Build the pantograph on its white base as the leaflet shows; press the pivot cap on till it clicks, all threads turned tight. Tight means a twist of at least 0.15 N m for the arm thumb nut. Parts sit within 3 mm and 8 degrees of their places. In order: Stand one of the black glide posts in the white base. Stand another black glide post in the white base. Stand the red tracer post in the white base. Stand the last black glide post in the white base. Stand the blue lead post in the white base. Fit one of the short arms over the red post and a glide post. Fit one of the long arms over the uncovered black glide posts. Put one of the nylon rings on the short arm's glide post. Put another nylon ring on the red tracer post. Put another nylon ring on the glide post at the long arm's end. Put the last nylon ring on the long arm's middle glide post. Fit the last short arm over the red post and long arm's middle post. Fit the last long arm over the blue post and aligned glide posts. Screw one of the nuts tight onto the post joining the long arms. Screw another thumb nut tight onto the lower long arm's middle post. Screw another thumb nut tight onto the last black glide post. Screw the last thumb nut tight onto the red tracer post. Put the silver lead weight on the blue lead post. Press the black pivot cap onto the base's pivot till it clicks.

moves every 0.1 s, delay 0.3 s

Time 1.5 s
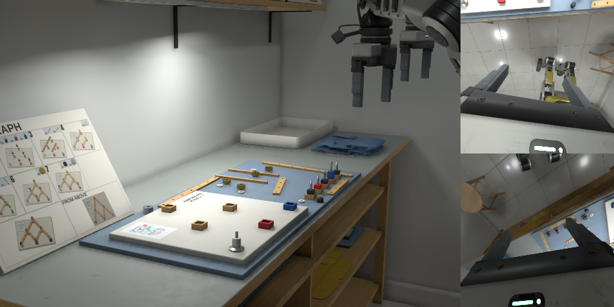C512 R626538646500600500431500427110e694496666 L578544564500600500568500573110e593499495

hold
B500500502
B500500509
B500500518
B500500526
L500500499 B500500534
B500500542
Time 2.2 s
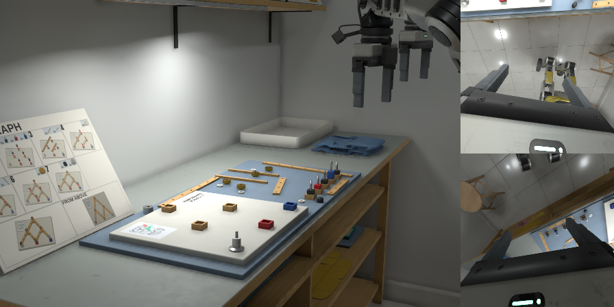C512 R624538645500600500433500425110e692496666 L578544561500600500566500575110e595499492

R499500499 B500500549
B500500556
B500500562
L500500499 B500500568
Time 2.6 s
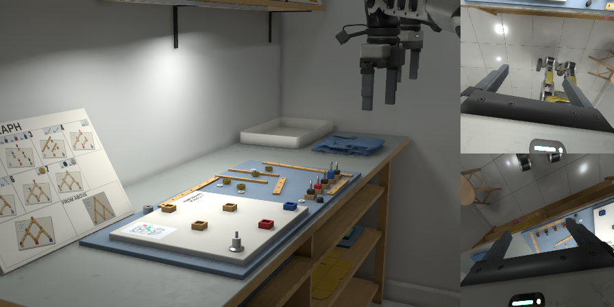C512 R614538636500600500443500418110e679496666 L579544548500600500557500582110e605499481

B500500572
B500500575
B500500578
B500500580
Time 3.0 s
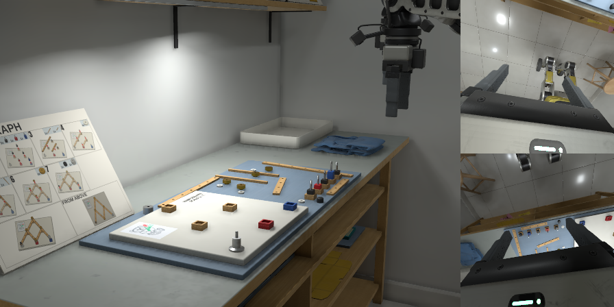C512 R601538620500600500461500408110e658496662 L585544526500600500539500592110e624499466

B500500581
B500500580
B500500579
B500500577
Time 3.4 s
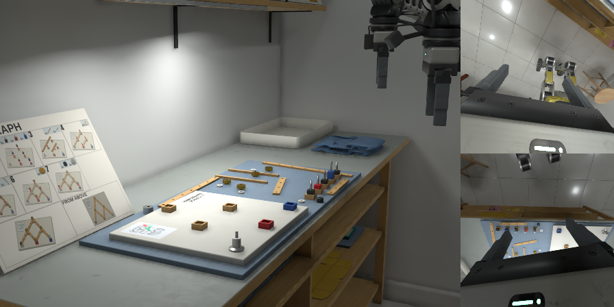C512 R590538598500600500485500401110e635496653 L597544503500600500515500599110e650499455

B500500575
B500500571
B500500566
B500500560
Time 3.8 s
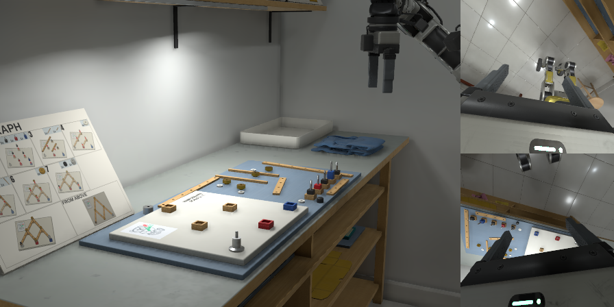C512 R585538574500600500509500400110e615496638 L614544484500600500491500600110e677499449

B500500555
B500500548
B500500540
L499500501 B500500532
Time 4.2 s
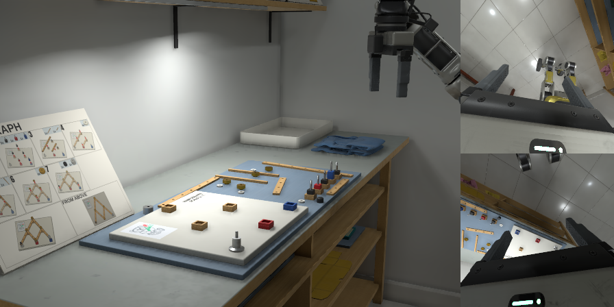C512 R584538555500600500528500404110e603496624 L631544472500600500472500596110e699499450

B500500524
R500500501 B500500516
hold
B504500501
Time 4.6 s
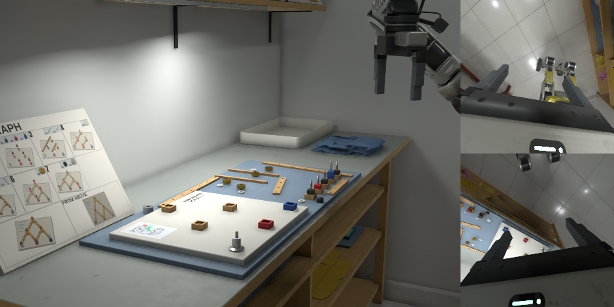C512 R586538545500600500537500407110e597496615 L640544467500600500463500593110e710499452

B513500500
B525500500
B536500500
B545500500
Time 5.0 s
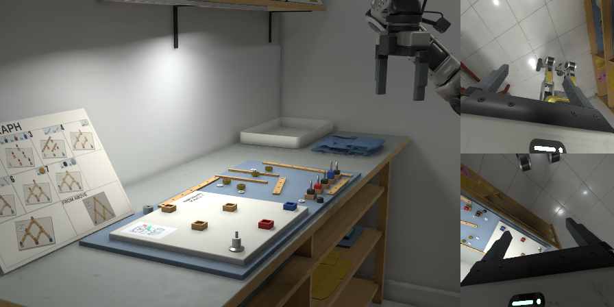C512 R585537543500600500539500408110e594496613 L640544466500600500461500592110e709499451

B552500500
B558500500
B562500500
B565500500
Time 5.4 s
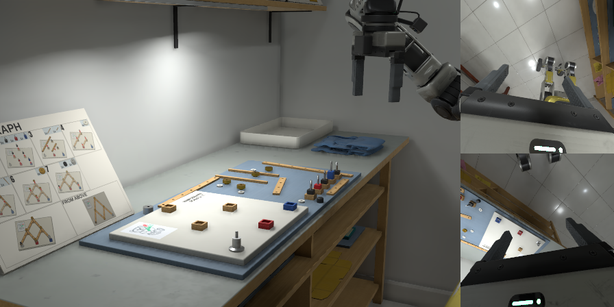C512 R567538536500600500538500408110e577496606 L622544458500600500461500592110e692499444

L499500500 B565500500
B564500500
B560500500
B554500500
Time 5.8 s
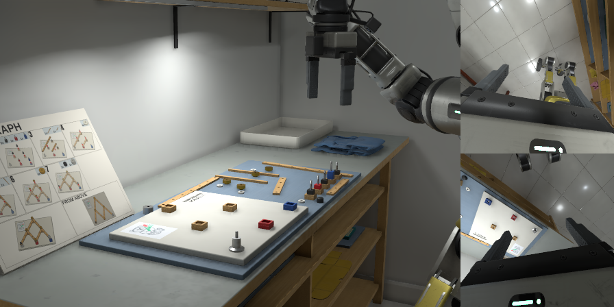C512 R540538525500600500538500408110e551496595 L596544447500600500461500592110e666499433

B547500500
B539500500
B529500500
B519500500
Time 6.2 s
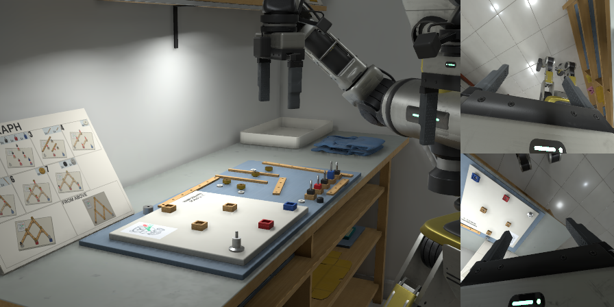C512 R518538515500600500538500408110e528496585 L573544438500600500461500592110e643499424

hold
B501500493
B499500479
R499500501 B500500463
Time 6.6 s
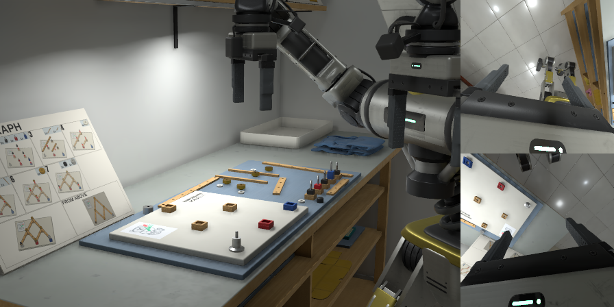C512 R509538512500600500538500408110e520496582 L564544434500600500461500592110e635499420

B500500450
R500500501 L499500501 B501500440
R501500501 B501500434
R500500501 B500500431
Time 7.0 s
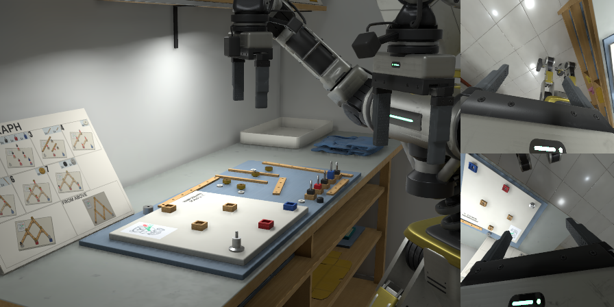C512 R508538522500600500529500404110e526496591 L555544439500600500471500596110e623499418

B500500432
B500500437
B500500446
B500500459
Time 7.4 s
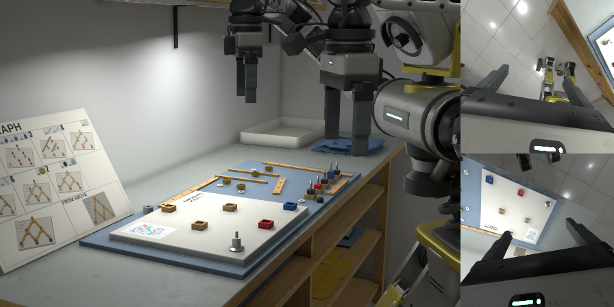C512 R508538544500600500508500400110e539496607 L537544453500600500491500600110e599499418

R500500499 B500500473
B500500488
L501500499
R500500499
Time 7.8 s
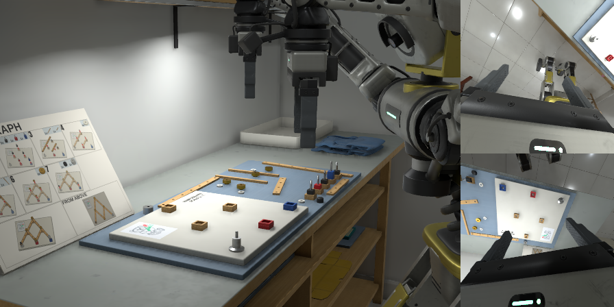C512 R511538557500600500495500400110e550496616 L527544463500600500505500600110e584499420

L500500499
hold
hold
R502502504500502500500 L504500496
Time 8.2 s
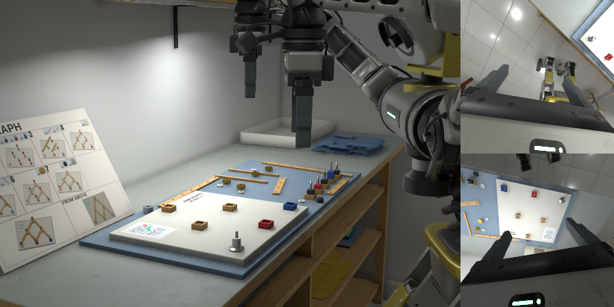C512 R511538557500600500495500400110e550496616 L527544463500600500505500600110e584499420

R505504509500504500500 L509500492
R510507517500508500500 L515500486
R515511525500512500500 L520500481
R519514533500515500500 L518500483
R521516537500517500500e525508535 L513500488
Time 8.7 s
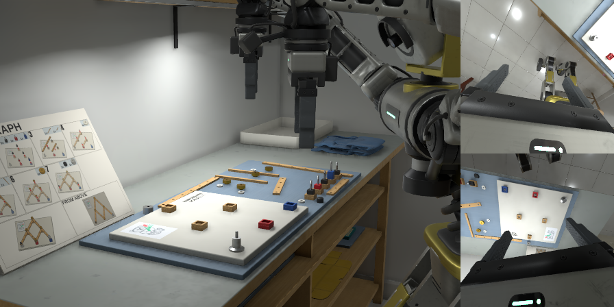C512 R512539559500600500490500400110e552496620 L529544460500600500505500600110e587503417

R522517539500518500500e528510535 L508500493
R522518539500518500500e528514534 L504500496
R522518539500518499500e529518533
R522517539500519499460
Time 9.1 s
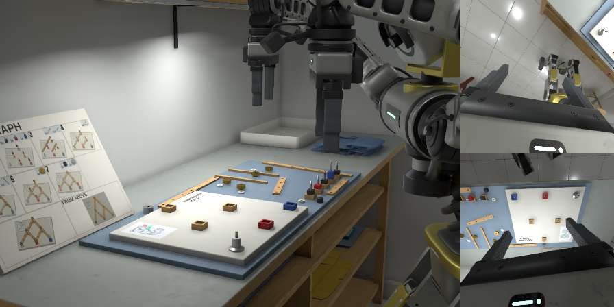C512 R520546574500600500467500406110e563500636 L536544454500600500505500600110e591510412

R522517539501519500460
R523518539501518500460
R523518539500518499462
R522518539500518499500
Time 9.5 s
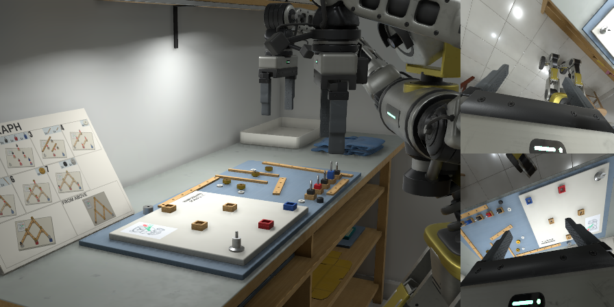C512 R530554592500600499441499419077e576510650 L537544453500600500505500600110e592511411

R522519539501518499500
R521517537501517500500
R516513529501513500500
R511509520501509499500
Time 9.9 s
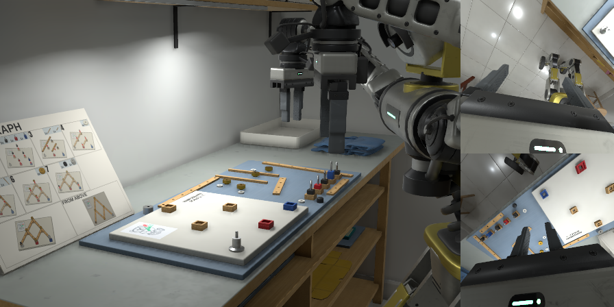C512 R540562609500600499421499438032e590529661 L537544453500600500505500600110e592511412

R509507516501507499500
R509507515500507500500
R508508516500507500500e515516500 Le499500500
R509509518500508500500e520511499
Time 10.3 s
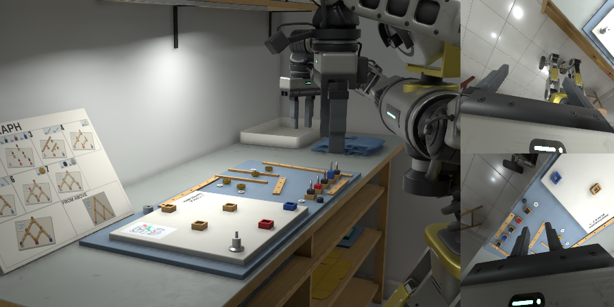C512 R546567620500600500411500454032e598542663 L537544453500600500505500600110e592511412

R512510521501510499500e526510498 Le499499500
R513510522501510500500e528509497
R514511523500511500500e529512495
R517515530500514500500e535510491
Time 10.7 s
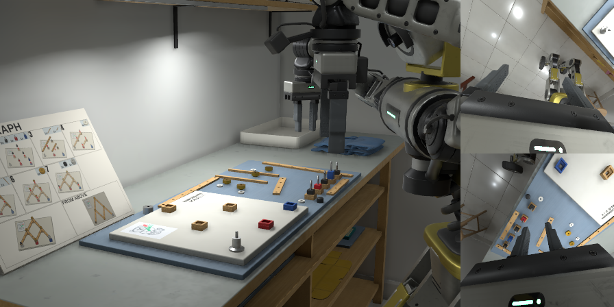C512 R550571628500600499406500465032e607548662 L537544453500600500505500600110e591510411

R520519536500517500500e542504487
R522520539500518500500e544496484
R523520539501518500500e540490483
R522521539501518500500e536482483
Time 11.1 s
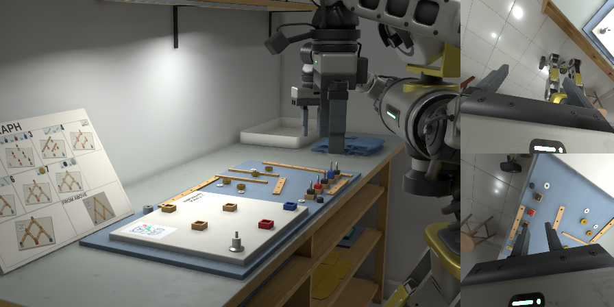C512 R557577640500600500401500484032e623552659 L537544453500600500505500600110e591510411

R522521539500519500500e530478484
R522521539500519500500e524482485
R522523537501518500500
R520523534501516500500
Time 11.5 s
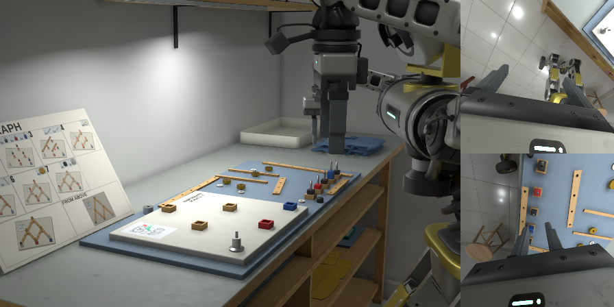C512 R567586657500600500401500512032e639545651 L537544453500600500505500600110e591510411

R516521529500513500500
R511517519500509500500
R506512511501505500500
R502507505
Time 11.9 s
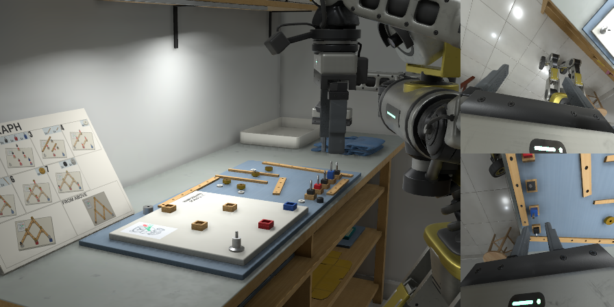C512 R576596673500600500407500537032e644543648 L537544453500600500505500600110e591511411

R501503501500501500500
R500501500
hold
hold
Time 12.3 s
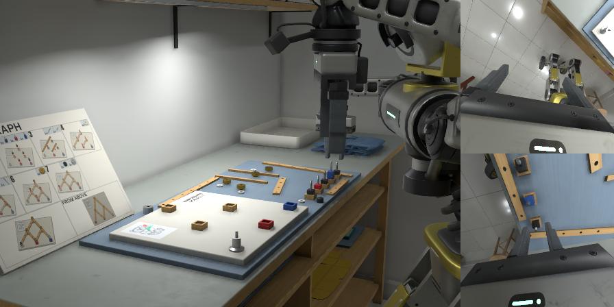C512 R579601678500600500410500543032e644543648 L537544453500600500505500600110e591511411

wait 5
R502503501
R504508503
R506516504500501500500e503504498
R506522503e502507499
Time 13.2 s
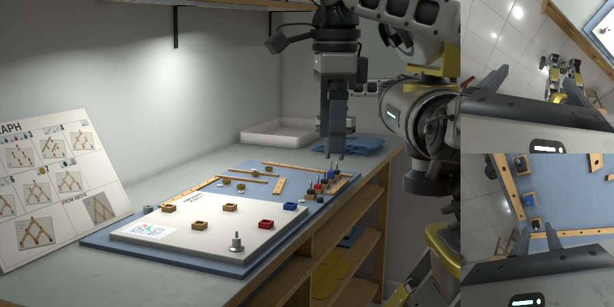C512 R579601678500600500410500544032e644543648 L537544453500600500505500600110e591511411

R503521502
R501516501
R500510500
R500505500
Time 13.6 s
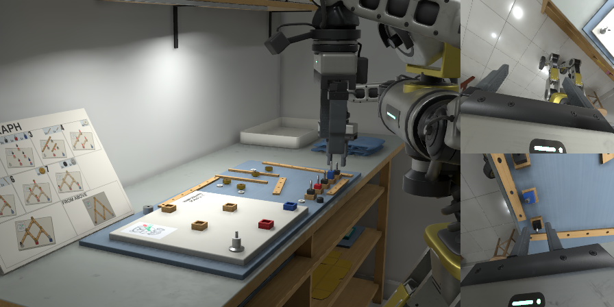C512 R581609679500600500410500545032e645545647 L537544453500600500505500600110e591511411

hold
hold
R500500500500500500468
hold
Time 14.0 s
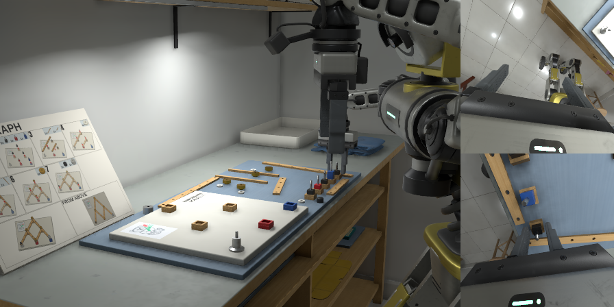C512 R581613679500600500410500545032e644545647 L537544453500600500505500600110e591511411

hold
hold
hold
hold
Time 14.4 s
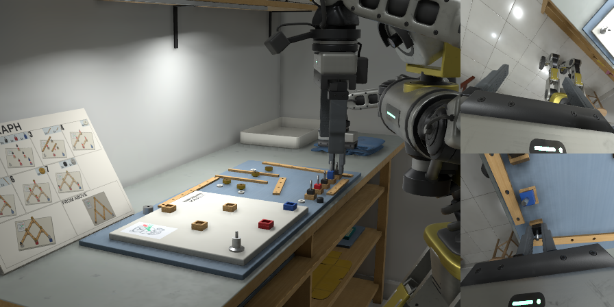C512 R581613679500600500410500545017e644545647 L537544453500600500505500600110e591511411

R500494500
R499486499
R496476496
R490468492e497499502
R479467484
R469471476
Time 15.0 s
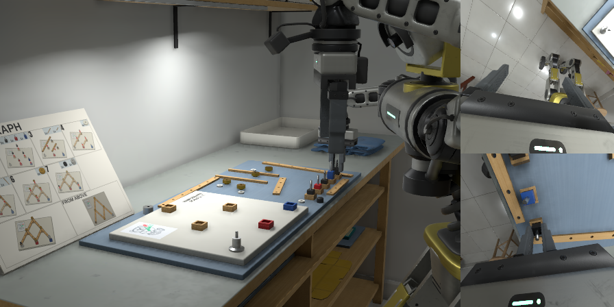C512 R581608679500600500410500545017e645544647 L537544453500600500505500600110e591511411

R463478472
R461483470
R460488469
R459491469e462504518
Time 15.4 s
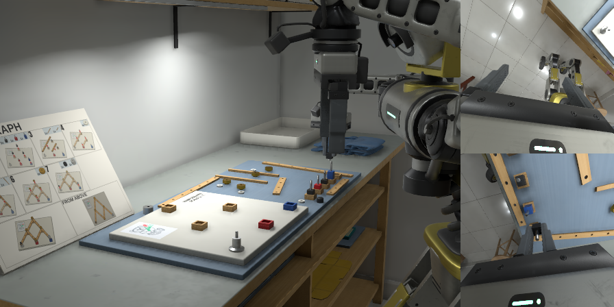C512 R570595671500600500410500545017e638543652 L537544453500600500505500600110e591511411

R459493468
R458494468
R458496468
R458498468
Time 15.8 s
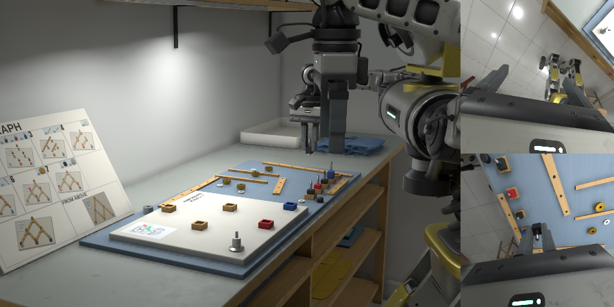C512 R553590657500600500410500545017e622543659 L537544453500600500505500600110e591511411

R459499468
R459499468
R458500468
R458502468
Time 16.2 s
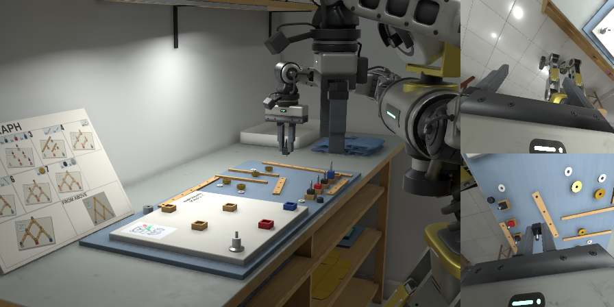C512 R534588643501600500411501545017e599544663 L537544453500600500505500600110e591511411

R459503468
R459503469e452500485
R459503468e454499482
R458504468
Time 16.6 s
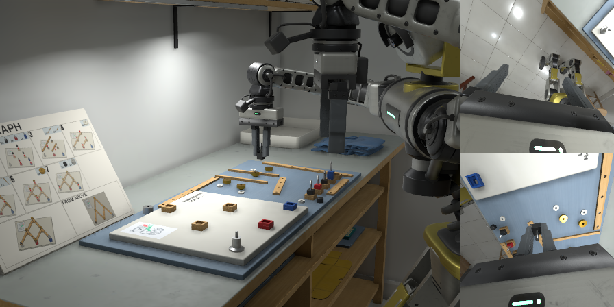C512 R516588628501600500411501545017e576546660 L537544453500600500505500600110e591511411

R458505468
R458505468
R459507469
R459508469
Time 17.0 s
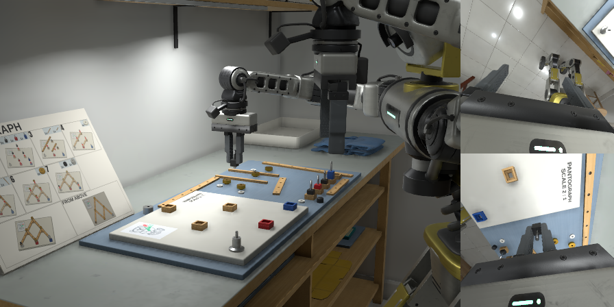C512 R497590614501600500411501545017e556546649 L537544453500600500505500600110e591511411

R459509469
R460510470
R464511472
R469512477
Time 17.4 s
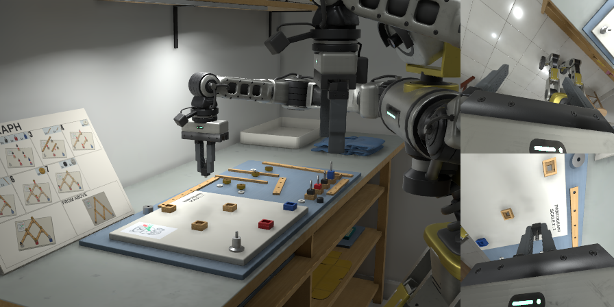C512 R479593600501600500411501545017e539547633 L537544453500600500505500600110e591511411

R478512484
R486510491
R493506497
R498504499
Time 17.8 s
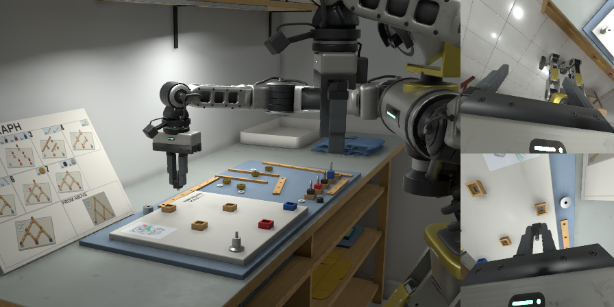C512 R465598588501600500411501545017e530548616 L537544453500600500505500600110e591511411

hold
hold
hold
hold
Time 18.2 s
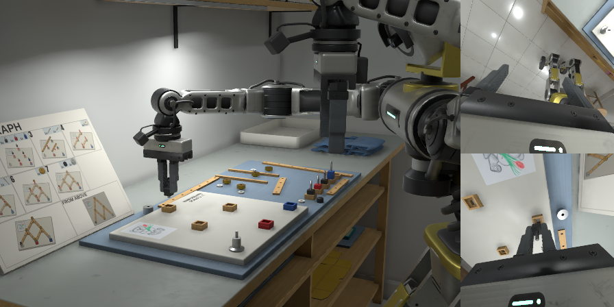C512 R462601586500600500410500545017e529549614 L537544453500600500505500600110e591511411

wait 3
R499504501
R499509502
R499514502
R499515501
R500512500
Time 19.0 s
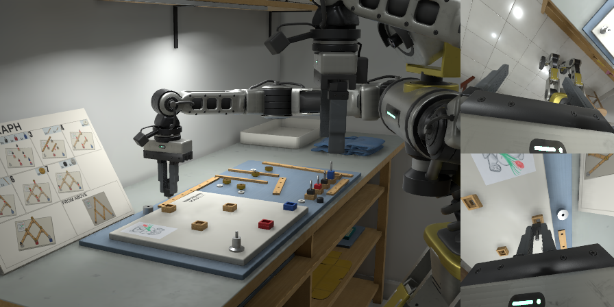C512 R462602586500600500410500545017e529550614 L537544453500600500505500600110e591511411

R500509500
R500506500
R500504500
R500502500
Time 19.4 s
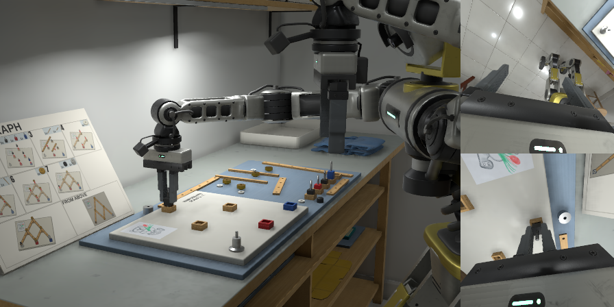C512 R462608587500600500410500545017e529552613 L537544453500600500505500600110e591511411

hold
hold
R500502500500501500513
R500501500
R500501500500500500500
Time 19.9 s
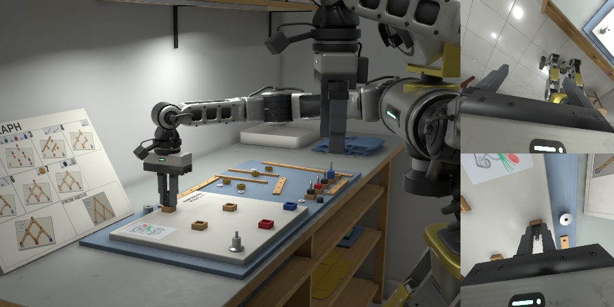C512 R462609587500600500410500545017e529553613 L537544453500600500505500600110e591511411

hold
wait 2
R500493500
R500485500
R501474501
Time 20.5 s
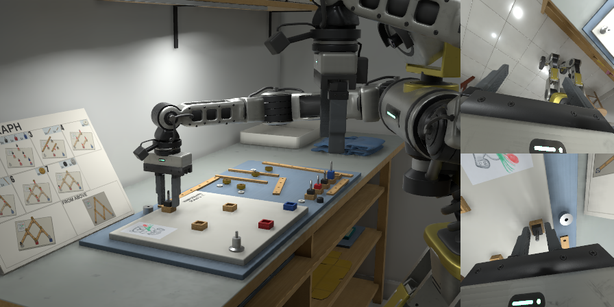C512 R462609587500600500411500545030e529553613 L537544453500600500505500600110e591511411

R503464501
R509456503
R515454506
R524457511
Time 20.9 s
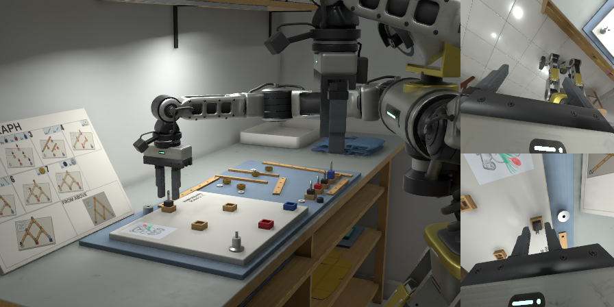C512 R462601587500600500411500545030e529548615 L537544453500600500505500600110e591511411

R533464514
R540473517
R544481519500500499503e529492539
R547490520e533495539
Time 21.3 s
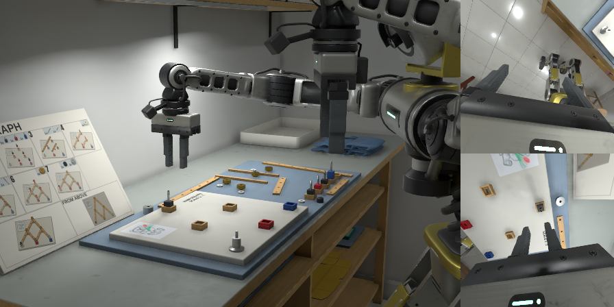C512 R470581591499600500411499545030e534540626 L537544453500600500505500600110e591511411

R549497520
R549502520
R549506520
R549510520
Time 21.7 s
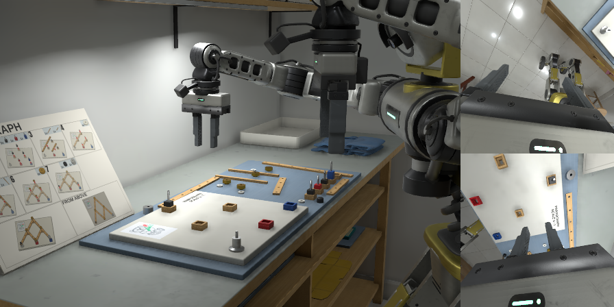C512 R490574599499600500411499545033e548539643 L537544453500600500505500600110e591511412

R548513520
R547515519
R547517519
R546519519
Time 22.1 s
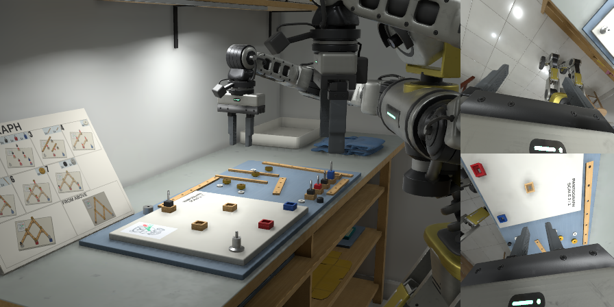C512 R511577608499600500411499545033e566542655 L537544453500600500505500600110e591511412

R545521519
R544523519
R543524518
R538524515
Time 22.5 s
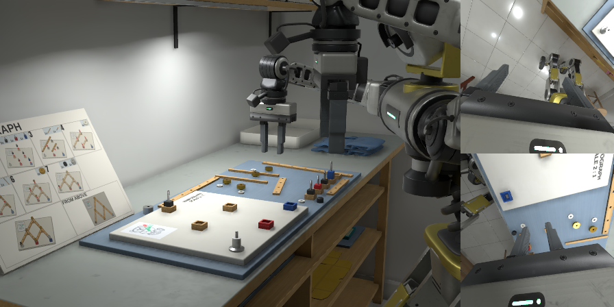C512 R532585617499600500411500545033e589544662 L537544453500600500505500600110e591511412

R531522512
R521518509
R512514506e517502497
R505509503e506503498
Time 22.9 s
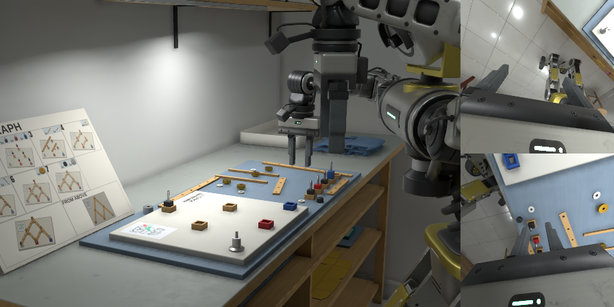C512 R549595624500600500411500545033e613543662 L537544453500600500505500600110e591511412

R501504500
hold
R500500500
hold
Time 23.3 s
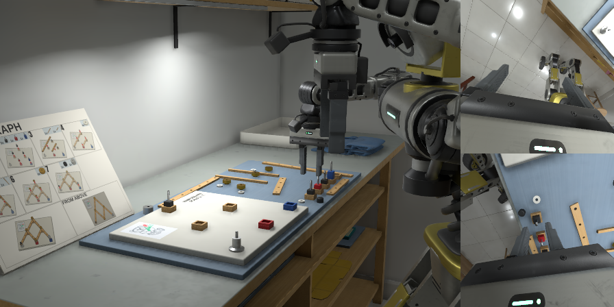C512 R554600626500600500411500545033e617544661 L537544453500600500505500600110e591511411

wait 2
R501504500
R501510499
R501517499
R500523500
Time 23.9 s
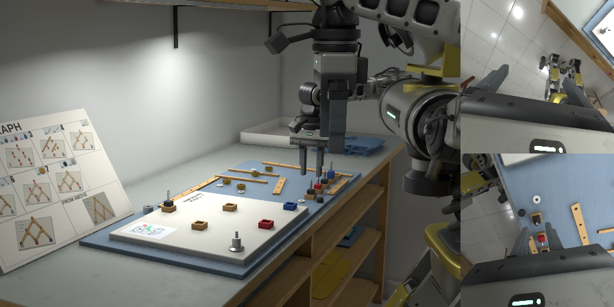C512 R554601626500600500411500545033e618543661 L537544453500600500505500600110e591511411

R500522500
R499516500
R499509500
R500505500
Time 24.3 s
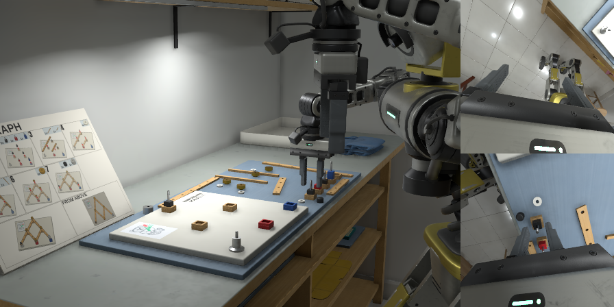C512 R554610626500600500411501545033e616543661 L537544453500600500505500600110e591511411

hold
hold
R500500500500500500467
hold
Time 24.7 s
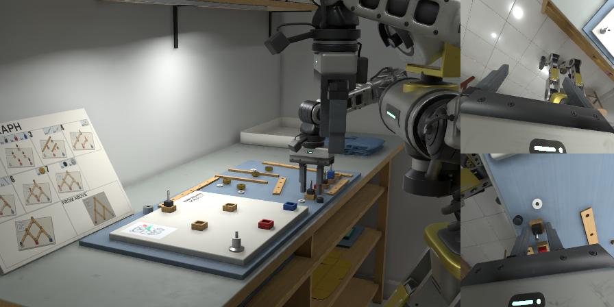C512 R554613626500600500411500545033e615543661 L537544453500600500505500600110e591511411

hold
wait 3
R500493500
R498486498
R490482491
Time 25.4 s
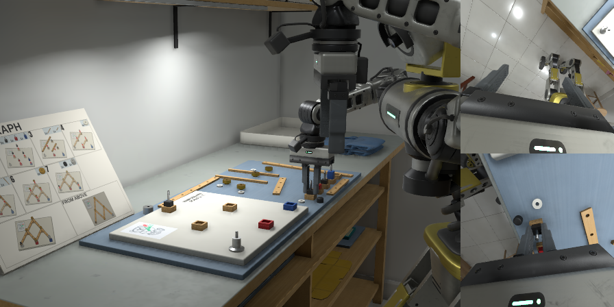C512 R554613626500600500411500545017e615543661 L537544453500600500505500600110e591511411

R481481481
R472483473
R466486467
R463489464
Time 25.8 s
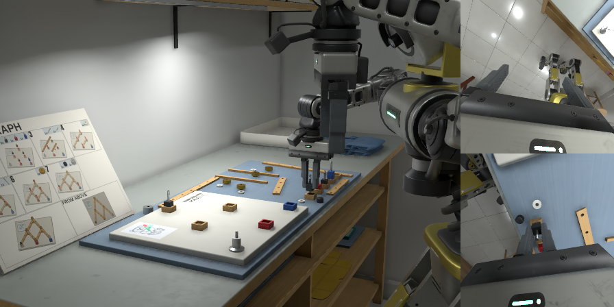C512 R551606623500600500411500545017e609544662 L537544453500600500505500600110e591511411

R462491463
R462493463e438501485
R462494464e442497480
R462494464e447498476
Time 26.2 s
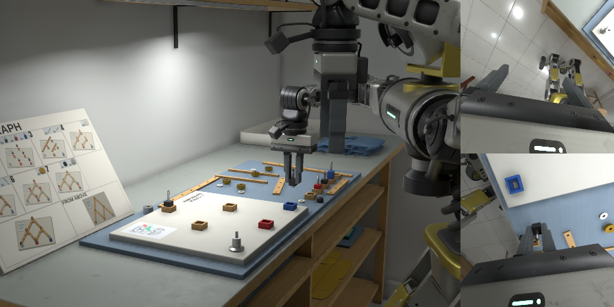C512 R536601608501600500411500545017e581547661 L537544453500600500505500600110e591511411

R463495463
R462495463
R462497464
R462498464
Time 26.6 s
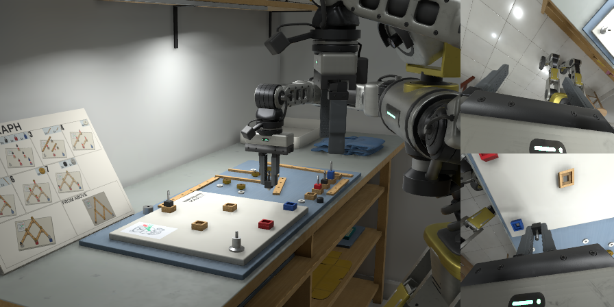C512 R520598592501600500411501545017e557546650 L537544453500600500505500600110e591511412

R462499463
R461501463
R462502464
R466504468
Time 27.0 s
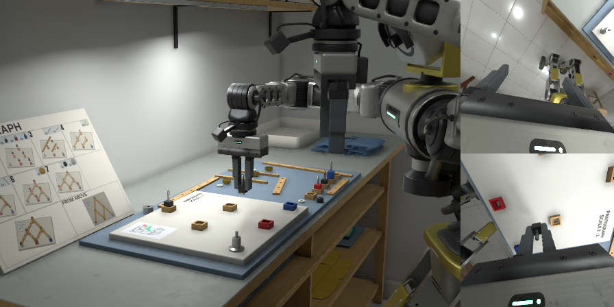C512 R503596576501600500411501545017e540546634 L537544453500600500505500600110e591511412

R470507473
R478509481
R487509489
R494507496
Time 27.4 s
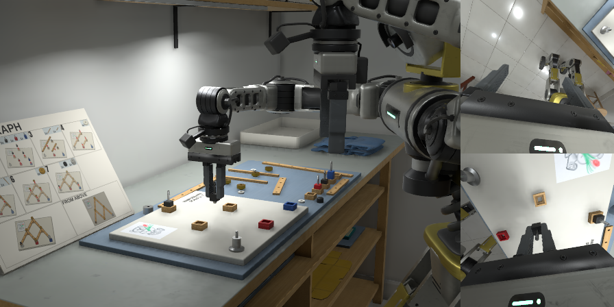C512 R488598560501600500411501545017e530547616 L537544453500600500505500600110e591511412

R498504499
hold
hold
hold
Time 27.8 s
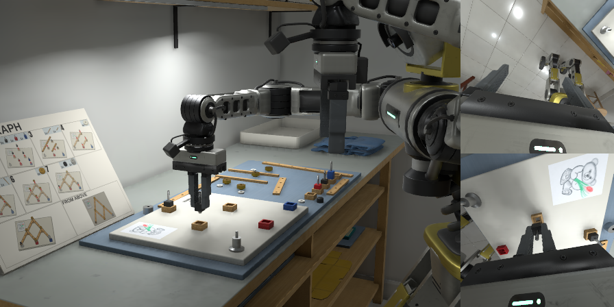C512 R483601556500600500411500545017e528548612 L537544453500600500505500600110e591511411

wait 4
R499505500
R499510500
R500514500
R500515500
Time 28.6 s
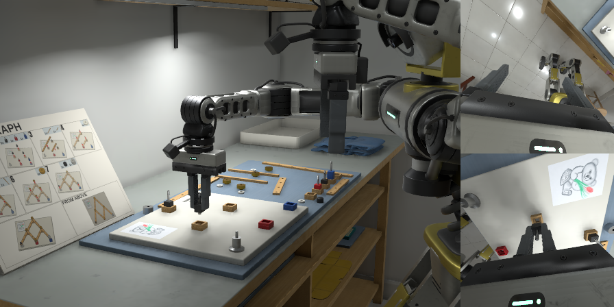C512 R483601556500600500411500545017e528549612 L537544453500600500505500600110e591511411

R500512500
R500508500
R500506500
R500506500
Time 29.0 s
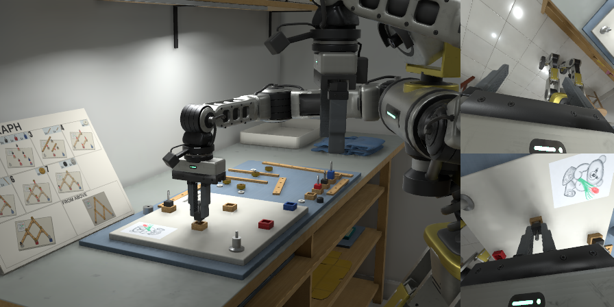C512 R482607556500600500411500545017e528551611 L537544453500600500505500600110e591511411

hold
hold
hold
R500500500
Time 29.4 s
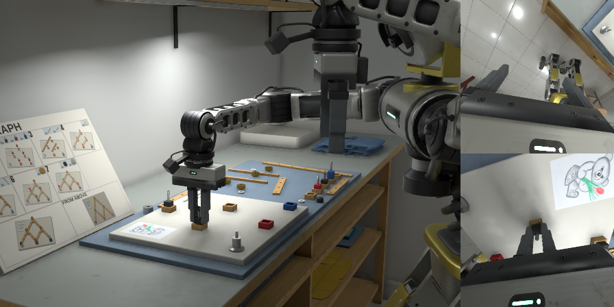C512 R483609556500600500411500545017e528552611 L537544453500600500505500600110e591511411

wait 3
R500501500500500500513
hold
R500501499
hold
hold
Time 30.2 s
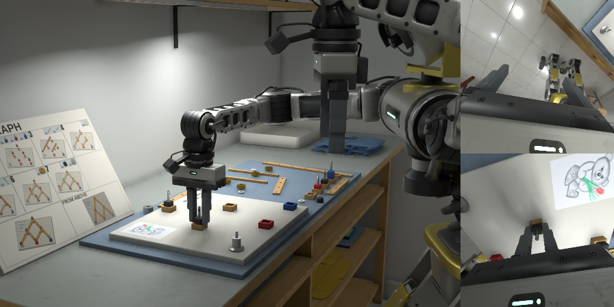C512 R483609556500600500411500545030e528552612 L537544453500600500505500600110e591511411

hold
R500493500
R500484501
R502472502
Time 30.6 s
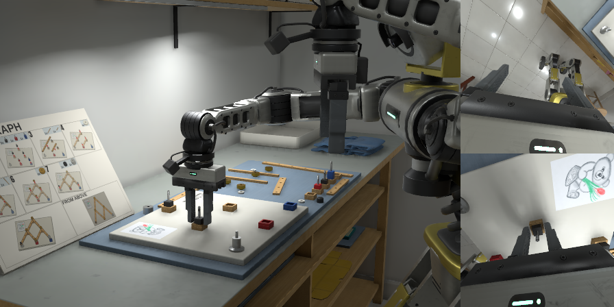C512 R483609556500600500411500545030e528552611 L537544453500600500505500600110e591511411

R505463505
R512459513
R521460522
R528468530
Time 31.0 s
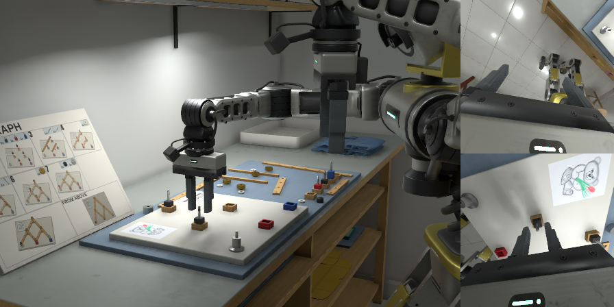C512 R484598557500600500411500545030e528547613 L537544453500600500505500600110e591511411

R533477535
R536485538
R537490539500500500503
R538495540
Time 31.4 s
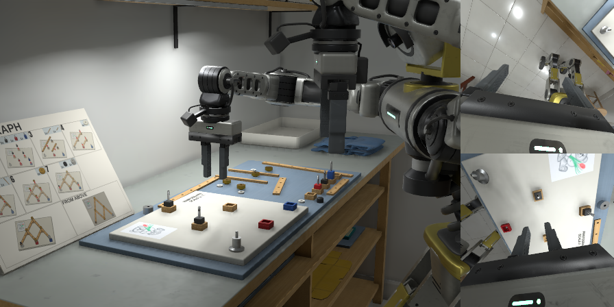C512 R495584569499600500411500545030e536541628 L537544453500600500505500600110e591511411

R538499540
R538503540
R538504540
R538506540
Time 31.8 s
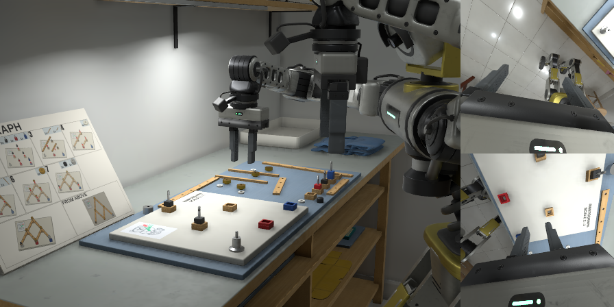C512 R511581586499600500411499545033e551541645 L537544453500600500505500600110e591511411

R537508539
R537510539
R537512539
R537513539
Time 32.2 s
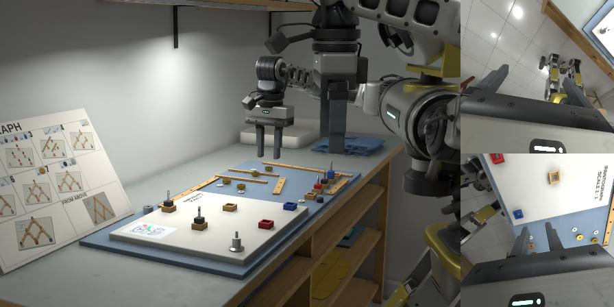C512 R527583604499600500411499545033e573544658 L537544453500600500505500600110e591511411

R537514539501500499500
R536516538
R535517537e562500491
R532518534
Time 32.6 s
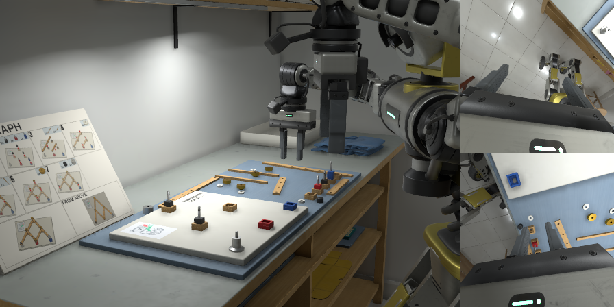C512 R544589621499600500411500545033e602544663 L537544453500600500505500600110e591511411

R527518529
R519516520
R511513512
R505508506
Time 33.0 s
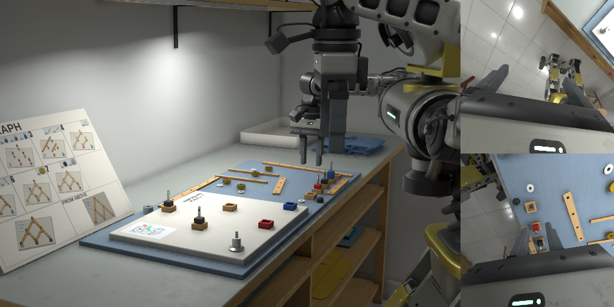C512 R558597636500600500411500545033e627543658 L537544453500600500505500600110e591511411

R502504502
hold
hold
hold
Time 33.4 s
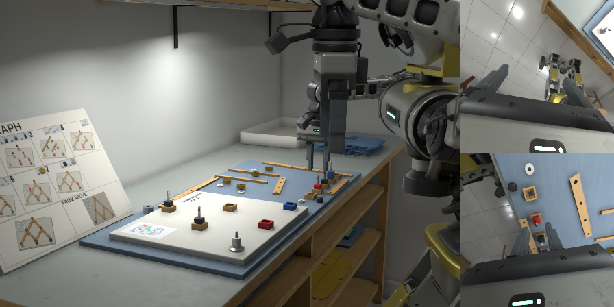C512 R561601640500600500411500545033e631543656 L537544453500600500505500600110e591511411

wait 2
R500504500
R500510500
R500517499
R501522499
R500521500e499502502
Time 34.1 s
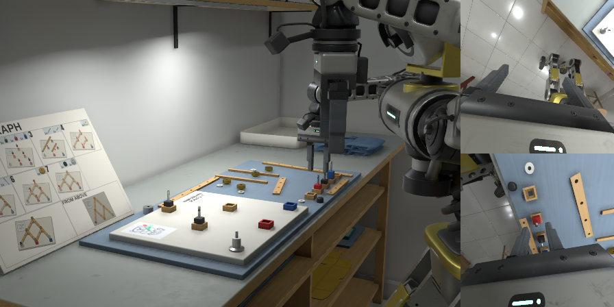C512 R561602639500600500411500545033e631542656 L537544453500600500505500600110e591511411

R500516500
R500510500 L500500500
R500505500
hold
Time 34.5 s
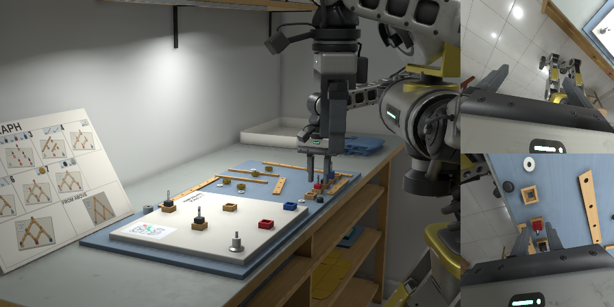C512 R561611639500600500411500545033e629542656 L537544453500600500505500600110e591510411

hold
R500500500500500500467
hold
hold
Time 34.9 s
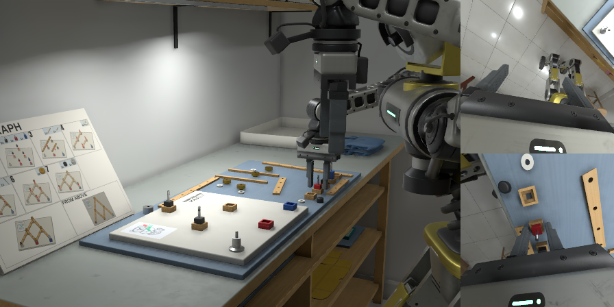C512 R561613639500600500411500545033e629542657 L537544453500600500505500600110e591510411

hold
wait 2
R500493500
R498486498
R491481489
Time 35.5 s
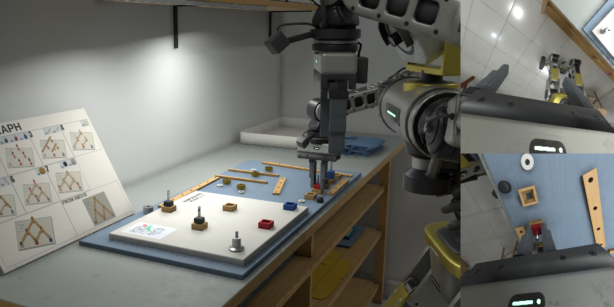C512 R561613639500600500411500545017e629542657 L537544453500600500505500600110e591510411

R483479478
R475482467
R471486460
R470489457
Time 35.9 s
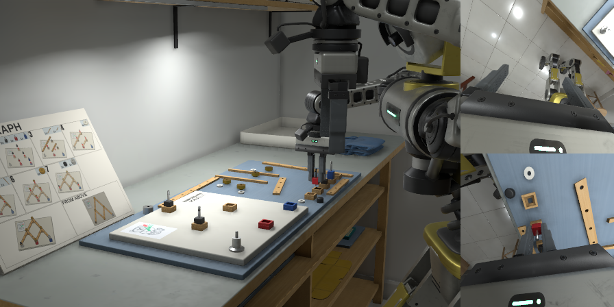C512 R557605634500600501411500545017e625543658 L537544453500600500505500600110e591510411

R471491455
R472492454
R473493453
R474495452
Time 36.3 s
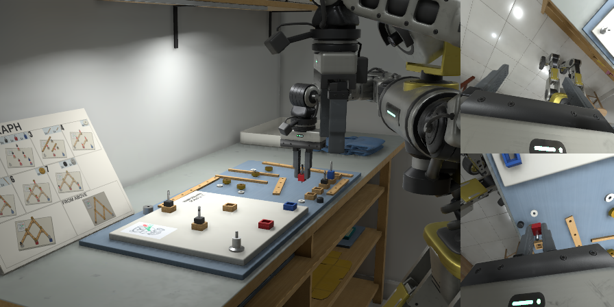C512 R544600616500600501411500545017e598545663 L537544453500600500505500600110e591510411

R476496451
R477496451e441498474 Le500500501
R478497450e444496470
R480499449e449499465
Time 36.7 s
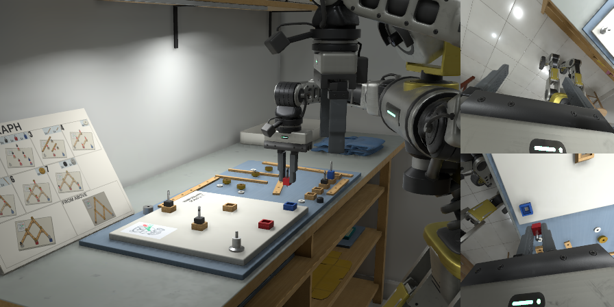C512 R533597594500600501411500545017e569546657 L537544453500600500505500600110e591510411

R482501450e455501462
R484504453e462501462
R487507459
R492508471
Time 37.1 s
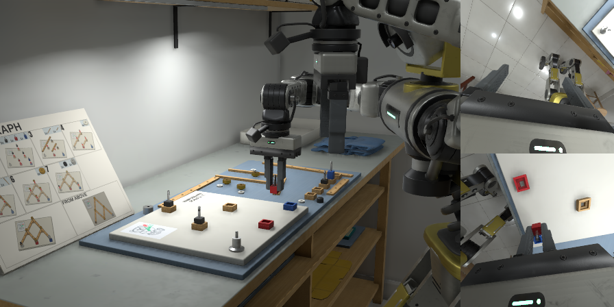C512 R524597572500600501411500545017e545545641 L537544453500600500505500600110e592510412

R495508482
R498507491
R499504497
R500502500
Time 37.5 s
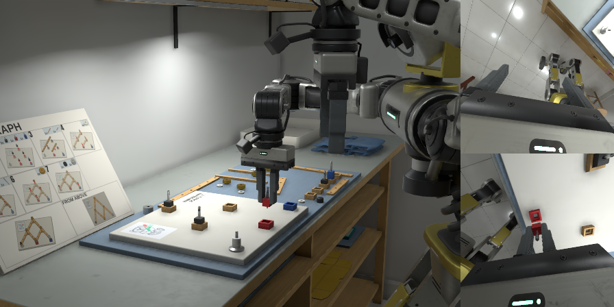C512 R520600559500600501411500545017e536547629 L537544453500600500505500600110e592510412

hold
hold
hold
hold
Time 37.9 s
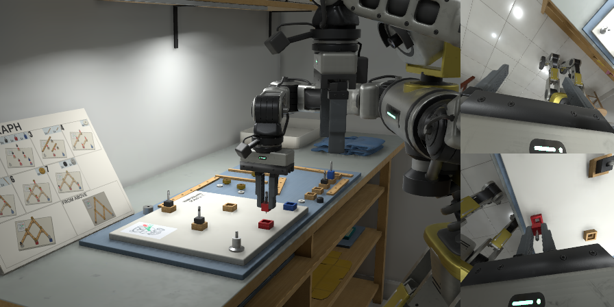C512 R520601558500600500411500545017e536547628 L537544453500600500505500600110e592511412

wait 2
R500504500
R499509500499499500500
R499513500
R500514500500500500500
R500512500
R500509500
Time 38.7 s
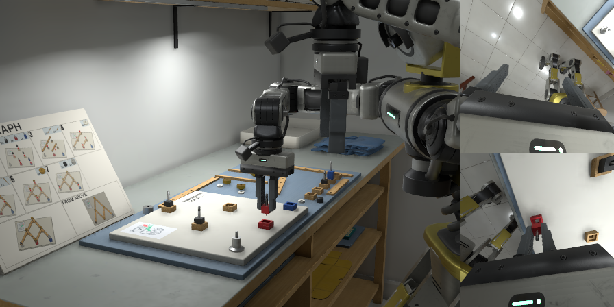C512 R520604558500600500410500544017e536549628 L537544453500600500505500600110e592511412

R500506500
R500505500
R500502500
hold
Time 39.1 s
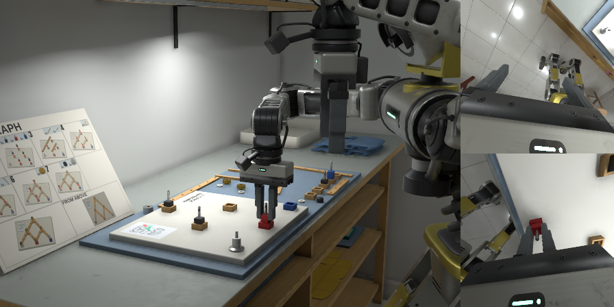C512 R520608558500600500410500544017e536551628 L537544453500600500505500600110e592511412

hold
R500502500500500500513
R500501500
hold
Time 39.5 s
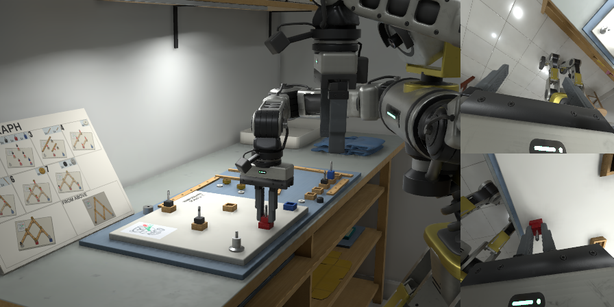C512 R520609558500600500410500544017e536552628 L537544453500600500505500600110e592511412

hold
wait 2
R500493500
R500485501
R501475503
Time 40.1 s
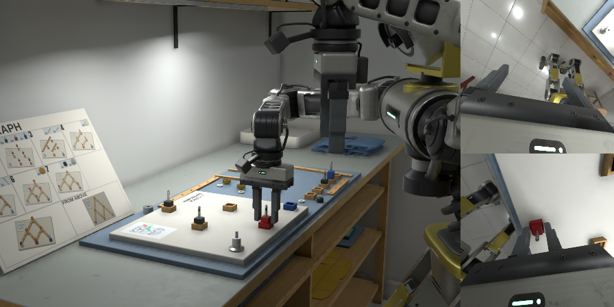C512 R520609558500600500410500544030e536552628 L537544453500600500505500600110e592511412

R502467508
R506463518
R510464530
R513470539
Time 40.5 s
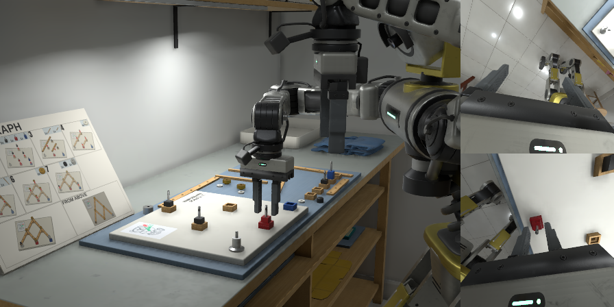C512 R520601559500600500410500544030e537547630 L537544453500600500505500600110e592511412

R515477543
R516484546
R518488548500500500503e546495533
R520492548
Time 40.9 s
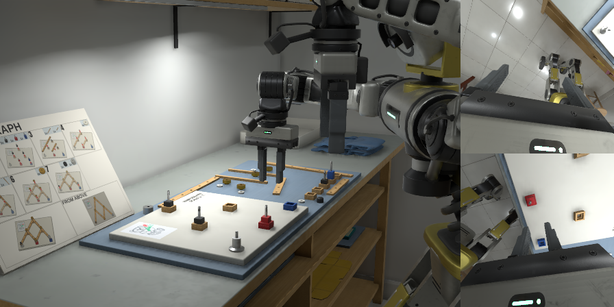C512 R525586573499600500410500544030e548541643 L537544453500600500505500600110e592511412

R521495547
R521497547
R522499547
R524502547
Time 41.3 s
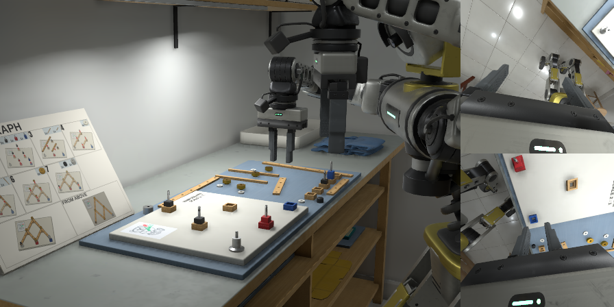C512 R533581594499600499410499544030e571541657 L537544453500600500505500600110e592511411

R524503546
R525505545
R526507545
R527510544e555506491
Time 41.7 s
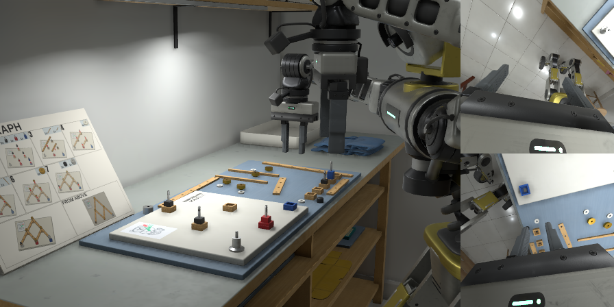C512 R543581615499600499410500544033e598544663 L537544453500600500505500600110e592511411

R527512542e550508487 Le500501500
R527516541e546506483
R526519539e540501482
R524523533e532501484 Le500501499
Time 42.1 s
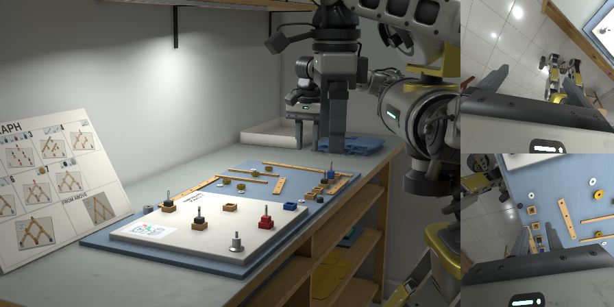C512 R554585634500600499410500544033e623546659 L537544453500600500505500600110e592511412

R519524526e524501486
R511521516e512499492
R505516507e505500496
R502510502
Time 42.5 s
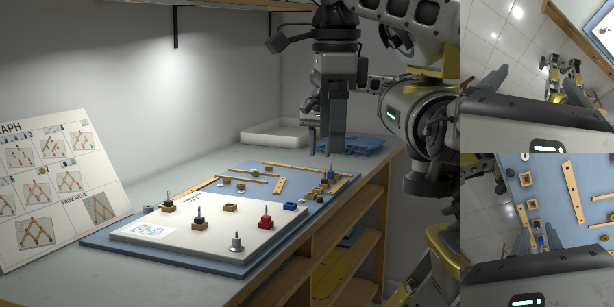C512 R565594650500600499410500544033e638547652 L537544453500600500505500600110e591511411

R501505501
hold
hold
hold
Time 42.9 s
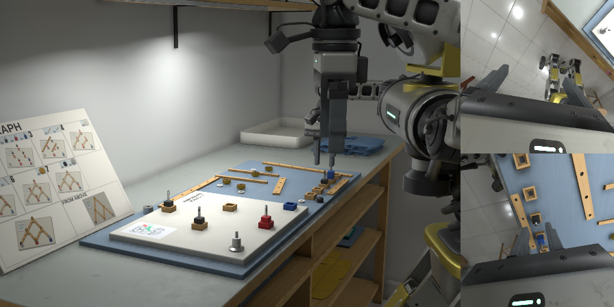C512 R567601653500600500410500544033e640547651 L537544453500600500505500600110e591511411

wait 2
R500504499
R500509499
R500517499
R500522499
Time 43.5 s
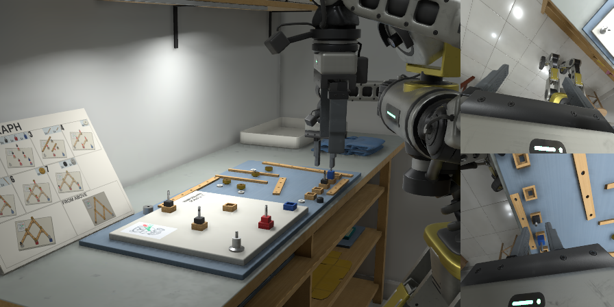C512 R567601653500600500410500544033e640547651 L537544453500600500505500600110e591511411

R500521499
R500516500500501500500e497502501
R500510500e498502501
R500504500e499501500
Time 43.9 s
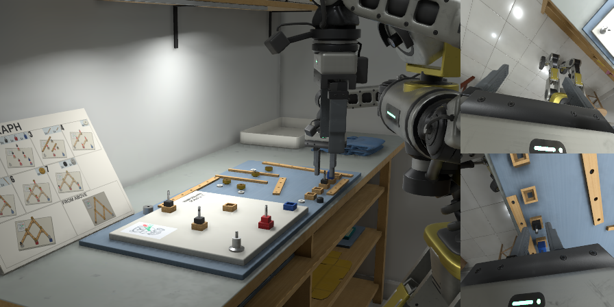C512 R567610653500600500410500544033e639546651 L537544453500600500505500600110e591511411

R500501500e499500500
Re499500500
hold
R501500500500500500467
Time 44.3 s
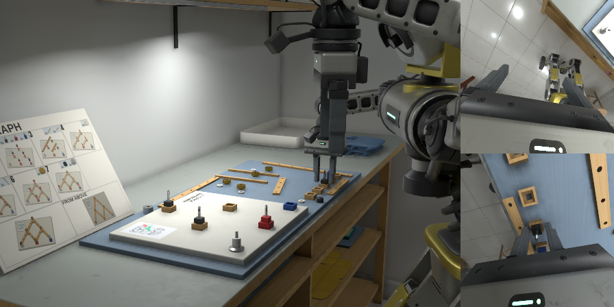C512 R567612653500600500411500545033e639546651 L537544453500600500505500600110e591511411

hold
R500500500
hold
hold
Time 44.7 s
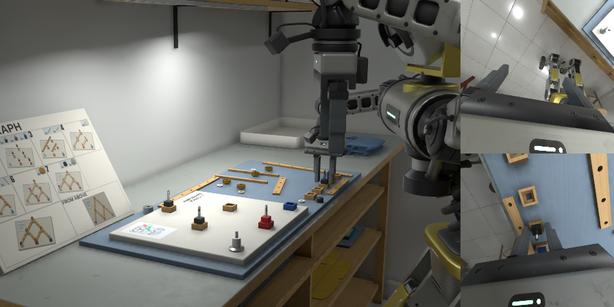C512 R568613653500600500411500545017e639547651 L537544453500600500505500600110e591511411

hold
R500493500
R498486498
R489481490
R478479480
R469482472e465504518
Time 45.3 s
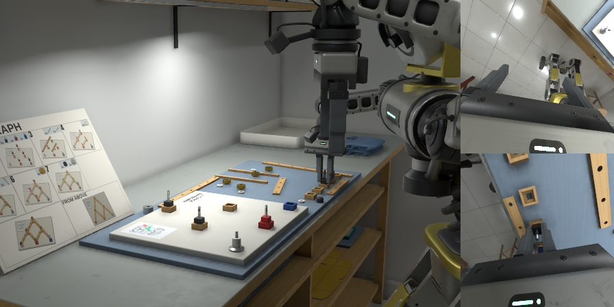C512 R567610653500600500411500545017e639546651 L537544453500600500505500600110e591511411

R463486466
R460489464
R460491463
R460492463
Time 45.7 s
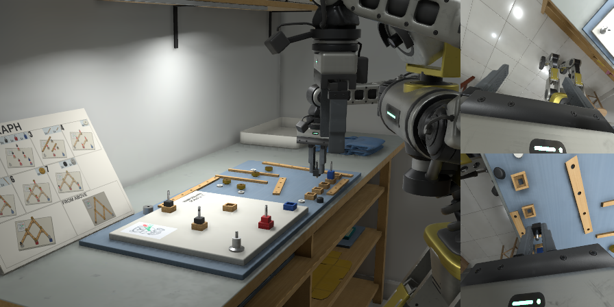C512 R557602643500600500411500545017e625547658 L537544453500600500505500600110e591511411

R460493463
R459495463
R460496463
R460496463
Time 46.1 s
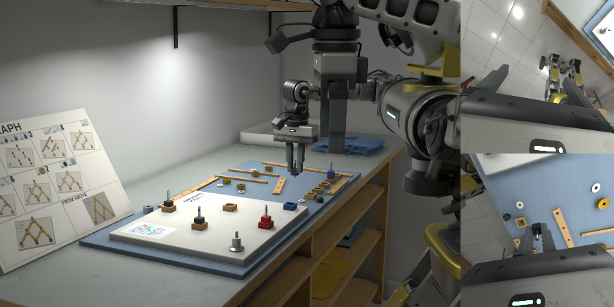C512 R539598626500600500411500545017e598545663 L537544453500600500505500600110e591511411

R460497463e444493482
R459499463e446494478
R460501464e451496475
R463504466e456499473
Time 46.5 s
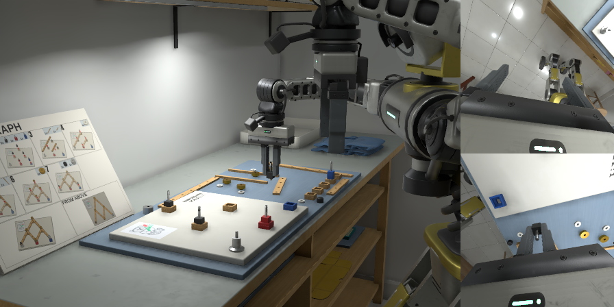C512 R521596610501600500411501545017e571543658 L537544453500600500505500600110e591511411

R467506470
R476508479
R486509488
R494507495
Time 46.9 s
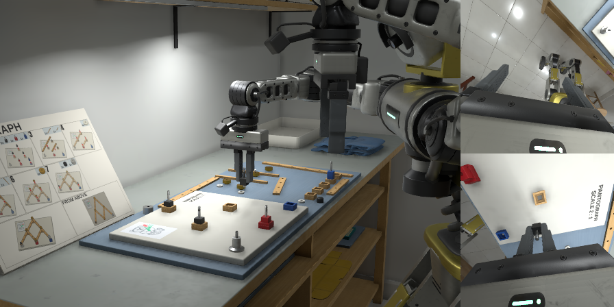C512 R505597594501600500411500545017e551542646 L537544453500600500505500600110e591511411

R498504498500499500500
hold
R500501500500500500500
hold
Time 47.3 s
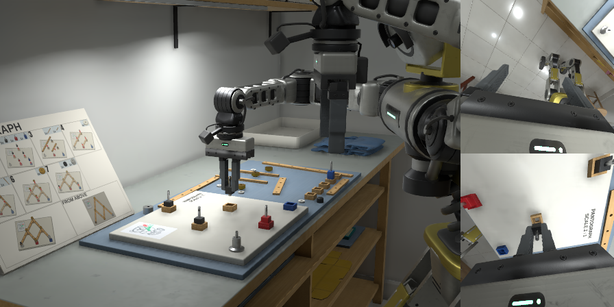C512 R499601589500600500411500545017e547544643 L537544453500600500505500600110e591511411

hold
hold
hold
hold
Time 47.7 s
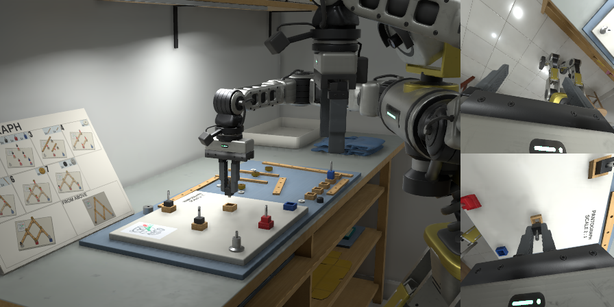C512 R499601589500600500411500545017e547544642 L537544453500600500505500600110e591511411

R500504500
R501509501
R501513501
R500514500
R500512499
R500509500
R500506500
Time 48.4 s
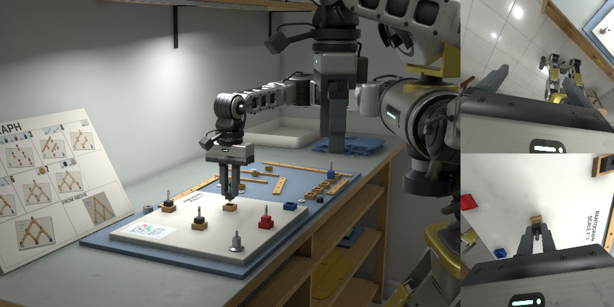C512 R499605589500600500411500545017e548546643 L537544453500600500505500600110e591511411

R500504500
R500502500
hold
hold
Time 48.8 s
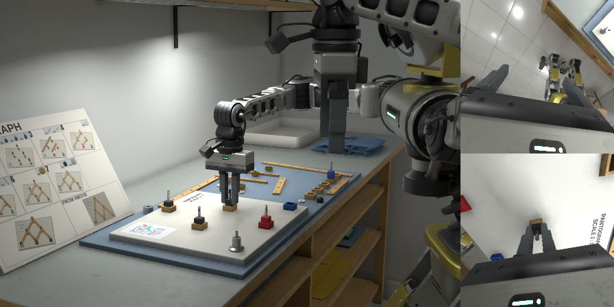C512 R499609589500600500411500545017e547547642 L537544453500600500505500600110e591511411

R500501500500500500513
hold
hold
hold
hold
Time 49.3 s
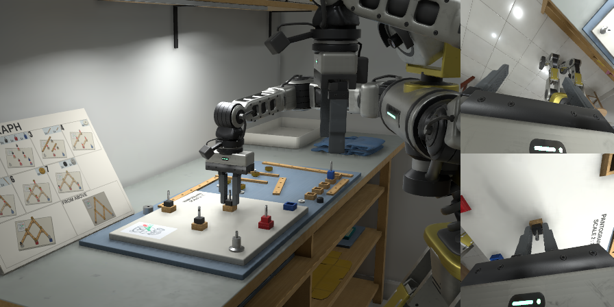C512 R499609589500600500411500545030e547547642 L537544453500600500505500600110e591511411

hold
R500493500
R501484501
R503472503
R507464507
R517462517
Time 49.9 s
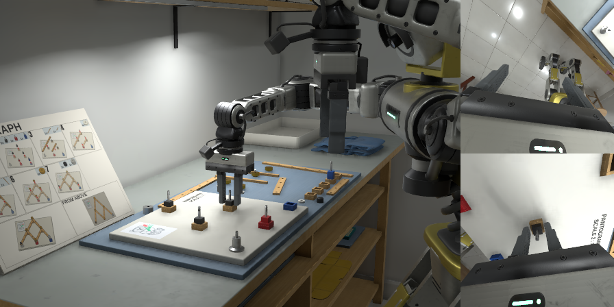C512 R499607589500600500411500545030e548546643 L537544453500600500505500600110e591511411

R526466527
R532474533
R536482536500500499503
R538488538
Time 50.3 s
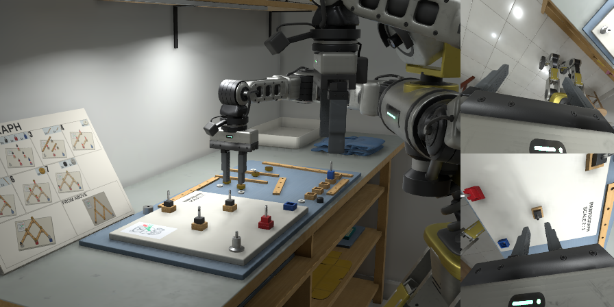C512 R505592595500600500411500545030e556541649 L537544453500600500505500600110e591511411

R538492539
R539496539
R539499540
R539501540
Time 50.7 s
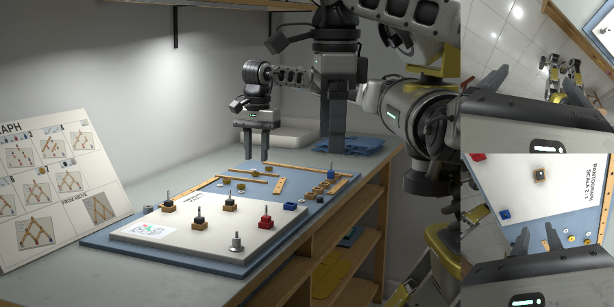C512 R520584611500600500411500545033e576541659 L537544453500600500505500600110e591511411

R539502539
R538504539
R538506539e555513491
R538507539501500500500
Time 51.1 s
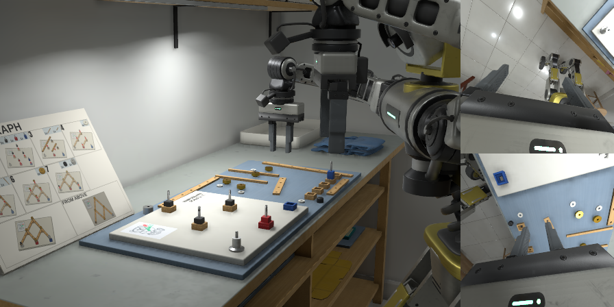C512 R537584628500600500411500545033e602545663 L537544453500600500505500600110e591511411

R538509538
R538511538e548498481
R536512537e543488480
R534514535
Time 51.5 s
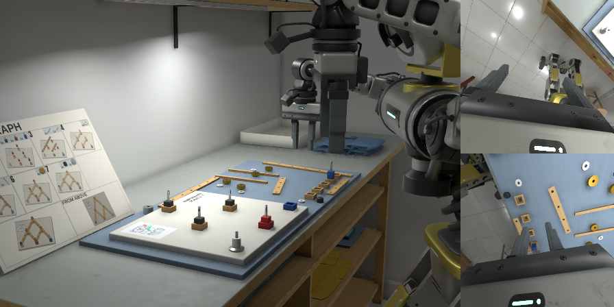C512 R554586646499600500411500545033e626550658 L537544453500600500505500600110e591511411

R529515530
R520514521
R513512513
R506507506
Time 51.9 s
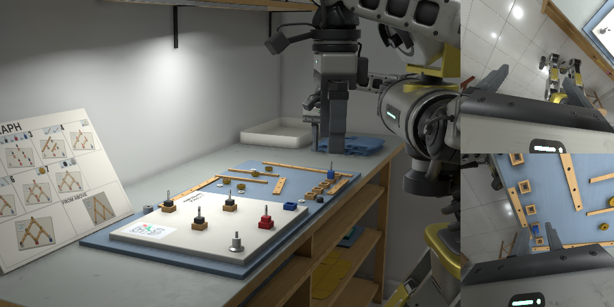C512 R570592661500600500411500545033e642547650 L537544453500600500505500600110e591511411

R502504502
hold
hold
hold
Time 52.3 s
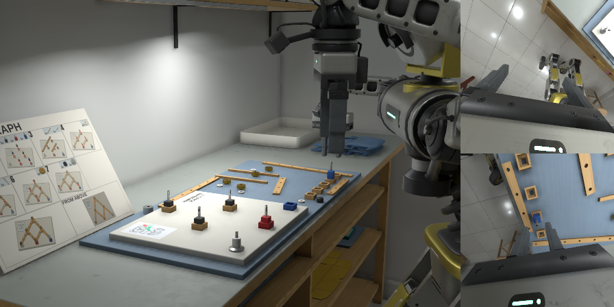C512 R574597666500600500411500545033e644547648 L537544453500600500505500600110e591511411

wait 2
R499505499
R499511499
R500521499
R500527499e501505499
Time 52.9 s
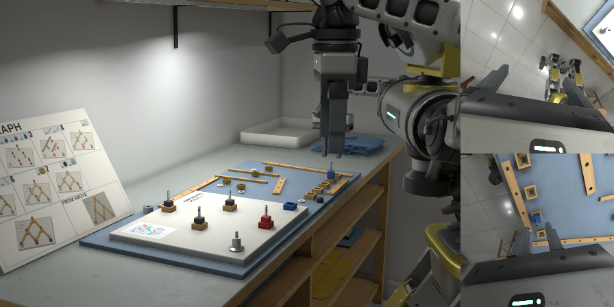C512 R574598666500600500411500545033e644547648 L537544453500600500505500600110e591511411

R500526499
R500521500
R500513500
R500505500
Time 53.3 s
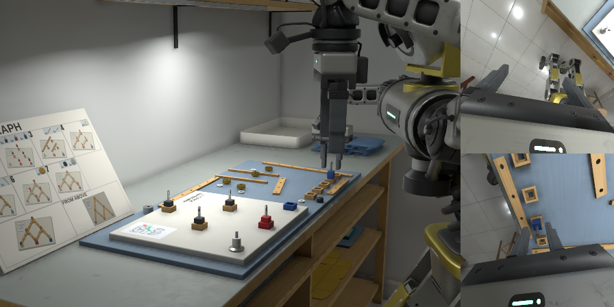C512 R574608666500600500411500545033e644548648 L537544453500600500505500600110e591511411

R500501500
hold
R500500500500500500467
hold
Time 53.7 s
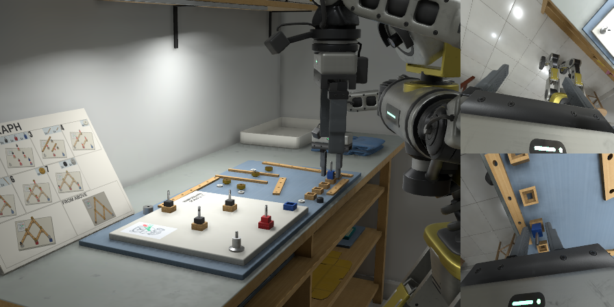C512 R574612666500600500411500545033e644548648 L537544453500600500505500600110e591511411

hold
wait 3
R500494500
R499487499
R492482492
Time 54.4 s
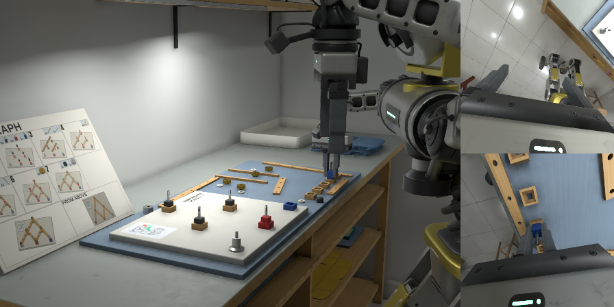C512 R574612666500600500411500545017e644548648 L537544453500600500505500600110e591511411

R483480483e489501508
R474482473e482502513
R469485466e472501517
R468488461
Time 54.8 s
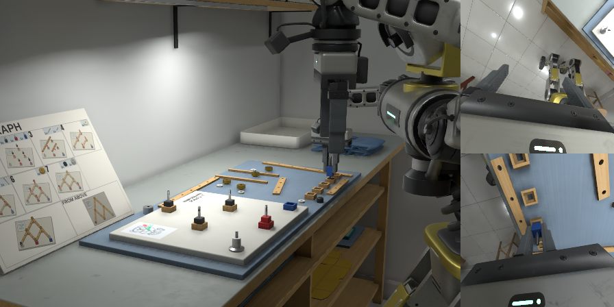C512 R572606663500600500411500545017e642547649 L537544453500600500505500600110e591511411

R469490459
R471492458
R473493456
R475494455
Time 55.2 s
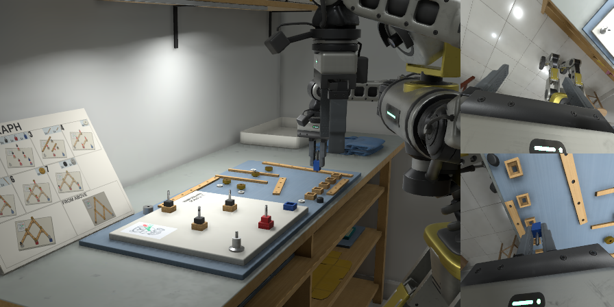C512 R559599648500600501411500545017e628547657 L537544453500600500505500600110e591511411

R477495454
R480497453
R482498452
R484500451
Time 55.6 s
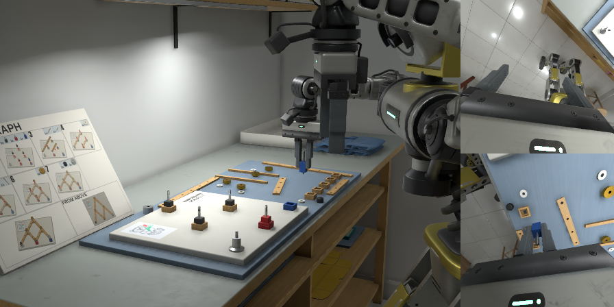C512 R547596628500600501411500545017e607545663 L537544453500600500505500600110e591511411

R486502451e443496492 Le501500500
R489504455e449496490
R492505462e457497487
R495508473
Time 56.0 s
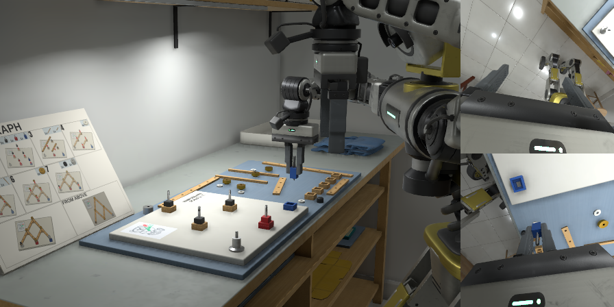C512 R540596607500600501411500545017e582544661 L537544453500600500505500600110e591511411

R497508485
R499506493499500500500
R500503498
hold
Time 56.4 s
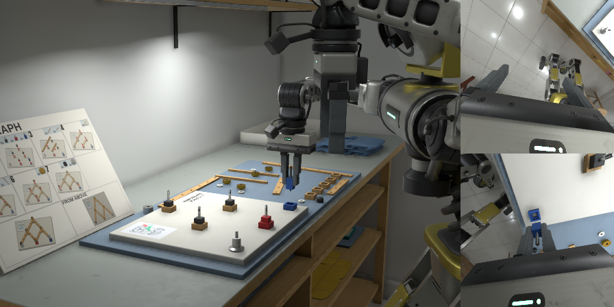C512 R537599592500600501411500545017e568544656 L537544453500600500505500600110e591511412

hold
hold
R500501500
hold
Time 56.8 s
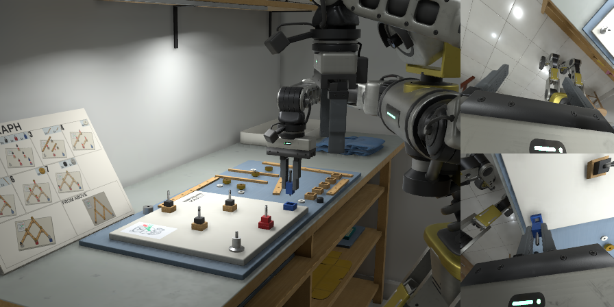C512 R537600591500600500411500545017e568544656 L537544453500600500505500600110e591511412

R500500500
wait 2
R500504500
R501509500
R501513500
R500514500
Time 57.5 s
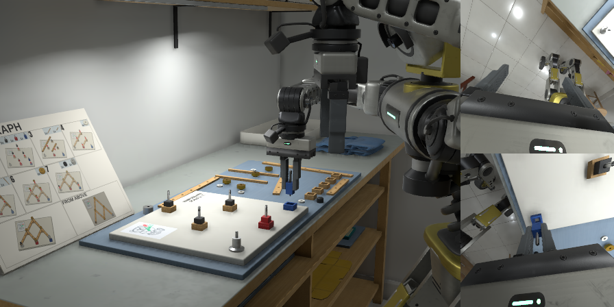C512 R536600591500600500411500545017e568544656 L537544453500600500505500600110e591511412

R500512500
R500509500
R500507500
R500504500
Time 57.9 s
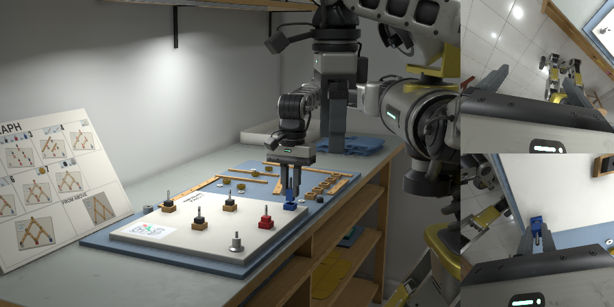C512 R537606591500600500411500545017e568547656 L537544453500600500505500600110e591511412

hold
hold
R500500500
hold
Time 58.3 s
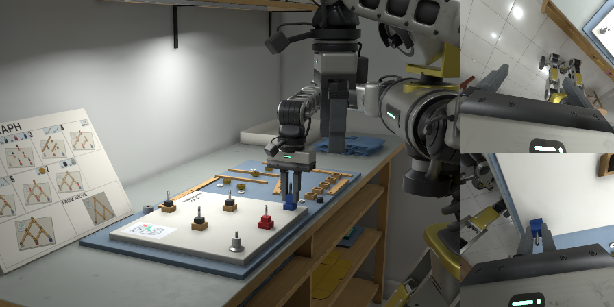C512 R537608591500600500411500545017e568547656 L537544453500600500505500600110e591511412

hold
hold
R500500500500500500513
R500501500
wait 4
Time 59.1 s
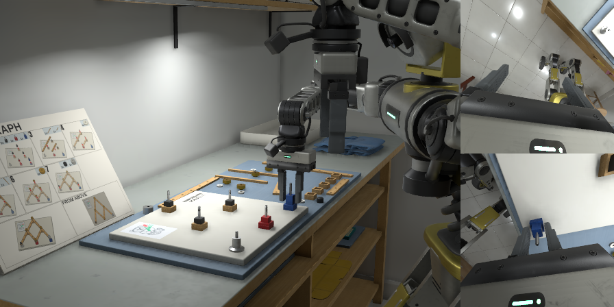C512 R537608591500600500411500545030e568547656 L537544453500600500505500600110e591511412

R500493500
R500485501
R503478509
R508475520
R514480534
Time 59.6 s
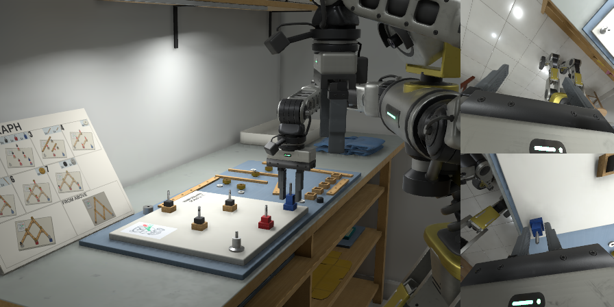C512 R537605591500600500411500545030e568546656 L537544453500600500505500600110e591511412

R519488544500500500504
R523493548
R525496548500499500500
R526499547
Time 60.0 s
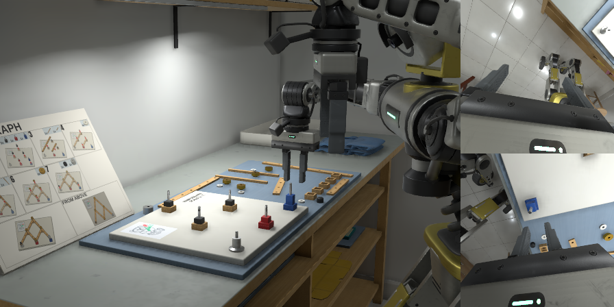C512 R542596605500600500411500545034e587545662 L537544453500600500505500600110e591511411

R528501547e563505488
R531502545501499499500e559507483
R533503543e554507479
R533506542
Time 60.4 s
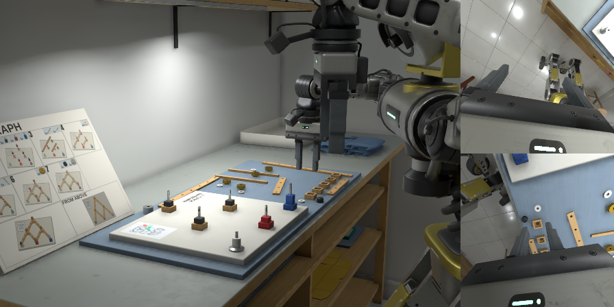C512 R554596626499600499410500544034e617546661 L537544453500600500505500600110e591511412

R535508540
R533510536
R529511530e529504478
R521512521
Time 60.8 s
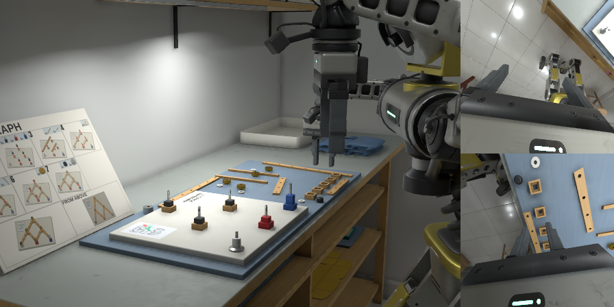C512 R569598645500600499410500543034e640548650 L537544453500600500505500600110e591511411

R512511512
R506507505
R502504502
hold
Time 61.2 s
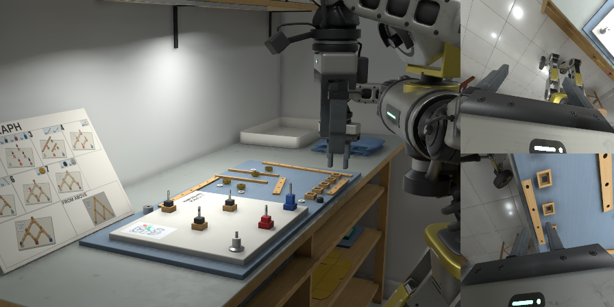C512 R578603655500600500410500543034e649549643 L537544453500600500505500600110e591511411

hold
hold
hold
hold
R498497500500498500500
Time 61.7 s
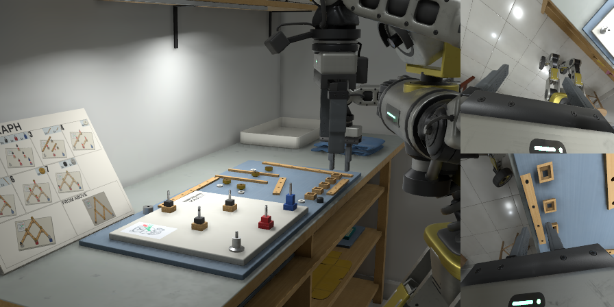C512 R579604655500600500410500543034e650549643 L537544453500600500505500600110e591511411

R494494501500496500500
R488493503500493500500
R483495504500490500500
R480499505500488500500
R480503505500488500500
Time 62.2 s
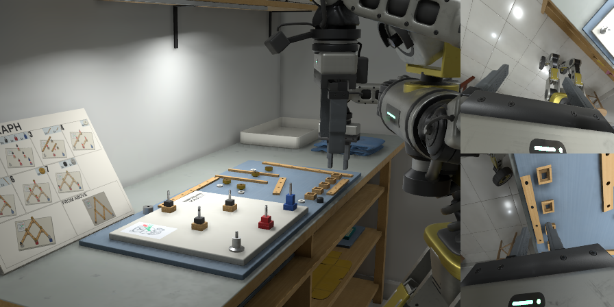C512 R576602656500600500407500538034e647548645 L537544453500600500505500600110e591511411

R485505504500491500500e485503510
R491506502500495500500
R495505501
R498503501500499501500
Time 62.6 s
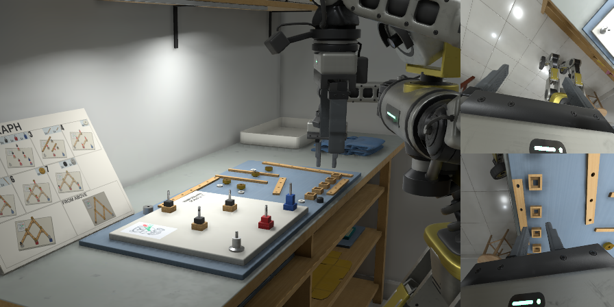C512 R568603658500600500402500522034e639548651 L537544453500600500505500600110e591511411

R500501500
hold
hold
hold
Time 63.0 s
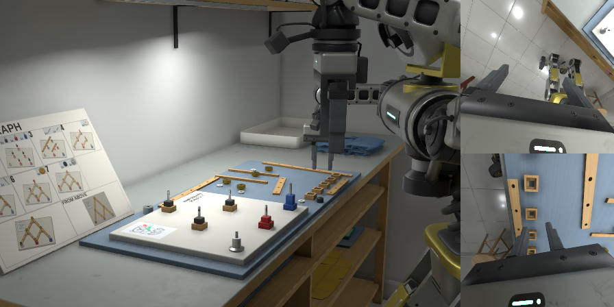C512 R567604658500600500402500520034e639548651 L537544453500600500505500600110e591511412

hold
R503497500500501500500
R506493499500503500500
R512493498500507499500
R518496497500510499500
R521499496500512500500
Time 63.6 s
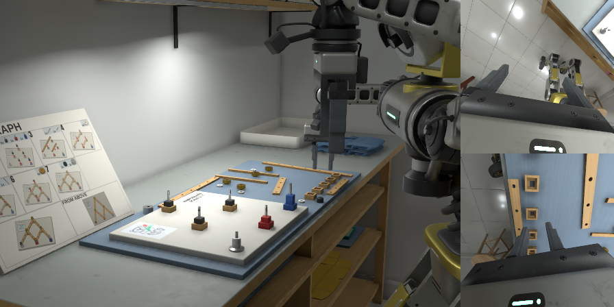C512 R567603658500600500402500521034e640548651 L537544453500600500505500600110e591511412

R521502497500512500500e520503484
R516505498500509500500
R510506498500505500500
R505505499500503500500
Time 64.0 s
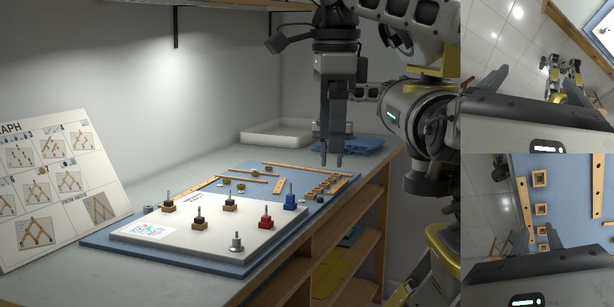C512 R575602656500600500407500536034e648548645 L537544453500600500505500600110e591511412

R502504500
hold
hold
hold
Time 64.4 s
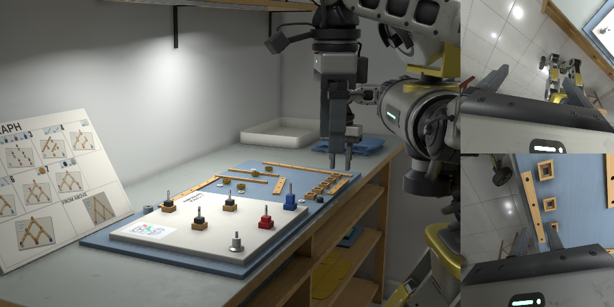C512 R579604656500600500410500543034e650549642 L537544453500600500505500600110e591511412

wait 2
R500504500
R500509500
R500517500
R499523500e497503502
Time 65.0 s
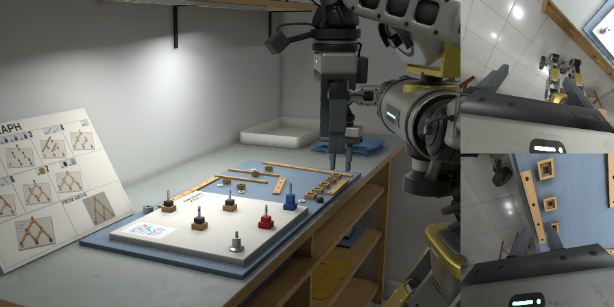C512 R579605656500600500410500543034e650549642 L537544453500600500505500600110e591511411

R499521500e497504502
R500516500e498502501
R500510500e498501501
R500504500e500501500
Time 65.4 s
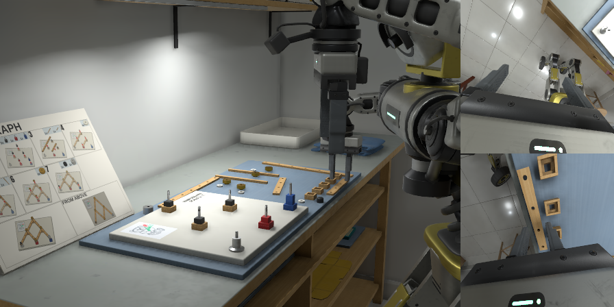C512 R579613656500600500410500543034e649550643 L537544453500600500505500600110e591511412

R500501500e499501500
R500500500500500500466
hold
hold
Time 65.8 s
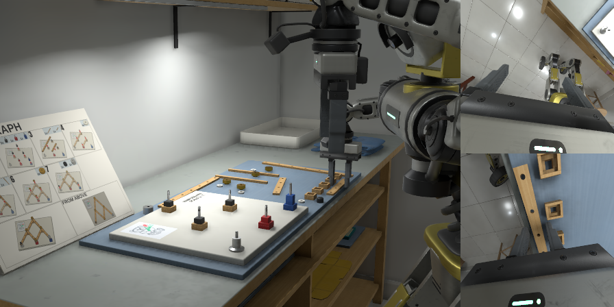C512 R579616656500600500410500543034e649550643 L537544453500600500505500600110e591511412

hold
hold
hold
R500494500
R499487499
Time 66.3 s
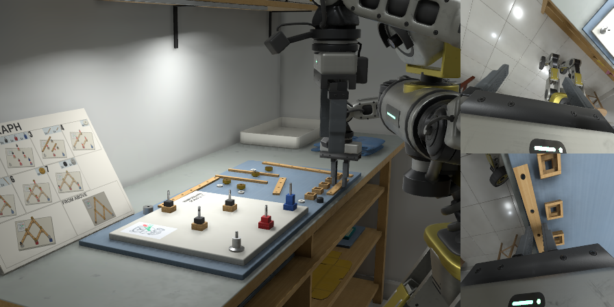C512 R579616656500600500410500543019e649550643 L537544453500600500505500600110e591511412

R495478494
R489471488500499500500e493499506
R481470478e484500513
R474473470500498500500e476501519
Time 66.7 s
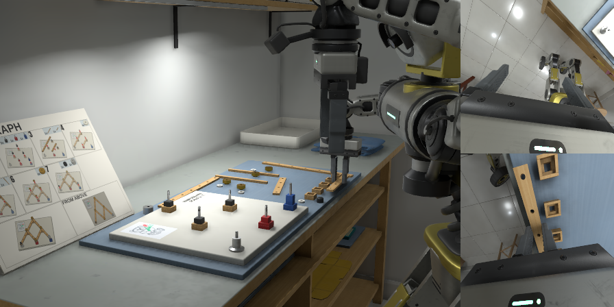C512 R578611655500600500410500543019e649549643 L537544453500600500505500600110e591511412

R470477466500497499500e466499525
R467482464499496500500e457497526
R466487462499494500500e451497526
R465488462500492500500
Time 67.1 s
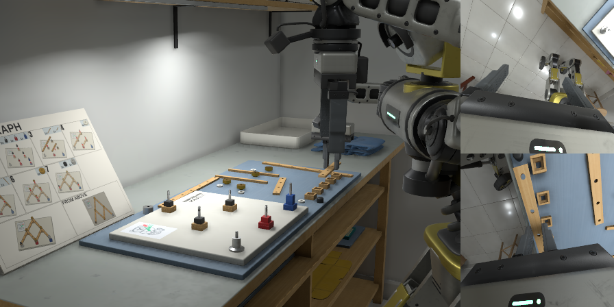C512 R568598643500600501408500540019e639549651 L537544453500600500505500600110e591510411

R466491461500491500500
R466492462499490501500
R465495462499488501500
R465496461500486500500
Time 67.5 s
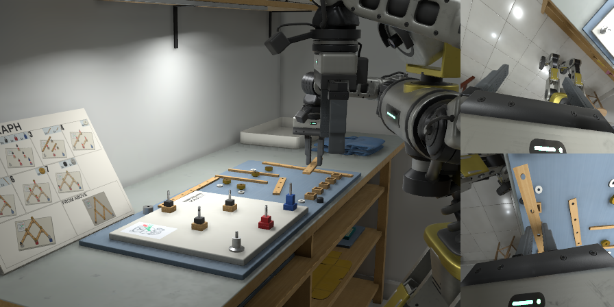C512 R553593626501600501405500530019e614546661 L537544453500600500505500600110e591511412

R465497461500485500500
R465498461499484500500
R466499462499482501500e444494484
R468501464500482501500e450492481
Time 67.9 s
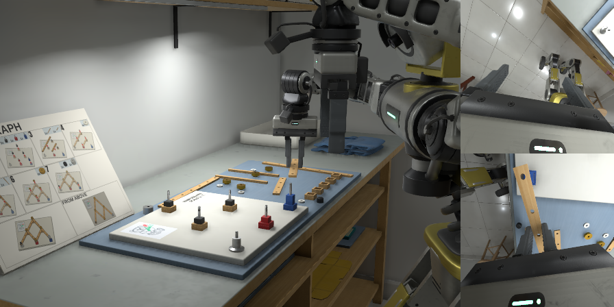C512 R537591609501600501400501510019e585544662 L537544453500600500505500600110e591511412

R470502467500482501500
R471503469499482500500
R473504470499482500500
R475505472500482501500
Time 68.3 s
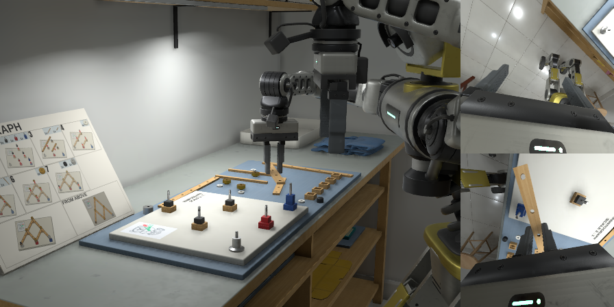C512 R523591593500600501402500482019e562541653 L537544453500600500505500600110e592511412

R478506475500484501500
R481508479500486500500
R487509486500490500500
R492508491500494500500
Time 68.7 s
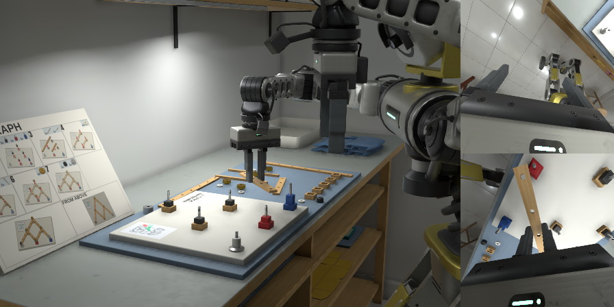C512 R512594580500600500410500457019e548542643 L537544453500600500505500600110e592511412

R496505496499496501500
R498503499499497501500
R500502500
hold
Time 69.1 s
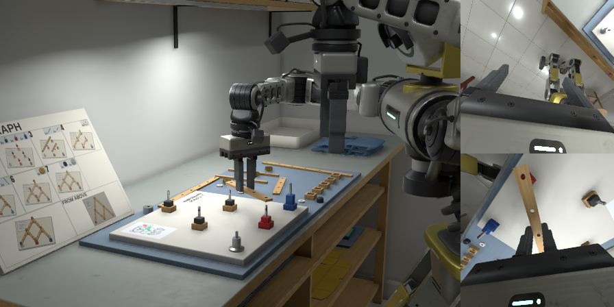C512 R508597576500600500415500447019e544543638 L537544453500600500505500600110e592511412

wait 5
R500501500
R500503501
R500505501501499500500
R500506500
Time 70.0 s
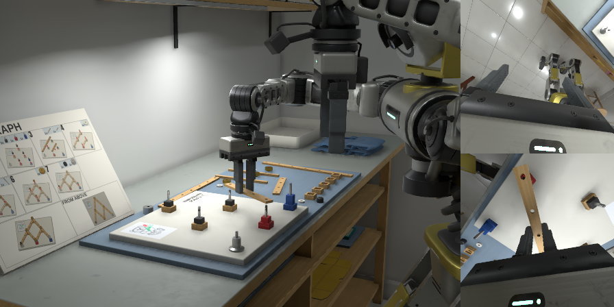C512 R508597576500600500416500446019e544544639 L537544453500600500505500600110e592511412

R500505500
R500503501
R499502501
hold
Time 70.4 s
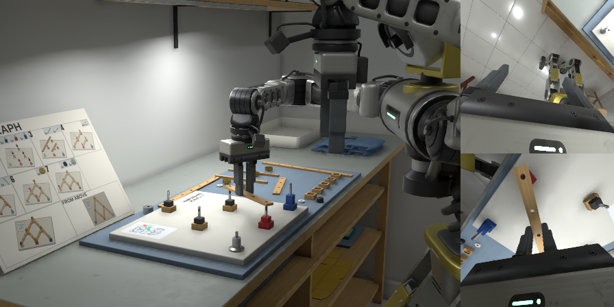C512 R508600576500600501416500445019e544544638 L537544453500600500505500600110e592511412

R500501499
R501501498
R501501499
R501501501
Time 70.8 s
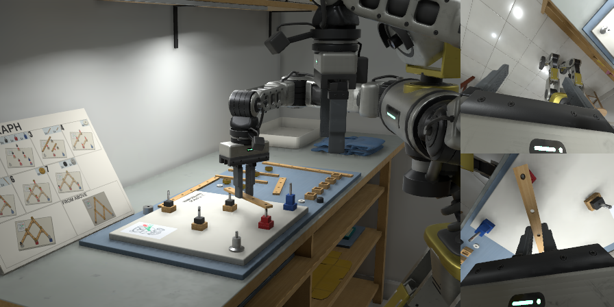C512 R508600576500600501416500445019e544545638 L537544453500600500505500600110e592511412

R501502501
R500502500
R499502500
R499504500
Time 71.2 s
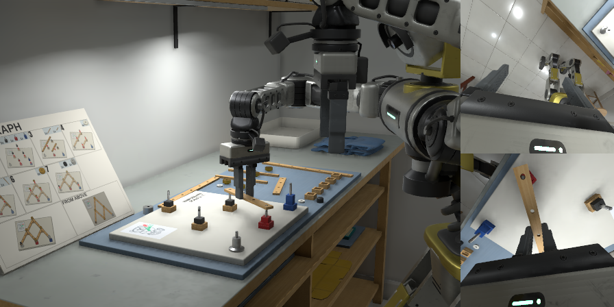C512 R508601576500600501416500445019e544545639 L537544453500600500505500600110e592511412

R500505500
R500505500
R500506500
R500506500
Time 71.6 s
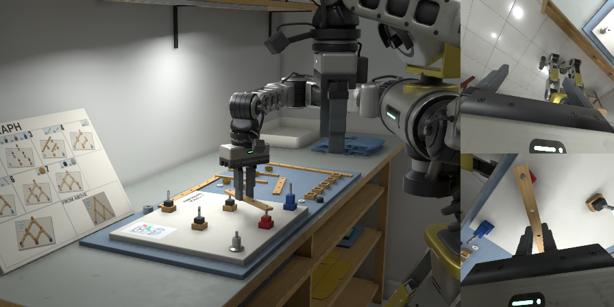C512 R508602576500600501416500445019e544546638 L537544453500600500505500600110e592511412

R500505500
R500505500
R500504500
R500502500500500500513
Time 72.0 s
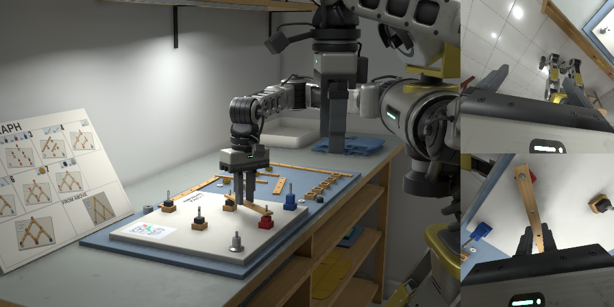C512 R508605576500600501416500445019e544547638 L537544453500600500505500600110e592511412

hold
hold
hold
hold
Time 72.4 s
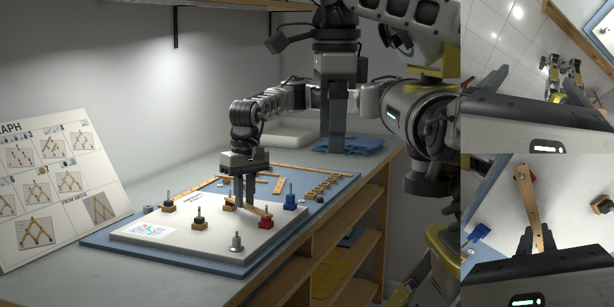C512 R508606576500600500416500445032e544547638 L537544453500600500505500600110e592511412

hold
R500493500
R500485501
R497477506500503500500
R492473513500506500500
R486479525500511499500
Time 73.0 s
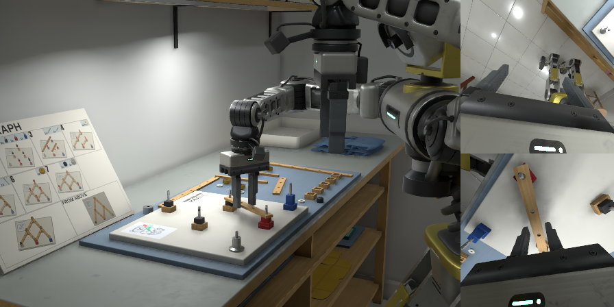C512 R508604576500600501416500445032e544546639 L537544453500600500505500600110e592511412

R480487536500516499500
R478492541500518500500e513495512
R478495541500518501500e510495509
R478498540500518500500
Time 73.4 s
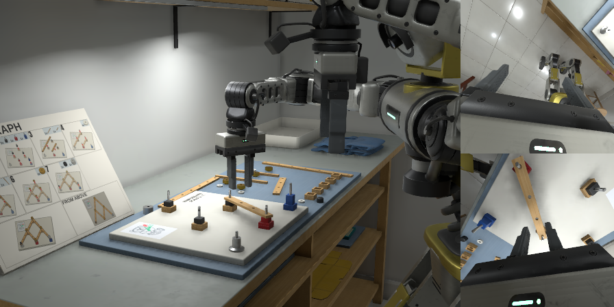C512 R503595584501600500410501456032e547543642 L537544453500600500505500600110e592511412

R478500541500518500500
R478501541500518500500
R478502541501517501500
R478503540501517501500
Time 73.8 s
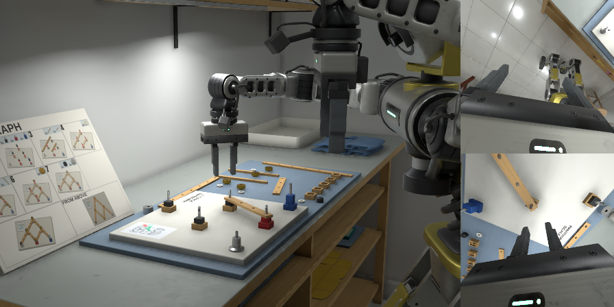C512 R493593602501600500401501483032e551542646 L537544453500600500505500600110e591510411

R478504540500518500500
R478506540500518500500
R478508540501517500500
R480510536501516501500
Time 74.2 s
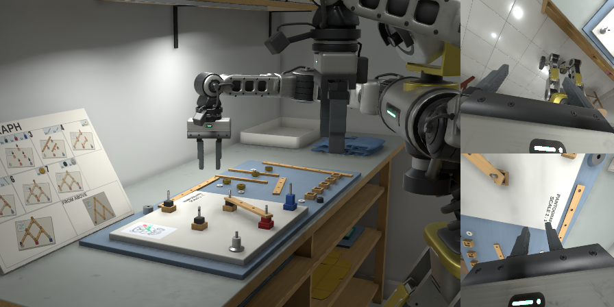C512 R484594620500600500401500510032e550543645 L537544453500600500505500600110e591510411

R483511530501514501500
R487511521501509501500
R492511512500505500500
R496508505
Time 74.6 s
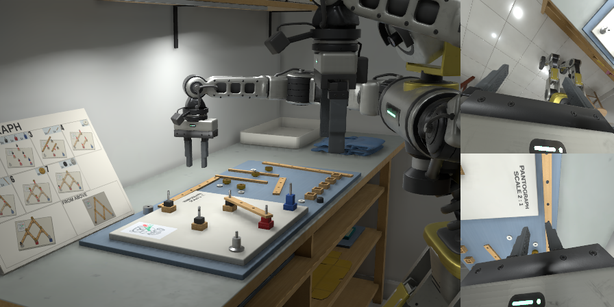C512 R475597637500600500406501535032e546544641 L537544453500600500505500600110e591510411

R498504501501501501500
R500501500
R501500500500500500500
R500500500
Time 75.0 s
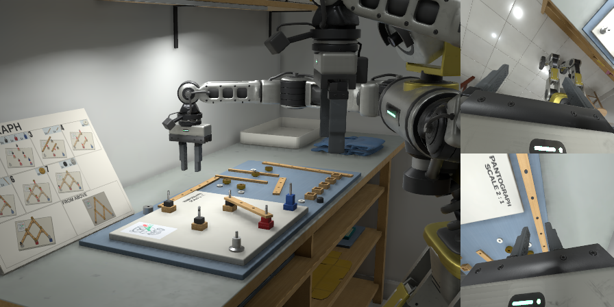C512 R472601642501600500409501542032e543546638 L537544453500600500505500600110e591510411

hold
hold
R500505499
R500511499
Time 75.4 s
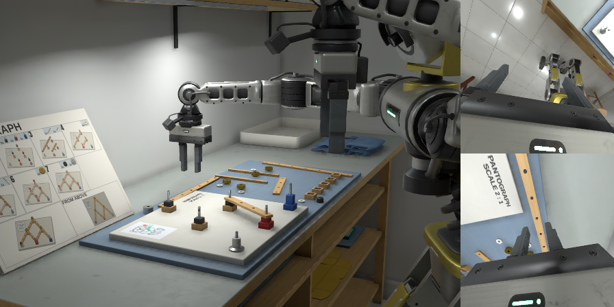C512 R472602642500600500409500542032e544546639 L537544453500600500505500600110e591510411

R500521500
R500528500
R500526500
R500520500
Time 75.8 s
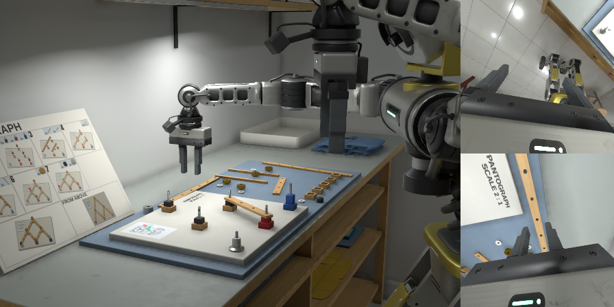C512 R472605641500600500409500542032e543548638 L537544453500600500505500600110e591510411

R500513500
R500506500
R500502500
hold
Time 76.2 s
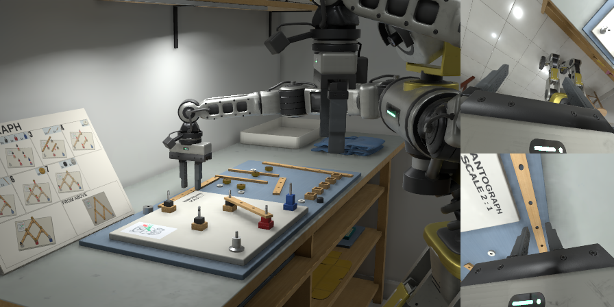C512 R472615641500600500409500542032e543552637 L537544453500600500505500600110e591510411

R500500500500500500468
hold
hold
hold
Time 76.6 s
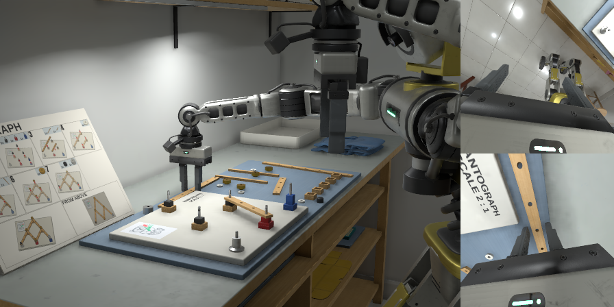C512 R472616641500600500409500542032e543552637 L537544453500600500505500600110e591510411

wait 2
R500494500
R500486499
R501475495
R502467488
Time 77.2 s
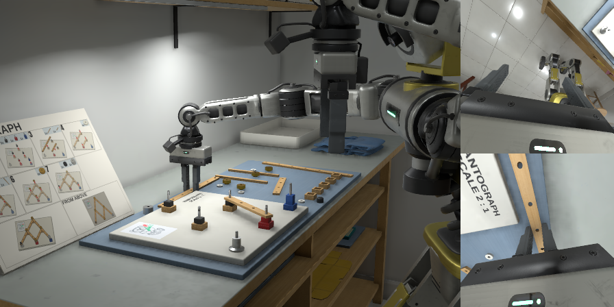C512 R472616641500600500409500542019e543552637 L537544453500600500505500600110e591510411

R503464477500499500500
R504465466500498500500
R505471458500496500500
R505478453500494499500e497489495
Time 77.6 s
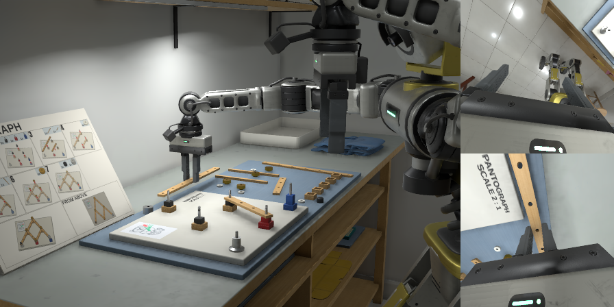C512 R472604638500600500409500542019e545546640 L537544453500600500505500600110e591510411

R506484450500492499500e493491492
R506488448499490499500e492494490
R506491448499487500500e490495488
R506495448500485500500e488497485
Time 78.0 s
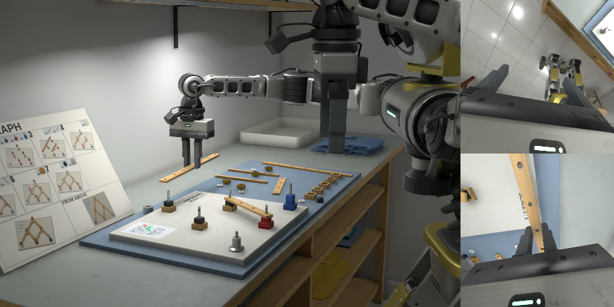C512 R475593619500600501406500535019e543541638 L537544453500600500505500600110e591511411

R506498449500483500500e486498482
R506499452499482500500e487498482
R505501456499482500500
R505502460500482500500
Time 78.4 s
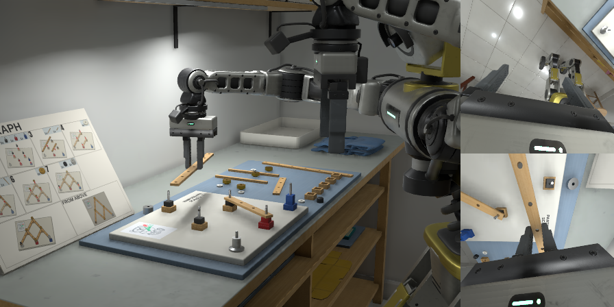C512 R478589596500600501401500515019e538540631 L537544453500600500505500600110e591511411

R505504462500482500500
R504505464499482500500
R504506467499482500500
R504507469500482500500
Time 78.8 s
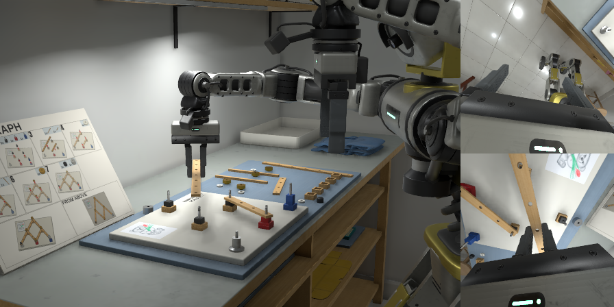C512 R480590577500600501401500487019e533540623 L537544453500600500505500600110e591511412

R503509473500483500500
R502510477500486500500
R502510484500490500500
R502508490500493500500
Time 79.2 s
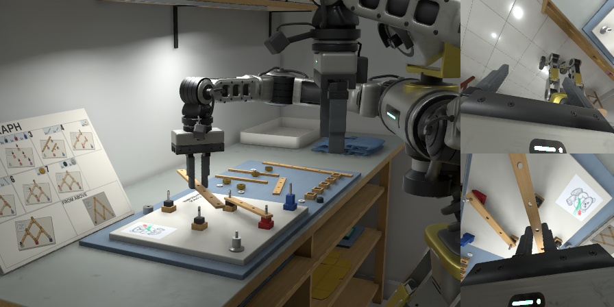C512 R482593562500600500408500460019e529541615 L537544453500600500505500600110e591511412

R501506495500496500500
R500504498500498500500
R500502500500499500500
hold
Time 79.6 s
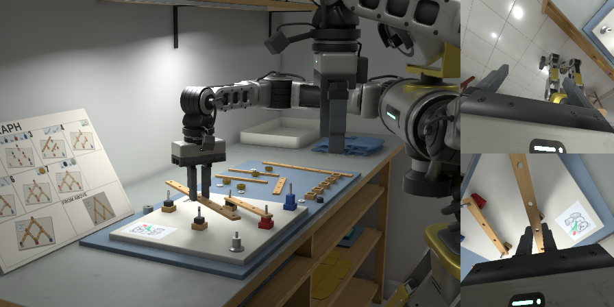C512 R483597556500600500415500447019e528543612 L537544453500600500505500600110e591511412

hold
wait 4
R499501500
R499503500500499500500
R500506499500498500500
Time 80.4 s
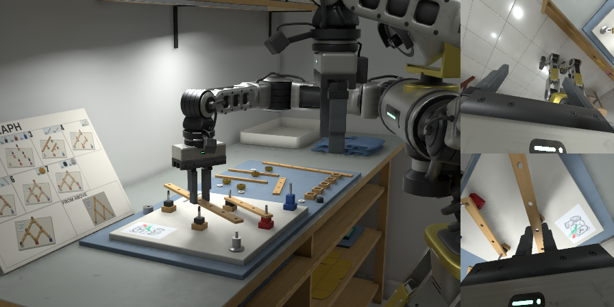C512 R483597556500600500416500446019e528543612 L537544453500600500505500600110e591511412

R500506499
R500505500
R499503501
R499502501
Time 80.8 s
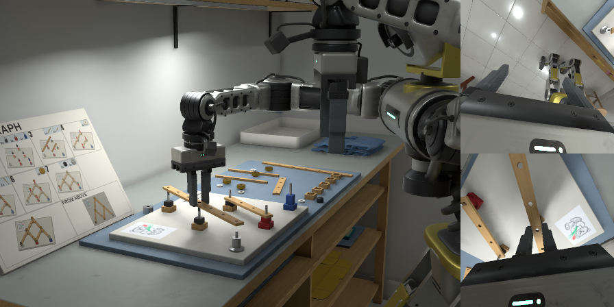C512 R483600555500600500417500445019e528544611 L537544453500600500505500600110e591511412

R500501500
R500501499
R501501499
R501502499
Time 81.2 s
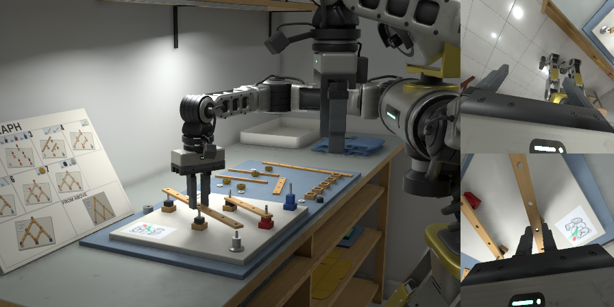C512 R482601556500600500417500445019e528545611 L537544453500600500505500600110e591511412

R501502500
R501501501
R500501501
R499502500
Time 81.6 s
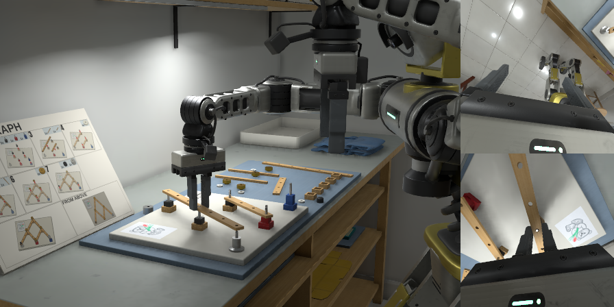C512 R483601555500600500417500445019e528545611 L537544453500600500505500600110e591511412

R499504500
R500505500
R500505500
R500505500
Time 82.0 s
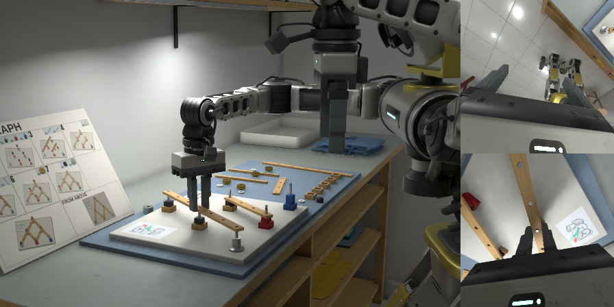C512 R482602555500600500417500445019e528546611 L537544453500600500505500600110e591511412

R500506500
R500506500
R500505500
R500504500
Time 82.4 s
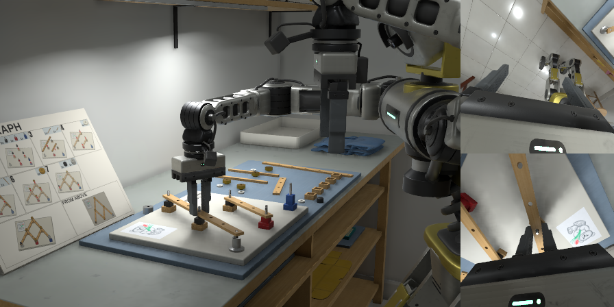C512 R483605555500600500417500445019e528547611 L537544453500600500505500600110e591511412

R500502500500500500513
hold
hold
hold
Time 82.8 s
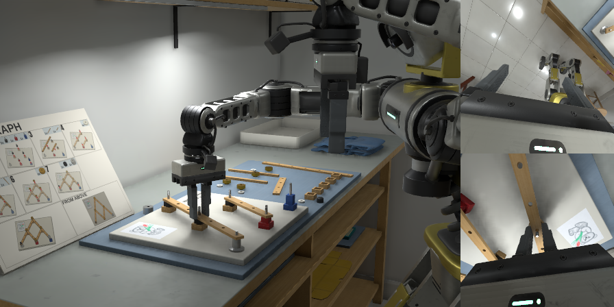C512 R483606555500600500417500445032e528548611 L537544453500600500505500600110e591511412

R500492500
R500483500
R500470501
R501460504
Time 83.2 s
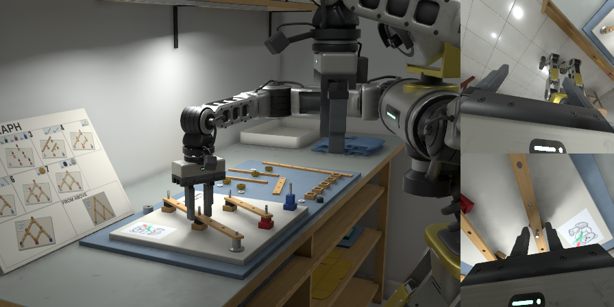C512 R483605555500600500417500445032e528547611 L537544453500600500505500600110e591511412

R504456514
R508457525
R512467537
R514479546
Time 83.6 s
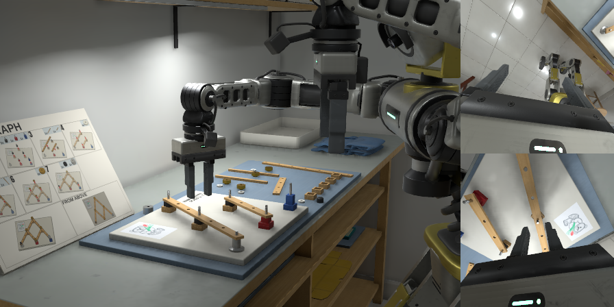C512 R483589558500600500417500445032e529540614 L537544453500600500505500600110e591511412

R515492551
R515500552
R515506552
R515510552e532504535
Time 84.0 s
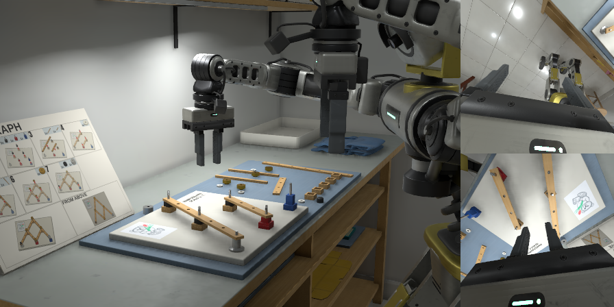C512 R489579577500600500417500445032e537536630 L537544453500600500505500600110e591511412

R516515551
R515517550
R515520549
R514521548
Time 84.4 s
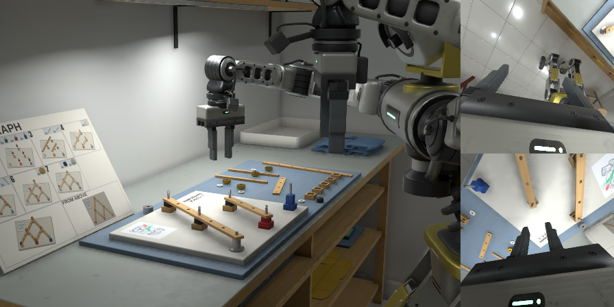C512 R496583600500600500417500445032e551539645 L537544453500600500505500600110e591511412

R514524548
R513525546
R512526541
R511526535
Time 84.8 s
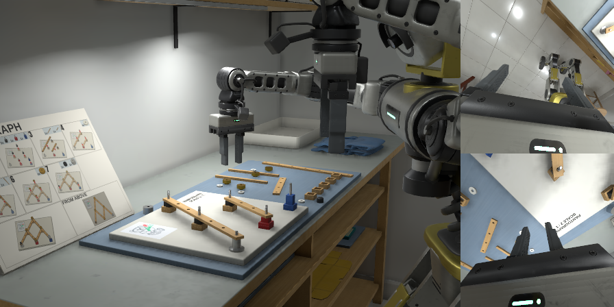C512 R502593622500600500417500445032e566544655 L537544453500600500505500600110e592511412

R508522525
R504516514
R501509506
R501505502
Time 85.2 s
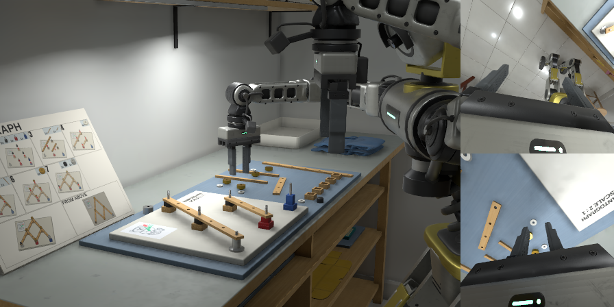C512 R506604637500600500417500445032e575547659 L537544453500600500505500600110e591511412

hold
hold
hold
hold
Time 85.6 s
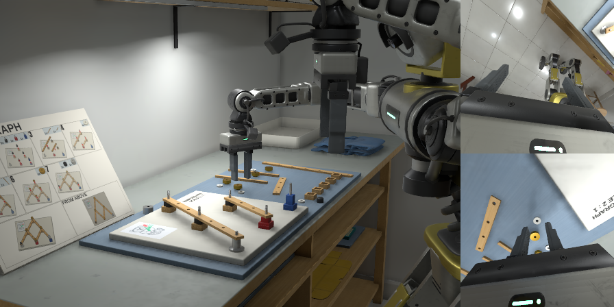C512 R507607639500600500417500445032e576547659 L537544453500600500505500600110e591511412

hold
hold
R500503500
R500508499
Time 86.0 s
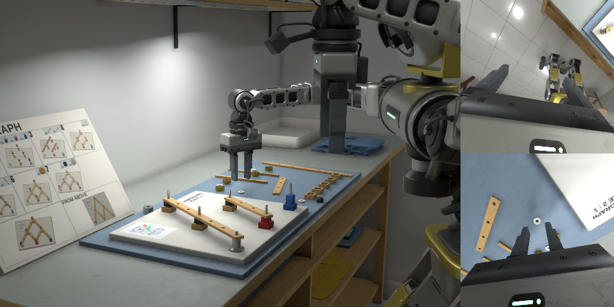C512 R507607639500600500417500445032e576547659 L537544453500600500505500600110e591511412

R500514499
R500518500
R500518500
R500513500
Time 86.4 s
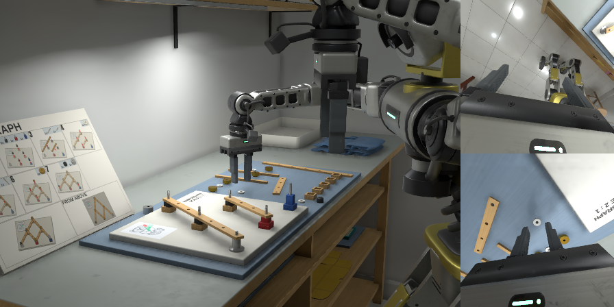C512 R507610638500600500417500445032e575548659 L537544453500600500505500600110e591511412

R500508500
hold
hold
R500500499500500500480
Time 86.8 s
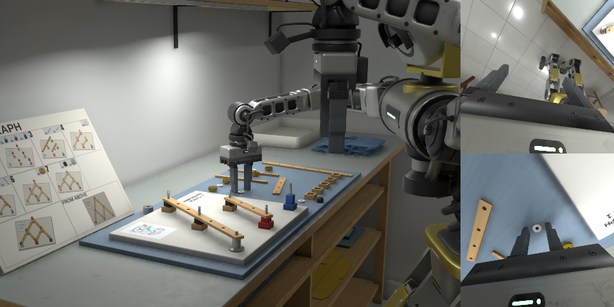C512 R507616639500600500417500445032e575550659 L537544453500600500505500600110e591511412

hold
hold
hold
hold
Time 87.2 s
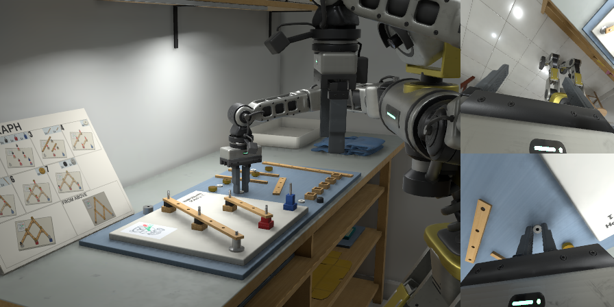C512 R507616638500600500417500445017e575550659 L537544453500600500505500600110e591511412

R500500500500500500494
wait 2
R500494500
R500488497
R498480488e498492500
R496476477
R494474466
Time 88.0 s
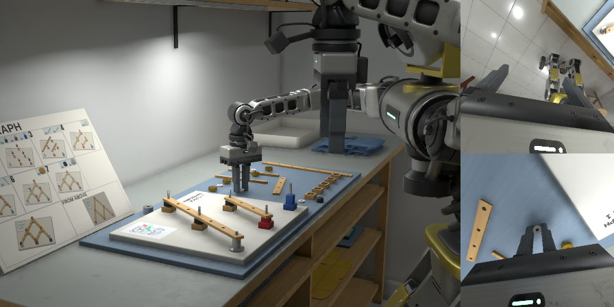C512 R507614638500600500417500445017e575549659 L537544453500600500505500600110e591511412

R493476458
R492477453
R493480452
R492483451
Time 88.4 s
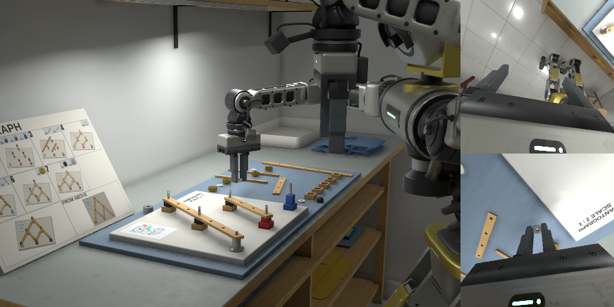C512 R504603624500600501417500445017e569546657 L537544453500600500505500600110e591511411

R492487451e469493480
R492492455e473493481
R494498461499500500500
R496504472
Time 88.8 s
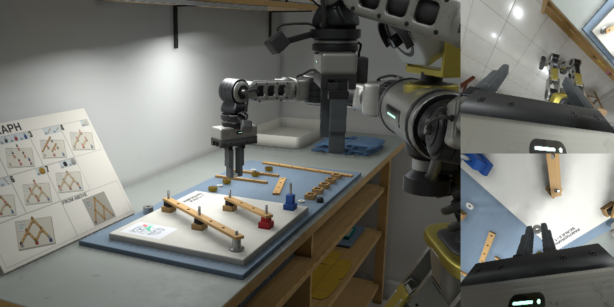C512 R501595602500600501417501445017e556544649 L537544453500600500505500600110e591511412

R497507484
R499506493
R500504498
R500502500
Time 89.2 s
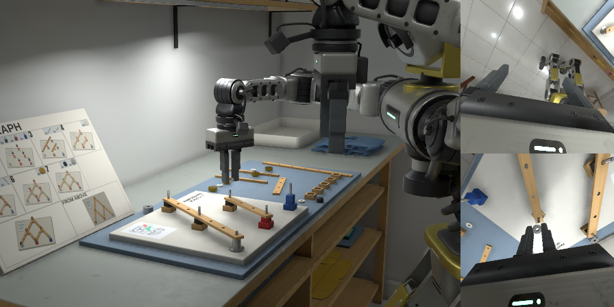C512 R499596590500600500417500445017e548543643 L537544453500600500505500600110e591511412

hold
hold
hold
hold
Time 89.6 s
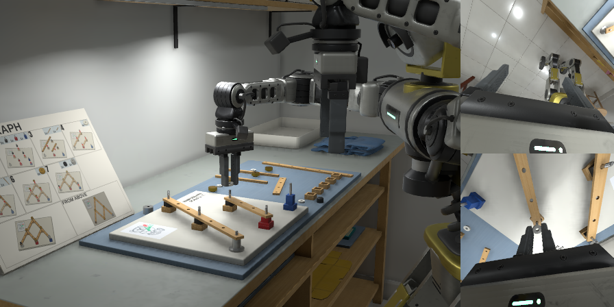C512 R499597589500600500417500445017e547544643 L537544453500600500505500600110e591511412

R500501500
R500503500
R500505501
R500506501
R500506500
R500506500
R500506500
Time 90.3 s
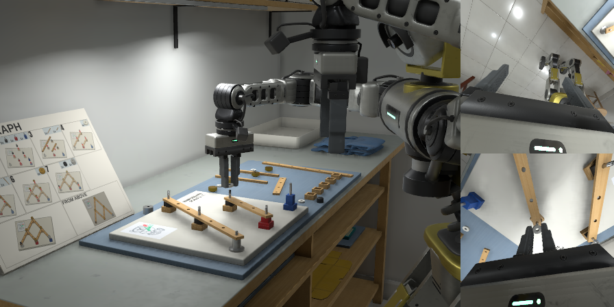C512 R499598589500600500417500445017e548545643 L537544453500600500505500600110e591511412

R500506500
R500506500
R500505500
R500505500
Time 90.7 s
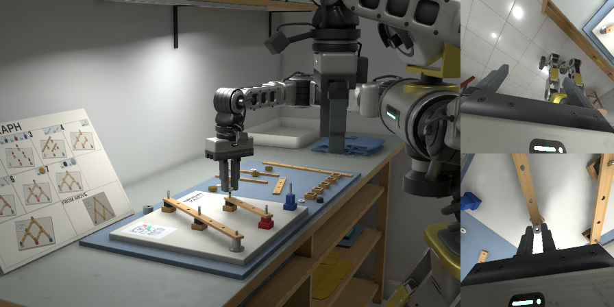C512 R499601589500600500417500445017e548546643 L537544453500600500505500600110e591511412

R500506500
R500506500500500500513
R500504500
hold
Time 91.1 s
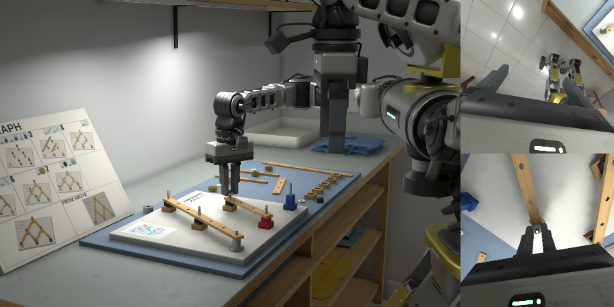C512 R499603589500600500417500445017e548547643 L537544453500600500505500600110e591511412

hold
hold
hold
R500492500
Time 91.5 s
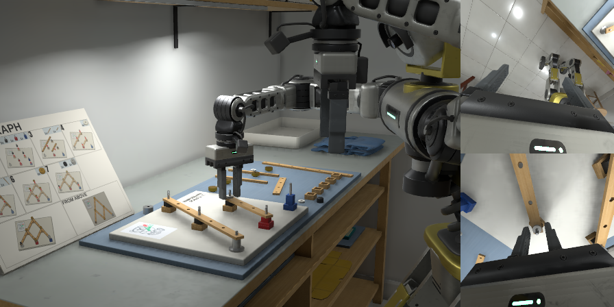C512 R499605589500600500417500445030e548547643 L537544453500600500505500600110e591511412

R500484500
R502472501500502500500
R507464504500505500500
R515467509500511500500
R523476513500516500500
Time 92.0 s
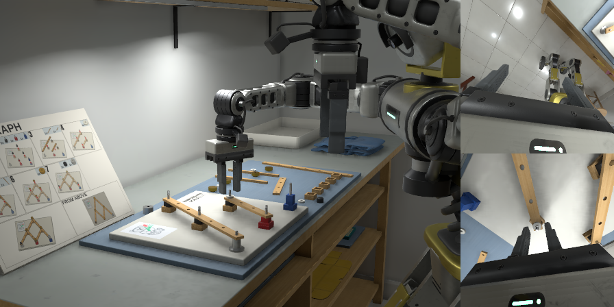C512 R500598589500600500416500446030e548545643 L537544453500600500505500600110e591511412

R526485515500519500500
R526493515500519500503
R525499515500519499500
R525503516500519499500
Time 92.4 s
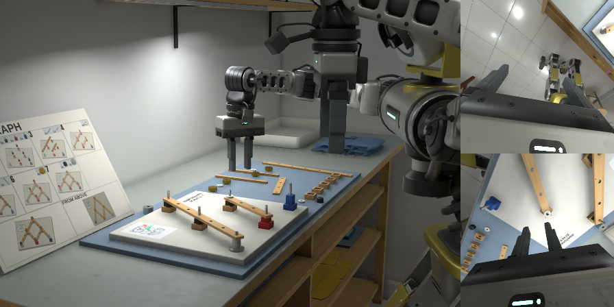C512 R508587595500600500406499466030e555541649 L537544453500600500505500600110e591511412

R526506515500519500500e527501514
R526507515500519500500e529499513
R526509515500518499500
R526511515500518499500
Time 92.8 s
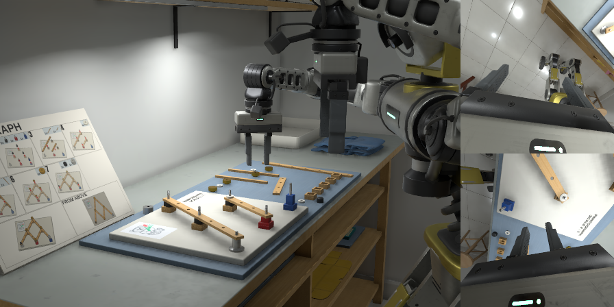C512 R520587601499600500400499494033e567541656 L537544453500600500505500600110e591511411

R526512515500519500500
R525514516500519500500
R525516515500519499500
R525517515500518499500
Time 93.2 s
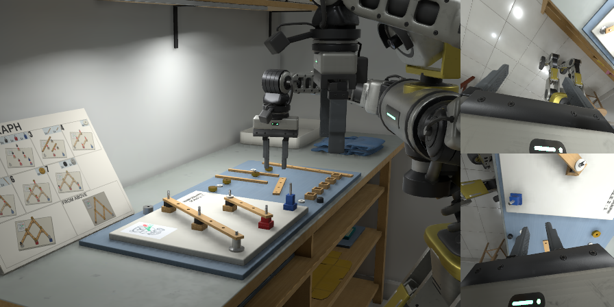C512 R531592608500600500403500523033e581543661 L537544453500600500505500600110e592511412

R524519514500517500500
R522520512500515500500
R515518509500511500500
R509515506501507500500
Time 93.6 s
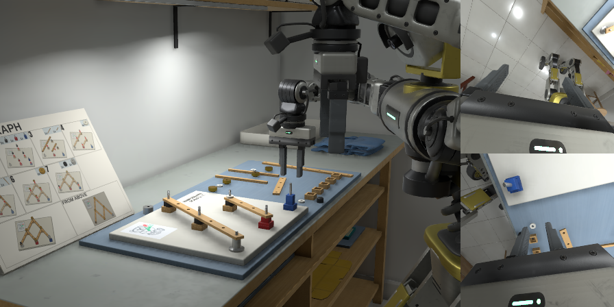C512 R542600615500600500413500549033e596546663 L537544453500600500505500600110e592511412

R505509503
R501504501500501500500
R500502500
hold
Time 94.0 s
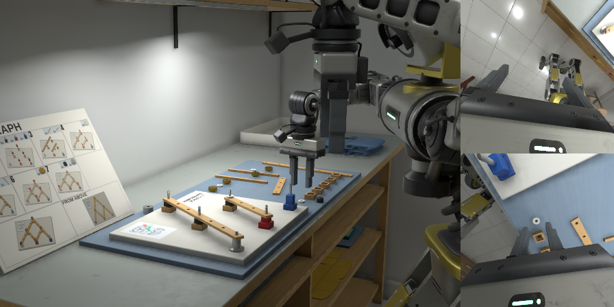C512 R547606618500600500419500559033e603546663 L537544453500600500505500600110e592511412

hold
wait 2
R500503500
R500508499
R500514499
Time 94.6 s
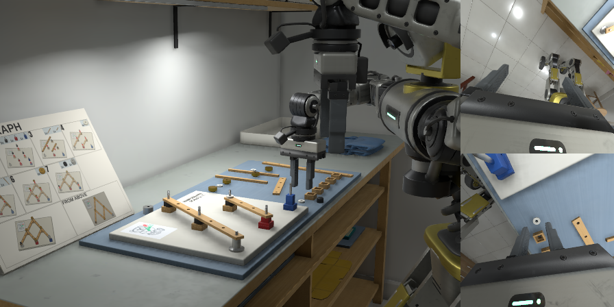C512 R547607618500600500420500559033e603546663 L537544453500600500505500600110e592511412

R500518499
R500517499
R500513500
R500508500
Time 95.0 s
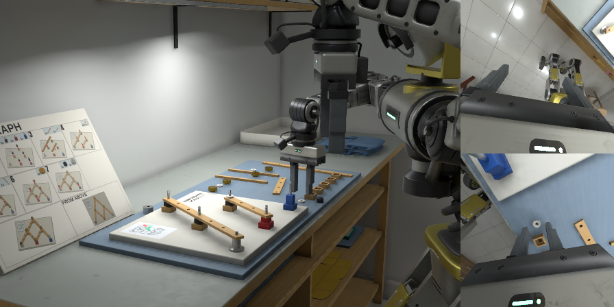C512 R547612617500600500420500559033e602546663 L537544453500600500505500600110e592511412

R500503500
hold
R500500500500500500479
hold
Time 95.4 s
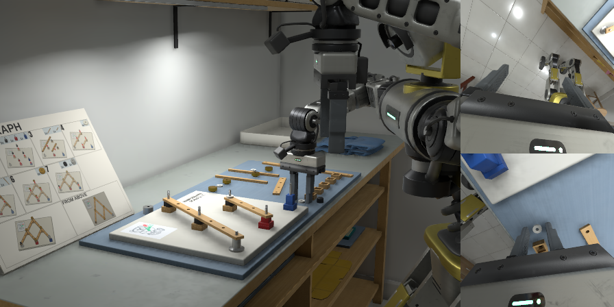C512 R547616617500600500420500559033e601547663 L537544453500600500505500600110e592511412

hold
hold
R500500500500500500495
hold
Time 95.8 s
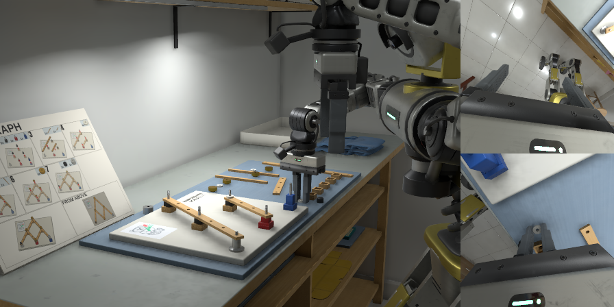C512 R547616617500600500420500559016e601547663 L537544453500600500505500600110e592511412

hold
R500494500
R500487499
R498477495
R495469490
R490465480
R486466470
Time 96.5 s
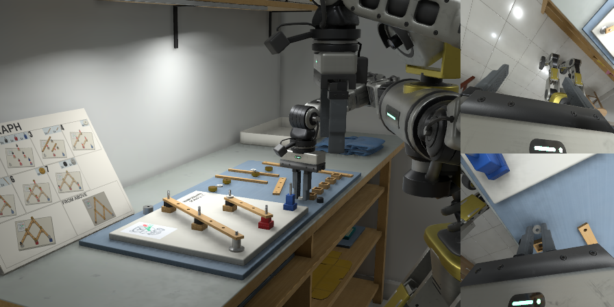C512 R547612617500600500420500559016e601546663 L537544453500600500505500600110e592511412

R483471462e447491492
R481477458
R479482456
R479487454
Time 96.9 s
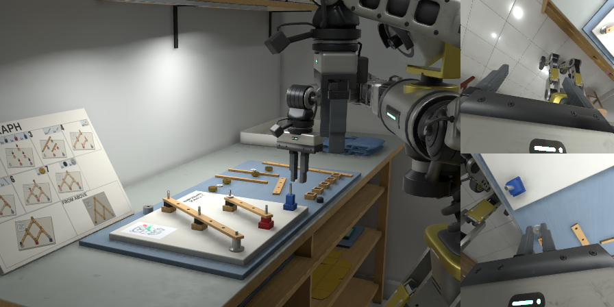C512 R542597606500600500420500559016e584544662 L537544453500600500505500600110e591511412

R478491453
R478495453e450491467
R478500453
R479504454
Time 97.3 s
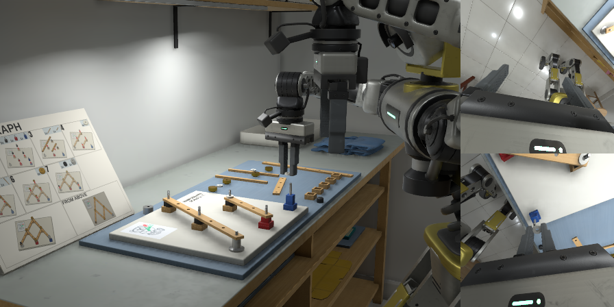C512 R533590587500600501420500559016e558540651 L537544453500600500505500600110e591511412

R481510459
R484514467
R490515479
R495513489
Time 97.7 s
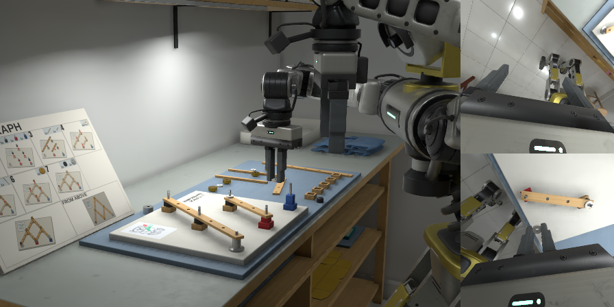C512 R524590566500600501420500559016e540539634 L537544453500600500505500600110e591511412

R497509496
R499505499
hold
hold
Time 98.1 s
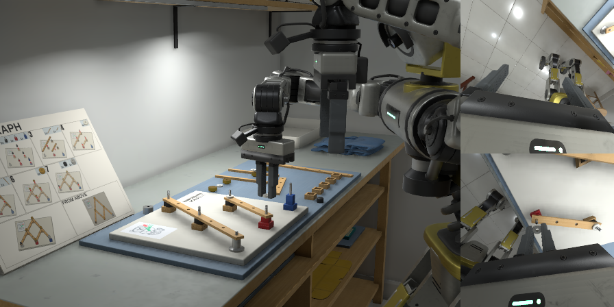C512 R520596558500600500420500559016e536542628 L537544453500600500505500600110e591511412

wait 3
R500501500
R500504500
R500506500
R500506500
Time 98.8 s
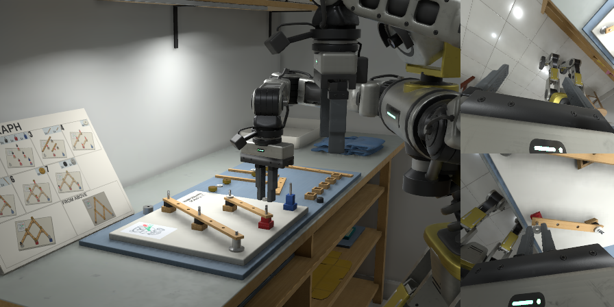C512 R520597558500600500420500559016e536542628 L537544453500600500505500600110e591511411

R501505500
R501505500
R500506500
R499506500
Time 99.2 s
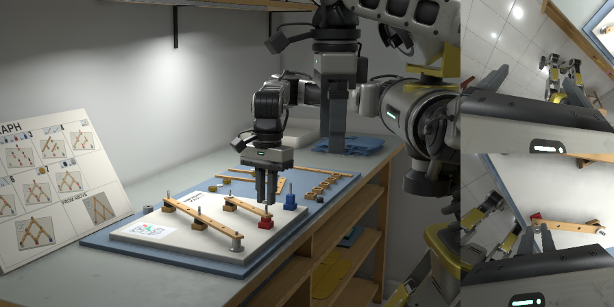C512 R520599558500600500420500559016e536543628 L537544453500600500505500600110e591511411

R500506500
R500506500
R500505500
R500505500
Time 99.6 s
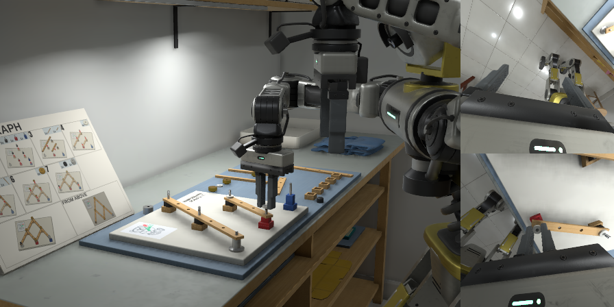C512 R520602558500600500420500559016e536545628 L537544453500600500505500600110e591511411

R500506500500500500514
hold
hold
hold
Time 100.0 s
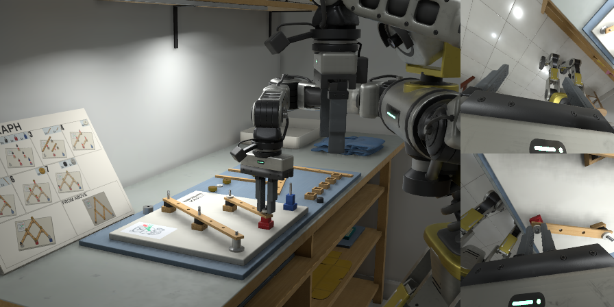C512 R520604558500600500420500559016e536546628 L537544453500600500505500600110e591511411

hold
hold
R500494500
R500486500
R500476501
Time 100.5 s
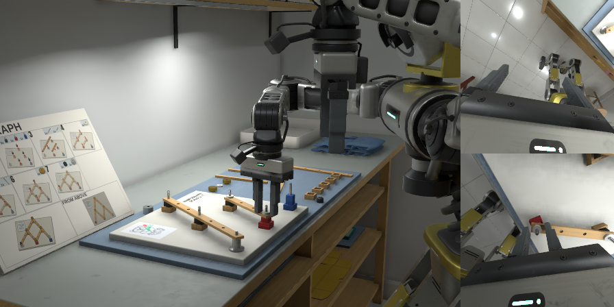C512 R520605558500600500420500559030e536546628 L537544453500600500505500600110e591511411

R500468504500502500500e503481503
R501463513500505500500e509479511
R502462523500508499500e515482518
R502470535500511499500e523487527
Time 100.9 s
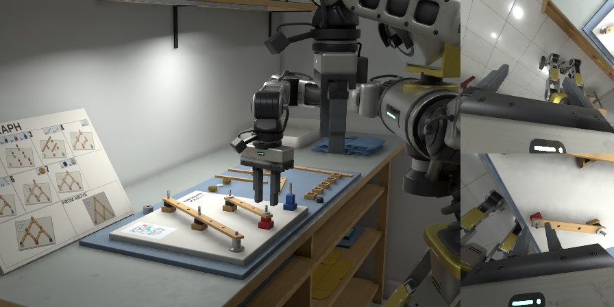C512 R520595558500600500420500560030e536541629 L537544453500600500505500600110e591511411

R502481543500514500500
R503492547500516500500
R503498549500517500500
R503504549501517500500
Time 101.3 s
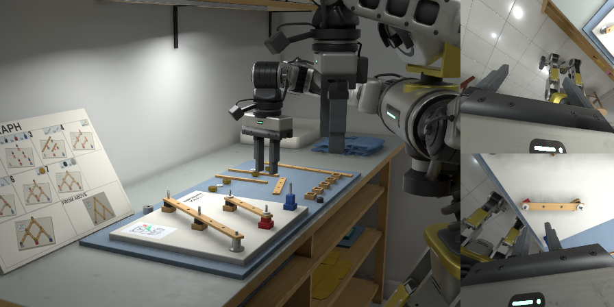C512 R521582573500600500431500573030e546535640 L537544453500600500505500600110e591511411

R502508549501517499500
R502511549500517499500
R503513548500516500500
R503514546501515500500
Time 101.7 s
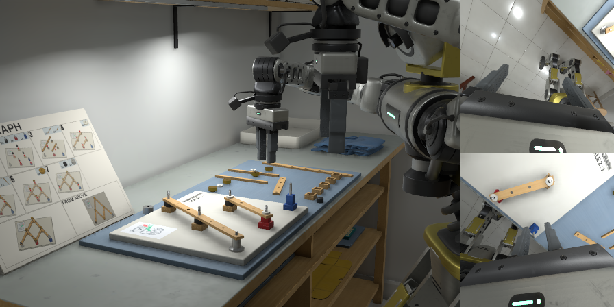C512 R522583594500600500452500588030e562539653 L537544453500600500505500600110e591511411

R503514542501514500500
R502511529501510500500
R501506516500506500500
R500502506
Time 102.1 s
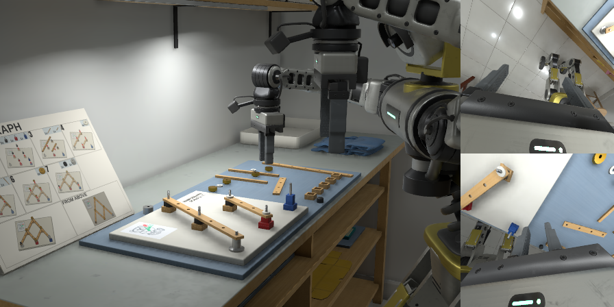C512 R523589615500600500474501597030e578543660 L537544453500600500505500600110e591511411

hold
hold
hold
hold
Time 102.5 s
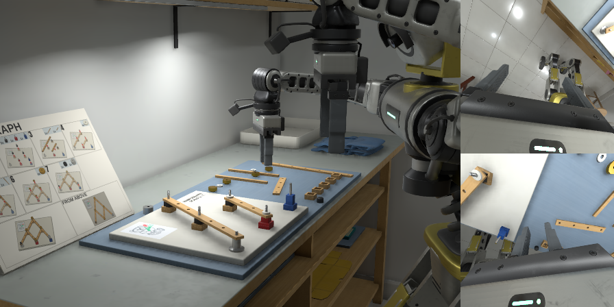C512 R523591619500600499480501598030e581543661 L537544453500600500505500600110e591511411

R499500499
hold
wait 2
B500500505
B500500518
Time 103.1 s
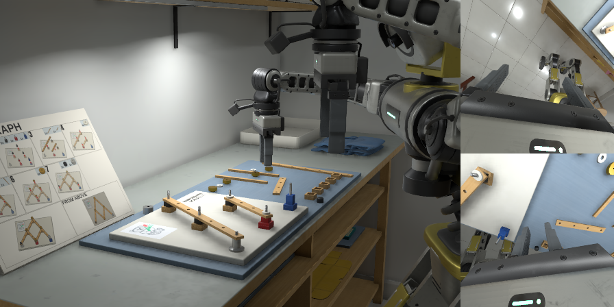C512 R523591619500600500479500598030e581543661 L537544453500600500505500600110e591511411

B500500536
L501500499 B500500550
R499500499 B500500557
B500500556
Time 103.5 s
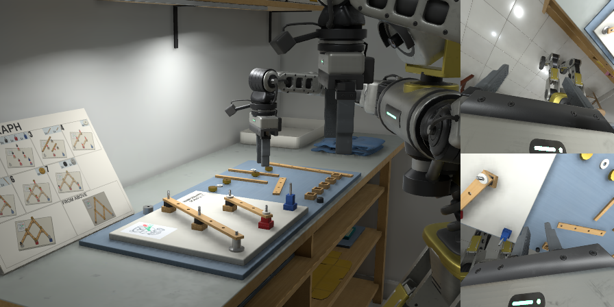C512 R518591614500600499474501597030e574543659 L541544450500600500500500600110e598511411

B500500548
B500500532
B500500513
R501500501 L499500501
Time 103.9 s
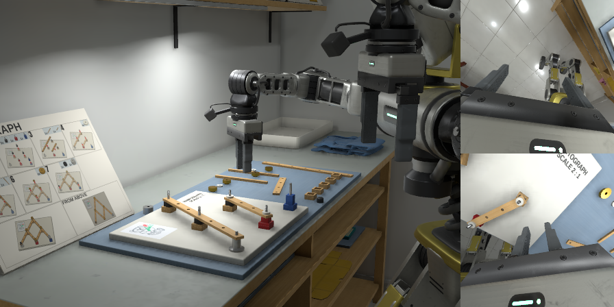C512 R506591597500600500458500591030e553543651 L556544439500600500483500599110e619511411

hold
hold
hold
R499501505
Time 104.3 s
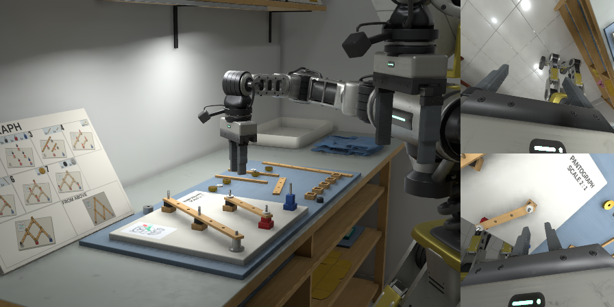C512 R505591595500600500456500590030e551543650 L558544438500600500481500598110e621511411

R498501511
R496502520
R493504530
R491505539
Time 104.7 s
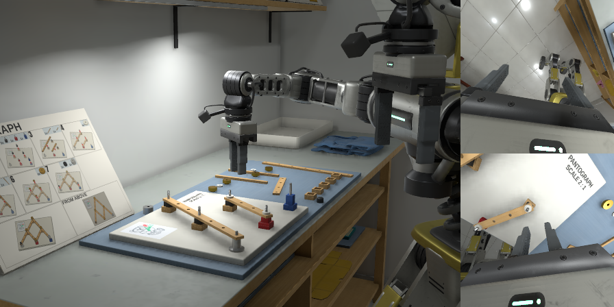C512 R504591598500600500456501590030e552544651 L558544438500600500481500598110e621511411

R490506545
R490507548
R490508549
R489509548
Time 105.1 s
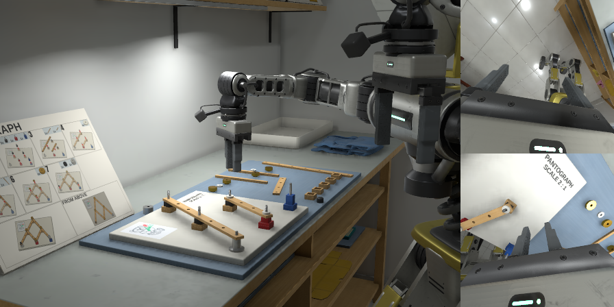C512 R500593614500600499456501590030e560545654 L558544438500600500481500598110e621511411

R489509547
R490511547
R490513546501500501500
R491514540
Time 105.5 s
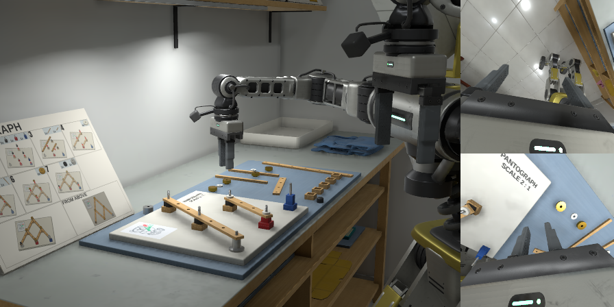C512 R496597635501600499456501590030e564545656 L558544438500600500481500598110e621511411

R493515532
R495514521
R497511511
R499507504
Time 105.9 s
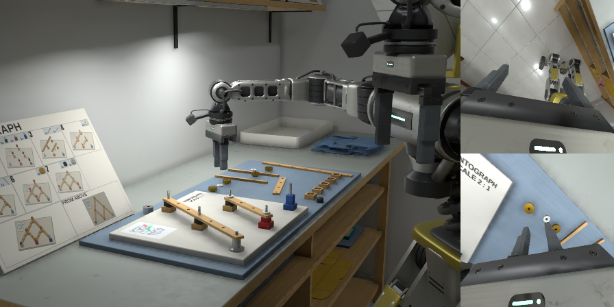C512 R492603653500600500456500590030e564546656 L558544438500600500481500598110e621511411

R500503501
R500501500
hold
hold
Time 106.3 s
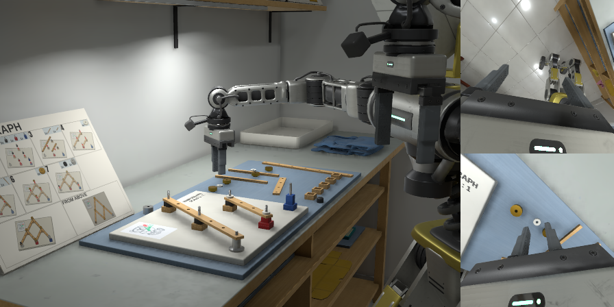C512 R491606656500600500456500590030e563546656 L558544438500600500481500598110e621511411

hold
hold
hold
hold
R500500501
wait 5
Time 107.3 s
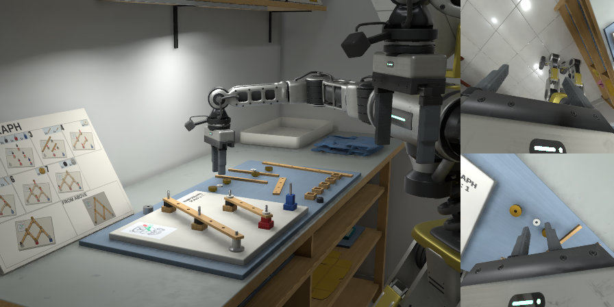C512 R491606656500600500456500590030e563546656 L558544438500600500481500598110e621511411

hold
R501504500
R501508499
R501514499
R501519500
R501518500
R501513500
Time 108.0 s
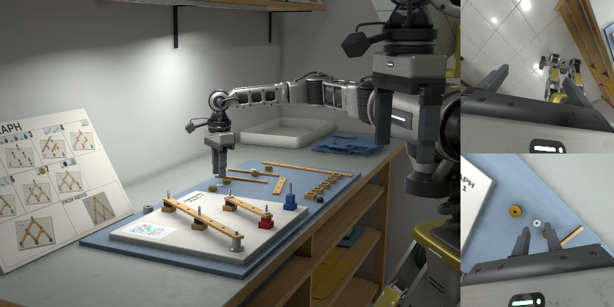C512 R491610656500600500456500590030e563546656 L558544438500600500481500598110e621511411

R500507500
R500504500
hold
hold
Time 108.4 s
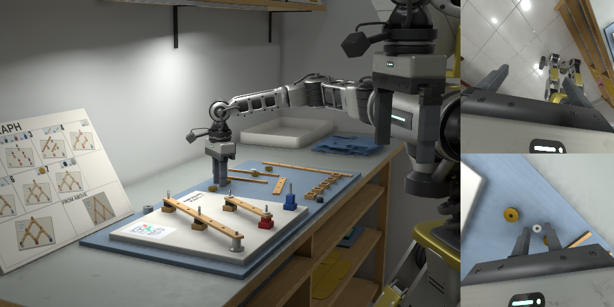C512 R492616656500600500456500590030e563547655 L558544438500600500481500598110e621511411

R500500500500500500482
hold
hold
hold
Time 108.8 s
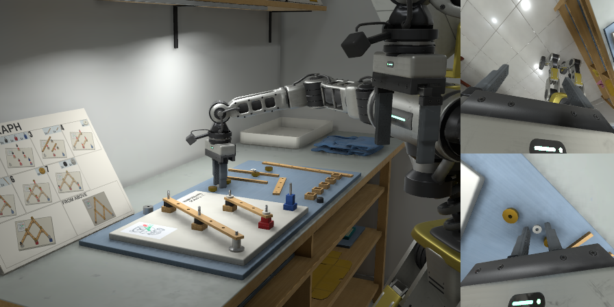C512 R492616656500600500456500590015e562547655 L558544438500600500481500598110e621511411

hold
R500500500500500500495
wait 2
R499494499
R498487496
R494482486
R490480476
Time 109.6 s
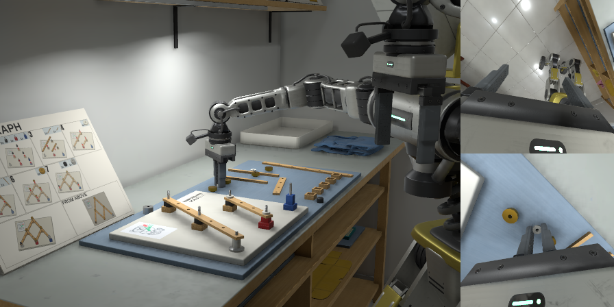C512 R491615656500600500456500590016e562547655 L558544438500600500481500598110e621511411

R485480465
R482480458e478496492 Le500500500
R480482454
R480484454
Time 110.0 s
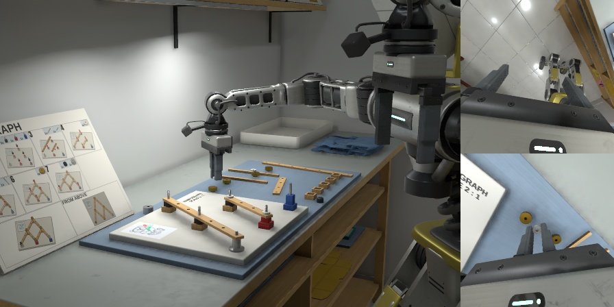C512 R487607646500600500456500590016e559547654 L558544438500600500481500598110e621511411

R481487453
R480487453
R480489453
R479490453
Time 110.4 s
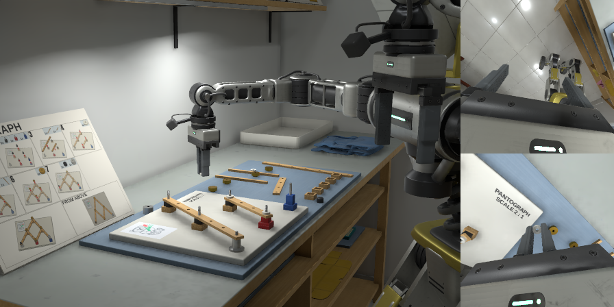C512 R479600625500600500456500590016e547545648 L558544438500600500481500598110e621511411

R479492452
R480494453e469494470
R482498457
R484501463
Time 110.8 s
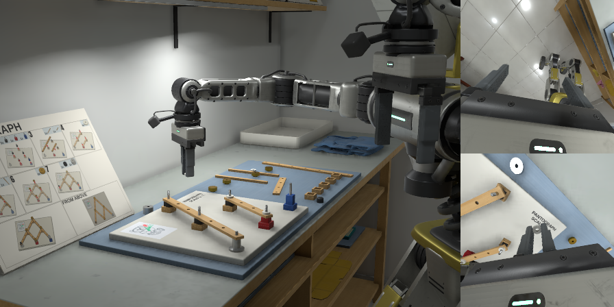C512 R470595604500600500456500590016e533544638 L558544438500600500481500598110e621511411

R489505474
R493507485
R497506494
R499504498
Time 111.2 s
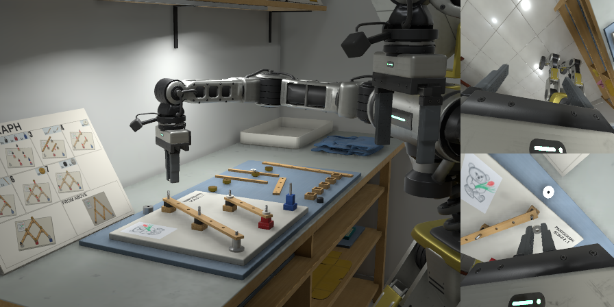C512 R463596588500600500456500590016e524543627 L558544438500600500481500598110e621511411

hold
hold
hold
hold
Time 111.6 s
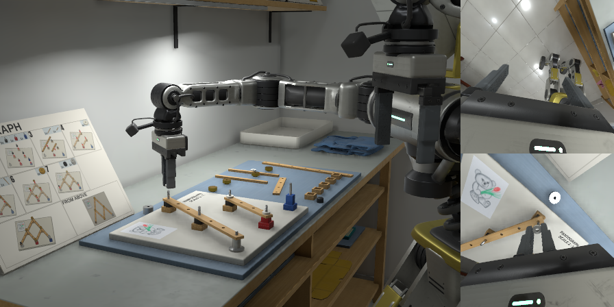C512 R462597586500600500456500590016e523544625 L558544438500600500481500598110e621511411

R500500500
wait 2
R500501500
R499503501
R499505502
R499506502
R499506501
R500505500
R500505500
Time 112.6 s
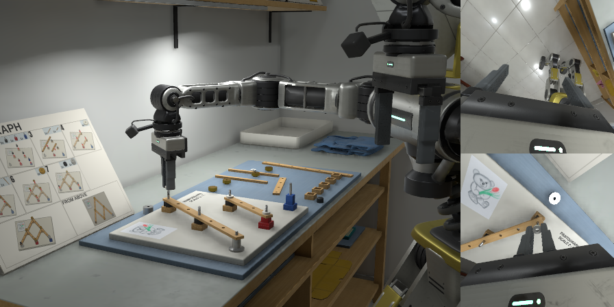C512 R462599587500600500456500590016e523545625 L558544438500600500481500598110e621511411

R500506500
R500506500
R500506500
R500506500
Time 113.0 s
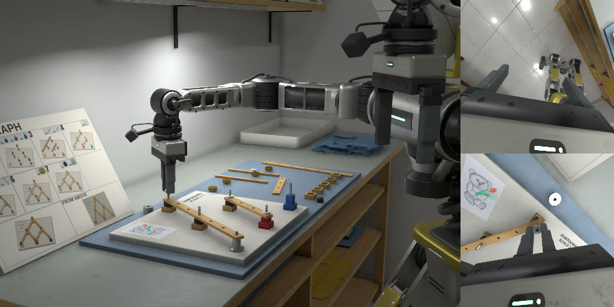C512 R462601587500600500456500590016e523546625 L558544438500600500481500598110e621511411

R500505500
R500505500500500500514
hold
hold
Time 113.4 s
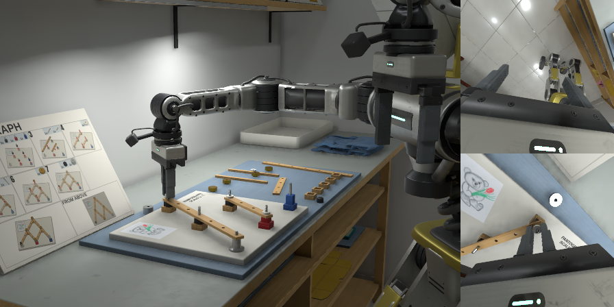C512 R462604587500600500456500590016e523547625 L558544438500600500481500598110e621511411

hold
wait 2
R500494500
R500485500
R501474502
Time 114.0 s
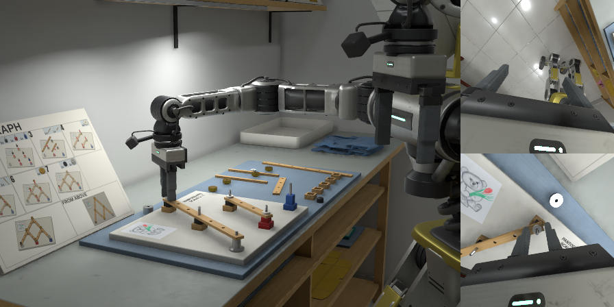C512 R462605587500600500456500590030e523547625 L558544438500600500481500598110e621511411

R503466505
R507461514500499500500
R512462525500498500500
R517470535500497499500
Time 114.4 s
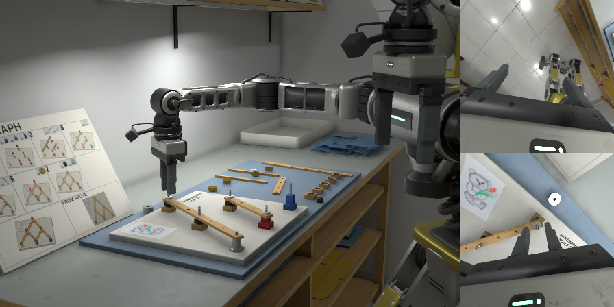C512 R462597588500600500456500590030e524543626 L558544438500600500481500598110e621511411

R520479541500496499500
R521487544500496500500
R522493546500496500500
R523497547500496500500
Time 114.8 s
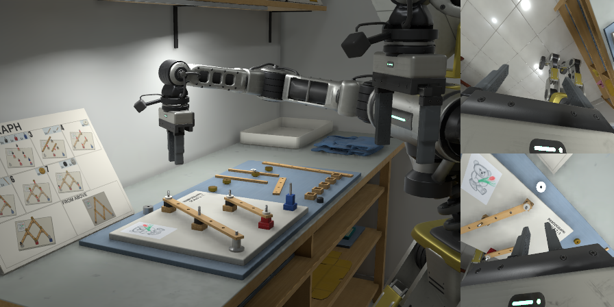C512 R468582600500600500453500588030e532539636 L558544438500600500481500598110e621511411

R523500547500496499500
R522502546500496499500
R522505546501496500500
R523507546501496500500
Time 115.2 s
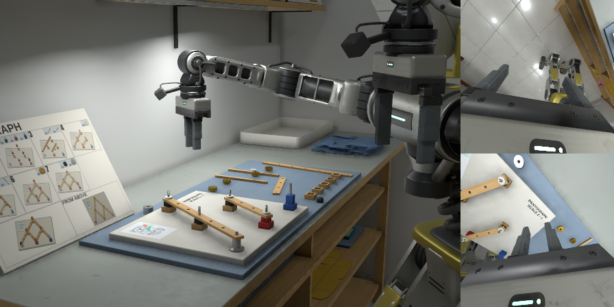C512 R478579620500600500448500585030e545541647 L558544438500600500481500598110e621511411

R522508546500496500500
R522510546500496500500
R522511546500496500500
R522511546500496500500
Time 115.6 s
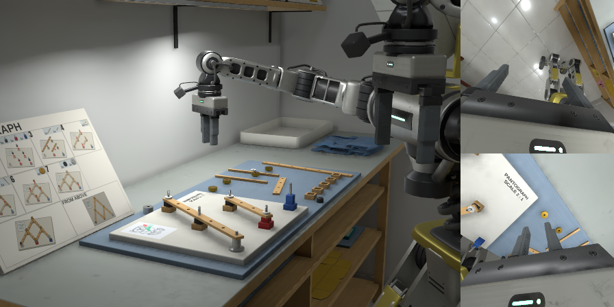C512 R488581641500600500442500582030e559543654 L558544438500600500481500598110e621511411

R522512545500496500500
R522514544501497499500
R521515544501497499500
R521516544500496500500
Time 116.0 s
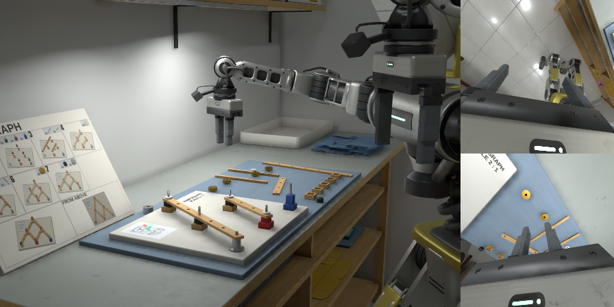C512 R497586661500600500437500578030e570545657 L558544438500600500481500598110e621511411

R522517544500496500500
R521519544501496500500e507504501 Le499500500
R520519542501496500500
R518519537500497501500
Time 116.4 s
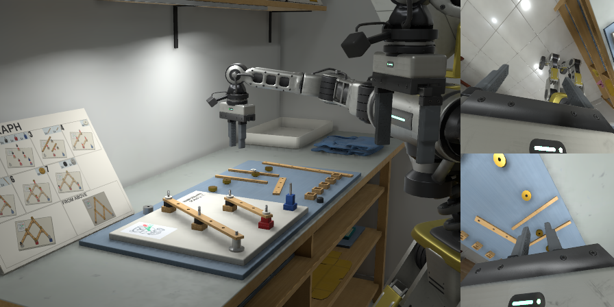C512 R507593681500600500433501574030e575545658 L558544438500600500481500598110e621511411

R515519531500498500500
R510516522501498500500
R505512512
R503507506
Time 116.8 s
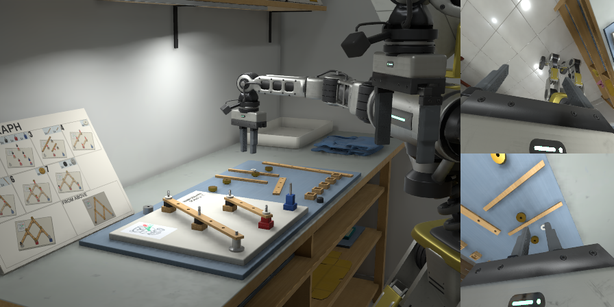C512 R515602698500600500430500571030e575546658 L558544438500600500481500598110e621511411

R501503502
hold
hold
hold
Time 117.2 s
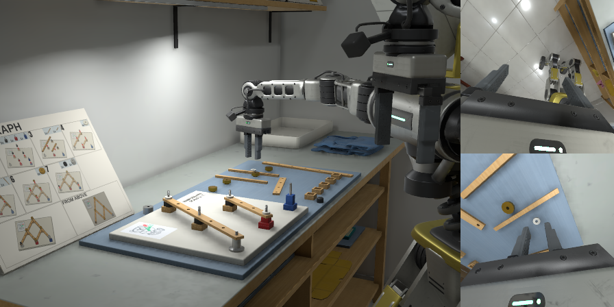C512 R518606704500600500428500570030e574546658 L558544438500600500481500598110e621511411

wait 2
R500504500
R500508499
R500514499
R501519499
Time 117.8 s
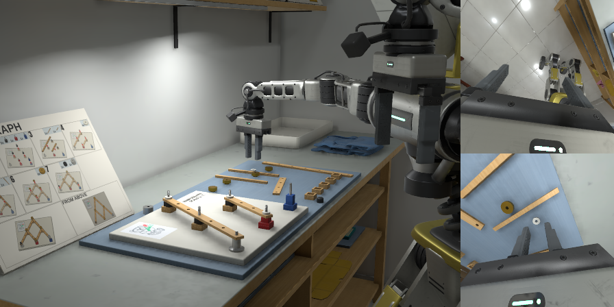C512 R518606703500600500429500570030e574546658 L558544438500600500481500598110e621511411

R500518499
R500513500
R500507500
R500504500
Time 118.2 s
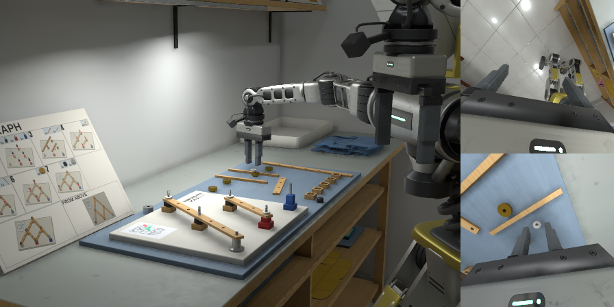C512 R518613703500600500429500570030e573546658 L558544438500600500481500598110e621511411

hold
hold
R500499500500500500482
hold
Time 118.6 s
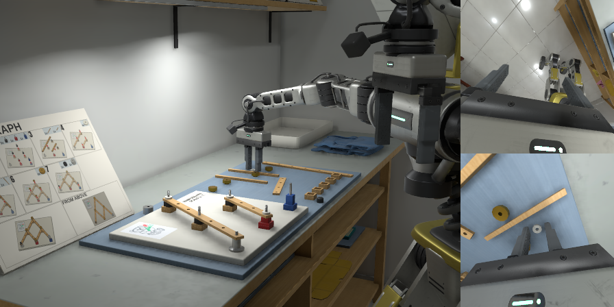C512 R518616703500600500428500570030e572547658 L558544438500600500481500598110e621511411

R500500500
hold
hold
R500500500500500500494
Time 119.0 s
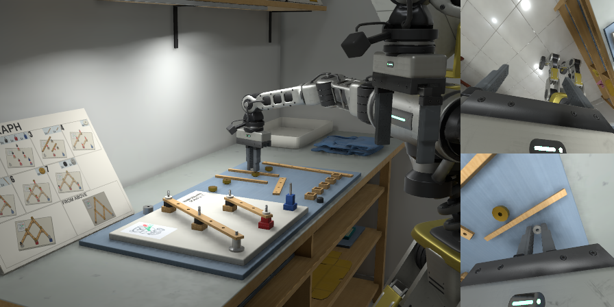C512 R518616703500600500428500570017e572547658 L558544438500600500481500598110e621511411

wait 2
R500494500
R500487498
R498478492
R496471484
R494469473
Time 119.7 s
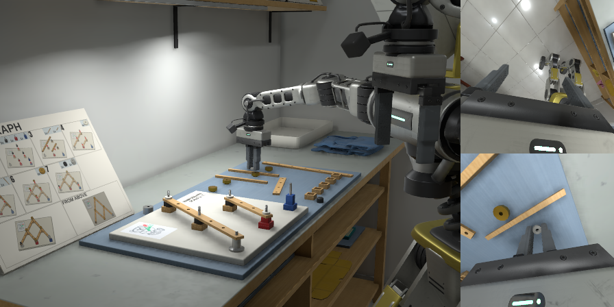C512 R518614703500600500428500570017e573546658 L558544438500600500481500598110e621511411

R491471463e513502500
R489476456e509503500
R488481453e505501500
R488486451e501500500
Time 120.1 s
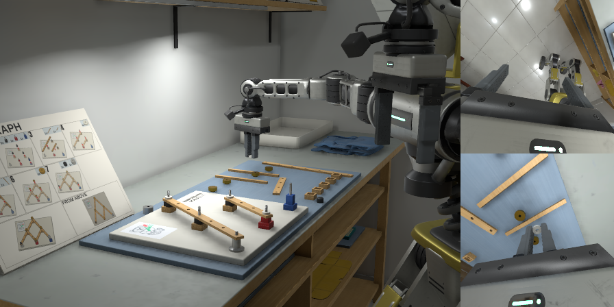C512 R515601691500600501428499570017e580546659 L558544438500600500481500598110e621511411

R488489450e497500500
R488491449e493499500
R487492449e489499499
R487493449
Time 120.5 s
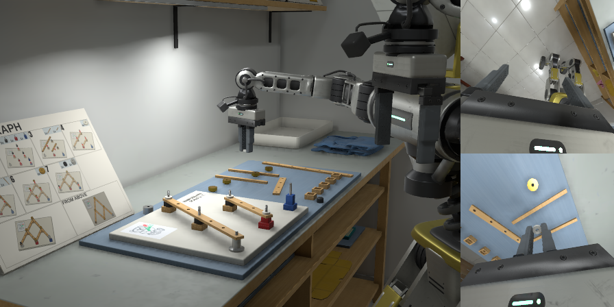C512 R510594670500600501429499570017e581546659 L558544438500600500481500598110e621511411

R487494449
R488496449
R488497449
R487498449
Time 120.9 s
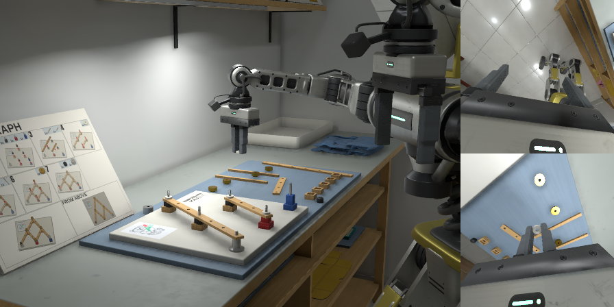C512 R504590648500600501429499570017e575546658 L558544438500600500481500598110e621511411

R487499449
R488499449
R488499449e467495487
R487501449e467493485
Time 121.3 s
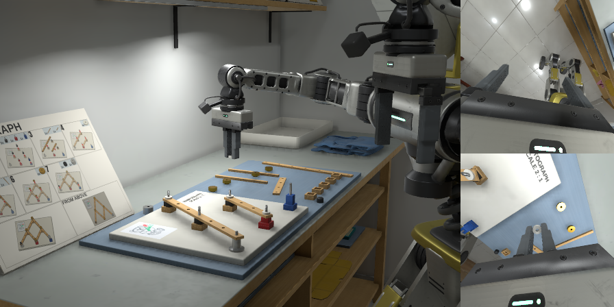C512 R499589625500600501429499570017e563544656 L558544438500600500481500598110e621511411

R487501449499499500500
R487502450
R487503450
R488504449
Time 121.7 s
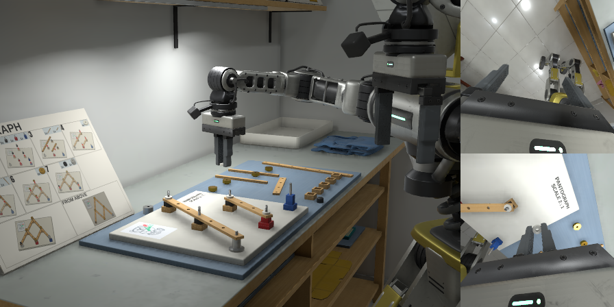C512 R494589602500600501428500570017e548542649 L558544438500600500481500598110e621511411

R488504449
R487506450
R487507451e471498466
R489508455e475497466
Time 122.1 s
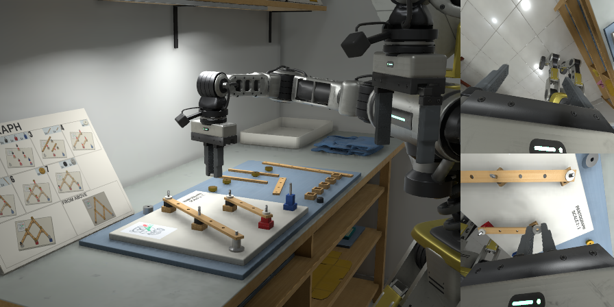C512 R488591580500600500428500569017e532541636 L558544438500600500481500598110e621511411

R491509462
R494509473
R496508484
R498506493
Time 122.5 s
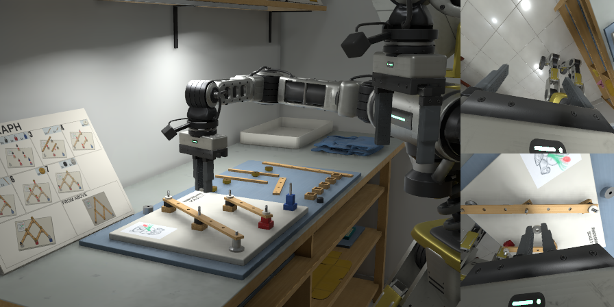C512 R484594560500600500428500569017e521541622 L558544438500600500481500598110e621511411

R499504498
hold
hold
hold
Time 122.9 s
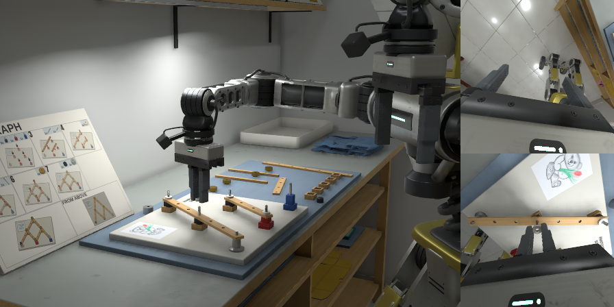C512 R483597556500600500428500569017e519542618 L558544438500600500481500598110e621511411

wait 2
R500501500
R500504500
R500506500
R499506500
R500505499
R500506499
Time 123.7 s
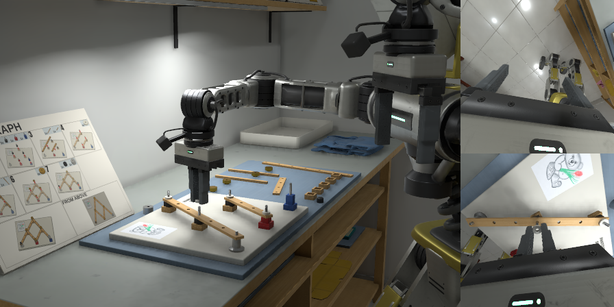C512 R483598556500600500428500569017e519543618 L558544438500600500481500598110e621511411

R500506500
R500506500
R500505500
R500505500
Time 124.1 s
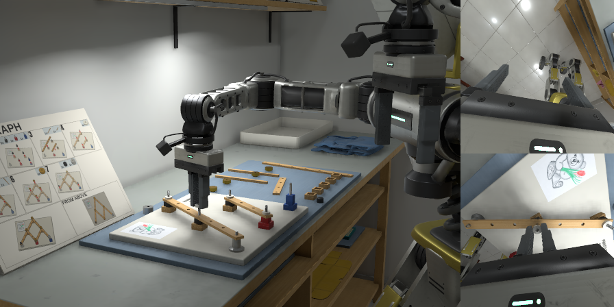C512 R482601555500600500428500569017e519544618 L558544438500600500481500598110e621511411

R500505500
R500507500
R500508501500500500513
R500500500
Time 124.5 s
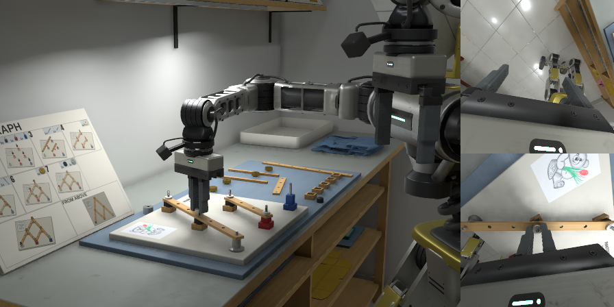C512 R482603555500600500428500569017e519545618 L558544438500600500481500598110e621511411

hold
R500496500
hold
hold
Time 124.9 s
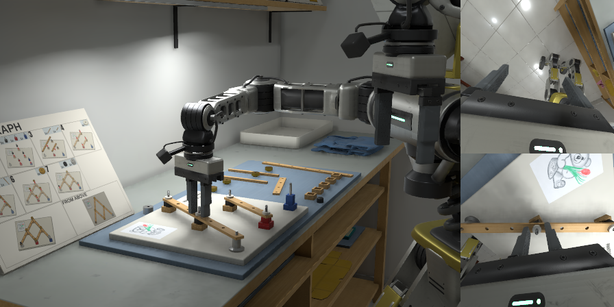C512 R482603555500600500428500569030e519545618 L558544438500600500481500598110e621511411

hold
R500493500
R501485501
R503475504
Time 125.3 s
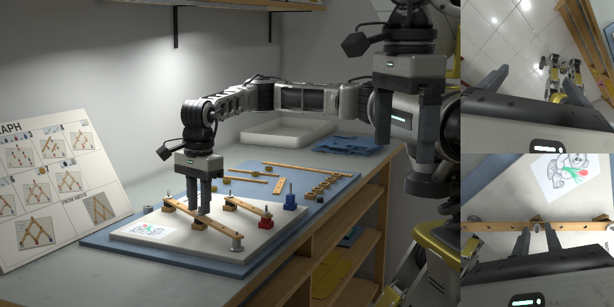C512 R482603556500600500428500569030e519545618 L558544438500600500481500598110e621511411

R505468509500499500500
R511467521500497500500
R518472533500494499500
R522480541501493499500
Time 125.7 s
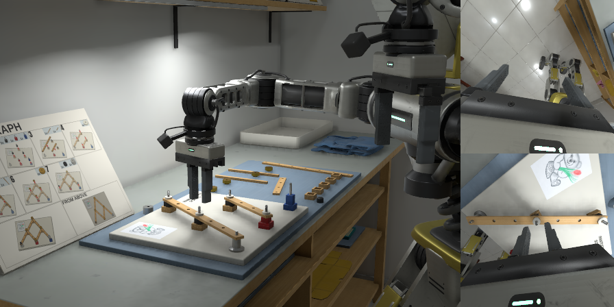C512 R483593558499600500428500569030e520541620 L558544438500600500481500598110e621511411

R524487544501493500504
R525493546500492500500
R525497546500492499500
R525501546500492499500
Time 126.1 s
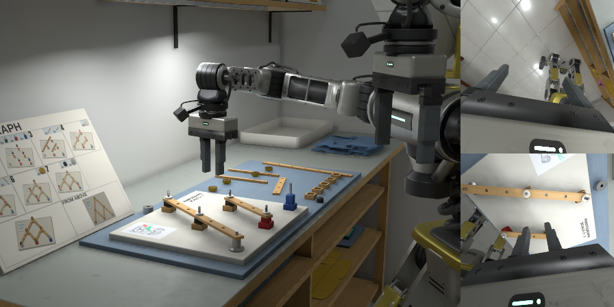C512 R492583574499600500421499562034e531539635 L558544438500600500481500598110e621511411

R525503546500493499500
R525505546501493499500
R525507546501492500500
R525508546500492500500
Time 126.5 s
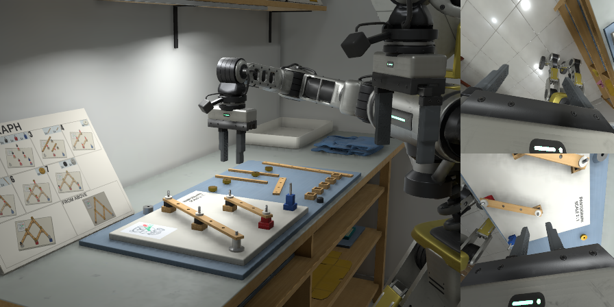C512 R503583595500600500415500552034e549542649 L558544438500600500481500598110e621511411

R525509545500493499500
R524510545501493499500
R524511545501493500500e548509505 Le499500500
R524513545500493500500e546510501
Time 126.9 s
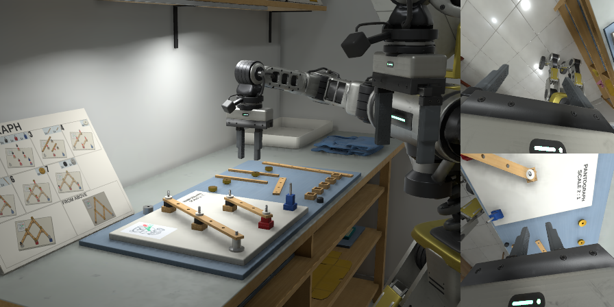C512 R514586615500600500409500542034e571545658 L558544438500600500481500598110e621511411

R524514544500492500500e544508498
R524516543500492500500e542504496
R523517542501493500500e537503494
R521517539501494499500e530503494
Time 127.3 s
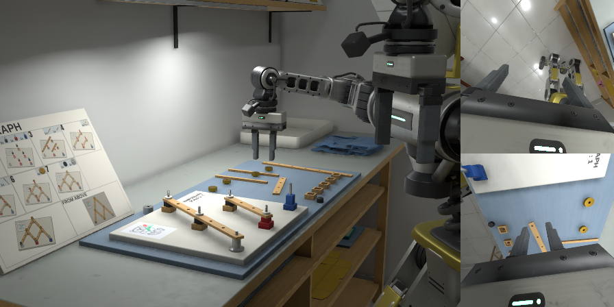C512 R525592635500600500405500531034e592549659 L558544438500600500481500598110e621511411

R517517532500495500500e521502494
R512516522500496500500e514504495
R507512513e509503497
R503508506501499500500e504500499
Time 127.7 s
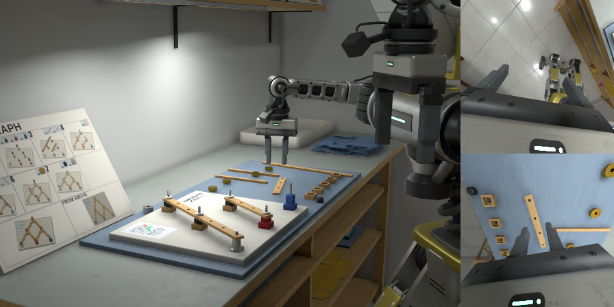C512 R534600652500600500402500522034e606550656 L558544438500600500481500598110e621511411

R501504502
hold
hold
hold
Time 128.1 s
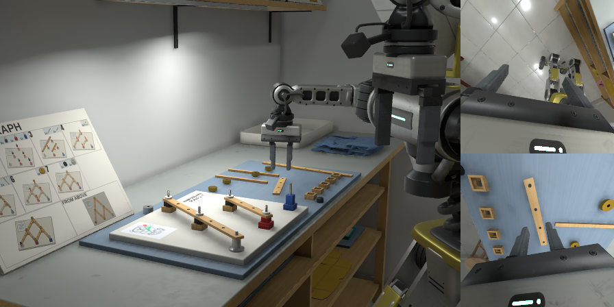C512 R536604656500600500402500520034e608551655 L558544438500600500481500598110e621511411

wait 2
R499504499
R499510499
R499518500
R500524500
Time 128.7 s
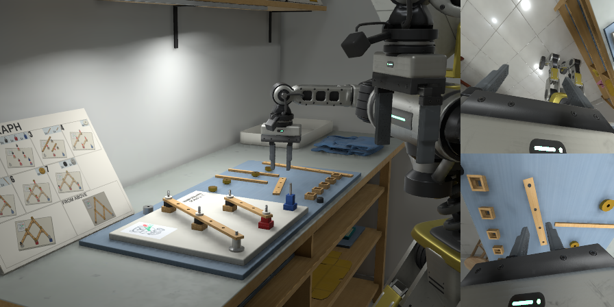C512 R536604655500600501402500520034e608551655 L558544438500600500481500598110e621511411

R500523500
R500517500
R500510501
R500505500
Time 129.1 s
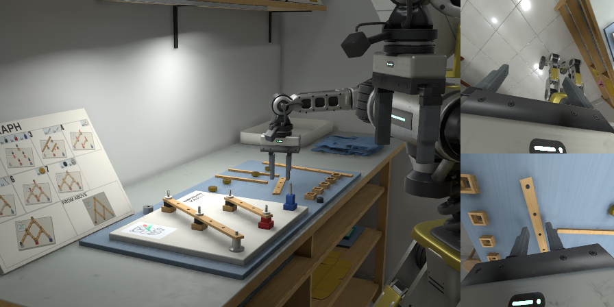C512 R536613655500600500402500520034e607550656 L558544438500600500481500598110e621511411

R500502500
hold
R500500500500500500466
hold
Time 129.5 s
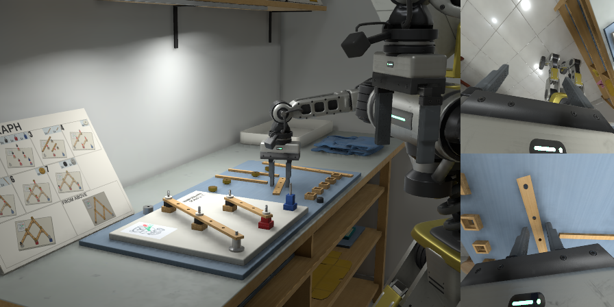C512 R535616655500600501402500520034e607550656 L558544438500600500481500598110e621511411

hold
hold
hold
hold
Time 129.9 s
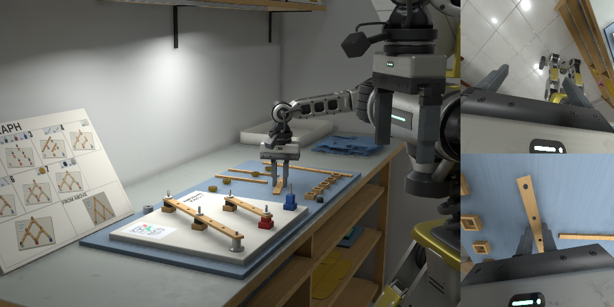C512 R536616655500600501402500520019e607550656 L558544438500600500481500598110e621511411

R500494499e502505499
R499488496e501505499
R495485486500501500500e497501501
R490483474
R486483463500502500500
R484484457499504500500
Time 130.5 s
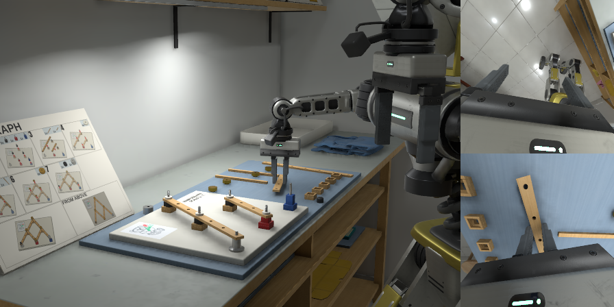C512 R535612653500600501402500520019e606551656 L558544438500600500481500598110e621511411

R484486454499506500500
R483487452500508500500e463498505
R483488452500510500500e460498504
R483489453499511500500e457496501
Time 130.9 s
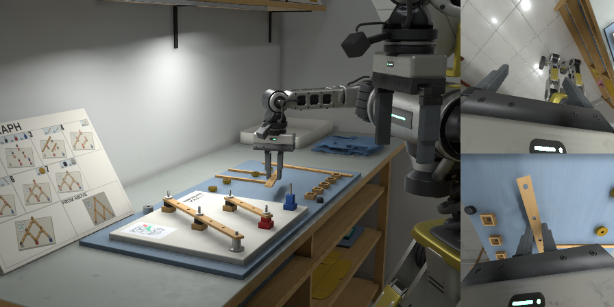C512 R528605634500600500403500526019e596549658 L558544438500600500481500598110e621511411

R483490453499513500500
R483491452500516500500
R483492454500517500500
R484493456499518500500
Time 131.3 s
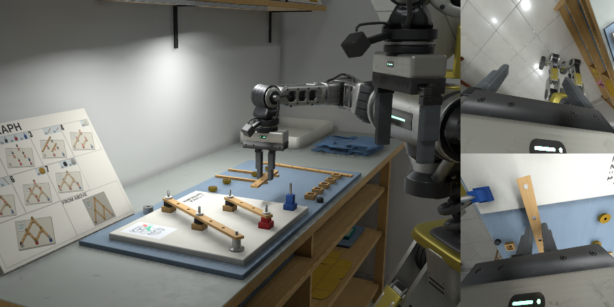C512 R521600613500600500409500542019e577547658 L558544438500600500481500598110e621511411

R485494459499518500500
R486494462500518500500
R487495465500518500500
R488496467500518501500e468491480
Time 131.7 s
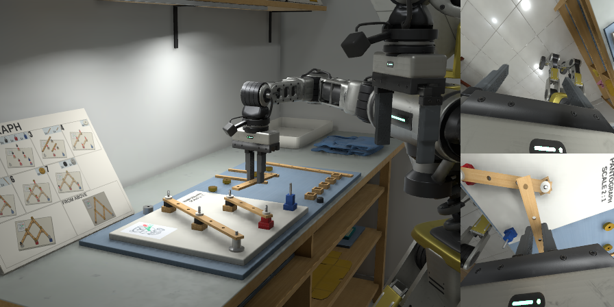C512 R514597594501600500423500564019e555543652 L558544438500600500481500598110e621511411

R489497469500518501500e471490479
R489497470499518500500
R490498471499518500500
R490499472500518500500
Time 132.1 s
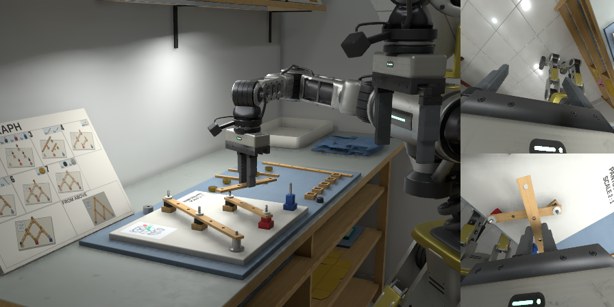C512 R509595579500600501444499583019e540540643 L558544438500600500481500598110e621511411

R490500473500518500500
R491501474500517501500
R492502477500516501500
R493504481500514500500
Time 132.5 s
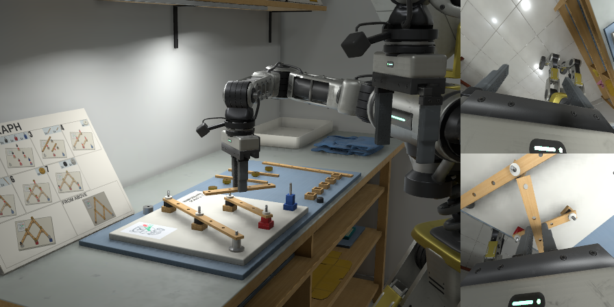C512 R504594566501600501469500595019e530538633 L558544438500600500481500598110e621511411

R495505487499510500500
R497505492499506500500
R498504496500504500500
R499503498
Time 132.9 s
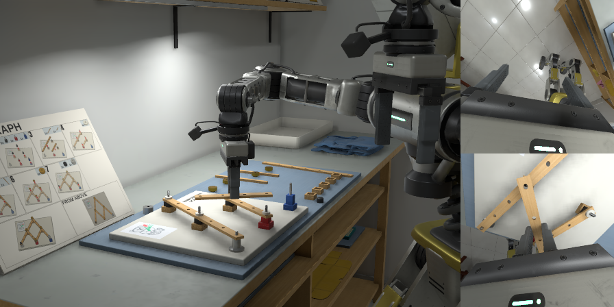C512 R501596558500600500489500599019e524538626 L558544438500600500481500598110e621511411

R500502500500501500500
hold
hold
hold
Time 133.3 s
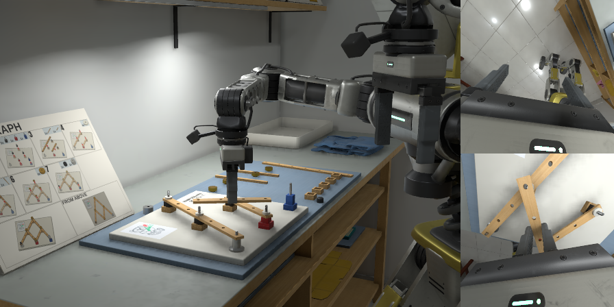C512 R501597556500600500493500600019e523539625 L558544438500600500481500598110e621511411

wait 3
R500501500
R501503500500501500500
R501505500
R501506500
R500505500
R500504500
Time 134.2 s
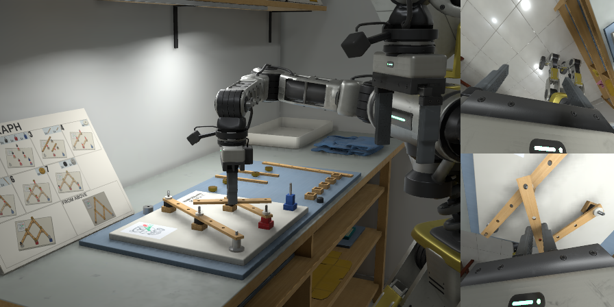C512 R501598557500600500494500600019e523539625 L558544438500600500481500598110e621511411

R501502500
R501501500
R499501500
hold
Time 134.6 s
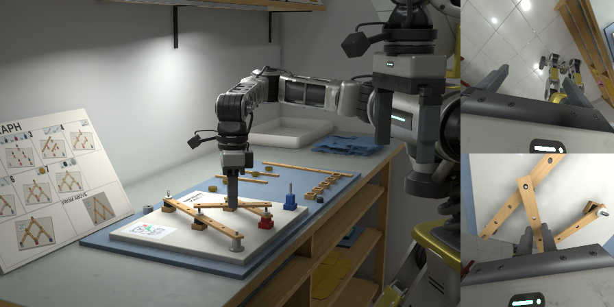C512 R501600557501600500494500600019e523540625 L558544438500600500481500598110e621511411

R499501499
R500501499
R500501499
R500502500
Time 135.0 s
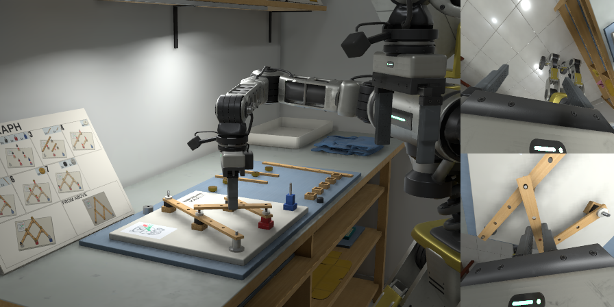C512 R501601557501600500494500600019e523540625 L558544438500600500481500598110e621511411

R500503501
R500504501
R500504500
R500505500500500501513
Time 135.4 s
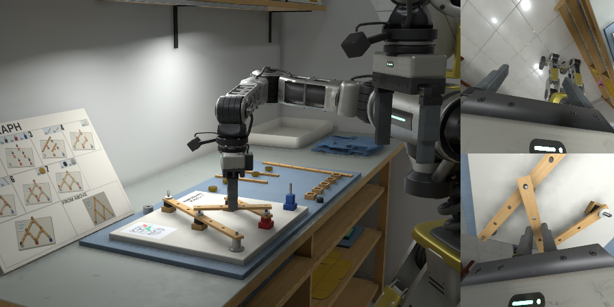C512 R501602556501600500494500600019e523541625 L558544438500600500481500598110e621511411

R501504500500500500500
hold
hold
hold
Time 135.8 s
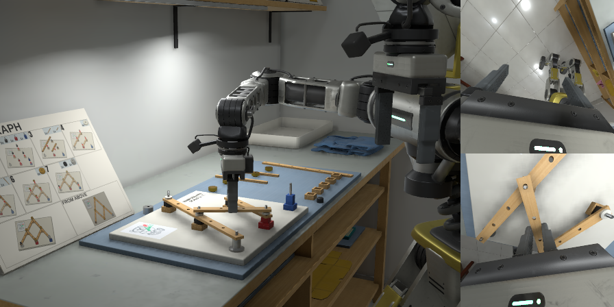C512 R501603557499600500494500600032e523541625 L558544438500600500481500598110e621511411

hold
R500493500
R501486502
R505483513500502500500e509489511
R510484526500504500500
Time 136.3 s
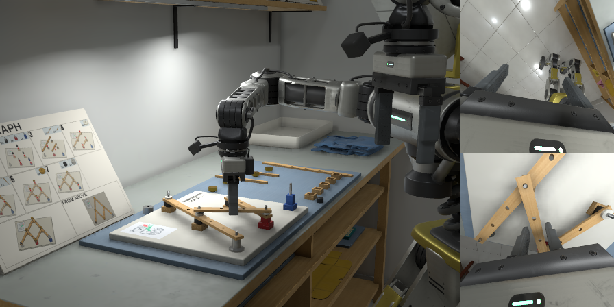C512 R501603557500600500494500600032e523541625 L558544438500600500481500598110e621511411

R515487538500505500500
R519491546500505500500
R520494549500506500500
R520496550500506499500
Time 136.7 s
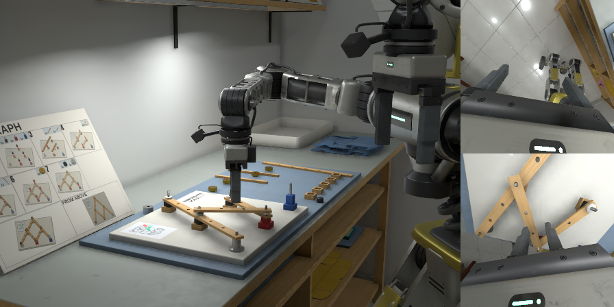C512 R504596564500600500498500600032e531538634 L558544438500600500481500598110e621511411

R520497550501506499500
R520498549501507500503
R520498549500507500500
R520499550500506500500
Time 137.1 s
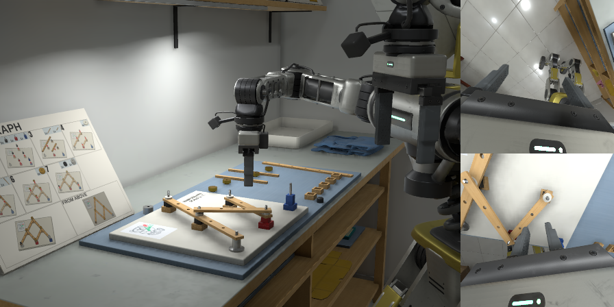C512 R513594586500600499507501600032e551542651 L558544438500600500481500598110e621511411

R520499550501506499500
R520500550501506499500e552515505
R520500550501506500500
R520500549500506500500
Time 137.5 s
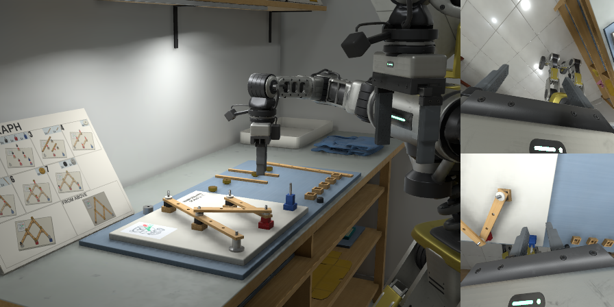C512 R522593608500600499517501599035e576547658 L558544438500600500481500598110e621511411

R520501549500506500500
R520502549501506499500e541495494
R520501550501507499500e536488493
R520500550501507500500e528494492
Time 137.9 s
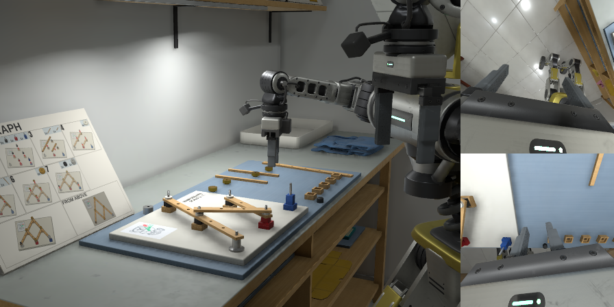C512 R530593630500600499526501597035e598553658 L558544438500600500481500598110e621511411

R519501550501506500500e524500492
R520502549500506500500e517500493
R520503549500506500500e514500494
R520504549501506500500e509501496
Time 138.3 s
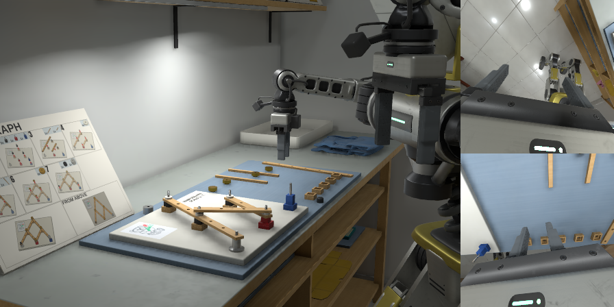C512 R539593652500600500535500593035e611550654 L558544438500600500481500598110e621511411

R519504549501506500500e504501498
R520505550501507500500
R520506549501507500500
R519506548501506500500
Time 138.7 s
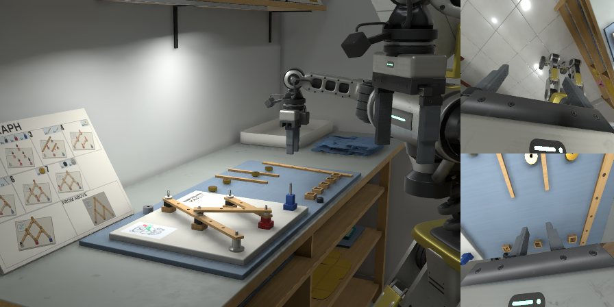C512 R548595674500600500544500590035e616550652 L558544438500600500481500598110e621511411

R517507545500505500500e490502504
R514509539500505500500
R509509528501504500500
R506508517
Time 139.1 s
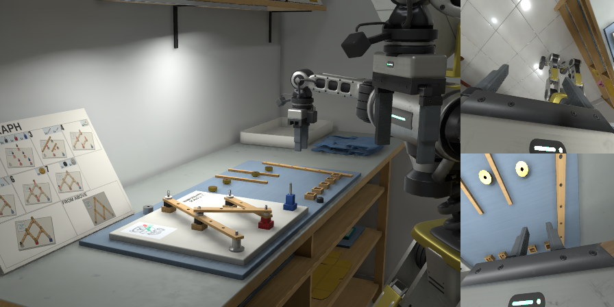C512 R557597696500600500552500585035e614549653 L558544438500600500481500598110e621511411

R502505508
R500503503
hold
hold
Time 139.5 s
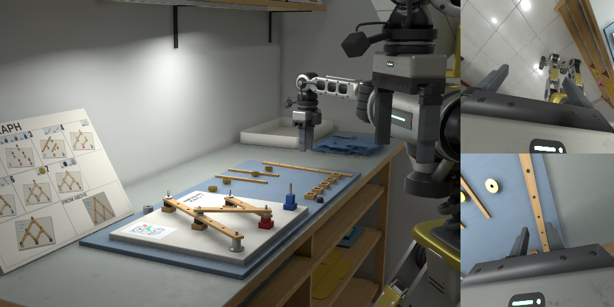C512 R561601707500600500556500583035e611550655 L558544438500600500481500598110e621511411

hold
hold
hold
R500505499
R500512499
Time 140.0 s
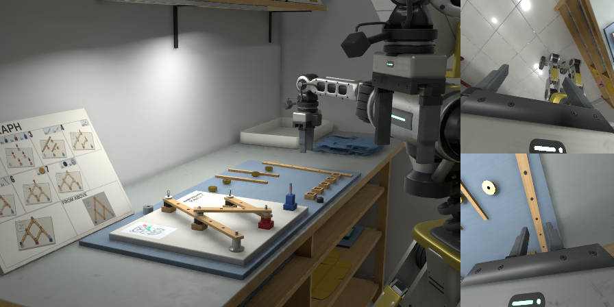C512 R561601707500600500556500583035e610550655 L558544438500600500481500598110e621511411

R499521499500501500500
R500528499
R500527500e499511499
R500521500
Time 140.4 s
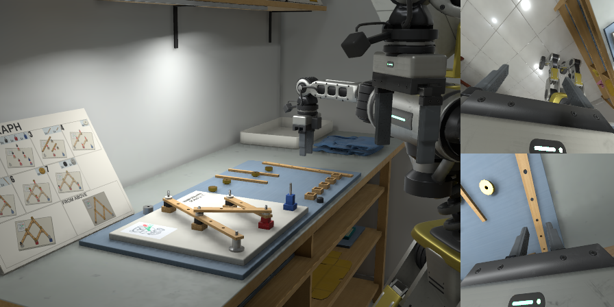C512 R561606707500600500557500583035e611551654 L558544438500600500481500598110e621511411

R500513500
R500506500
hold
hold
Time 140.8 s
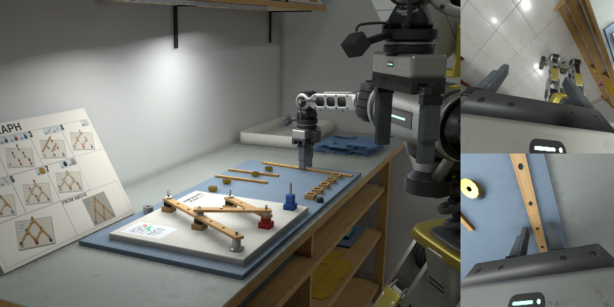C512 R561616707500600500557500582035e610554654 L558544438500600500481500598110e621511411

R500500500500500500465
hold
hold
hold
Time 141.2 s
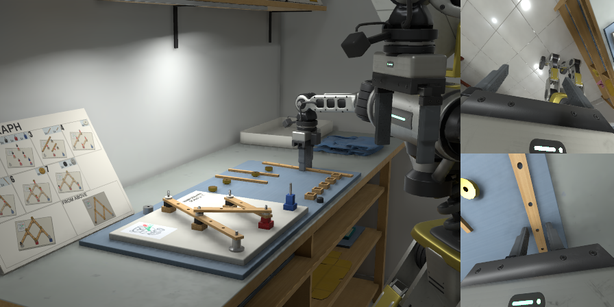C512 R561616707500600500557500582021e610554654 L558544438500600500481500598110e621511411

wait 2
R500494499
R500485498
R497474495500499500500
R494465489500498500500
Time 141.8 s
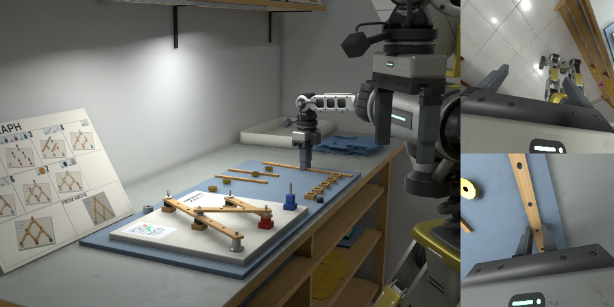C512 R561615706500600500557500582019e610554654 L558544438500600500481500598110e621511411

R489461479500496500500e507492498
R484463469499495500500e504496499
R479468462499494499500
R477474458500494499500e500488501
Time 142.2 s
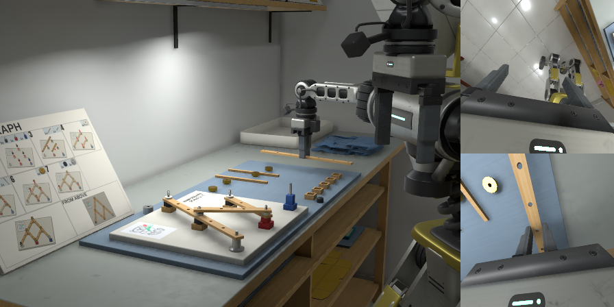C512 R558601701500600501554500584019e613550654 L558544438500600500481500598110e621511411

R476480455500493500500e500487501
R475484453499493500500e496485501
R474488452499493500500e491485503
R473491451499492500500
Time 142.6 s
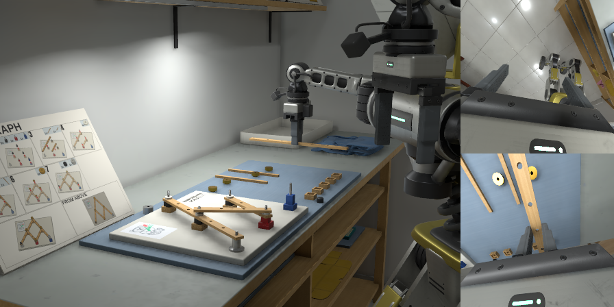C512 R548589683500600501546499589019e613546654 L558544438500600500481500598110e621511411

R473493451499492501500
R474495451499493500500
R474497451499493500500
R473498451499492500500
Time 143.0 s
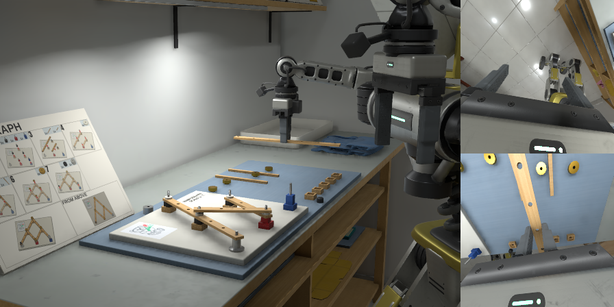C512 R537585662500600501535499594019e608542655 L558544438500600500481500598110e621511411

R473499451499492500500
R474500452500492500500
R474502452500493501500
R474503451499493501500
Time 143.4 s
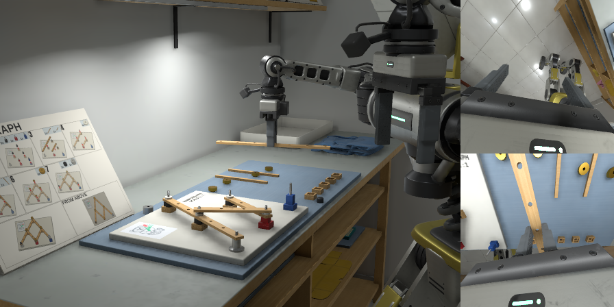C512 R526584640501600500524500597019e594541658 L558544438500600500481500598110e621511411

R474504452499492500500
R474506452500492500500
R474507452500493500500
R474509453500493500500e450504483 Le499500500
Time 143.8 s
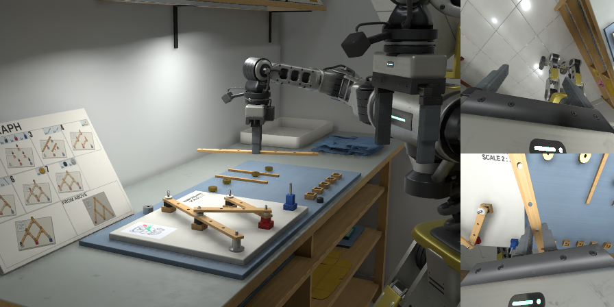C512 R514585618500600500513500599019e573543658 L558544438500600500481500598110e621511411

R476511456500493500500
R479511462500494501500
R486512473499496501500
R491510483499497501500
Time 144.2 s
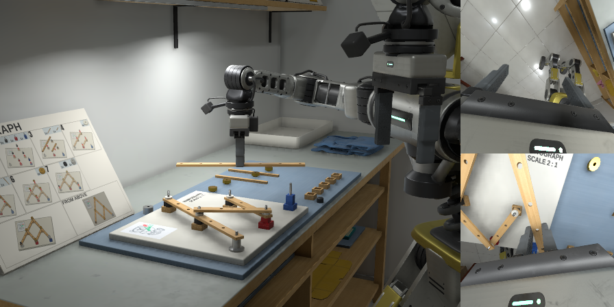C512 R503589598501600501502499600019e550546650 L558544438500600500481500598110e621511411

R496507492
R499504497500498500500
R500502500
hold
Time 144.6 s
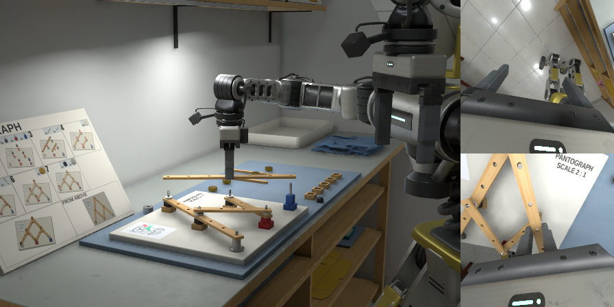C512 R499593589500600500497500600019e543548645 L558544438500600500481500598110e621511411

hold
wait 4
R500501500
R501503499500499500500
R501505499
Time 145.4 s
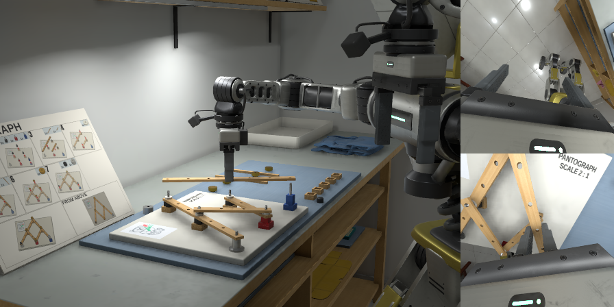C512 R499594589500600500496500600019e543548645 L558544438500600500481500598110e621511411

R501506500
R500506500
R500505500
R500505499
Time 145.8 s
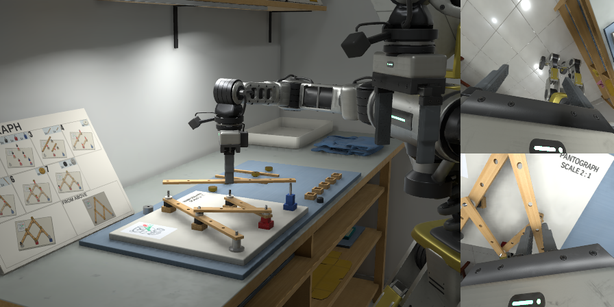C512 R499596589500600500495500600019e543548646 L558544438500600500481500598110e621511411

R500506500
R500506500
R500505500
R500505500
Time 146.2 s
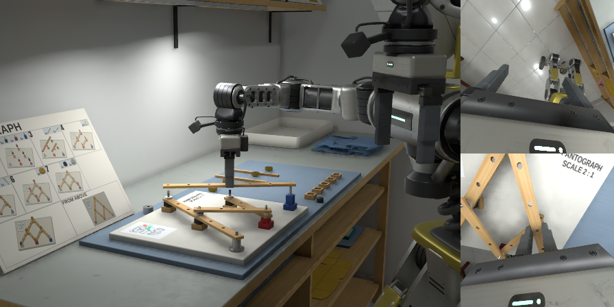C512 R499598589500600500495500600019e543549646 L558544438500600500481500598110e621511411

R501503500
R501501500
R500501500
R499501500
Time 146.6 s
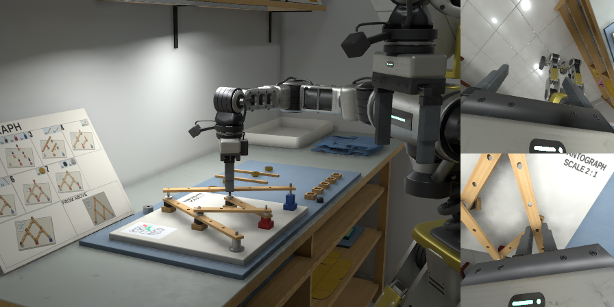C512 R499600589500600500495500600019e543549646 L558544438500600500481500598110e621511411

R499501500
R499501499
R500501499
R500502500
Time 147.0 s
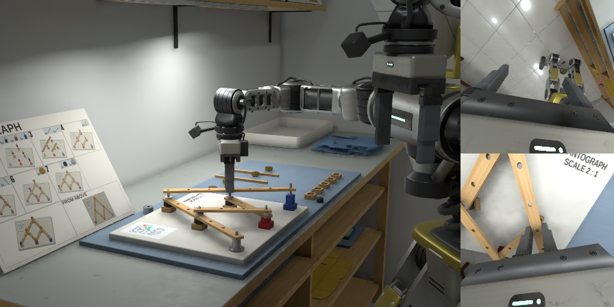C512 R499601589500600500495500600019e543550646 L558544438500600500481500598110e621511411

hold
R500502501
R500504500
R500506500
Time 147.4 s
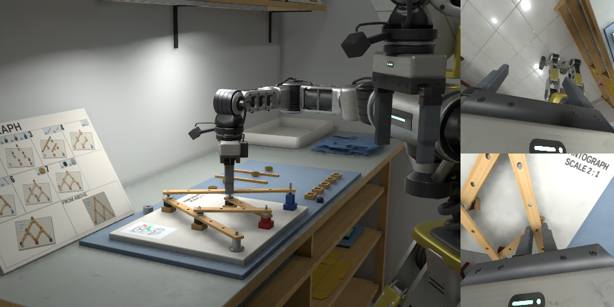C512 R499601589500600500495500600019e543550646 L558544438500600500481500598110e621511411

R500505500500500500513
hold
hold
hold
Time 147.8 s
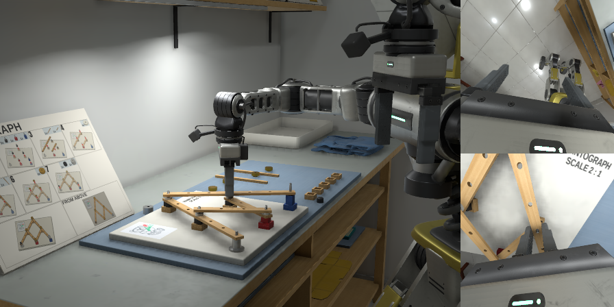C512 R499603589500600500495500600033e543550646 L558544438500600500481500598110e621511411

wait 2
R500493500
R500485501
R501476505500498500500
R502472513500494500500
R504479526500489500500
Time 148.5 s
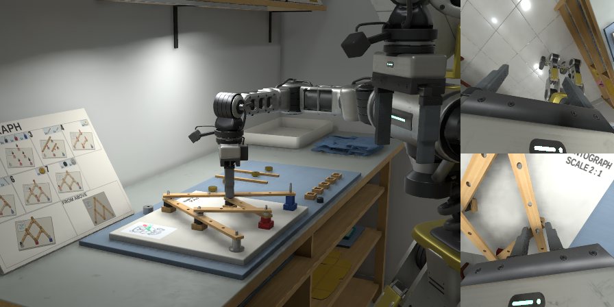C512 R499601589500600500495500600032e543550646 L558544438500600500481500598110e621511411

R505490538500485500507
R506498543500482500500
R507501544500482500500
R506504544500482500500
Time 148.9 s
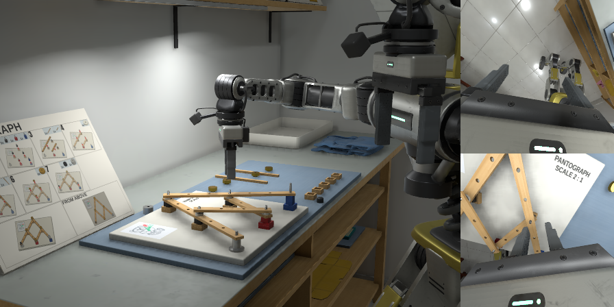C512 R500592597500600500483500598032e551547650 L558544438500600500481500598110e621511411

R506506544500482500500
R506508544500482500500
R506509544501481500500
R506511544501481500500
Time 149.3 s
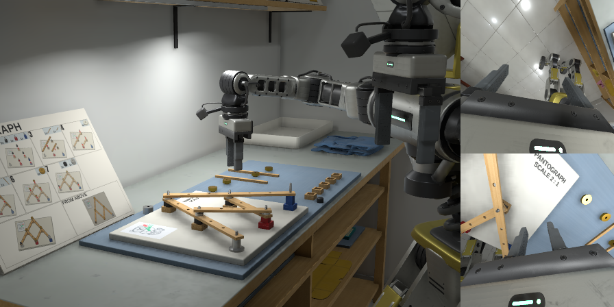C512 R503593617500600500457500590039e565545656 L558544438500600500481500598110e621511411

R506512543500482500500
R506514539500484500500
R505516533500486500500
R503515523501490500500
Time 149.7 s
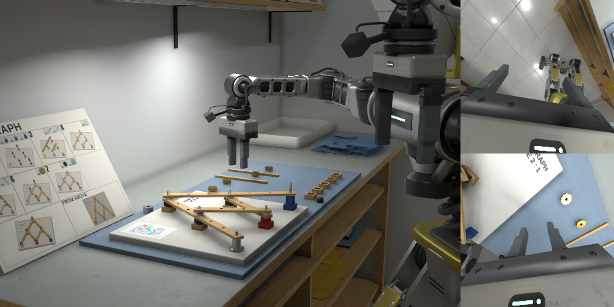C512 R505597636500600500433500574039e575543658 L558544438500600500481500598110e621511411

R501513513501494500500
R501508505
R500504501
hold
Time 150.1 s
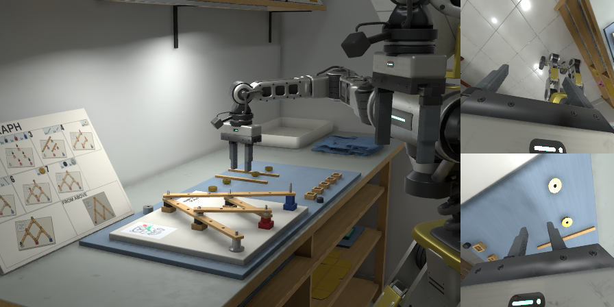C512 R507603649500600500421500561039e578543659 L558544438500600500481500598110e621511411

hold
R500500500
hold
hold
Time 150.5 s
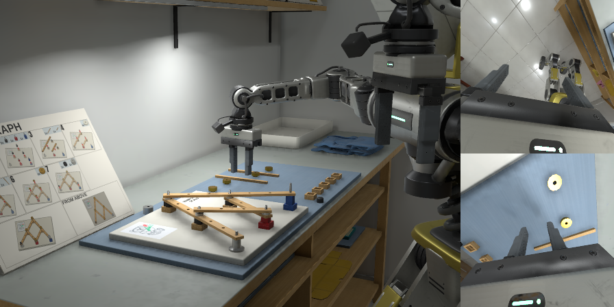C512 R507605650500600500420500560039e578542659 L558544438500600500481500598110e621511411

R498496499500499500500
R495491499500497500500
R488490496500494500500
R480491494500490500500
R473494492500487500500
R469498491500485500500
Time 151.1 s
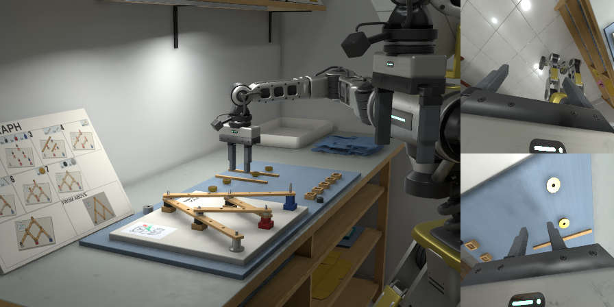C512 R504602649500600500417500556039e576543658 L558544438500600500481500598110e621511411

R470504492500485500500
R476507493500488500500
R484509495500492501500
R490509497500495501500
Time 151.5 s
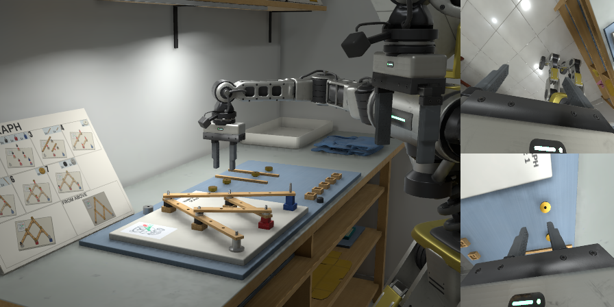C512 R492601645500600500407500537039e563546656 L558544438500600500481500598110e621511411

R496507499
R499504500
hold
R500500500
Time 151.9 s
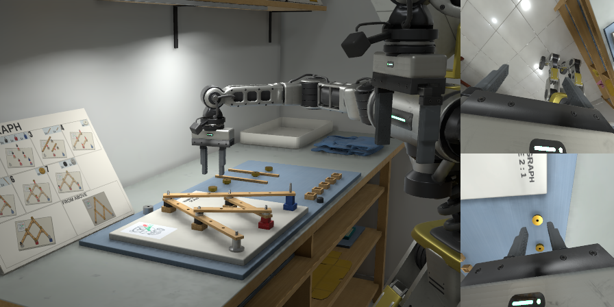C512 R487605644500600500404500529039e558548654 L558544438500600500481500598110e621511411

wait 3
R500504499
R500508499
R500515499
R500520499
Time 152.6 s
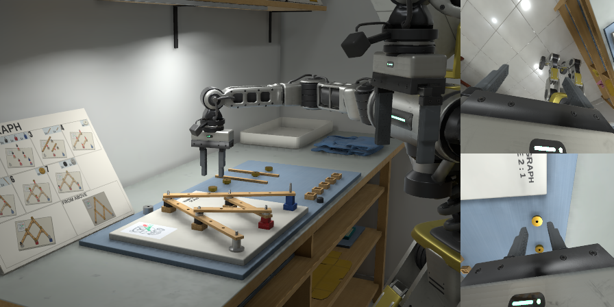C512 R487606643500600500404500529039e558548654 L558544438500600500481500598110e621511411

R500519500e497500500
R500514500e497500499
R499507500e499500500
R500504500
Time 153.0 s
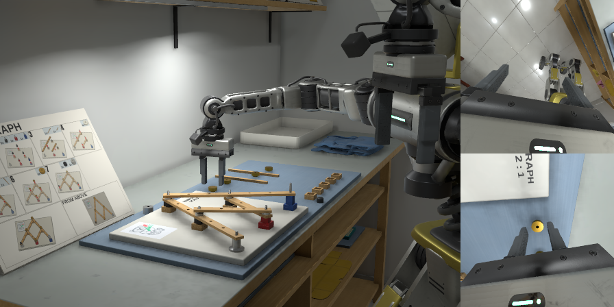C512 R487613643500600500404500529039e558549654 L558544438500600500481500598110e621511411

hold
hold
R500500500500500500461
hold
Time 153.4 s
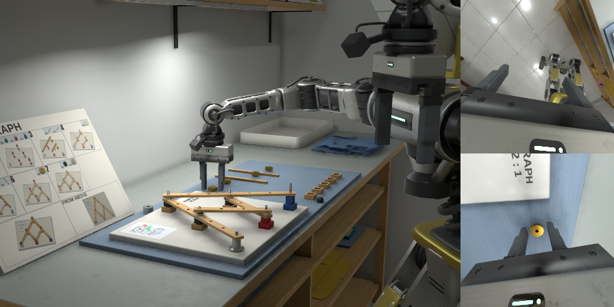C512 R487616643500600500404500529039e557549653 L558544438500600500481500598110e621511411

hold
hold
hold
hold
R500495500
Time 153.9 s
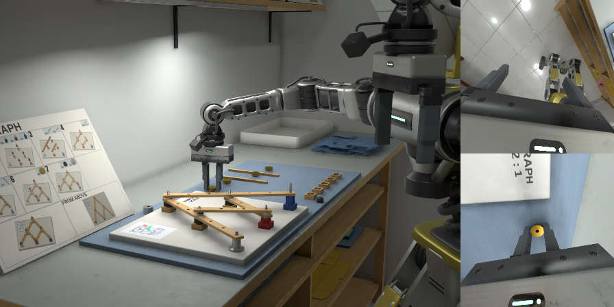C512 R487616643500600500404500529025e557549653 L558544438500600500481500598110e621511411

R499489498500499500500
R495482489500495500500
R491478479500491500500
R487478470500487500500
R484479464500484500500
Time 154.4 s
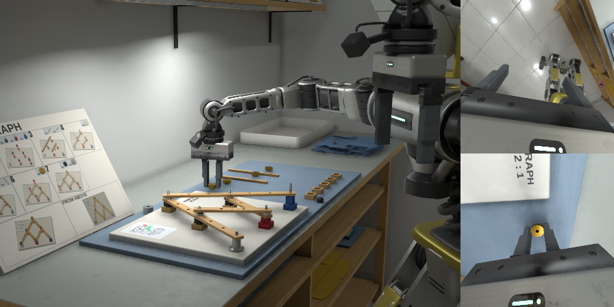C512 R486611641500600500403500526025e557549653 L558544438500600500481500598110e621511411

R482481462500483499500
R482484461500483500500
R483486461500483500500
R483487461500483500500
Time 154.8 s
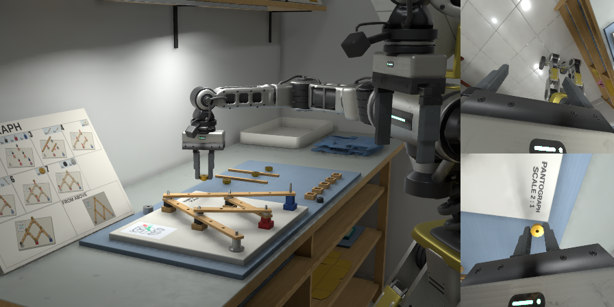C512 R479602626500600500400500504025e548549649 L558544438500600500481500598110e621511411

R482489461500483500500e473496479
R482490461500483500500e475494478
R483492461500483501500
R483494463500483501500
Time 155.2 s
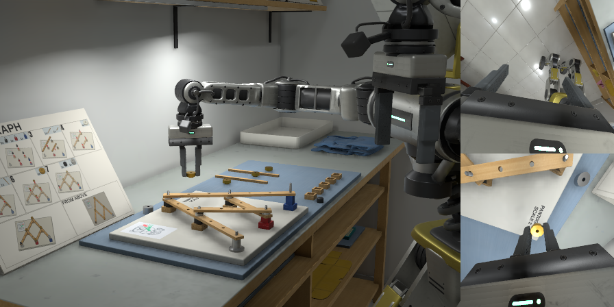C512 R472596609500600500403500477025e536548640 L558544438500600500481500598110e621511411

R485498467500485500500
R488502472500487500500
R491505480500491500500
R495507488500495500500
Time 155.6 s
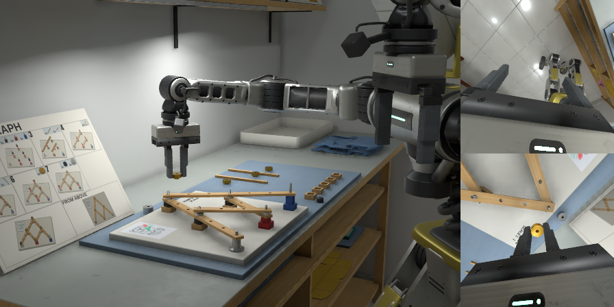C512 R465594593500600500411500454025e526547629 L558544438500600500481500598110e621511411

R498506495
R499503499
hold
hold
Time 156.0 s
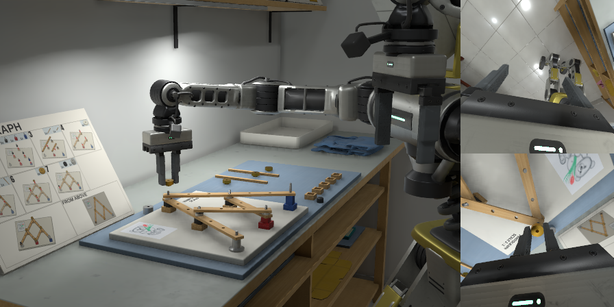C512 R462596587500600500416500446025e523548625 L558544438500600500481500598110e621511411

R500500500
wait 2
R500501500
R500504500
R500505500
R500505500
R500505500
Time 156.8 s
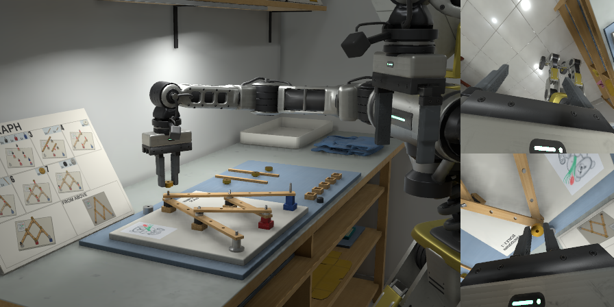C512 R462597586500600500416500446025e523549624 L558544438500600500481500598110e621511411

R500506500
R500506500
R500504500
hold
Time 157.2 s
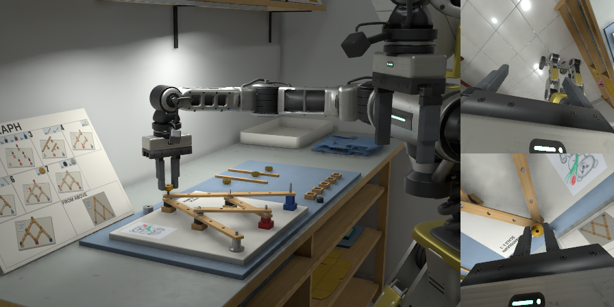C512 R462599586500600500416500446025e523549625 L558544438500600500481500598110e621511411

hold
R500502500499522500500
R500502500499545500500
R500502500500553500500
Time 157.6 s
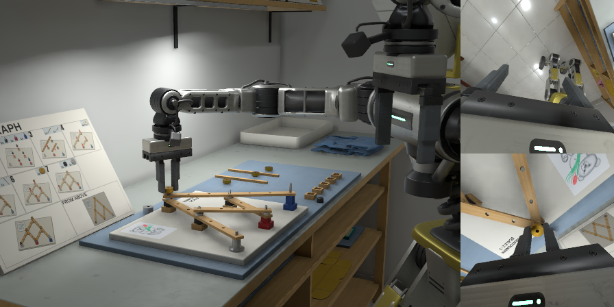C512 R462600587500600500416500446025e523550625 L558544438500600500481500598110e621511411

R500502500500553500500
R500502500500553500500
R500502500500554499500
R500502500500554499500
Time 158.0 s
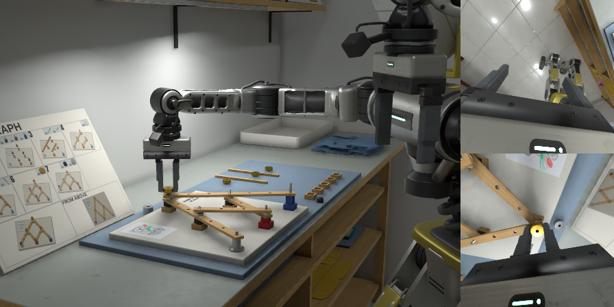C512 R462600587500600500401500515025e523550625 L558544438500600500481500598110e621511411

R500502499500554500500
R500502499500554500500
R500502499500554499500
R500502499499554499500
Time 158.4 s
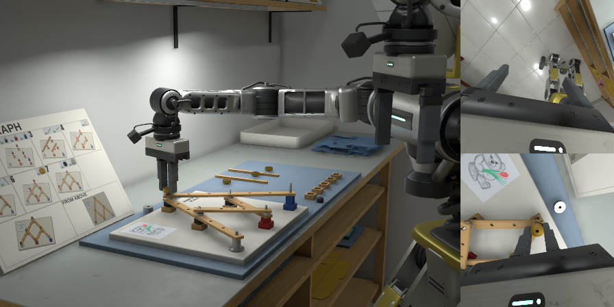C512 R462600587500600500443500582025e523551625 L558544438500600500481500598110e621511411

R501502499499554500500
R501502499500554500500e501500501
R500502499500554499500
R500502499500554499500
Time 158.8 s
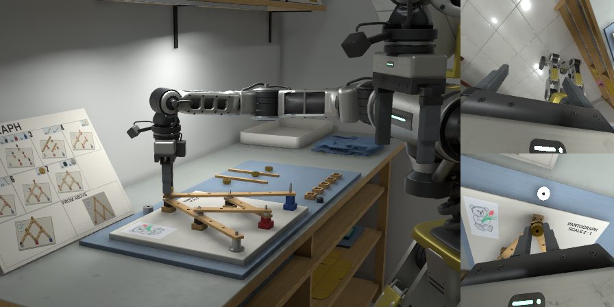C512 R462600587500600500521500598024e523552625 L558544438500600500481500598110e621511411

R500502499500553500500
R500502498500553500500
R500502498499554500500
R500502499499554500500
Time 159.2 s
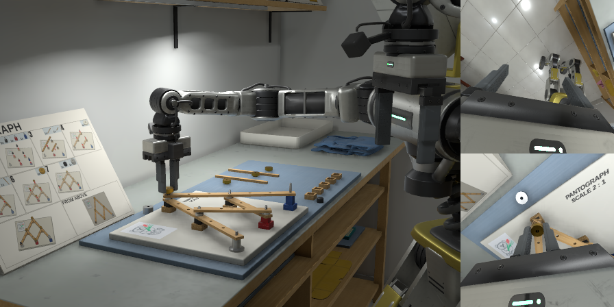C512 R462600587500600500585500552024e523552624 L558544438500600500481500598110e621511411

R500502499500554500500
R500502499500554500500
R500502499500550500500e501499501
R500502499499531499500
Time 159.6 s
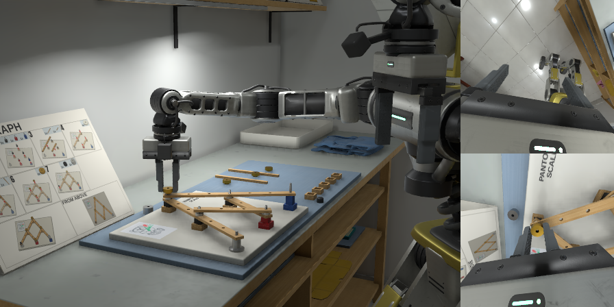C512 R462600587500600500596500474024e523553624 L558544438500600500481500598110e621511411

R500502499499511499500
hold
hold
R500500500500500500500
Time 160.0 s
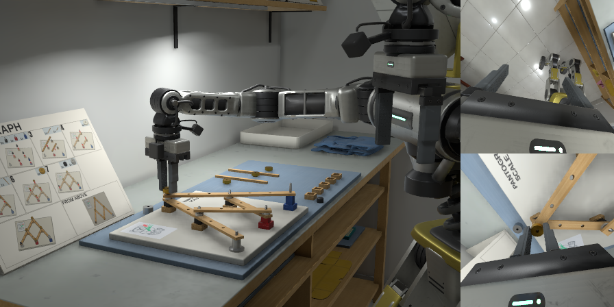C512 R462600587500600500573500432024e523553624 L558544438500600500481500598110e621511411

hold
hold
hold
R500501499500495500510
R500502499500487500509
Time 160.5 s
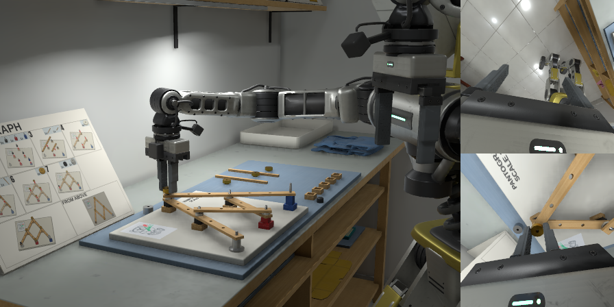C512 R462600587500600500573500432024e523553624 L558544438500600500481500598110e621511411

R500502499500471500500
R500501500500456500500
R500500500500449500500
R500499500500448500500
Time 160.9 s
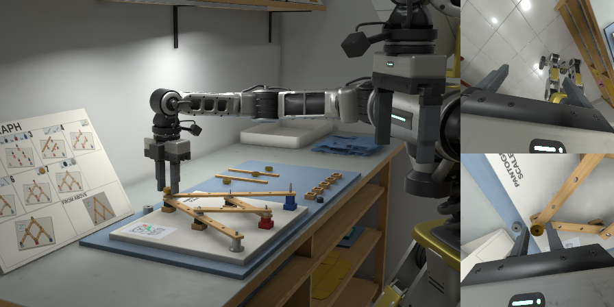C512 R462601586500600500587500451033e523553624 L558544438500600500481500598110e621511411

R500499500500448500500
R500500500500447501500
R500500500500447501500
R500500500500448500500
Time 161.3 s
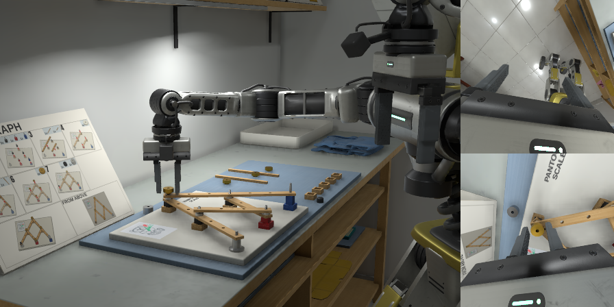C512 R462601586500600500596500526033e523552624 L558544438500600500481500598110e621511411

R500500500500448500500
R500500500500448500500
R500500501500448500500
R500500500500447500500
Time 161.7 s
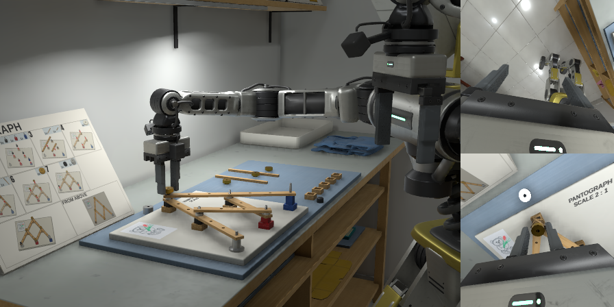C512 R462601586500600500548500588033e523552624 L558544438500600500481500598110e621511411

R500500500500447500500
R500500500500448500500
R500500500500448500500
R500499500500448500500
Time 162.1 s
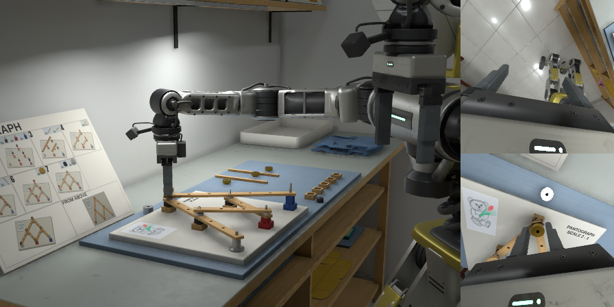C512 R462601587500600500471500596033e523552624 L558544438500600500481500598110e621511411

R500499500500447500500
R500500500499447500500
R500501500499448500500
R500500500500448500500
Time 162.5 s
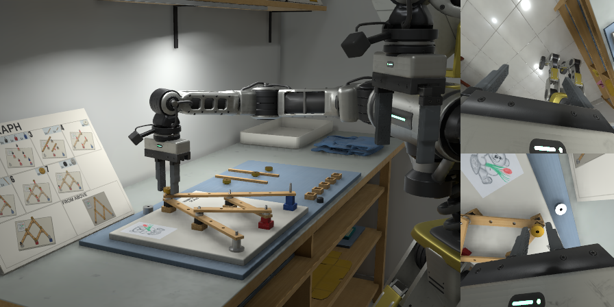C512 R462600587500600500411500546033e523551624 L558544438500600500481500598110e621511411

R500500500500448501500
R500500500500448501500
R500500500500447500500e501495501
R500500500500447500500
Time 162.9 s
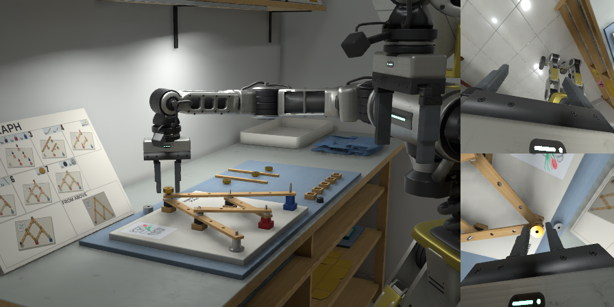C512 R462600586500600500405500468033e523551625 L558544438500600500481500598110e621511411

R500500500500448500500
R500500500500448500500
R500499500500448500500
R500500500500451500500
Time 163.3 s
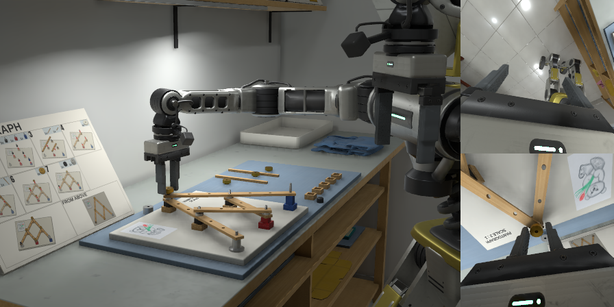C512 R462601586500600500457500410033e523549625 L558544438500600500481500598110e621511410

R500500500500470500500
R500500500500490500500
hold
hold
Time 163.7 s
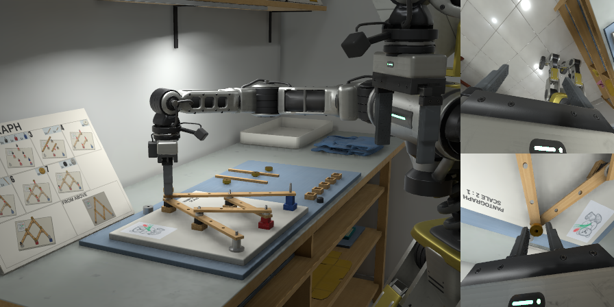C512 R462601586500600499520499402033e523549625 L558544438500600500481500598110e621511410

R500500500500505500467
R500500500500512500500
R500500500500529500500
R500501500500544500500
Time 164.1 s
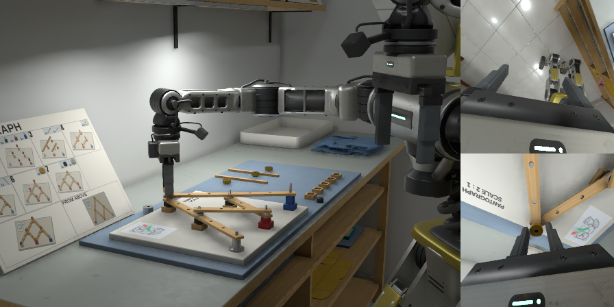C512 R462600586500600500519499402026e523549625 L558544438500600500481500598110e621511410

R500501500500551500500
R500501500500553499500
R500501500500553499500
R501501499500552500500
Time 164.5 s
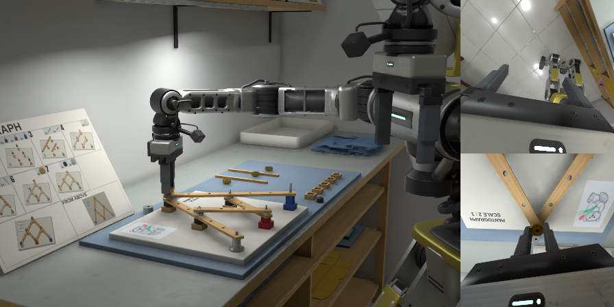C512 R462600587500600500462500408023e523550625 L558544438500600500481500598110e621511410

R501501499500552500500
R500501499499552500500
R500501499499553499500
R500501499500553499500
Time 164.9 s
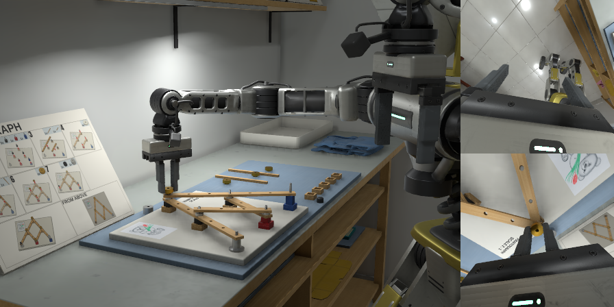C512 R462600587500600500407500463023e523550625 L558544438500600500481500598110e621511410

R501501499500552500500e500497501
R501501499500552500500
R500501499499553500500
R500501499499553500500
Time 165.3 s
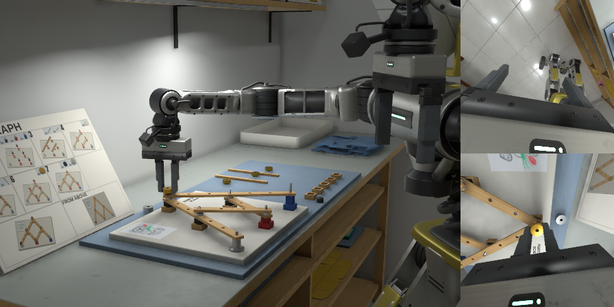C512 R462600587500600501409500541023e523550625 L558544438500600500481500598110e621511411

R500501499499552500500
R500501499499552499500
R500501499499553499500
R500501498499553500500
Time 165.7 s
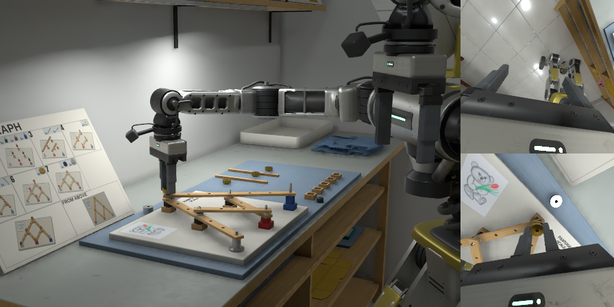C512 R462601587499600501466499594023e523551625 L558544438500600500481500598110e621511411

R500501498500552500500
R500501498499552500500
R500501499499552500500
R499501499499552500500
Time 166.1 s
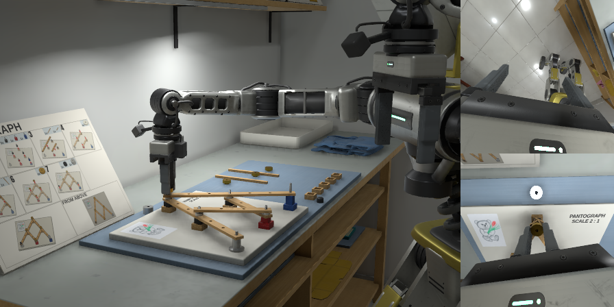C512 R462601587500600501544499590023e523552624 L558544438500600500481500598110e621511411

R499501499499553500500
R499501499500553500500
R500501499500553500500
R500501499500552500500
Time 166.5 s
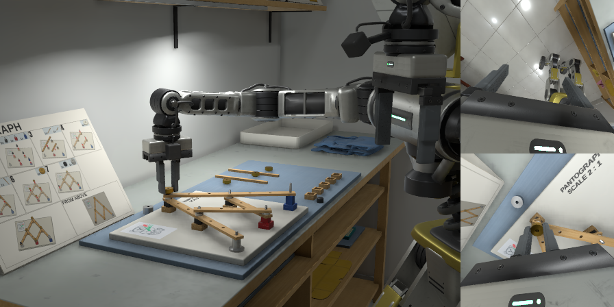C512 R462601587500600500595500531023e523552624 L558544438500600500481500598110e621511411

R500501499499552500500
R500501499499549500500
R500501499499531500500
hold
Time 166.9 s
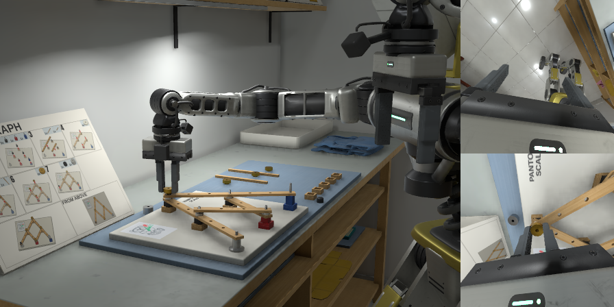C512 R462601587500600500589500454023e523553624 L558544438500600500481500598110e621511411

hold
hold
R500501499500495500510
R500501499500487500500
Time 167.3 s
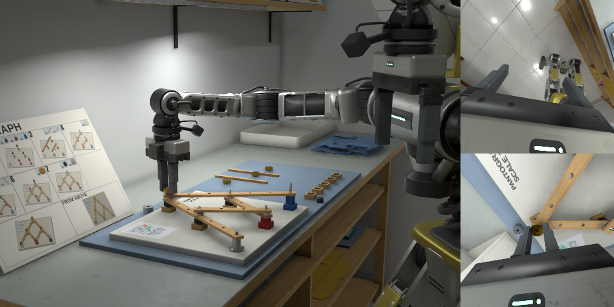C512 R462601587500600500573500431023e523554624 L558544438500600500481500598110e621511411

R499500500499471500500
R500499501499456500500
R500500501500449500500e500495501
R500500500500447501500
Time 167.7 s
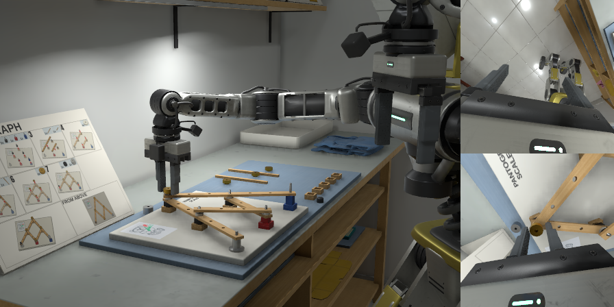C512 R462601586500600500586500450033e523554624 L558544438500600500481500598110e621511411

R500499500500447501500
R500500500500448500500
R499500500500448500500
R500500500500447500500
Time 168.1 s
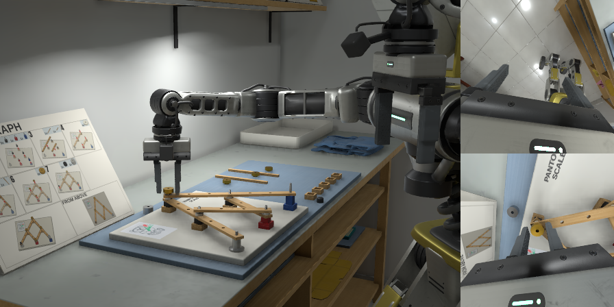C512 R462601586500600500596500526033e523552625 L558544438500600500481500598110e621511411

R500500500500447500500
R500500500500448500500
R500500500500448501500
R500499500500447501500
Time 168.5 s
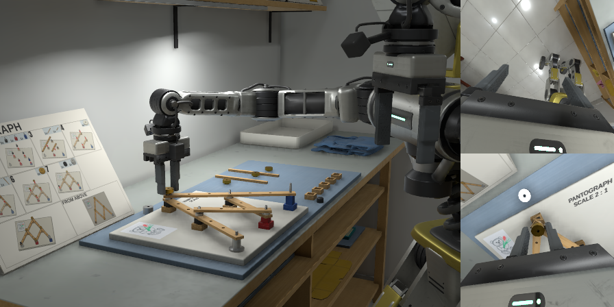C512 R462601587500600500548500587033e523552624 L558544438500600500481500598110e621511411

R500499500500447500500
R500500500500448500500
R500500500500448500500
R500500500500447500500
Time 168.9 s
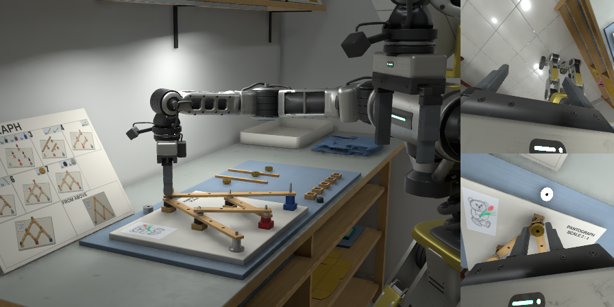C512 R462601587500600500471500596033e523551624 L558544438500600500481500598110e621511411

R500500500500447500500
R500500500500448500500
R500500500500448500500
R500500500500448500500
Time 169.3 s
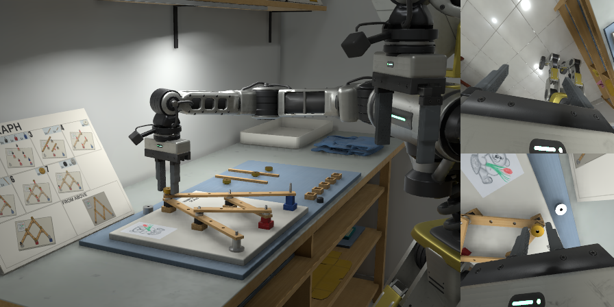C512 R462601586500600500411500546033e523551624 L558544438500600500481500598110e621511411

R500500500500447500500
R500500500500447500500
R500500500500448500500
R500500500500448500500e499495500
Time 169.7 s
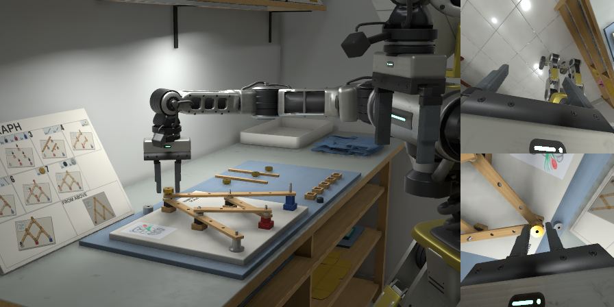C512 R462601586500600500405500468033e523551625 L558544438500600500481500598110e621511411

R500500500500447500500
R500499500500447500500
R500500500500448500500
R500500500500452500500
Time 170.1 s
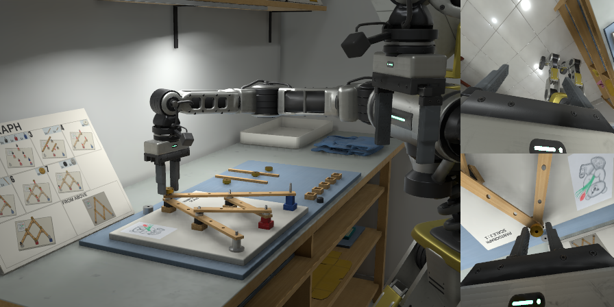C512 R462601586500600500457500410033e523549625 L558544438500600500481500598110e621511411

R500500501500470500500
R500500501500489500500
hold
hold
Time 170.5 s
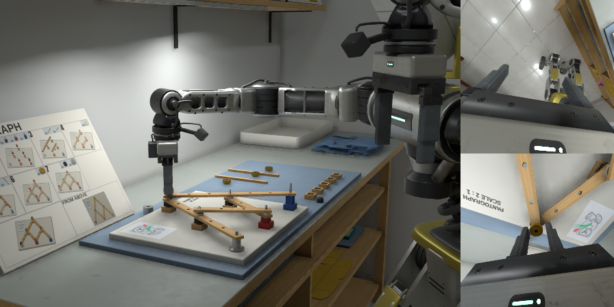C512 R462601587500600500521500402033e523549625 L558544438500600500481500598110e621511411

R500500500500506500467
R500500500500513500500
R500500500500529500500
R500500499500544500500
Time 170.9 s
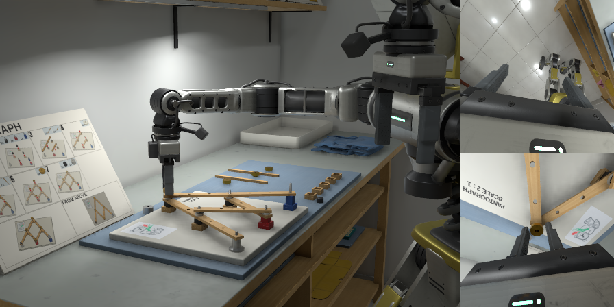C512 R462601587500600500519500402032e523549625 L558544438500600500481500598110e621511411

R500500499500551500500
R500500499499552499500
R500500499499552500500
R501500499500553500500
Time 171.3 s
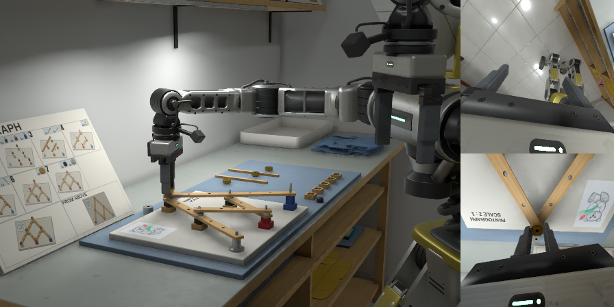C512 R462600587500600501462500408023e523550625 L558544438500600500481500598110e621511411

R501500499499553500500
R500500499499552500500
R500500499499552500500
R500500499499553500500
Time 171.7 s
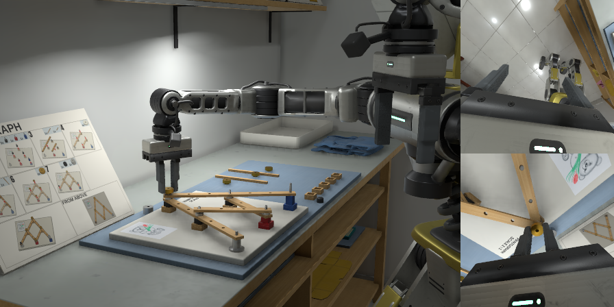C512 R462601587500600500407500463023e523550625 L558544438500600500481500598110e621511411

R500500499499553500500e499497500
R500500499500553500500
R500500499500552500500
R500500499499552500500
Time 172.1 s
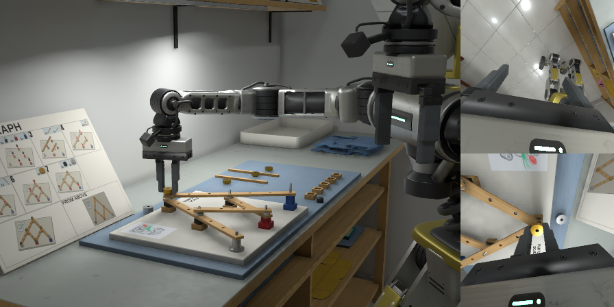C512 R462601587500600500409500541023e523550625 L558544438500600500481500598110e621511411

R500500499499553500500
R499500499500553500500
R499500499500552500500
R500500499499552500500
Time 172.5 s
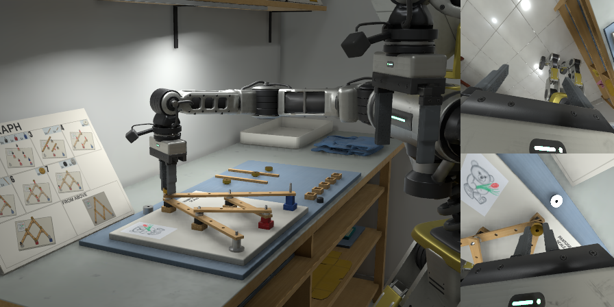C512 R462601587500600500466500594023e523551625 L558544438500600500481500598110e621511411

R500500499499553501500
R499500499500553500500
R499500499500553500500
R499500499500552500500
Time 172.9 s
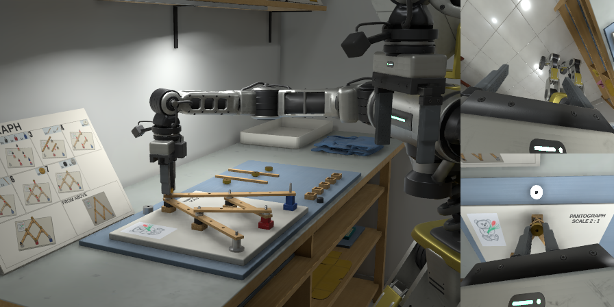C512 R462601587500600500544500590023e523552625 L558544438500600500481500598110e621511411

R500500499499552501500
R500500499499553501500
R499500499500553500500
R499501499500552500500
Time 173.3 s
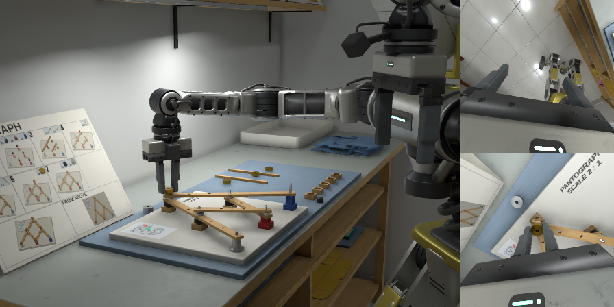C512 R462601587500600500595500531023e523552624 L558544438500600500481500598110e621511411

R500501499499552500500
R500500500499549500500
R500500500500531500500
R500500499500511500500
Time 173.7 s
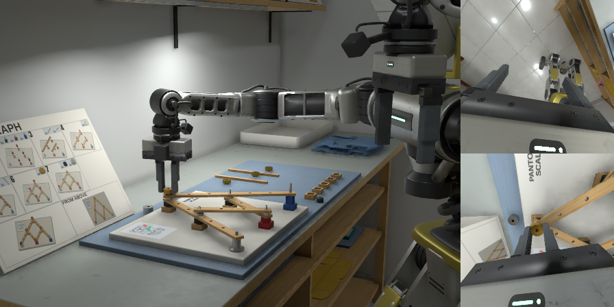C512 R462601587500600500589500454023e523553624 L558544438500600500481500598110e621511411

hold
hold
R500500499499495500510
R500500499499487500500
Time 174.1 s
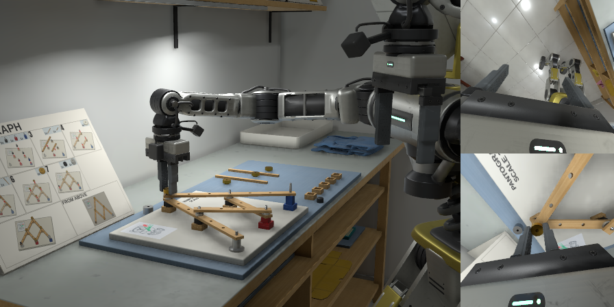C512 R462601587500600500572500431023e523554624 L558544438500600500481500598110e621511411

R500500500500471500500
R500500501500456500500
R500500501500449500500
R500500501500448500500e499495500
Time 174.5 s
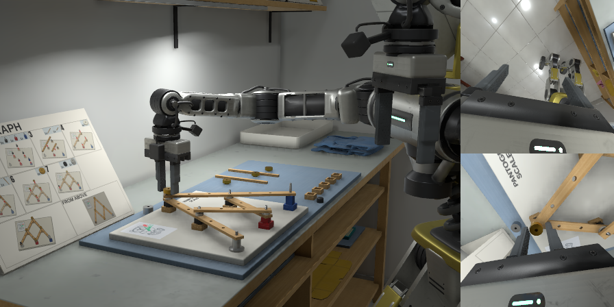C512 R462601586500600500586500450033e523554624 L558544438500600500481500598110e621511411

R500500500500447500500
R500500500500447501500
R500501500500448501500
R500500500500448500500
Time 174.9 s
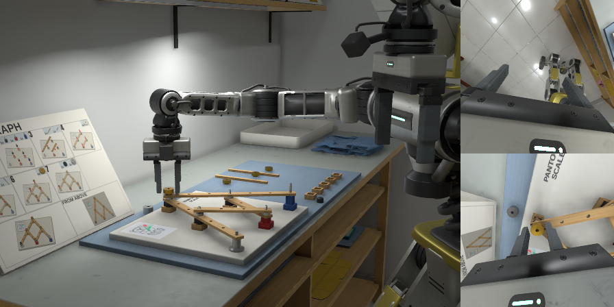C512 R462601586500600500597500526033e523552624 L558544438500600500481500598110e621511411

R500500500500447500500
R500500500500447500500
R500499500500448500500
R500499500500448500500
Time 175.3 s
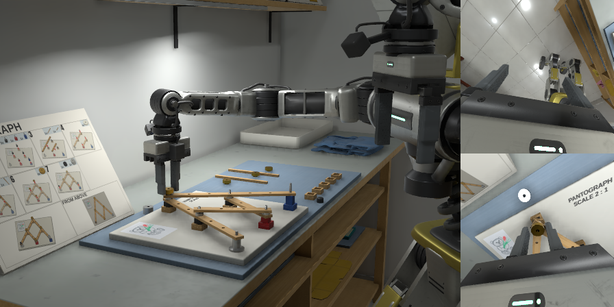C512 R462601586500600500549500587033e523552624 L558544438500600500481500598110e621511411

R500500500500447500500
R500500500500447500500
R500500500500448500500
R500500500500448500500
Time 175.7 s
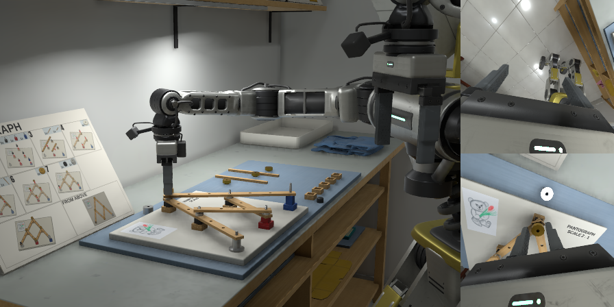C512 R462601586500600500471500596033e523551624 L558544438500600500481500598110e621511411

R500500500499447500500
R500500500499447500500
R500500501500448501500
R500500500500448501500
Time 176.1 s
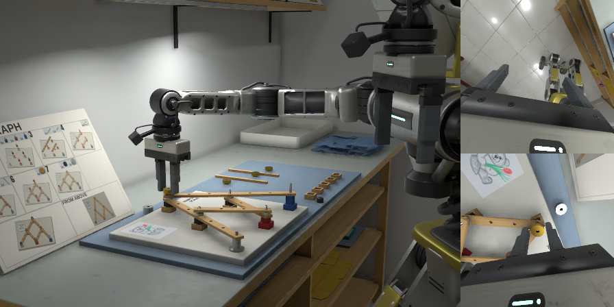C512 R462601586500600500411500546033e523551624 L558544438500600500481500598110e621511411

R500500500500447500500
R499500500500447500500
R500500500500448500500e501495501
R500500500500448500500
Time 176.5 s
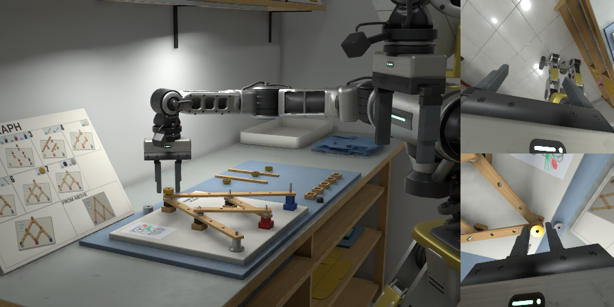C512 R462601586500600500405500468033e523551625 L558544438500600500481500598110e621511411

R500499500500447500500
R500500500500447500500
R500500500500447500500
R500500500500451500500
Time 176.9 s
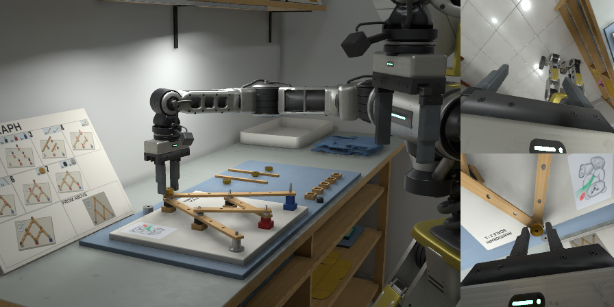C512 R462601586500600500457500410033e523549625 L558544438500600500481500598110e621511410

R500500500500470500500
R500500500500490500500
hold
hold
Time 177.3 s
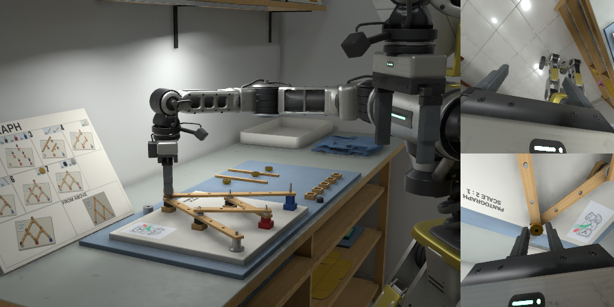C512 R462601586500600500521500402033e523549625 L558544438500600500481500598110e621511410

R500500500500505500467
R500500500500512500500
R500500500500529500500
R500500500500545500500
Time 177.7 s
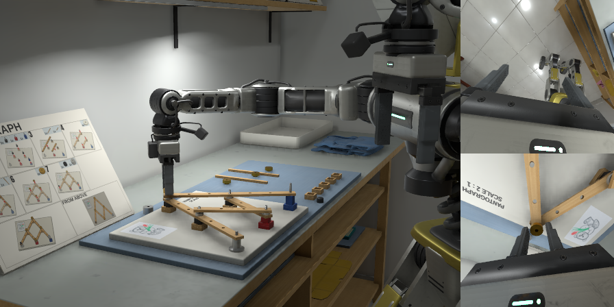C512 R462600586500600500519500402032e523549625 L558544438500600500481500598110e621511410

R500500500500551500500
R500500499500552500500
R500500499500553500500
R501500499500553500500
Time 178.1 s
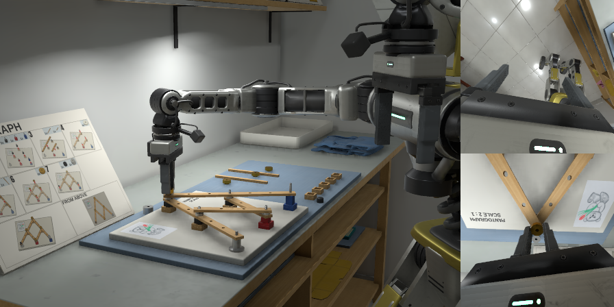C512 R462600587500600500462500408023e523550625 L558544438500600500481500598110e621511410

R501500499499552500500
R500500499499552500500
R500500499499553500500
R500500499499553500500e500497501
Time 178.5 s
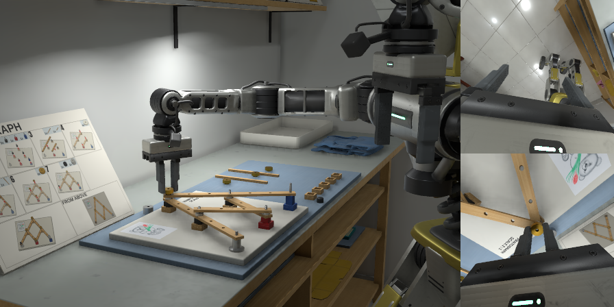C512 R462600587500600501407500463023e523550625 L558544438500600500481500598110e621511410

R500500499499552500500
R500500499500552500500
R500500499500553500500
R500500499499553500500
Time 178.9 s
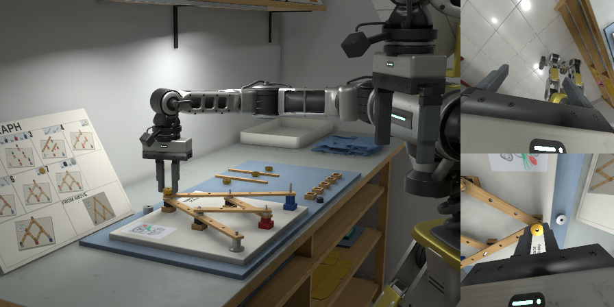C512 R462601587500600500409500541023e523550625 L558544438500600500481500598110e621511411

R500501500499553500500
R500501500499553500500
R500501499499552499500
R500501499500552499500
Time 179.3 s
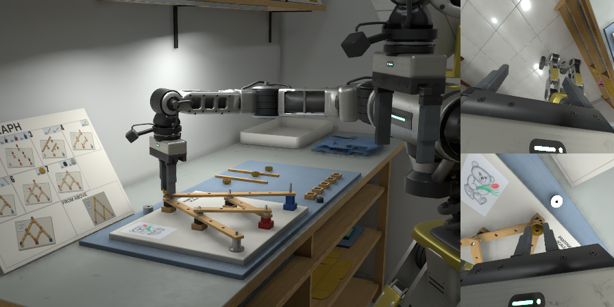C512 R462601587500600500466500594023e523551625 L558544438500600500481500598110e621511411

R500501499500553500500
R500501499499553500500
R500501499499552500500
R500501499499552500500
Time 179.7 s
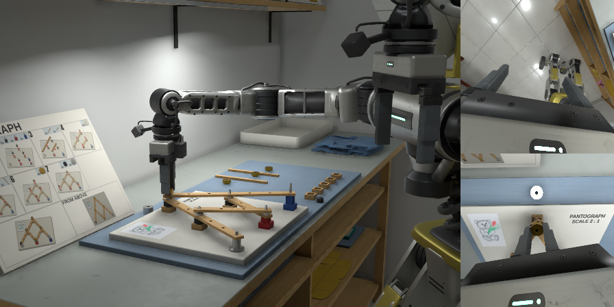C512 R462601587500600501544499590023e523551624 L558544438500600500481500598110e621511411

R500501499500553500500
R500501499500553500500
R500501499499553500500
R500501499499552500500
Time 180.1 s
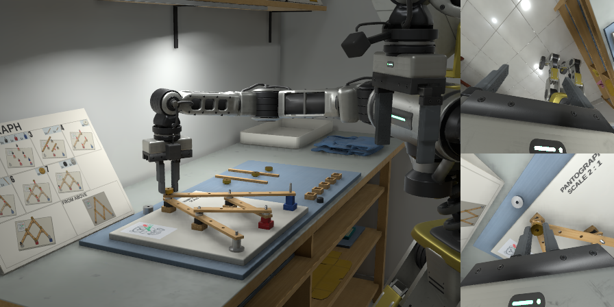C512 R462601587500600500595500531023e523552624 L558544438500600500481500598110e621511411

R499501499499552500500
R500501499499549500500
R500501500499531500500
hold
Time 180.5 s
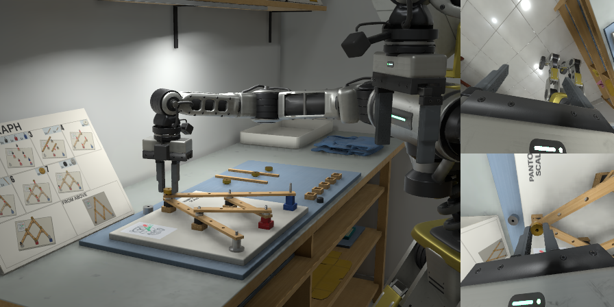C512 R462601587500600500589500454023e523553624 L558544438500600500481500598110e621511411

hold
R500500499500500500500
hold
hold
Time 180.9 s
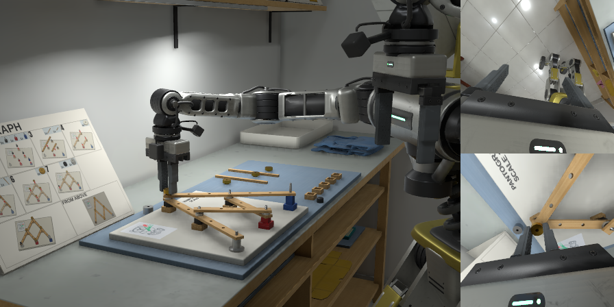C512 R462601587500600500573500431023e523554624 L558544438500600500481500598110e621511411

R500500500500495500510
R500500500500488500500
R500500500500472500500
R500500500500456500500e500495501
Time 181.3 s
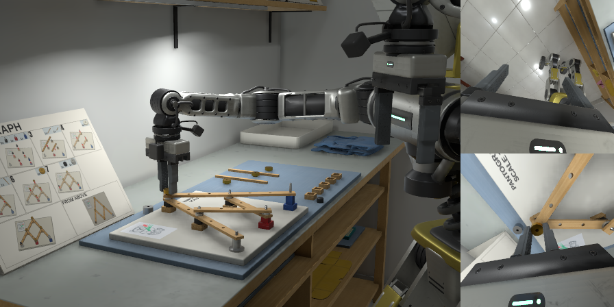C512 R462601587500600500575500434031e523554624 L558544438500600500481500598110e621511411

R500500500500449500500
R500500500499447500500
R499500500500447500500
R499500501500448500500
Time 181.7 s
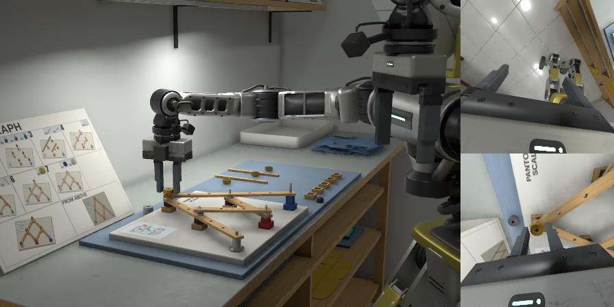C512 R462601586500600500599500486033e523552624 L558544438500600500481500598110e621511411

R500500500500448500500
R500500500500447500500
R500500500500447500500
R500500500500448501500
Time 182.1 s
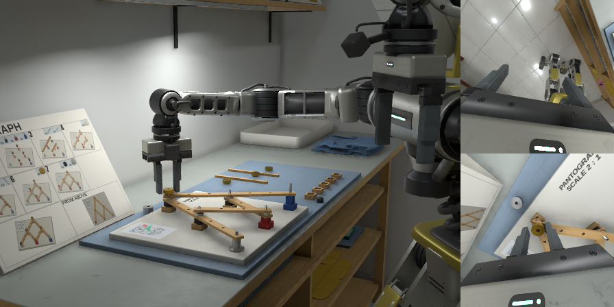C512 R462601587500600500579500561033e523552624 L558544438500600500481500598110e621511411

R500499500500448501500
R500499500500447500500
R500500500500447500500
R500500500500448500500
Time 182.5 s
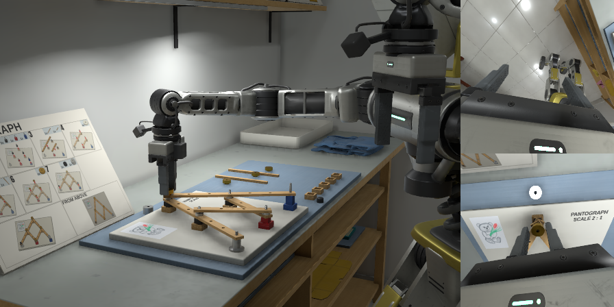C512 R462601587500600500511500599033e523552624 L558544438500600500481500598110e621511411

R500500500500448500500
R500500500500447500500
R500500500500447500500
R500500500500448500500
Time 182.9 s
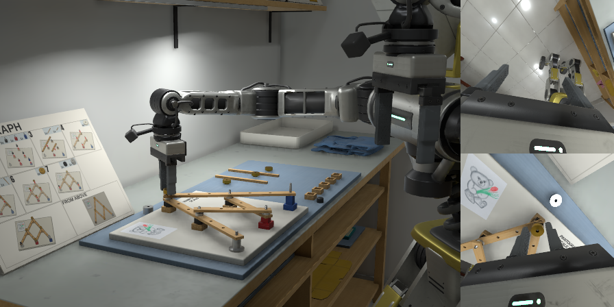C512 R462601587500600500437500577033e523551624 L558544438500600500481500598110e621511411

R500500500500448500500
R500500500500447500500
R500500500500447500500
R500500500500448500500
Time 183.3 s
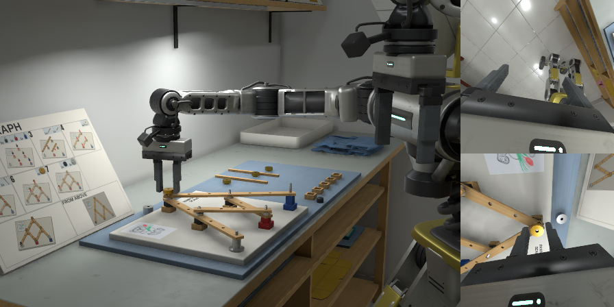C512 R462601586500600500400500508033e523551624 L558544438500600500481500598110e621511411

R500500500500448500500
R500500500500447500500
R500500500500447500500e499495500
R500500500500448500500
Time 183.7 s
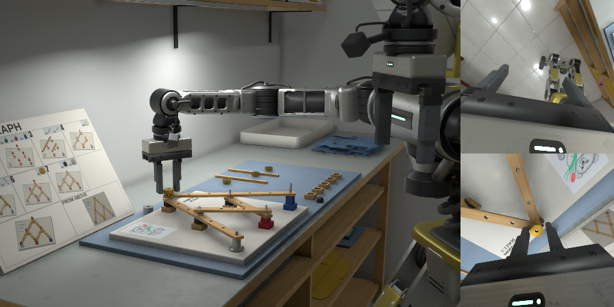C512 R462601586500600500425500434033e523550624 L558544438500600500481500598110e621511411

R500499500500448500500
R500499500500451500500
R500500500500470500500
R500500501500490500500
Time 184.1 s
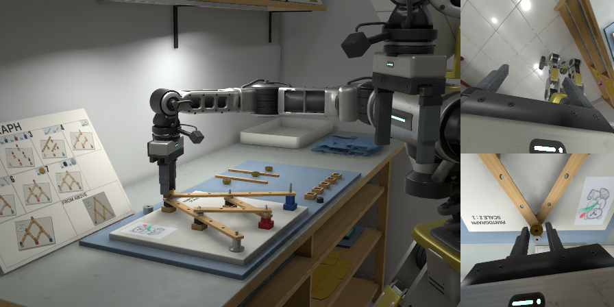C512 R462601586500600500495500400033e523549625 L558544438500600500481500598110e621511411

hold
R500500500500500500500
R500500500500501500467
R500500500500505500500
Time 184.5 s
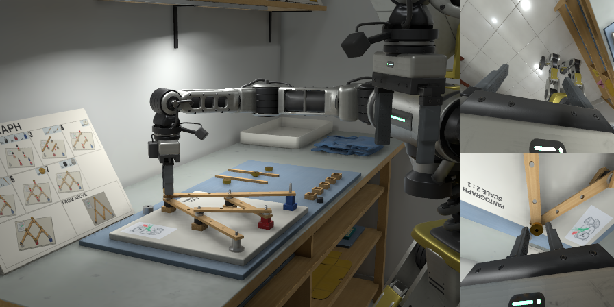C512 R462600587500600500522500402033e523549625 L558544438500600500481500598110e621511411

R500500500500512500500
R500500499500528500500
R500500499500544500500
R501500499499551500500
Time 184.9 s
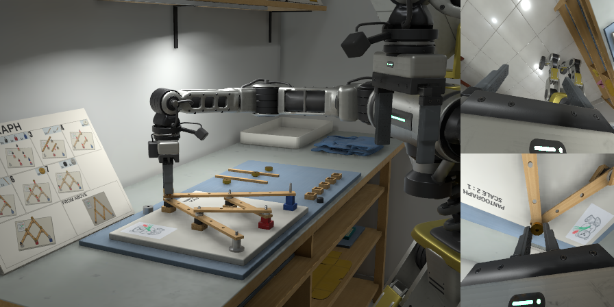C512 R462600587500600500513500401024e523549625 L558544438500600500481500598110e621511411

R501500499499553500500
R500500499499553499500
R500500499499552499500
R500500499499552500500
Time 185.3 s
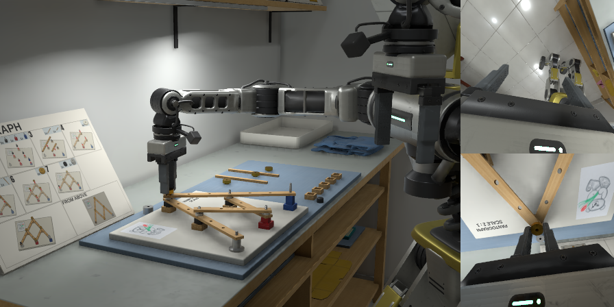C512 R462600587499600500444500417023e523550625 L558544438500600500481500598110e621511411

R500500499500552500500
R500500498499553500500
R500500498499553500500
R500501499499552500500
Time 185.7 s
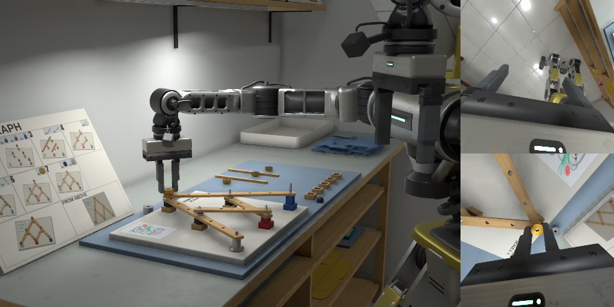C512 R462600587500600501402500482023e523550624 L558544438500600500481500598110e621511411

R500501499500552500500e500499500
R500501499500553500500
R500501499500553500500
R500501499499552500500
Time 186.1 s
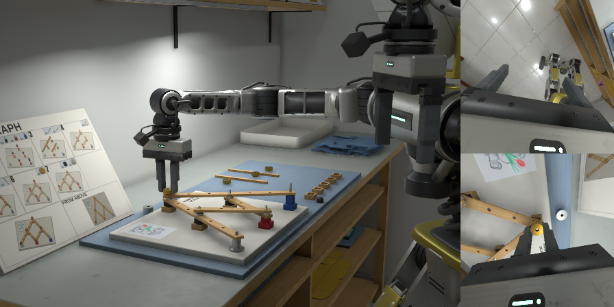C512 R462601587500600500419500558023e523551624 L558544438500600500481500598110e621511411

R500501499499552500500
R500501499499552500500
R500501499499553500500
R499501499499553500500
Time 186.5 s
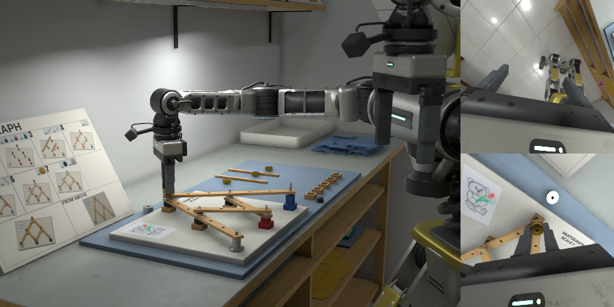C512 R462601587500600500485500599023e523551625 L558544438500600500481500598110e621511411

R499501499500552499500
R499501499500552500500
R500501499499553500500
R500501499499553500500e502499502
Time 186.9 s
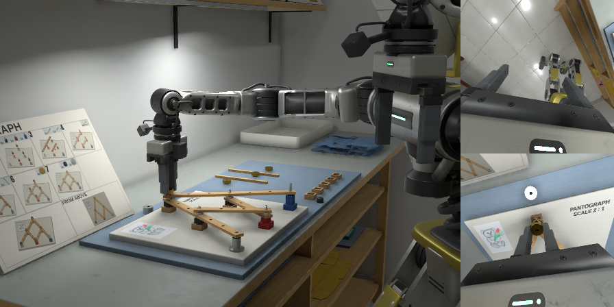C512 R462601587500600500560499580023e523552624 L558544438500600500481500598110e621511411

R499501500500553500500
R499501500500553500500
R500501500500551500500
R500501500500539500500
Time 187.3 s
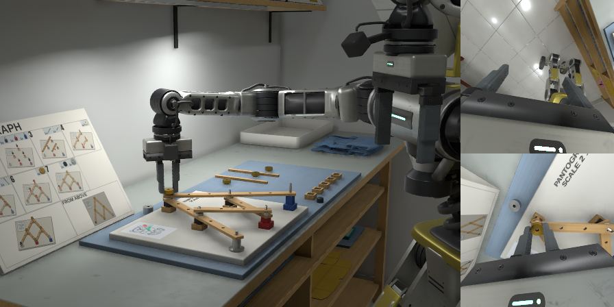C512 R462601586500600500599500513023e523552624 L558544438500600500481500598110e621511411

R500501500500526500500
R500500500500520500500
R500500500500519500500
R500500500500518499500
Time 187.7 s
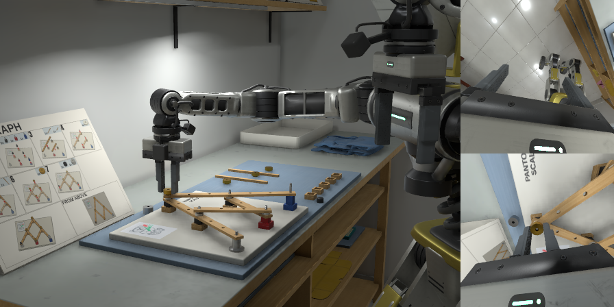C512 R462601586500600500590500456025e523553624 L558544438500600500481500598110e621511411

R500500500500516499500
R500500500500510500500
hold
hold
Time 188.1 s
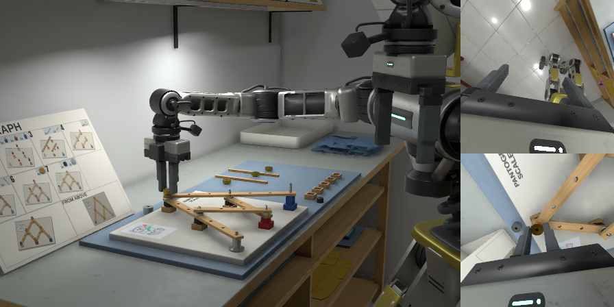C512 R462601586500600500575500434025e523553624 L558544438500600500481500598110e621511411

R501500500500495500510
R501500500500488500509
R500500500500473500500
R499500500500458500500
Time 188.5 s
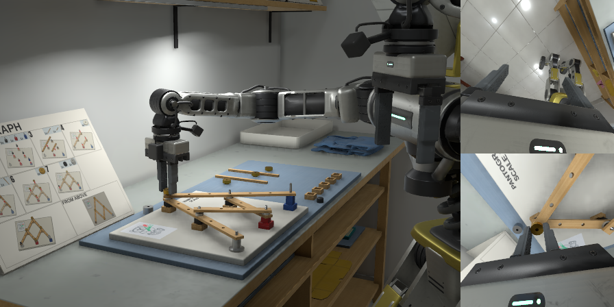C512 R462601586500600500575500434034e523553624 L558544438500600500481500598110e621511411

R500500500500452500500
R500500500500451500500
R500500500500450500500
R500500500499450500500
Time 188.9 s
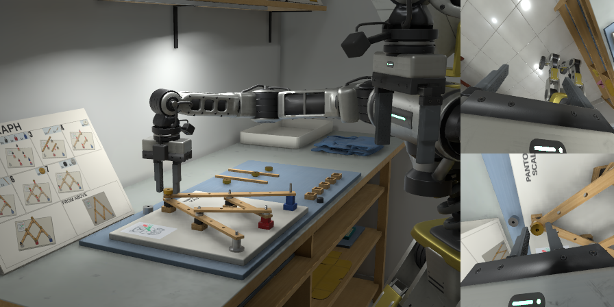C512 R462601586500600500599500483033e523553624 L558544438500600500481500598110e621511411

R500499500499451500500
R500499500500451501500
R500500500500450501500
R500500500500451500500
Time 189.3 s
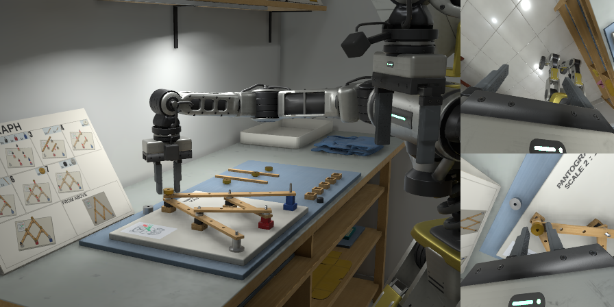C512 R462601587501600499583500555033e523552624 L558544438500600500481500598110e621511411

R500500501500451500500
R500500500500454500500
R500500500500471500500
hold
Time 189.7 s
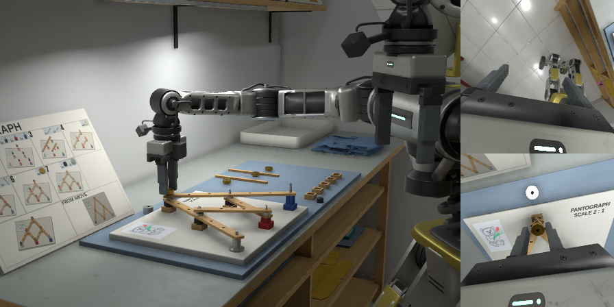C512 R462601587500600500523500597033e523552624 L558544438500600500481500598110e621511411

hold
hold
R500500500500505500467
R500500500500512500500
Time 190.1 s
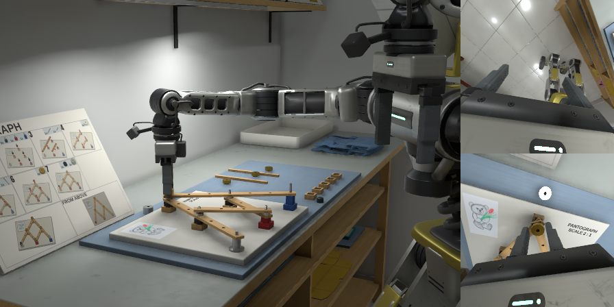C512 R462601587500600500497500600033e523552624 L558544438500600500481500598110e621511411

R500501500500528500500
R500501499500542500500
R500501499500549500500e501499501
R500500499500548500500
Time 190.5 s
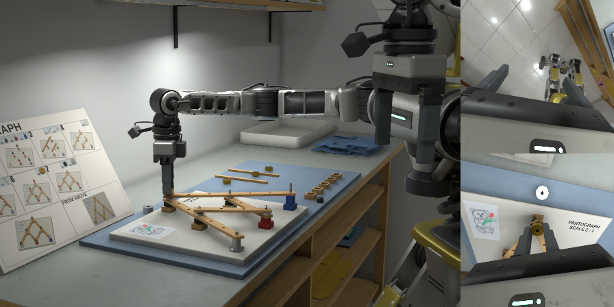C512 R462601587500600500519500598024e523552624 L558544438500600500481500598110e621511411

R500500499500536500500
R499500499500524500500
R499500500500518500500
R499500500500517500500
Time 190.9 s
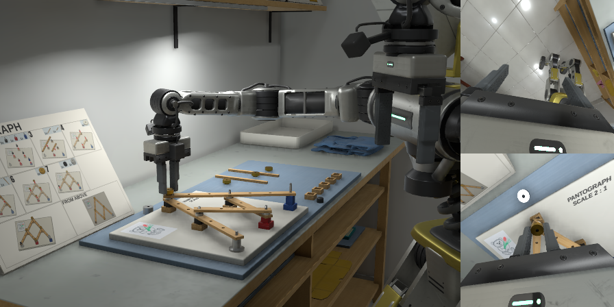C512 R462601587500600500575500566024e523552624 L558544438500600500481500598110e621511411

R500500500500517500500
R500500499500517500500
R500500500500517500500
R499500500499517500500
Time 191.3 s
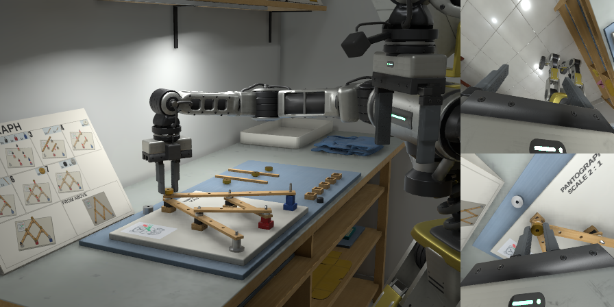C512 R462601587500600500589500545024e523552624 L558544438500600500481500598110e621511411

R499500500500518500500
R500500500500518500500
R500500500500517501500
R500500500500519500500
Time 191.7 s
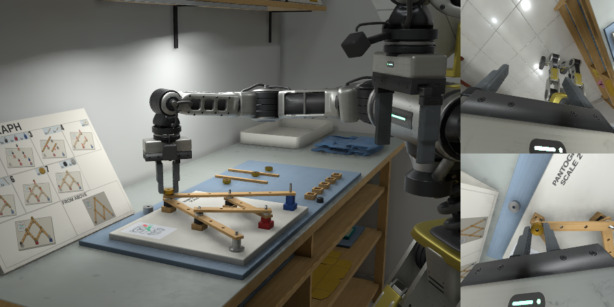C512 R462601587501600500598499521025e523552624 L558544438500600500481500598110e621511411

R500500500500530500500
R500500500500542500500
R500500500500548500500
R500501500500548500500
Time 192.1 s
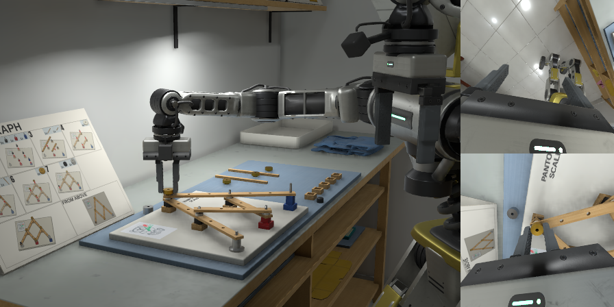C512 R462601586500600500599500486024e523553624 L558544438500600500481500598110e621511411

R500501500500530500500
R500500500500511499500
hold
hold
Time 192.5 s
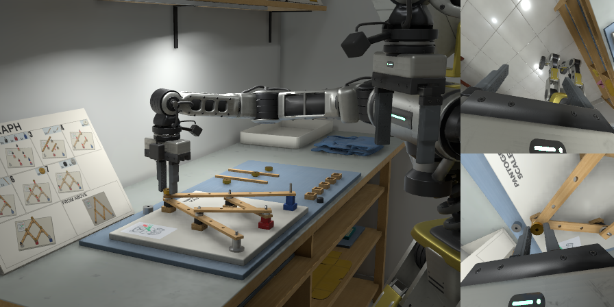C512 R462601586499600500574500432025e523554624 L558544438500600500481500598110e621511411

R501500500500495500510
R501500500500487500509
R500500500500472500500
R499500500500458500500
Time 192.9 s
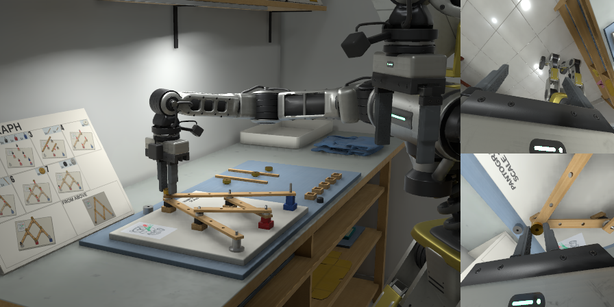C512 R462601586500600500574500433029e523554624 L558544438500600500481500598110e621511411

R500500500500451500500
R500500500500450500500
R500500500500450500500
R500500500500451500500e501494502
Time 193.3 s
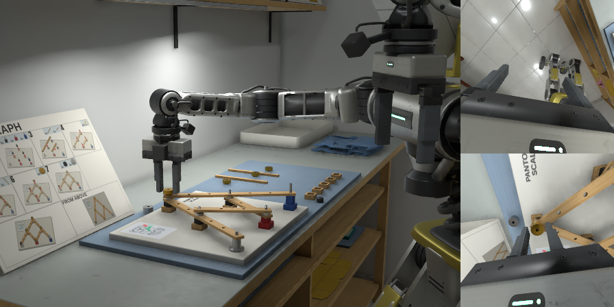C512 R462601586500600500599500483033e523553624 L558544438500600500481500598110e621511411

R500500500499451500500
R500499500499450500500
R500499500500450501500
R500500500500450501500
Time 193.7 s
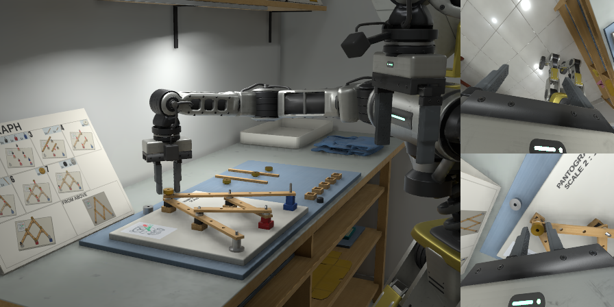C512 R462601587500600500584500555033e523552624 L558544438500600500481500598110e621511411

R500500500500450500500
R500500500500454500500
R500500500500472500500
R500500500500490500500
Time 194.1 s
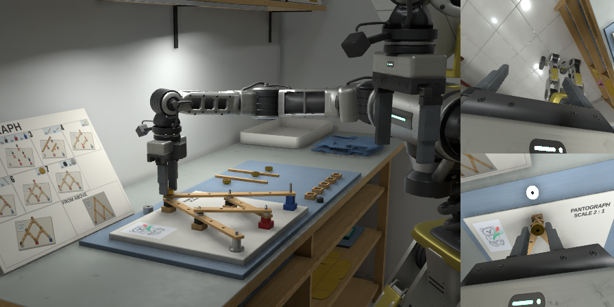C512 R462601586500600500522500597033e523551624 L558544438500600500481500598110e621511411

hold
hold
R500500500500506500467
R500500500500513500500
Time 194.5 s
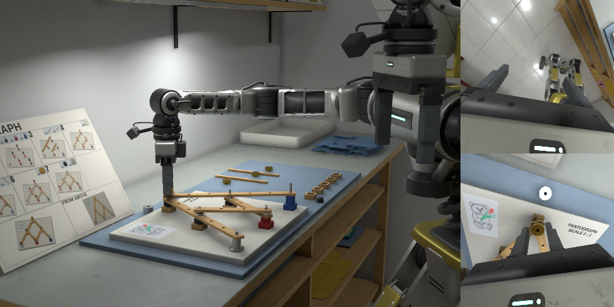C512 R462601586500600500497500600033e523551624 L558544438500600500481500598110e621511411

R500500500500527500500
R500500499500542500500
R500500499500549500500
R500500500500489500500
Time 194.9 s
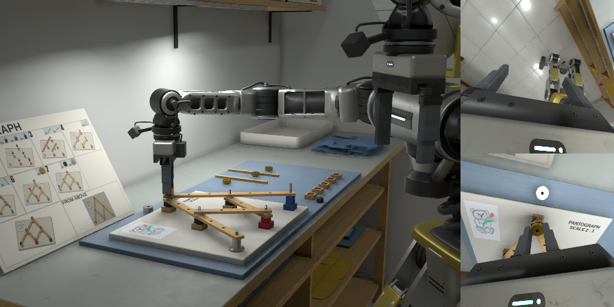C512 R462601587500600500519500598024e523551624 L558544438500600500481500598110e621511411

hold
hold
hold
hold
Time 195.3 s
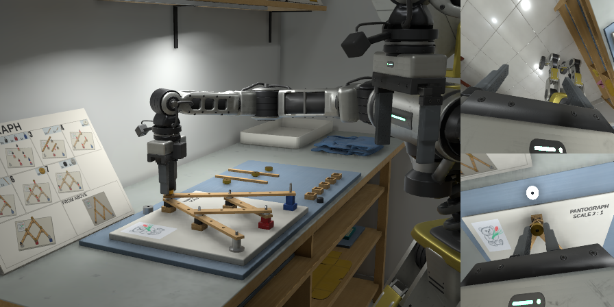C512 R462601587500600500527500596024e523552624 L558544438500600500481500598110e621511411

R500500500500506500500
R500500500500512500500
R500500500500515500500
R500500500500514500500
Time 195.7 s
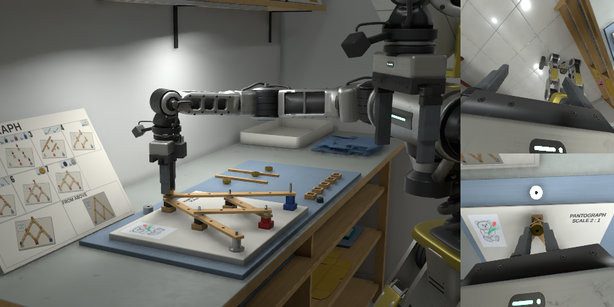C512 R462601587500600500529500596024e523552624 L558544438500600500481500598110e621511411

R500500500500509500500
hold
hold
R500500500500501500513
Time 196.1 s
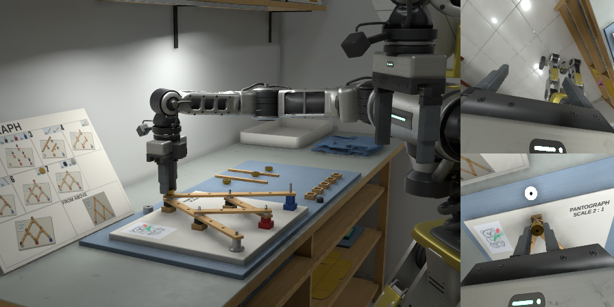C512 R462601587500600500545500589025e523552624 L558544438500600500481500598110e621511411

hold
R500499500
hold
hold
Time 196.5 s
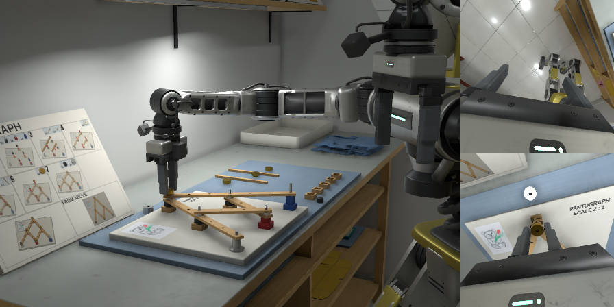C512 R462601587500600500546500589038e523552624 L558544438500600500481500598110e621511411

hold
R500495500
R500487500
R501476503500498500500
R503468507500496500500
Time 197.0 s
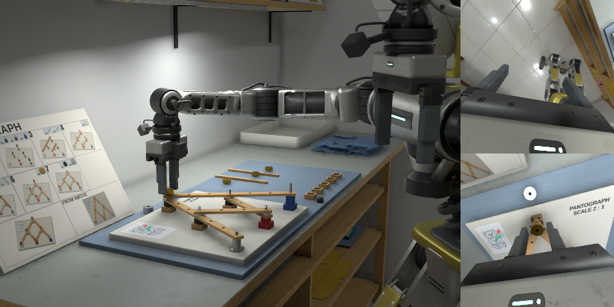C512 R462600587500600500546500589038e523551624 L558544438500600500481500598110e621511411

R508464517500492500500
R513465528500488500500
R516474534500485500500
R517485538500483500500
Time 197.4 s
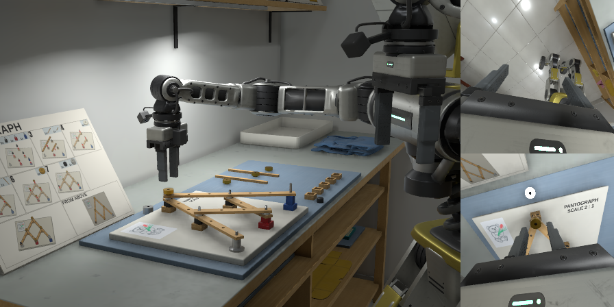C512 R463589589500600500542500591038e524546627 L558544438500600500481500598110e621511411

R517493539500482500500
R517499539500482499500
R518504539500482499500
R518507539500482500500
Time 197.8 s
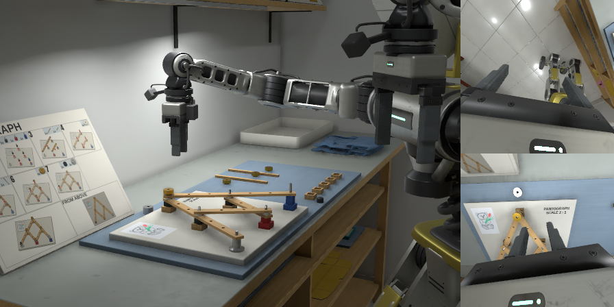C512 R470579605499600500520500598038e533544638 L558544438500600500481500598110e621511411

R518509539500482500500
R517512539500483500500
R517514538500483500500
R518515539501482500500
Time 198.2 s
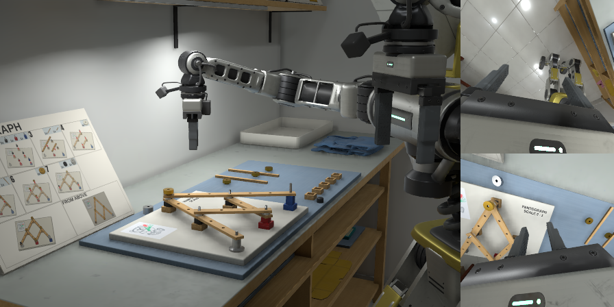C512 R478581622500600500492500600038e545545647 L558544438500600500481500598110e621511411

R518517539500482500500
R517520539500482500500
R517522539500482500500
R517523538500482500500
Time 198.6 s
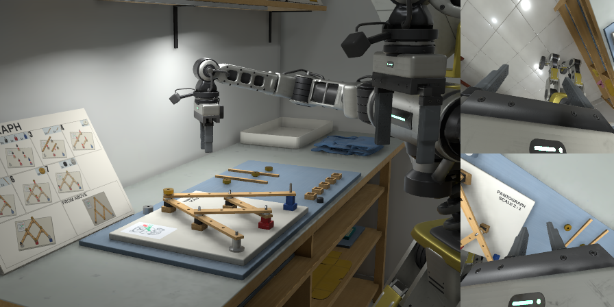C512 R485587639500600500466500594038e556546653 L558544438500600500481500598110e621511411

R516524534500484500500
R513523529501487500500
R508519519501491500500
R505514510500495500500
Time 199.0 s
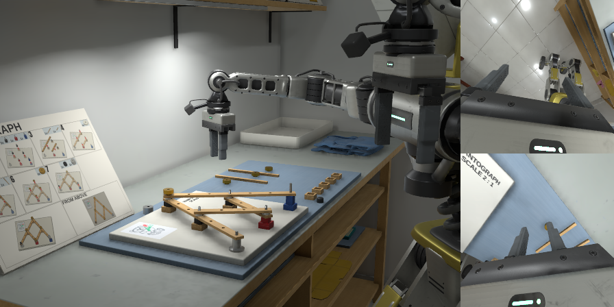C512 R493597656500600500442500581038e566545656 L558544438500600500481500598110e621511411

R502508505
R501504502
hold
hold
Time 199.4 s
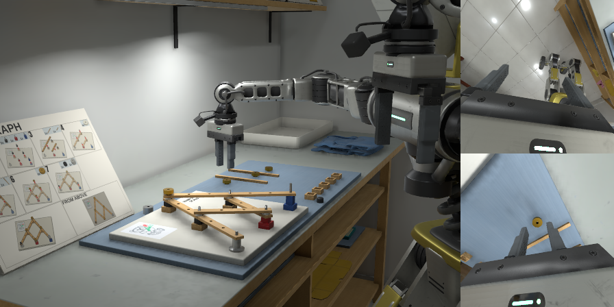C512 R496605664500600500433500574038e568545657 L558544438500600500481500598110e621511411

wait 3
R500503500
R501508500
R502516499
R502520499
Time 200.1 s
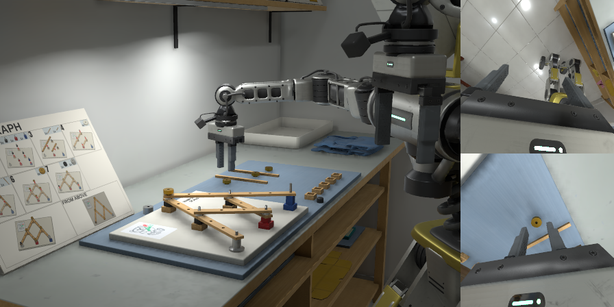C512 R496605664500600500433500574038e568545657 L558544438500600500481500598110e621511411

R501518500
R500514500
R500509500
R500504500
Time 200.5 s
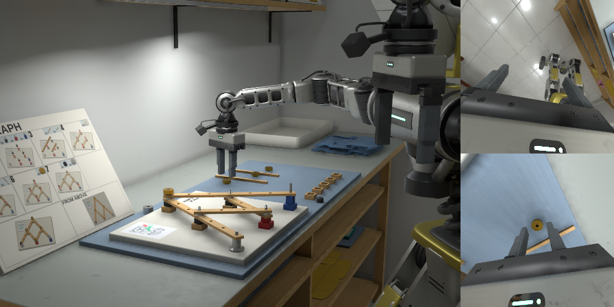C512 R497612664500600500433500574038e568546657 L558544438500600500481500598110e621511411

hold
hold
R499500500500500500462
hold
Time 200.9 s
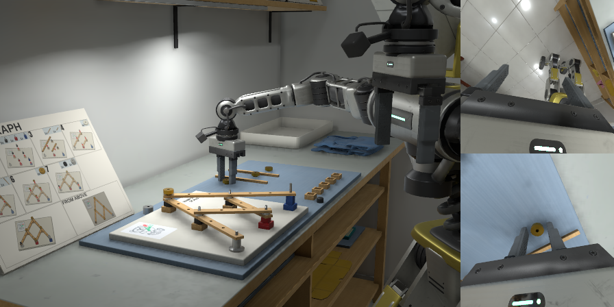C512 R497616664500600500433500574038e567546657 L558544438500600500481500598110e621511411

R500500500
hold
hold
hold
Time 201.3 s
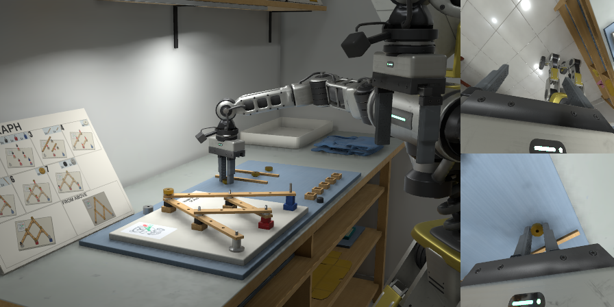C512 R497616664500600500433500574023e567546657 L558544438500600500481500598110e621511411

R500494499500499500500
R500488495500498500500
R498484483500494500500
R495482470500489500500
R494483459500485499500
R494484453500483499500
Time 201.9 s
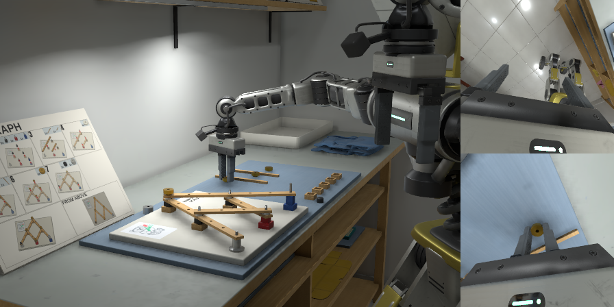C512 R497612662500600500431500572023e568545657 L558544438500600500481500598110e621511411

R493486451500482500500
R493487450500481500500
R493489450500481500500
R493490450499482500500e478501492 Le500500500
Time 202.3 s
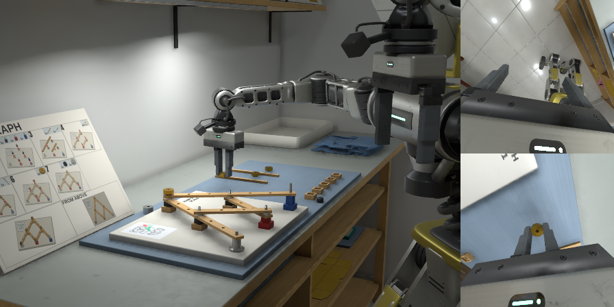C512 R494605643500600500416500554023e564546656 L558544438500600500481500598110e621511411

R493490450499482500500e475500490
R493490451500482500500e472501487
R493492451500482499500
R493493450499482500500
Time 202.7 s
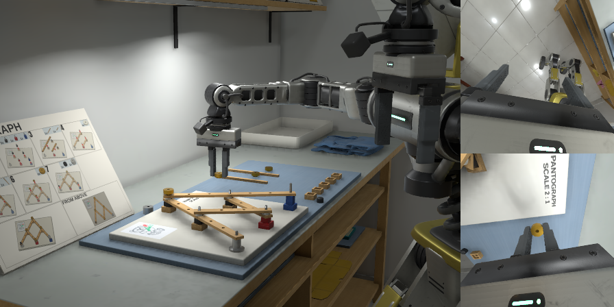C512 R491600621500600500404500528023e554547652 L558544438500600500481500598110e621511411

R493493450499481500500
R493493451500481500500
R493494450500482500500
R494496450500482500500
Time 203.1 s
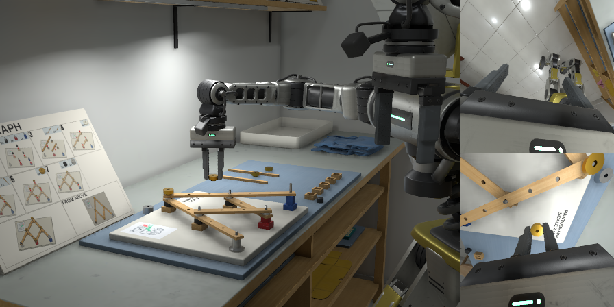C512 R488596599500600500400500500023e541548644 L558544438500600500481500598110e621511411

R493497451499482500500
R493498452499482500500e473497467
R494500455500483500500
R495502460500486501500
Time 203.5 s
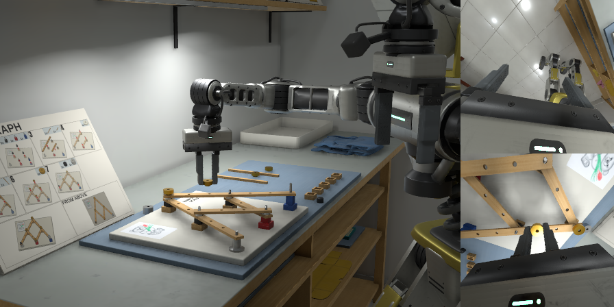C512 R485594577500600500404500472023e528549631 L558544438500600500481500598110e621511411

R496505471499490501500
R498506483499493500500
R499505492
R499504497500499500500
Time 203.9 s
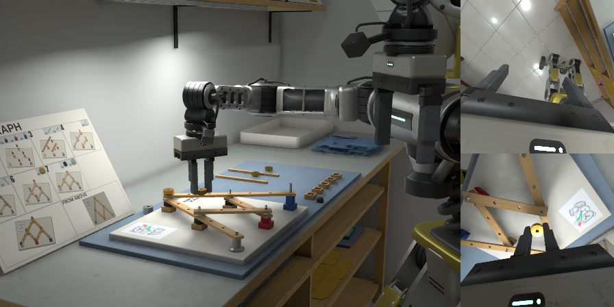C512 R483594558500600500413500450023e519549619 L558544438500600500481500598110e621511411

hold
hold
hold
hold
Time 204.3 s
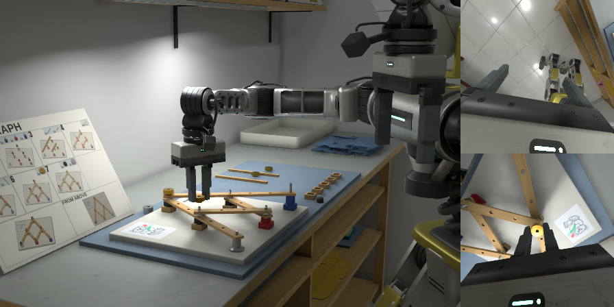C512 R482597555500600500416500446023e519550617 L558544438500600500481500598110e621511411

hold
R500501500
R501503501
R501505501
R501506501
R500506500
R500505500
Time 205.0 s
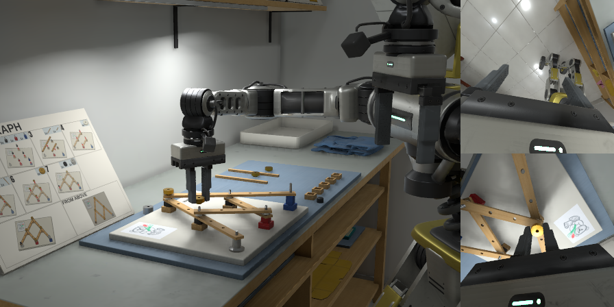C512 R483597555500600500416500446023e519550617 L558544438500600500481500598110e621511411

R500505500
hold
hold
hold
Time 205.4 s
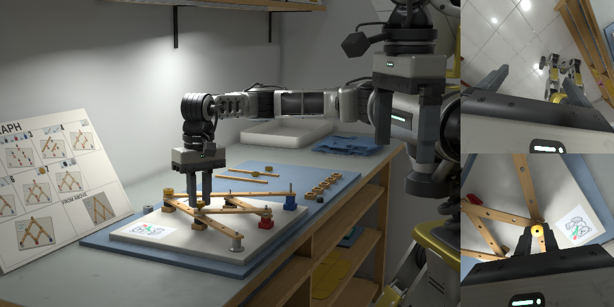C512 R483600555500600500416500446023e519551618 L558544438500600500481500598110e621511411

R500502500501522500500
R500502500501544500500
R500502500500552500500
R500502500500553500500
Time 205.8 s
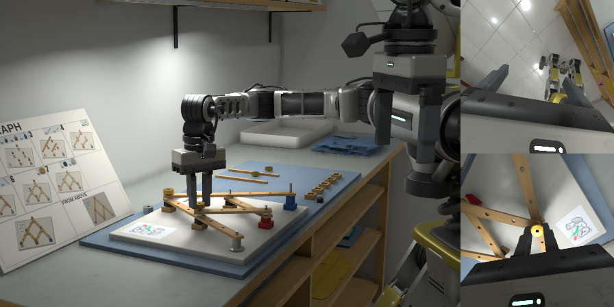C512 R483600555500600500409500458023e519551617 L558544438500600500481500598110e621511411

R500502500500553500500
R500502500500553500500
R500502500500553500500
R500502500500553500500
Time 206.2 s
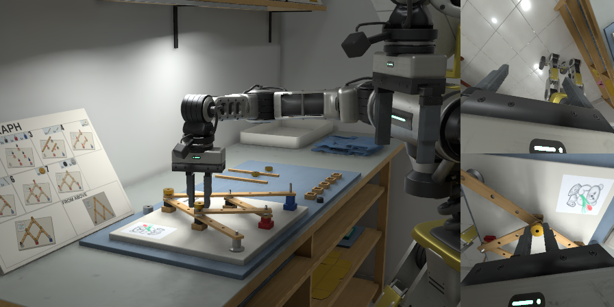C512 R483600555500600500406500535023e519552617 L558544438500600500481500598110e621511411

R500502500500553500500
R501502500500553500500
R501502500500553500500e500499500
R500502500500553499500
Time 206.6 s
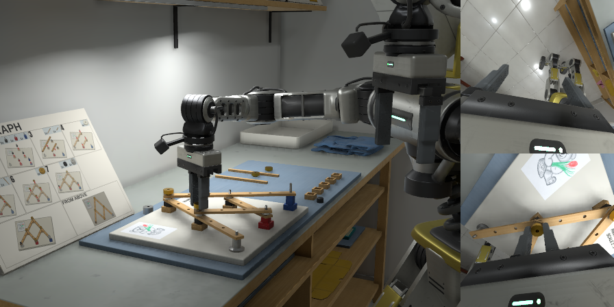C512 R483600555500600500459500591023e519554617 L558544438500600500481500598110e621511411

R500502500500553499500
R501502500500552500500
R501502500500552500500
R500502500500553499500
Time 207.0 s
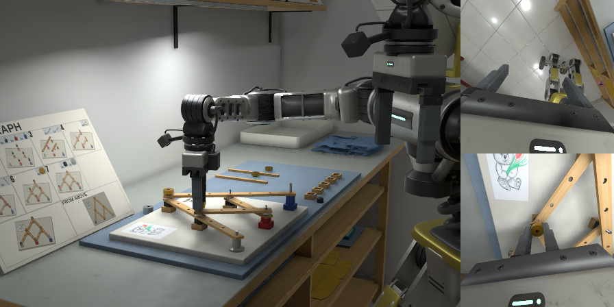C512 R482600555500600500537500593023e519554617 L558544438500600500481500598110e621511411

R500502500500553499500
R501502500500553500500
R501502500500553500500
R500502500500549500500
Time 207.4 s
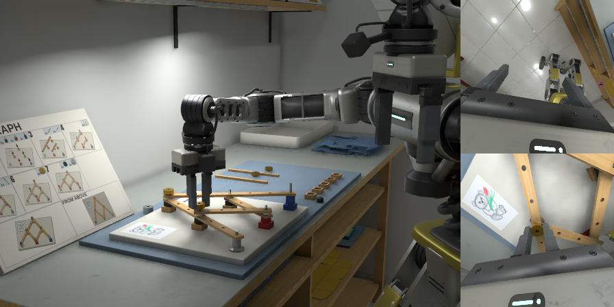C512 R482600555500600500592500539023e519555617 L558544438500600500481500598110e621511411

R500502500500530499500
R500502500500511499500
hold
hold
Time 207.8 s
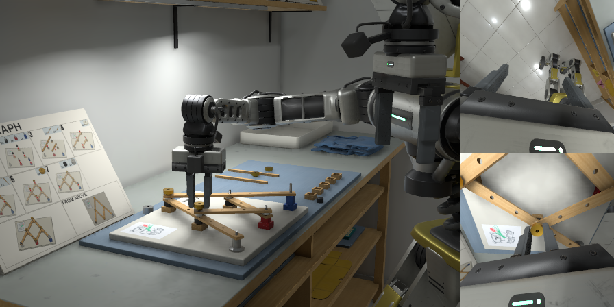C512 R483600556500600500597500475023e519556616 L558544438500600500481500598110e621511411

R500500500
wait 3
R500501500500495500510
R500502500500487500500
R500502500500471500500
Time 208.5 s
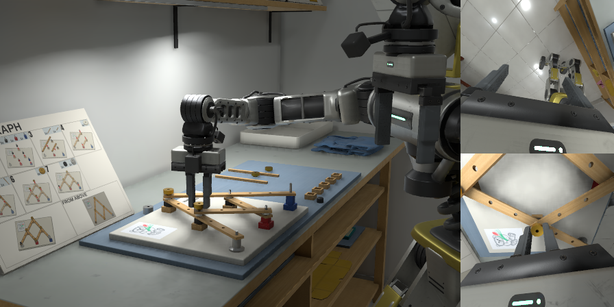C512 R483600556500600500596500473023e519556616 L558544438500600500481500598110e621511411

R500500500499455500500
R501499500499448500500
R500500500500446500500
R500500500500446500500
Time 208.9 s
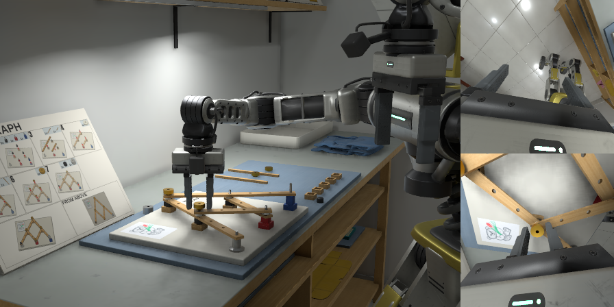C512 R483601555500600500599500515033e519556617 L558544438500600500481500598110e621511411

R500500500500447500500
R500500500500447501500
R500500500500446500500
R500500500500446500500
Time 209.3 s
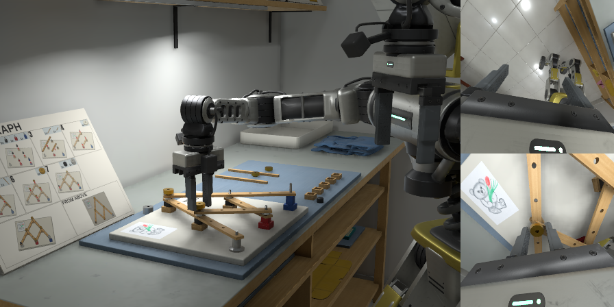C512 R483601555500600500557500582033e519555617 L558544438500600500481500598110e621511411

R500500500500446500500
R500500500500446500500
R500499500500447500500
R500499500500447500500
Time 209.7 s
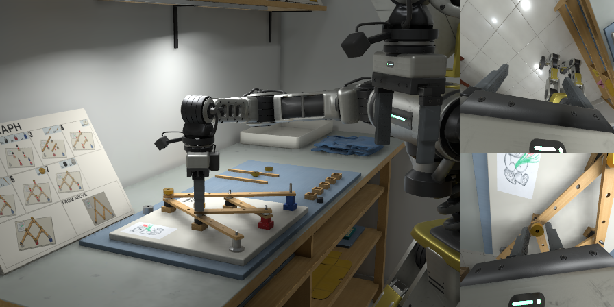C512 R483601555500600500478500598033e519554617 L558544438500600500481500598110e621511411

R500500500500446500500
R500501500500446500500
R500500500500447500500
R500500500500447500500
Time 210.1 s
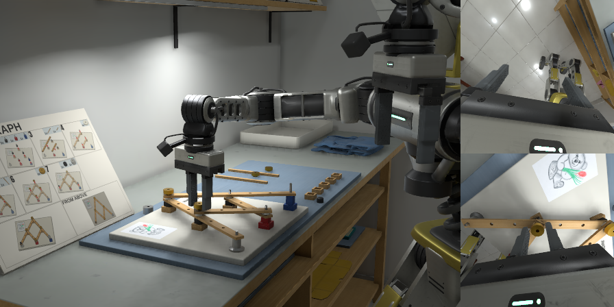C512 R483601555500600500414500551033e519553617 L558544438500600500481500598110e621511411

R500500500500446500500e500496501
R500500500500446499500
R500499500500446499500
R500500500500447500500
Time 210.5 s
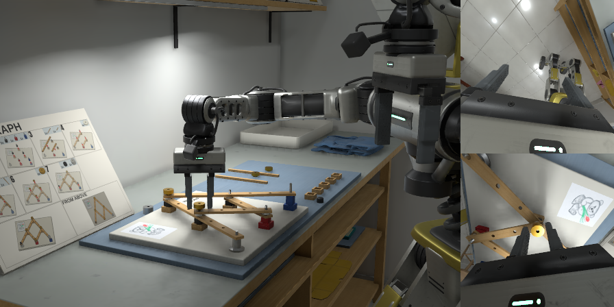C512 R483601555500600500404500472033e519552617 L558544438500600500481500598110e621511411

R500500500500447500500
R500500500500446500500
R500500500500446500500
R500500500500446500500
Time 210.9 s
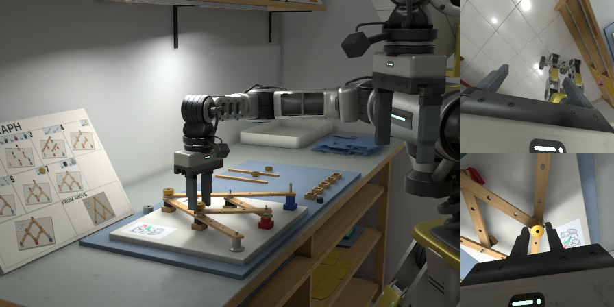C512 R483601555500600500454500411033e519552617 L558544438500600500481500598110e621511411

R500500500500447500500
R500500500500447500500
R500500500500450500500
R500500500500469500500
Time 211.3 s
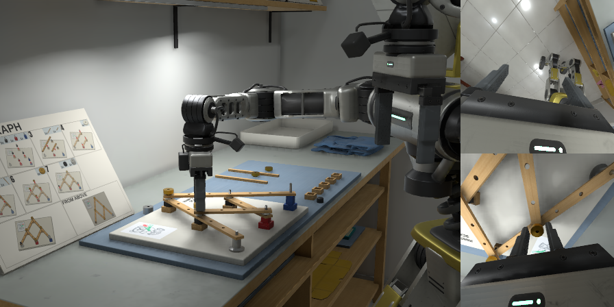C512 R483600555500600500533500406033e519551618 L558544438500600500481500598110e621511411

R500500500500489500500
hold
hold
R500500500500505500467
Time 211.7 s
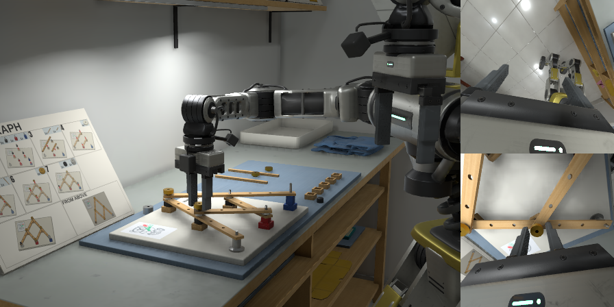C512 R483600555500600500574500432033e519551618 L558544438500600500481500598110e621511411

R500500500500513500500
R500500500500530500500e499497499
R500500500500545500500
R500500500500552500500
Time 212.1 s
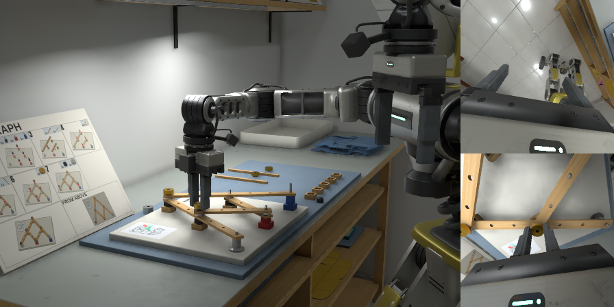C512 R483600555500600500567500426025e519551618 L558544438500600500481500598110e621511411

R500500500500554500500
R500500500500554500500
R500500500500554500500
R500500501500553500500
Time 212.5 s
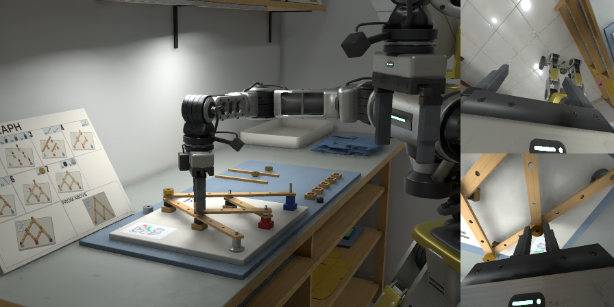C512 R483600555500600500499500400025e519551618 L558544438500600500481500598110e621511411

R500500501500553500500
R500500501500554499500
R500500500500554499500
R500501500501554500500
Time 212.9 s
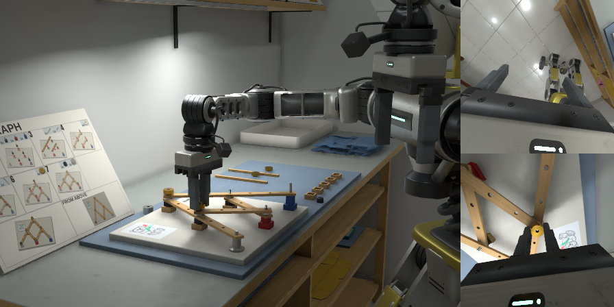C512 R483600555499600500427500432024e519552618 L558544438500600500481500598110e621511411

R501501500501554500500
R501500500500554500500
R501500500500553500500
R500500500500553500500e500498500
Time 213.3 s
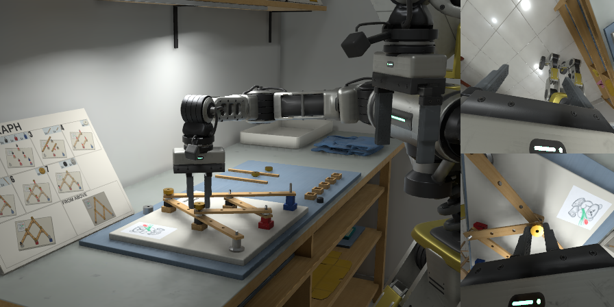C512 R483601555500600500400500507024e519553617 L558544438500600500481500598110e621511411

R500500500500554500500
R500501500500554500500
R500501500500554500500
R500501500500554500500
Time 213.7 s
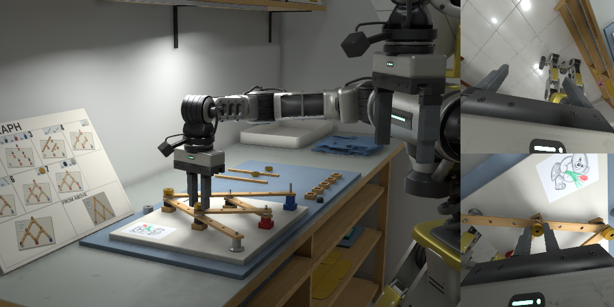C512 R483601555500600500437499578024e519553617 L558544438500600500481500598110e621511411

R500501500500553500500
R501501500500553500500
R500501500500554500500
R500501500500554500500
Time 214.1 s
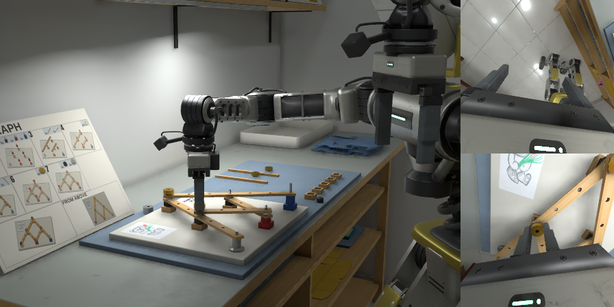C512 R483601555500600500513500599024e519554617 L558544438500600500481500598110e621511411

R500501500500554500500
R500501501500554500500
R500501501500553500500
R500501501501553500500
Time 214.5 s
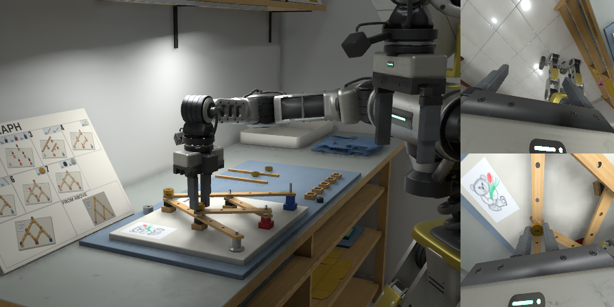C512 R483601555500600500582500558023e519556617 L558544438500600500481500598110e621511411

R500501501501550500500e500500500
R500501501500532500500
hold
hold
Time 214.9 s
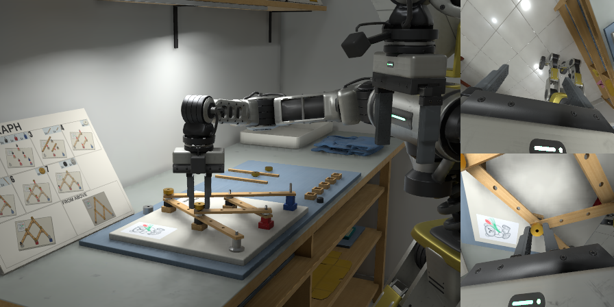C512 R483601555500600500599500483023e519557617 L558544438500600500481500598110e621511411

R500501501501500499500
hold
hold
R501501501501495500510
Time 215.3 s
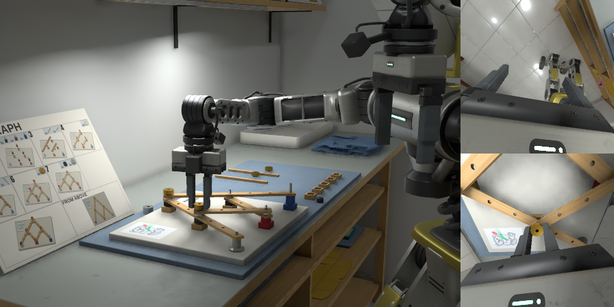C512 R483601555500600499596500473023e519556617 L558544438500600500481500598110e621511411

R501500501501487500500
R500500500500471500500
R499499499500455500500
R500500500500448500500
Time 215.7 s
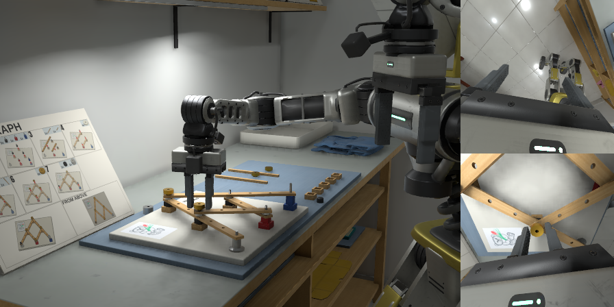C512 R483601556500600500598500482033e519556617 L558544438500600500481500598110e621511411

R500500500500446500500
R500499500500446500500
R500499500500446500500
R500500500500446500500
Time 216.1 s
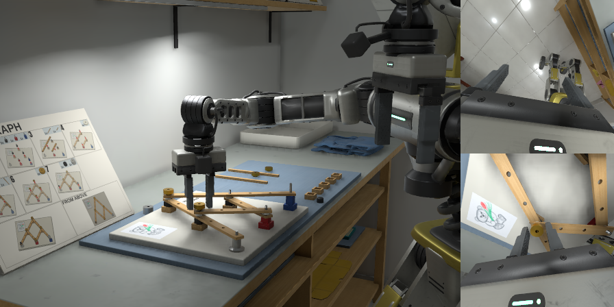C512 R483601556500600500585500553033e519556617 L558544438500600500481500598110e621511411

R500500500500447500500
R500500500499447500500
R500500500499446500500
R500500500500446500500
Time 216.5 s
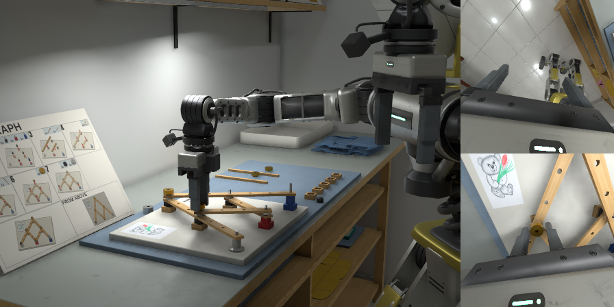C512 R483601556500600501519499598033e519555617 L558544438500600500481500598110e621511411

R500500499500446500500
R500500499500447500500
R500500500500447500500e500495501
R500500500500446500500
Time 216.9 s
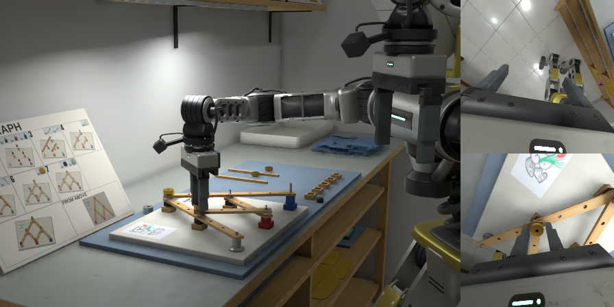C512 R483601555500600500441500581033e519554617 L558544438500600500481500598110e621511411

R500500501500446500500
R500500500499446500500
R500499500499447500500
R500499500500447500500
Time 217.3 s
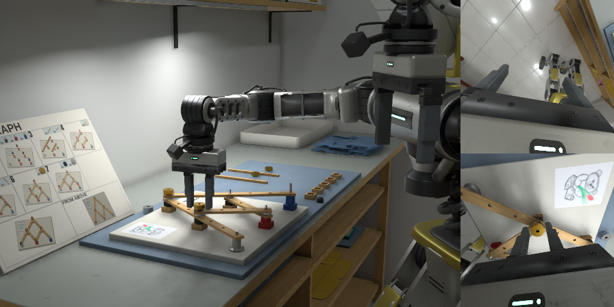C512 R483601555500600501401500513033e519552617 L558544438500600500481500598110e621511411

R500500500500446500500
R500500500500446500500
R500500500500447500500
R500500500500447500500
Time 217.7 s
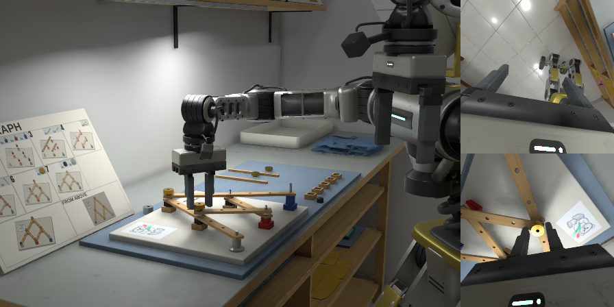C512 R483600555500600500423500436033e519552617 L558544438500600500481500598110e621511411

R500500500500446500500
R500500500500446500500
R500500500500446500500
R500500500500446500500
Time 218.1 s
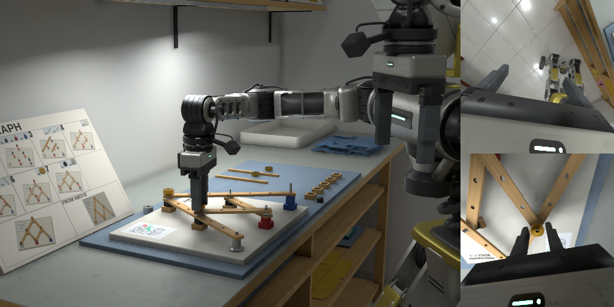C512 R483600555500600500493500400033e519551618 L558544438500600500481500598110e621511411

R500500500500450500500
R500500500500469500500
hold
hold
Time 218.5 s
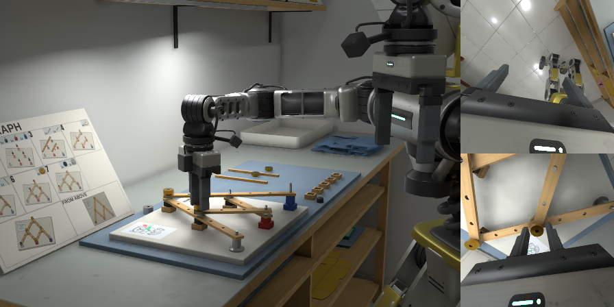C512 R483600555500600500567500426033e519551618 L558544438500600500481500598110e621511411

hold
R500500500500505500467
R500500500500513500500e499496499
R500500500500529500500
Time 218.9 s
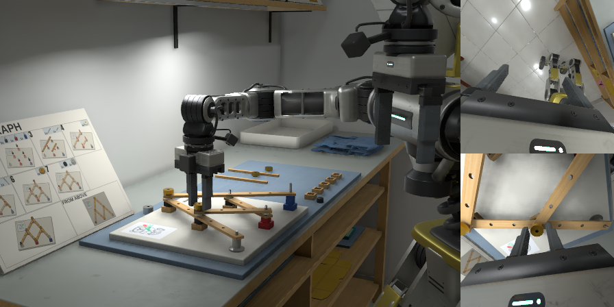C512 R483600555500600500573500432033e519551618 L558544438500600500481500598110e621511411

R500500500500545500500
R500500500500552500500
R500500500500554500500
R500500500500554500500
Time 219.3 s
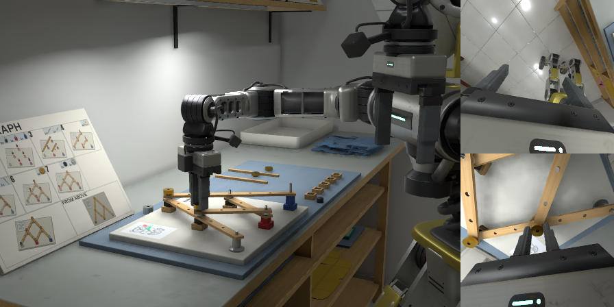C512 R483600555500600500539500408025e519550618 L558544438500600500481500598110e621511411

R500500500500553500500
R500500500500553500500
R500500500500554500500
R500500500500554500500
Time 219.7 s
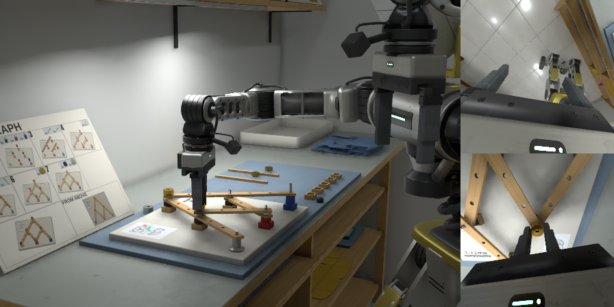C512 R483600555500600500460500408025e519551618 L558544438500600500481500598110e621511411

R500500500500554500500
R500500501500554500500
R500500501500554499500
R501500500500554499500
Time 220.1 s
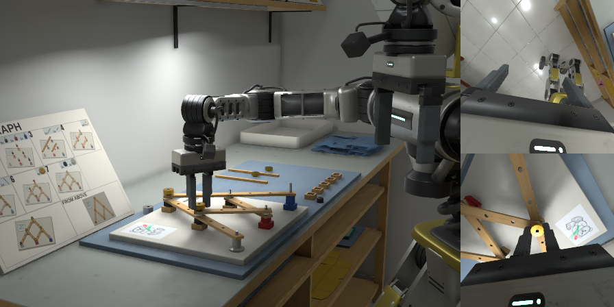C512 R483600555500600500406500467025e519552617 L558544438500600500481500598110e621511411

R501501500500553500500e500499500
R501501500500553500500
R501501500500554499500
R500501500500554499500
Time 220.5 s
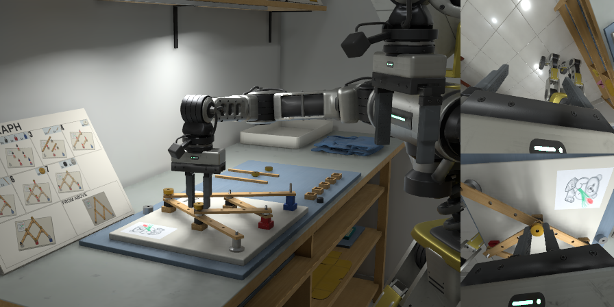C512 R483600555500600500411500546025e519553617 L558544438500600500481500598110e621511411

R500501500500553500500
R501501500500554500500
R500501500500554500500
R500501500500553499500
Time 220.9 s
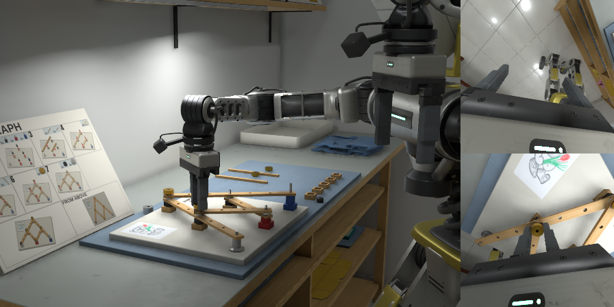C512 R483601555500600500473500596025e519554617 L558544438500600500481500598110e621511411

R500501500500554499500
R500501500500554500500
R500501500500554500500
R500501500500554500500e500498501
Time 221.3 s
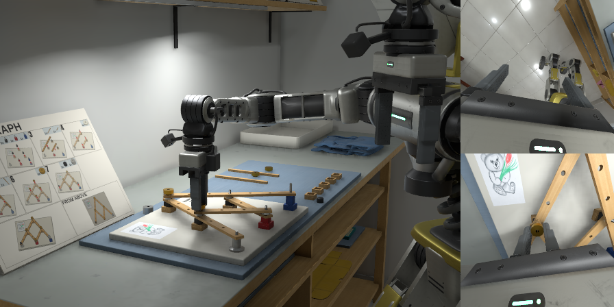C512 R483601555500600500552500586025e519555617 L558544438500600500481500598110e621511411

R500501500500553500500
R500501500500553500500
R500501500500550500500
R500501500500531500500
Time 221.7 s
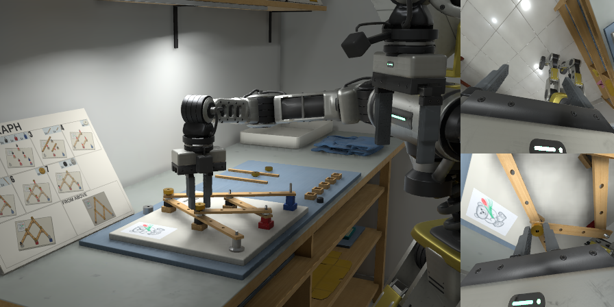C512 R483601555500600500598500521025e519555617 L558544438500600500481500598110e621511411

R500501500500511499500
hold
hold
R501501500500495500510
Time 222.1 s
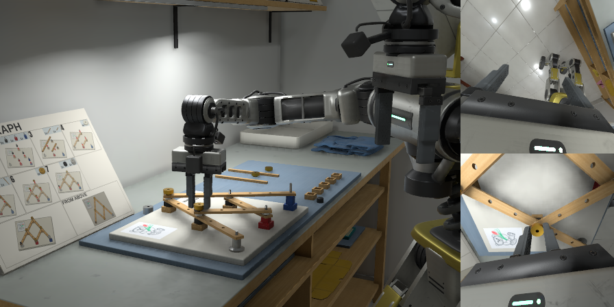C512 R483601555500600500596500473025e519556617 L558544438500600500481500598110e621511411

R501501500500487500508
R500500500500470500500
R499499500500454500500
R499499500500448500500
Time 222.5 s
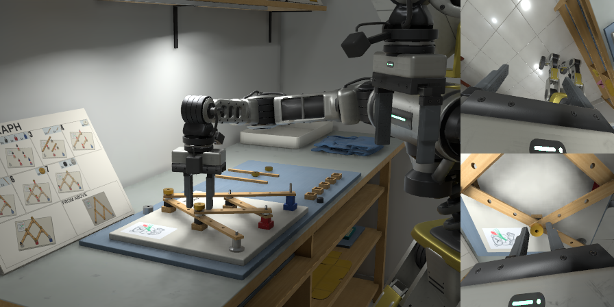C512 R483601555500600500598500482033e519556617 L558544438500600500481500598110e621511411

R500499500500447501500
R500500500500446501500
R500500500500446500500
R500500500500446500500
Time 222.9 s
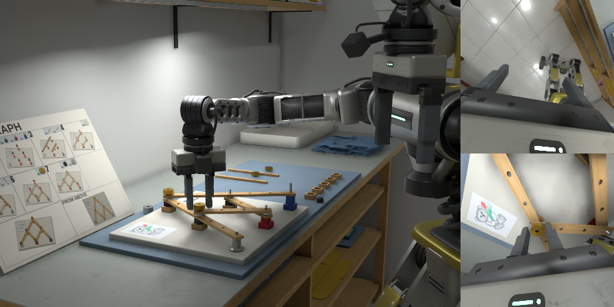C512 R483601555500600500585500553033e519555617 L558544438500600500481500598110e621511411

R500500500500446500500
R500500500500447500500
R500500500500447500500
R500500500500446500500
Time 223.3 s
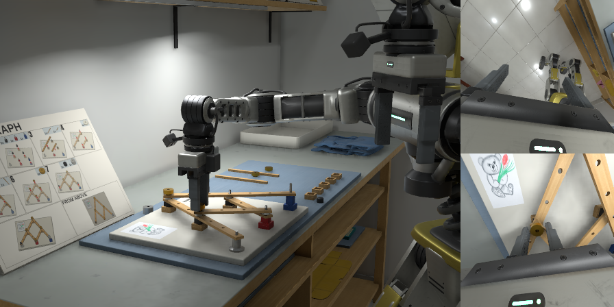C512 R483601555500600500519500598033e519554617 L558544438500600500481500598110e621511411

R500499500500446500500
R500500500500446500500
R500500500500446500500
R500500500500447500500
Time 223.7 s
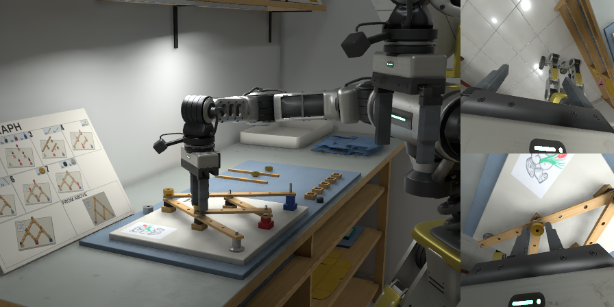C512 R483601555500600500441500581033e519554617 L558544438500600500481500598110e621511411

R500500500500447500500
R500500500500446500500
R500500500500446500500
R500500500500446500500e500495501
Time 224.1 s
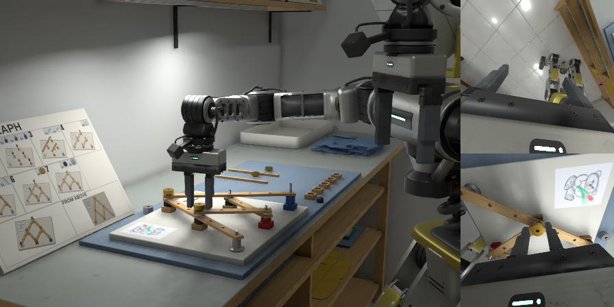C512 R483601555500600500401500513033e519553617 L558544438500600500481500598110e621511411

R500500500500446500500
R500499500500446499500
R500500500500447499500
R500500500500447500500
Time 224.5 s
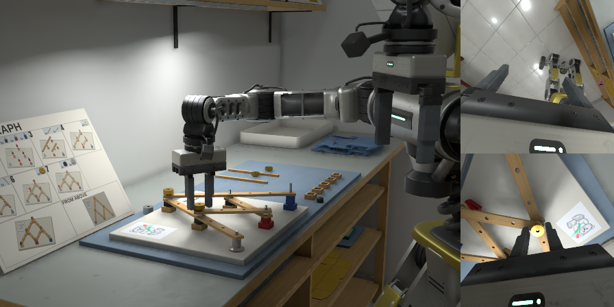C512 R483601555499600500423500436033e519551618 L558544438500600500481500598110e621511411

R500500500500446500500
R500500500500446500500
R500500500500446500500
R500500500500446500500
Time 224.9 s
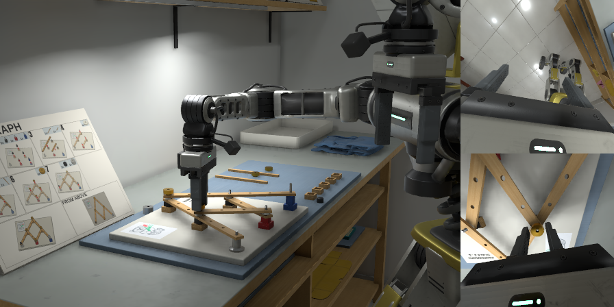C512 R483600555500600500494500400033e519551617 L558544438500600500481500598110e621511411

R500500500500450500500
R500500500500469500500
hold
hold
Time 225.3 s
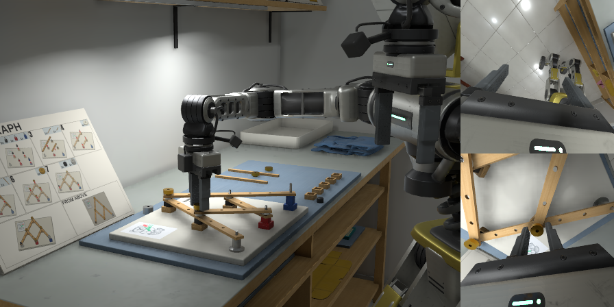C512 R483601555500600500567500426033e519551617 L558544438500600500481500598110e621511411

R500500500500500500500
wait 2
R500500500500505500467
R500500500500513500500
R500500500500529500500
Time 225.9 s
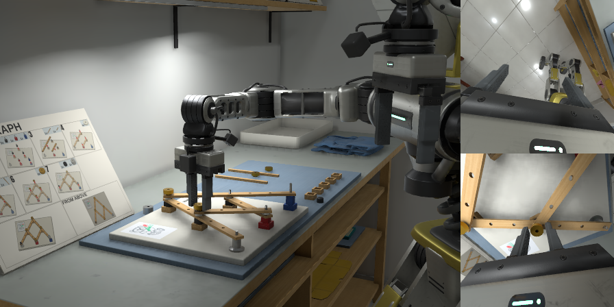C512 R483601555500600500574500433033e519551617 L558544438500600500481500598110e621511411

R500500500500545500500
R500500500500553500500e500499500
R500500500500554500500
R500500500500554500500
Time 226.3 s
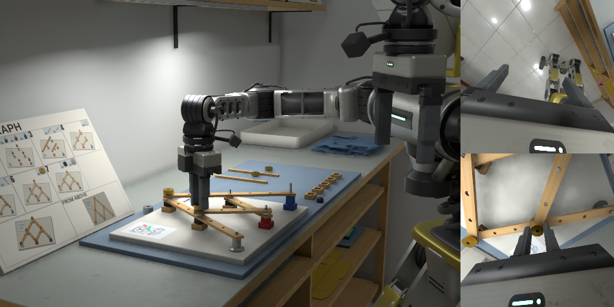C512 R483600555500600500540500408025e519551617 L558544438500600500481500598110e621511411

R500500501500554500500
R500500501500553500500
R500500501501553500500
R500500501501554499500
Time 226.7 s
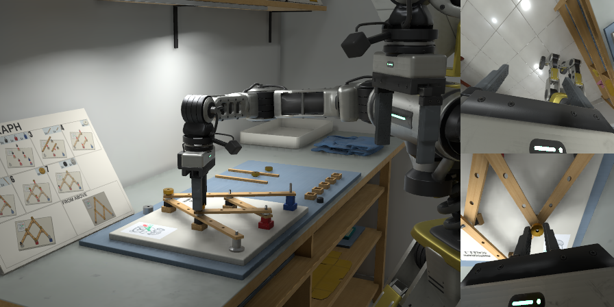C512 R483601555500600500460500408025e519551618 L558544438500600500481500598110e621511411

R500500500500554499500
R501500500500554500500
R501500500500554500500e499498499
R501500500500554500500
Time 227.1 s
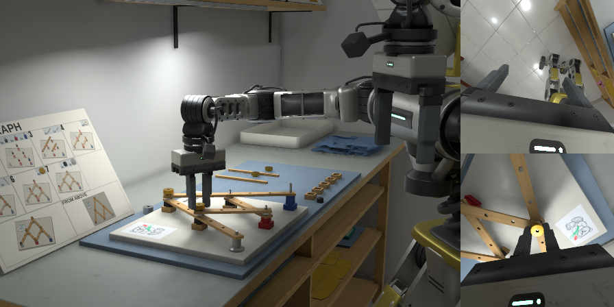C512 R482601555500600500406500466025e519552617 L558544438500600500481500598110e621511411

R501500500500554500500
R501500500500553499500
R500500500500553499500
R500500500500554500500
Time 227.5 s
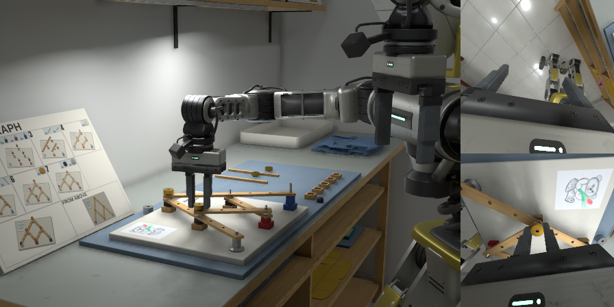C512 R483601555499600500411499546025e519552618 L558544438500600500481500598110e621511411

R500500500500554500500
R500500500500554500500
R500500500500554500500
R500500500500554500500
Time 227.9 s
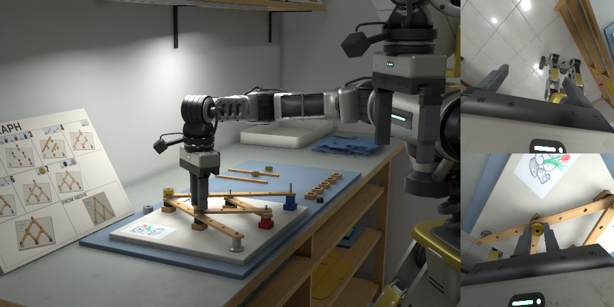C512 R483601555500600500472500596025e519554617 L558544438500600500481500598110e621511411

R500500500500554500500
R500500500500554500500
R500500500500553500500
R500500500500553500500e500500500
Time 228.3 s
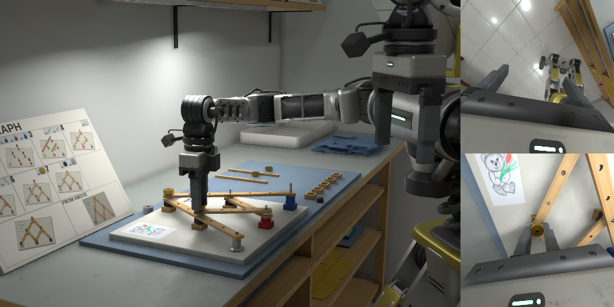C512 R483601555500600500552500586025e519555617 L558544438500600500481500598110e621511411

R500500500500554500500
R500500500500554500500
R500500500500550499500
R500500500500531499500
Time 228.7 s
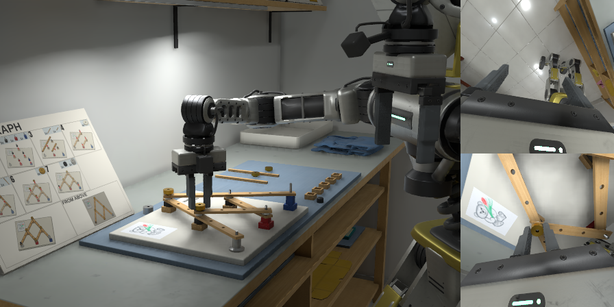C512 R483601555500600500598500521025e519556617 L558544438500600500481500598110e621511411

R500500500500511500500
hold
hold
R500500500500495500510
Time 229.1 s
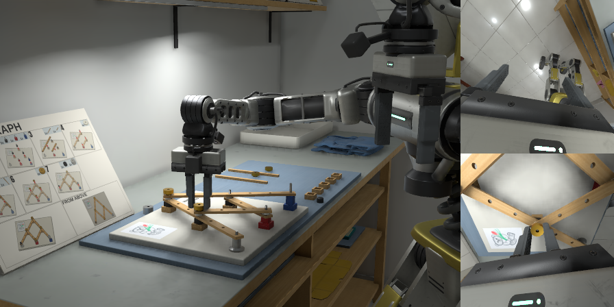C512 R483601555500600500596500473025e519557617 L558544438500600500481500598110e621511411

R500500500500487500508
R500500500500471500500
R500500500500455500500
R500500500500448500500
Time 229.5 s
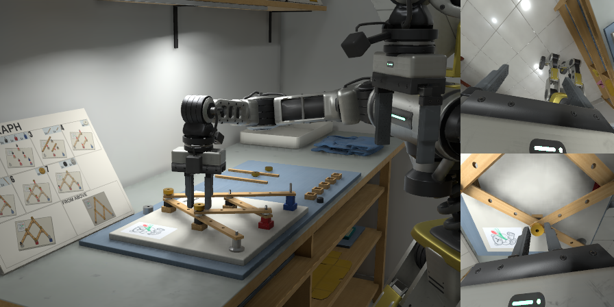C512 R483601555500600500598500482033e519556617 L558544438500600500481500598110e621511411

R500500501500446500500
R500500501500446500500
R500500500500446500500
R500500499500446501500
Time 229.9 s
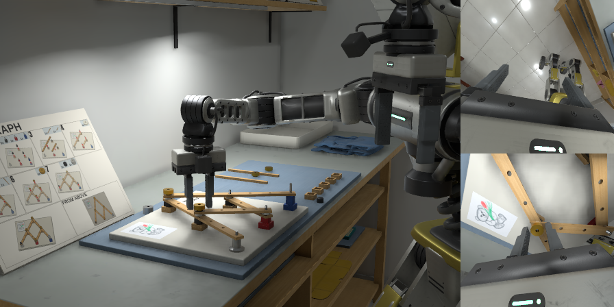C512 R483601555500600500584500554033e519556617 L558544438500600500481500598110e621511411

R500500499500446501500
R500500500500447500500
R500500500500447500500
R500500500500446500500e499494500
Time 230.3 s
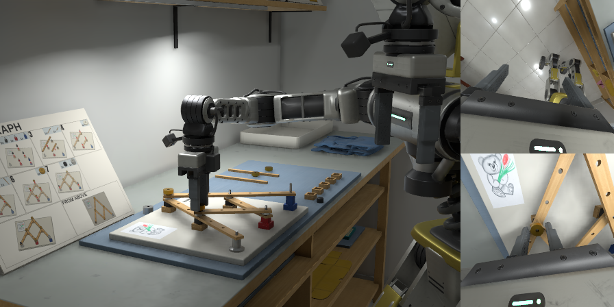C512 R483601555500600500518500598033e519555617 L558544438500600500481500598110e621511411

R500499500500446500500
R500499501500446500500
R500500500500446500500
R500500500500446500500
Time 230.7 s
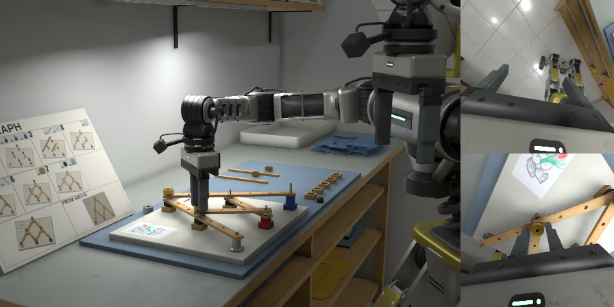C512 R483601555500600500441500581033e519553617 L558544438500600500481500598110e621511411

R500500500500447500500
R500500500500447500500
R500500500500446500500
R500500500500446500500
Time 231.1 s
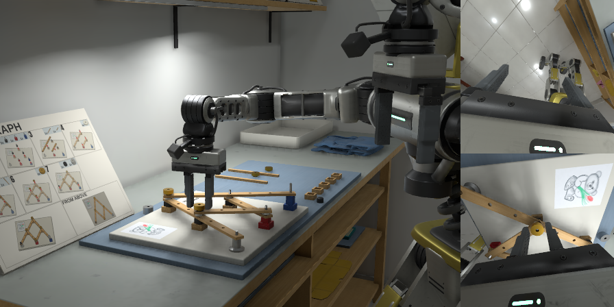C512 R483601556500600500401500512033e519552617 L558544438500600500481500598110e621511411

R500500500500446500500
R500500500500446499500
R500500500500446499500
R500500500500446500500
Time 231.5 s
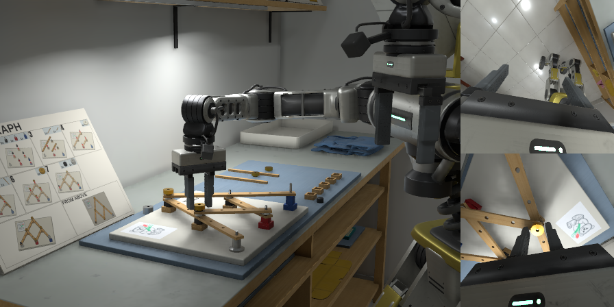C512 R483601555500600500424500435033e519552618 L558544438500600500481500598110e621511411

R500500500500447500500
R500500500500447500500
R500500500500446500500
R500500500500446500500e500494501
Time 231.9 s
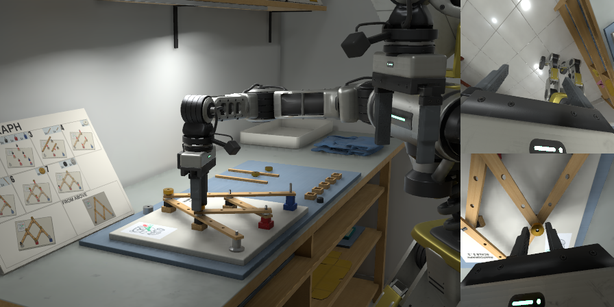C512 R483601556500600500495500400033e519551617 L558544438500600500481500598110e621511411

R500500500500450500500
R500499500500469500500
R500500500500489500500
hold
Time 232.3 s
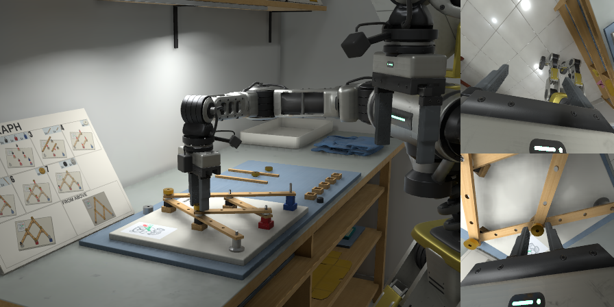C512 R483601555500600500568500427033e519550618 L558544438500600500481500598110e621511411

hold
R500500500500505500467
R500500500500513500500
R500500500500530500500
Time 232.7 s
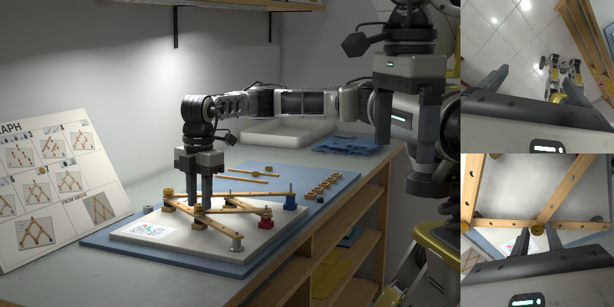C512 R483600555500600500575500434033e519550618 L558544438500600500481500598110e621511411

R500500500500545500500
R500500500500552500500
R500500500500554500500
R500500500500554500500
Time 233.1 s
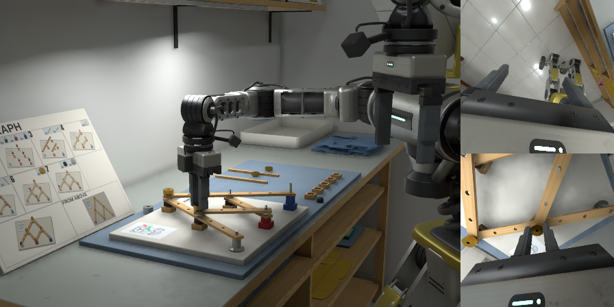C512 R483600555500600500541500409023e519550618 L558544438500600500481500598110e621511411

R500500500500554500500
R500500500500554500500
R500500500500554500500
R500500500500554500500
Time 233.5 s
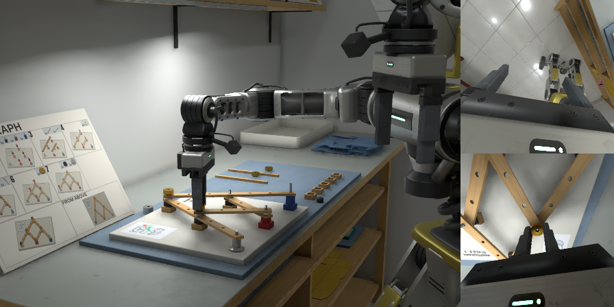C512 R483601555500600500461500408023e519551617 L558544438500600500481500598110e621511411

R500500500500554500500
R500500500500554500500
R500500500500554500500
R501500500500554500500
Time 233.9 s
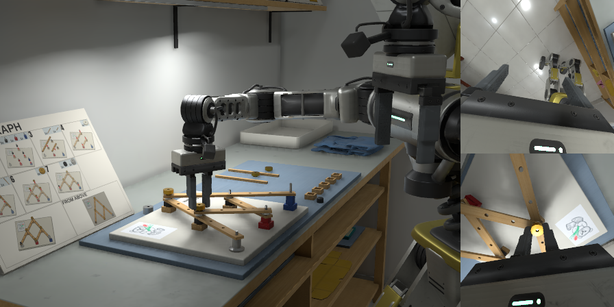C512 R483601555500600500406500466023e519552617 L558544438500600500481500598110e621511411

R501500500500554500500
R500500500500553500500e500498500
R500500500500553499500
R501500500500554499500
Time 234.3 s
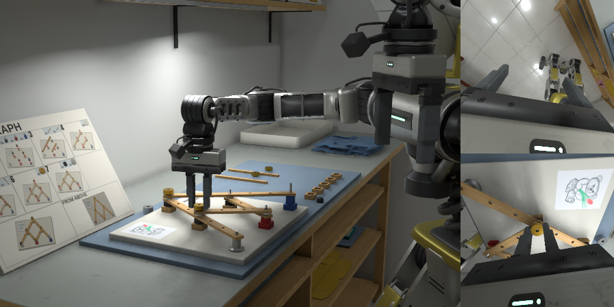C512 R483601555500600500411500546023e519553617 L558544438500600500481500598110e621511411

R501500500500554500500
R501500500500554500500
R501500500500554499500
R501500500500554499500
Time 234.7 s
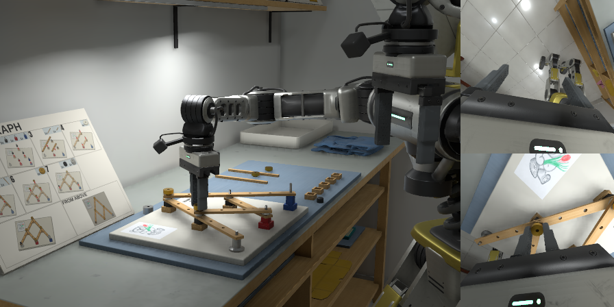C512 R482601555500600500472500596023e519553617 L558544438500600500481500598110e621511411

R501500500500554500500
R501500500500554500500
R501500500500554499500
R501500500500555499500
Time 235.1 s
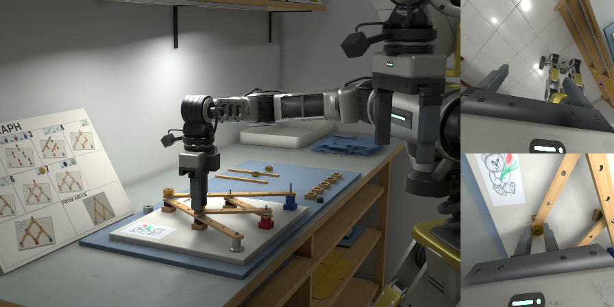C512 R482601555500600500551500586023e519555617 L558544438500600500481500598110e621511411

R500500500500553500500
R500501500500540500500
R500501501500526500500
R501500501500520499500e500498501
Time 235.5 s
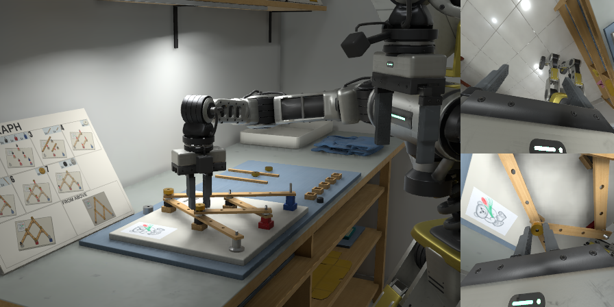C512 R483601555500600500597500523025e519556617 L558544438500600500481500598110e621511411

R501500500500519499500
R501500500500519500500
R500500500500517500500
R501500500500510500500
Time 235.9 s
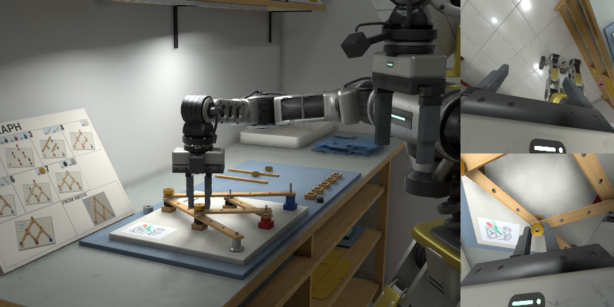C512 R483601555500600500599500489025e519556617 L558544438500600500481500598110e621511411

hold
hold
R500500500500494500510
R500500500500487499500
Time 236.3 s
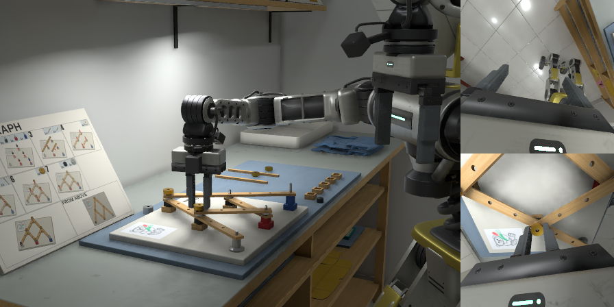C512 R483601555500600500596500472024e519556617 L558544438500600500481500598110e621511411

R500500500500472500500
R500500500500458500500
R500500500500451500500
R500500500500450500500
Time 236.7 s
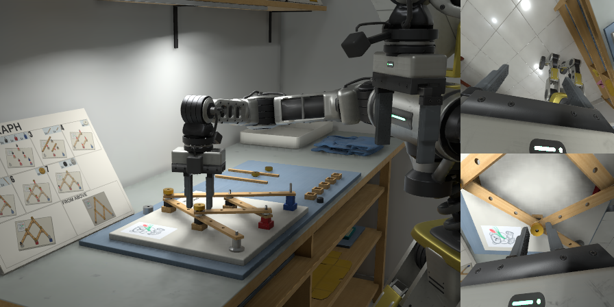C512 R483601555500600500600500494034e519556617 L558544438500600500481500598110e621511411

R500500500500450500500
R500499500500450500500
R500499500500451500500
R500500500500451500500
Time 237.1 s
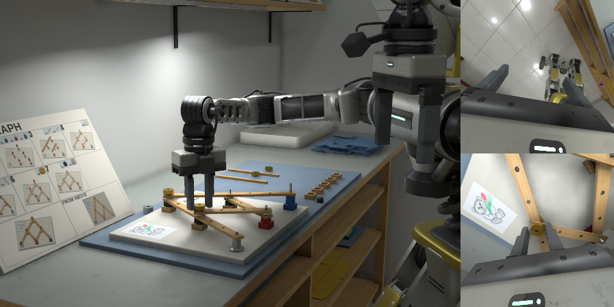C512 R483601555500600500577500564034e519555617 L558544438500600500481500598110e621511411

R500501500499450500500
R500500500499450500500
R500499500500450500500
R500500500500454500500
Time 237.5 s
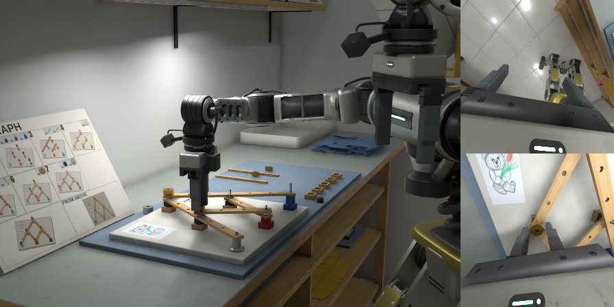C512 R483601555500600500512500599034e519554617 L558544438500600500481500598110e621511411

R500500500500472500500
R500500500500490501500
hold
hold
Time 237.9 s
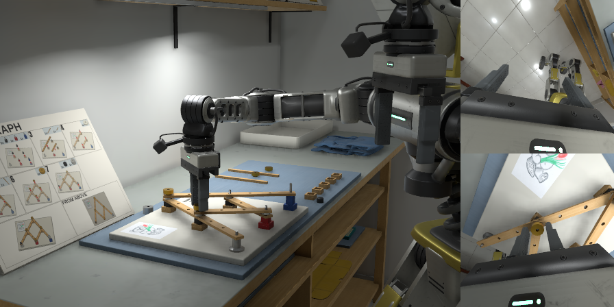C512 R483601555500600500452500588034e519554617 L558544438500600500481500598110e621511411

R500500500500506499466
R500500500500513499500
R500500500500527500500e500496501
R500500500500542500500
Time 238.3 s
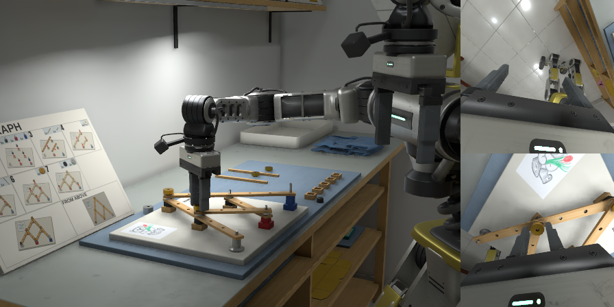C512 R483601555500600500453500588026e519554617 L558544438500600500481500598110e621511411

R500500500500550500500
R500500500500549500500
R500500500500536500500
R500500500500523500500
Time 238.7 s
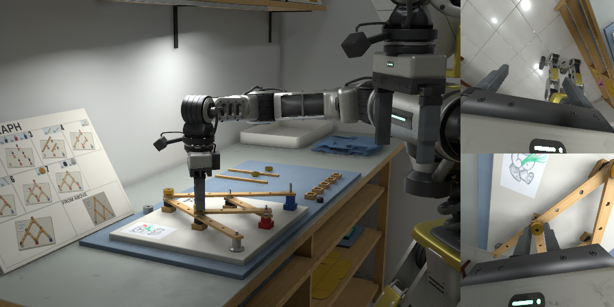C512 R483601555500600500507500600026e519553617 L558544438500600500481500598110e621511411

R500500500500518500500
R499500501500518500500
R500500500500495500500
hold
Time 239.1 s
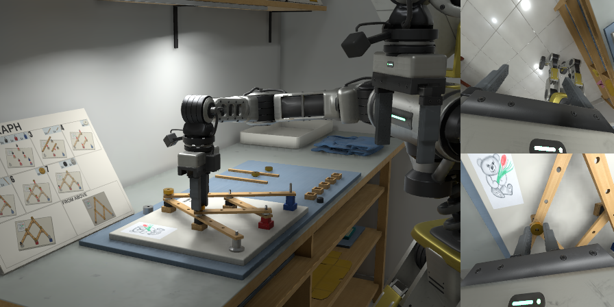C512 R483601555500600500547500589024e519554617 L558544438500600500481500598110e621511411

hold
hold
hold
R500500500500506500500
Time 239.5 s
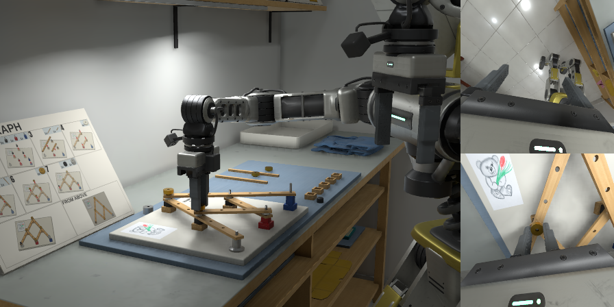C512 R483601555500600500543500590024e519554617 L558544438500600500481500598110e621511411

R500500500500512500500
R500500500500515500500
R500500500500514500500
R500500500500509500500
hold
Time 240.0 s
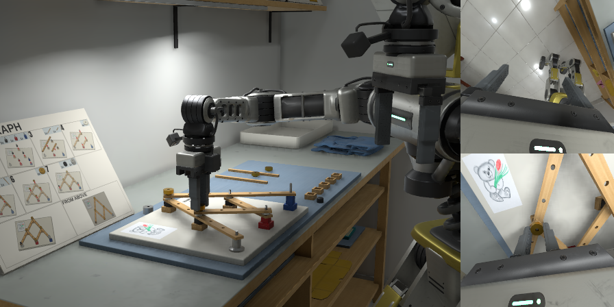C512 R483601555500600500554500584025e519554617 L558544438500600500481500598110e621511411

hold
R500500500500501500513
hold
hold
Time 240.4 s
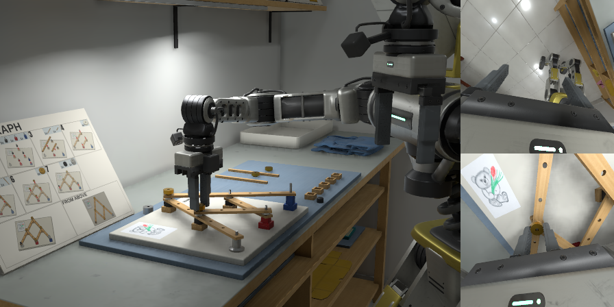C512 R483601555500600500560500580025e519554617 L558544438500600500481500598110e621511411

hold
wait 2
R500494501
R501487502500499500500
R503479510500496500500
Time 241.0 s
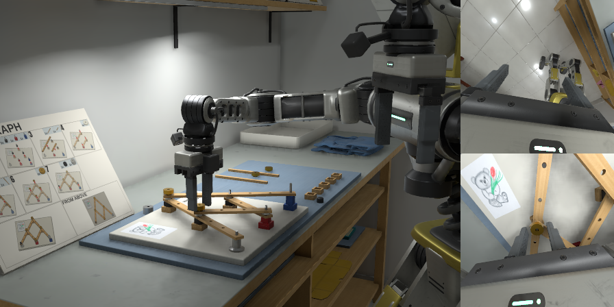C512 R483601555500600500561500579038e519554617 L558544438500600500481500598110e621511411

R506474520500492500500
R509476532500488500500
R512482542500484500500
R513488547500482500500
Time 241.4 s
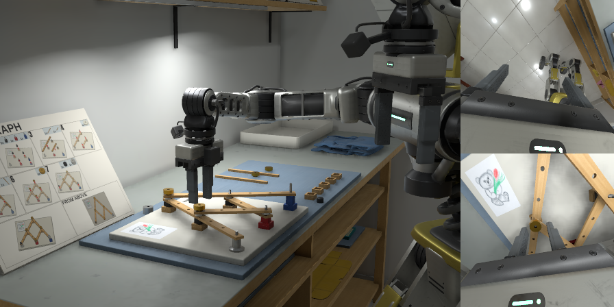C512 R484594558500600500557500582038e521551621 L558544438500600500481500598110e621511411

R513493547500482499500
R513497547500482499500
R514498547500482500500
R514500547501482500500
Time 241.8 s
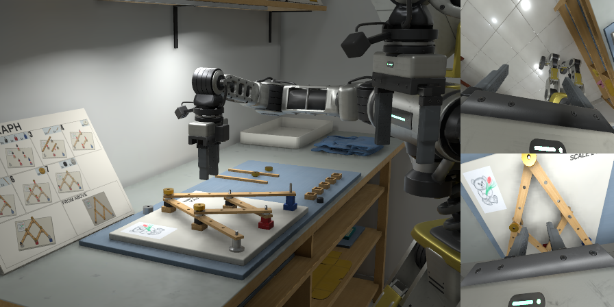C512 R489586577500600500536501593038e532548636 L558544438500600500481500598110e621511411

R513501546501482500500
R513503546500482500500
R513504547500481500500
R513504547500481500500
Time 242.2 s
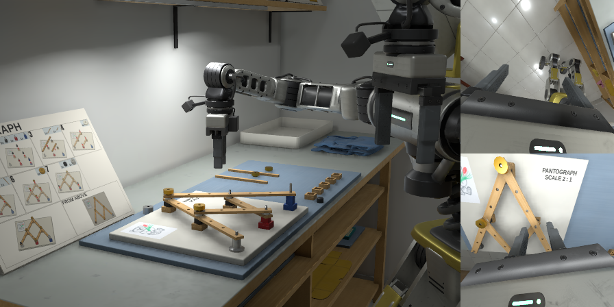C512 R495586598500600500509500600038e547547648 L558544438500600500481500598110e621511411

R513505547500482500500
R514506547500482500500
R514506547501482500500
R513507546501482500500
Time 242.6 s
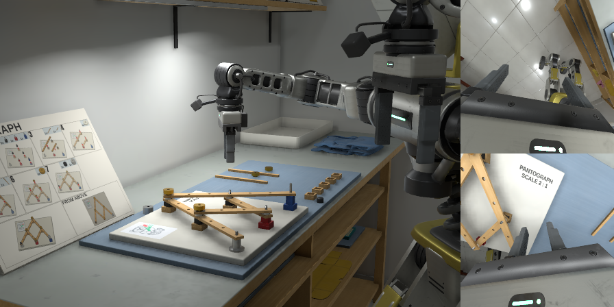C512 R500588618500600499481501598038e564545656 L558544438500600500481500598110e621511411

R513508547500481500500
R513509547500481500500e523497503
R513509546500482500500e519498501
R513510546500482500500e517498501
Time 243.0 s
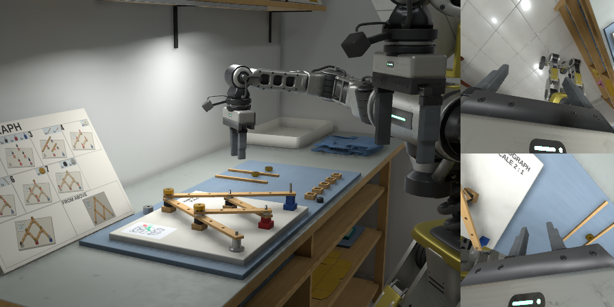C512 R506591639500600500455500589038e577542658 L558544438500600500481500598110e621511411

R514511547501481500500e515497500
R514513547501481500500e510497500
R513514546500482500500e506500500
R511514542500484500500
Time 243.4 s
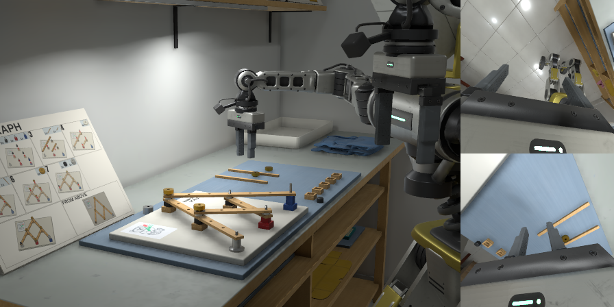C512 R512595660500600499432501573038e585541659 L558544438500600500481500598110e621511411

R510515536501486500500
R507514525501490500500
R504511515500494500500
R502507507500497500500
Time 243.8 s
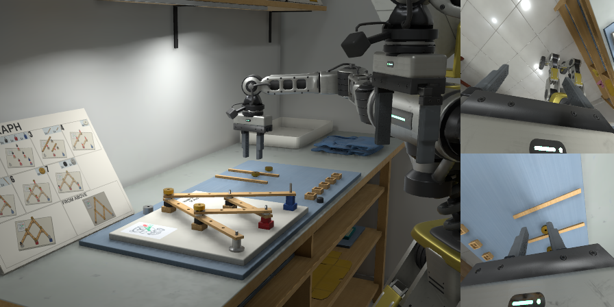C512 R517601679500600499416501554038e586541659 L558544438500600500481500598110e621511411

hold
R500501500
hold
hold
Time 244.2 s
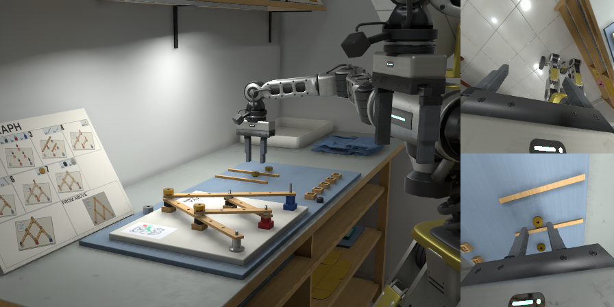C512 R519605685501600499411501546038e585541659 L558544438500600500481500598110e621511411

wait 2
R500504500
R500508500
R500515500501499501500
R500519500
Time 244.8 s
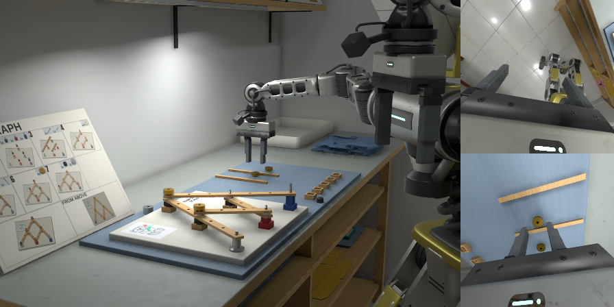C512 R519606685501600499411501546038e585541659 L558544438500600500481500598110e621511411

R500518500500500500500
R500514500
R500508500
R500503500
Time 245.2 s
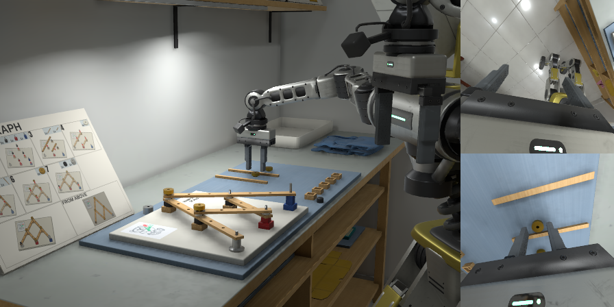C512 R519613685500600500411500546038e584541659 L558544438500600500481500598110e621511411

hold
hold
R500500500500500500462
hold
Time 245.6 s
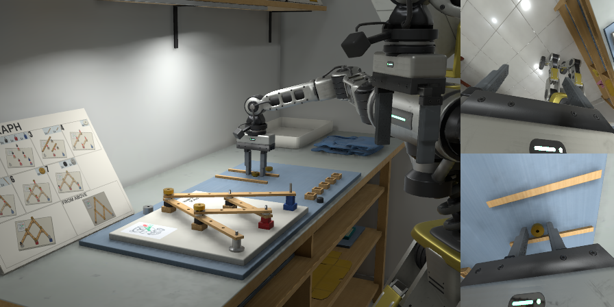C512 R519616685500600500411500546038e583541659 L558544438500600500481500598110e621511411

hold
hold
hold
hold
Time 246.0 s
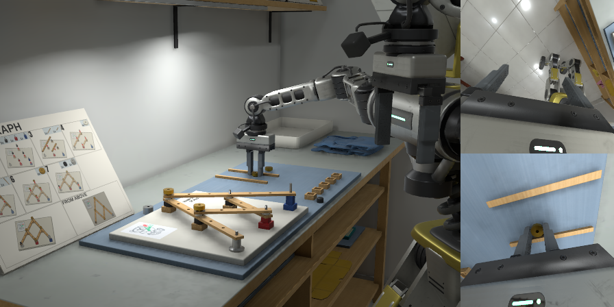C512 R519616685500600500411500546023e583541659 L558544438500600500481500598110e621511411

R500495499
R499488496500498500500
R497483485500493500500
R494482473500489500500
R492483463500485500500e507501500
R491484458500483500500
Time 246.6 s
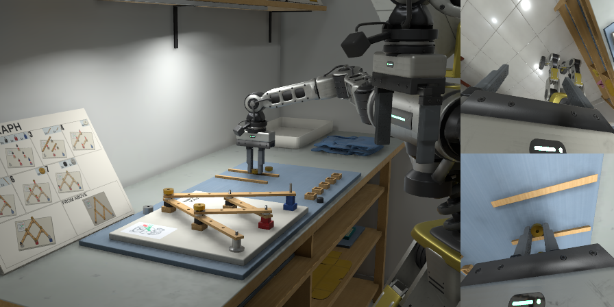C512 R518611682500600500409500542023e585541659 L558544438500600500481500598110e621511411

R491486456499482500500
R491488456499481499500
R491489456500481499500
R490489456500482500500
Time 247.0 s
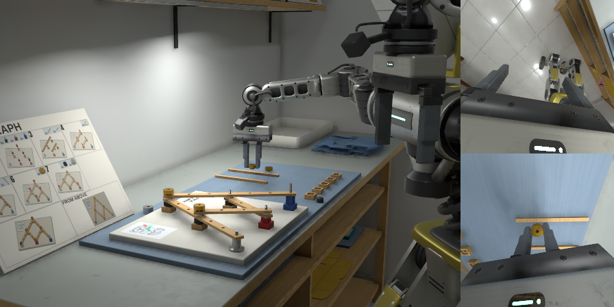C512 R515604665500600500402500518023e586541659 L558544438500600500481500598110e621511411

R490490455499482500500
R491491455499482500500
R491492456499482500500
R491492456500482500500
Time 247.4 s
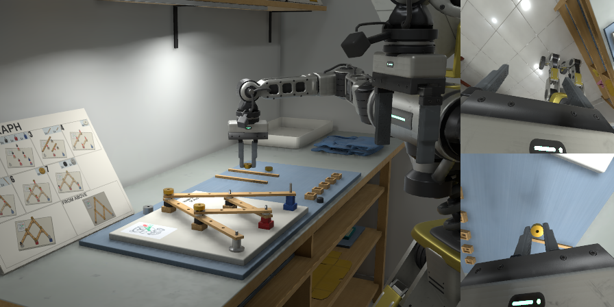C512 R511599645500600500401500489023e581541659 L558544438500600500481500598110e621511411

R490493456500482500500
R490494456500482500500
R491495456499481500500
R491495456499481500500
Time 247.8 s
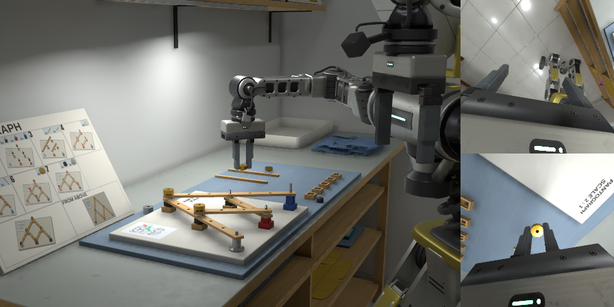C512 R507596625500600500407500462023e571544658 L558544438500600500481500598110e621511411

R491496456500482500500
R491498457500482500500e464503486
R491500460500484500500
R492502465500486500500
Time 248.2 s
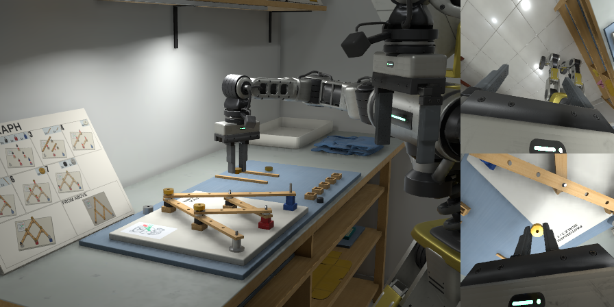C512 R503594606500600500422500438023e557547653 L558544438500600500481500598110e621511411

R495506475499489500500
R497507484499493500500
R499505492
R499503498
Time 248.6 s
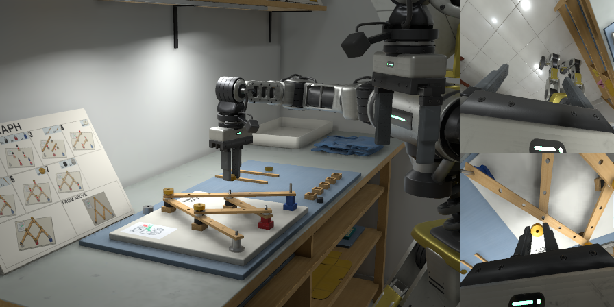C512 R500595591500600500437500422023e545548647 L558544438500600500481500598110e621511411

R500502500
hold
hold
hold
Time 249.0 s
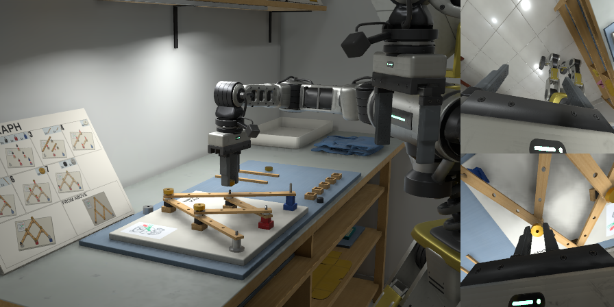C512 R499597589500600500439500421023e543549646 L558544438500600500481500598110e621511411

hold
R500501500
R500503500
R500505500
R500506500
R500506500
R500505500
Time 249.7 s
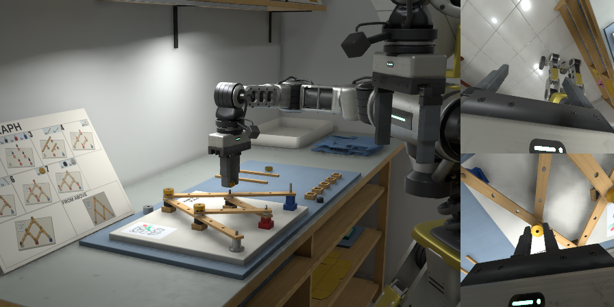C512 R499598589500600500439500421023e543550646 L558544438500600500481500598110e621511411

R500505500
hold
hold
hold
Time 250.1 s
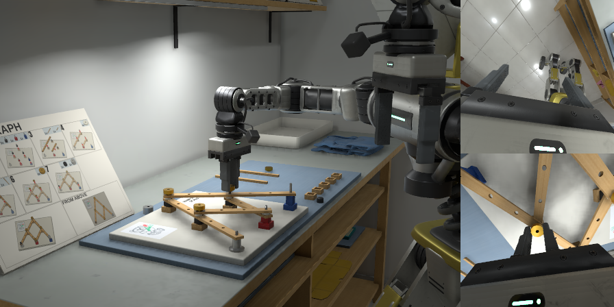C512 R499600589500600500439500421023e543550646 L558544438500600500481500598110e621511411

R500502500500522500500
R500502500500545500500
R500502500500553500500
R500502500500553500500
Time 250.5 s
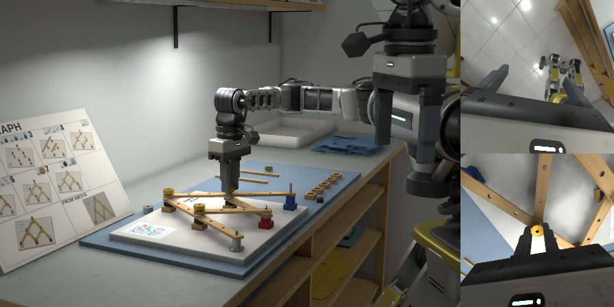C512 R499600589500600500429500429023e543550646 L558544438500600500481500598110e621511411

R500502500500554500500
R500502500500554500500e499498499
R500502500500554500500
R501502500500554500500
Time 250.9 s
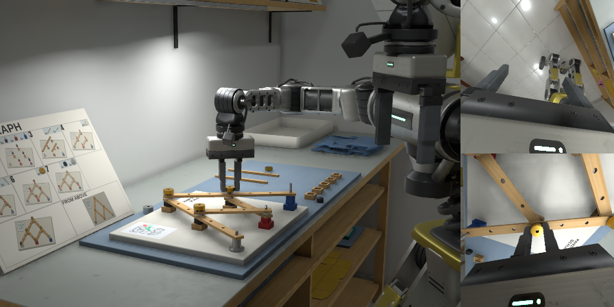C512 R499600589500600500400500502023e544551646 L558544438500600500481500598110e621511411

R501502500500554499500
R501502500500554499500
R501502500500553500500
R501502500500553500500
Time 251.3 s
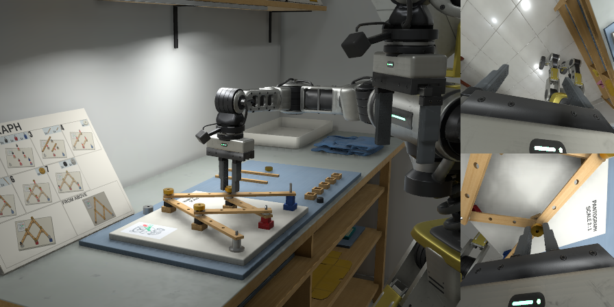C512 R499600589499600500432499574023e543551646 L558544438500600500481500598110e621511411

R501502500499554499500
R501502499499554499500e499498499
R501502499500554499500
R501502499500554499500
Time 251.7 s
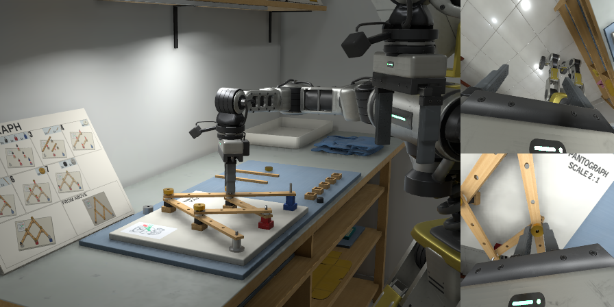C512 R499600589499600500507500600023e544551646 L558544438500600500481500598110e621511411

R501502499499553500500
R501502499499553500500
R501502499499554499500
R500502499499554499500
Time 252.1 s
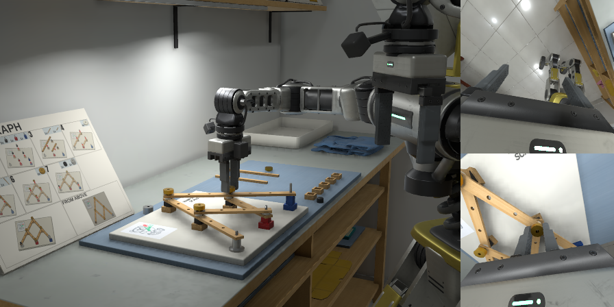C512 R499600589499600500577500564023e544551646 L558544438500600500481500598110e621511411

R500502499500553500500e499497500
R500502499500550500500
R500502499499532500500
hold
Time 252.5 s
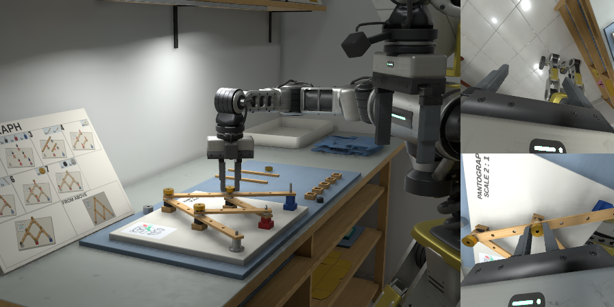C512 R499600589500600501599500489023e543551646 L558544438500600500481500598110e621511411

hold
hold
R500500500500500500500
hold
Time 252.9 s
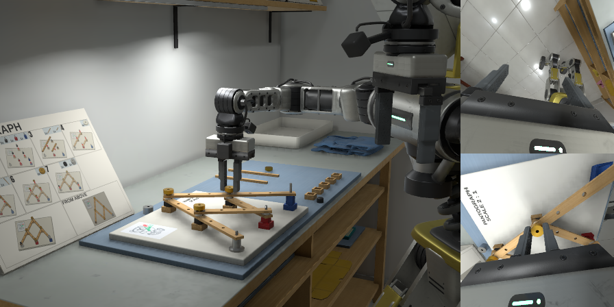C512 R499600589500600500592500462023e544551646 L558544438500600500481500598110e621511411

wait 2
R500501499500495500510
R500502499500488500500
R500502499500471500500
R500501500500456500500
R500500500500449500500
R500499500500448500500
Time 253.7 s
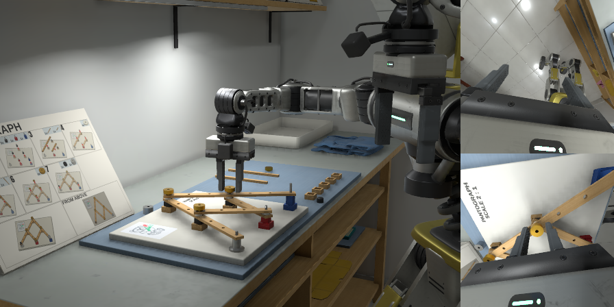C512 R499601589500600500597500475033e543551646 L558544438500600500481500598110e621511411

R500499500500447500500
R500500500500447500500
R500500500500448500500
R500500500500448500500e500498500
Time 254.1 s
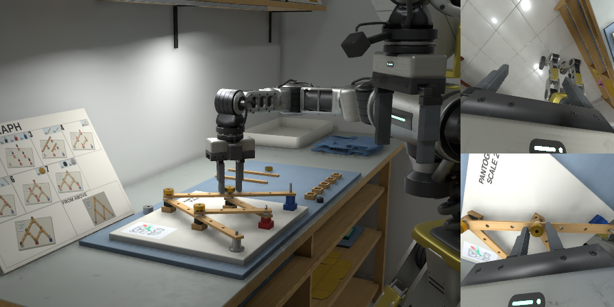C512 R499601589500600500587500550033e543551646 L558544438500600500481500598110e621511411

R500500500500447500500
R500500500500447500500
R500500500500448500500
R500500500500448500500
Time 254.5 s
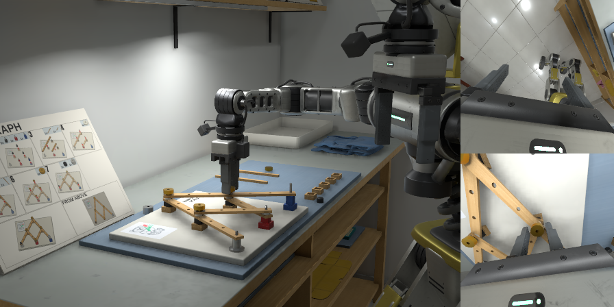C512 R499601589500600500525500597033e543551646 L558544438500600500481500598110e621511411

R500500500500447500500e500496501
R500500500500447500500
R500499500500448500500
R500500500500448500500
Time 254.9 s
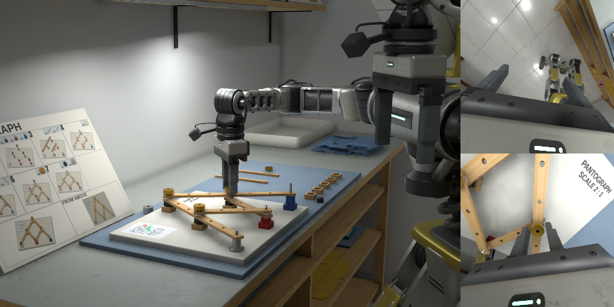C512 R500601589500600500448500585033e543550646 L558544438500600500481500598110e621511411

R500501500500447500500
R500500500500447500500
R500500500500448500500
R500500500500448500500
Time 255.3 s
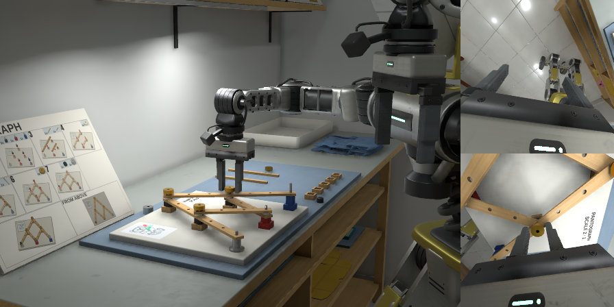C512 R499601589500600500402500522033e543551646 L558544438500600500481500598110e621511411

R500500500500447500500
R500500500500447500500e500497500
R500500500500448500500
R500499500500448500500
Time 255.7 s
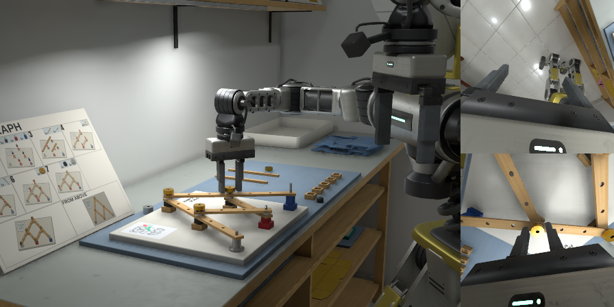C512 R499601589500600500416500445033e543551646 L558544438500600500481500598110e621511411

R500500500500447500500
R500500500500447500500
R500500500500448500500
R500500500500452500500
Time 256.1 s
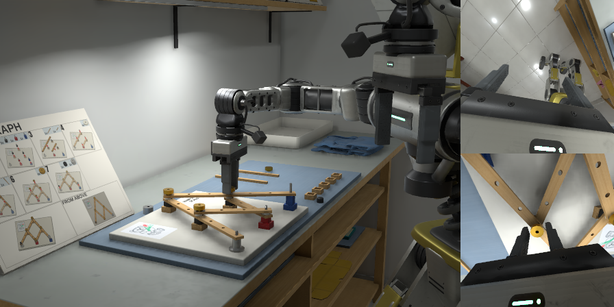C512 R500601589500600500481500402033e543550646 L558544438500600500481500598110e621511411

R500500500500470500500
R500500500500489500500
hold
hold
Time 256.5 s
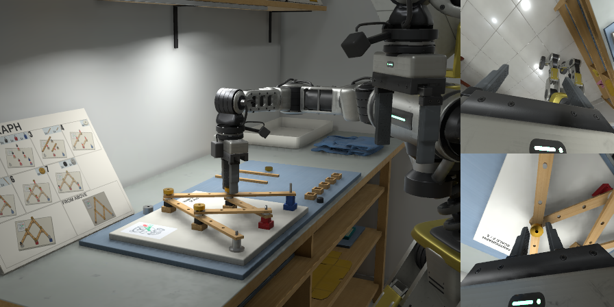C512 R500601589500600500552500414033e544551646 L558544438500600500481500598110e621511411

R500500500500505500467
R500500500500513500500
R500500500500529500500e499498499
R500500500500544500500
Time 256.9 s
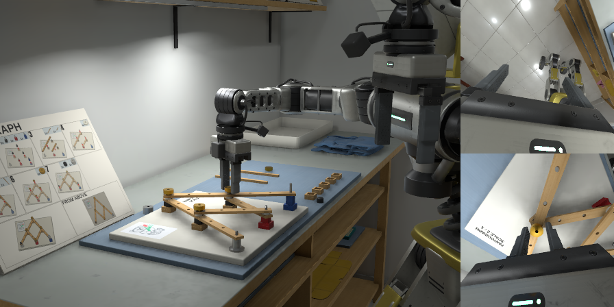C512 R500601589500600500555500416033e544551646 L558544438500600500481500598110e621511411

R500500500500551500500
R500500500500553500500
R500500500500553500500
R500500500499553500500e500497500
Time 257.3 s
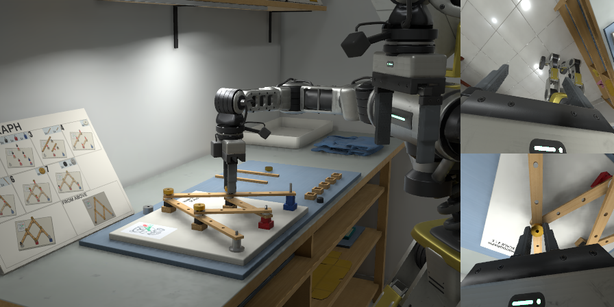C512 R499601589500600500507500400023e543550646 L558544438500600500481500598110e621511411

R501500500499553500500
R501500500500552499500
R501500499500552499500
R501500499500553500500
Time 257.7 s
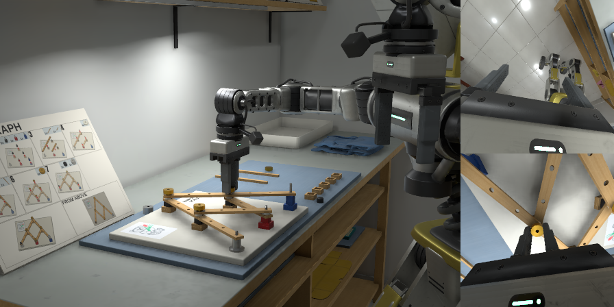C512 R499601589499600500433500426023e544550646 L558544438500600500481500598110e621511411

R501500499500553500500
R501500499499552499500
R501500499499552499500
R501500499499553500500e501498501
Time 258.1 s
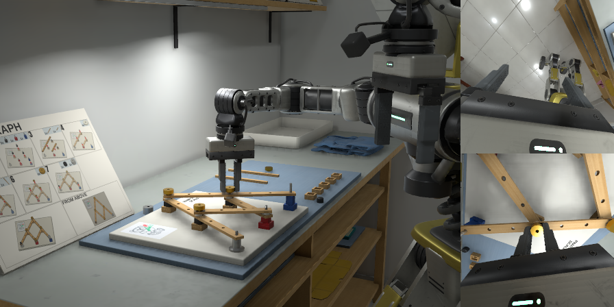C512 R499601589499600501400499497023e543551646 L558544438500600500481500598110e621511411

R501500499499553500500
R501500499499552500500
R501500499499552499500
R500500499499553499500
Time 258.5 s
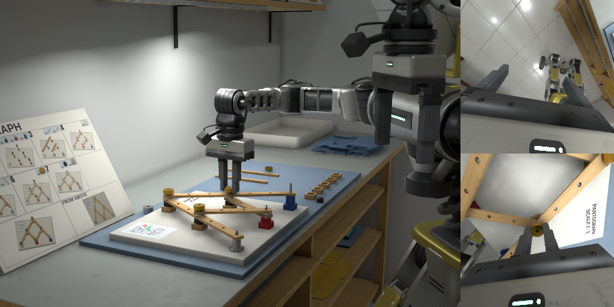C512 R499601589499600500428499570023e544550646 L558544438500600500481500598110e621511411

R500500499500553499500
R501501499500552500500e500499500
R501501499499552500500
R500501499499553500500
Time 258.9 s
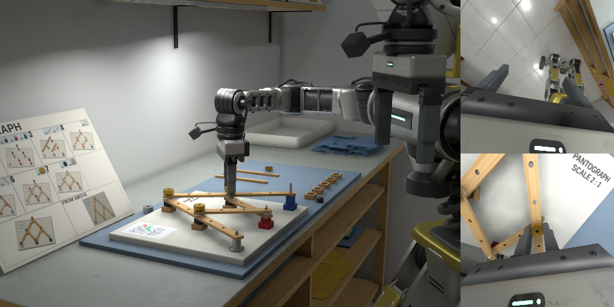C512 R499601589500600500500500600023e543551646 L558544438500600500481500598110e621511411

R500501499499553500500
R500501499499552500500
R500501499499552500500e500499500
R500501499500553500500
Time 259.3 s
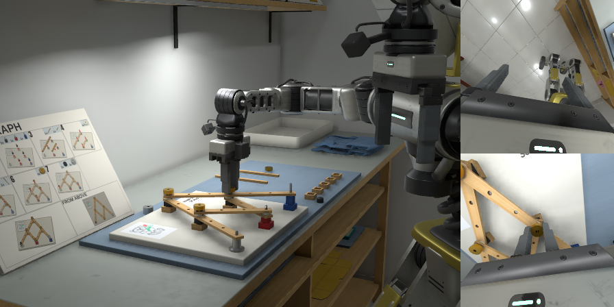C512 R499601589500600501572500570023e543551646 L558544438500600500481500598110e621511411

R500501499500553500500
R500501500499549500500
R500501500499530500500
R500501500499511500500
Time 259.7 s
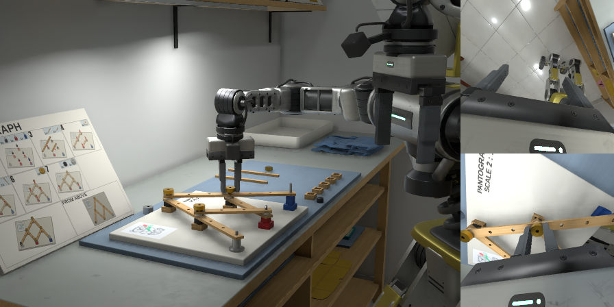C512 R499601589500600501600500497023e543551645 L558544438500600500481500598110e621511411

hold
hold
R500501499500495500510
R500501499500487500500
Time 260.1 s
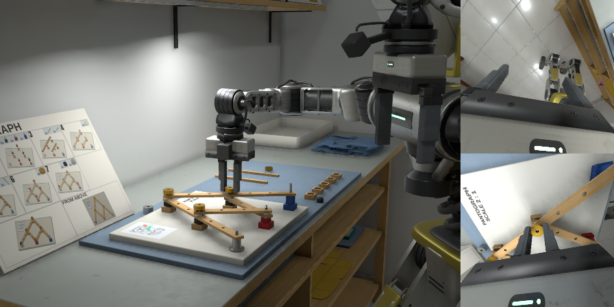C512 R500601589500600500592500461023e544551646 L558544438500600500481500598110e621511411

R500501500500470500500
R500499501500455500500e500495501
R500499500500449500500
R499499500500448500500
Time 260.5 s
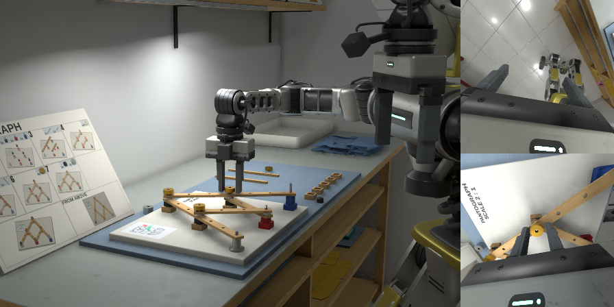C512 R500601588500600500597500475033e543552646 L558544438500600500481500598110e621511411

R500500500500447500500
R500500500500447500500
R500500500500447500500
R500500500500447500500
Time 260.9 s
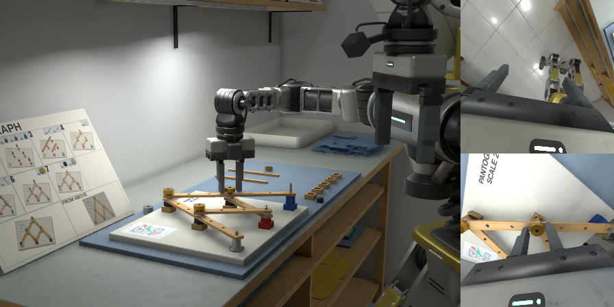C512 R499601589500600500587500549033e543551646 L558544438500600500481500598110e621511411

R500500500500448500500
R500500500500448500500
R500500500500447500500e501497501
R500500500500447500500
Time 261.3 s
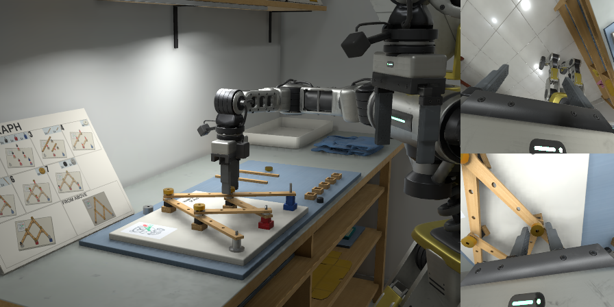C512 R500601589500600500525500597033e543551646 L558544438500600500481500598110e621511411

R500500500500448500500
R500500500500448500500
R500500500500447500500
R500500500500447500500
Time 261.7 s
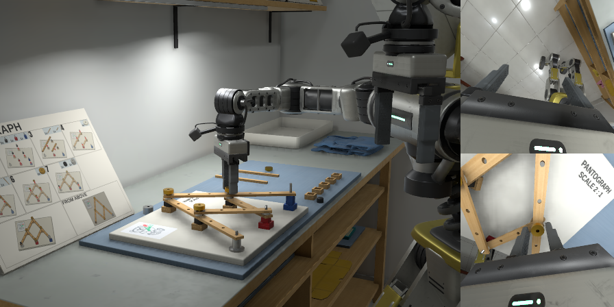C512 R500601589500600500448500585033e543551646 L558544438500600500481500598110e621511411

R500500500500447500500
R500500500500448500500
R500500500500448500500e500497500
R500500500500447500500
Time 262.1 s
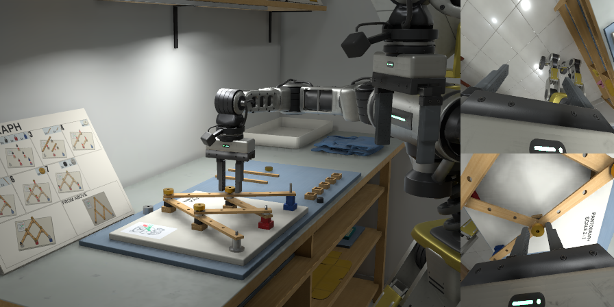C512 R500601589500600500402500521033e543551646 L558544438500600500481500598110e621511411

R500499500500447500500
R500500500500448499500
R500500500500448499500
R500500500500447500500
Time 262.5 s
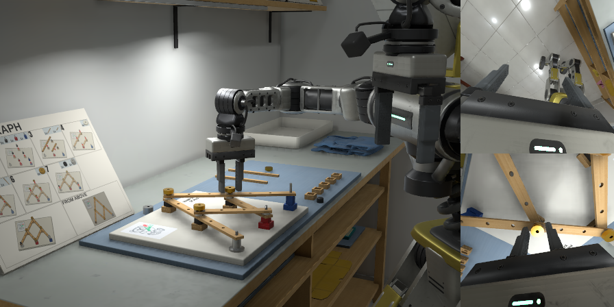C512 R500601589499600500417500445033e543550646 L558544438500600500481500598110e621511411

R500500500500447500500
R500500500500447500500
R499500500500448500500e500496501
R500500500500451500500
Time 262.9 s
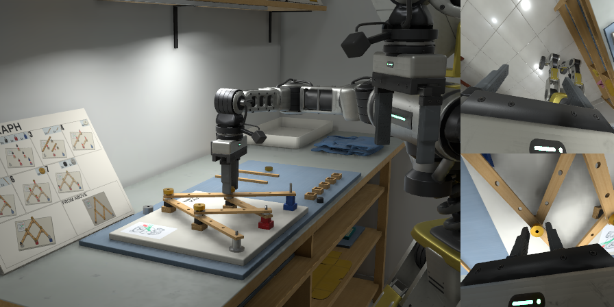C512 R500601589500600500482500402033e543551646 L558544438500600500481500598110e621511411

R500499500500470500500
R500500500500489500500
hold
R500500500
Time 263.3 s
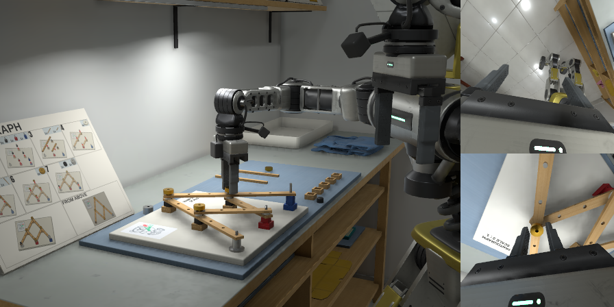C512 R499601589500600500552500415033e543550646 L558544438500600500481500598110e621511411

R500500500500502500467
R500500500500506500500
R500500500500512500500
R500500500500528500500
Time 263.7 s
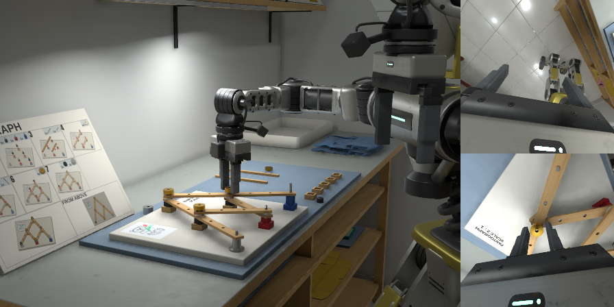C512 R499601589500600500556500417033e543550646 L558544438500600500481500598110e621511411

R501500500500544500500
R501500500500551500500
R501500500500553500500
R501500500500553500500
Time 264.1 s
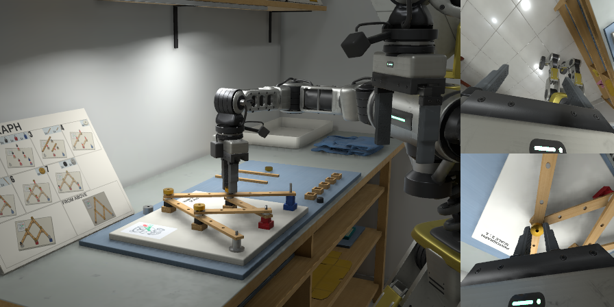C512 R499601589500600500527500404023e543550646 L558544438500600500481500598110e621511411

R501500500499553499500
R501500499499553499500e499497499
R501500499500552499500
R501500499500552500500
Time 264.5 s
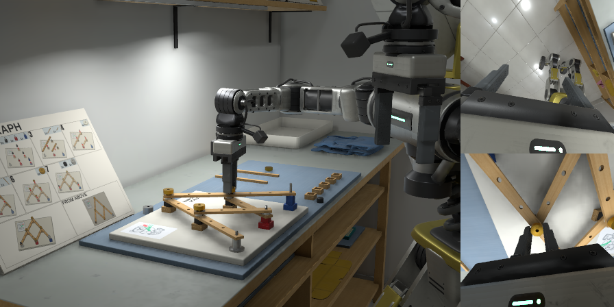C512 R499601589499600500449500414023e544551646 L558544438500600500481500598110e621511411

R501500499499553500500
R501500499499553500500
R501501499499553499500
R501500499499552499500
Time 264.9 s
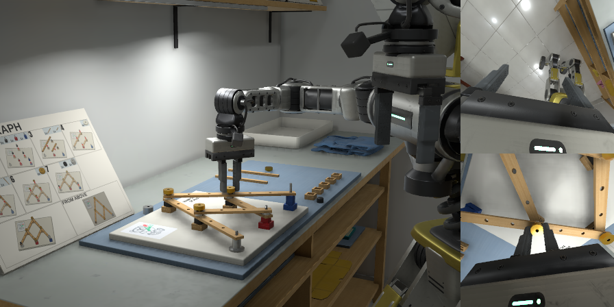C512 R499601589499600501403499476023e544550646 L558544438500600500481500598110e621511411

R501500499499552499500
R501500499500553500500e499497500
R501501499500553500500
R500501499499553499500
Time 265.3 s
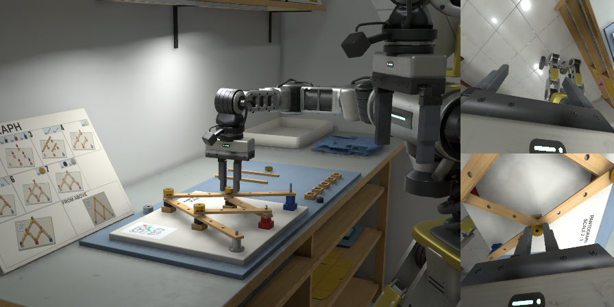C512 R499601589499600500415499553023e544551646 L558544438500600500481500598110e621511411

R500501499499553499500
R500501499499552500500
R500501499499552500500
R500501499499553500500
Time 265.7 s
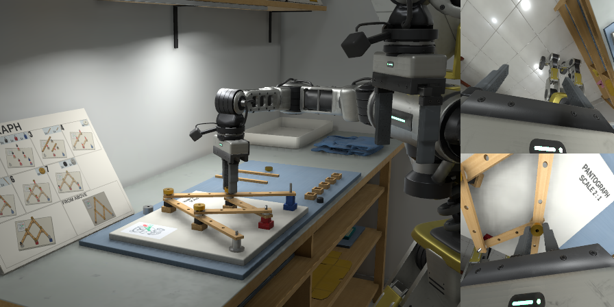C512 R499601589500600501480499598023e543551646 L558544438500600500481500598110e621511411

R500501499500553500500
R500501499500552500500
R500501499499552500500e501497501
R500501500499553500500
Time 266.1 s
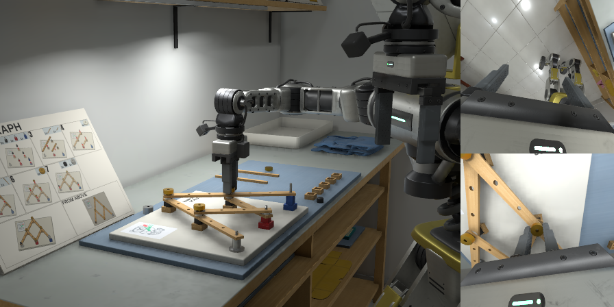C512 R499601589500600500556500583023e543551646 L558544438500600500481500598110e621511411

R500501500500553500500
R500501500500553500500
R500501500500549500500
R500501500500530500500
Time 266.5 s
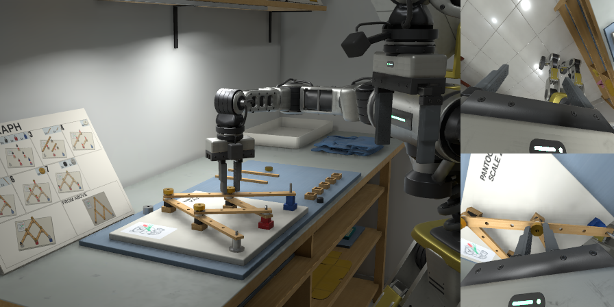C512 R499601589500600500599500517023e543551646 L558544438500600500481500598110e621511411

R500501500500511500500
hold
hold
R500501500500494500510
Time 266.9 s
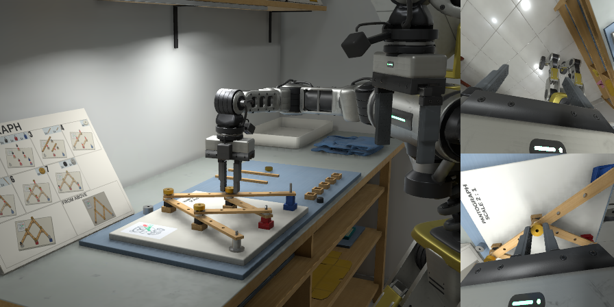C512 R499601589500600500592500461023e543551646 L558544438500600500481500598110e621511411

R500501500500487500500
R500500500500471500500
R500499500499455500500
R500500500500448500500
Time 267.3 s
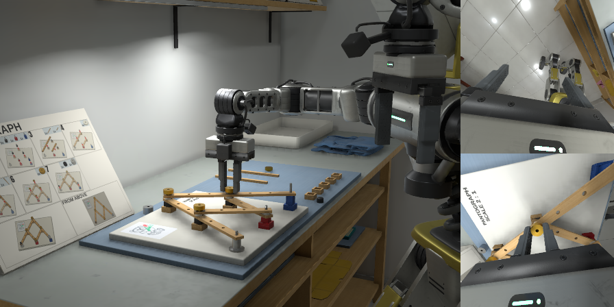C512 R499601589500600500594500466033e543551646 L558544438500600500481500598110e621511411

R500500500500448500500e500498500
R500500500500447500500
R500500500500447500500
R500500500500447500500
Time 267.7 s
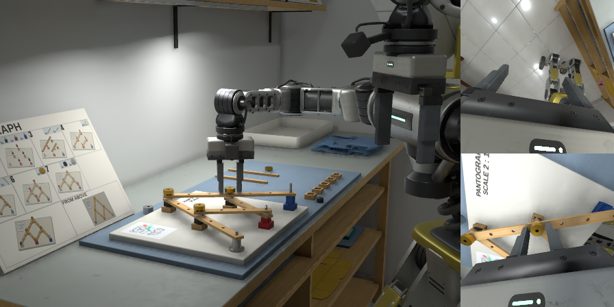C512 R499601589500600500595500531033e543551646 L558544438500600500481500598110e621511411

R500500500500448500500
R500500500500448500500
R500500500500447500500e501495502
R500499500500447500500
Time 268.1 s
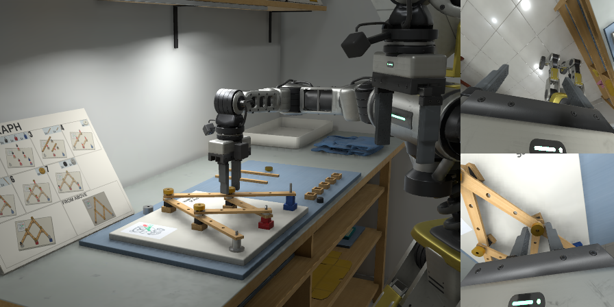C512 R499601589500600500544500590033e543551646 L558544438500600500481500598110e621511411

R500499500500447500500
R500500500500447500500
R500500500499448500500
R500500500499448500500
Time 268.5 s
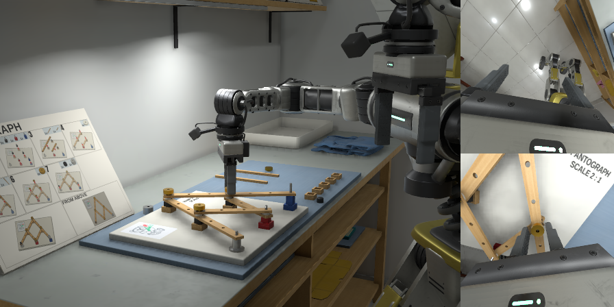C512 R499601589500600500466500594033e543550646 L558544438500600500481500598110e621511411

R500500500500447500500
R500500500500447500500
R500500500500448500500
R500500500500448500500
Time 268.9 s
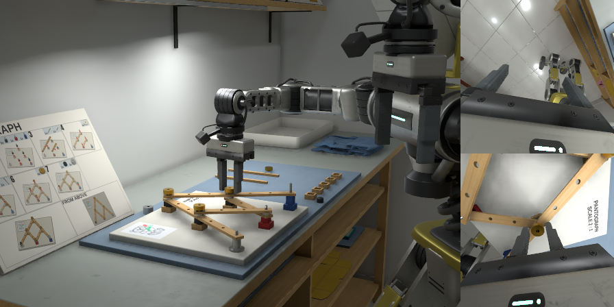C512 R500601589500600500409500541033e543551646 L558544438500600500481500598110e621511411

R500500500500447500500
R500500500500447500500e499496499
R500500500500447500500
R500500500500447500500
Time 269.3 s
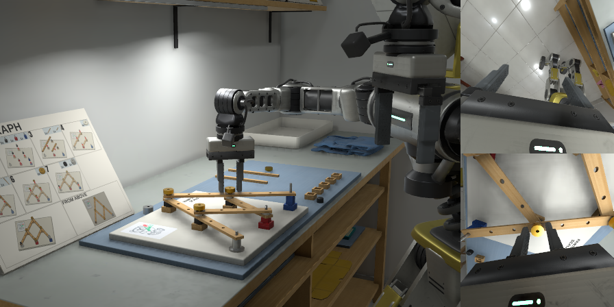C512 R500601589500600500407500463033e543551646 L558544438500600500481500598110e621511411

R500500500500448500500
R500500500500448500500
R500500500500447500500
R500500500500447500500
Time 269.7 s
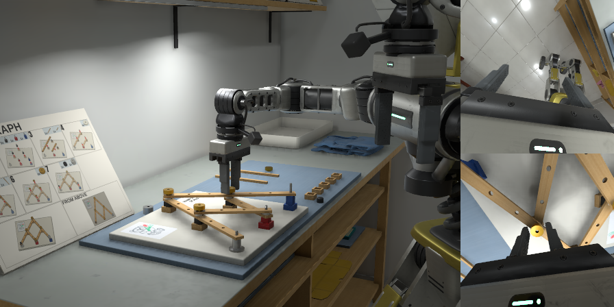C512 R500601589500600500463500407033e543550646 L558544438500600500481500598110e621511410

R500500500500451500500
R500500500500470500500
R500500500500490500500
hold
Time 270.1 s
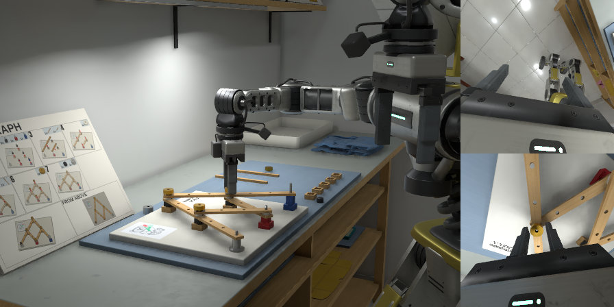C512 R500601589500600500540500408033e543551646 L558544438500600500481500598110e621511411

R500500500500500500500
hold
R500500500500501500467
R500500500500505500500
R500500500500512500500
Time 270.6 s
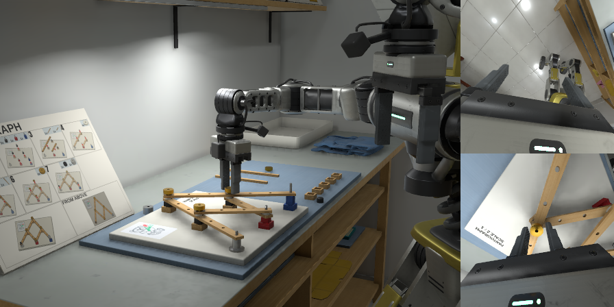C512 R500601589500600500556500417033e543551646 L558544438500600500481500598110e621511411

R500500500500528500500
R500500500500544500500e500496501
R500500500500551500500
R500500500500553500500
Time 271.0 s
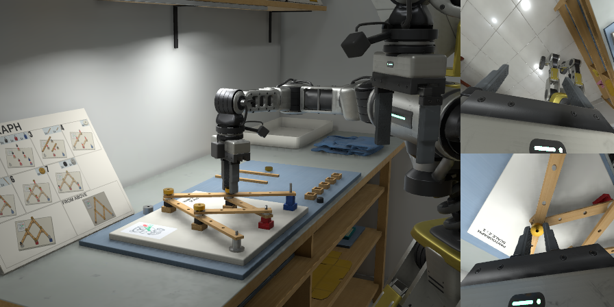C512 R499601589500600500543500410023e543551646 L558544438500600500481500598110e621511411

R500500500500553500500
R501500500499553500500
R501500500499553500500
R501500499500552499500
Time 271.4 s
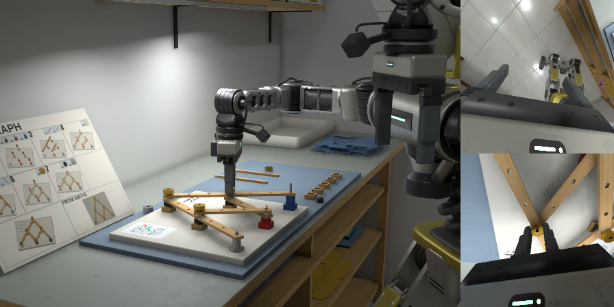C512 R499601589500600500468500405023e543550646 L558544438500600500481500598110e621511411

R501500499500552499500
R501500499500553500500
R501500500499553500500e500497500
R501500500499552499500
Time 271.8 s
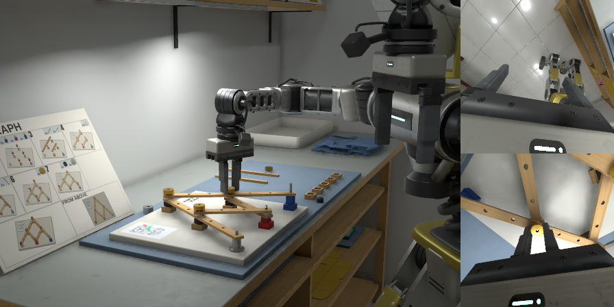C512 R499601589500600501410500457023e543551646 L558544438500600500481500598110e621511411

R501500499499552499500
R501500499500553500500
R501500499500553500500
R501500499499552499500
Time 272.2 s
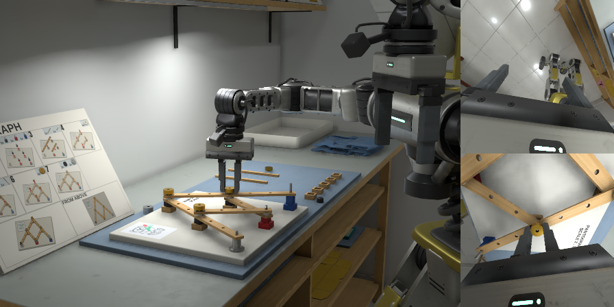C512 R499601589500600500406500535023e544550646 L558544438500600500481500598110e621511411

R501500499499552499500
R501500499499553500500
R500500499500553500500
R500500499500552499500e499496500
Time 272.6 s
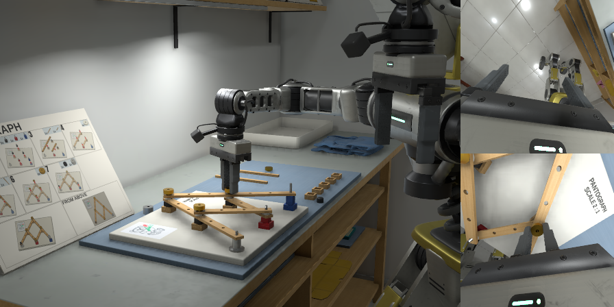C512 R499601589500600500460500592023e543551646 L558544438500600500481500598110e621511411

R500500499499552500500
R500500499499553500500
R500500499499553500500
R500500499500552500500
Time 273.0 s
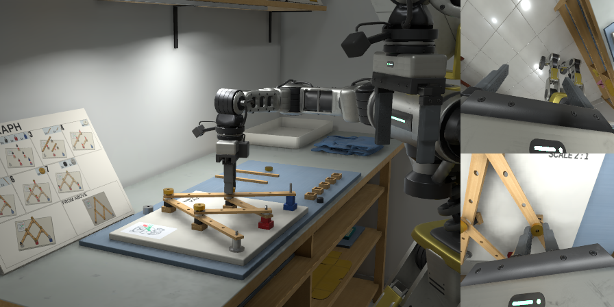C512 R499601589500600501538499593023e543550646 L558544438500600500481500598110e621511411

R500500499500552500500
R500500499499553500500
R500500499499553500500
R500500499499549500500
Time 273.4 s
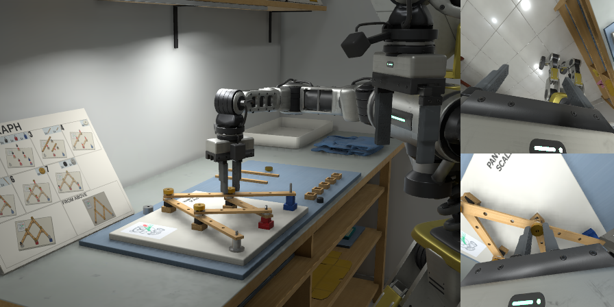C512 R499601589500600501593500537023e543551646 L558544438500600500481500598110e621511411

R500500499500530500500
R500500500500511500500
hold
hold
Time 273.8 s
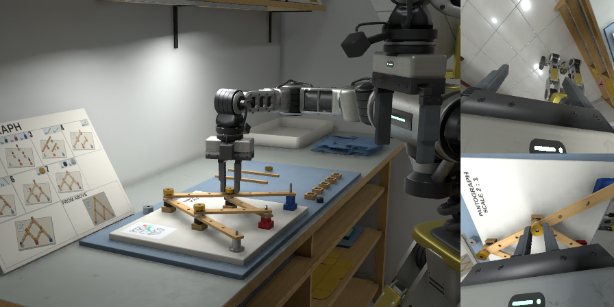C512 R499601589500600500594500465023e543552646 L558544438500600500481500598110e621511411

R500500500499494500510
R500500500500487500500
R500500500500471500500
R500500500500456500500e500497500
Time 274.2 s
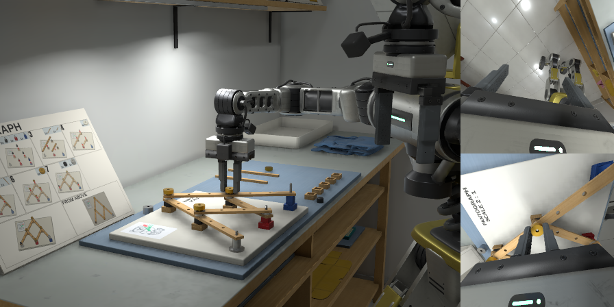C512 R499601589500600500593500462023e543552646 L558544438500600500481500598110e621511411

R500500500500449500500
R500500500500448501500
R500500500500447500500
R500500500500447500500
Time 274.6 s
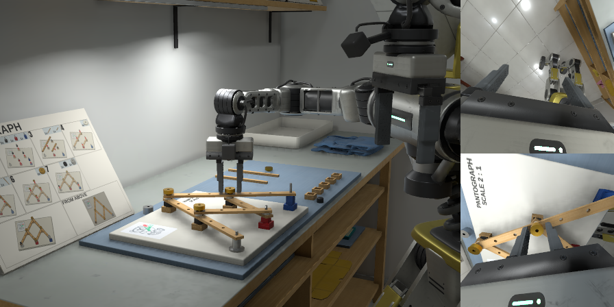C512 R499601589500600500599500512033e543551646 L558544438500600500481500598110e621511411

R500500500500448500500
R500500500500448500500
R500500500500447500500e500496501
R500500500500447500500
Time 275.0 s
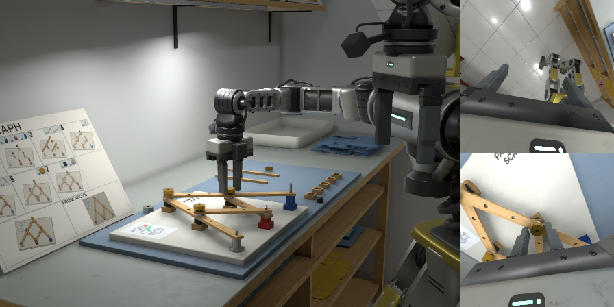C512 R499601589500600500560500580033e543551646 L558544438500600500481500598110e621511411

R500499500500448500500
R500499500500448500500
R500500500500447500500
R500500500500447500500
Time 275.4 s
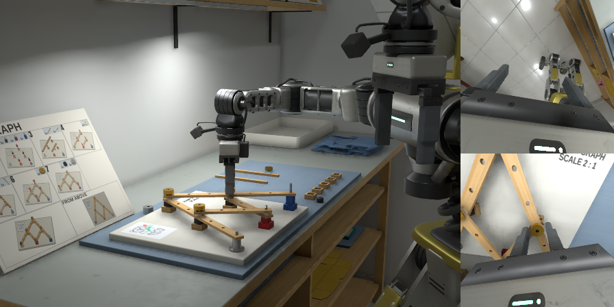C512 R499601589500600500485500599033e543550646 L558544438500600500481500598110e621511411

R500500500500448500500
R500500500500448500500
R500500500500447500500
R500500500500447500500e500497500
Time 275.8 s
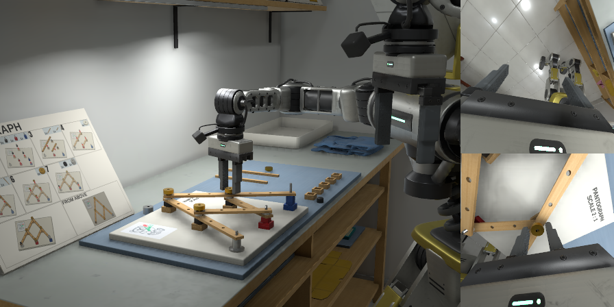C512 R500601589500600500418500558033e543551646 L558544438500600500481500598110e621511411

R500500500500448500500
R500500500500448500500
R500500500500447500500
R500500500500447500500
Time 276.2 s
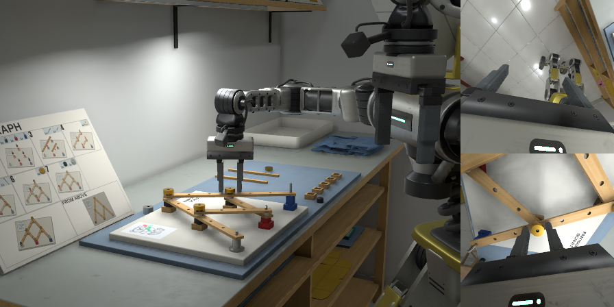C512 R500601589500600500402500481033e543550646 L558544438500600500481500598110e621511411

R500500500500448500500
R500500500500448500500
R500500500500447500500e499498499
R500500500500447500500
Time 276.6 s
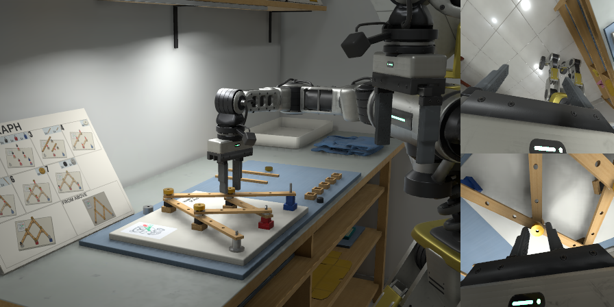C512 R500601589500600500445500417033e544551646 L558544438500600500481500598110e621511411

R500500500500448500500
R500500500500451500500
R500500500501470500500
R500500500501490500500
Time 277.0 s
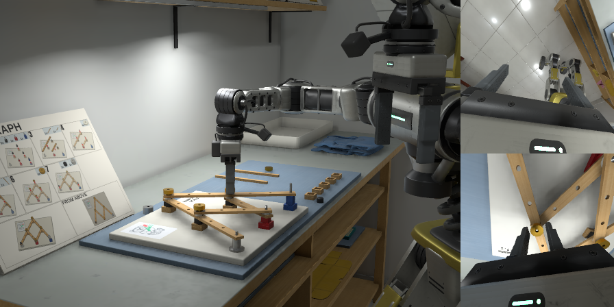C512 R500601589500600500522500402033e544550646 L558544438500600500481500598110e621511411

R500500500500498500500
hold
hold
R500500500500505500467
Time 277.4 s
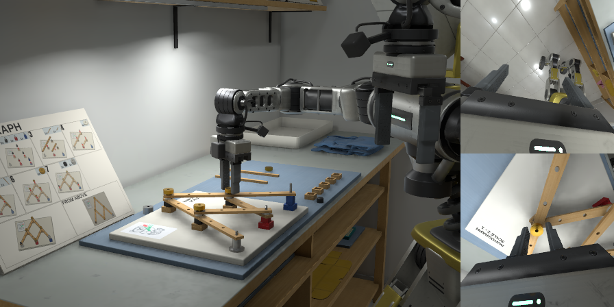C512 R500601589500600500556500417033e543551646 L558544438500600500481500598110e621511411

R500500500500513500500
R500500500500529500500
R500500500500544500500e499497499
R500500500500551500500
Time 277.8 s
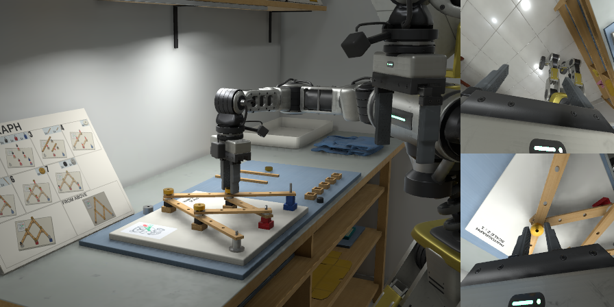C512 R500601589500600500551500414024e543551646 L558544438500600500481500598110e621511411

R500500500500553500500
R500500500500553500500
R500500500500552500500
R501500500499552500500
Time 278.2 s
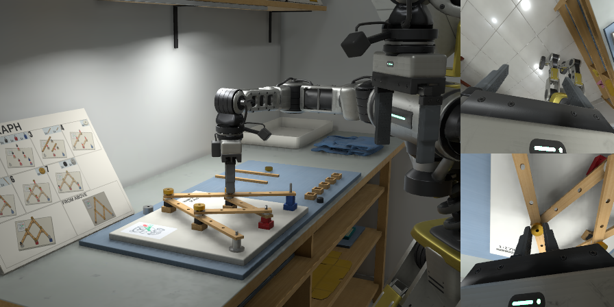C512 R499601589500600500487500401023e543550646 L558544438500600500481500598110e621511411

R501500500499553500500
R501500499500553500500
R501500499500553499500e498497499
R501500499500553499500
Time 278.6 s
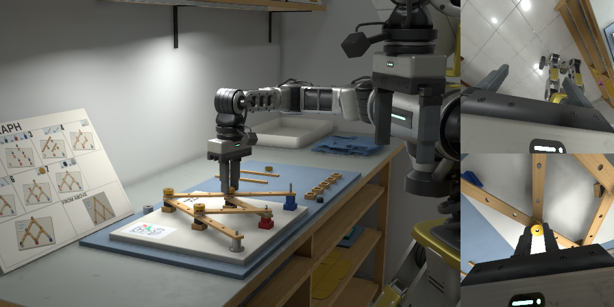C512 R499601589499600500420499440023e544551646 L558544438500600500481500598110e621511411

R500500500499552499500
R501500500499552500500
R501500499500553500500
R501500499500553499500
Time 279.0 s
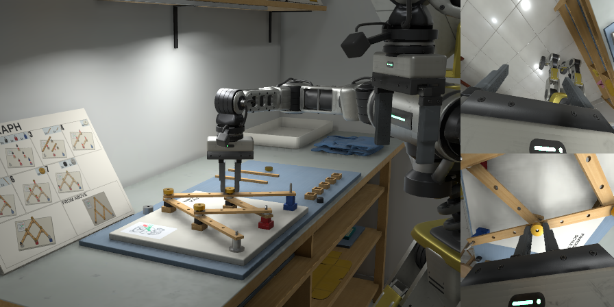C512 R499601589500600501401499516023e543550646 L558544438500600500481500598110e621511411

R501500499499552499500
R501500499499552500500
R501500499500553500500e500497501
R501500499499553499500
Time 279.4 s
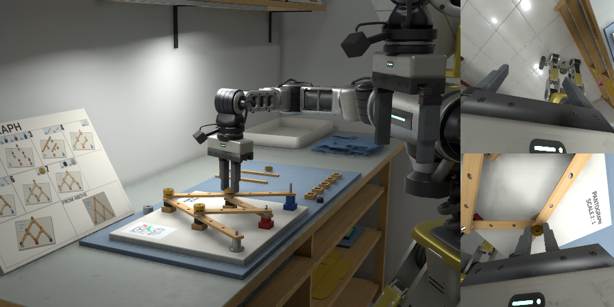C512 R499601589500600500443499582023e543551646 L558544438500600500481500598110e621511411

R500500499499553499500
R500500499499553500500
R500501499499552500500
R500501499499552500500
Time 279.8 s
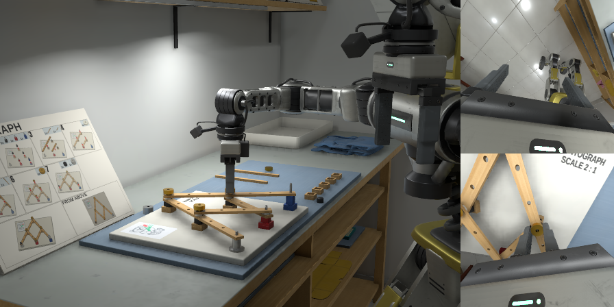C512 R499601589500600500519500598023e543551646 L558544438500600500481500598110e621511411

R500501499500553500500
R500501499500553500500
R500501499499553500500
R500501499499553500500e501496501
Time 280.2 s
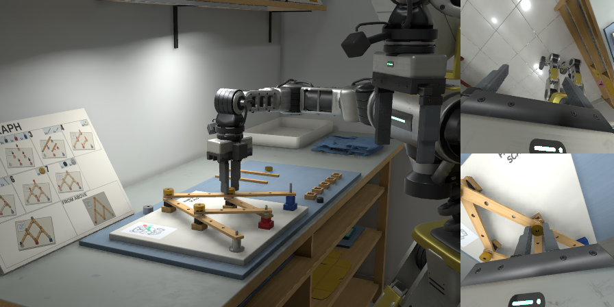C512 R499601589500600500584500555023e543551646 L558544438500600500481500598110e621511411

R500501500500550500500
R500501500500532500500
R500500500500482500500
hold
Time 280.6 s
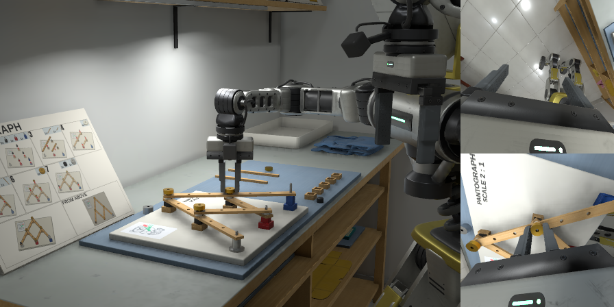C512 R499601589500600500598500480025e543550646 L558544438500600500481500598110e621511411

hold
hold
hold
R500500500500506500500
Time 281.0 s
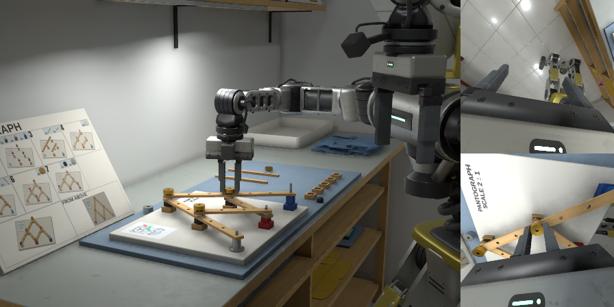C512 R499601589500600500599500487024e543551646 L558544438500600500481500598110e621511411

R500500500500512500500
R500500500500515500500
R500500500500514500500
R500500500500509500500
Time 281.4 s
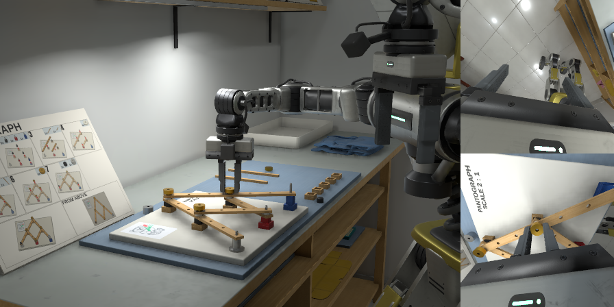C512 R499601589500600500598500480024e543551646 L558544438500600500481500598110e621511411

hold
hold
R500500500500501500513
hold
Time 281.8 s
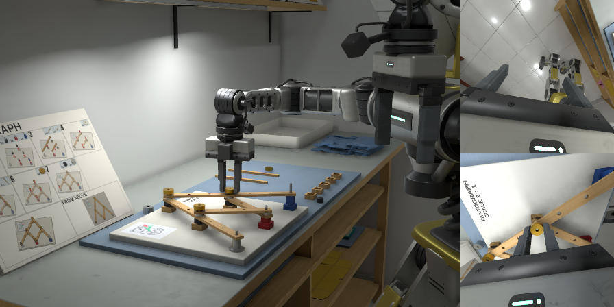C512 R499601589499600500595501468025e543551646 L558544438500600500481500598110e621511411

R500499500
hold
hold
hold
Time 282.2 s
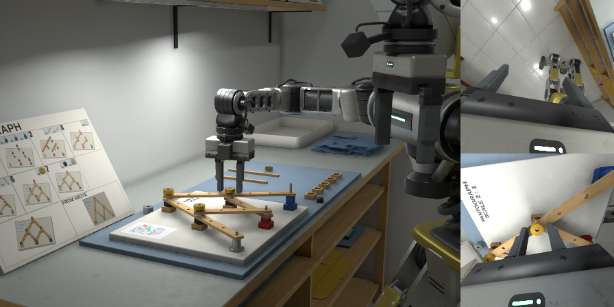C512 R499601589500600500594500467038e543551646 L558544438500600500481500598110e621511411

R501494502
R502488505500498500500
R505486516500493500500
R508487528500488500500
R510490537500484500500
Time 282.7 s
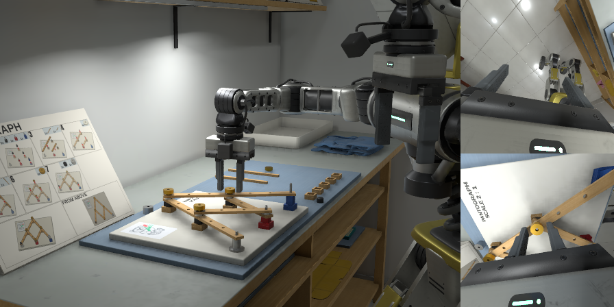C512 R500599589499600500594501467038e544550646 L558544438500600500481500598110e621511411

R511493541500481500500
R512495543500481500500
R512497543500481500500
R512499543500481500500
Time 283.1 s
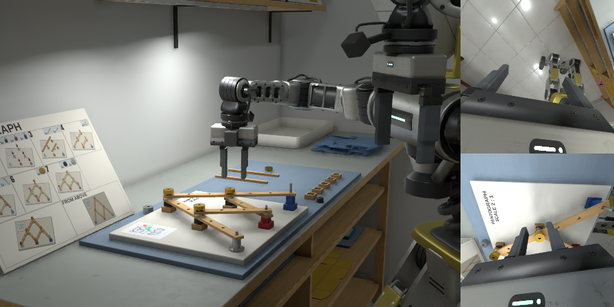C512 R503594602499600500599501487038e557547653 L558544438500600500481500598110e621511411

R512500543501481500500
R512500543501481500500
R512501543500481500500e529497504
R512502543500481500500
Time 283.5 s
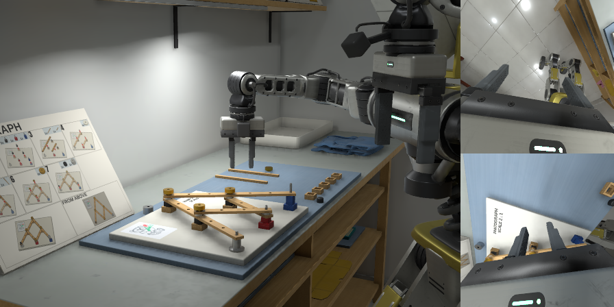C512 R508593621499600499599501516038e573544658 L558544438500600500481500598110e621511411

R512502543501481500500
R513503543501481500500
R512503542501480500500
R512504542501480500500
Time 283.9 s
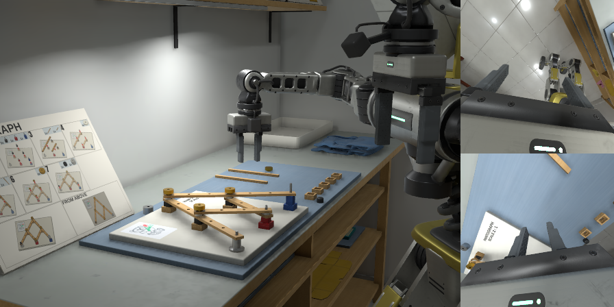C512 R513593640499600499590501543038e585542659 L558544438500600500481500598110e621511411

R512504543500481500500
R512505543500481500500
R512506543501481500500e505503500
R512506543501481500500
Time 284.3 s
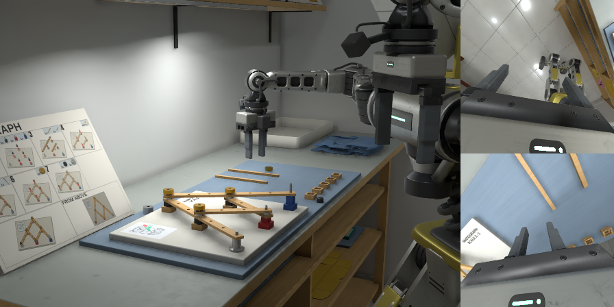C512 R519595659499600500574501568038e592540659 L558544438500600500481500598110e621511411

R512506543500481500500
R512508543500481500500
R511509542501481500500
R511511539501482500500
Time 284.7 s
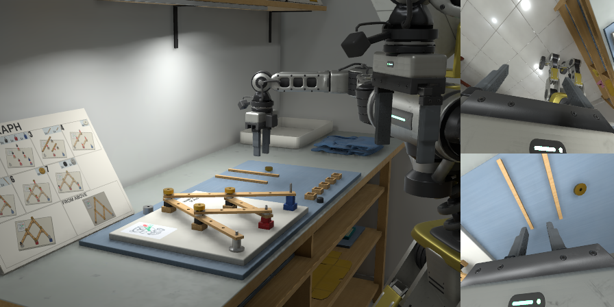C512 R524597679500600499552501586038e593541659 L558544438500600500481500598110e621511411

R509511535501484500500
R506511526501488500500
R504510516501492501500
R502507507
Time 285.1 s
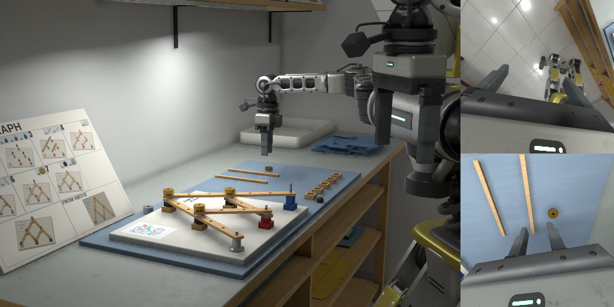C512 R529602697500600499526501596038e589541659 L558544438500600500481500598110e621511411

R501503503500499500500
R500502501
hold
hold
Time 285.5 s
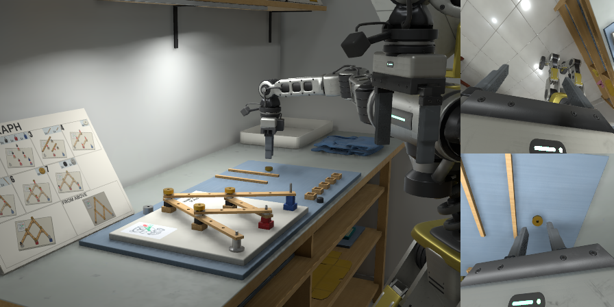C512 R530605703499600500517500599038e587542659 L558544438500600500481500598110e621511411

hold
hold
R500503499
R500508499
R500515499
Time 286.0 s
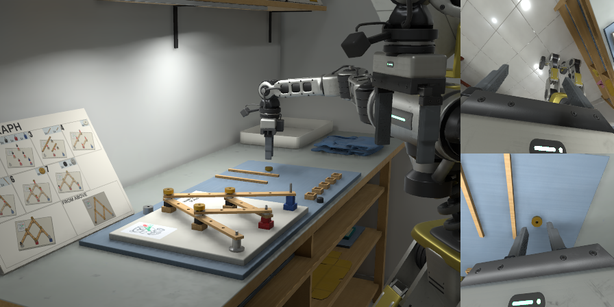C512 R530606703500600500517500599038e587542659 L558544438500600500481500598110e621511411

R499519500e498506500
R499518500
R499514500
R500508500
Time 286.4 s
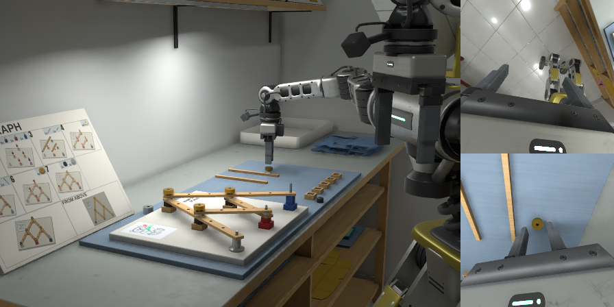C512 R530612703500600500517500599038e586543659 L558544438500600500481500598110e621511411

R500503500
R500501500
hold
hold
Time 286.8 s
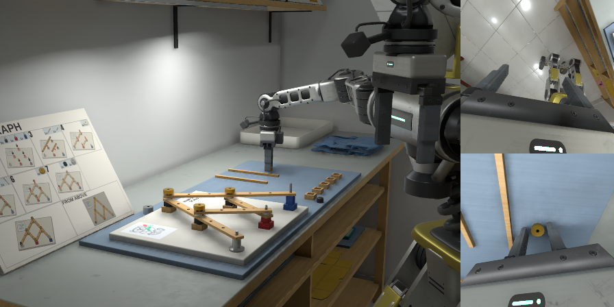C512 R530616703500600500517500599038e585544659 L558544438500600500481500598110e621511411

R500500500500500500462
hold
hold
hold
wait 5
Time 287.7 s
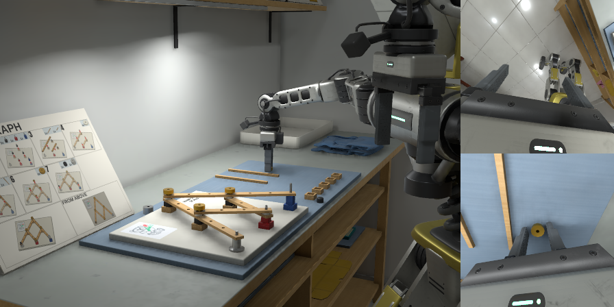C512 R530616703500600500517500599023e585544659 L558544438500600500481500598110e621511411

hold
R500494499500499500500
R500488496500498500500
R500484485500494500500
R498483473500489500500
R497483463500485500500
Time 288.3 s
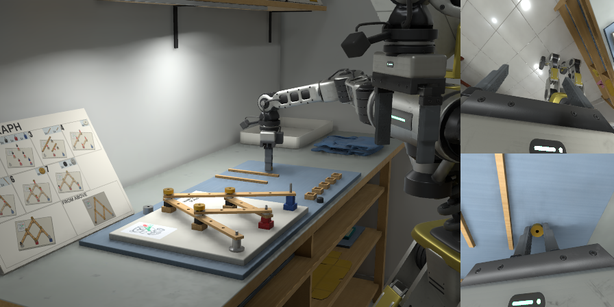C512 R530614702500600500516500599023e587543659 L558544438500600500481500598110e621511411

R497485458500483500500
R497488456500482500500e515498498
R497490456499481499500e512500498
R496491456499481500500e507501499
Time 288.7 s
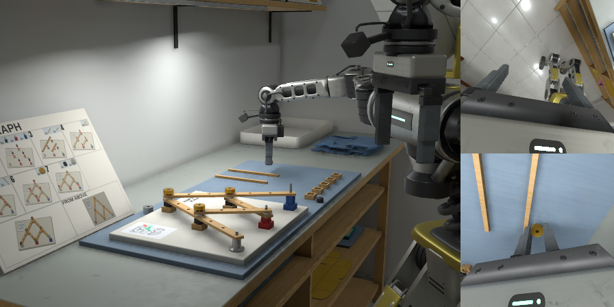C512 R529607689499600500497500600023e595540658 L558544438500600500481500598110e621511411

R497492455499482500500
R497492455499482500500
R497493456500482500500
R496494456500482499500
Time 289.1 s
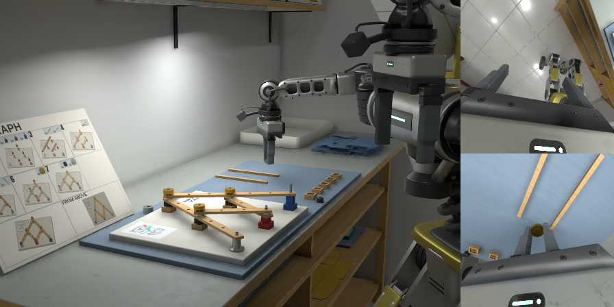C512 R528602670499600501469499595023e599540658 L558544438500600500481500598110e621511411

R496494456499482499500
R496494456499482500500e491505502
R497494456499481500500
R496494456500482500500
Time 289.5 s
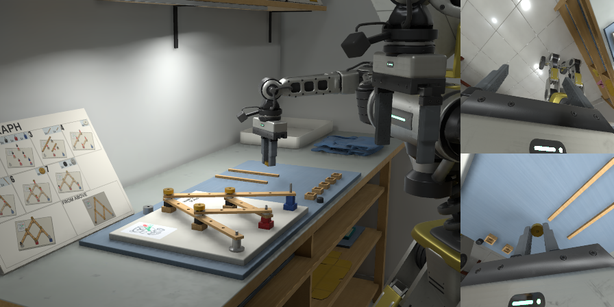C512 R527599650500600501444499583023e598539658 L558544438500600500481500598110e621511411

R496495456500482500500
R497496456499482500500
R497496456499482500500
R496496456500482500500
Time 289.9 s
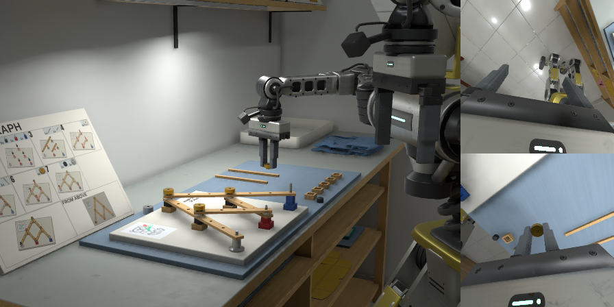C512 R525597631500600501423499564023e591541659 L558544438500600500481500598110e621511411

R496496456500482500500
R497497456500482500500
R497497456500482500500
R496497456499481499500
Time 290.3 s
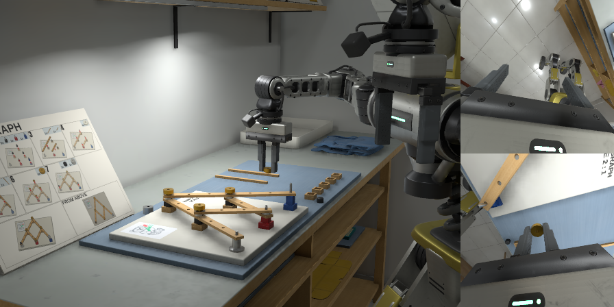C512 R524595611499600501409499541023e576543658 L558544438500600500481500598110e621511411

R496498456499481499500
R496499456500482500500e452504479
R497499456500482501500
R497500456499482500500
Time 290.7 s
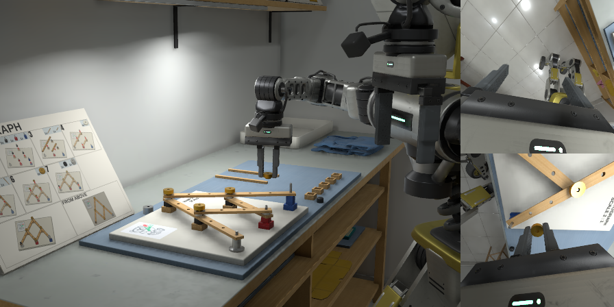C512 R523593592500600500401500513023e555547653 L558544438500600500481500598110e621511411

R497501457499482500500
R496502460500484500500e463502467
R497504465500486500500e471502471
R498505475500489500500
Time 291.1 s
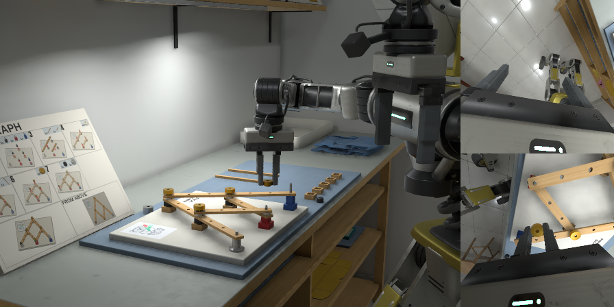C512 R521593572500600500401500485023e536550640 L558544438500600500481500598110e621511411

R499506484499493500500
R499506492499497500500
R499503497
hold
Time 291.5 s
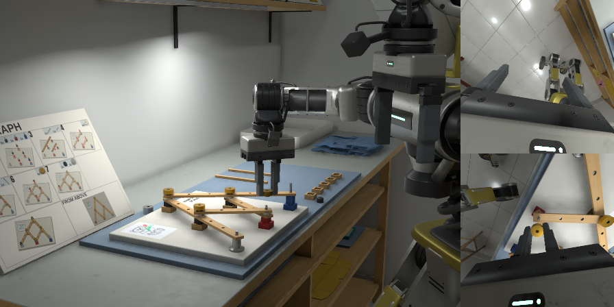C512 R520595559500600500406500466023e526551629 L558544438500600500481500598110e621511411

hold
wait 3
R501501500
R501504501
R500506501
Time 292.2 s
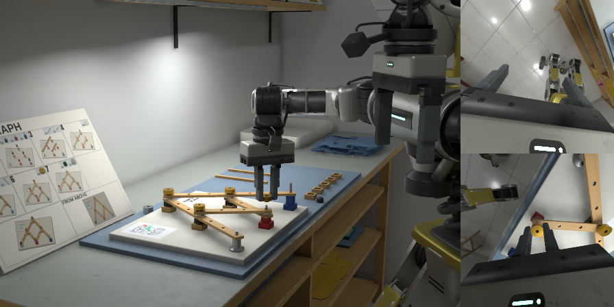C512 R520596557500600500406500465023e526551629 L558544438500600500481500598110e621511411

R500506501
R500505500
R500505500
R500505500
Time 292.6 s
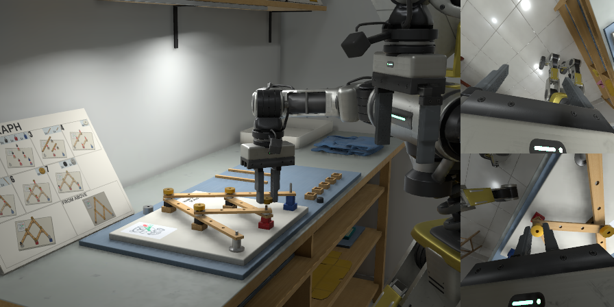C512 R520599558500600500406500465023e526552629 L558544438500600500481500598110e621511411

R500504500
hold
hold
R500502500500523500500
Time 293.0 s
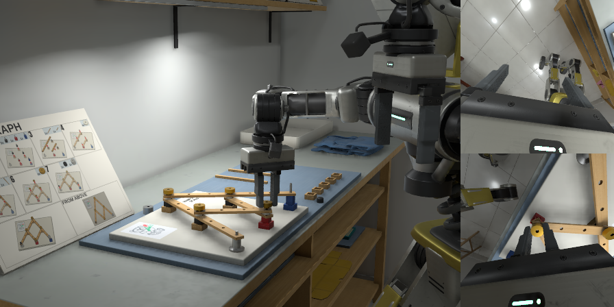C512 R520600558500600500406500465023e526553629 L558544438500600500481500598110e621511411

R500502500500546500500
R500502500500554500500
R500502500500555500500e499499498
R501502500500555500500
R501502500500555500500
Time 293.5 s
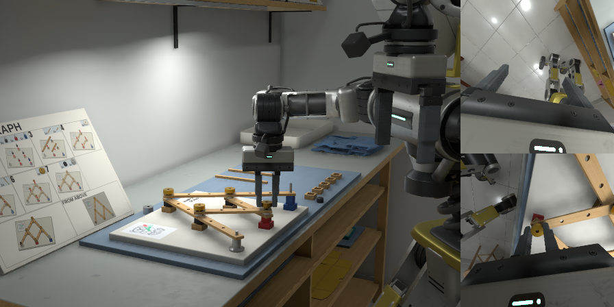C512 R520600557499600500402500518023e526554629 L558544438500600500481500598110e621511411

R501502500500556499500
R501502500500556499500
R501502500500555500500
R501502500500555500500
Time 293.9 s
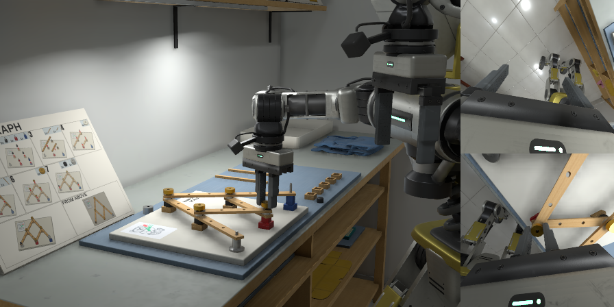C512 R520600557499600500447500585023e526554629 L558544438500600500481500598110e621511411

R501502500499555499500e501500501
R501502500499555499500
R501502499500555499500
R501502499500555499500
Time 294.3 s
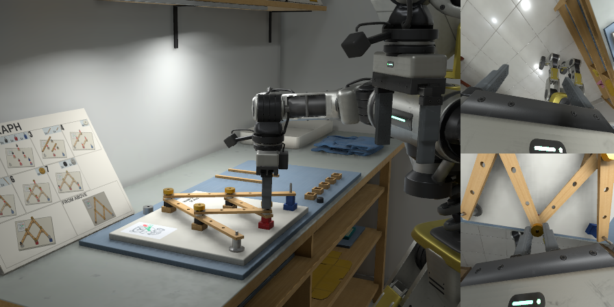C512 R520600558499600500527500596023e526555629 L558544438500600500481500598110e621511411

R501502499500556500500
R501503499499552500500
R501502499499532499500
hold
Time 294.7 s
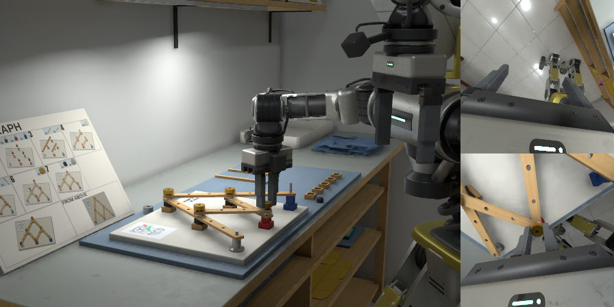C512 R520600558499600501589500545023e526555628 L558544438500600500481500598110e621511411

R501502499500502500500
hold
hold
R500500500500500500500
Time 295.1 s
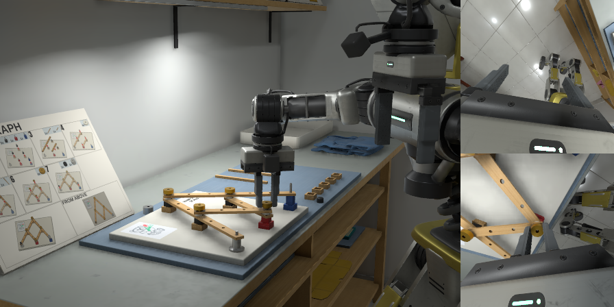C512 R520600558499600501598501518023e526556628 L558544438500600500481500598110e621511411

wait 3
R500501500499495499510
R501502499499488499500
R501502499500471499500
R501502499500454500500
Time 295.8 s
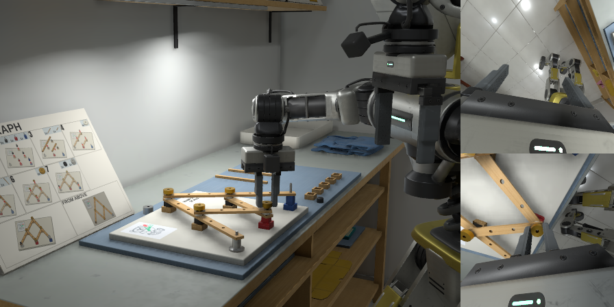C512 R520600558499600500598501521023e526556629 L558544438500600500481500598110e621511411

R501502500500446500500
R500502500500445500500
R500500500500445500500
R500500500500445500500e500496501
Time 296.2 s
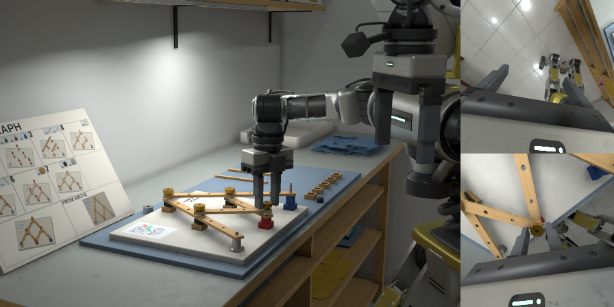C512 R520601557500600500569500573033e526556629 L558544438500600500481500598110e621511411

R500500500500446500500
R500500500500446500500
R500500500500445500500
R500500500500445500500
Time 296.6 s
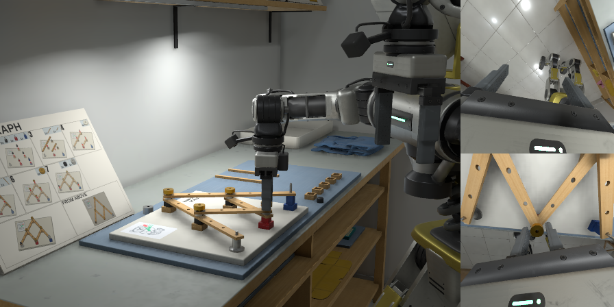C512 R520601557500600500493500600033e526555629 L558544438500600500481500598110e621511411

R500500500500446500500
R500499500500446500500
R500499500500445500500e500496501
R500500500500445500500
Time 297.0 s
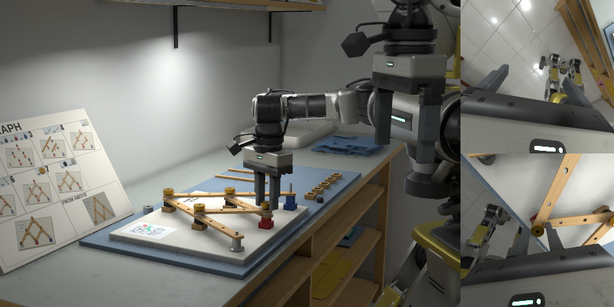C512 R520601558500600500422500562033e526555629 L558544438500600500481500598110e621511411

R500500500500446500500
R500500500500446500500
R500500500500445500500
R500500500500445500500
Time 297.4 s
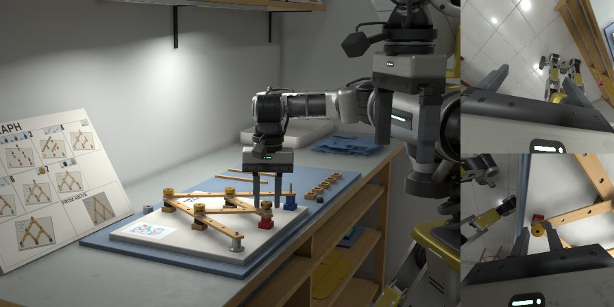C512 R520601557500600500401500484033e526554629 L558544438500600500481500598110e621511411

R500500500500446500500e500496501
R500500500500446500500
R500500500500445500500
R500500500500445500500
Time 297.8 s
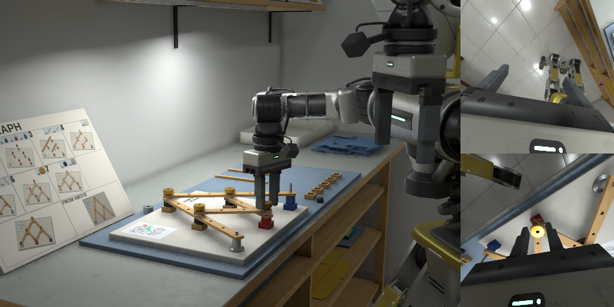C512 R520601557500600500445500416033e526554629 L558544438500600500481500598110e621511411

R500500500500446500500
R500500500500446500500
R500500500500445500500
R500500500500445500500e499495499
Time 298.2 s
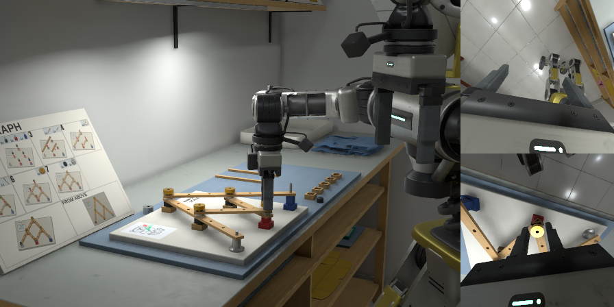C512 R520601557500600500525500403033e526554629 L558544438500600500481500598110e621511411

R500500500500446500500
R499499500500450501500
R500499500500468500500
hold
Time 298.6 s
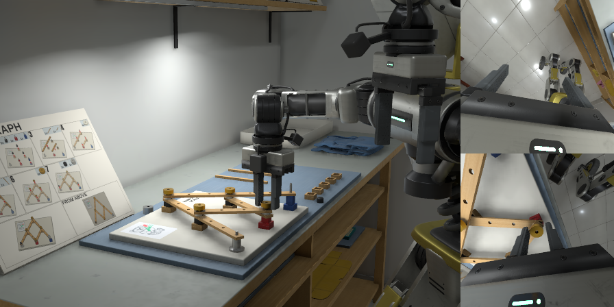C512 R520601557500600500588500453033e526553629 L558544438500600500481500598110e621511411

R500501500
hold
hold
hold
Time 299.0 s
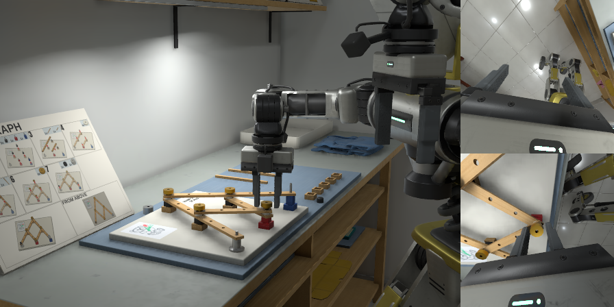C512 R520601557500600500598500480033e526553629 L558544438500600500481500598110e621511411

R500500500500505501467
R500500500500512501500
R500500500500529500500
R500500500500546499500
R500500500500553500500
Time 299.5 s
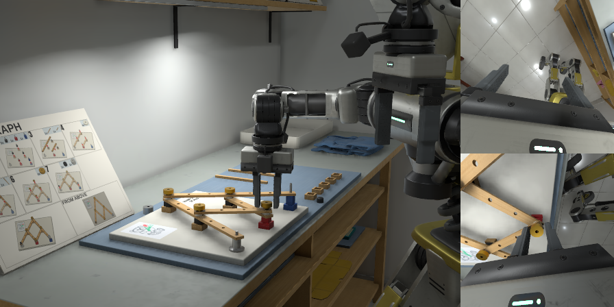C512 R520601557499600500597501474023e526553629 L558544438500600500481500598110e621511411

R500500500500555500500
R500500500500555500500
R501500500500554500500e500497501
R501500500500554500500
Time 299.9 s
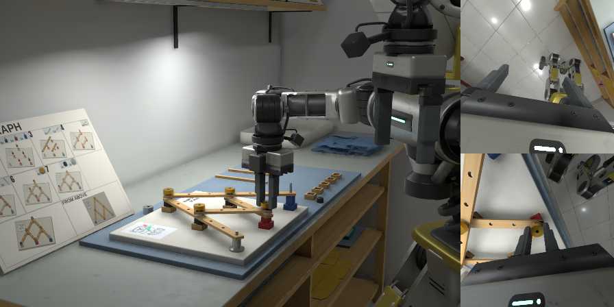C512 R520601557499600500559500419023e526554629 L558544438500600500481500598110e621511411

R501500500500555500500
R500500500500555499500
R500500500499554499500
R501500500499555500500
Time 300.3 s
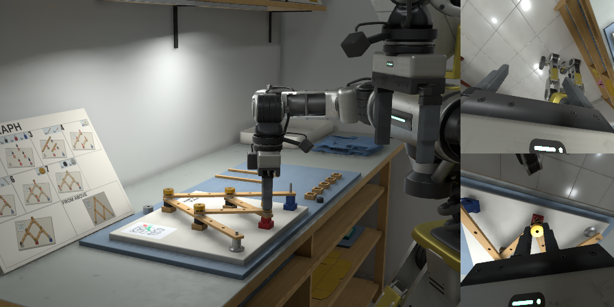C512 R520601557499600500480500402023e526553629 L558544438500600500481500598110e621511411

R501500500500555500500
R501500500500554500500
R501500500500554499500e500498501
R501500500500555499500
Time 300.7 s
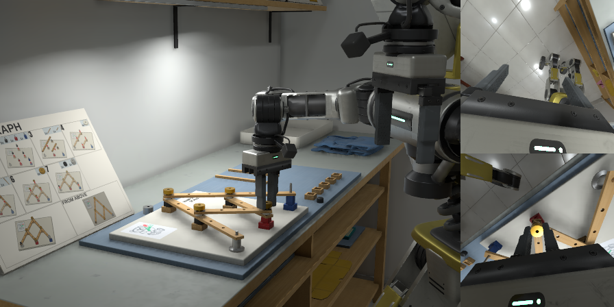C512 R520601557499600500414499449023e526555629 L558544438500600500481500598110e621511411

R501500500500555499500
R501500500500554500500
R501500500500554500500
R501500500500555499500
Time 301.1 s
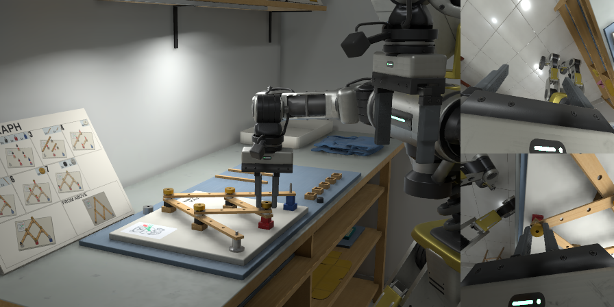C512 R520601557499600500404499529023e526554629 L558544438500600500481500598110e621511411

R501500500500555499500
R501500500500555500500e500500501
R501500500500555500500
R501500499499554499500
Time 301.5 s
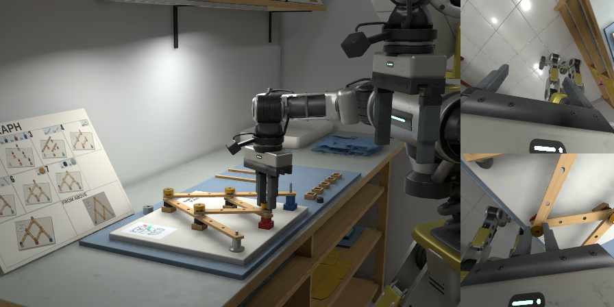C512 R520601558500600500457500590023e526556629 L558544438500600500481500598110e621511411

R501500499499554499500
R500500500500555500500
R500500500500555500500e500499501
R500500499500554500500
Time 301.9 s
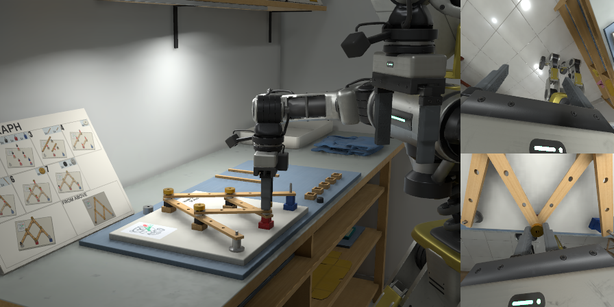C512 R520601558500600500537500593023e526556629 L558544438500600500481500598110e621511411

R500500499500551500500
R500500500499532500500
R500500500499511500500
hold
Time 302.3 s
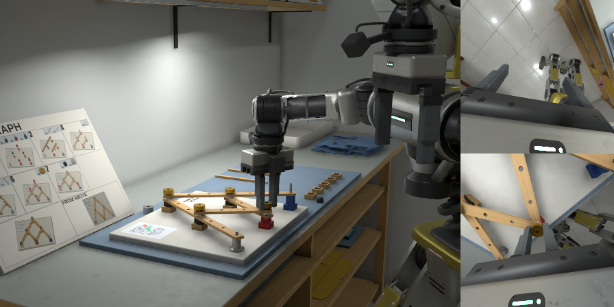C512 R520601558499600501593500536023e526556628 L558544438500600500481500598110e621511411

hold
R500500500500495500510
R500500500500487500500
R500500500500470500500
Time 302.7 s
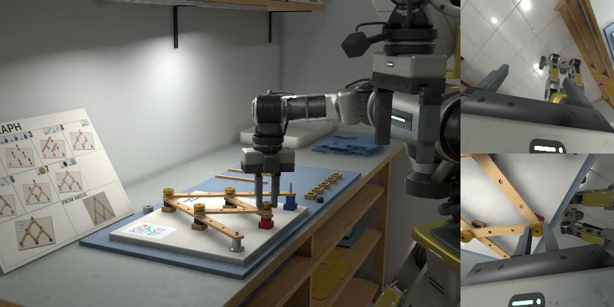C512 R520601558499600500598500517023e526557629 L558544438500600500481500598110e621511411

R500500500500454500500
R500500500500447500500
R500500500500446500500e500496501
R500500500500446500500
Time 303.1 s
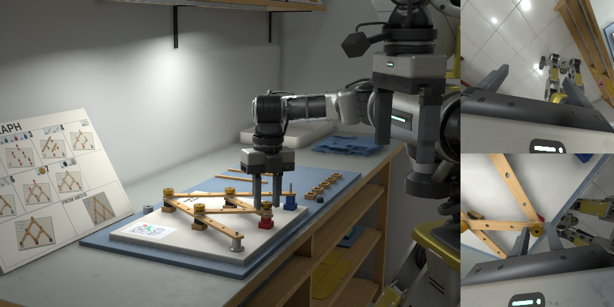C512 R520601557499600500587500549033e526557629 L558544438500600500481500598110e621511411

R500500500500446500500
R500500500500445500500
R500500500500445500500
R500500500500446500500
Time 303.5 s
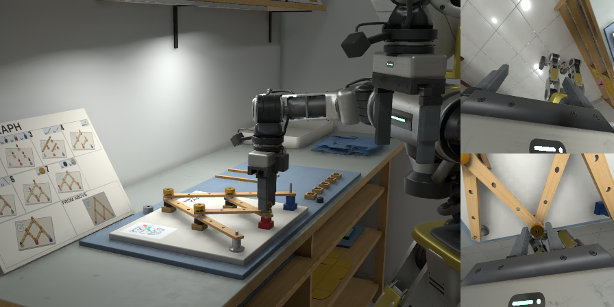C512 R520601557500600500524500597033e526556629 L558544438500600500481500598110e621511411

R500500500500446500500e500496501
R500500500500445500500
R500499500500445500500
R500500500500446500500
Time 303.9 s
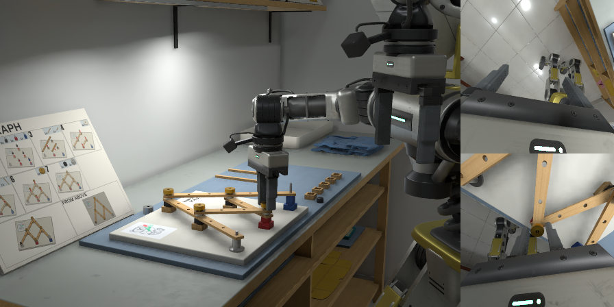C512 R520601557500600500444500583033e526555629 L558544438500600500481500598110e621511411

R500500500500446500500
R500500500500445500500
R500500500500445500500
R500500500500446500500e500497501
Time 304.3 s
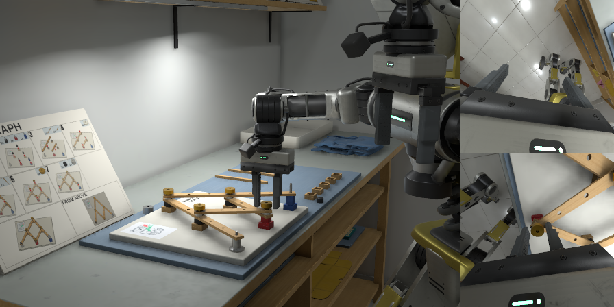C512 R520601557500600500401500515033e526555629 L558544438500600500481500598110e621511411

R500500500500446500500
R500500500500445500500
R500500500500445500500
R500499500500446500500
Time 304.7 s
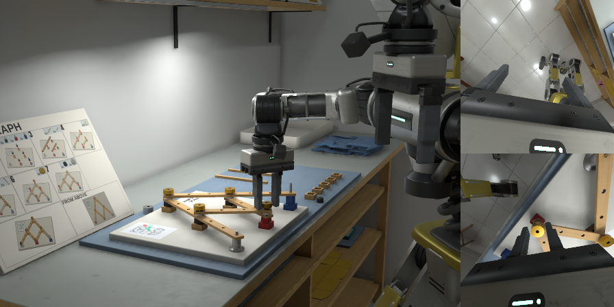C512 R520601557500600500422500437033e526554629 L558544438500600500481500598110e621511411

R500500500500446500500e500497501
R500500500500445500500
R500500500500445500500
R500500500500446500500
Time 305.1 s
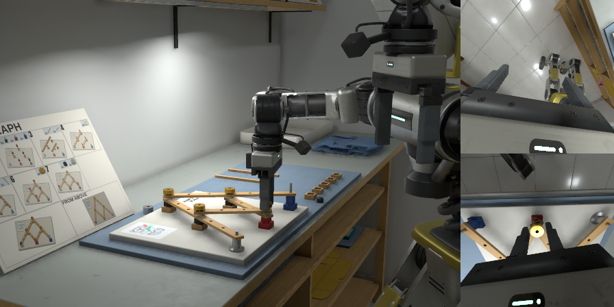C512 R520601557500600500494500400033e526554629 L558544438500600500481500598110e621511411

R500500500500446500500
R500500500500446500500
R500500500500449500500e500496501
R500500500500468500500
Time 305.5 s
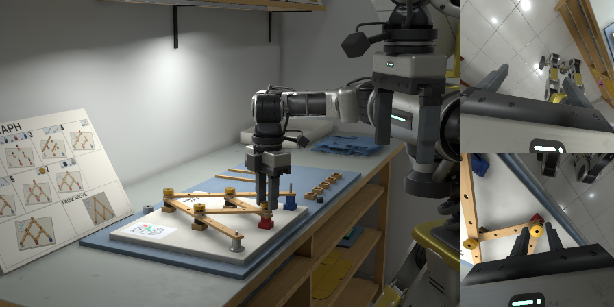C512 R520601557500600500570500428033e526553629 L558544438500600500481500598110e621511411

hold
hold
hold
R500500500500505500467
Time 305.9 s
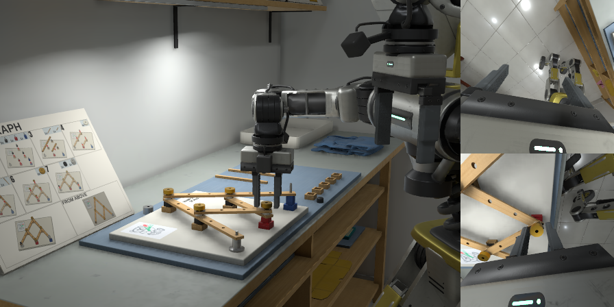C512 R520601557500600500598500479033e526552629 L558544438500600500481500598110e621511411

R500500500500512500500
R500500500500529500500
R500500500500546500500
R500500500500553500500
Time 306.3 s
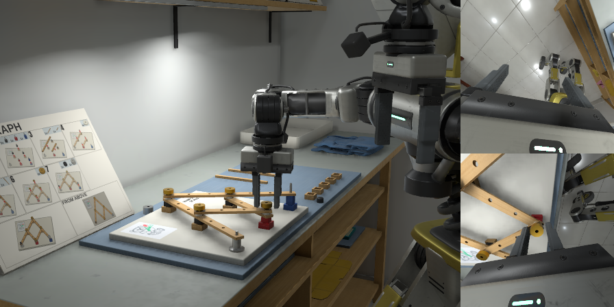C512 R520601557500600500597500474025e526552629 L558544438500600500481500598110e621511411

R500500500500555500500
R500500500500555500500
R501500500500554500500e500498501
R501500500500554500500
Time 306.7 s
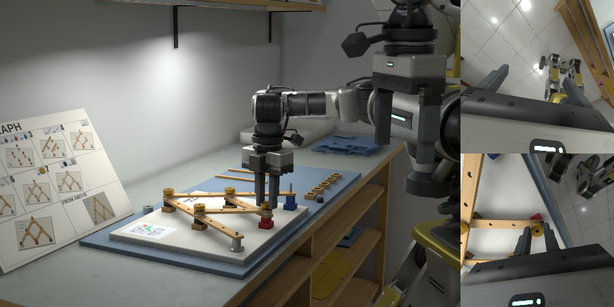C512 R520601557500600500559500419025e526554629 L558544438500600500481500598110e621511411

R501500500500555499500
R500500500500555499500
R500500500500555500500
R501500500500554500500
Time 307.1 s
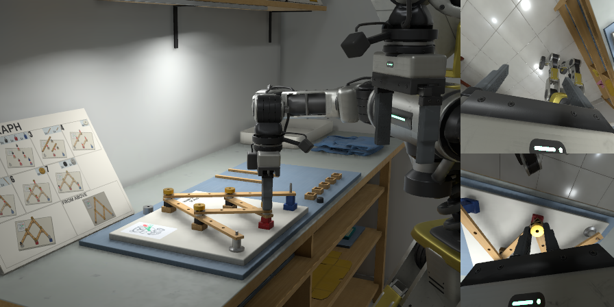C512 R520601557499600500480500402025e526554629 L558544438500600500481500598110e621511411

R501500500500554500500e500500501
R501500500500555499500
R501500500500555499500
R501500500500554499500
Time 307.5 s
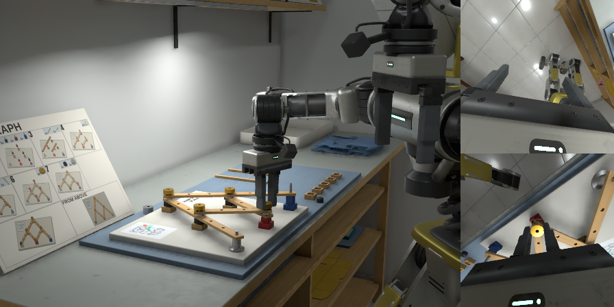C512 R520601557499600500414499449025e526554629 L558544438500600500481500598110e621511411

R501500500500554500500
R501500500500555500500e499498499
R501500500500555499500
R501500500499555499500
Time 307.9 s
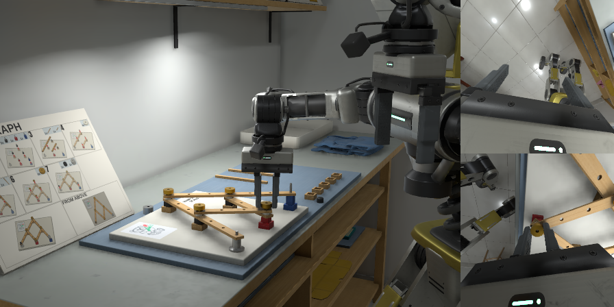C512 R520601557499600500404499529025e526555629 L558544438500600500481500598110e621511411

R501500500499554500500
R501500500500554500500
R500500499500555499500
R500500499500555499500
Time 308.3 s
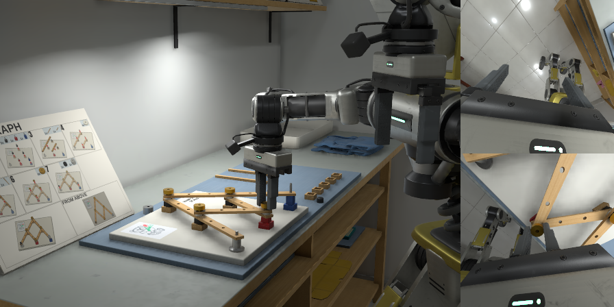C512 R520601558499600500457500590025e526555629 L558544438500600500481500598110e621511411

R501500500500554500500e500499500
R501500500499554500500
R500500500499555500500
R500500500500555500500
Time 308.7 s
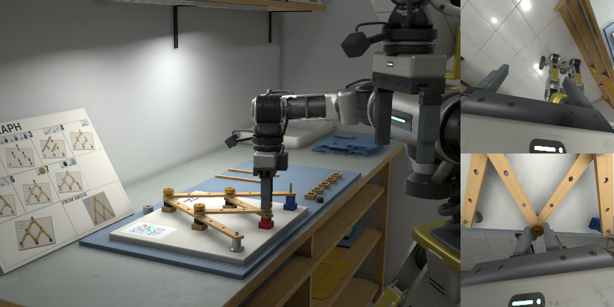C512 R520601558500600501538499593025e526556628 L558544438500600500481500598110e621511411

R500500500500551500500
R500500500500532500500
hold
hold
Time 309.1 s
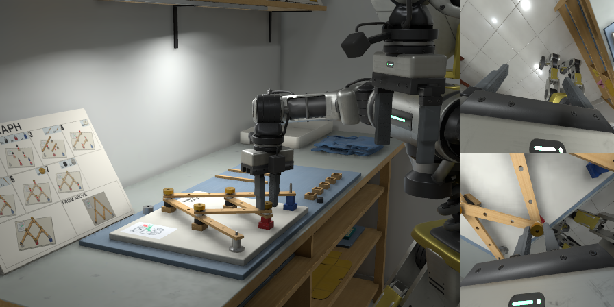C512 R520601557499600500594501535025e527557629 L558544438500600500481500598110e621511411

hold
R500500500500495500510
R500500500500487500508
R500500500500471500500
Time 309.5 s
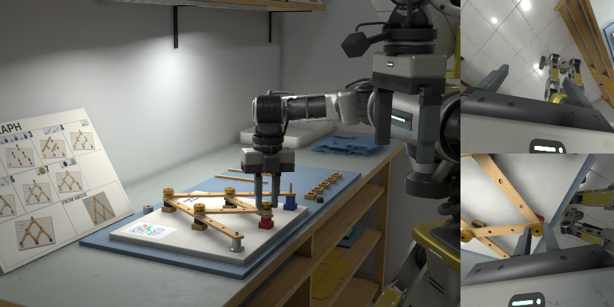C512 R520601557499600500598501518025e527557629 L558544438500600500481500598110e621511411

R500500500500455500500e500495501
R500500500500447500500
R500500500500445500500
R500500500500445500500
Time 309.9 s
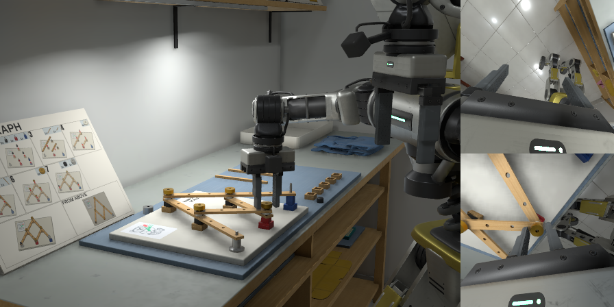C512 R520601557500600500588500548033e527556629 L558544438500600500481500598110e621511411

R500500500500446500500
R500500500500446500500
R500500500500445500500
R500500500500445500500
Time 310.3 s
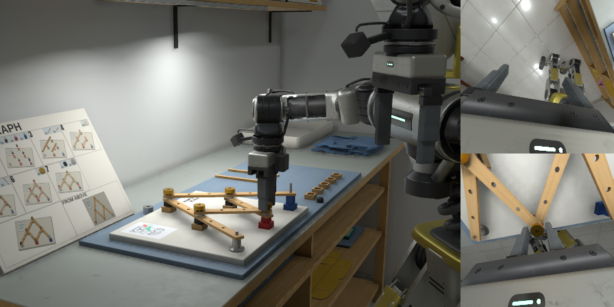C512 R520601557500600500524500597033e527556629 L558544438500600500481500598110e621511411

R500500500500446500500e499494499
R500499500500446500500
R500499500500445500500
R500500500500445501500
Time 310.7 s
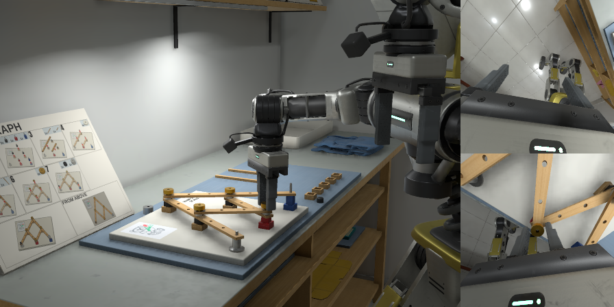C512 R520601557500600500444500583033e526555629 L558544438500600500481500598110e621511411

R500500500500446500500
R500500500500446500500
R500500500500445500500
R500500500500445500500
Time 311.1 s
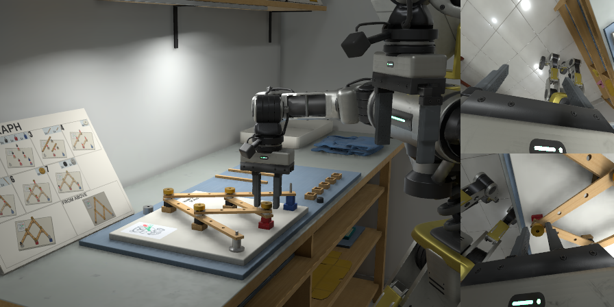C512 R520601557500600500401500515033e526554629 L558544438500600500481500598110e621511411

R500500500500446500500e500495501
R500500500500446500500
R500500500500445500500
R500500500500445500500
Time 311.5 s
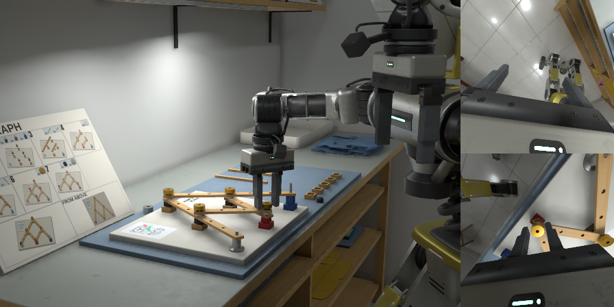C512 R520601557500600500422500437033e526554629 L558544438500600500481500598110e621511411

R500500500500446500500
R500500500500446500500
R500500500500446500500
R500500500500445500500
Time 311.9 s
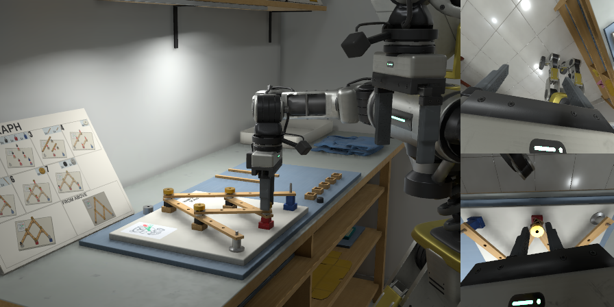C512 R520601557500600500494500400033e526553629 L558544438500600500481500598110e621511411

R500499500500445500500
R500499500500446500500e500496501
R500500500500450501500
R500500500500468501500
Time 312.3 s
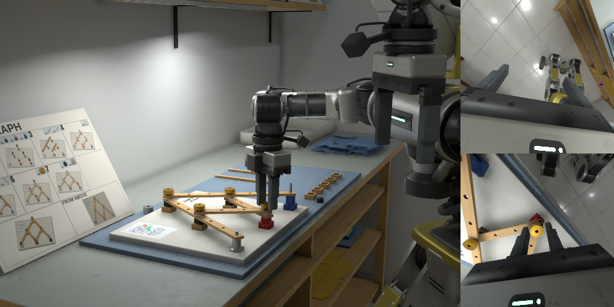C512 R520601557500600500570500429033e526554629 L558544438500600500481500598110e621511411

hold
hold
hold
R500500500501505500467
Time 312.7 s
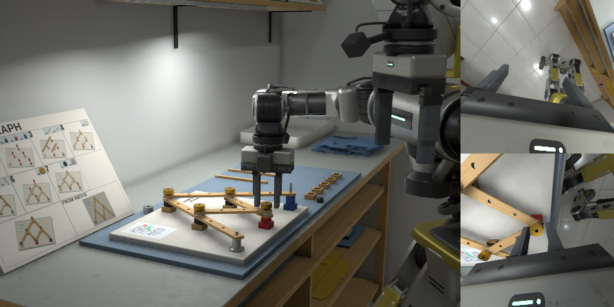C512 R520601557500600500598500480033e526553629 L558544438500600500481500598110e621511411

R500500500501513500500
R500501500500529499500
R500501500499546500500
R501501500500553500500
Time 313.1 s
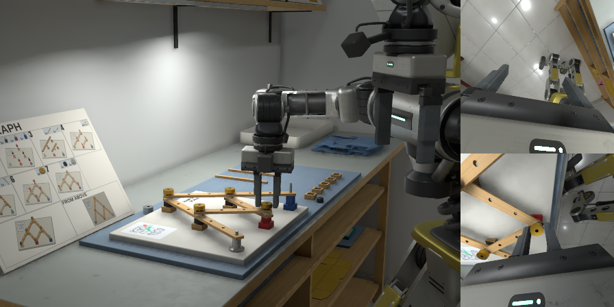C512 R520601557499600500597501474024e526553629 L558544438500600500481500598110e621511411

R501501500500554500500e500500501
R501501500500555499500
R501501500499555499500
R501501500500554500500
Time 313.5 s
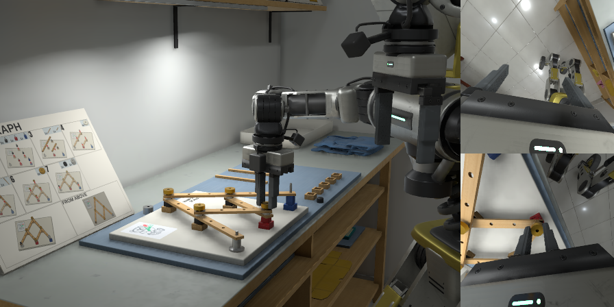C512 R520601557499600500559501419023e526553629 L558544438500600500481500598110e621511411

R501501500500554500500
R501501500500555499500e500499501
R501501500499555499500
R501501500499555500500
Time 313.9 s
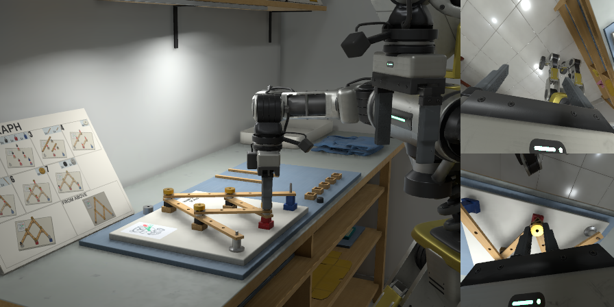C512 R520601557499600500480500402023e526554629 L558544438500600500481500598110e621511411

R501501500500554500500
R501501500500554499500
R501501500499555499500
R501501500499555500500e501499501
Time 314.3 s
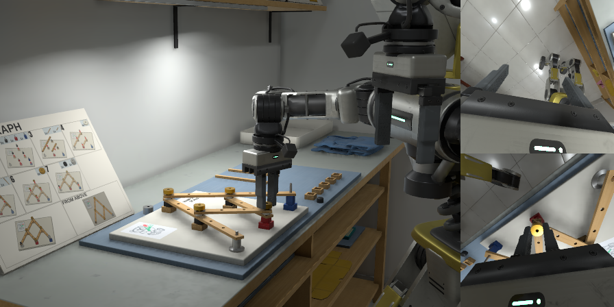C512 R520601558499600500414499449023e526554629 L558544438500600500481500598110e621511411

R501501499500554500500
R501501499500554499500
R500501499499555499500
R501501500499555500500
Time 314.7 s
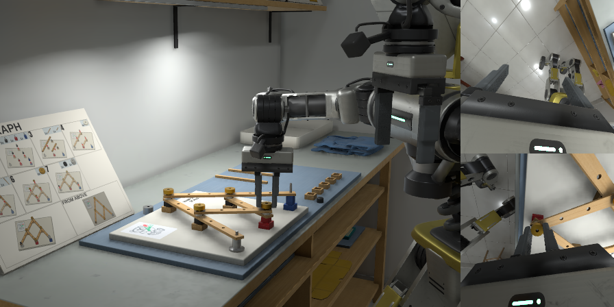C512 R520601558499600500404499529023e526554629 L558544438500600500481500598110e621511411

R501501499499555500500
R500501499499554500500e500499500
R500501499500554499500
R500501499499555499500
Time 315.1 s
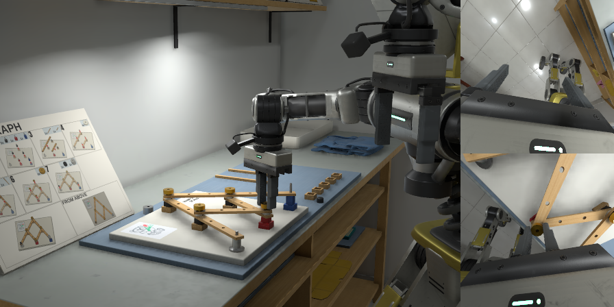C512 R520601558499600500457499590023e526556629 L558544438500600500481500598110e621511411

R500501500499555500500
R500501500500554500500
R500501499500554500500
R500501500500555500500e500499500
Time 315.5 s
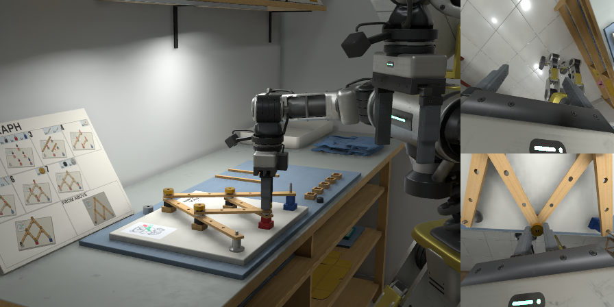C512 R520601558500600500538500593023e526556629 L558544438500600500481500598110e621511411

R500501500500551500500
R500501500500532500500
hold
hold
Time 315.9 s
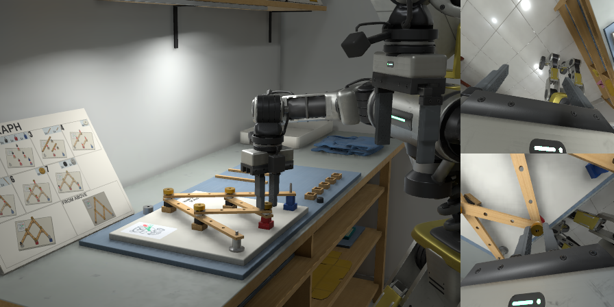C512 R520601558500600500594500535023e526556629 L558544438500600500481500598110e621511411

hold
R500501500500495500510
R500501500500487500500
R500501500500470500500
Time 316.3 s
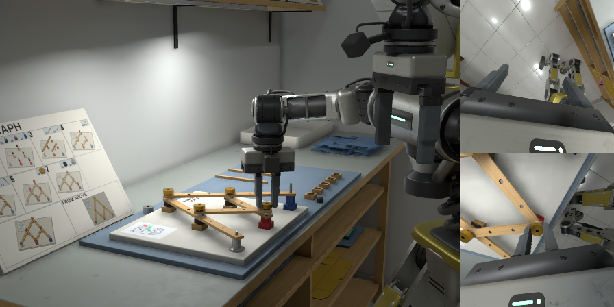C512 R520601557500600500598500517023e526556628 L558544438500600500481500598110e621511411

R500500500500454500500
R500500500500447500500
R500499500500446500500
R500499500500445500500
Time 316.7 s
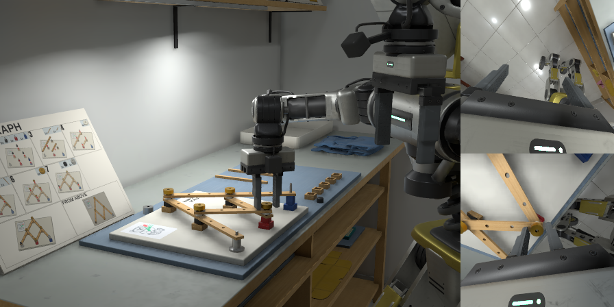C512 R520601557500600500588500548033e526556629 L558544438500600500481500598110e621511411

R500500500500445500500e500496502
R500500500500445500500
R500500500500446500500
R500500500500446500500
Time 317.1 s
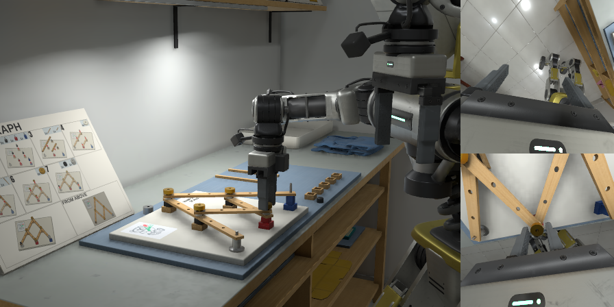C512 R520601557500600500524500597033e526555629 L558544438500600500481500598110e621511411

R500500500500445500500
R500500500500445500500
R500500500500446500500
R500500500500446500500e500496501
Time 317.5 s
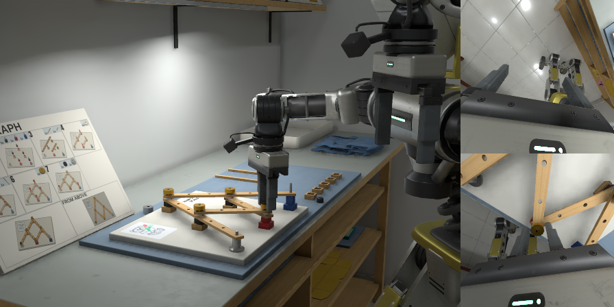C512 R520601558500600500444500583033e526555629 L558544438500600500481500598110e621511411

R500500500500446500500
R500499500500445500500
R500500500500445500500
R500500500500446500500
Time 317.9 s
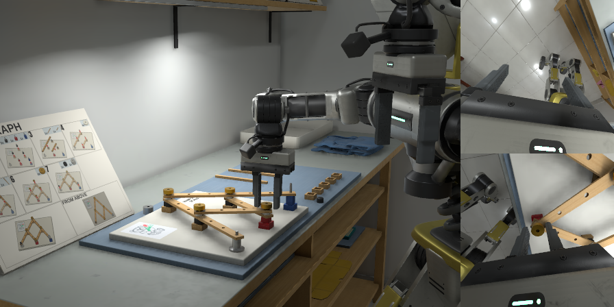C512 R520601557499600500401499515033e526554629 L558544438500600500481500598110e621511411

R500500500500446500500
R500500500501445500500e499496500
R500500500501445500500
R499500500500446500500
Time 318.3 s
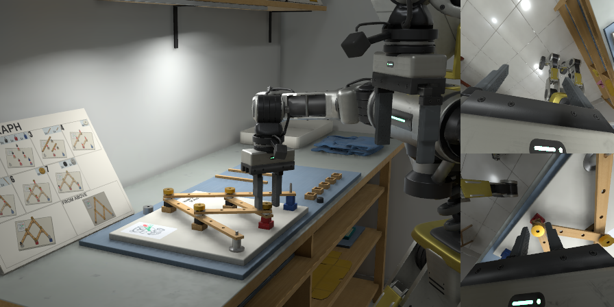C512 R520601557499600500422499437033e526554629 L558544438500600500481500598110e621511411

R499500500500446500500
R500500500500446500500
R500500500500445500500
R500500500500445500500
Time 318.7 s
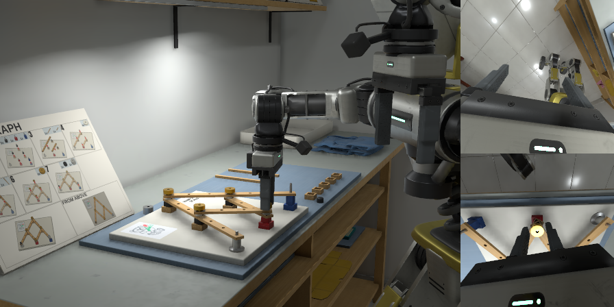C512 R520601558499600500494500400033e526553629 L558544438500600500481500598110e621511411

R500500500501446500500e499496500
R500500500501446500500
R500499500500449500500
R500500500500468500500
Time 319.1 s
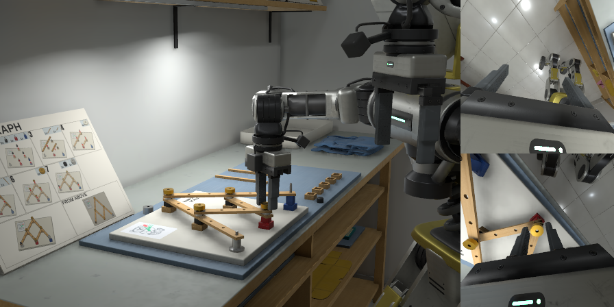C512 R520601558500600500570500428033e526553629 L558544438500600500481500598110e621511411

R500500500500489500500
hold
hold
R500500500500505500467
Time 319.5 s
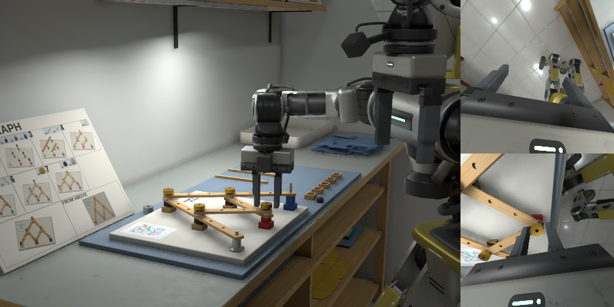C512 R520601558500600500598500480033e526553629 L558544438500600500481500598110e621511411

R500500500500513500500
R500500500500530500500
R500500500500546500500
R500500500500553500500
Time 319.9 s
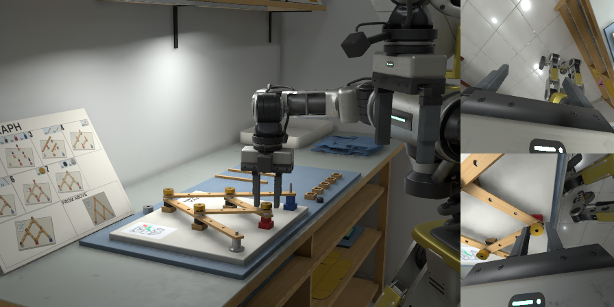C512 R520601557500600500597500474025e526553629 L558544438500600500481500598110e621511411

R500500500500554500500e500499501
R501500500500555500500
R501501500500555500500
R501501500500554499500
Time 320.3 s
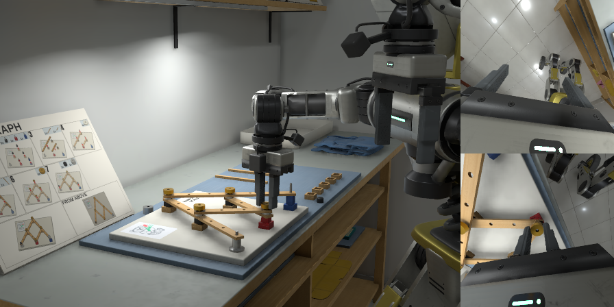C512 R520601557499600500559500419025e526553629 L558544438500600500481500598110e621511411

R501501500500554499500
R501501500500555500500e500499501
R500501500500555500500
R500501500500554500500
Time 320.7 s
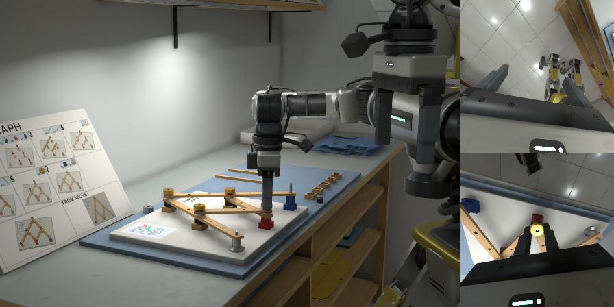C512 R520601557500600500480500402025e526554629 L558544438500600500481500598110e621511411

R501501500500554500500
R501501500500555500500
R501501500499555499500
R501501500499555499500e501500501
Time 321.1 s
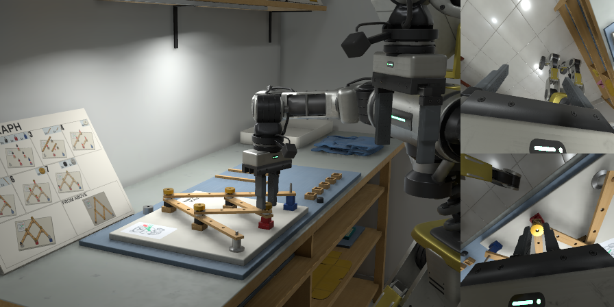C512 R520601557499600500414500449025e526554629 L558544438500600500481500598110e621511411

R501501500500555499500
R501501500500554499500
R501501500500554500500
R501501500500555500500
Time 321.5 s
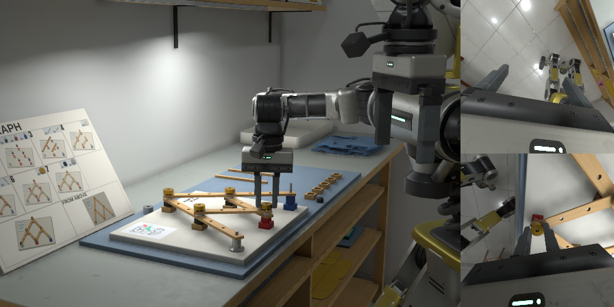C512 R520601558499600500404499530025e526554629 L558544438500600500481500598110e621511411

R501501499500555499500e499499499
R500501499499554499500
R500501499499554500500
R500501500500555500500
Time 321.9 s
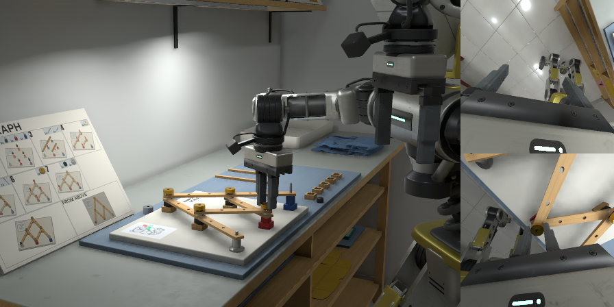C512 R520601558499600500457499590025e526555629 L558544438500600500481500598110e621511411

R501501500500555500500
R501501500500555500500
R500501500500555500500
R499500501500555500500e500499500
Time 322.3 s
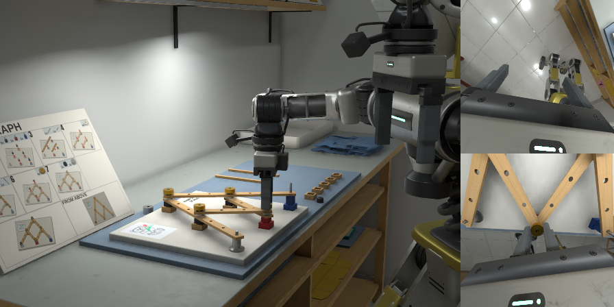C512 R520601558500600500538500593025e526556629 L558544438500600500481500598110e621511411

R500501501500551500500
R500501501500532500500
R500501501500512500500
R500500500500498500500
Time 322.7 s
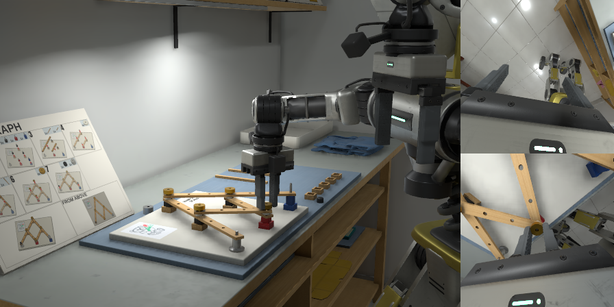C512 R520601557500600500593500536023e526556628 L558544438500600500481500598110e621511411

hold
hold
hold
R500500500500499500500
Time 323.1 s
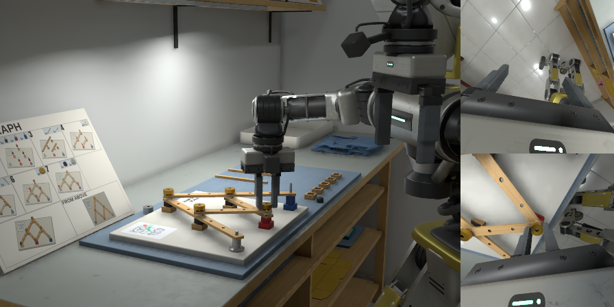C512 R520601557499600500598501521023e526556628 L558544438500600500481500598110e621511411

hold
Re499486501
Re499476503
Re499474501
Re500475501 Le500500500
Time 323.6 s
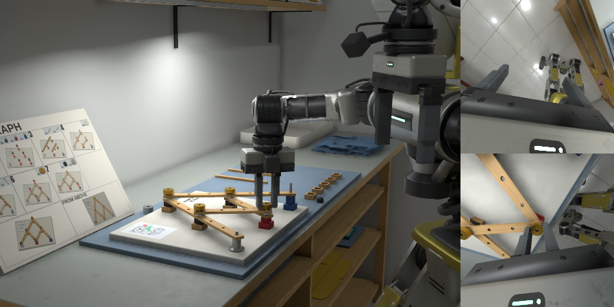C512 R520601557500600500598500522023e526554629 L558544438500600500481500598110e621511411

Re500476499
Re501474500
Re501473497
Re501474496
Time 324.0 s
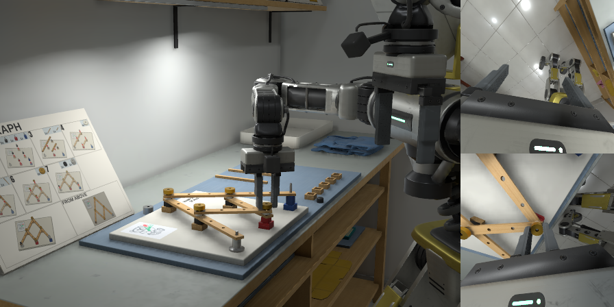C512 R520601557500600500598500522023e526543629 L558544438500600500481500598110e621511411

Re501475494
Re502474493
Re503472492
R500500500500501500500e503474490
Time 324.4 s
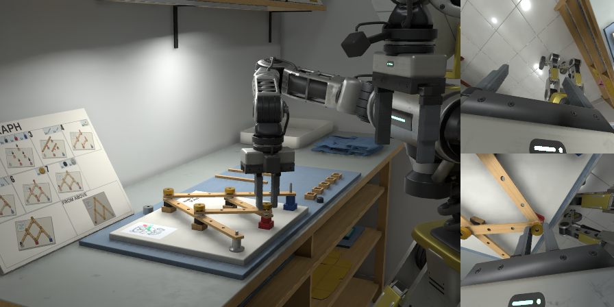C512 R520601557500600500598500522023e527531628 L558544438500600500481500598110e621511411

R500500500500506500500e502484493
R501500499500511500500e501489494
R502501499500513500500e506464481
R502501499500513500500e514437463
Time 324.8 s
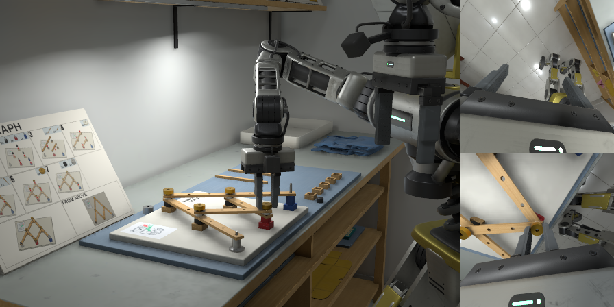C512 R520601557500600500598500520023e528521625 L558544438500600500481500598110e621511411

R501500501500510500500e515450467
R500500501500506500500
hold
hold
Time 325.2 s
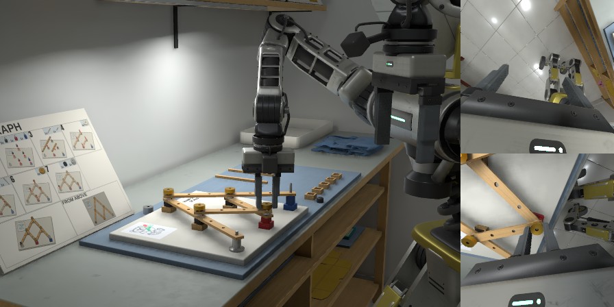C512 R520601557499600500600501504024e532503614 L558544438500600500481500598110e621511411

R501500501501501500513
hold
R500499500500500500500
hold
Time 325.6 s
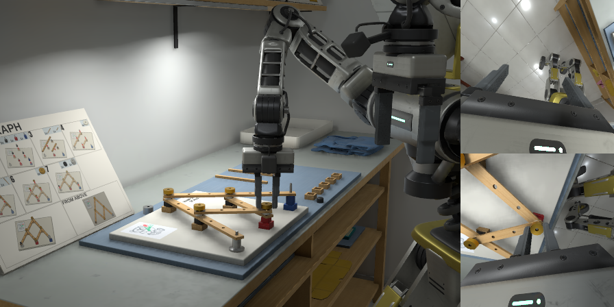C512 R520601557499600500600501502038e533502613 L558544438500600500481500598110e621511411

hold
R500494500
R498486501
R492477504500497500500
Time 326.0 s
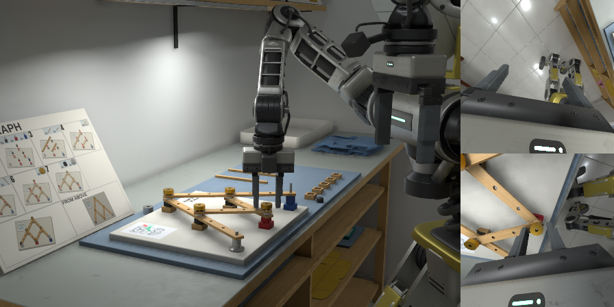C512 R520601557499600500600501502037e533502613 L558544438500600500481500598110e621511411

R484470508500493500500e511504521
R472472514500488500500e504519529
R462479520500484500503e497531529
R457488523500481500500e493536523
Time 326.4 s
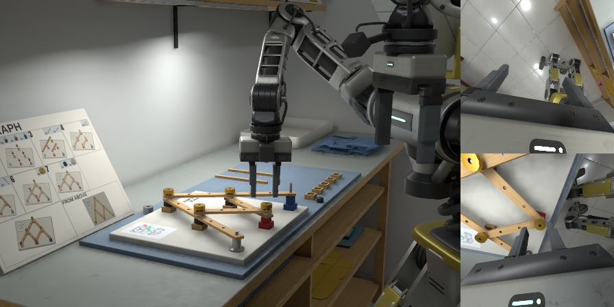C512 R516591559499600500600501507037e537501619 L558544438500600500481500598110e621511411

R455494524501481500500e491534515
R455499524501482500500e491524506
R455503523500481500500
R455506523500481501500
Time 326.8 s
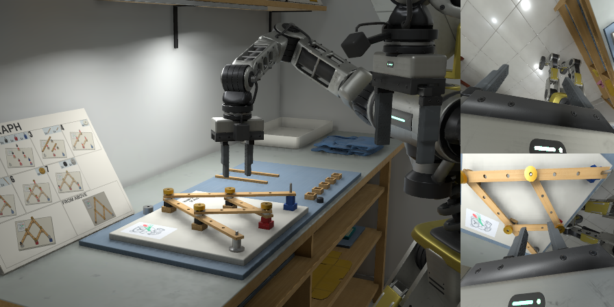C512 R498584568500600500595501533040e534516630 L558544438500600500481500598110e621511411

R455508523501481501500
R455511522501481501500
R455514522500481501500
R455517522500481501500
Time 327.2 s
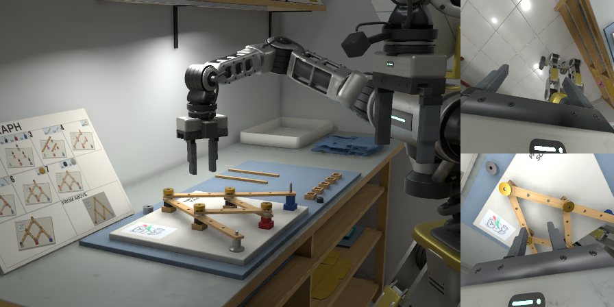C512 R479587579500600500582500558040e530522628 L558544438500600500481500598110e621511411

R456519522500481501500
R460522519500483501500
R466523516501486501500
R477520510501490501500
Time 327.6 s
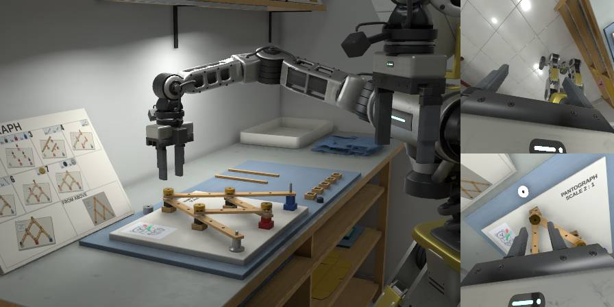C512 R459594589500600500562500579040e523529621 L558544438500600500481500598110e621511411

R487516505500495502500
R493510501500498502500
R497505500
hold
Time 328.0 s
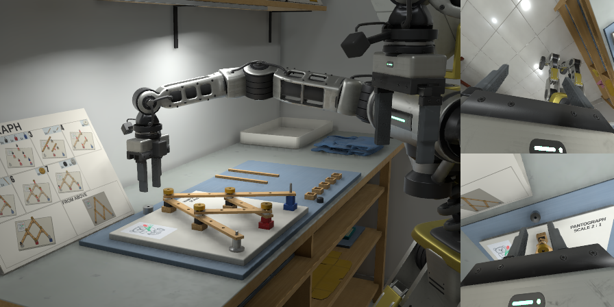C512 R449602594500600500549500587040e518536613 L558544438500600500481500598110e621511411

hold
R500500500
hold
hold
R500504500
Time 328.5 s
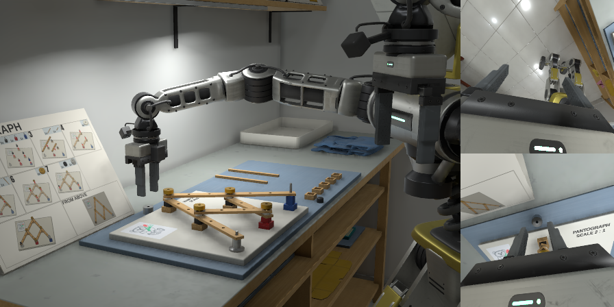C512 R448604594499600500549500587040e517537613 L558544438500600500481500598110e621511411

R500509499
R500518499
R499524499
R500522500
R500516500
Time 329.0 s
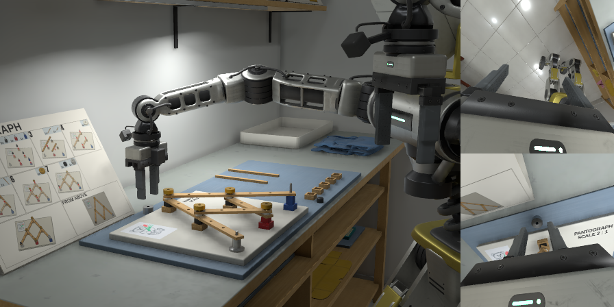C512 R448608594499600500549501587040e517539613 L558544438500600500481500598110e621511411

R500510500
R500505500
hold
R500500500
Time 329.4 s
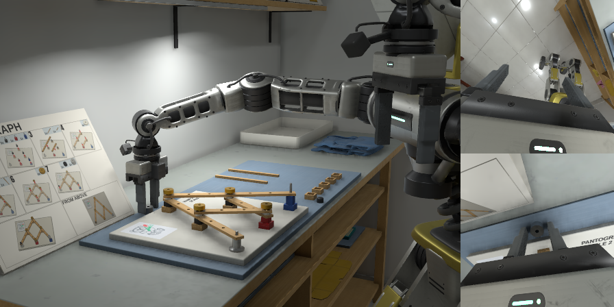C512 R448616594499600500549500587040e516543612 L558544438500600500481500598110e621511411

R500500500500500499460
hold
hold
hold
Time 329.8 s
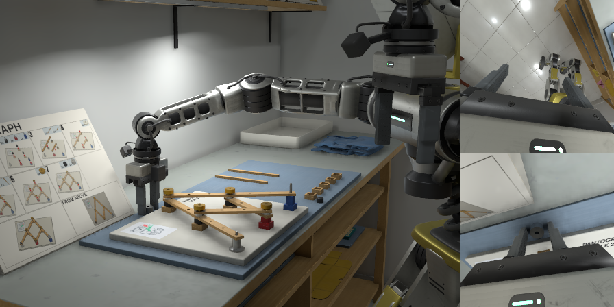C512 R448616594500600500549500587039e516543611 L558544438500600500481500598110e621511411

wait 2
R500494500
R500486500
R500473499
R502462499e504476503
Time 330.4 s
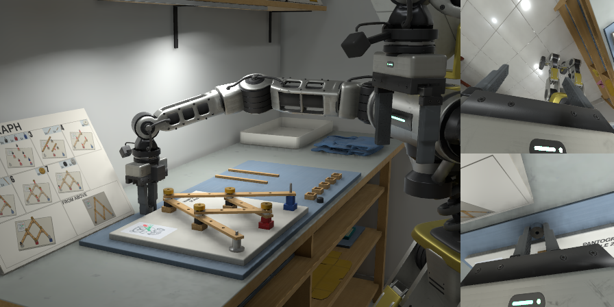C512 R448615594500600500549500587025e516543611 L558544438500600500481500598110e621511411

R505453498e506473506
R509449496500500500500e507474508
R515450493
R523456488
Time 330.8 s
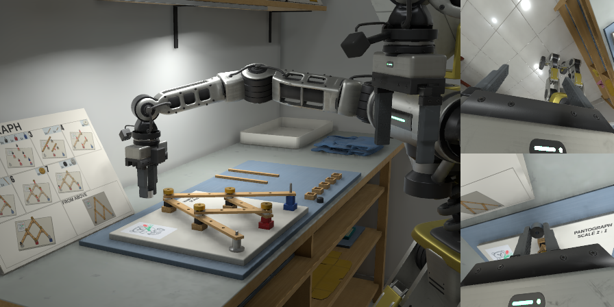C512 R449599593500600500549500587025e518534613 L558544438500600500481500598110e621511411

R533473483
R541492480
R543511479
R539523481
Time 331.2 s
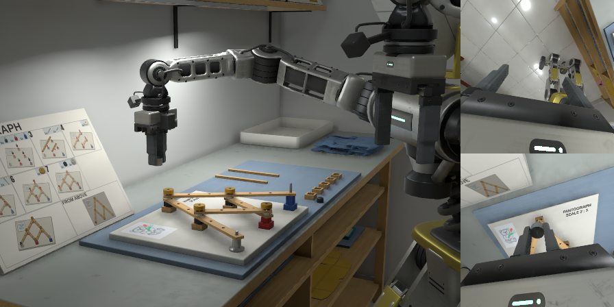C512 R459581588499600500549500587025e524524620 L558544438500600500481500598110e621511411

R527522487
R514514493
R505507497
R502503499
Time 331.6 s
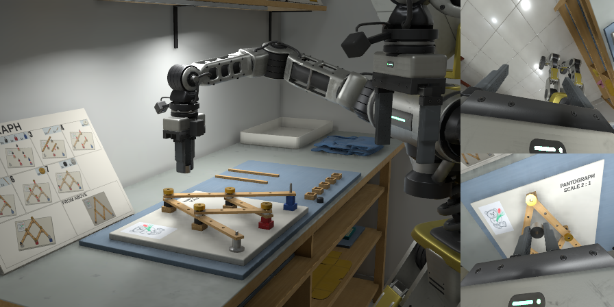C512 R475588581499600500549500587025e529524628 L558544438500600500481500598110e621511411

hold
hold
B500500499
B500500490
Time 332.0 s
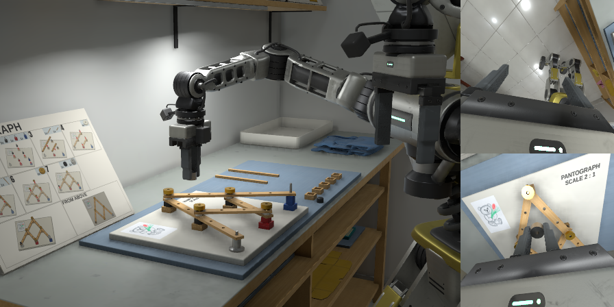C512 R477590580500600500549500587025e529525628 L558544438500600500481500598110e621511411

B500500474
R500500501 B500500457
R500500502 L499500501 B500500445
B500500440
R500499501500501500500 B500500442
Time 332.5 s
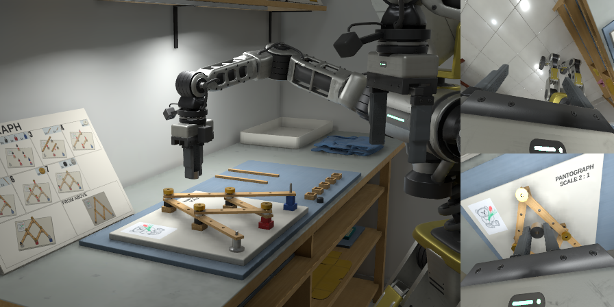C512 R479590587500600500553500585025e536525634 L553544441500600500486500599110e612511410

R500499500 B500500451
B500500466
R500500499 B500500484
R499500498 L501500499 B492500497
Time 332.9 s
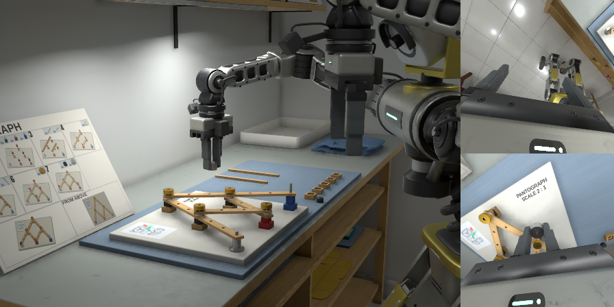C512 R491590609500600500568500573025e555525645 L538544453500600500504500600110e591511412

B478500501
B464500501
R503498500500499501500 B458500500
R501499500 B463500500
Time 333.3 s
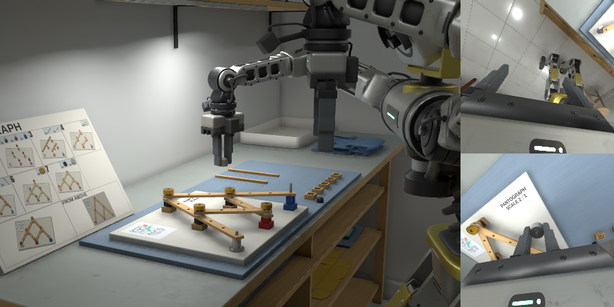C512 R496590614500600500571500570025e562525646 L536544455500600500508500600110e592511412

R499500500500500500500 B477500499
hold
hold
hold
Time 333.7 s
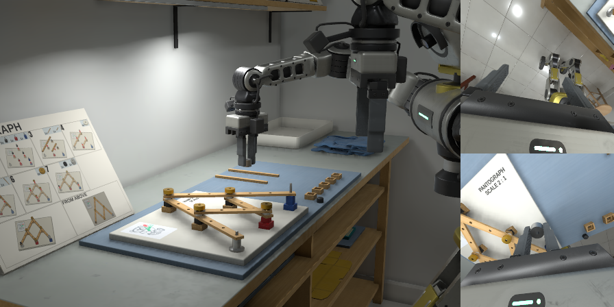C512 R513590612499600500571501571025e578525645 L554544454500600500508500600110e607511410

hold
hold
hold
R504499497
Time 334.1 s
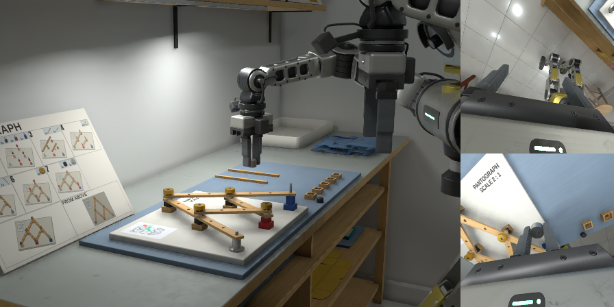C512 R513590612500600500571500570025e577525645 L553544454500600500508500600110e606511411

R509498492500501500500
R516496485
R523495478500502500500
R531496472500503499500
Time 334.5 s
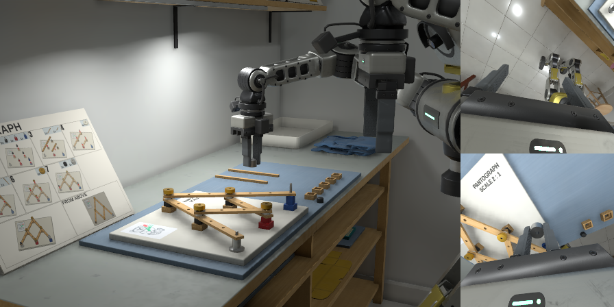C512 R515590611500600500571500570025e578524645 L553544454500600500508500600110e606511411

R536498468500503499500
R534502469500503499500
R528507474499503499500
R518510483e499497498
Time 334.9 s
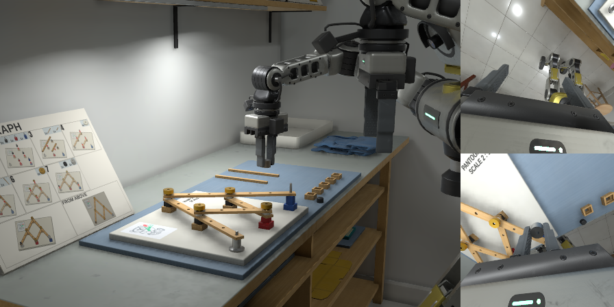C512 R526588601500600501574500568025e581522647 L554544454500600500508500600110e607511411

R510511491e498499498
R504507496500500500500
R501504499
R500502500
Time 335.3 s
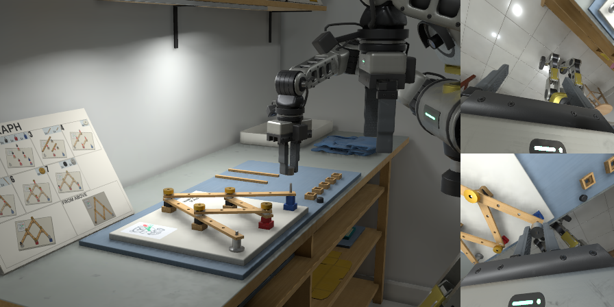C512 R537591592500600500576500565025e581522646 L554544454500600500508500600110e607511411

hold
hold
hold
hold
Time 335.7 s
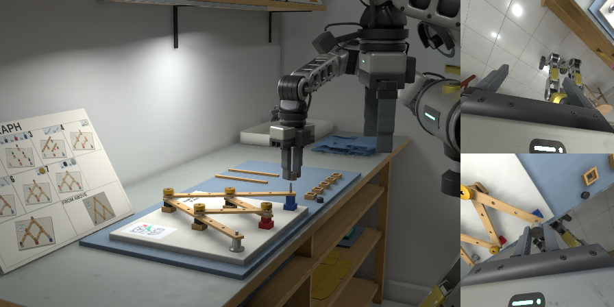C512 R537593591500600500576500565025e581522646 L554544454500600500508500600110e607511411

R499501500
R499503501
R499505501
R499505501
R499505500
R500505500
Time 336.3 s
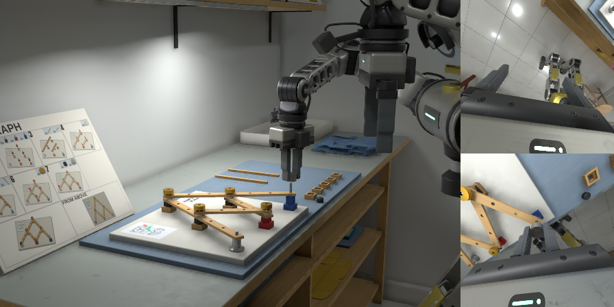C512 R537594591500600500576500565025e580523646 L554544454500600500508500600110e607511411

R500506500
R500506500
R500505500
R500505500
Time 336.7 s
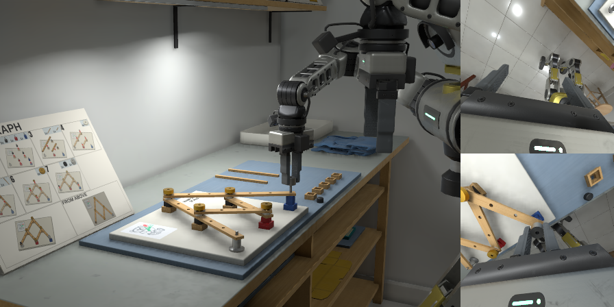C512 R537597591500600500576500565025e580524646 L554544454500600500508500600110e607511411

R500506500
R500506500
R500505500
R500505500500500500513
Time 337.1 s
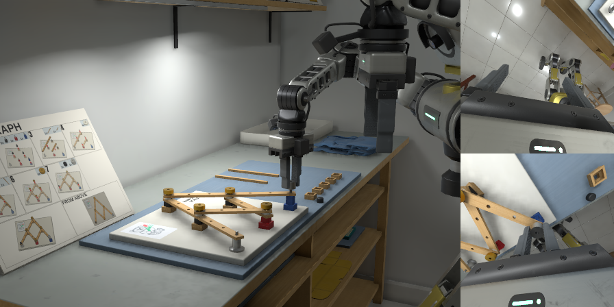C512 R537599591500600500576500565025e579525646 L554544454500600500508500600110e607511411

hold
hold
hold
hold
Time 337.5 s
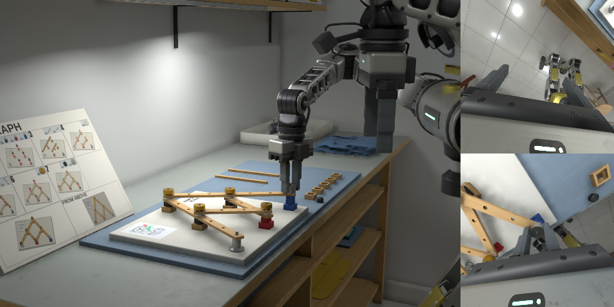C512 R537601591500600500576500565038e579525646 L554544454500600500508500600110e607511411

hold
R500493500
R501485501
R506479506
R512476514500500500494
R521485525
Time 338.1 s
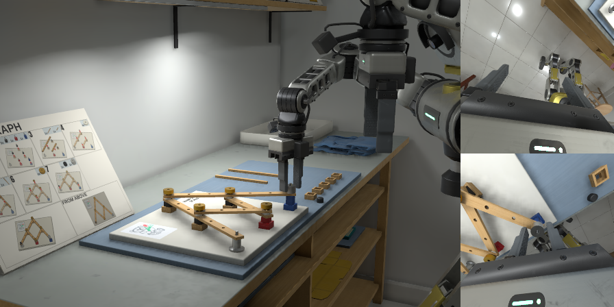C512 R537598591500600500576500565038e580524646 L553544454500600500508500600110e607511411

R530499534
R533510538
R532516537
R528521531
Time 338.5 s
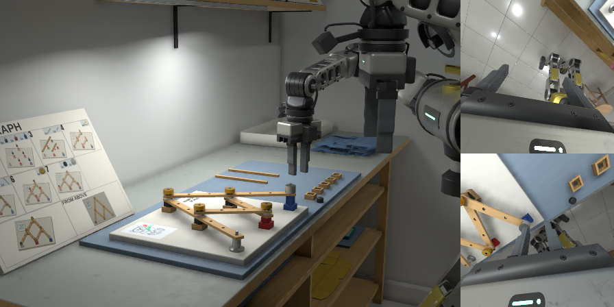C512 R546592602500600500576500565032e594527655 L553544454500600500508500600110e607511411

R522522525
R514520516
R507515509
R502509504
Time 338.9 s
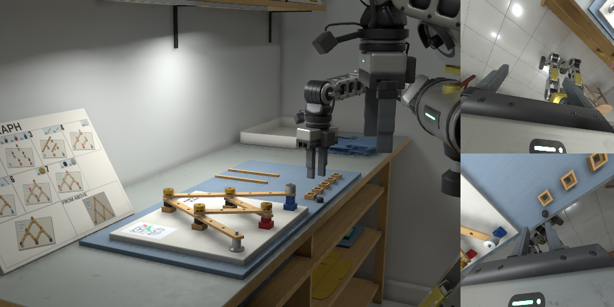C512 R558600616500600500576500565032e613541661 L554544454500600500508500600110e607511411

R500505501
hold
hold
hold
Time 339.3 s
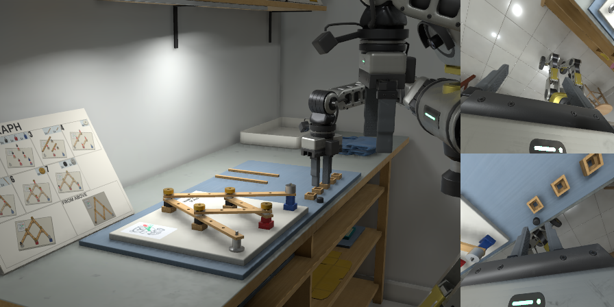C512 R559605618500600500576500565032e616543662 L554544454500600500508500600110e607511411

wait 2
R500503499
R500508498
R500515498
R500520499
R501519500
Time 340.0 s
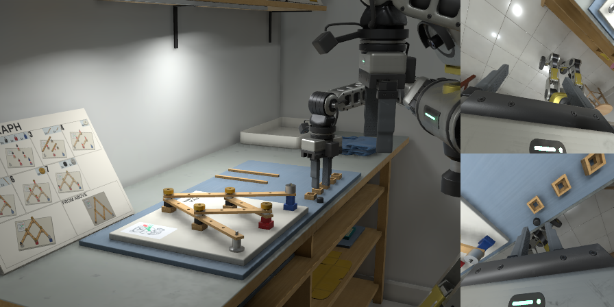C512 R559607617500600500576500565032e616543662 L554544454500600500508500600110e607511411

R500515500e498504501
R500509500e499504501
hold
R500501500
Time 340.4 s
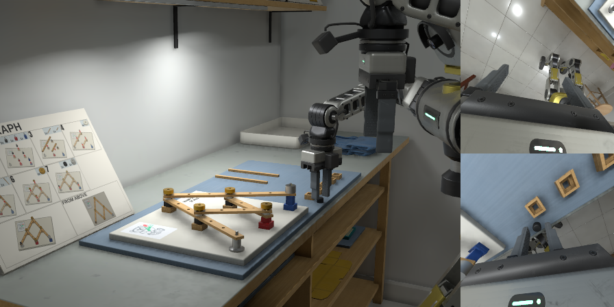C512 R560615617500600500576500565032e614544662 L554544454500600500508500600110e607511411

hold
R500500500500500500468
hold
hold
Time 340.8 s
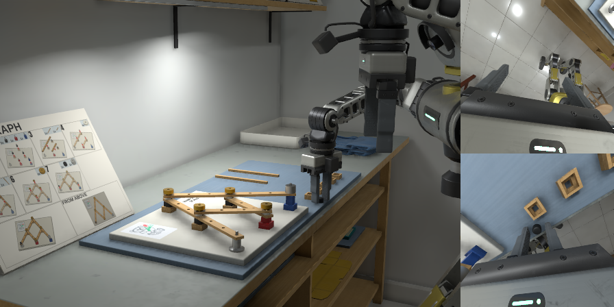C512 R560616617500600500576500565032e614545662 L554544454500600500508500600110e607511411

hold
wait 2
R499494499
R497487496
R493479487500498500500
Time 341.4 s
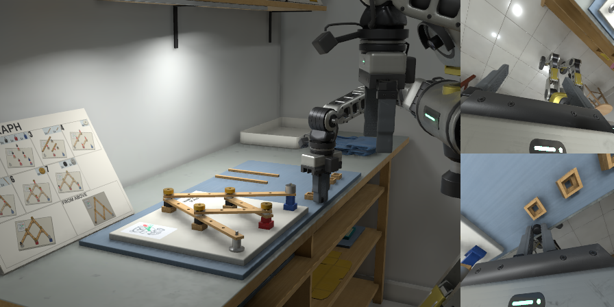C512 R560616617500600500576500565017e614545662 L554544454500600500508500600110e607511411

R487474478500496500500
R481471470500495500500
R478470464500494500500
R476470461500494500500
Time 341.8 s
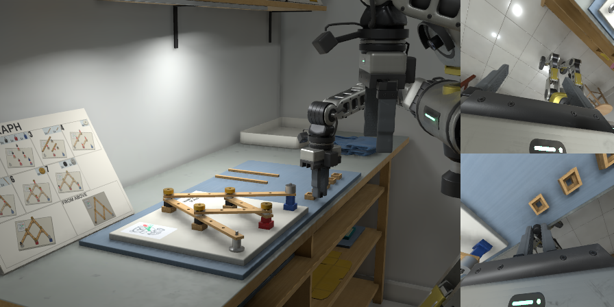C512 R557609613500600500574500567017e608541661 L554544454500600500508500600110e607511411

R475471460499494500500
R475473459499493500500
R475475459500493500500
R474477459500493500500
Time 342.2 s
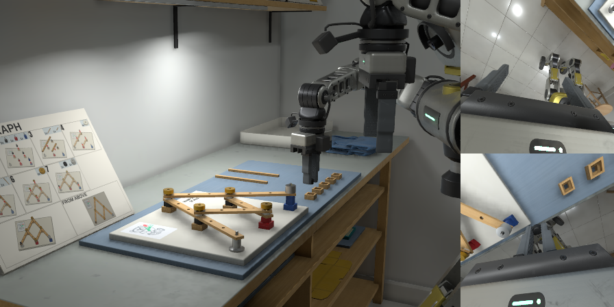C512 R547595597500600501568500573017e588530653 L554544454500600500508500600110e607511411

R474478458499493500500
R474480457499493500500
R473482456500493501500
R473484456500493501500
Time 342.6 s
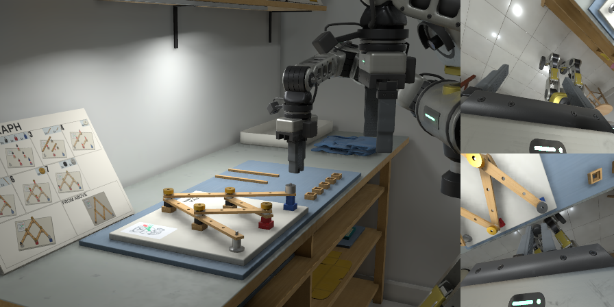C512 R536585579501600501560499580017e571522638 L554544454500600500508500600110e607511411

R473487455499493500500
R472491455499493500500
R471495454500492501500
R471501454500492501500
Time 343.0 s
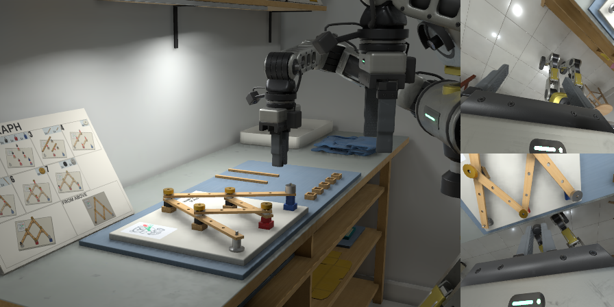C512 R525577559500600500551499586017e558518619 L554544454500600500508500600110e607511411

R472509456500493501500
R474522460499494501500
R478532466499495501500
R484540476500496501500
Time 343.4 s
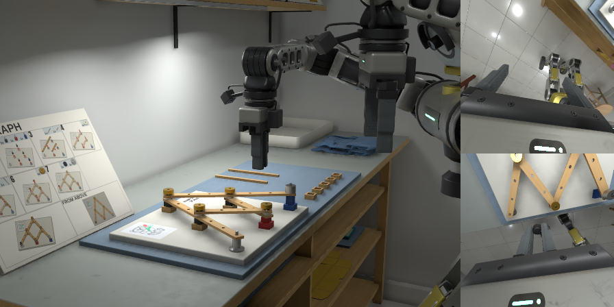C512 R512576539501600500541499591017e550521596 L554544454500600500508500600110e607511411

R489542486500497501500
R494535494
R497524499
R499514500
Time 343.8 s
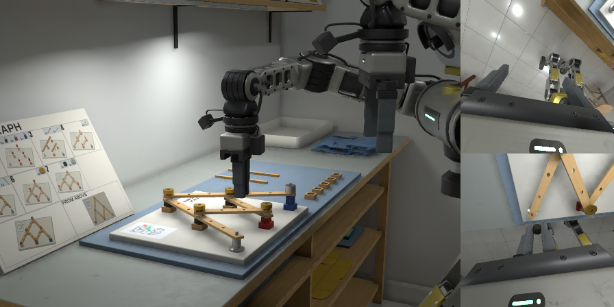C512 R504590525501600500534500594017e547532582 L554544454500600500508500600110e607511411

R500507501
hold
hold
R500500500
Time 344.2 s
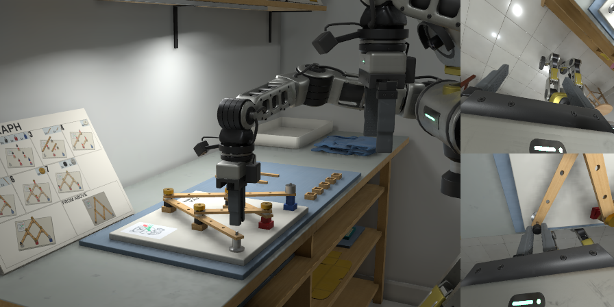C512 R503599524500600500533500594017e546536581 L554544454500600500508500600110e607511411

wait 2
R500501500
R499504500
R499506500
R500506500
R500505500
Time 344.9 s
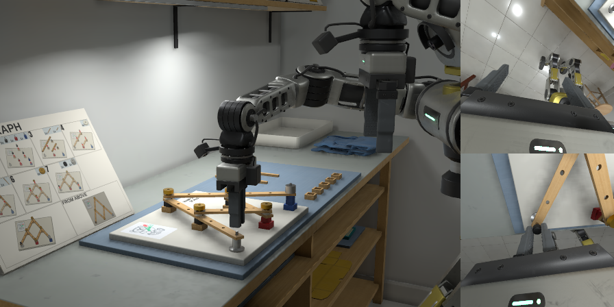C512 R503600524500600500533500594017e546536581 L554544454500600500508500600110e607511411

R500505500
R500506500
R500506500
R500506500
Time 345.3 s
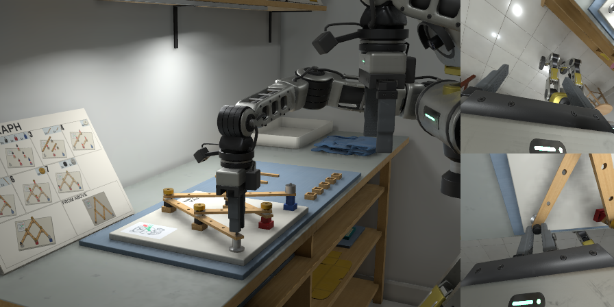C512 R503603524500600500533500594017e546537581 L554544454500600500508500600110e607511411

R500507500
R500509500
R499510500
R499511500
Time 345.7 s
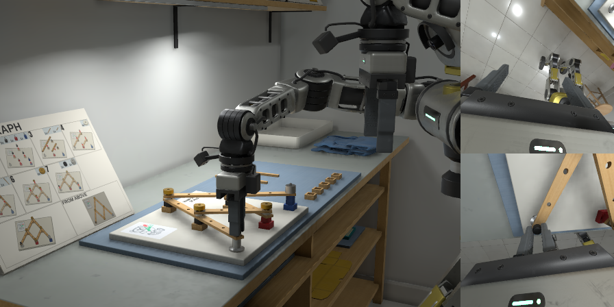C512 R503604524500600500533500594017e546538581 L554544454500600500508500600110e607511411

hold
hold
hold
R499505501
R499500500
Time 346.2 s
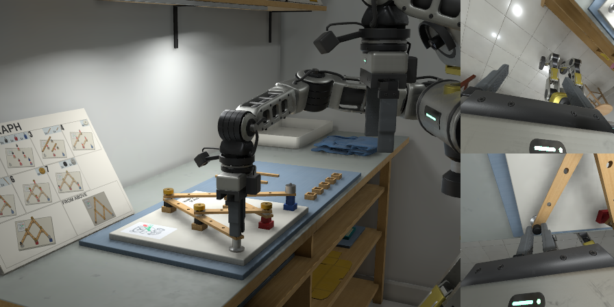C512 R503604524500600500533500594017e546538581 L554544454500600500508500600110e607511411

R499498500
R499497500
R499497500500500501500
hold
hold
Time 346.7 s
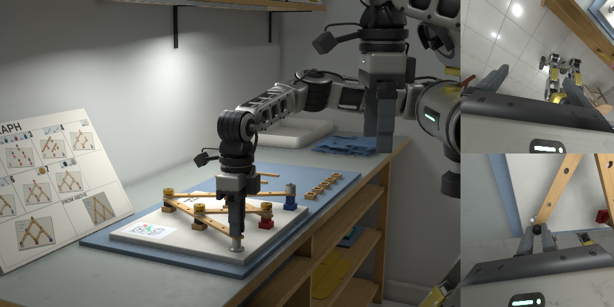C512 R503604524501600500533500594017e546538581 L553544454500600500508500600110e607511411

R499498500500500500513
R499499500
hold
hold
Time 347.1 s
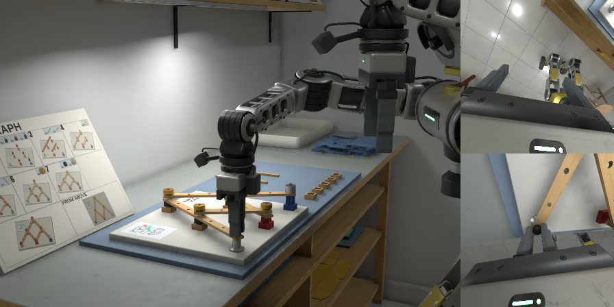C512 R503604524500600500533500594030e546538581 L553544454500600500508500600110e607511411

hold
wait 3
R501495500
R502488501
R505479503
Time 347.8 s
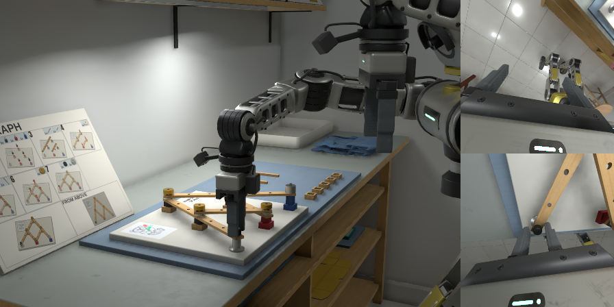C512 R503604524500600500533500594030e546538581 L554544454500600500508500600110e607511411

R510471506500500500520
R519466510e505472521
R526464514e507470526
R530465516
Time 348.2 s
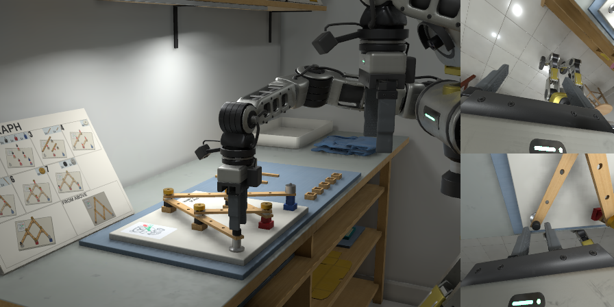C512 R505597525500600500533500594030e546533585 L553544454500600500508500600110e607511411

R533467517
R535469518
R534472518
R528478514
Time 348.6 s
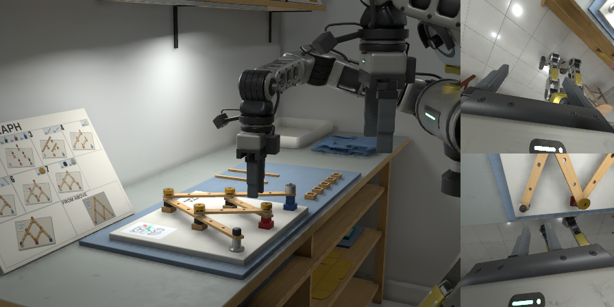C512 R516582531499600500533501594050e550521597 L554544454500600500508500600110e607511411

R520485510
R511492506
R505496503
hold
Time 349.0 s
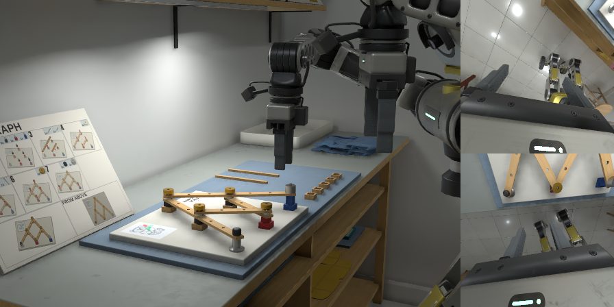C512 R529571538499600500533501594050e555514607 L554544454500600500508500600110e607511411

hold
hold
hold
hold
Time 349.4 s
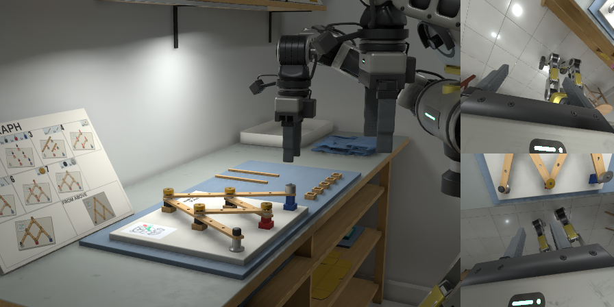C512 R532569539500600500533500594050e556513607 L554544454500600500508500600110e607511411

hold
R500501500
hold
hold
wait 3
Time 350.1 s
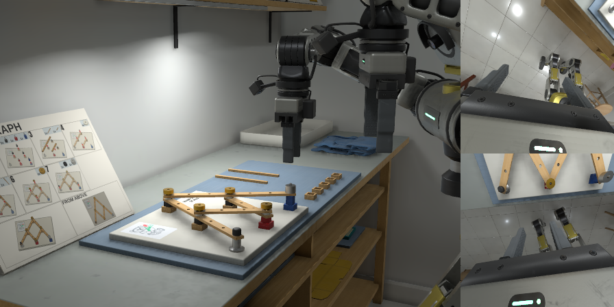C512 R532569539500600500533500594050e556514607 L554544454500600500508500600110e607511411

hold
hold
hold
hold
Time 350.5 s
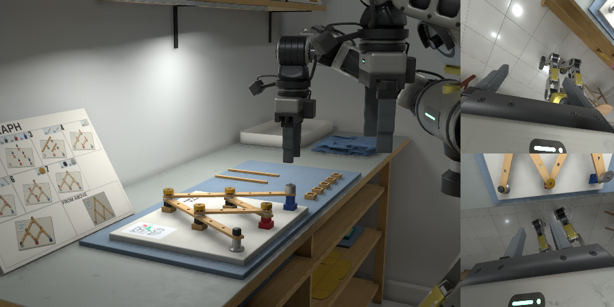C512 R532569539500600500533500594050e556514607 L554544454500600500508500600110e607511411

hold
hold
hold
hold
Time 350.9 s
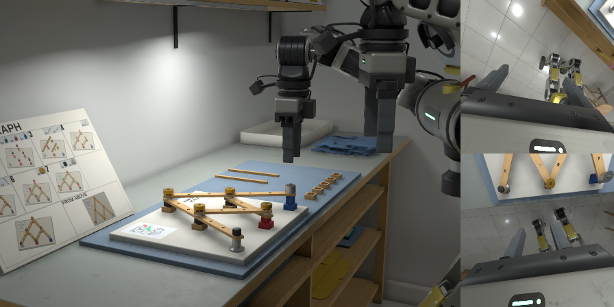C512 R532569539500600500533500594050e556514607 L554544454500600500508500600110e607511411

done
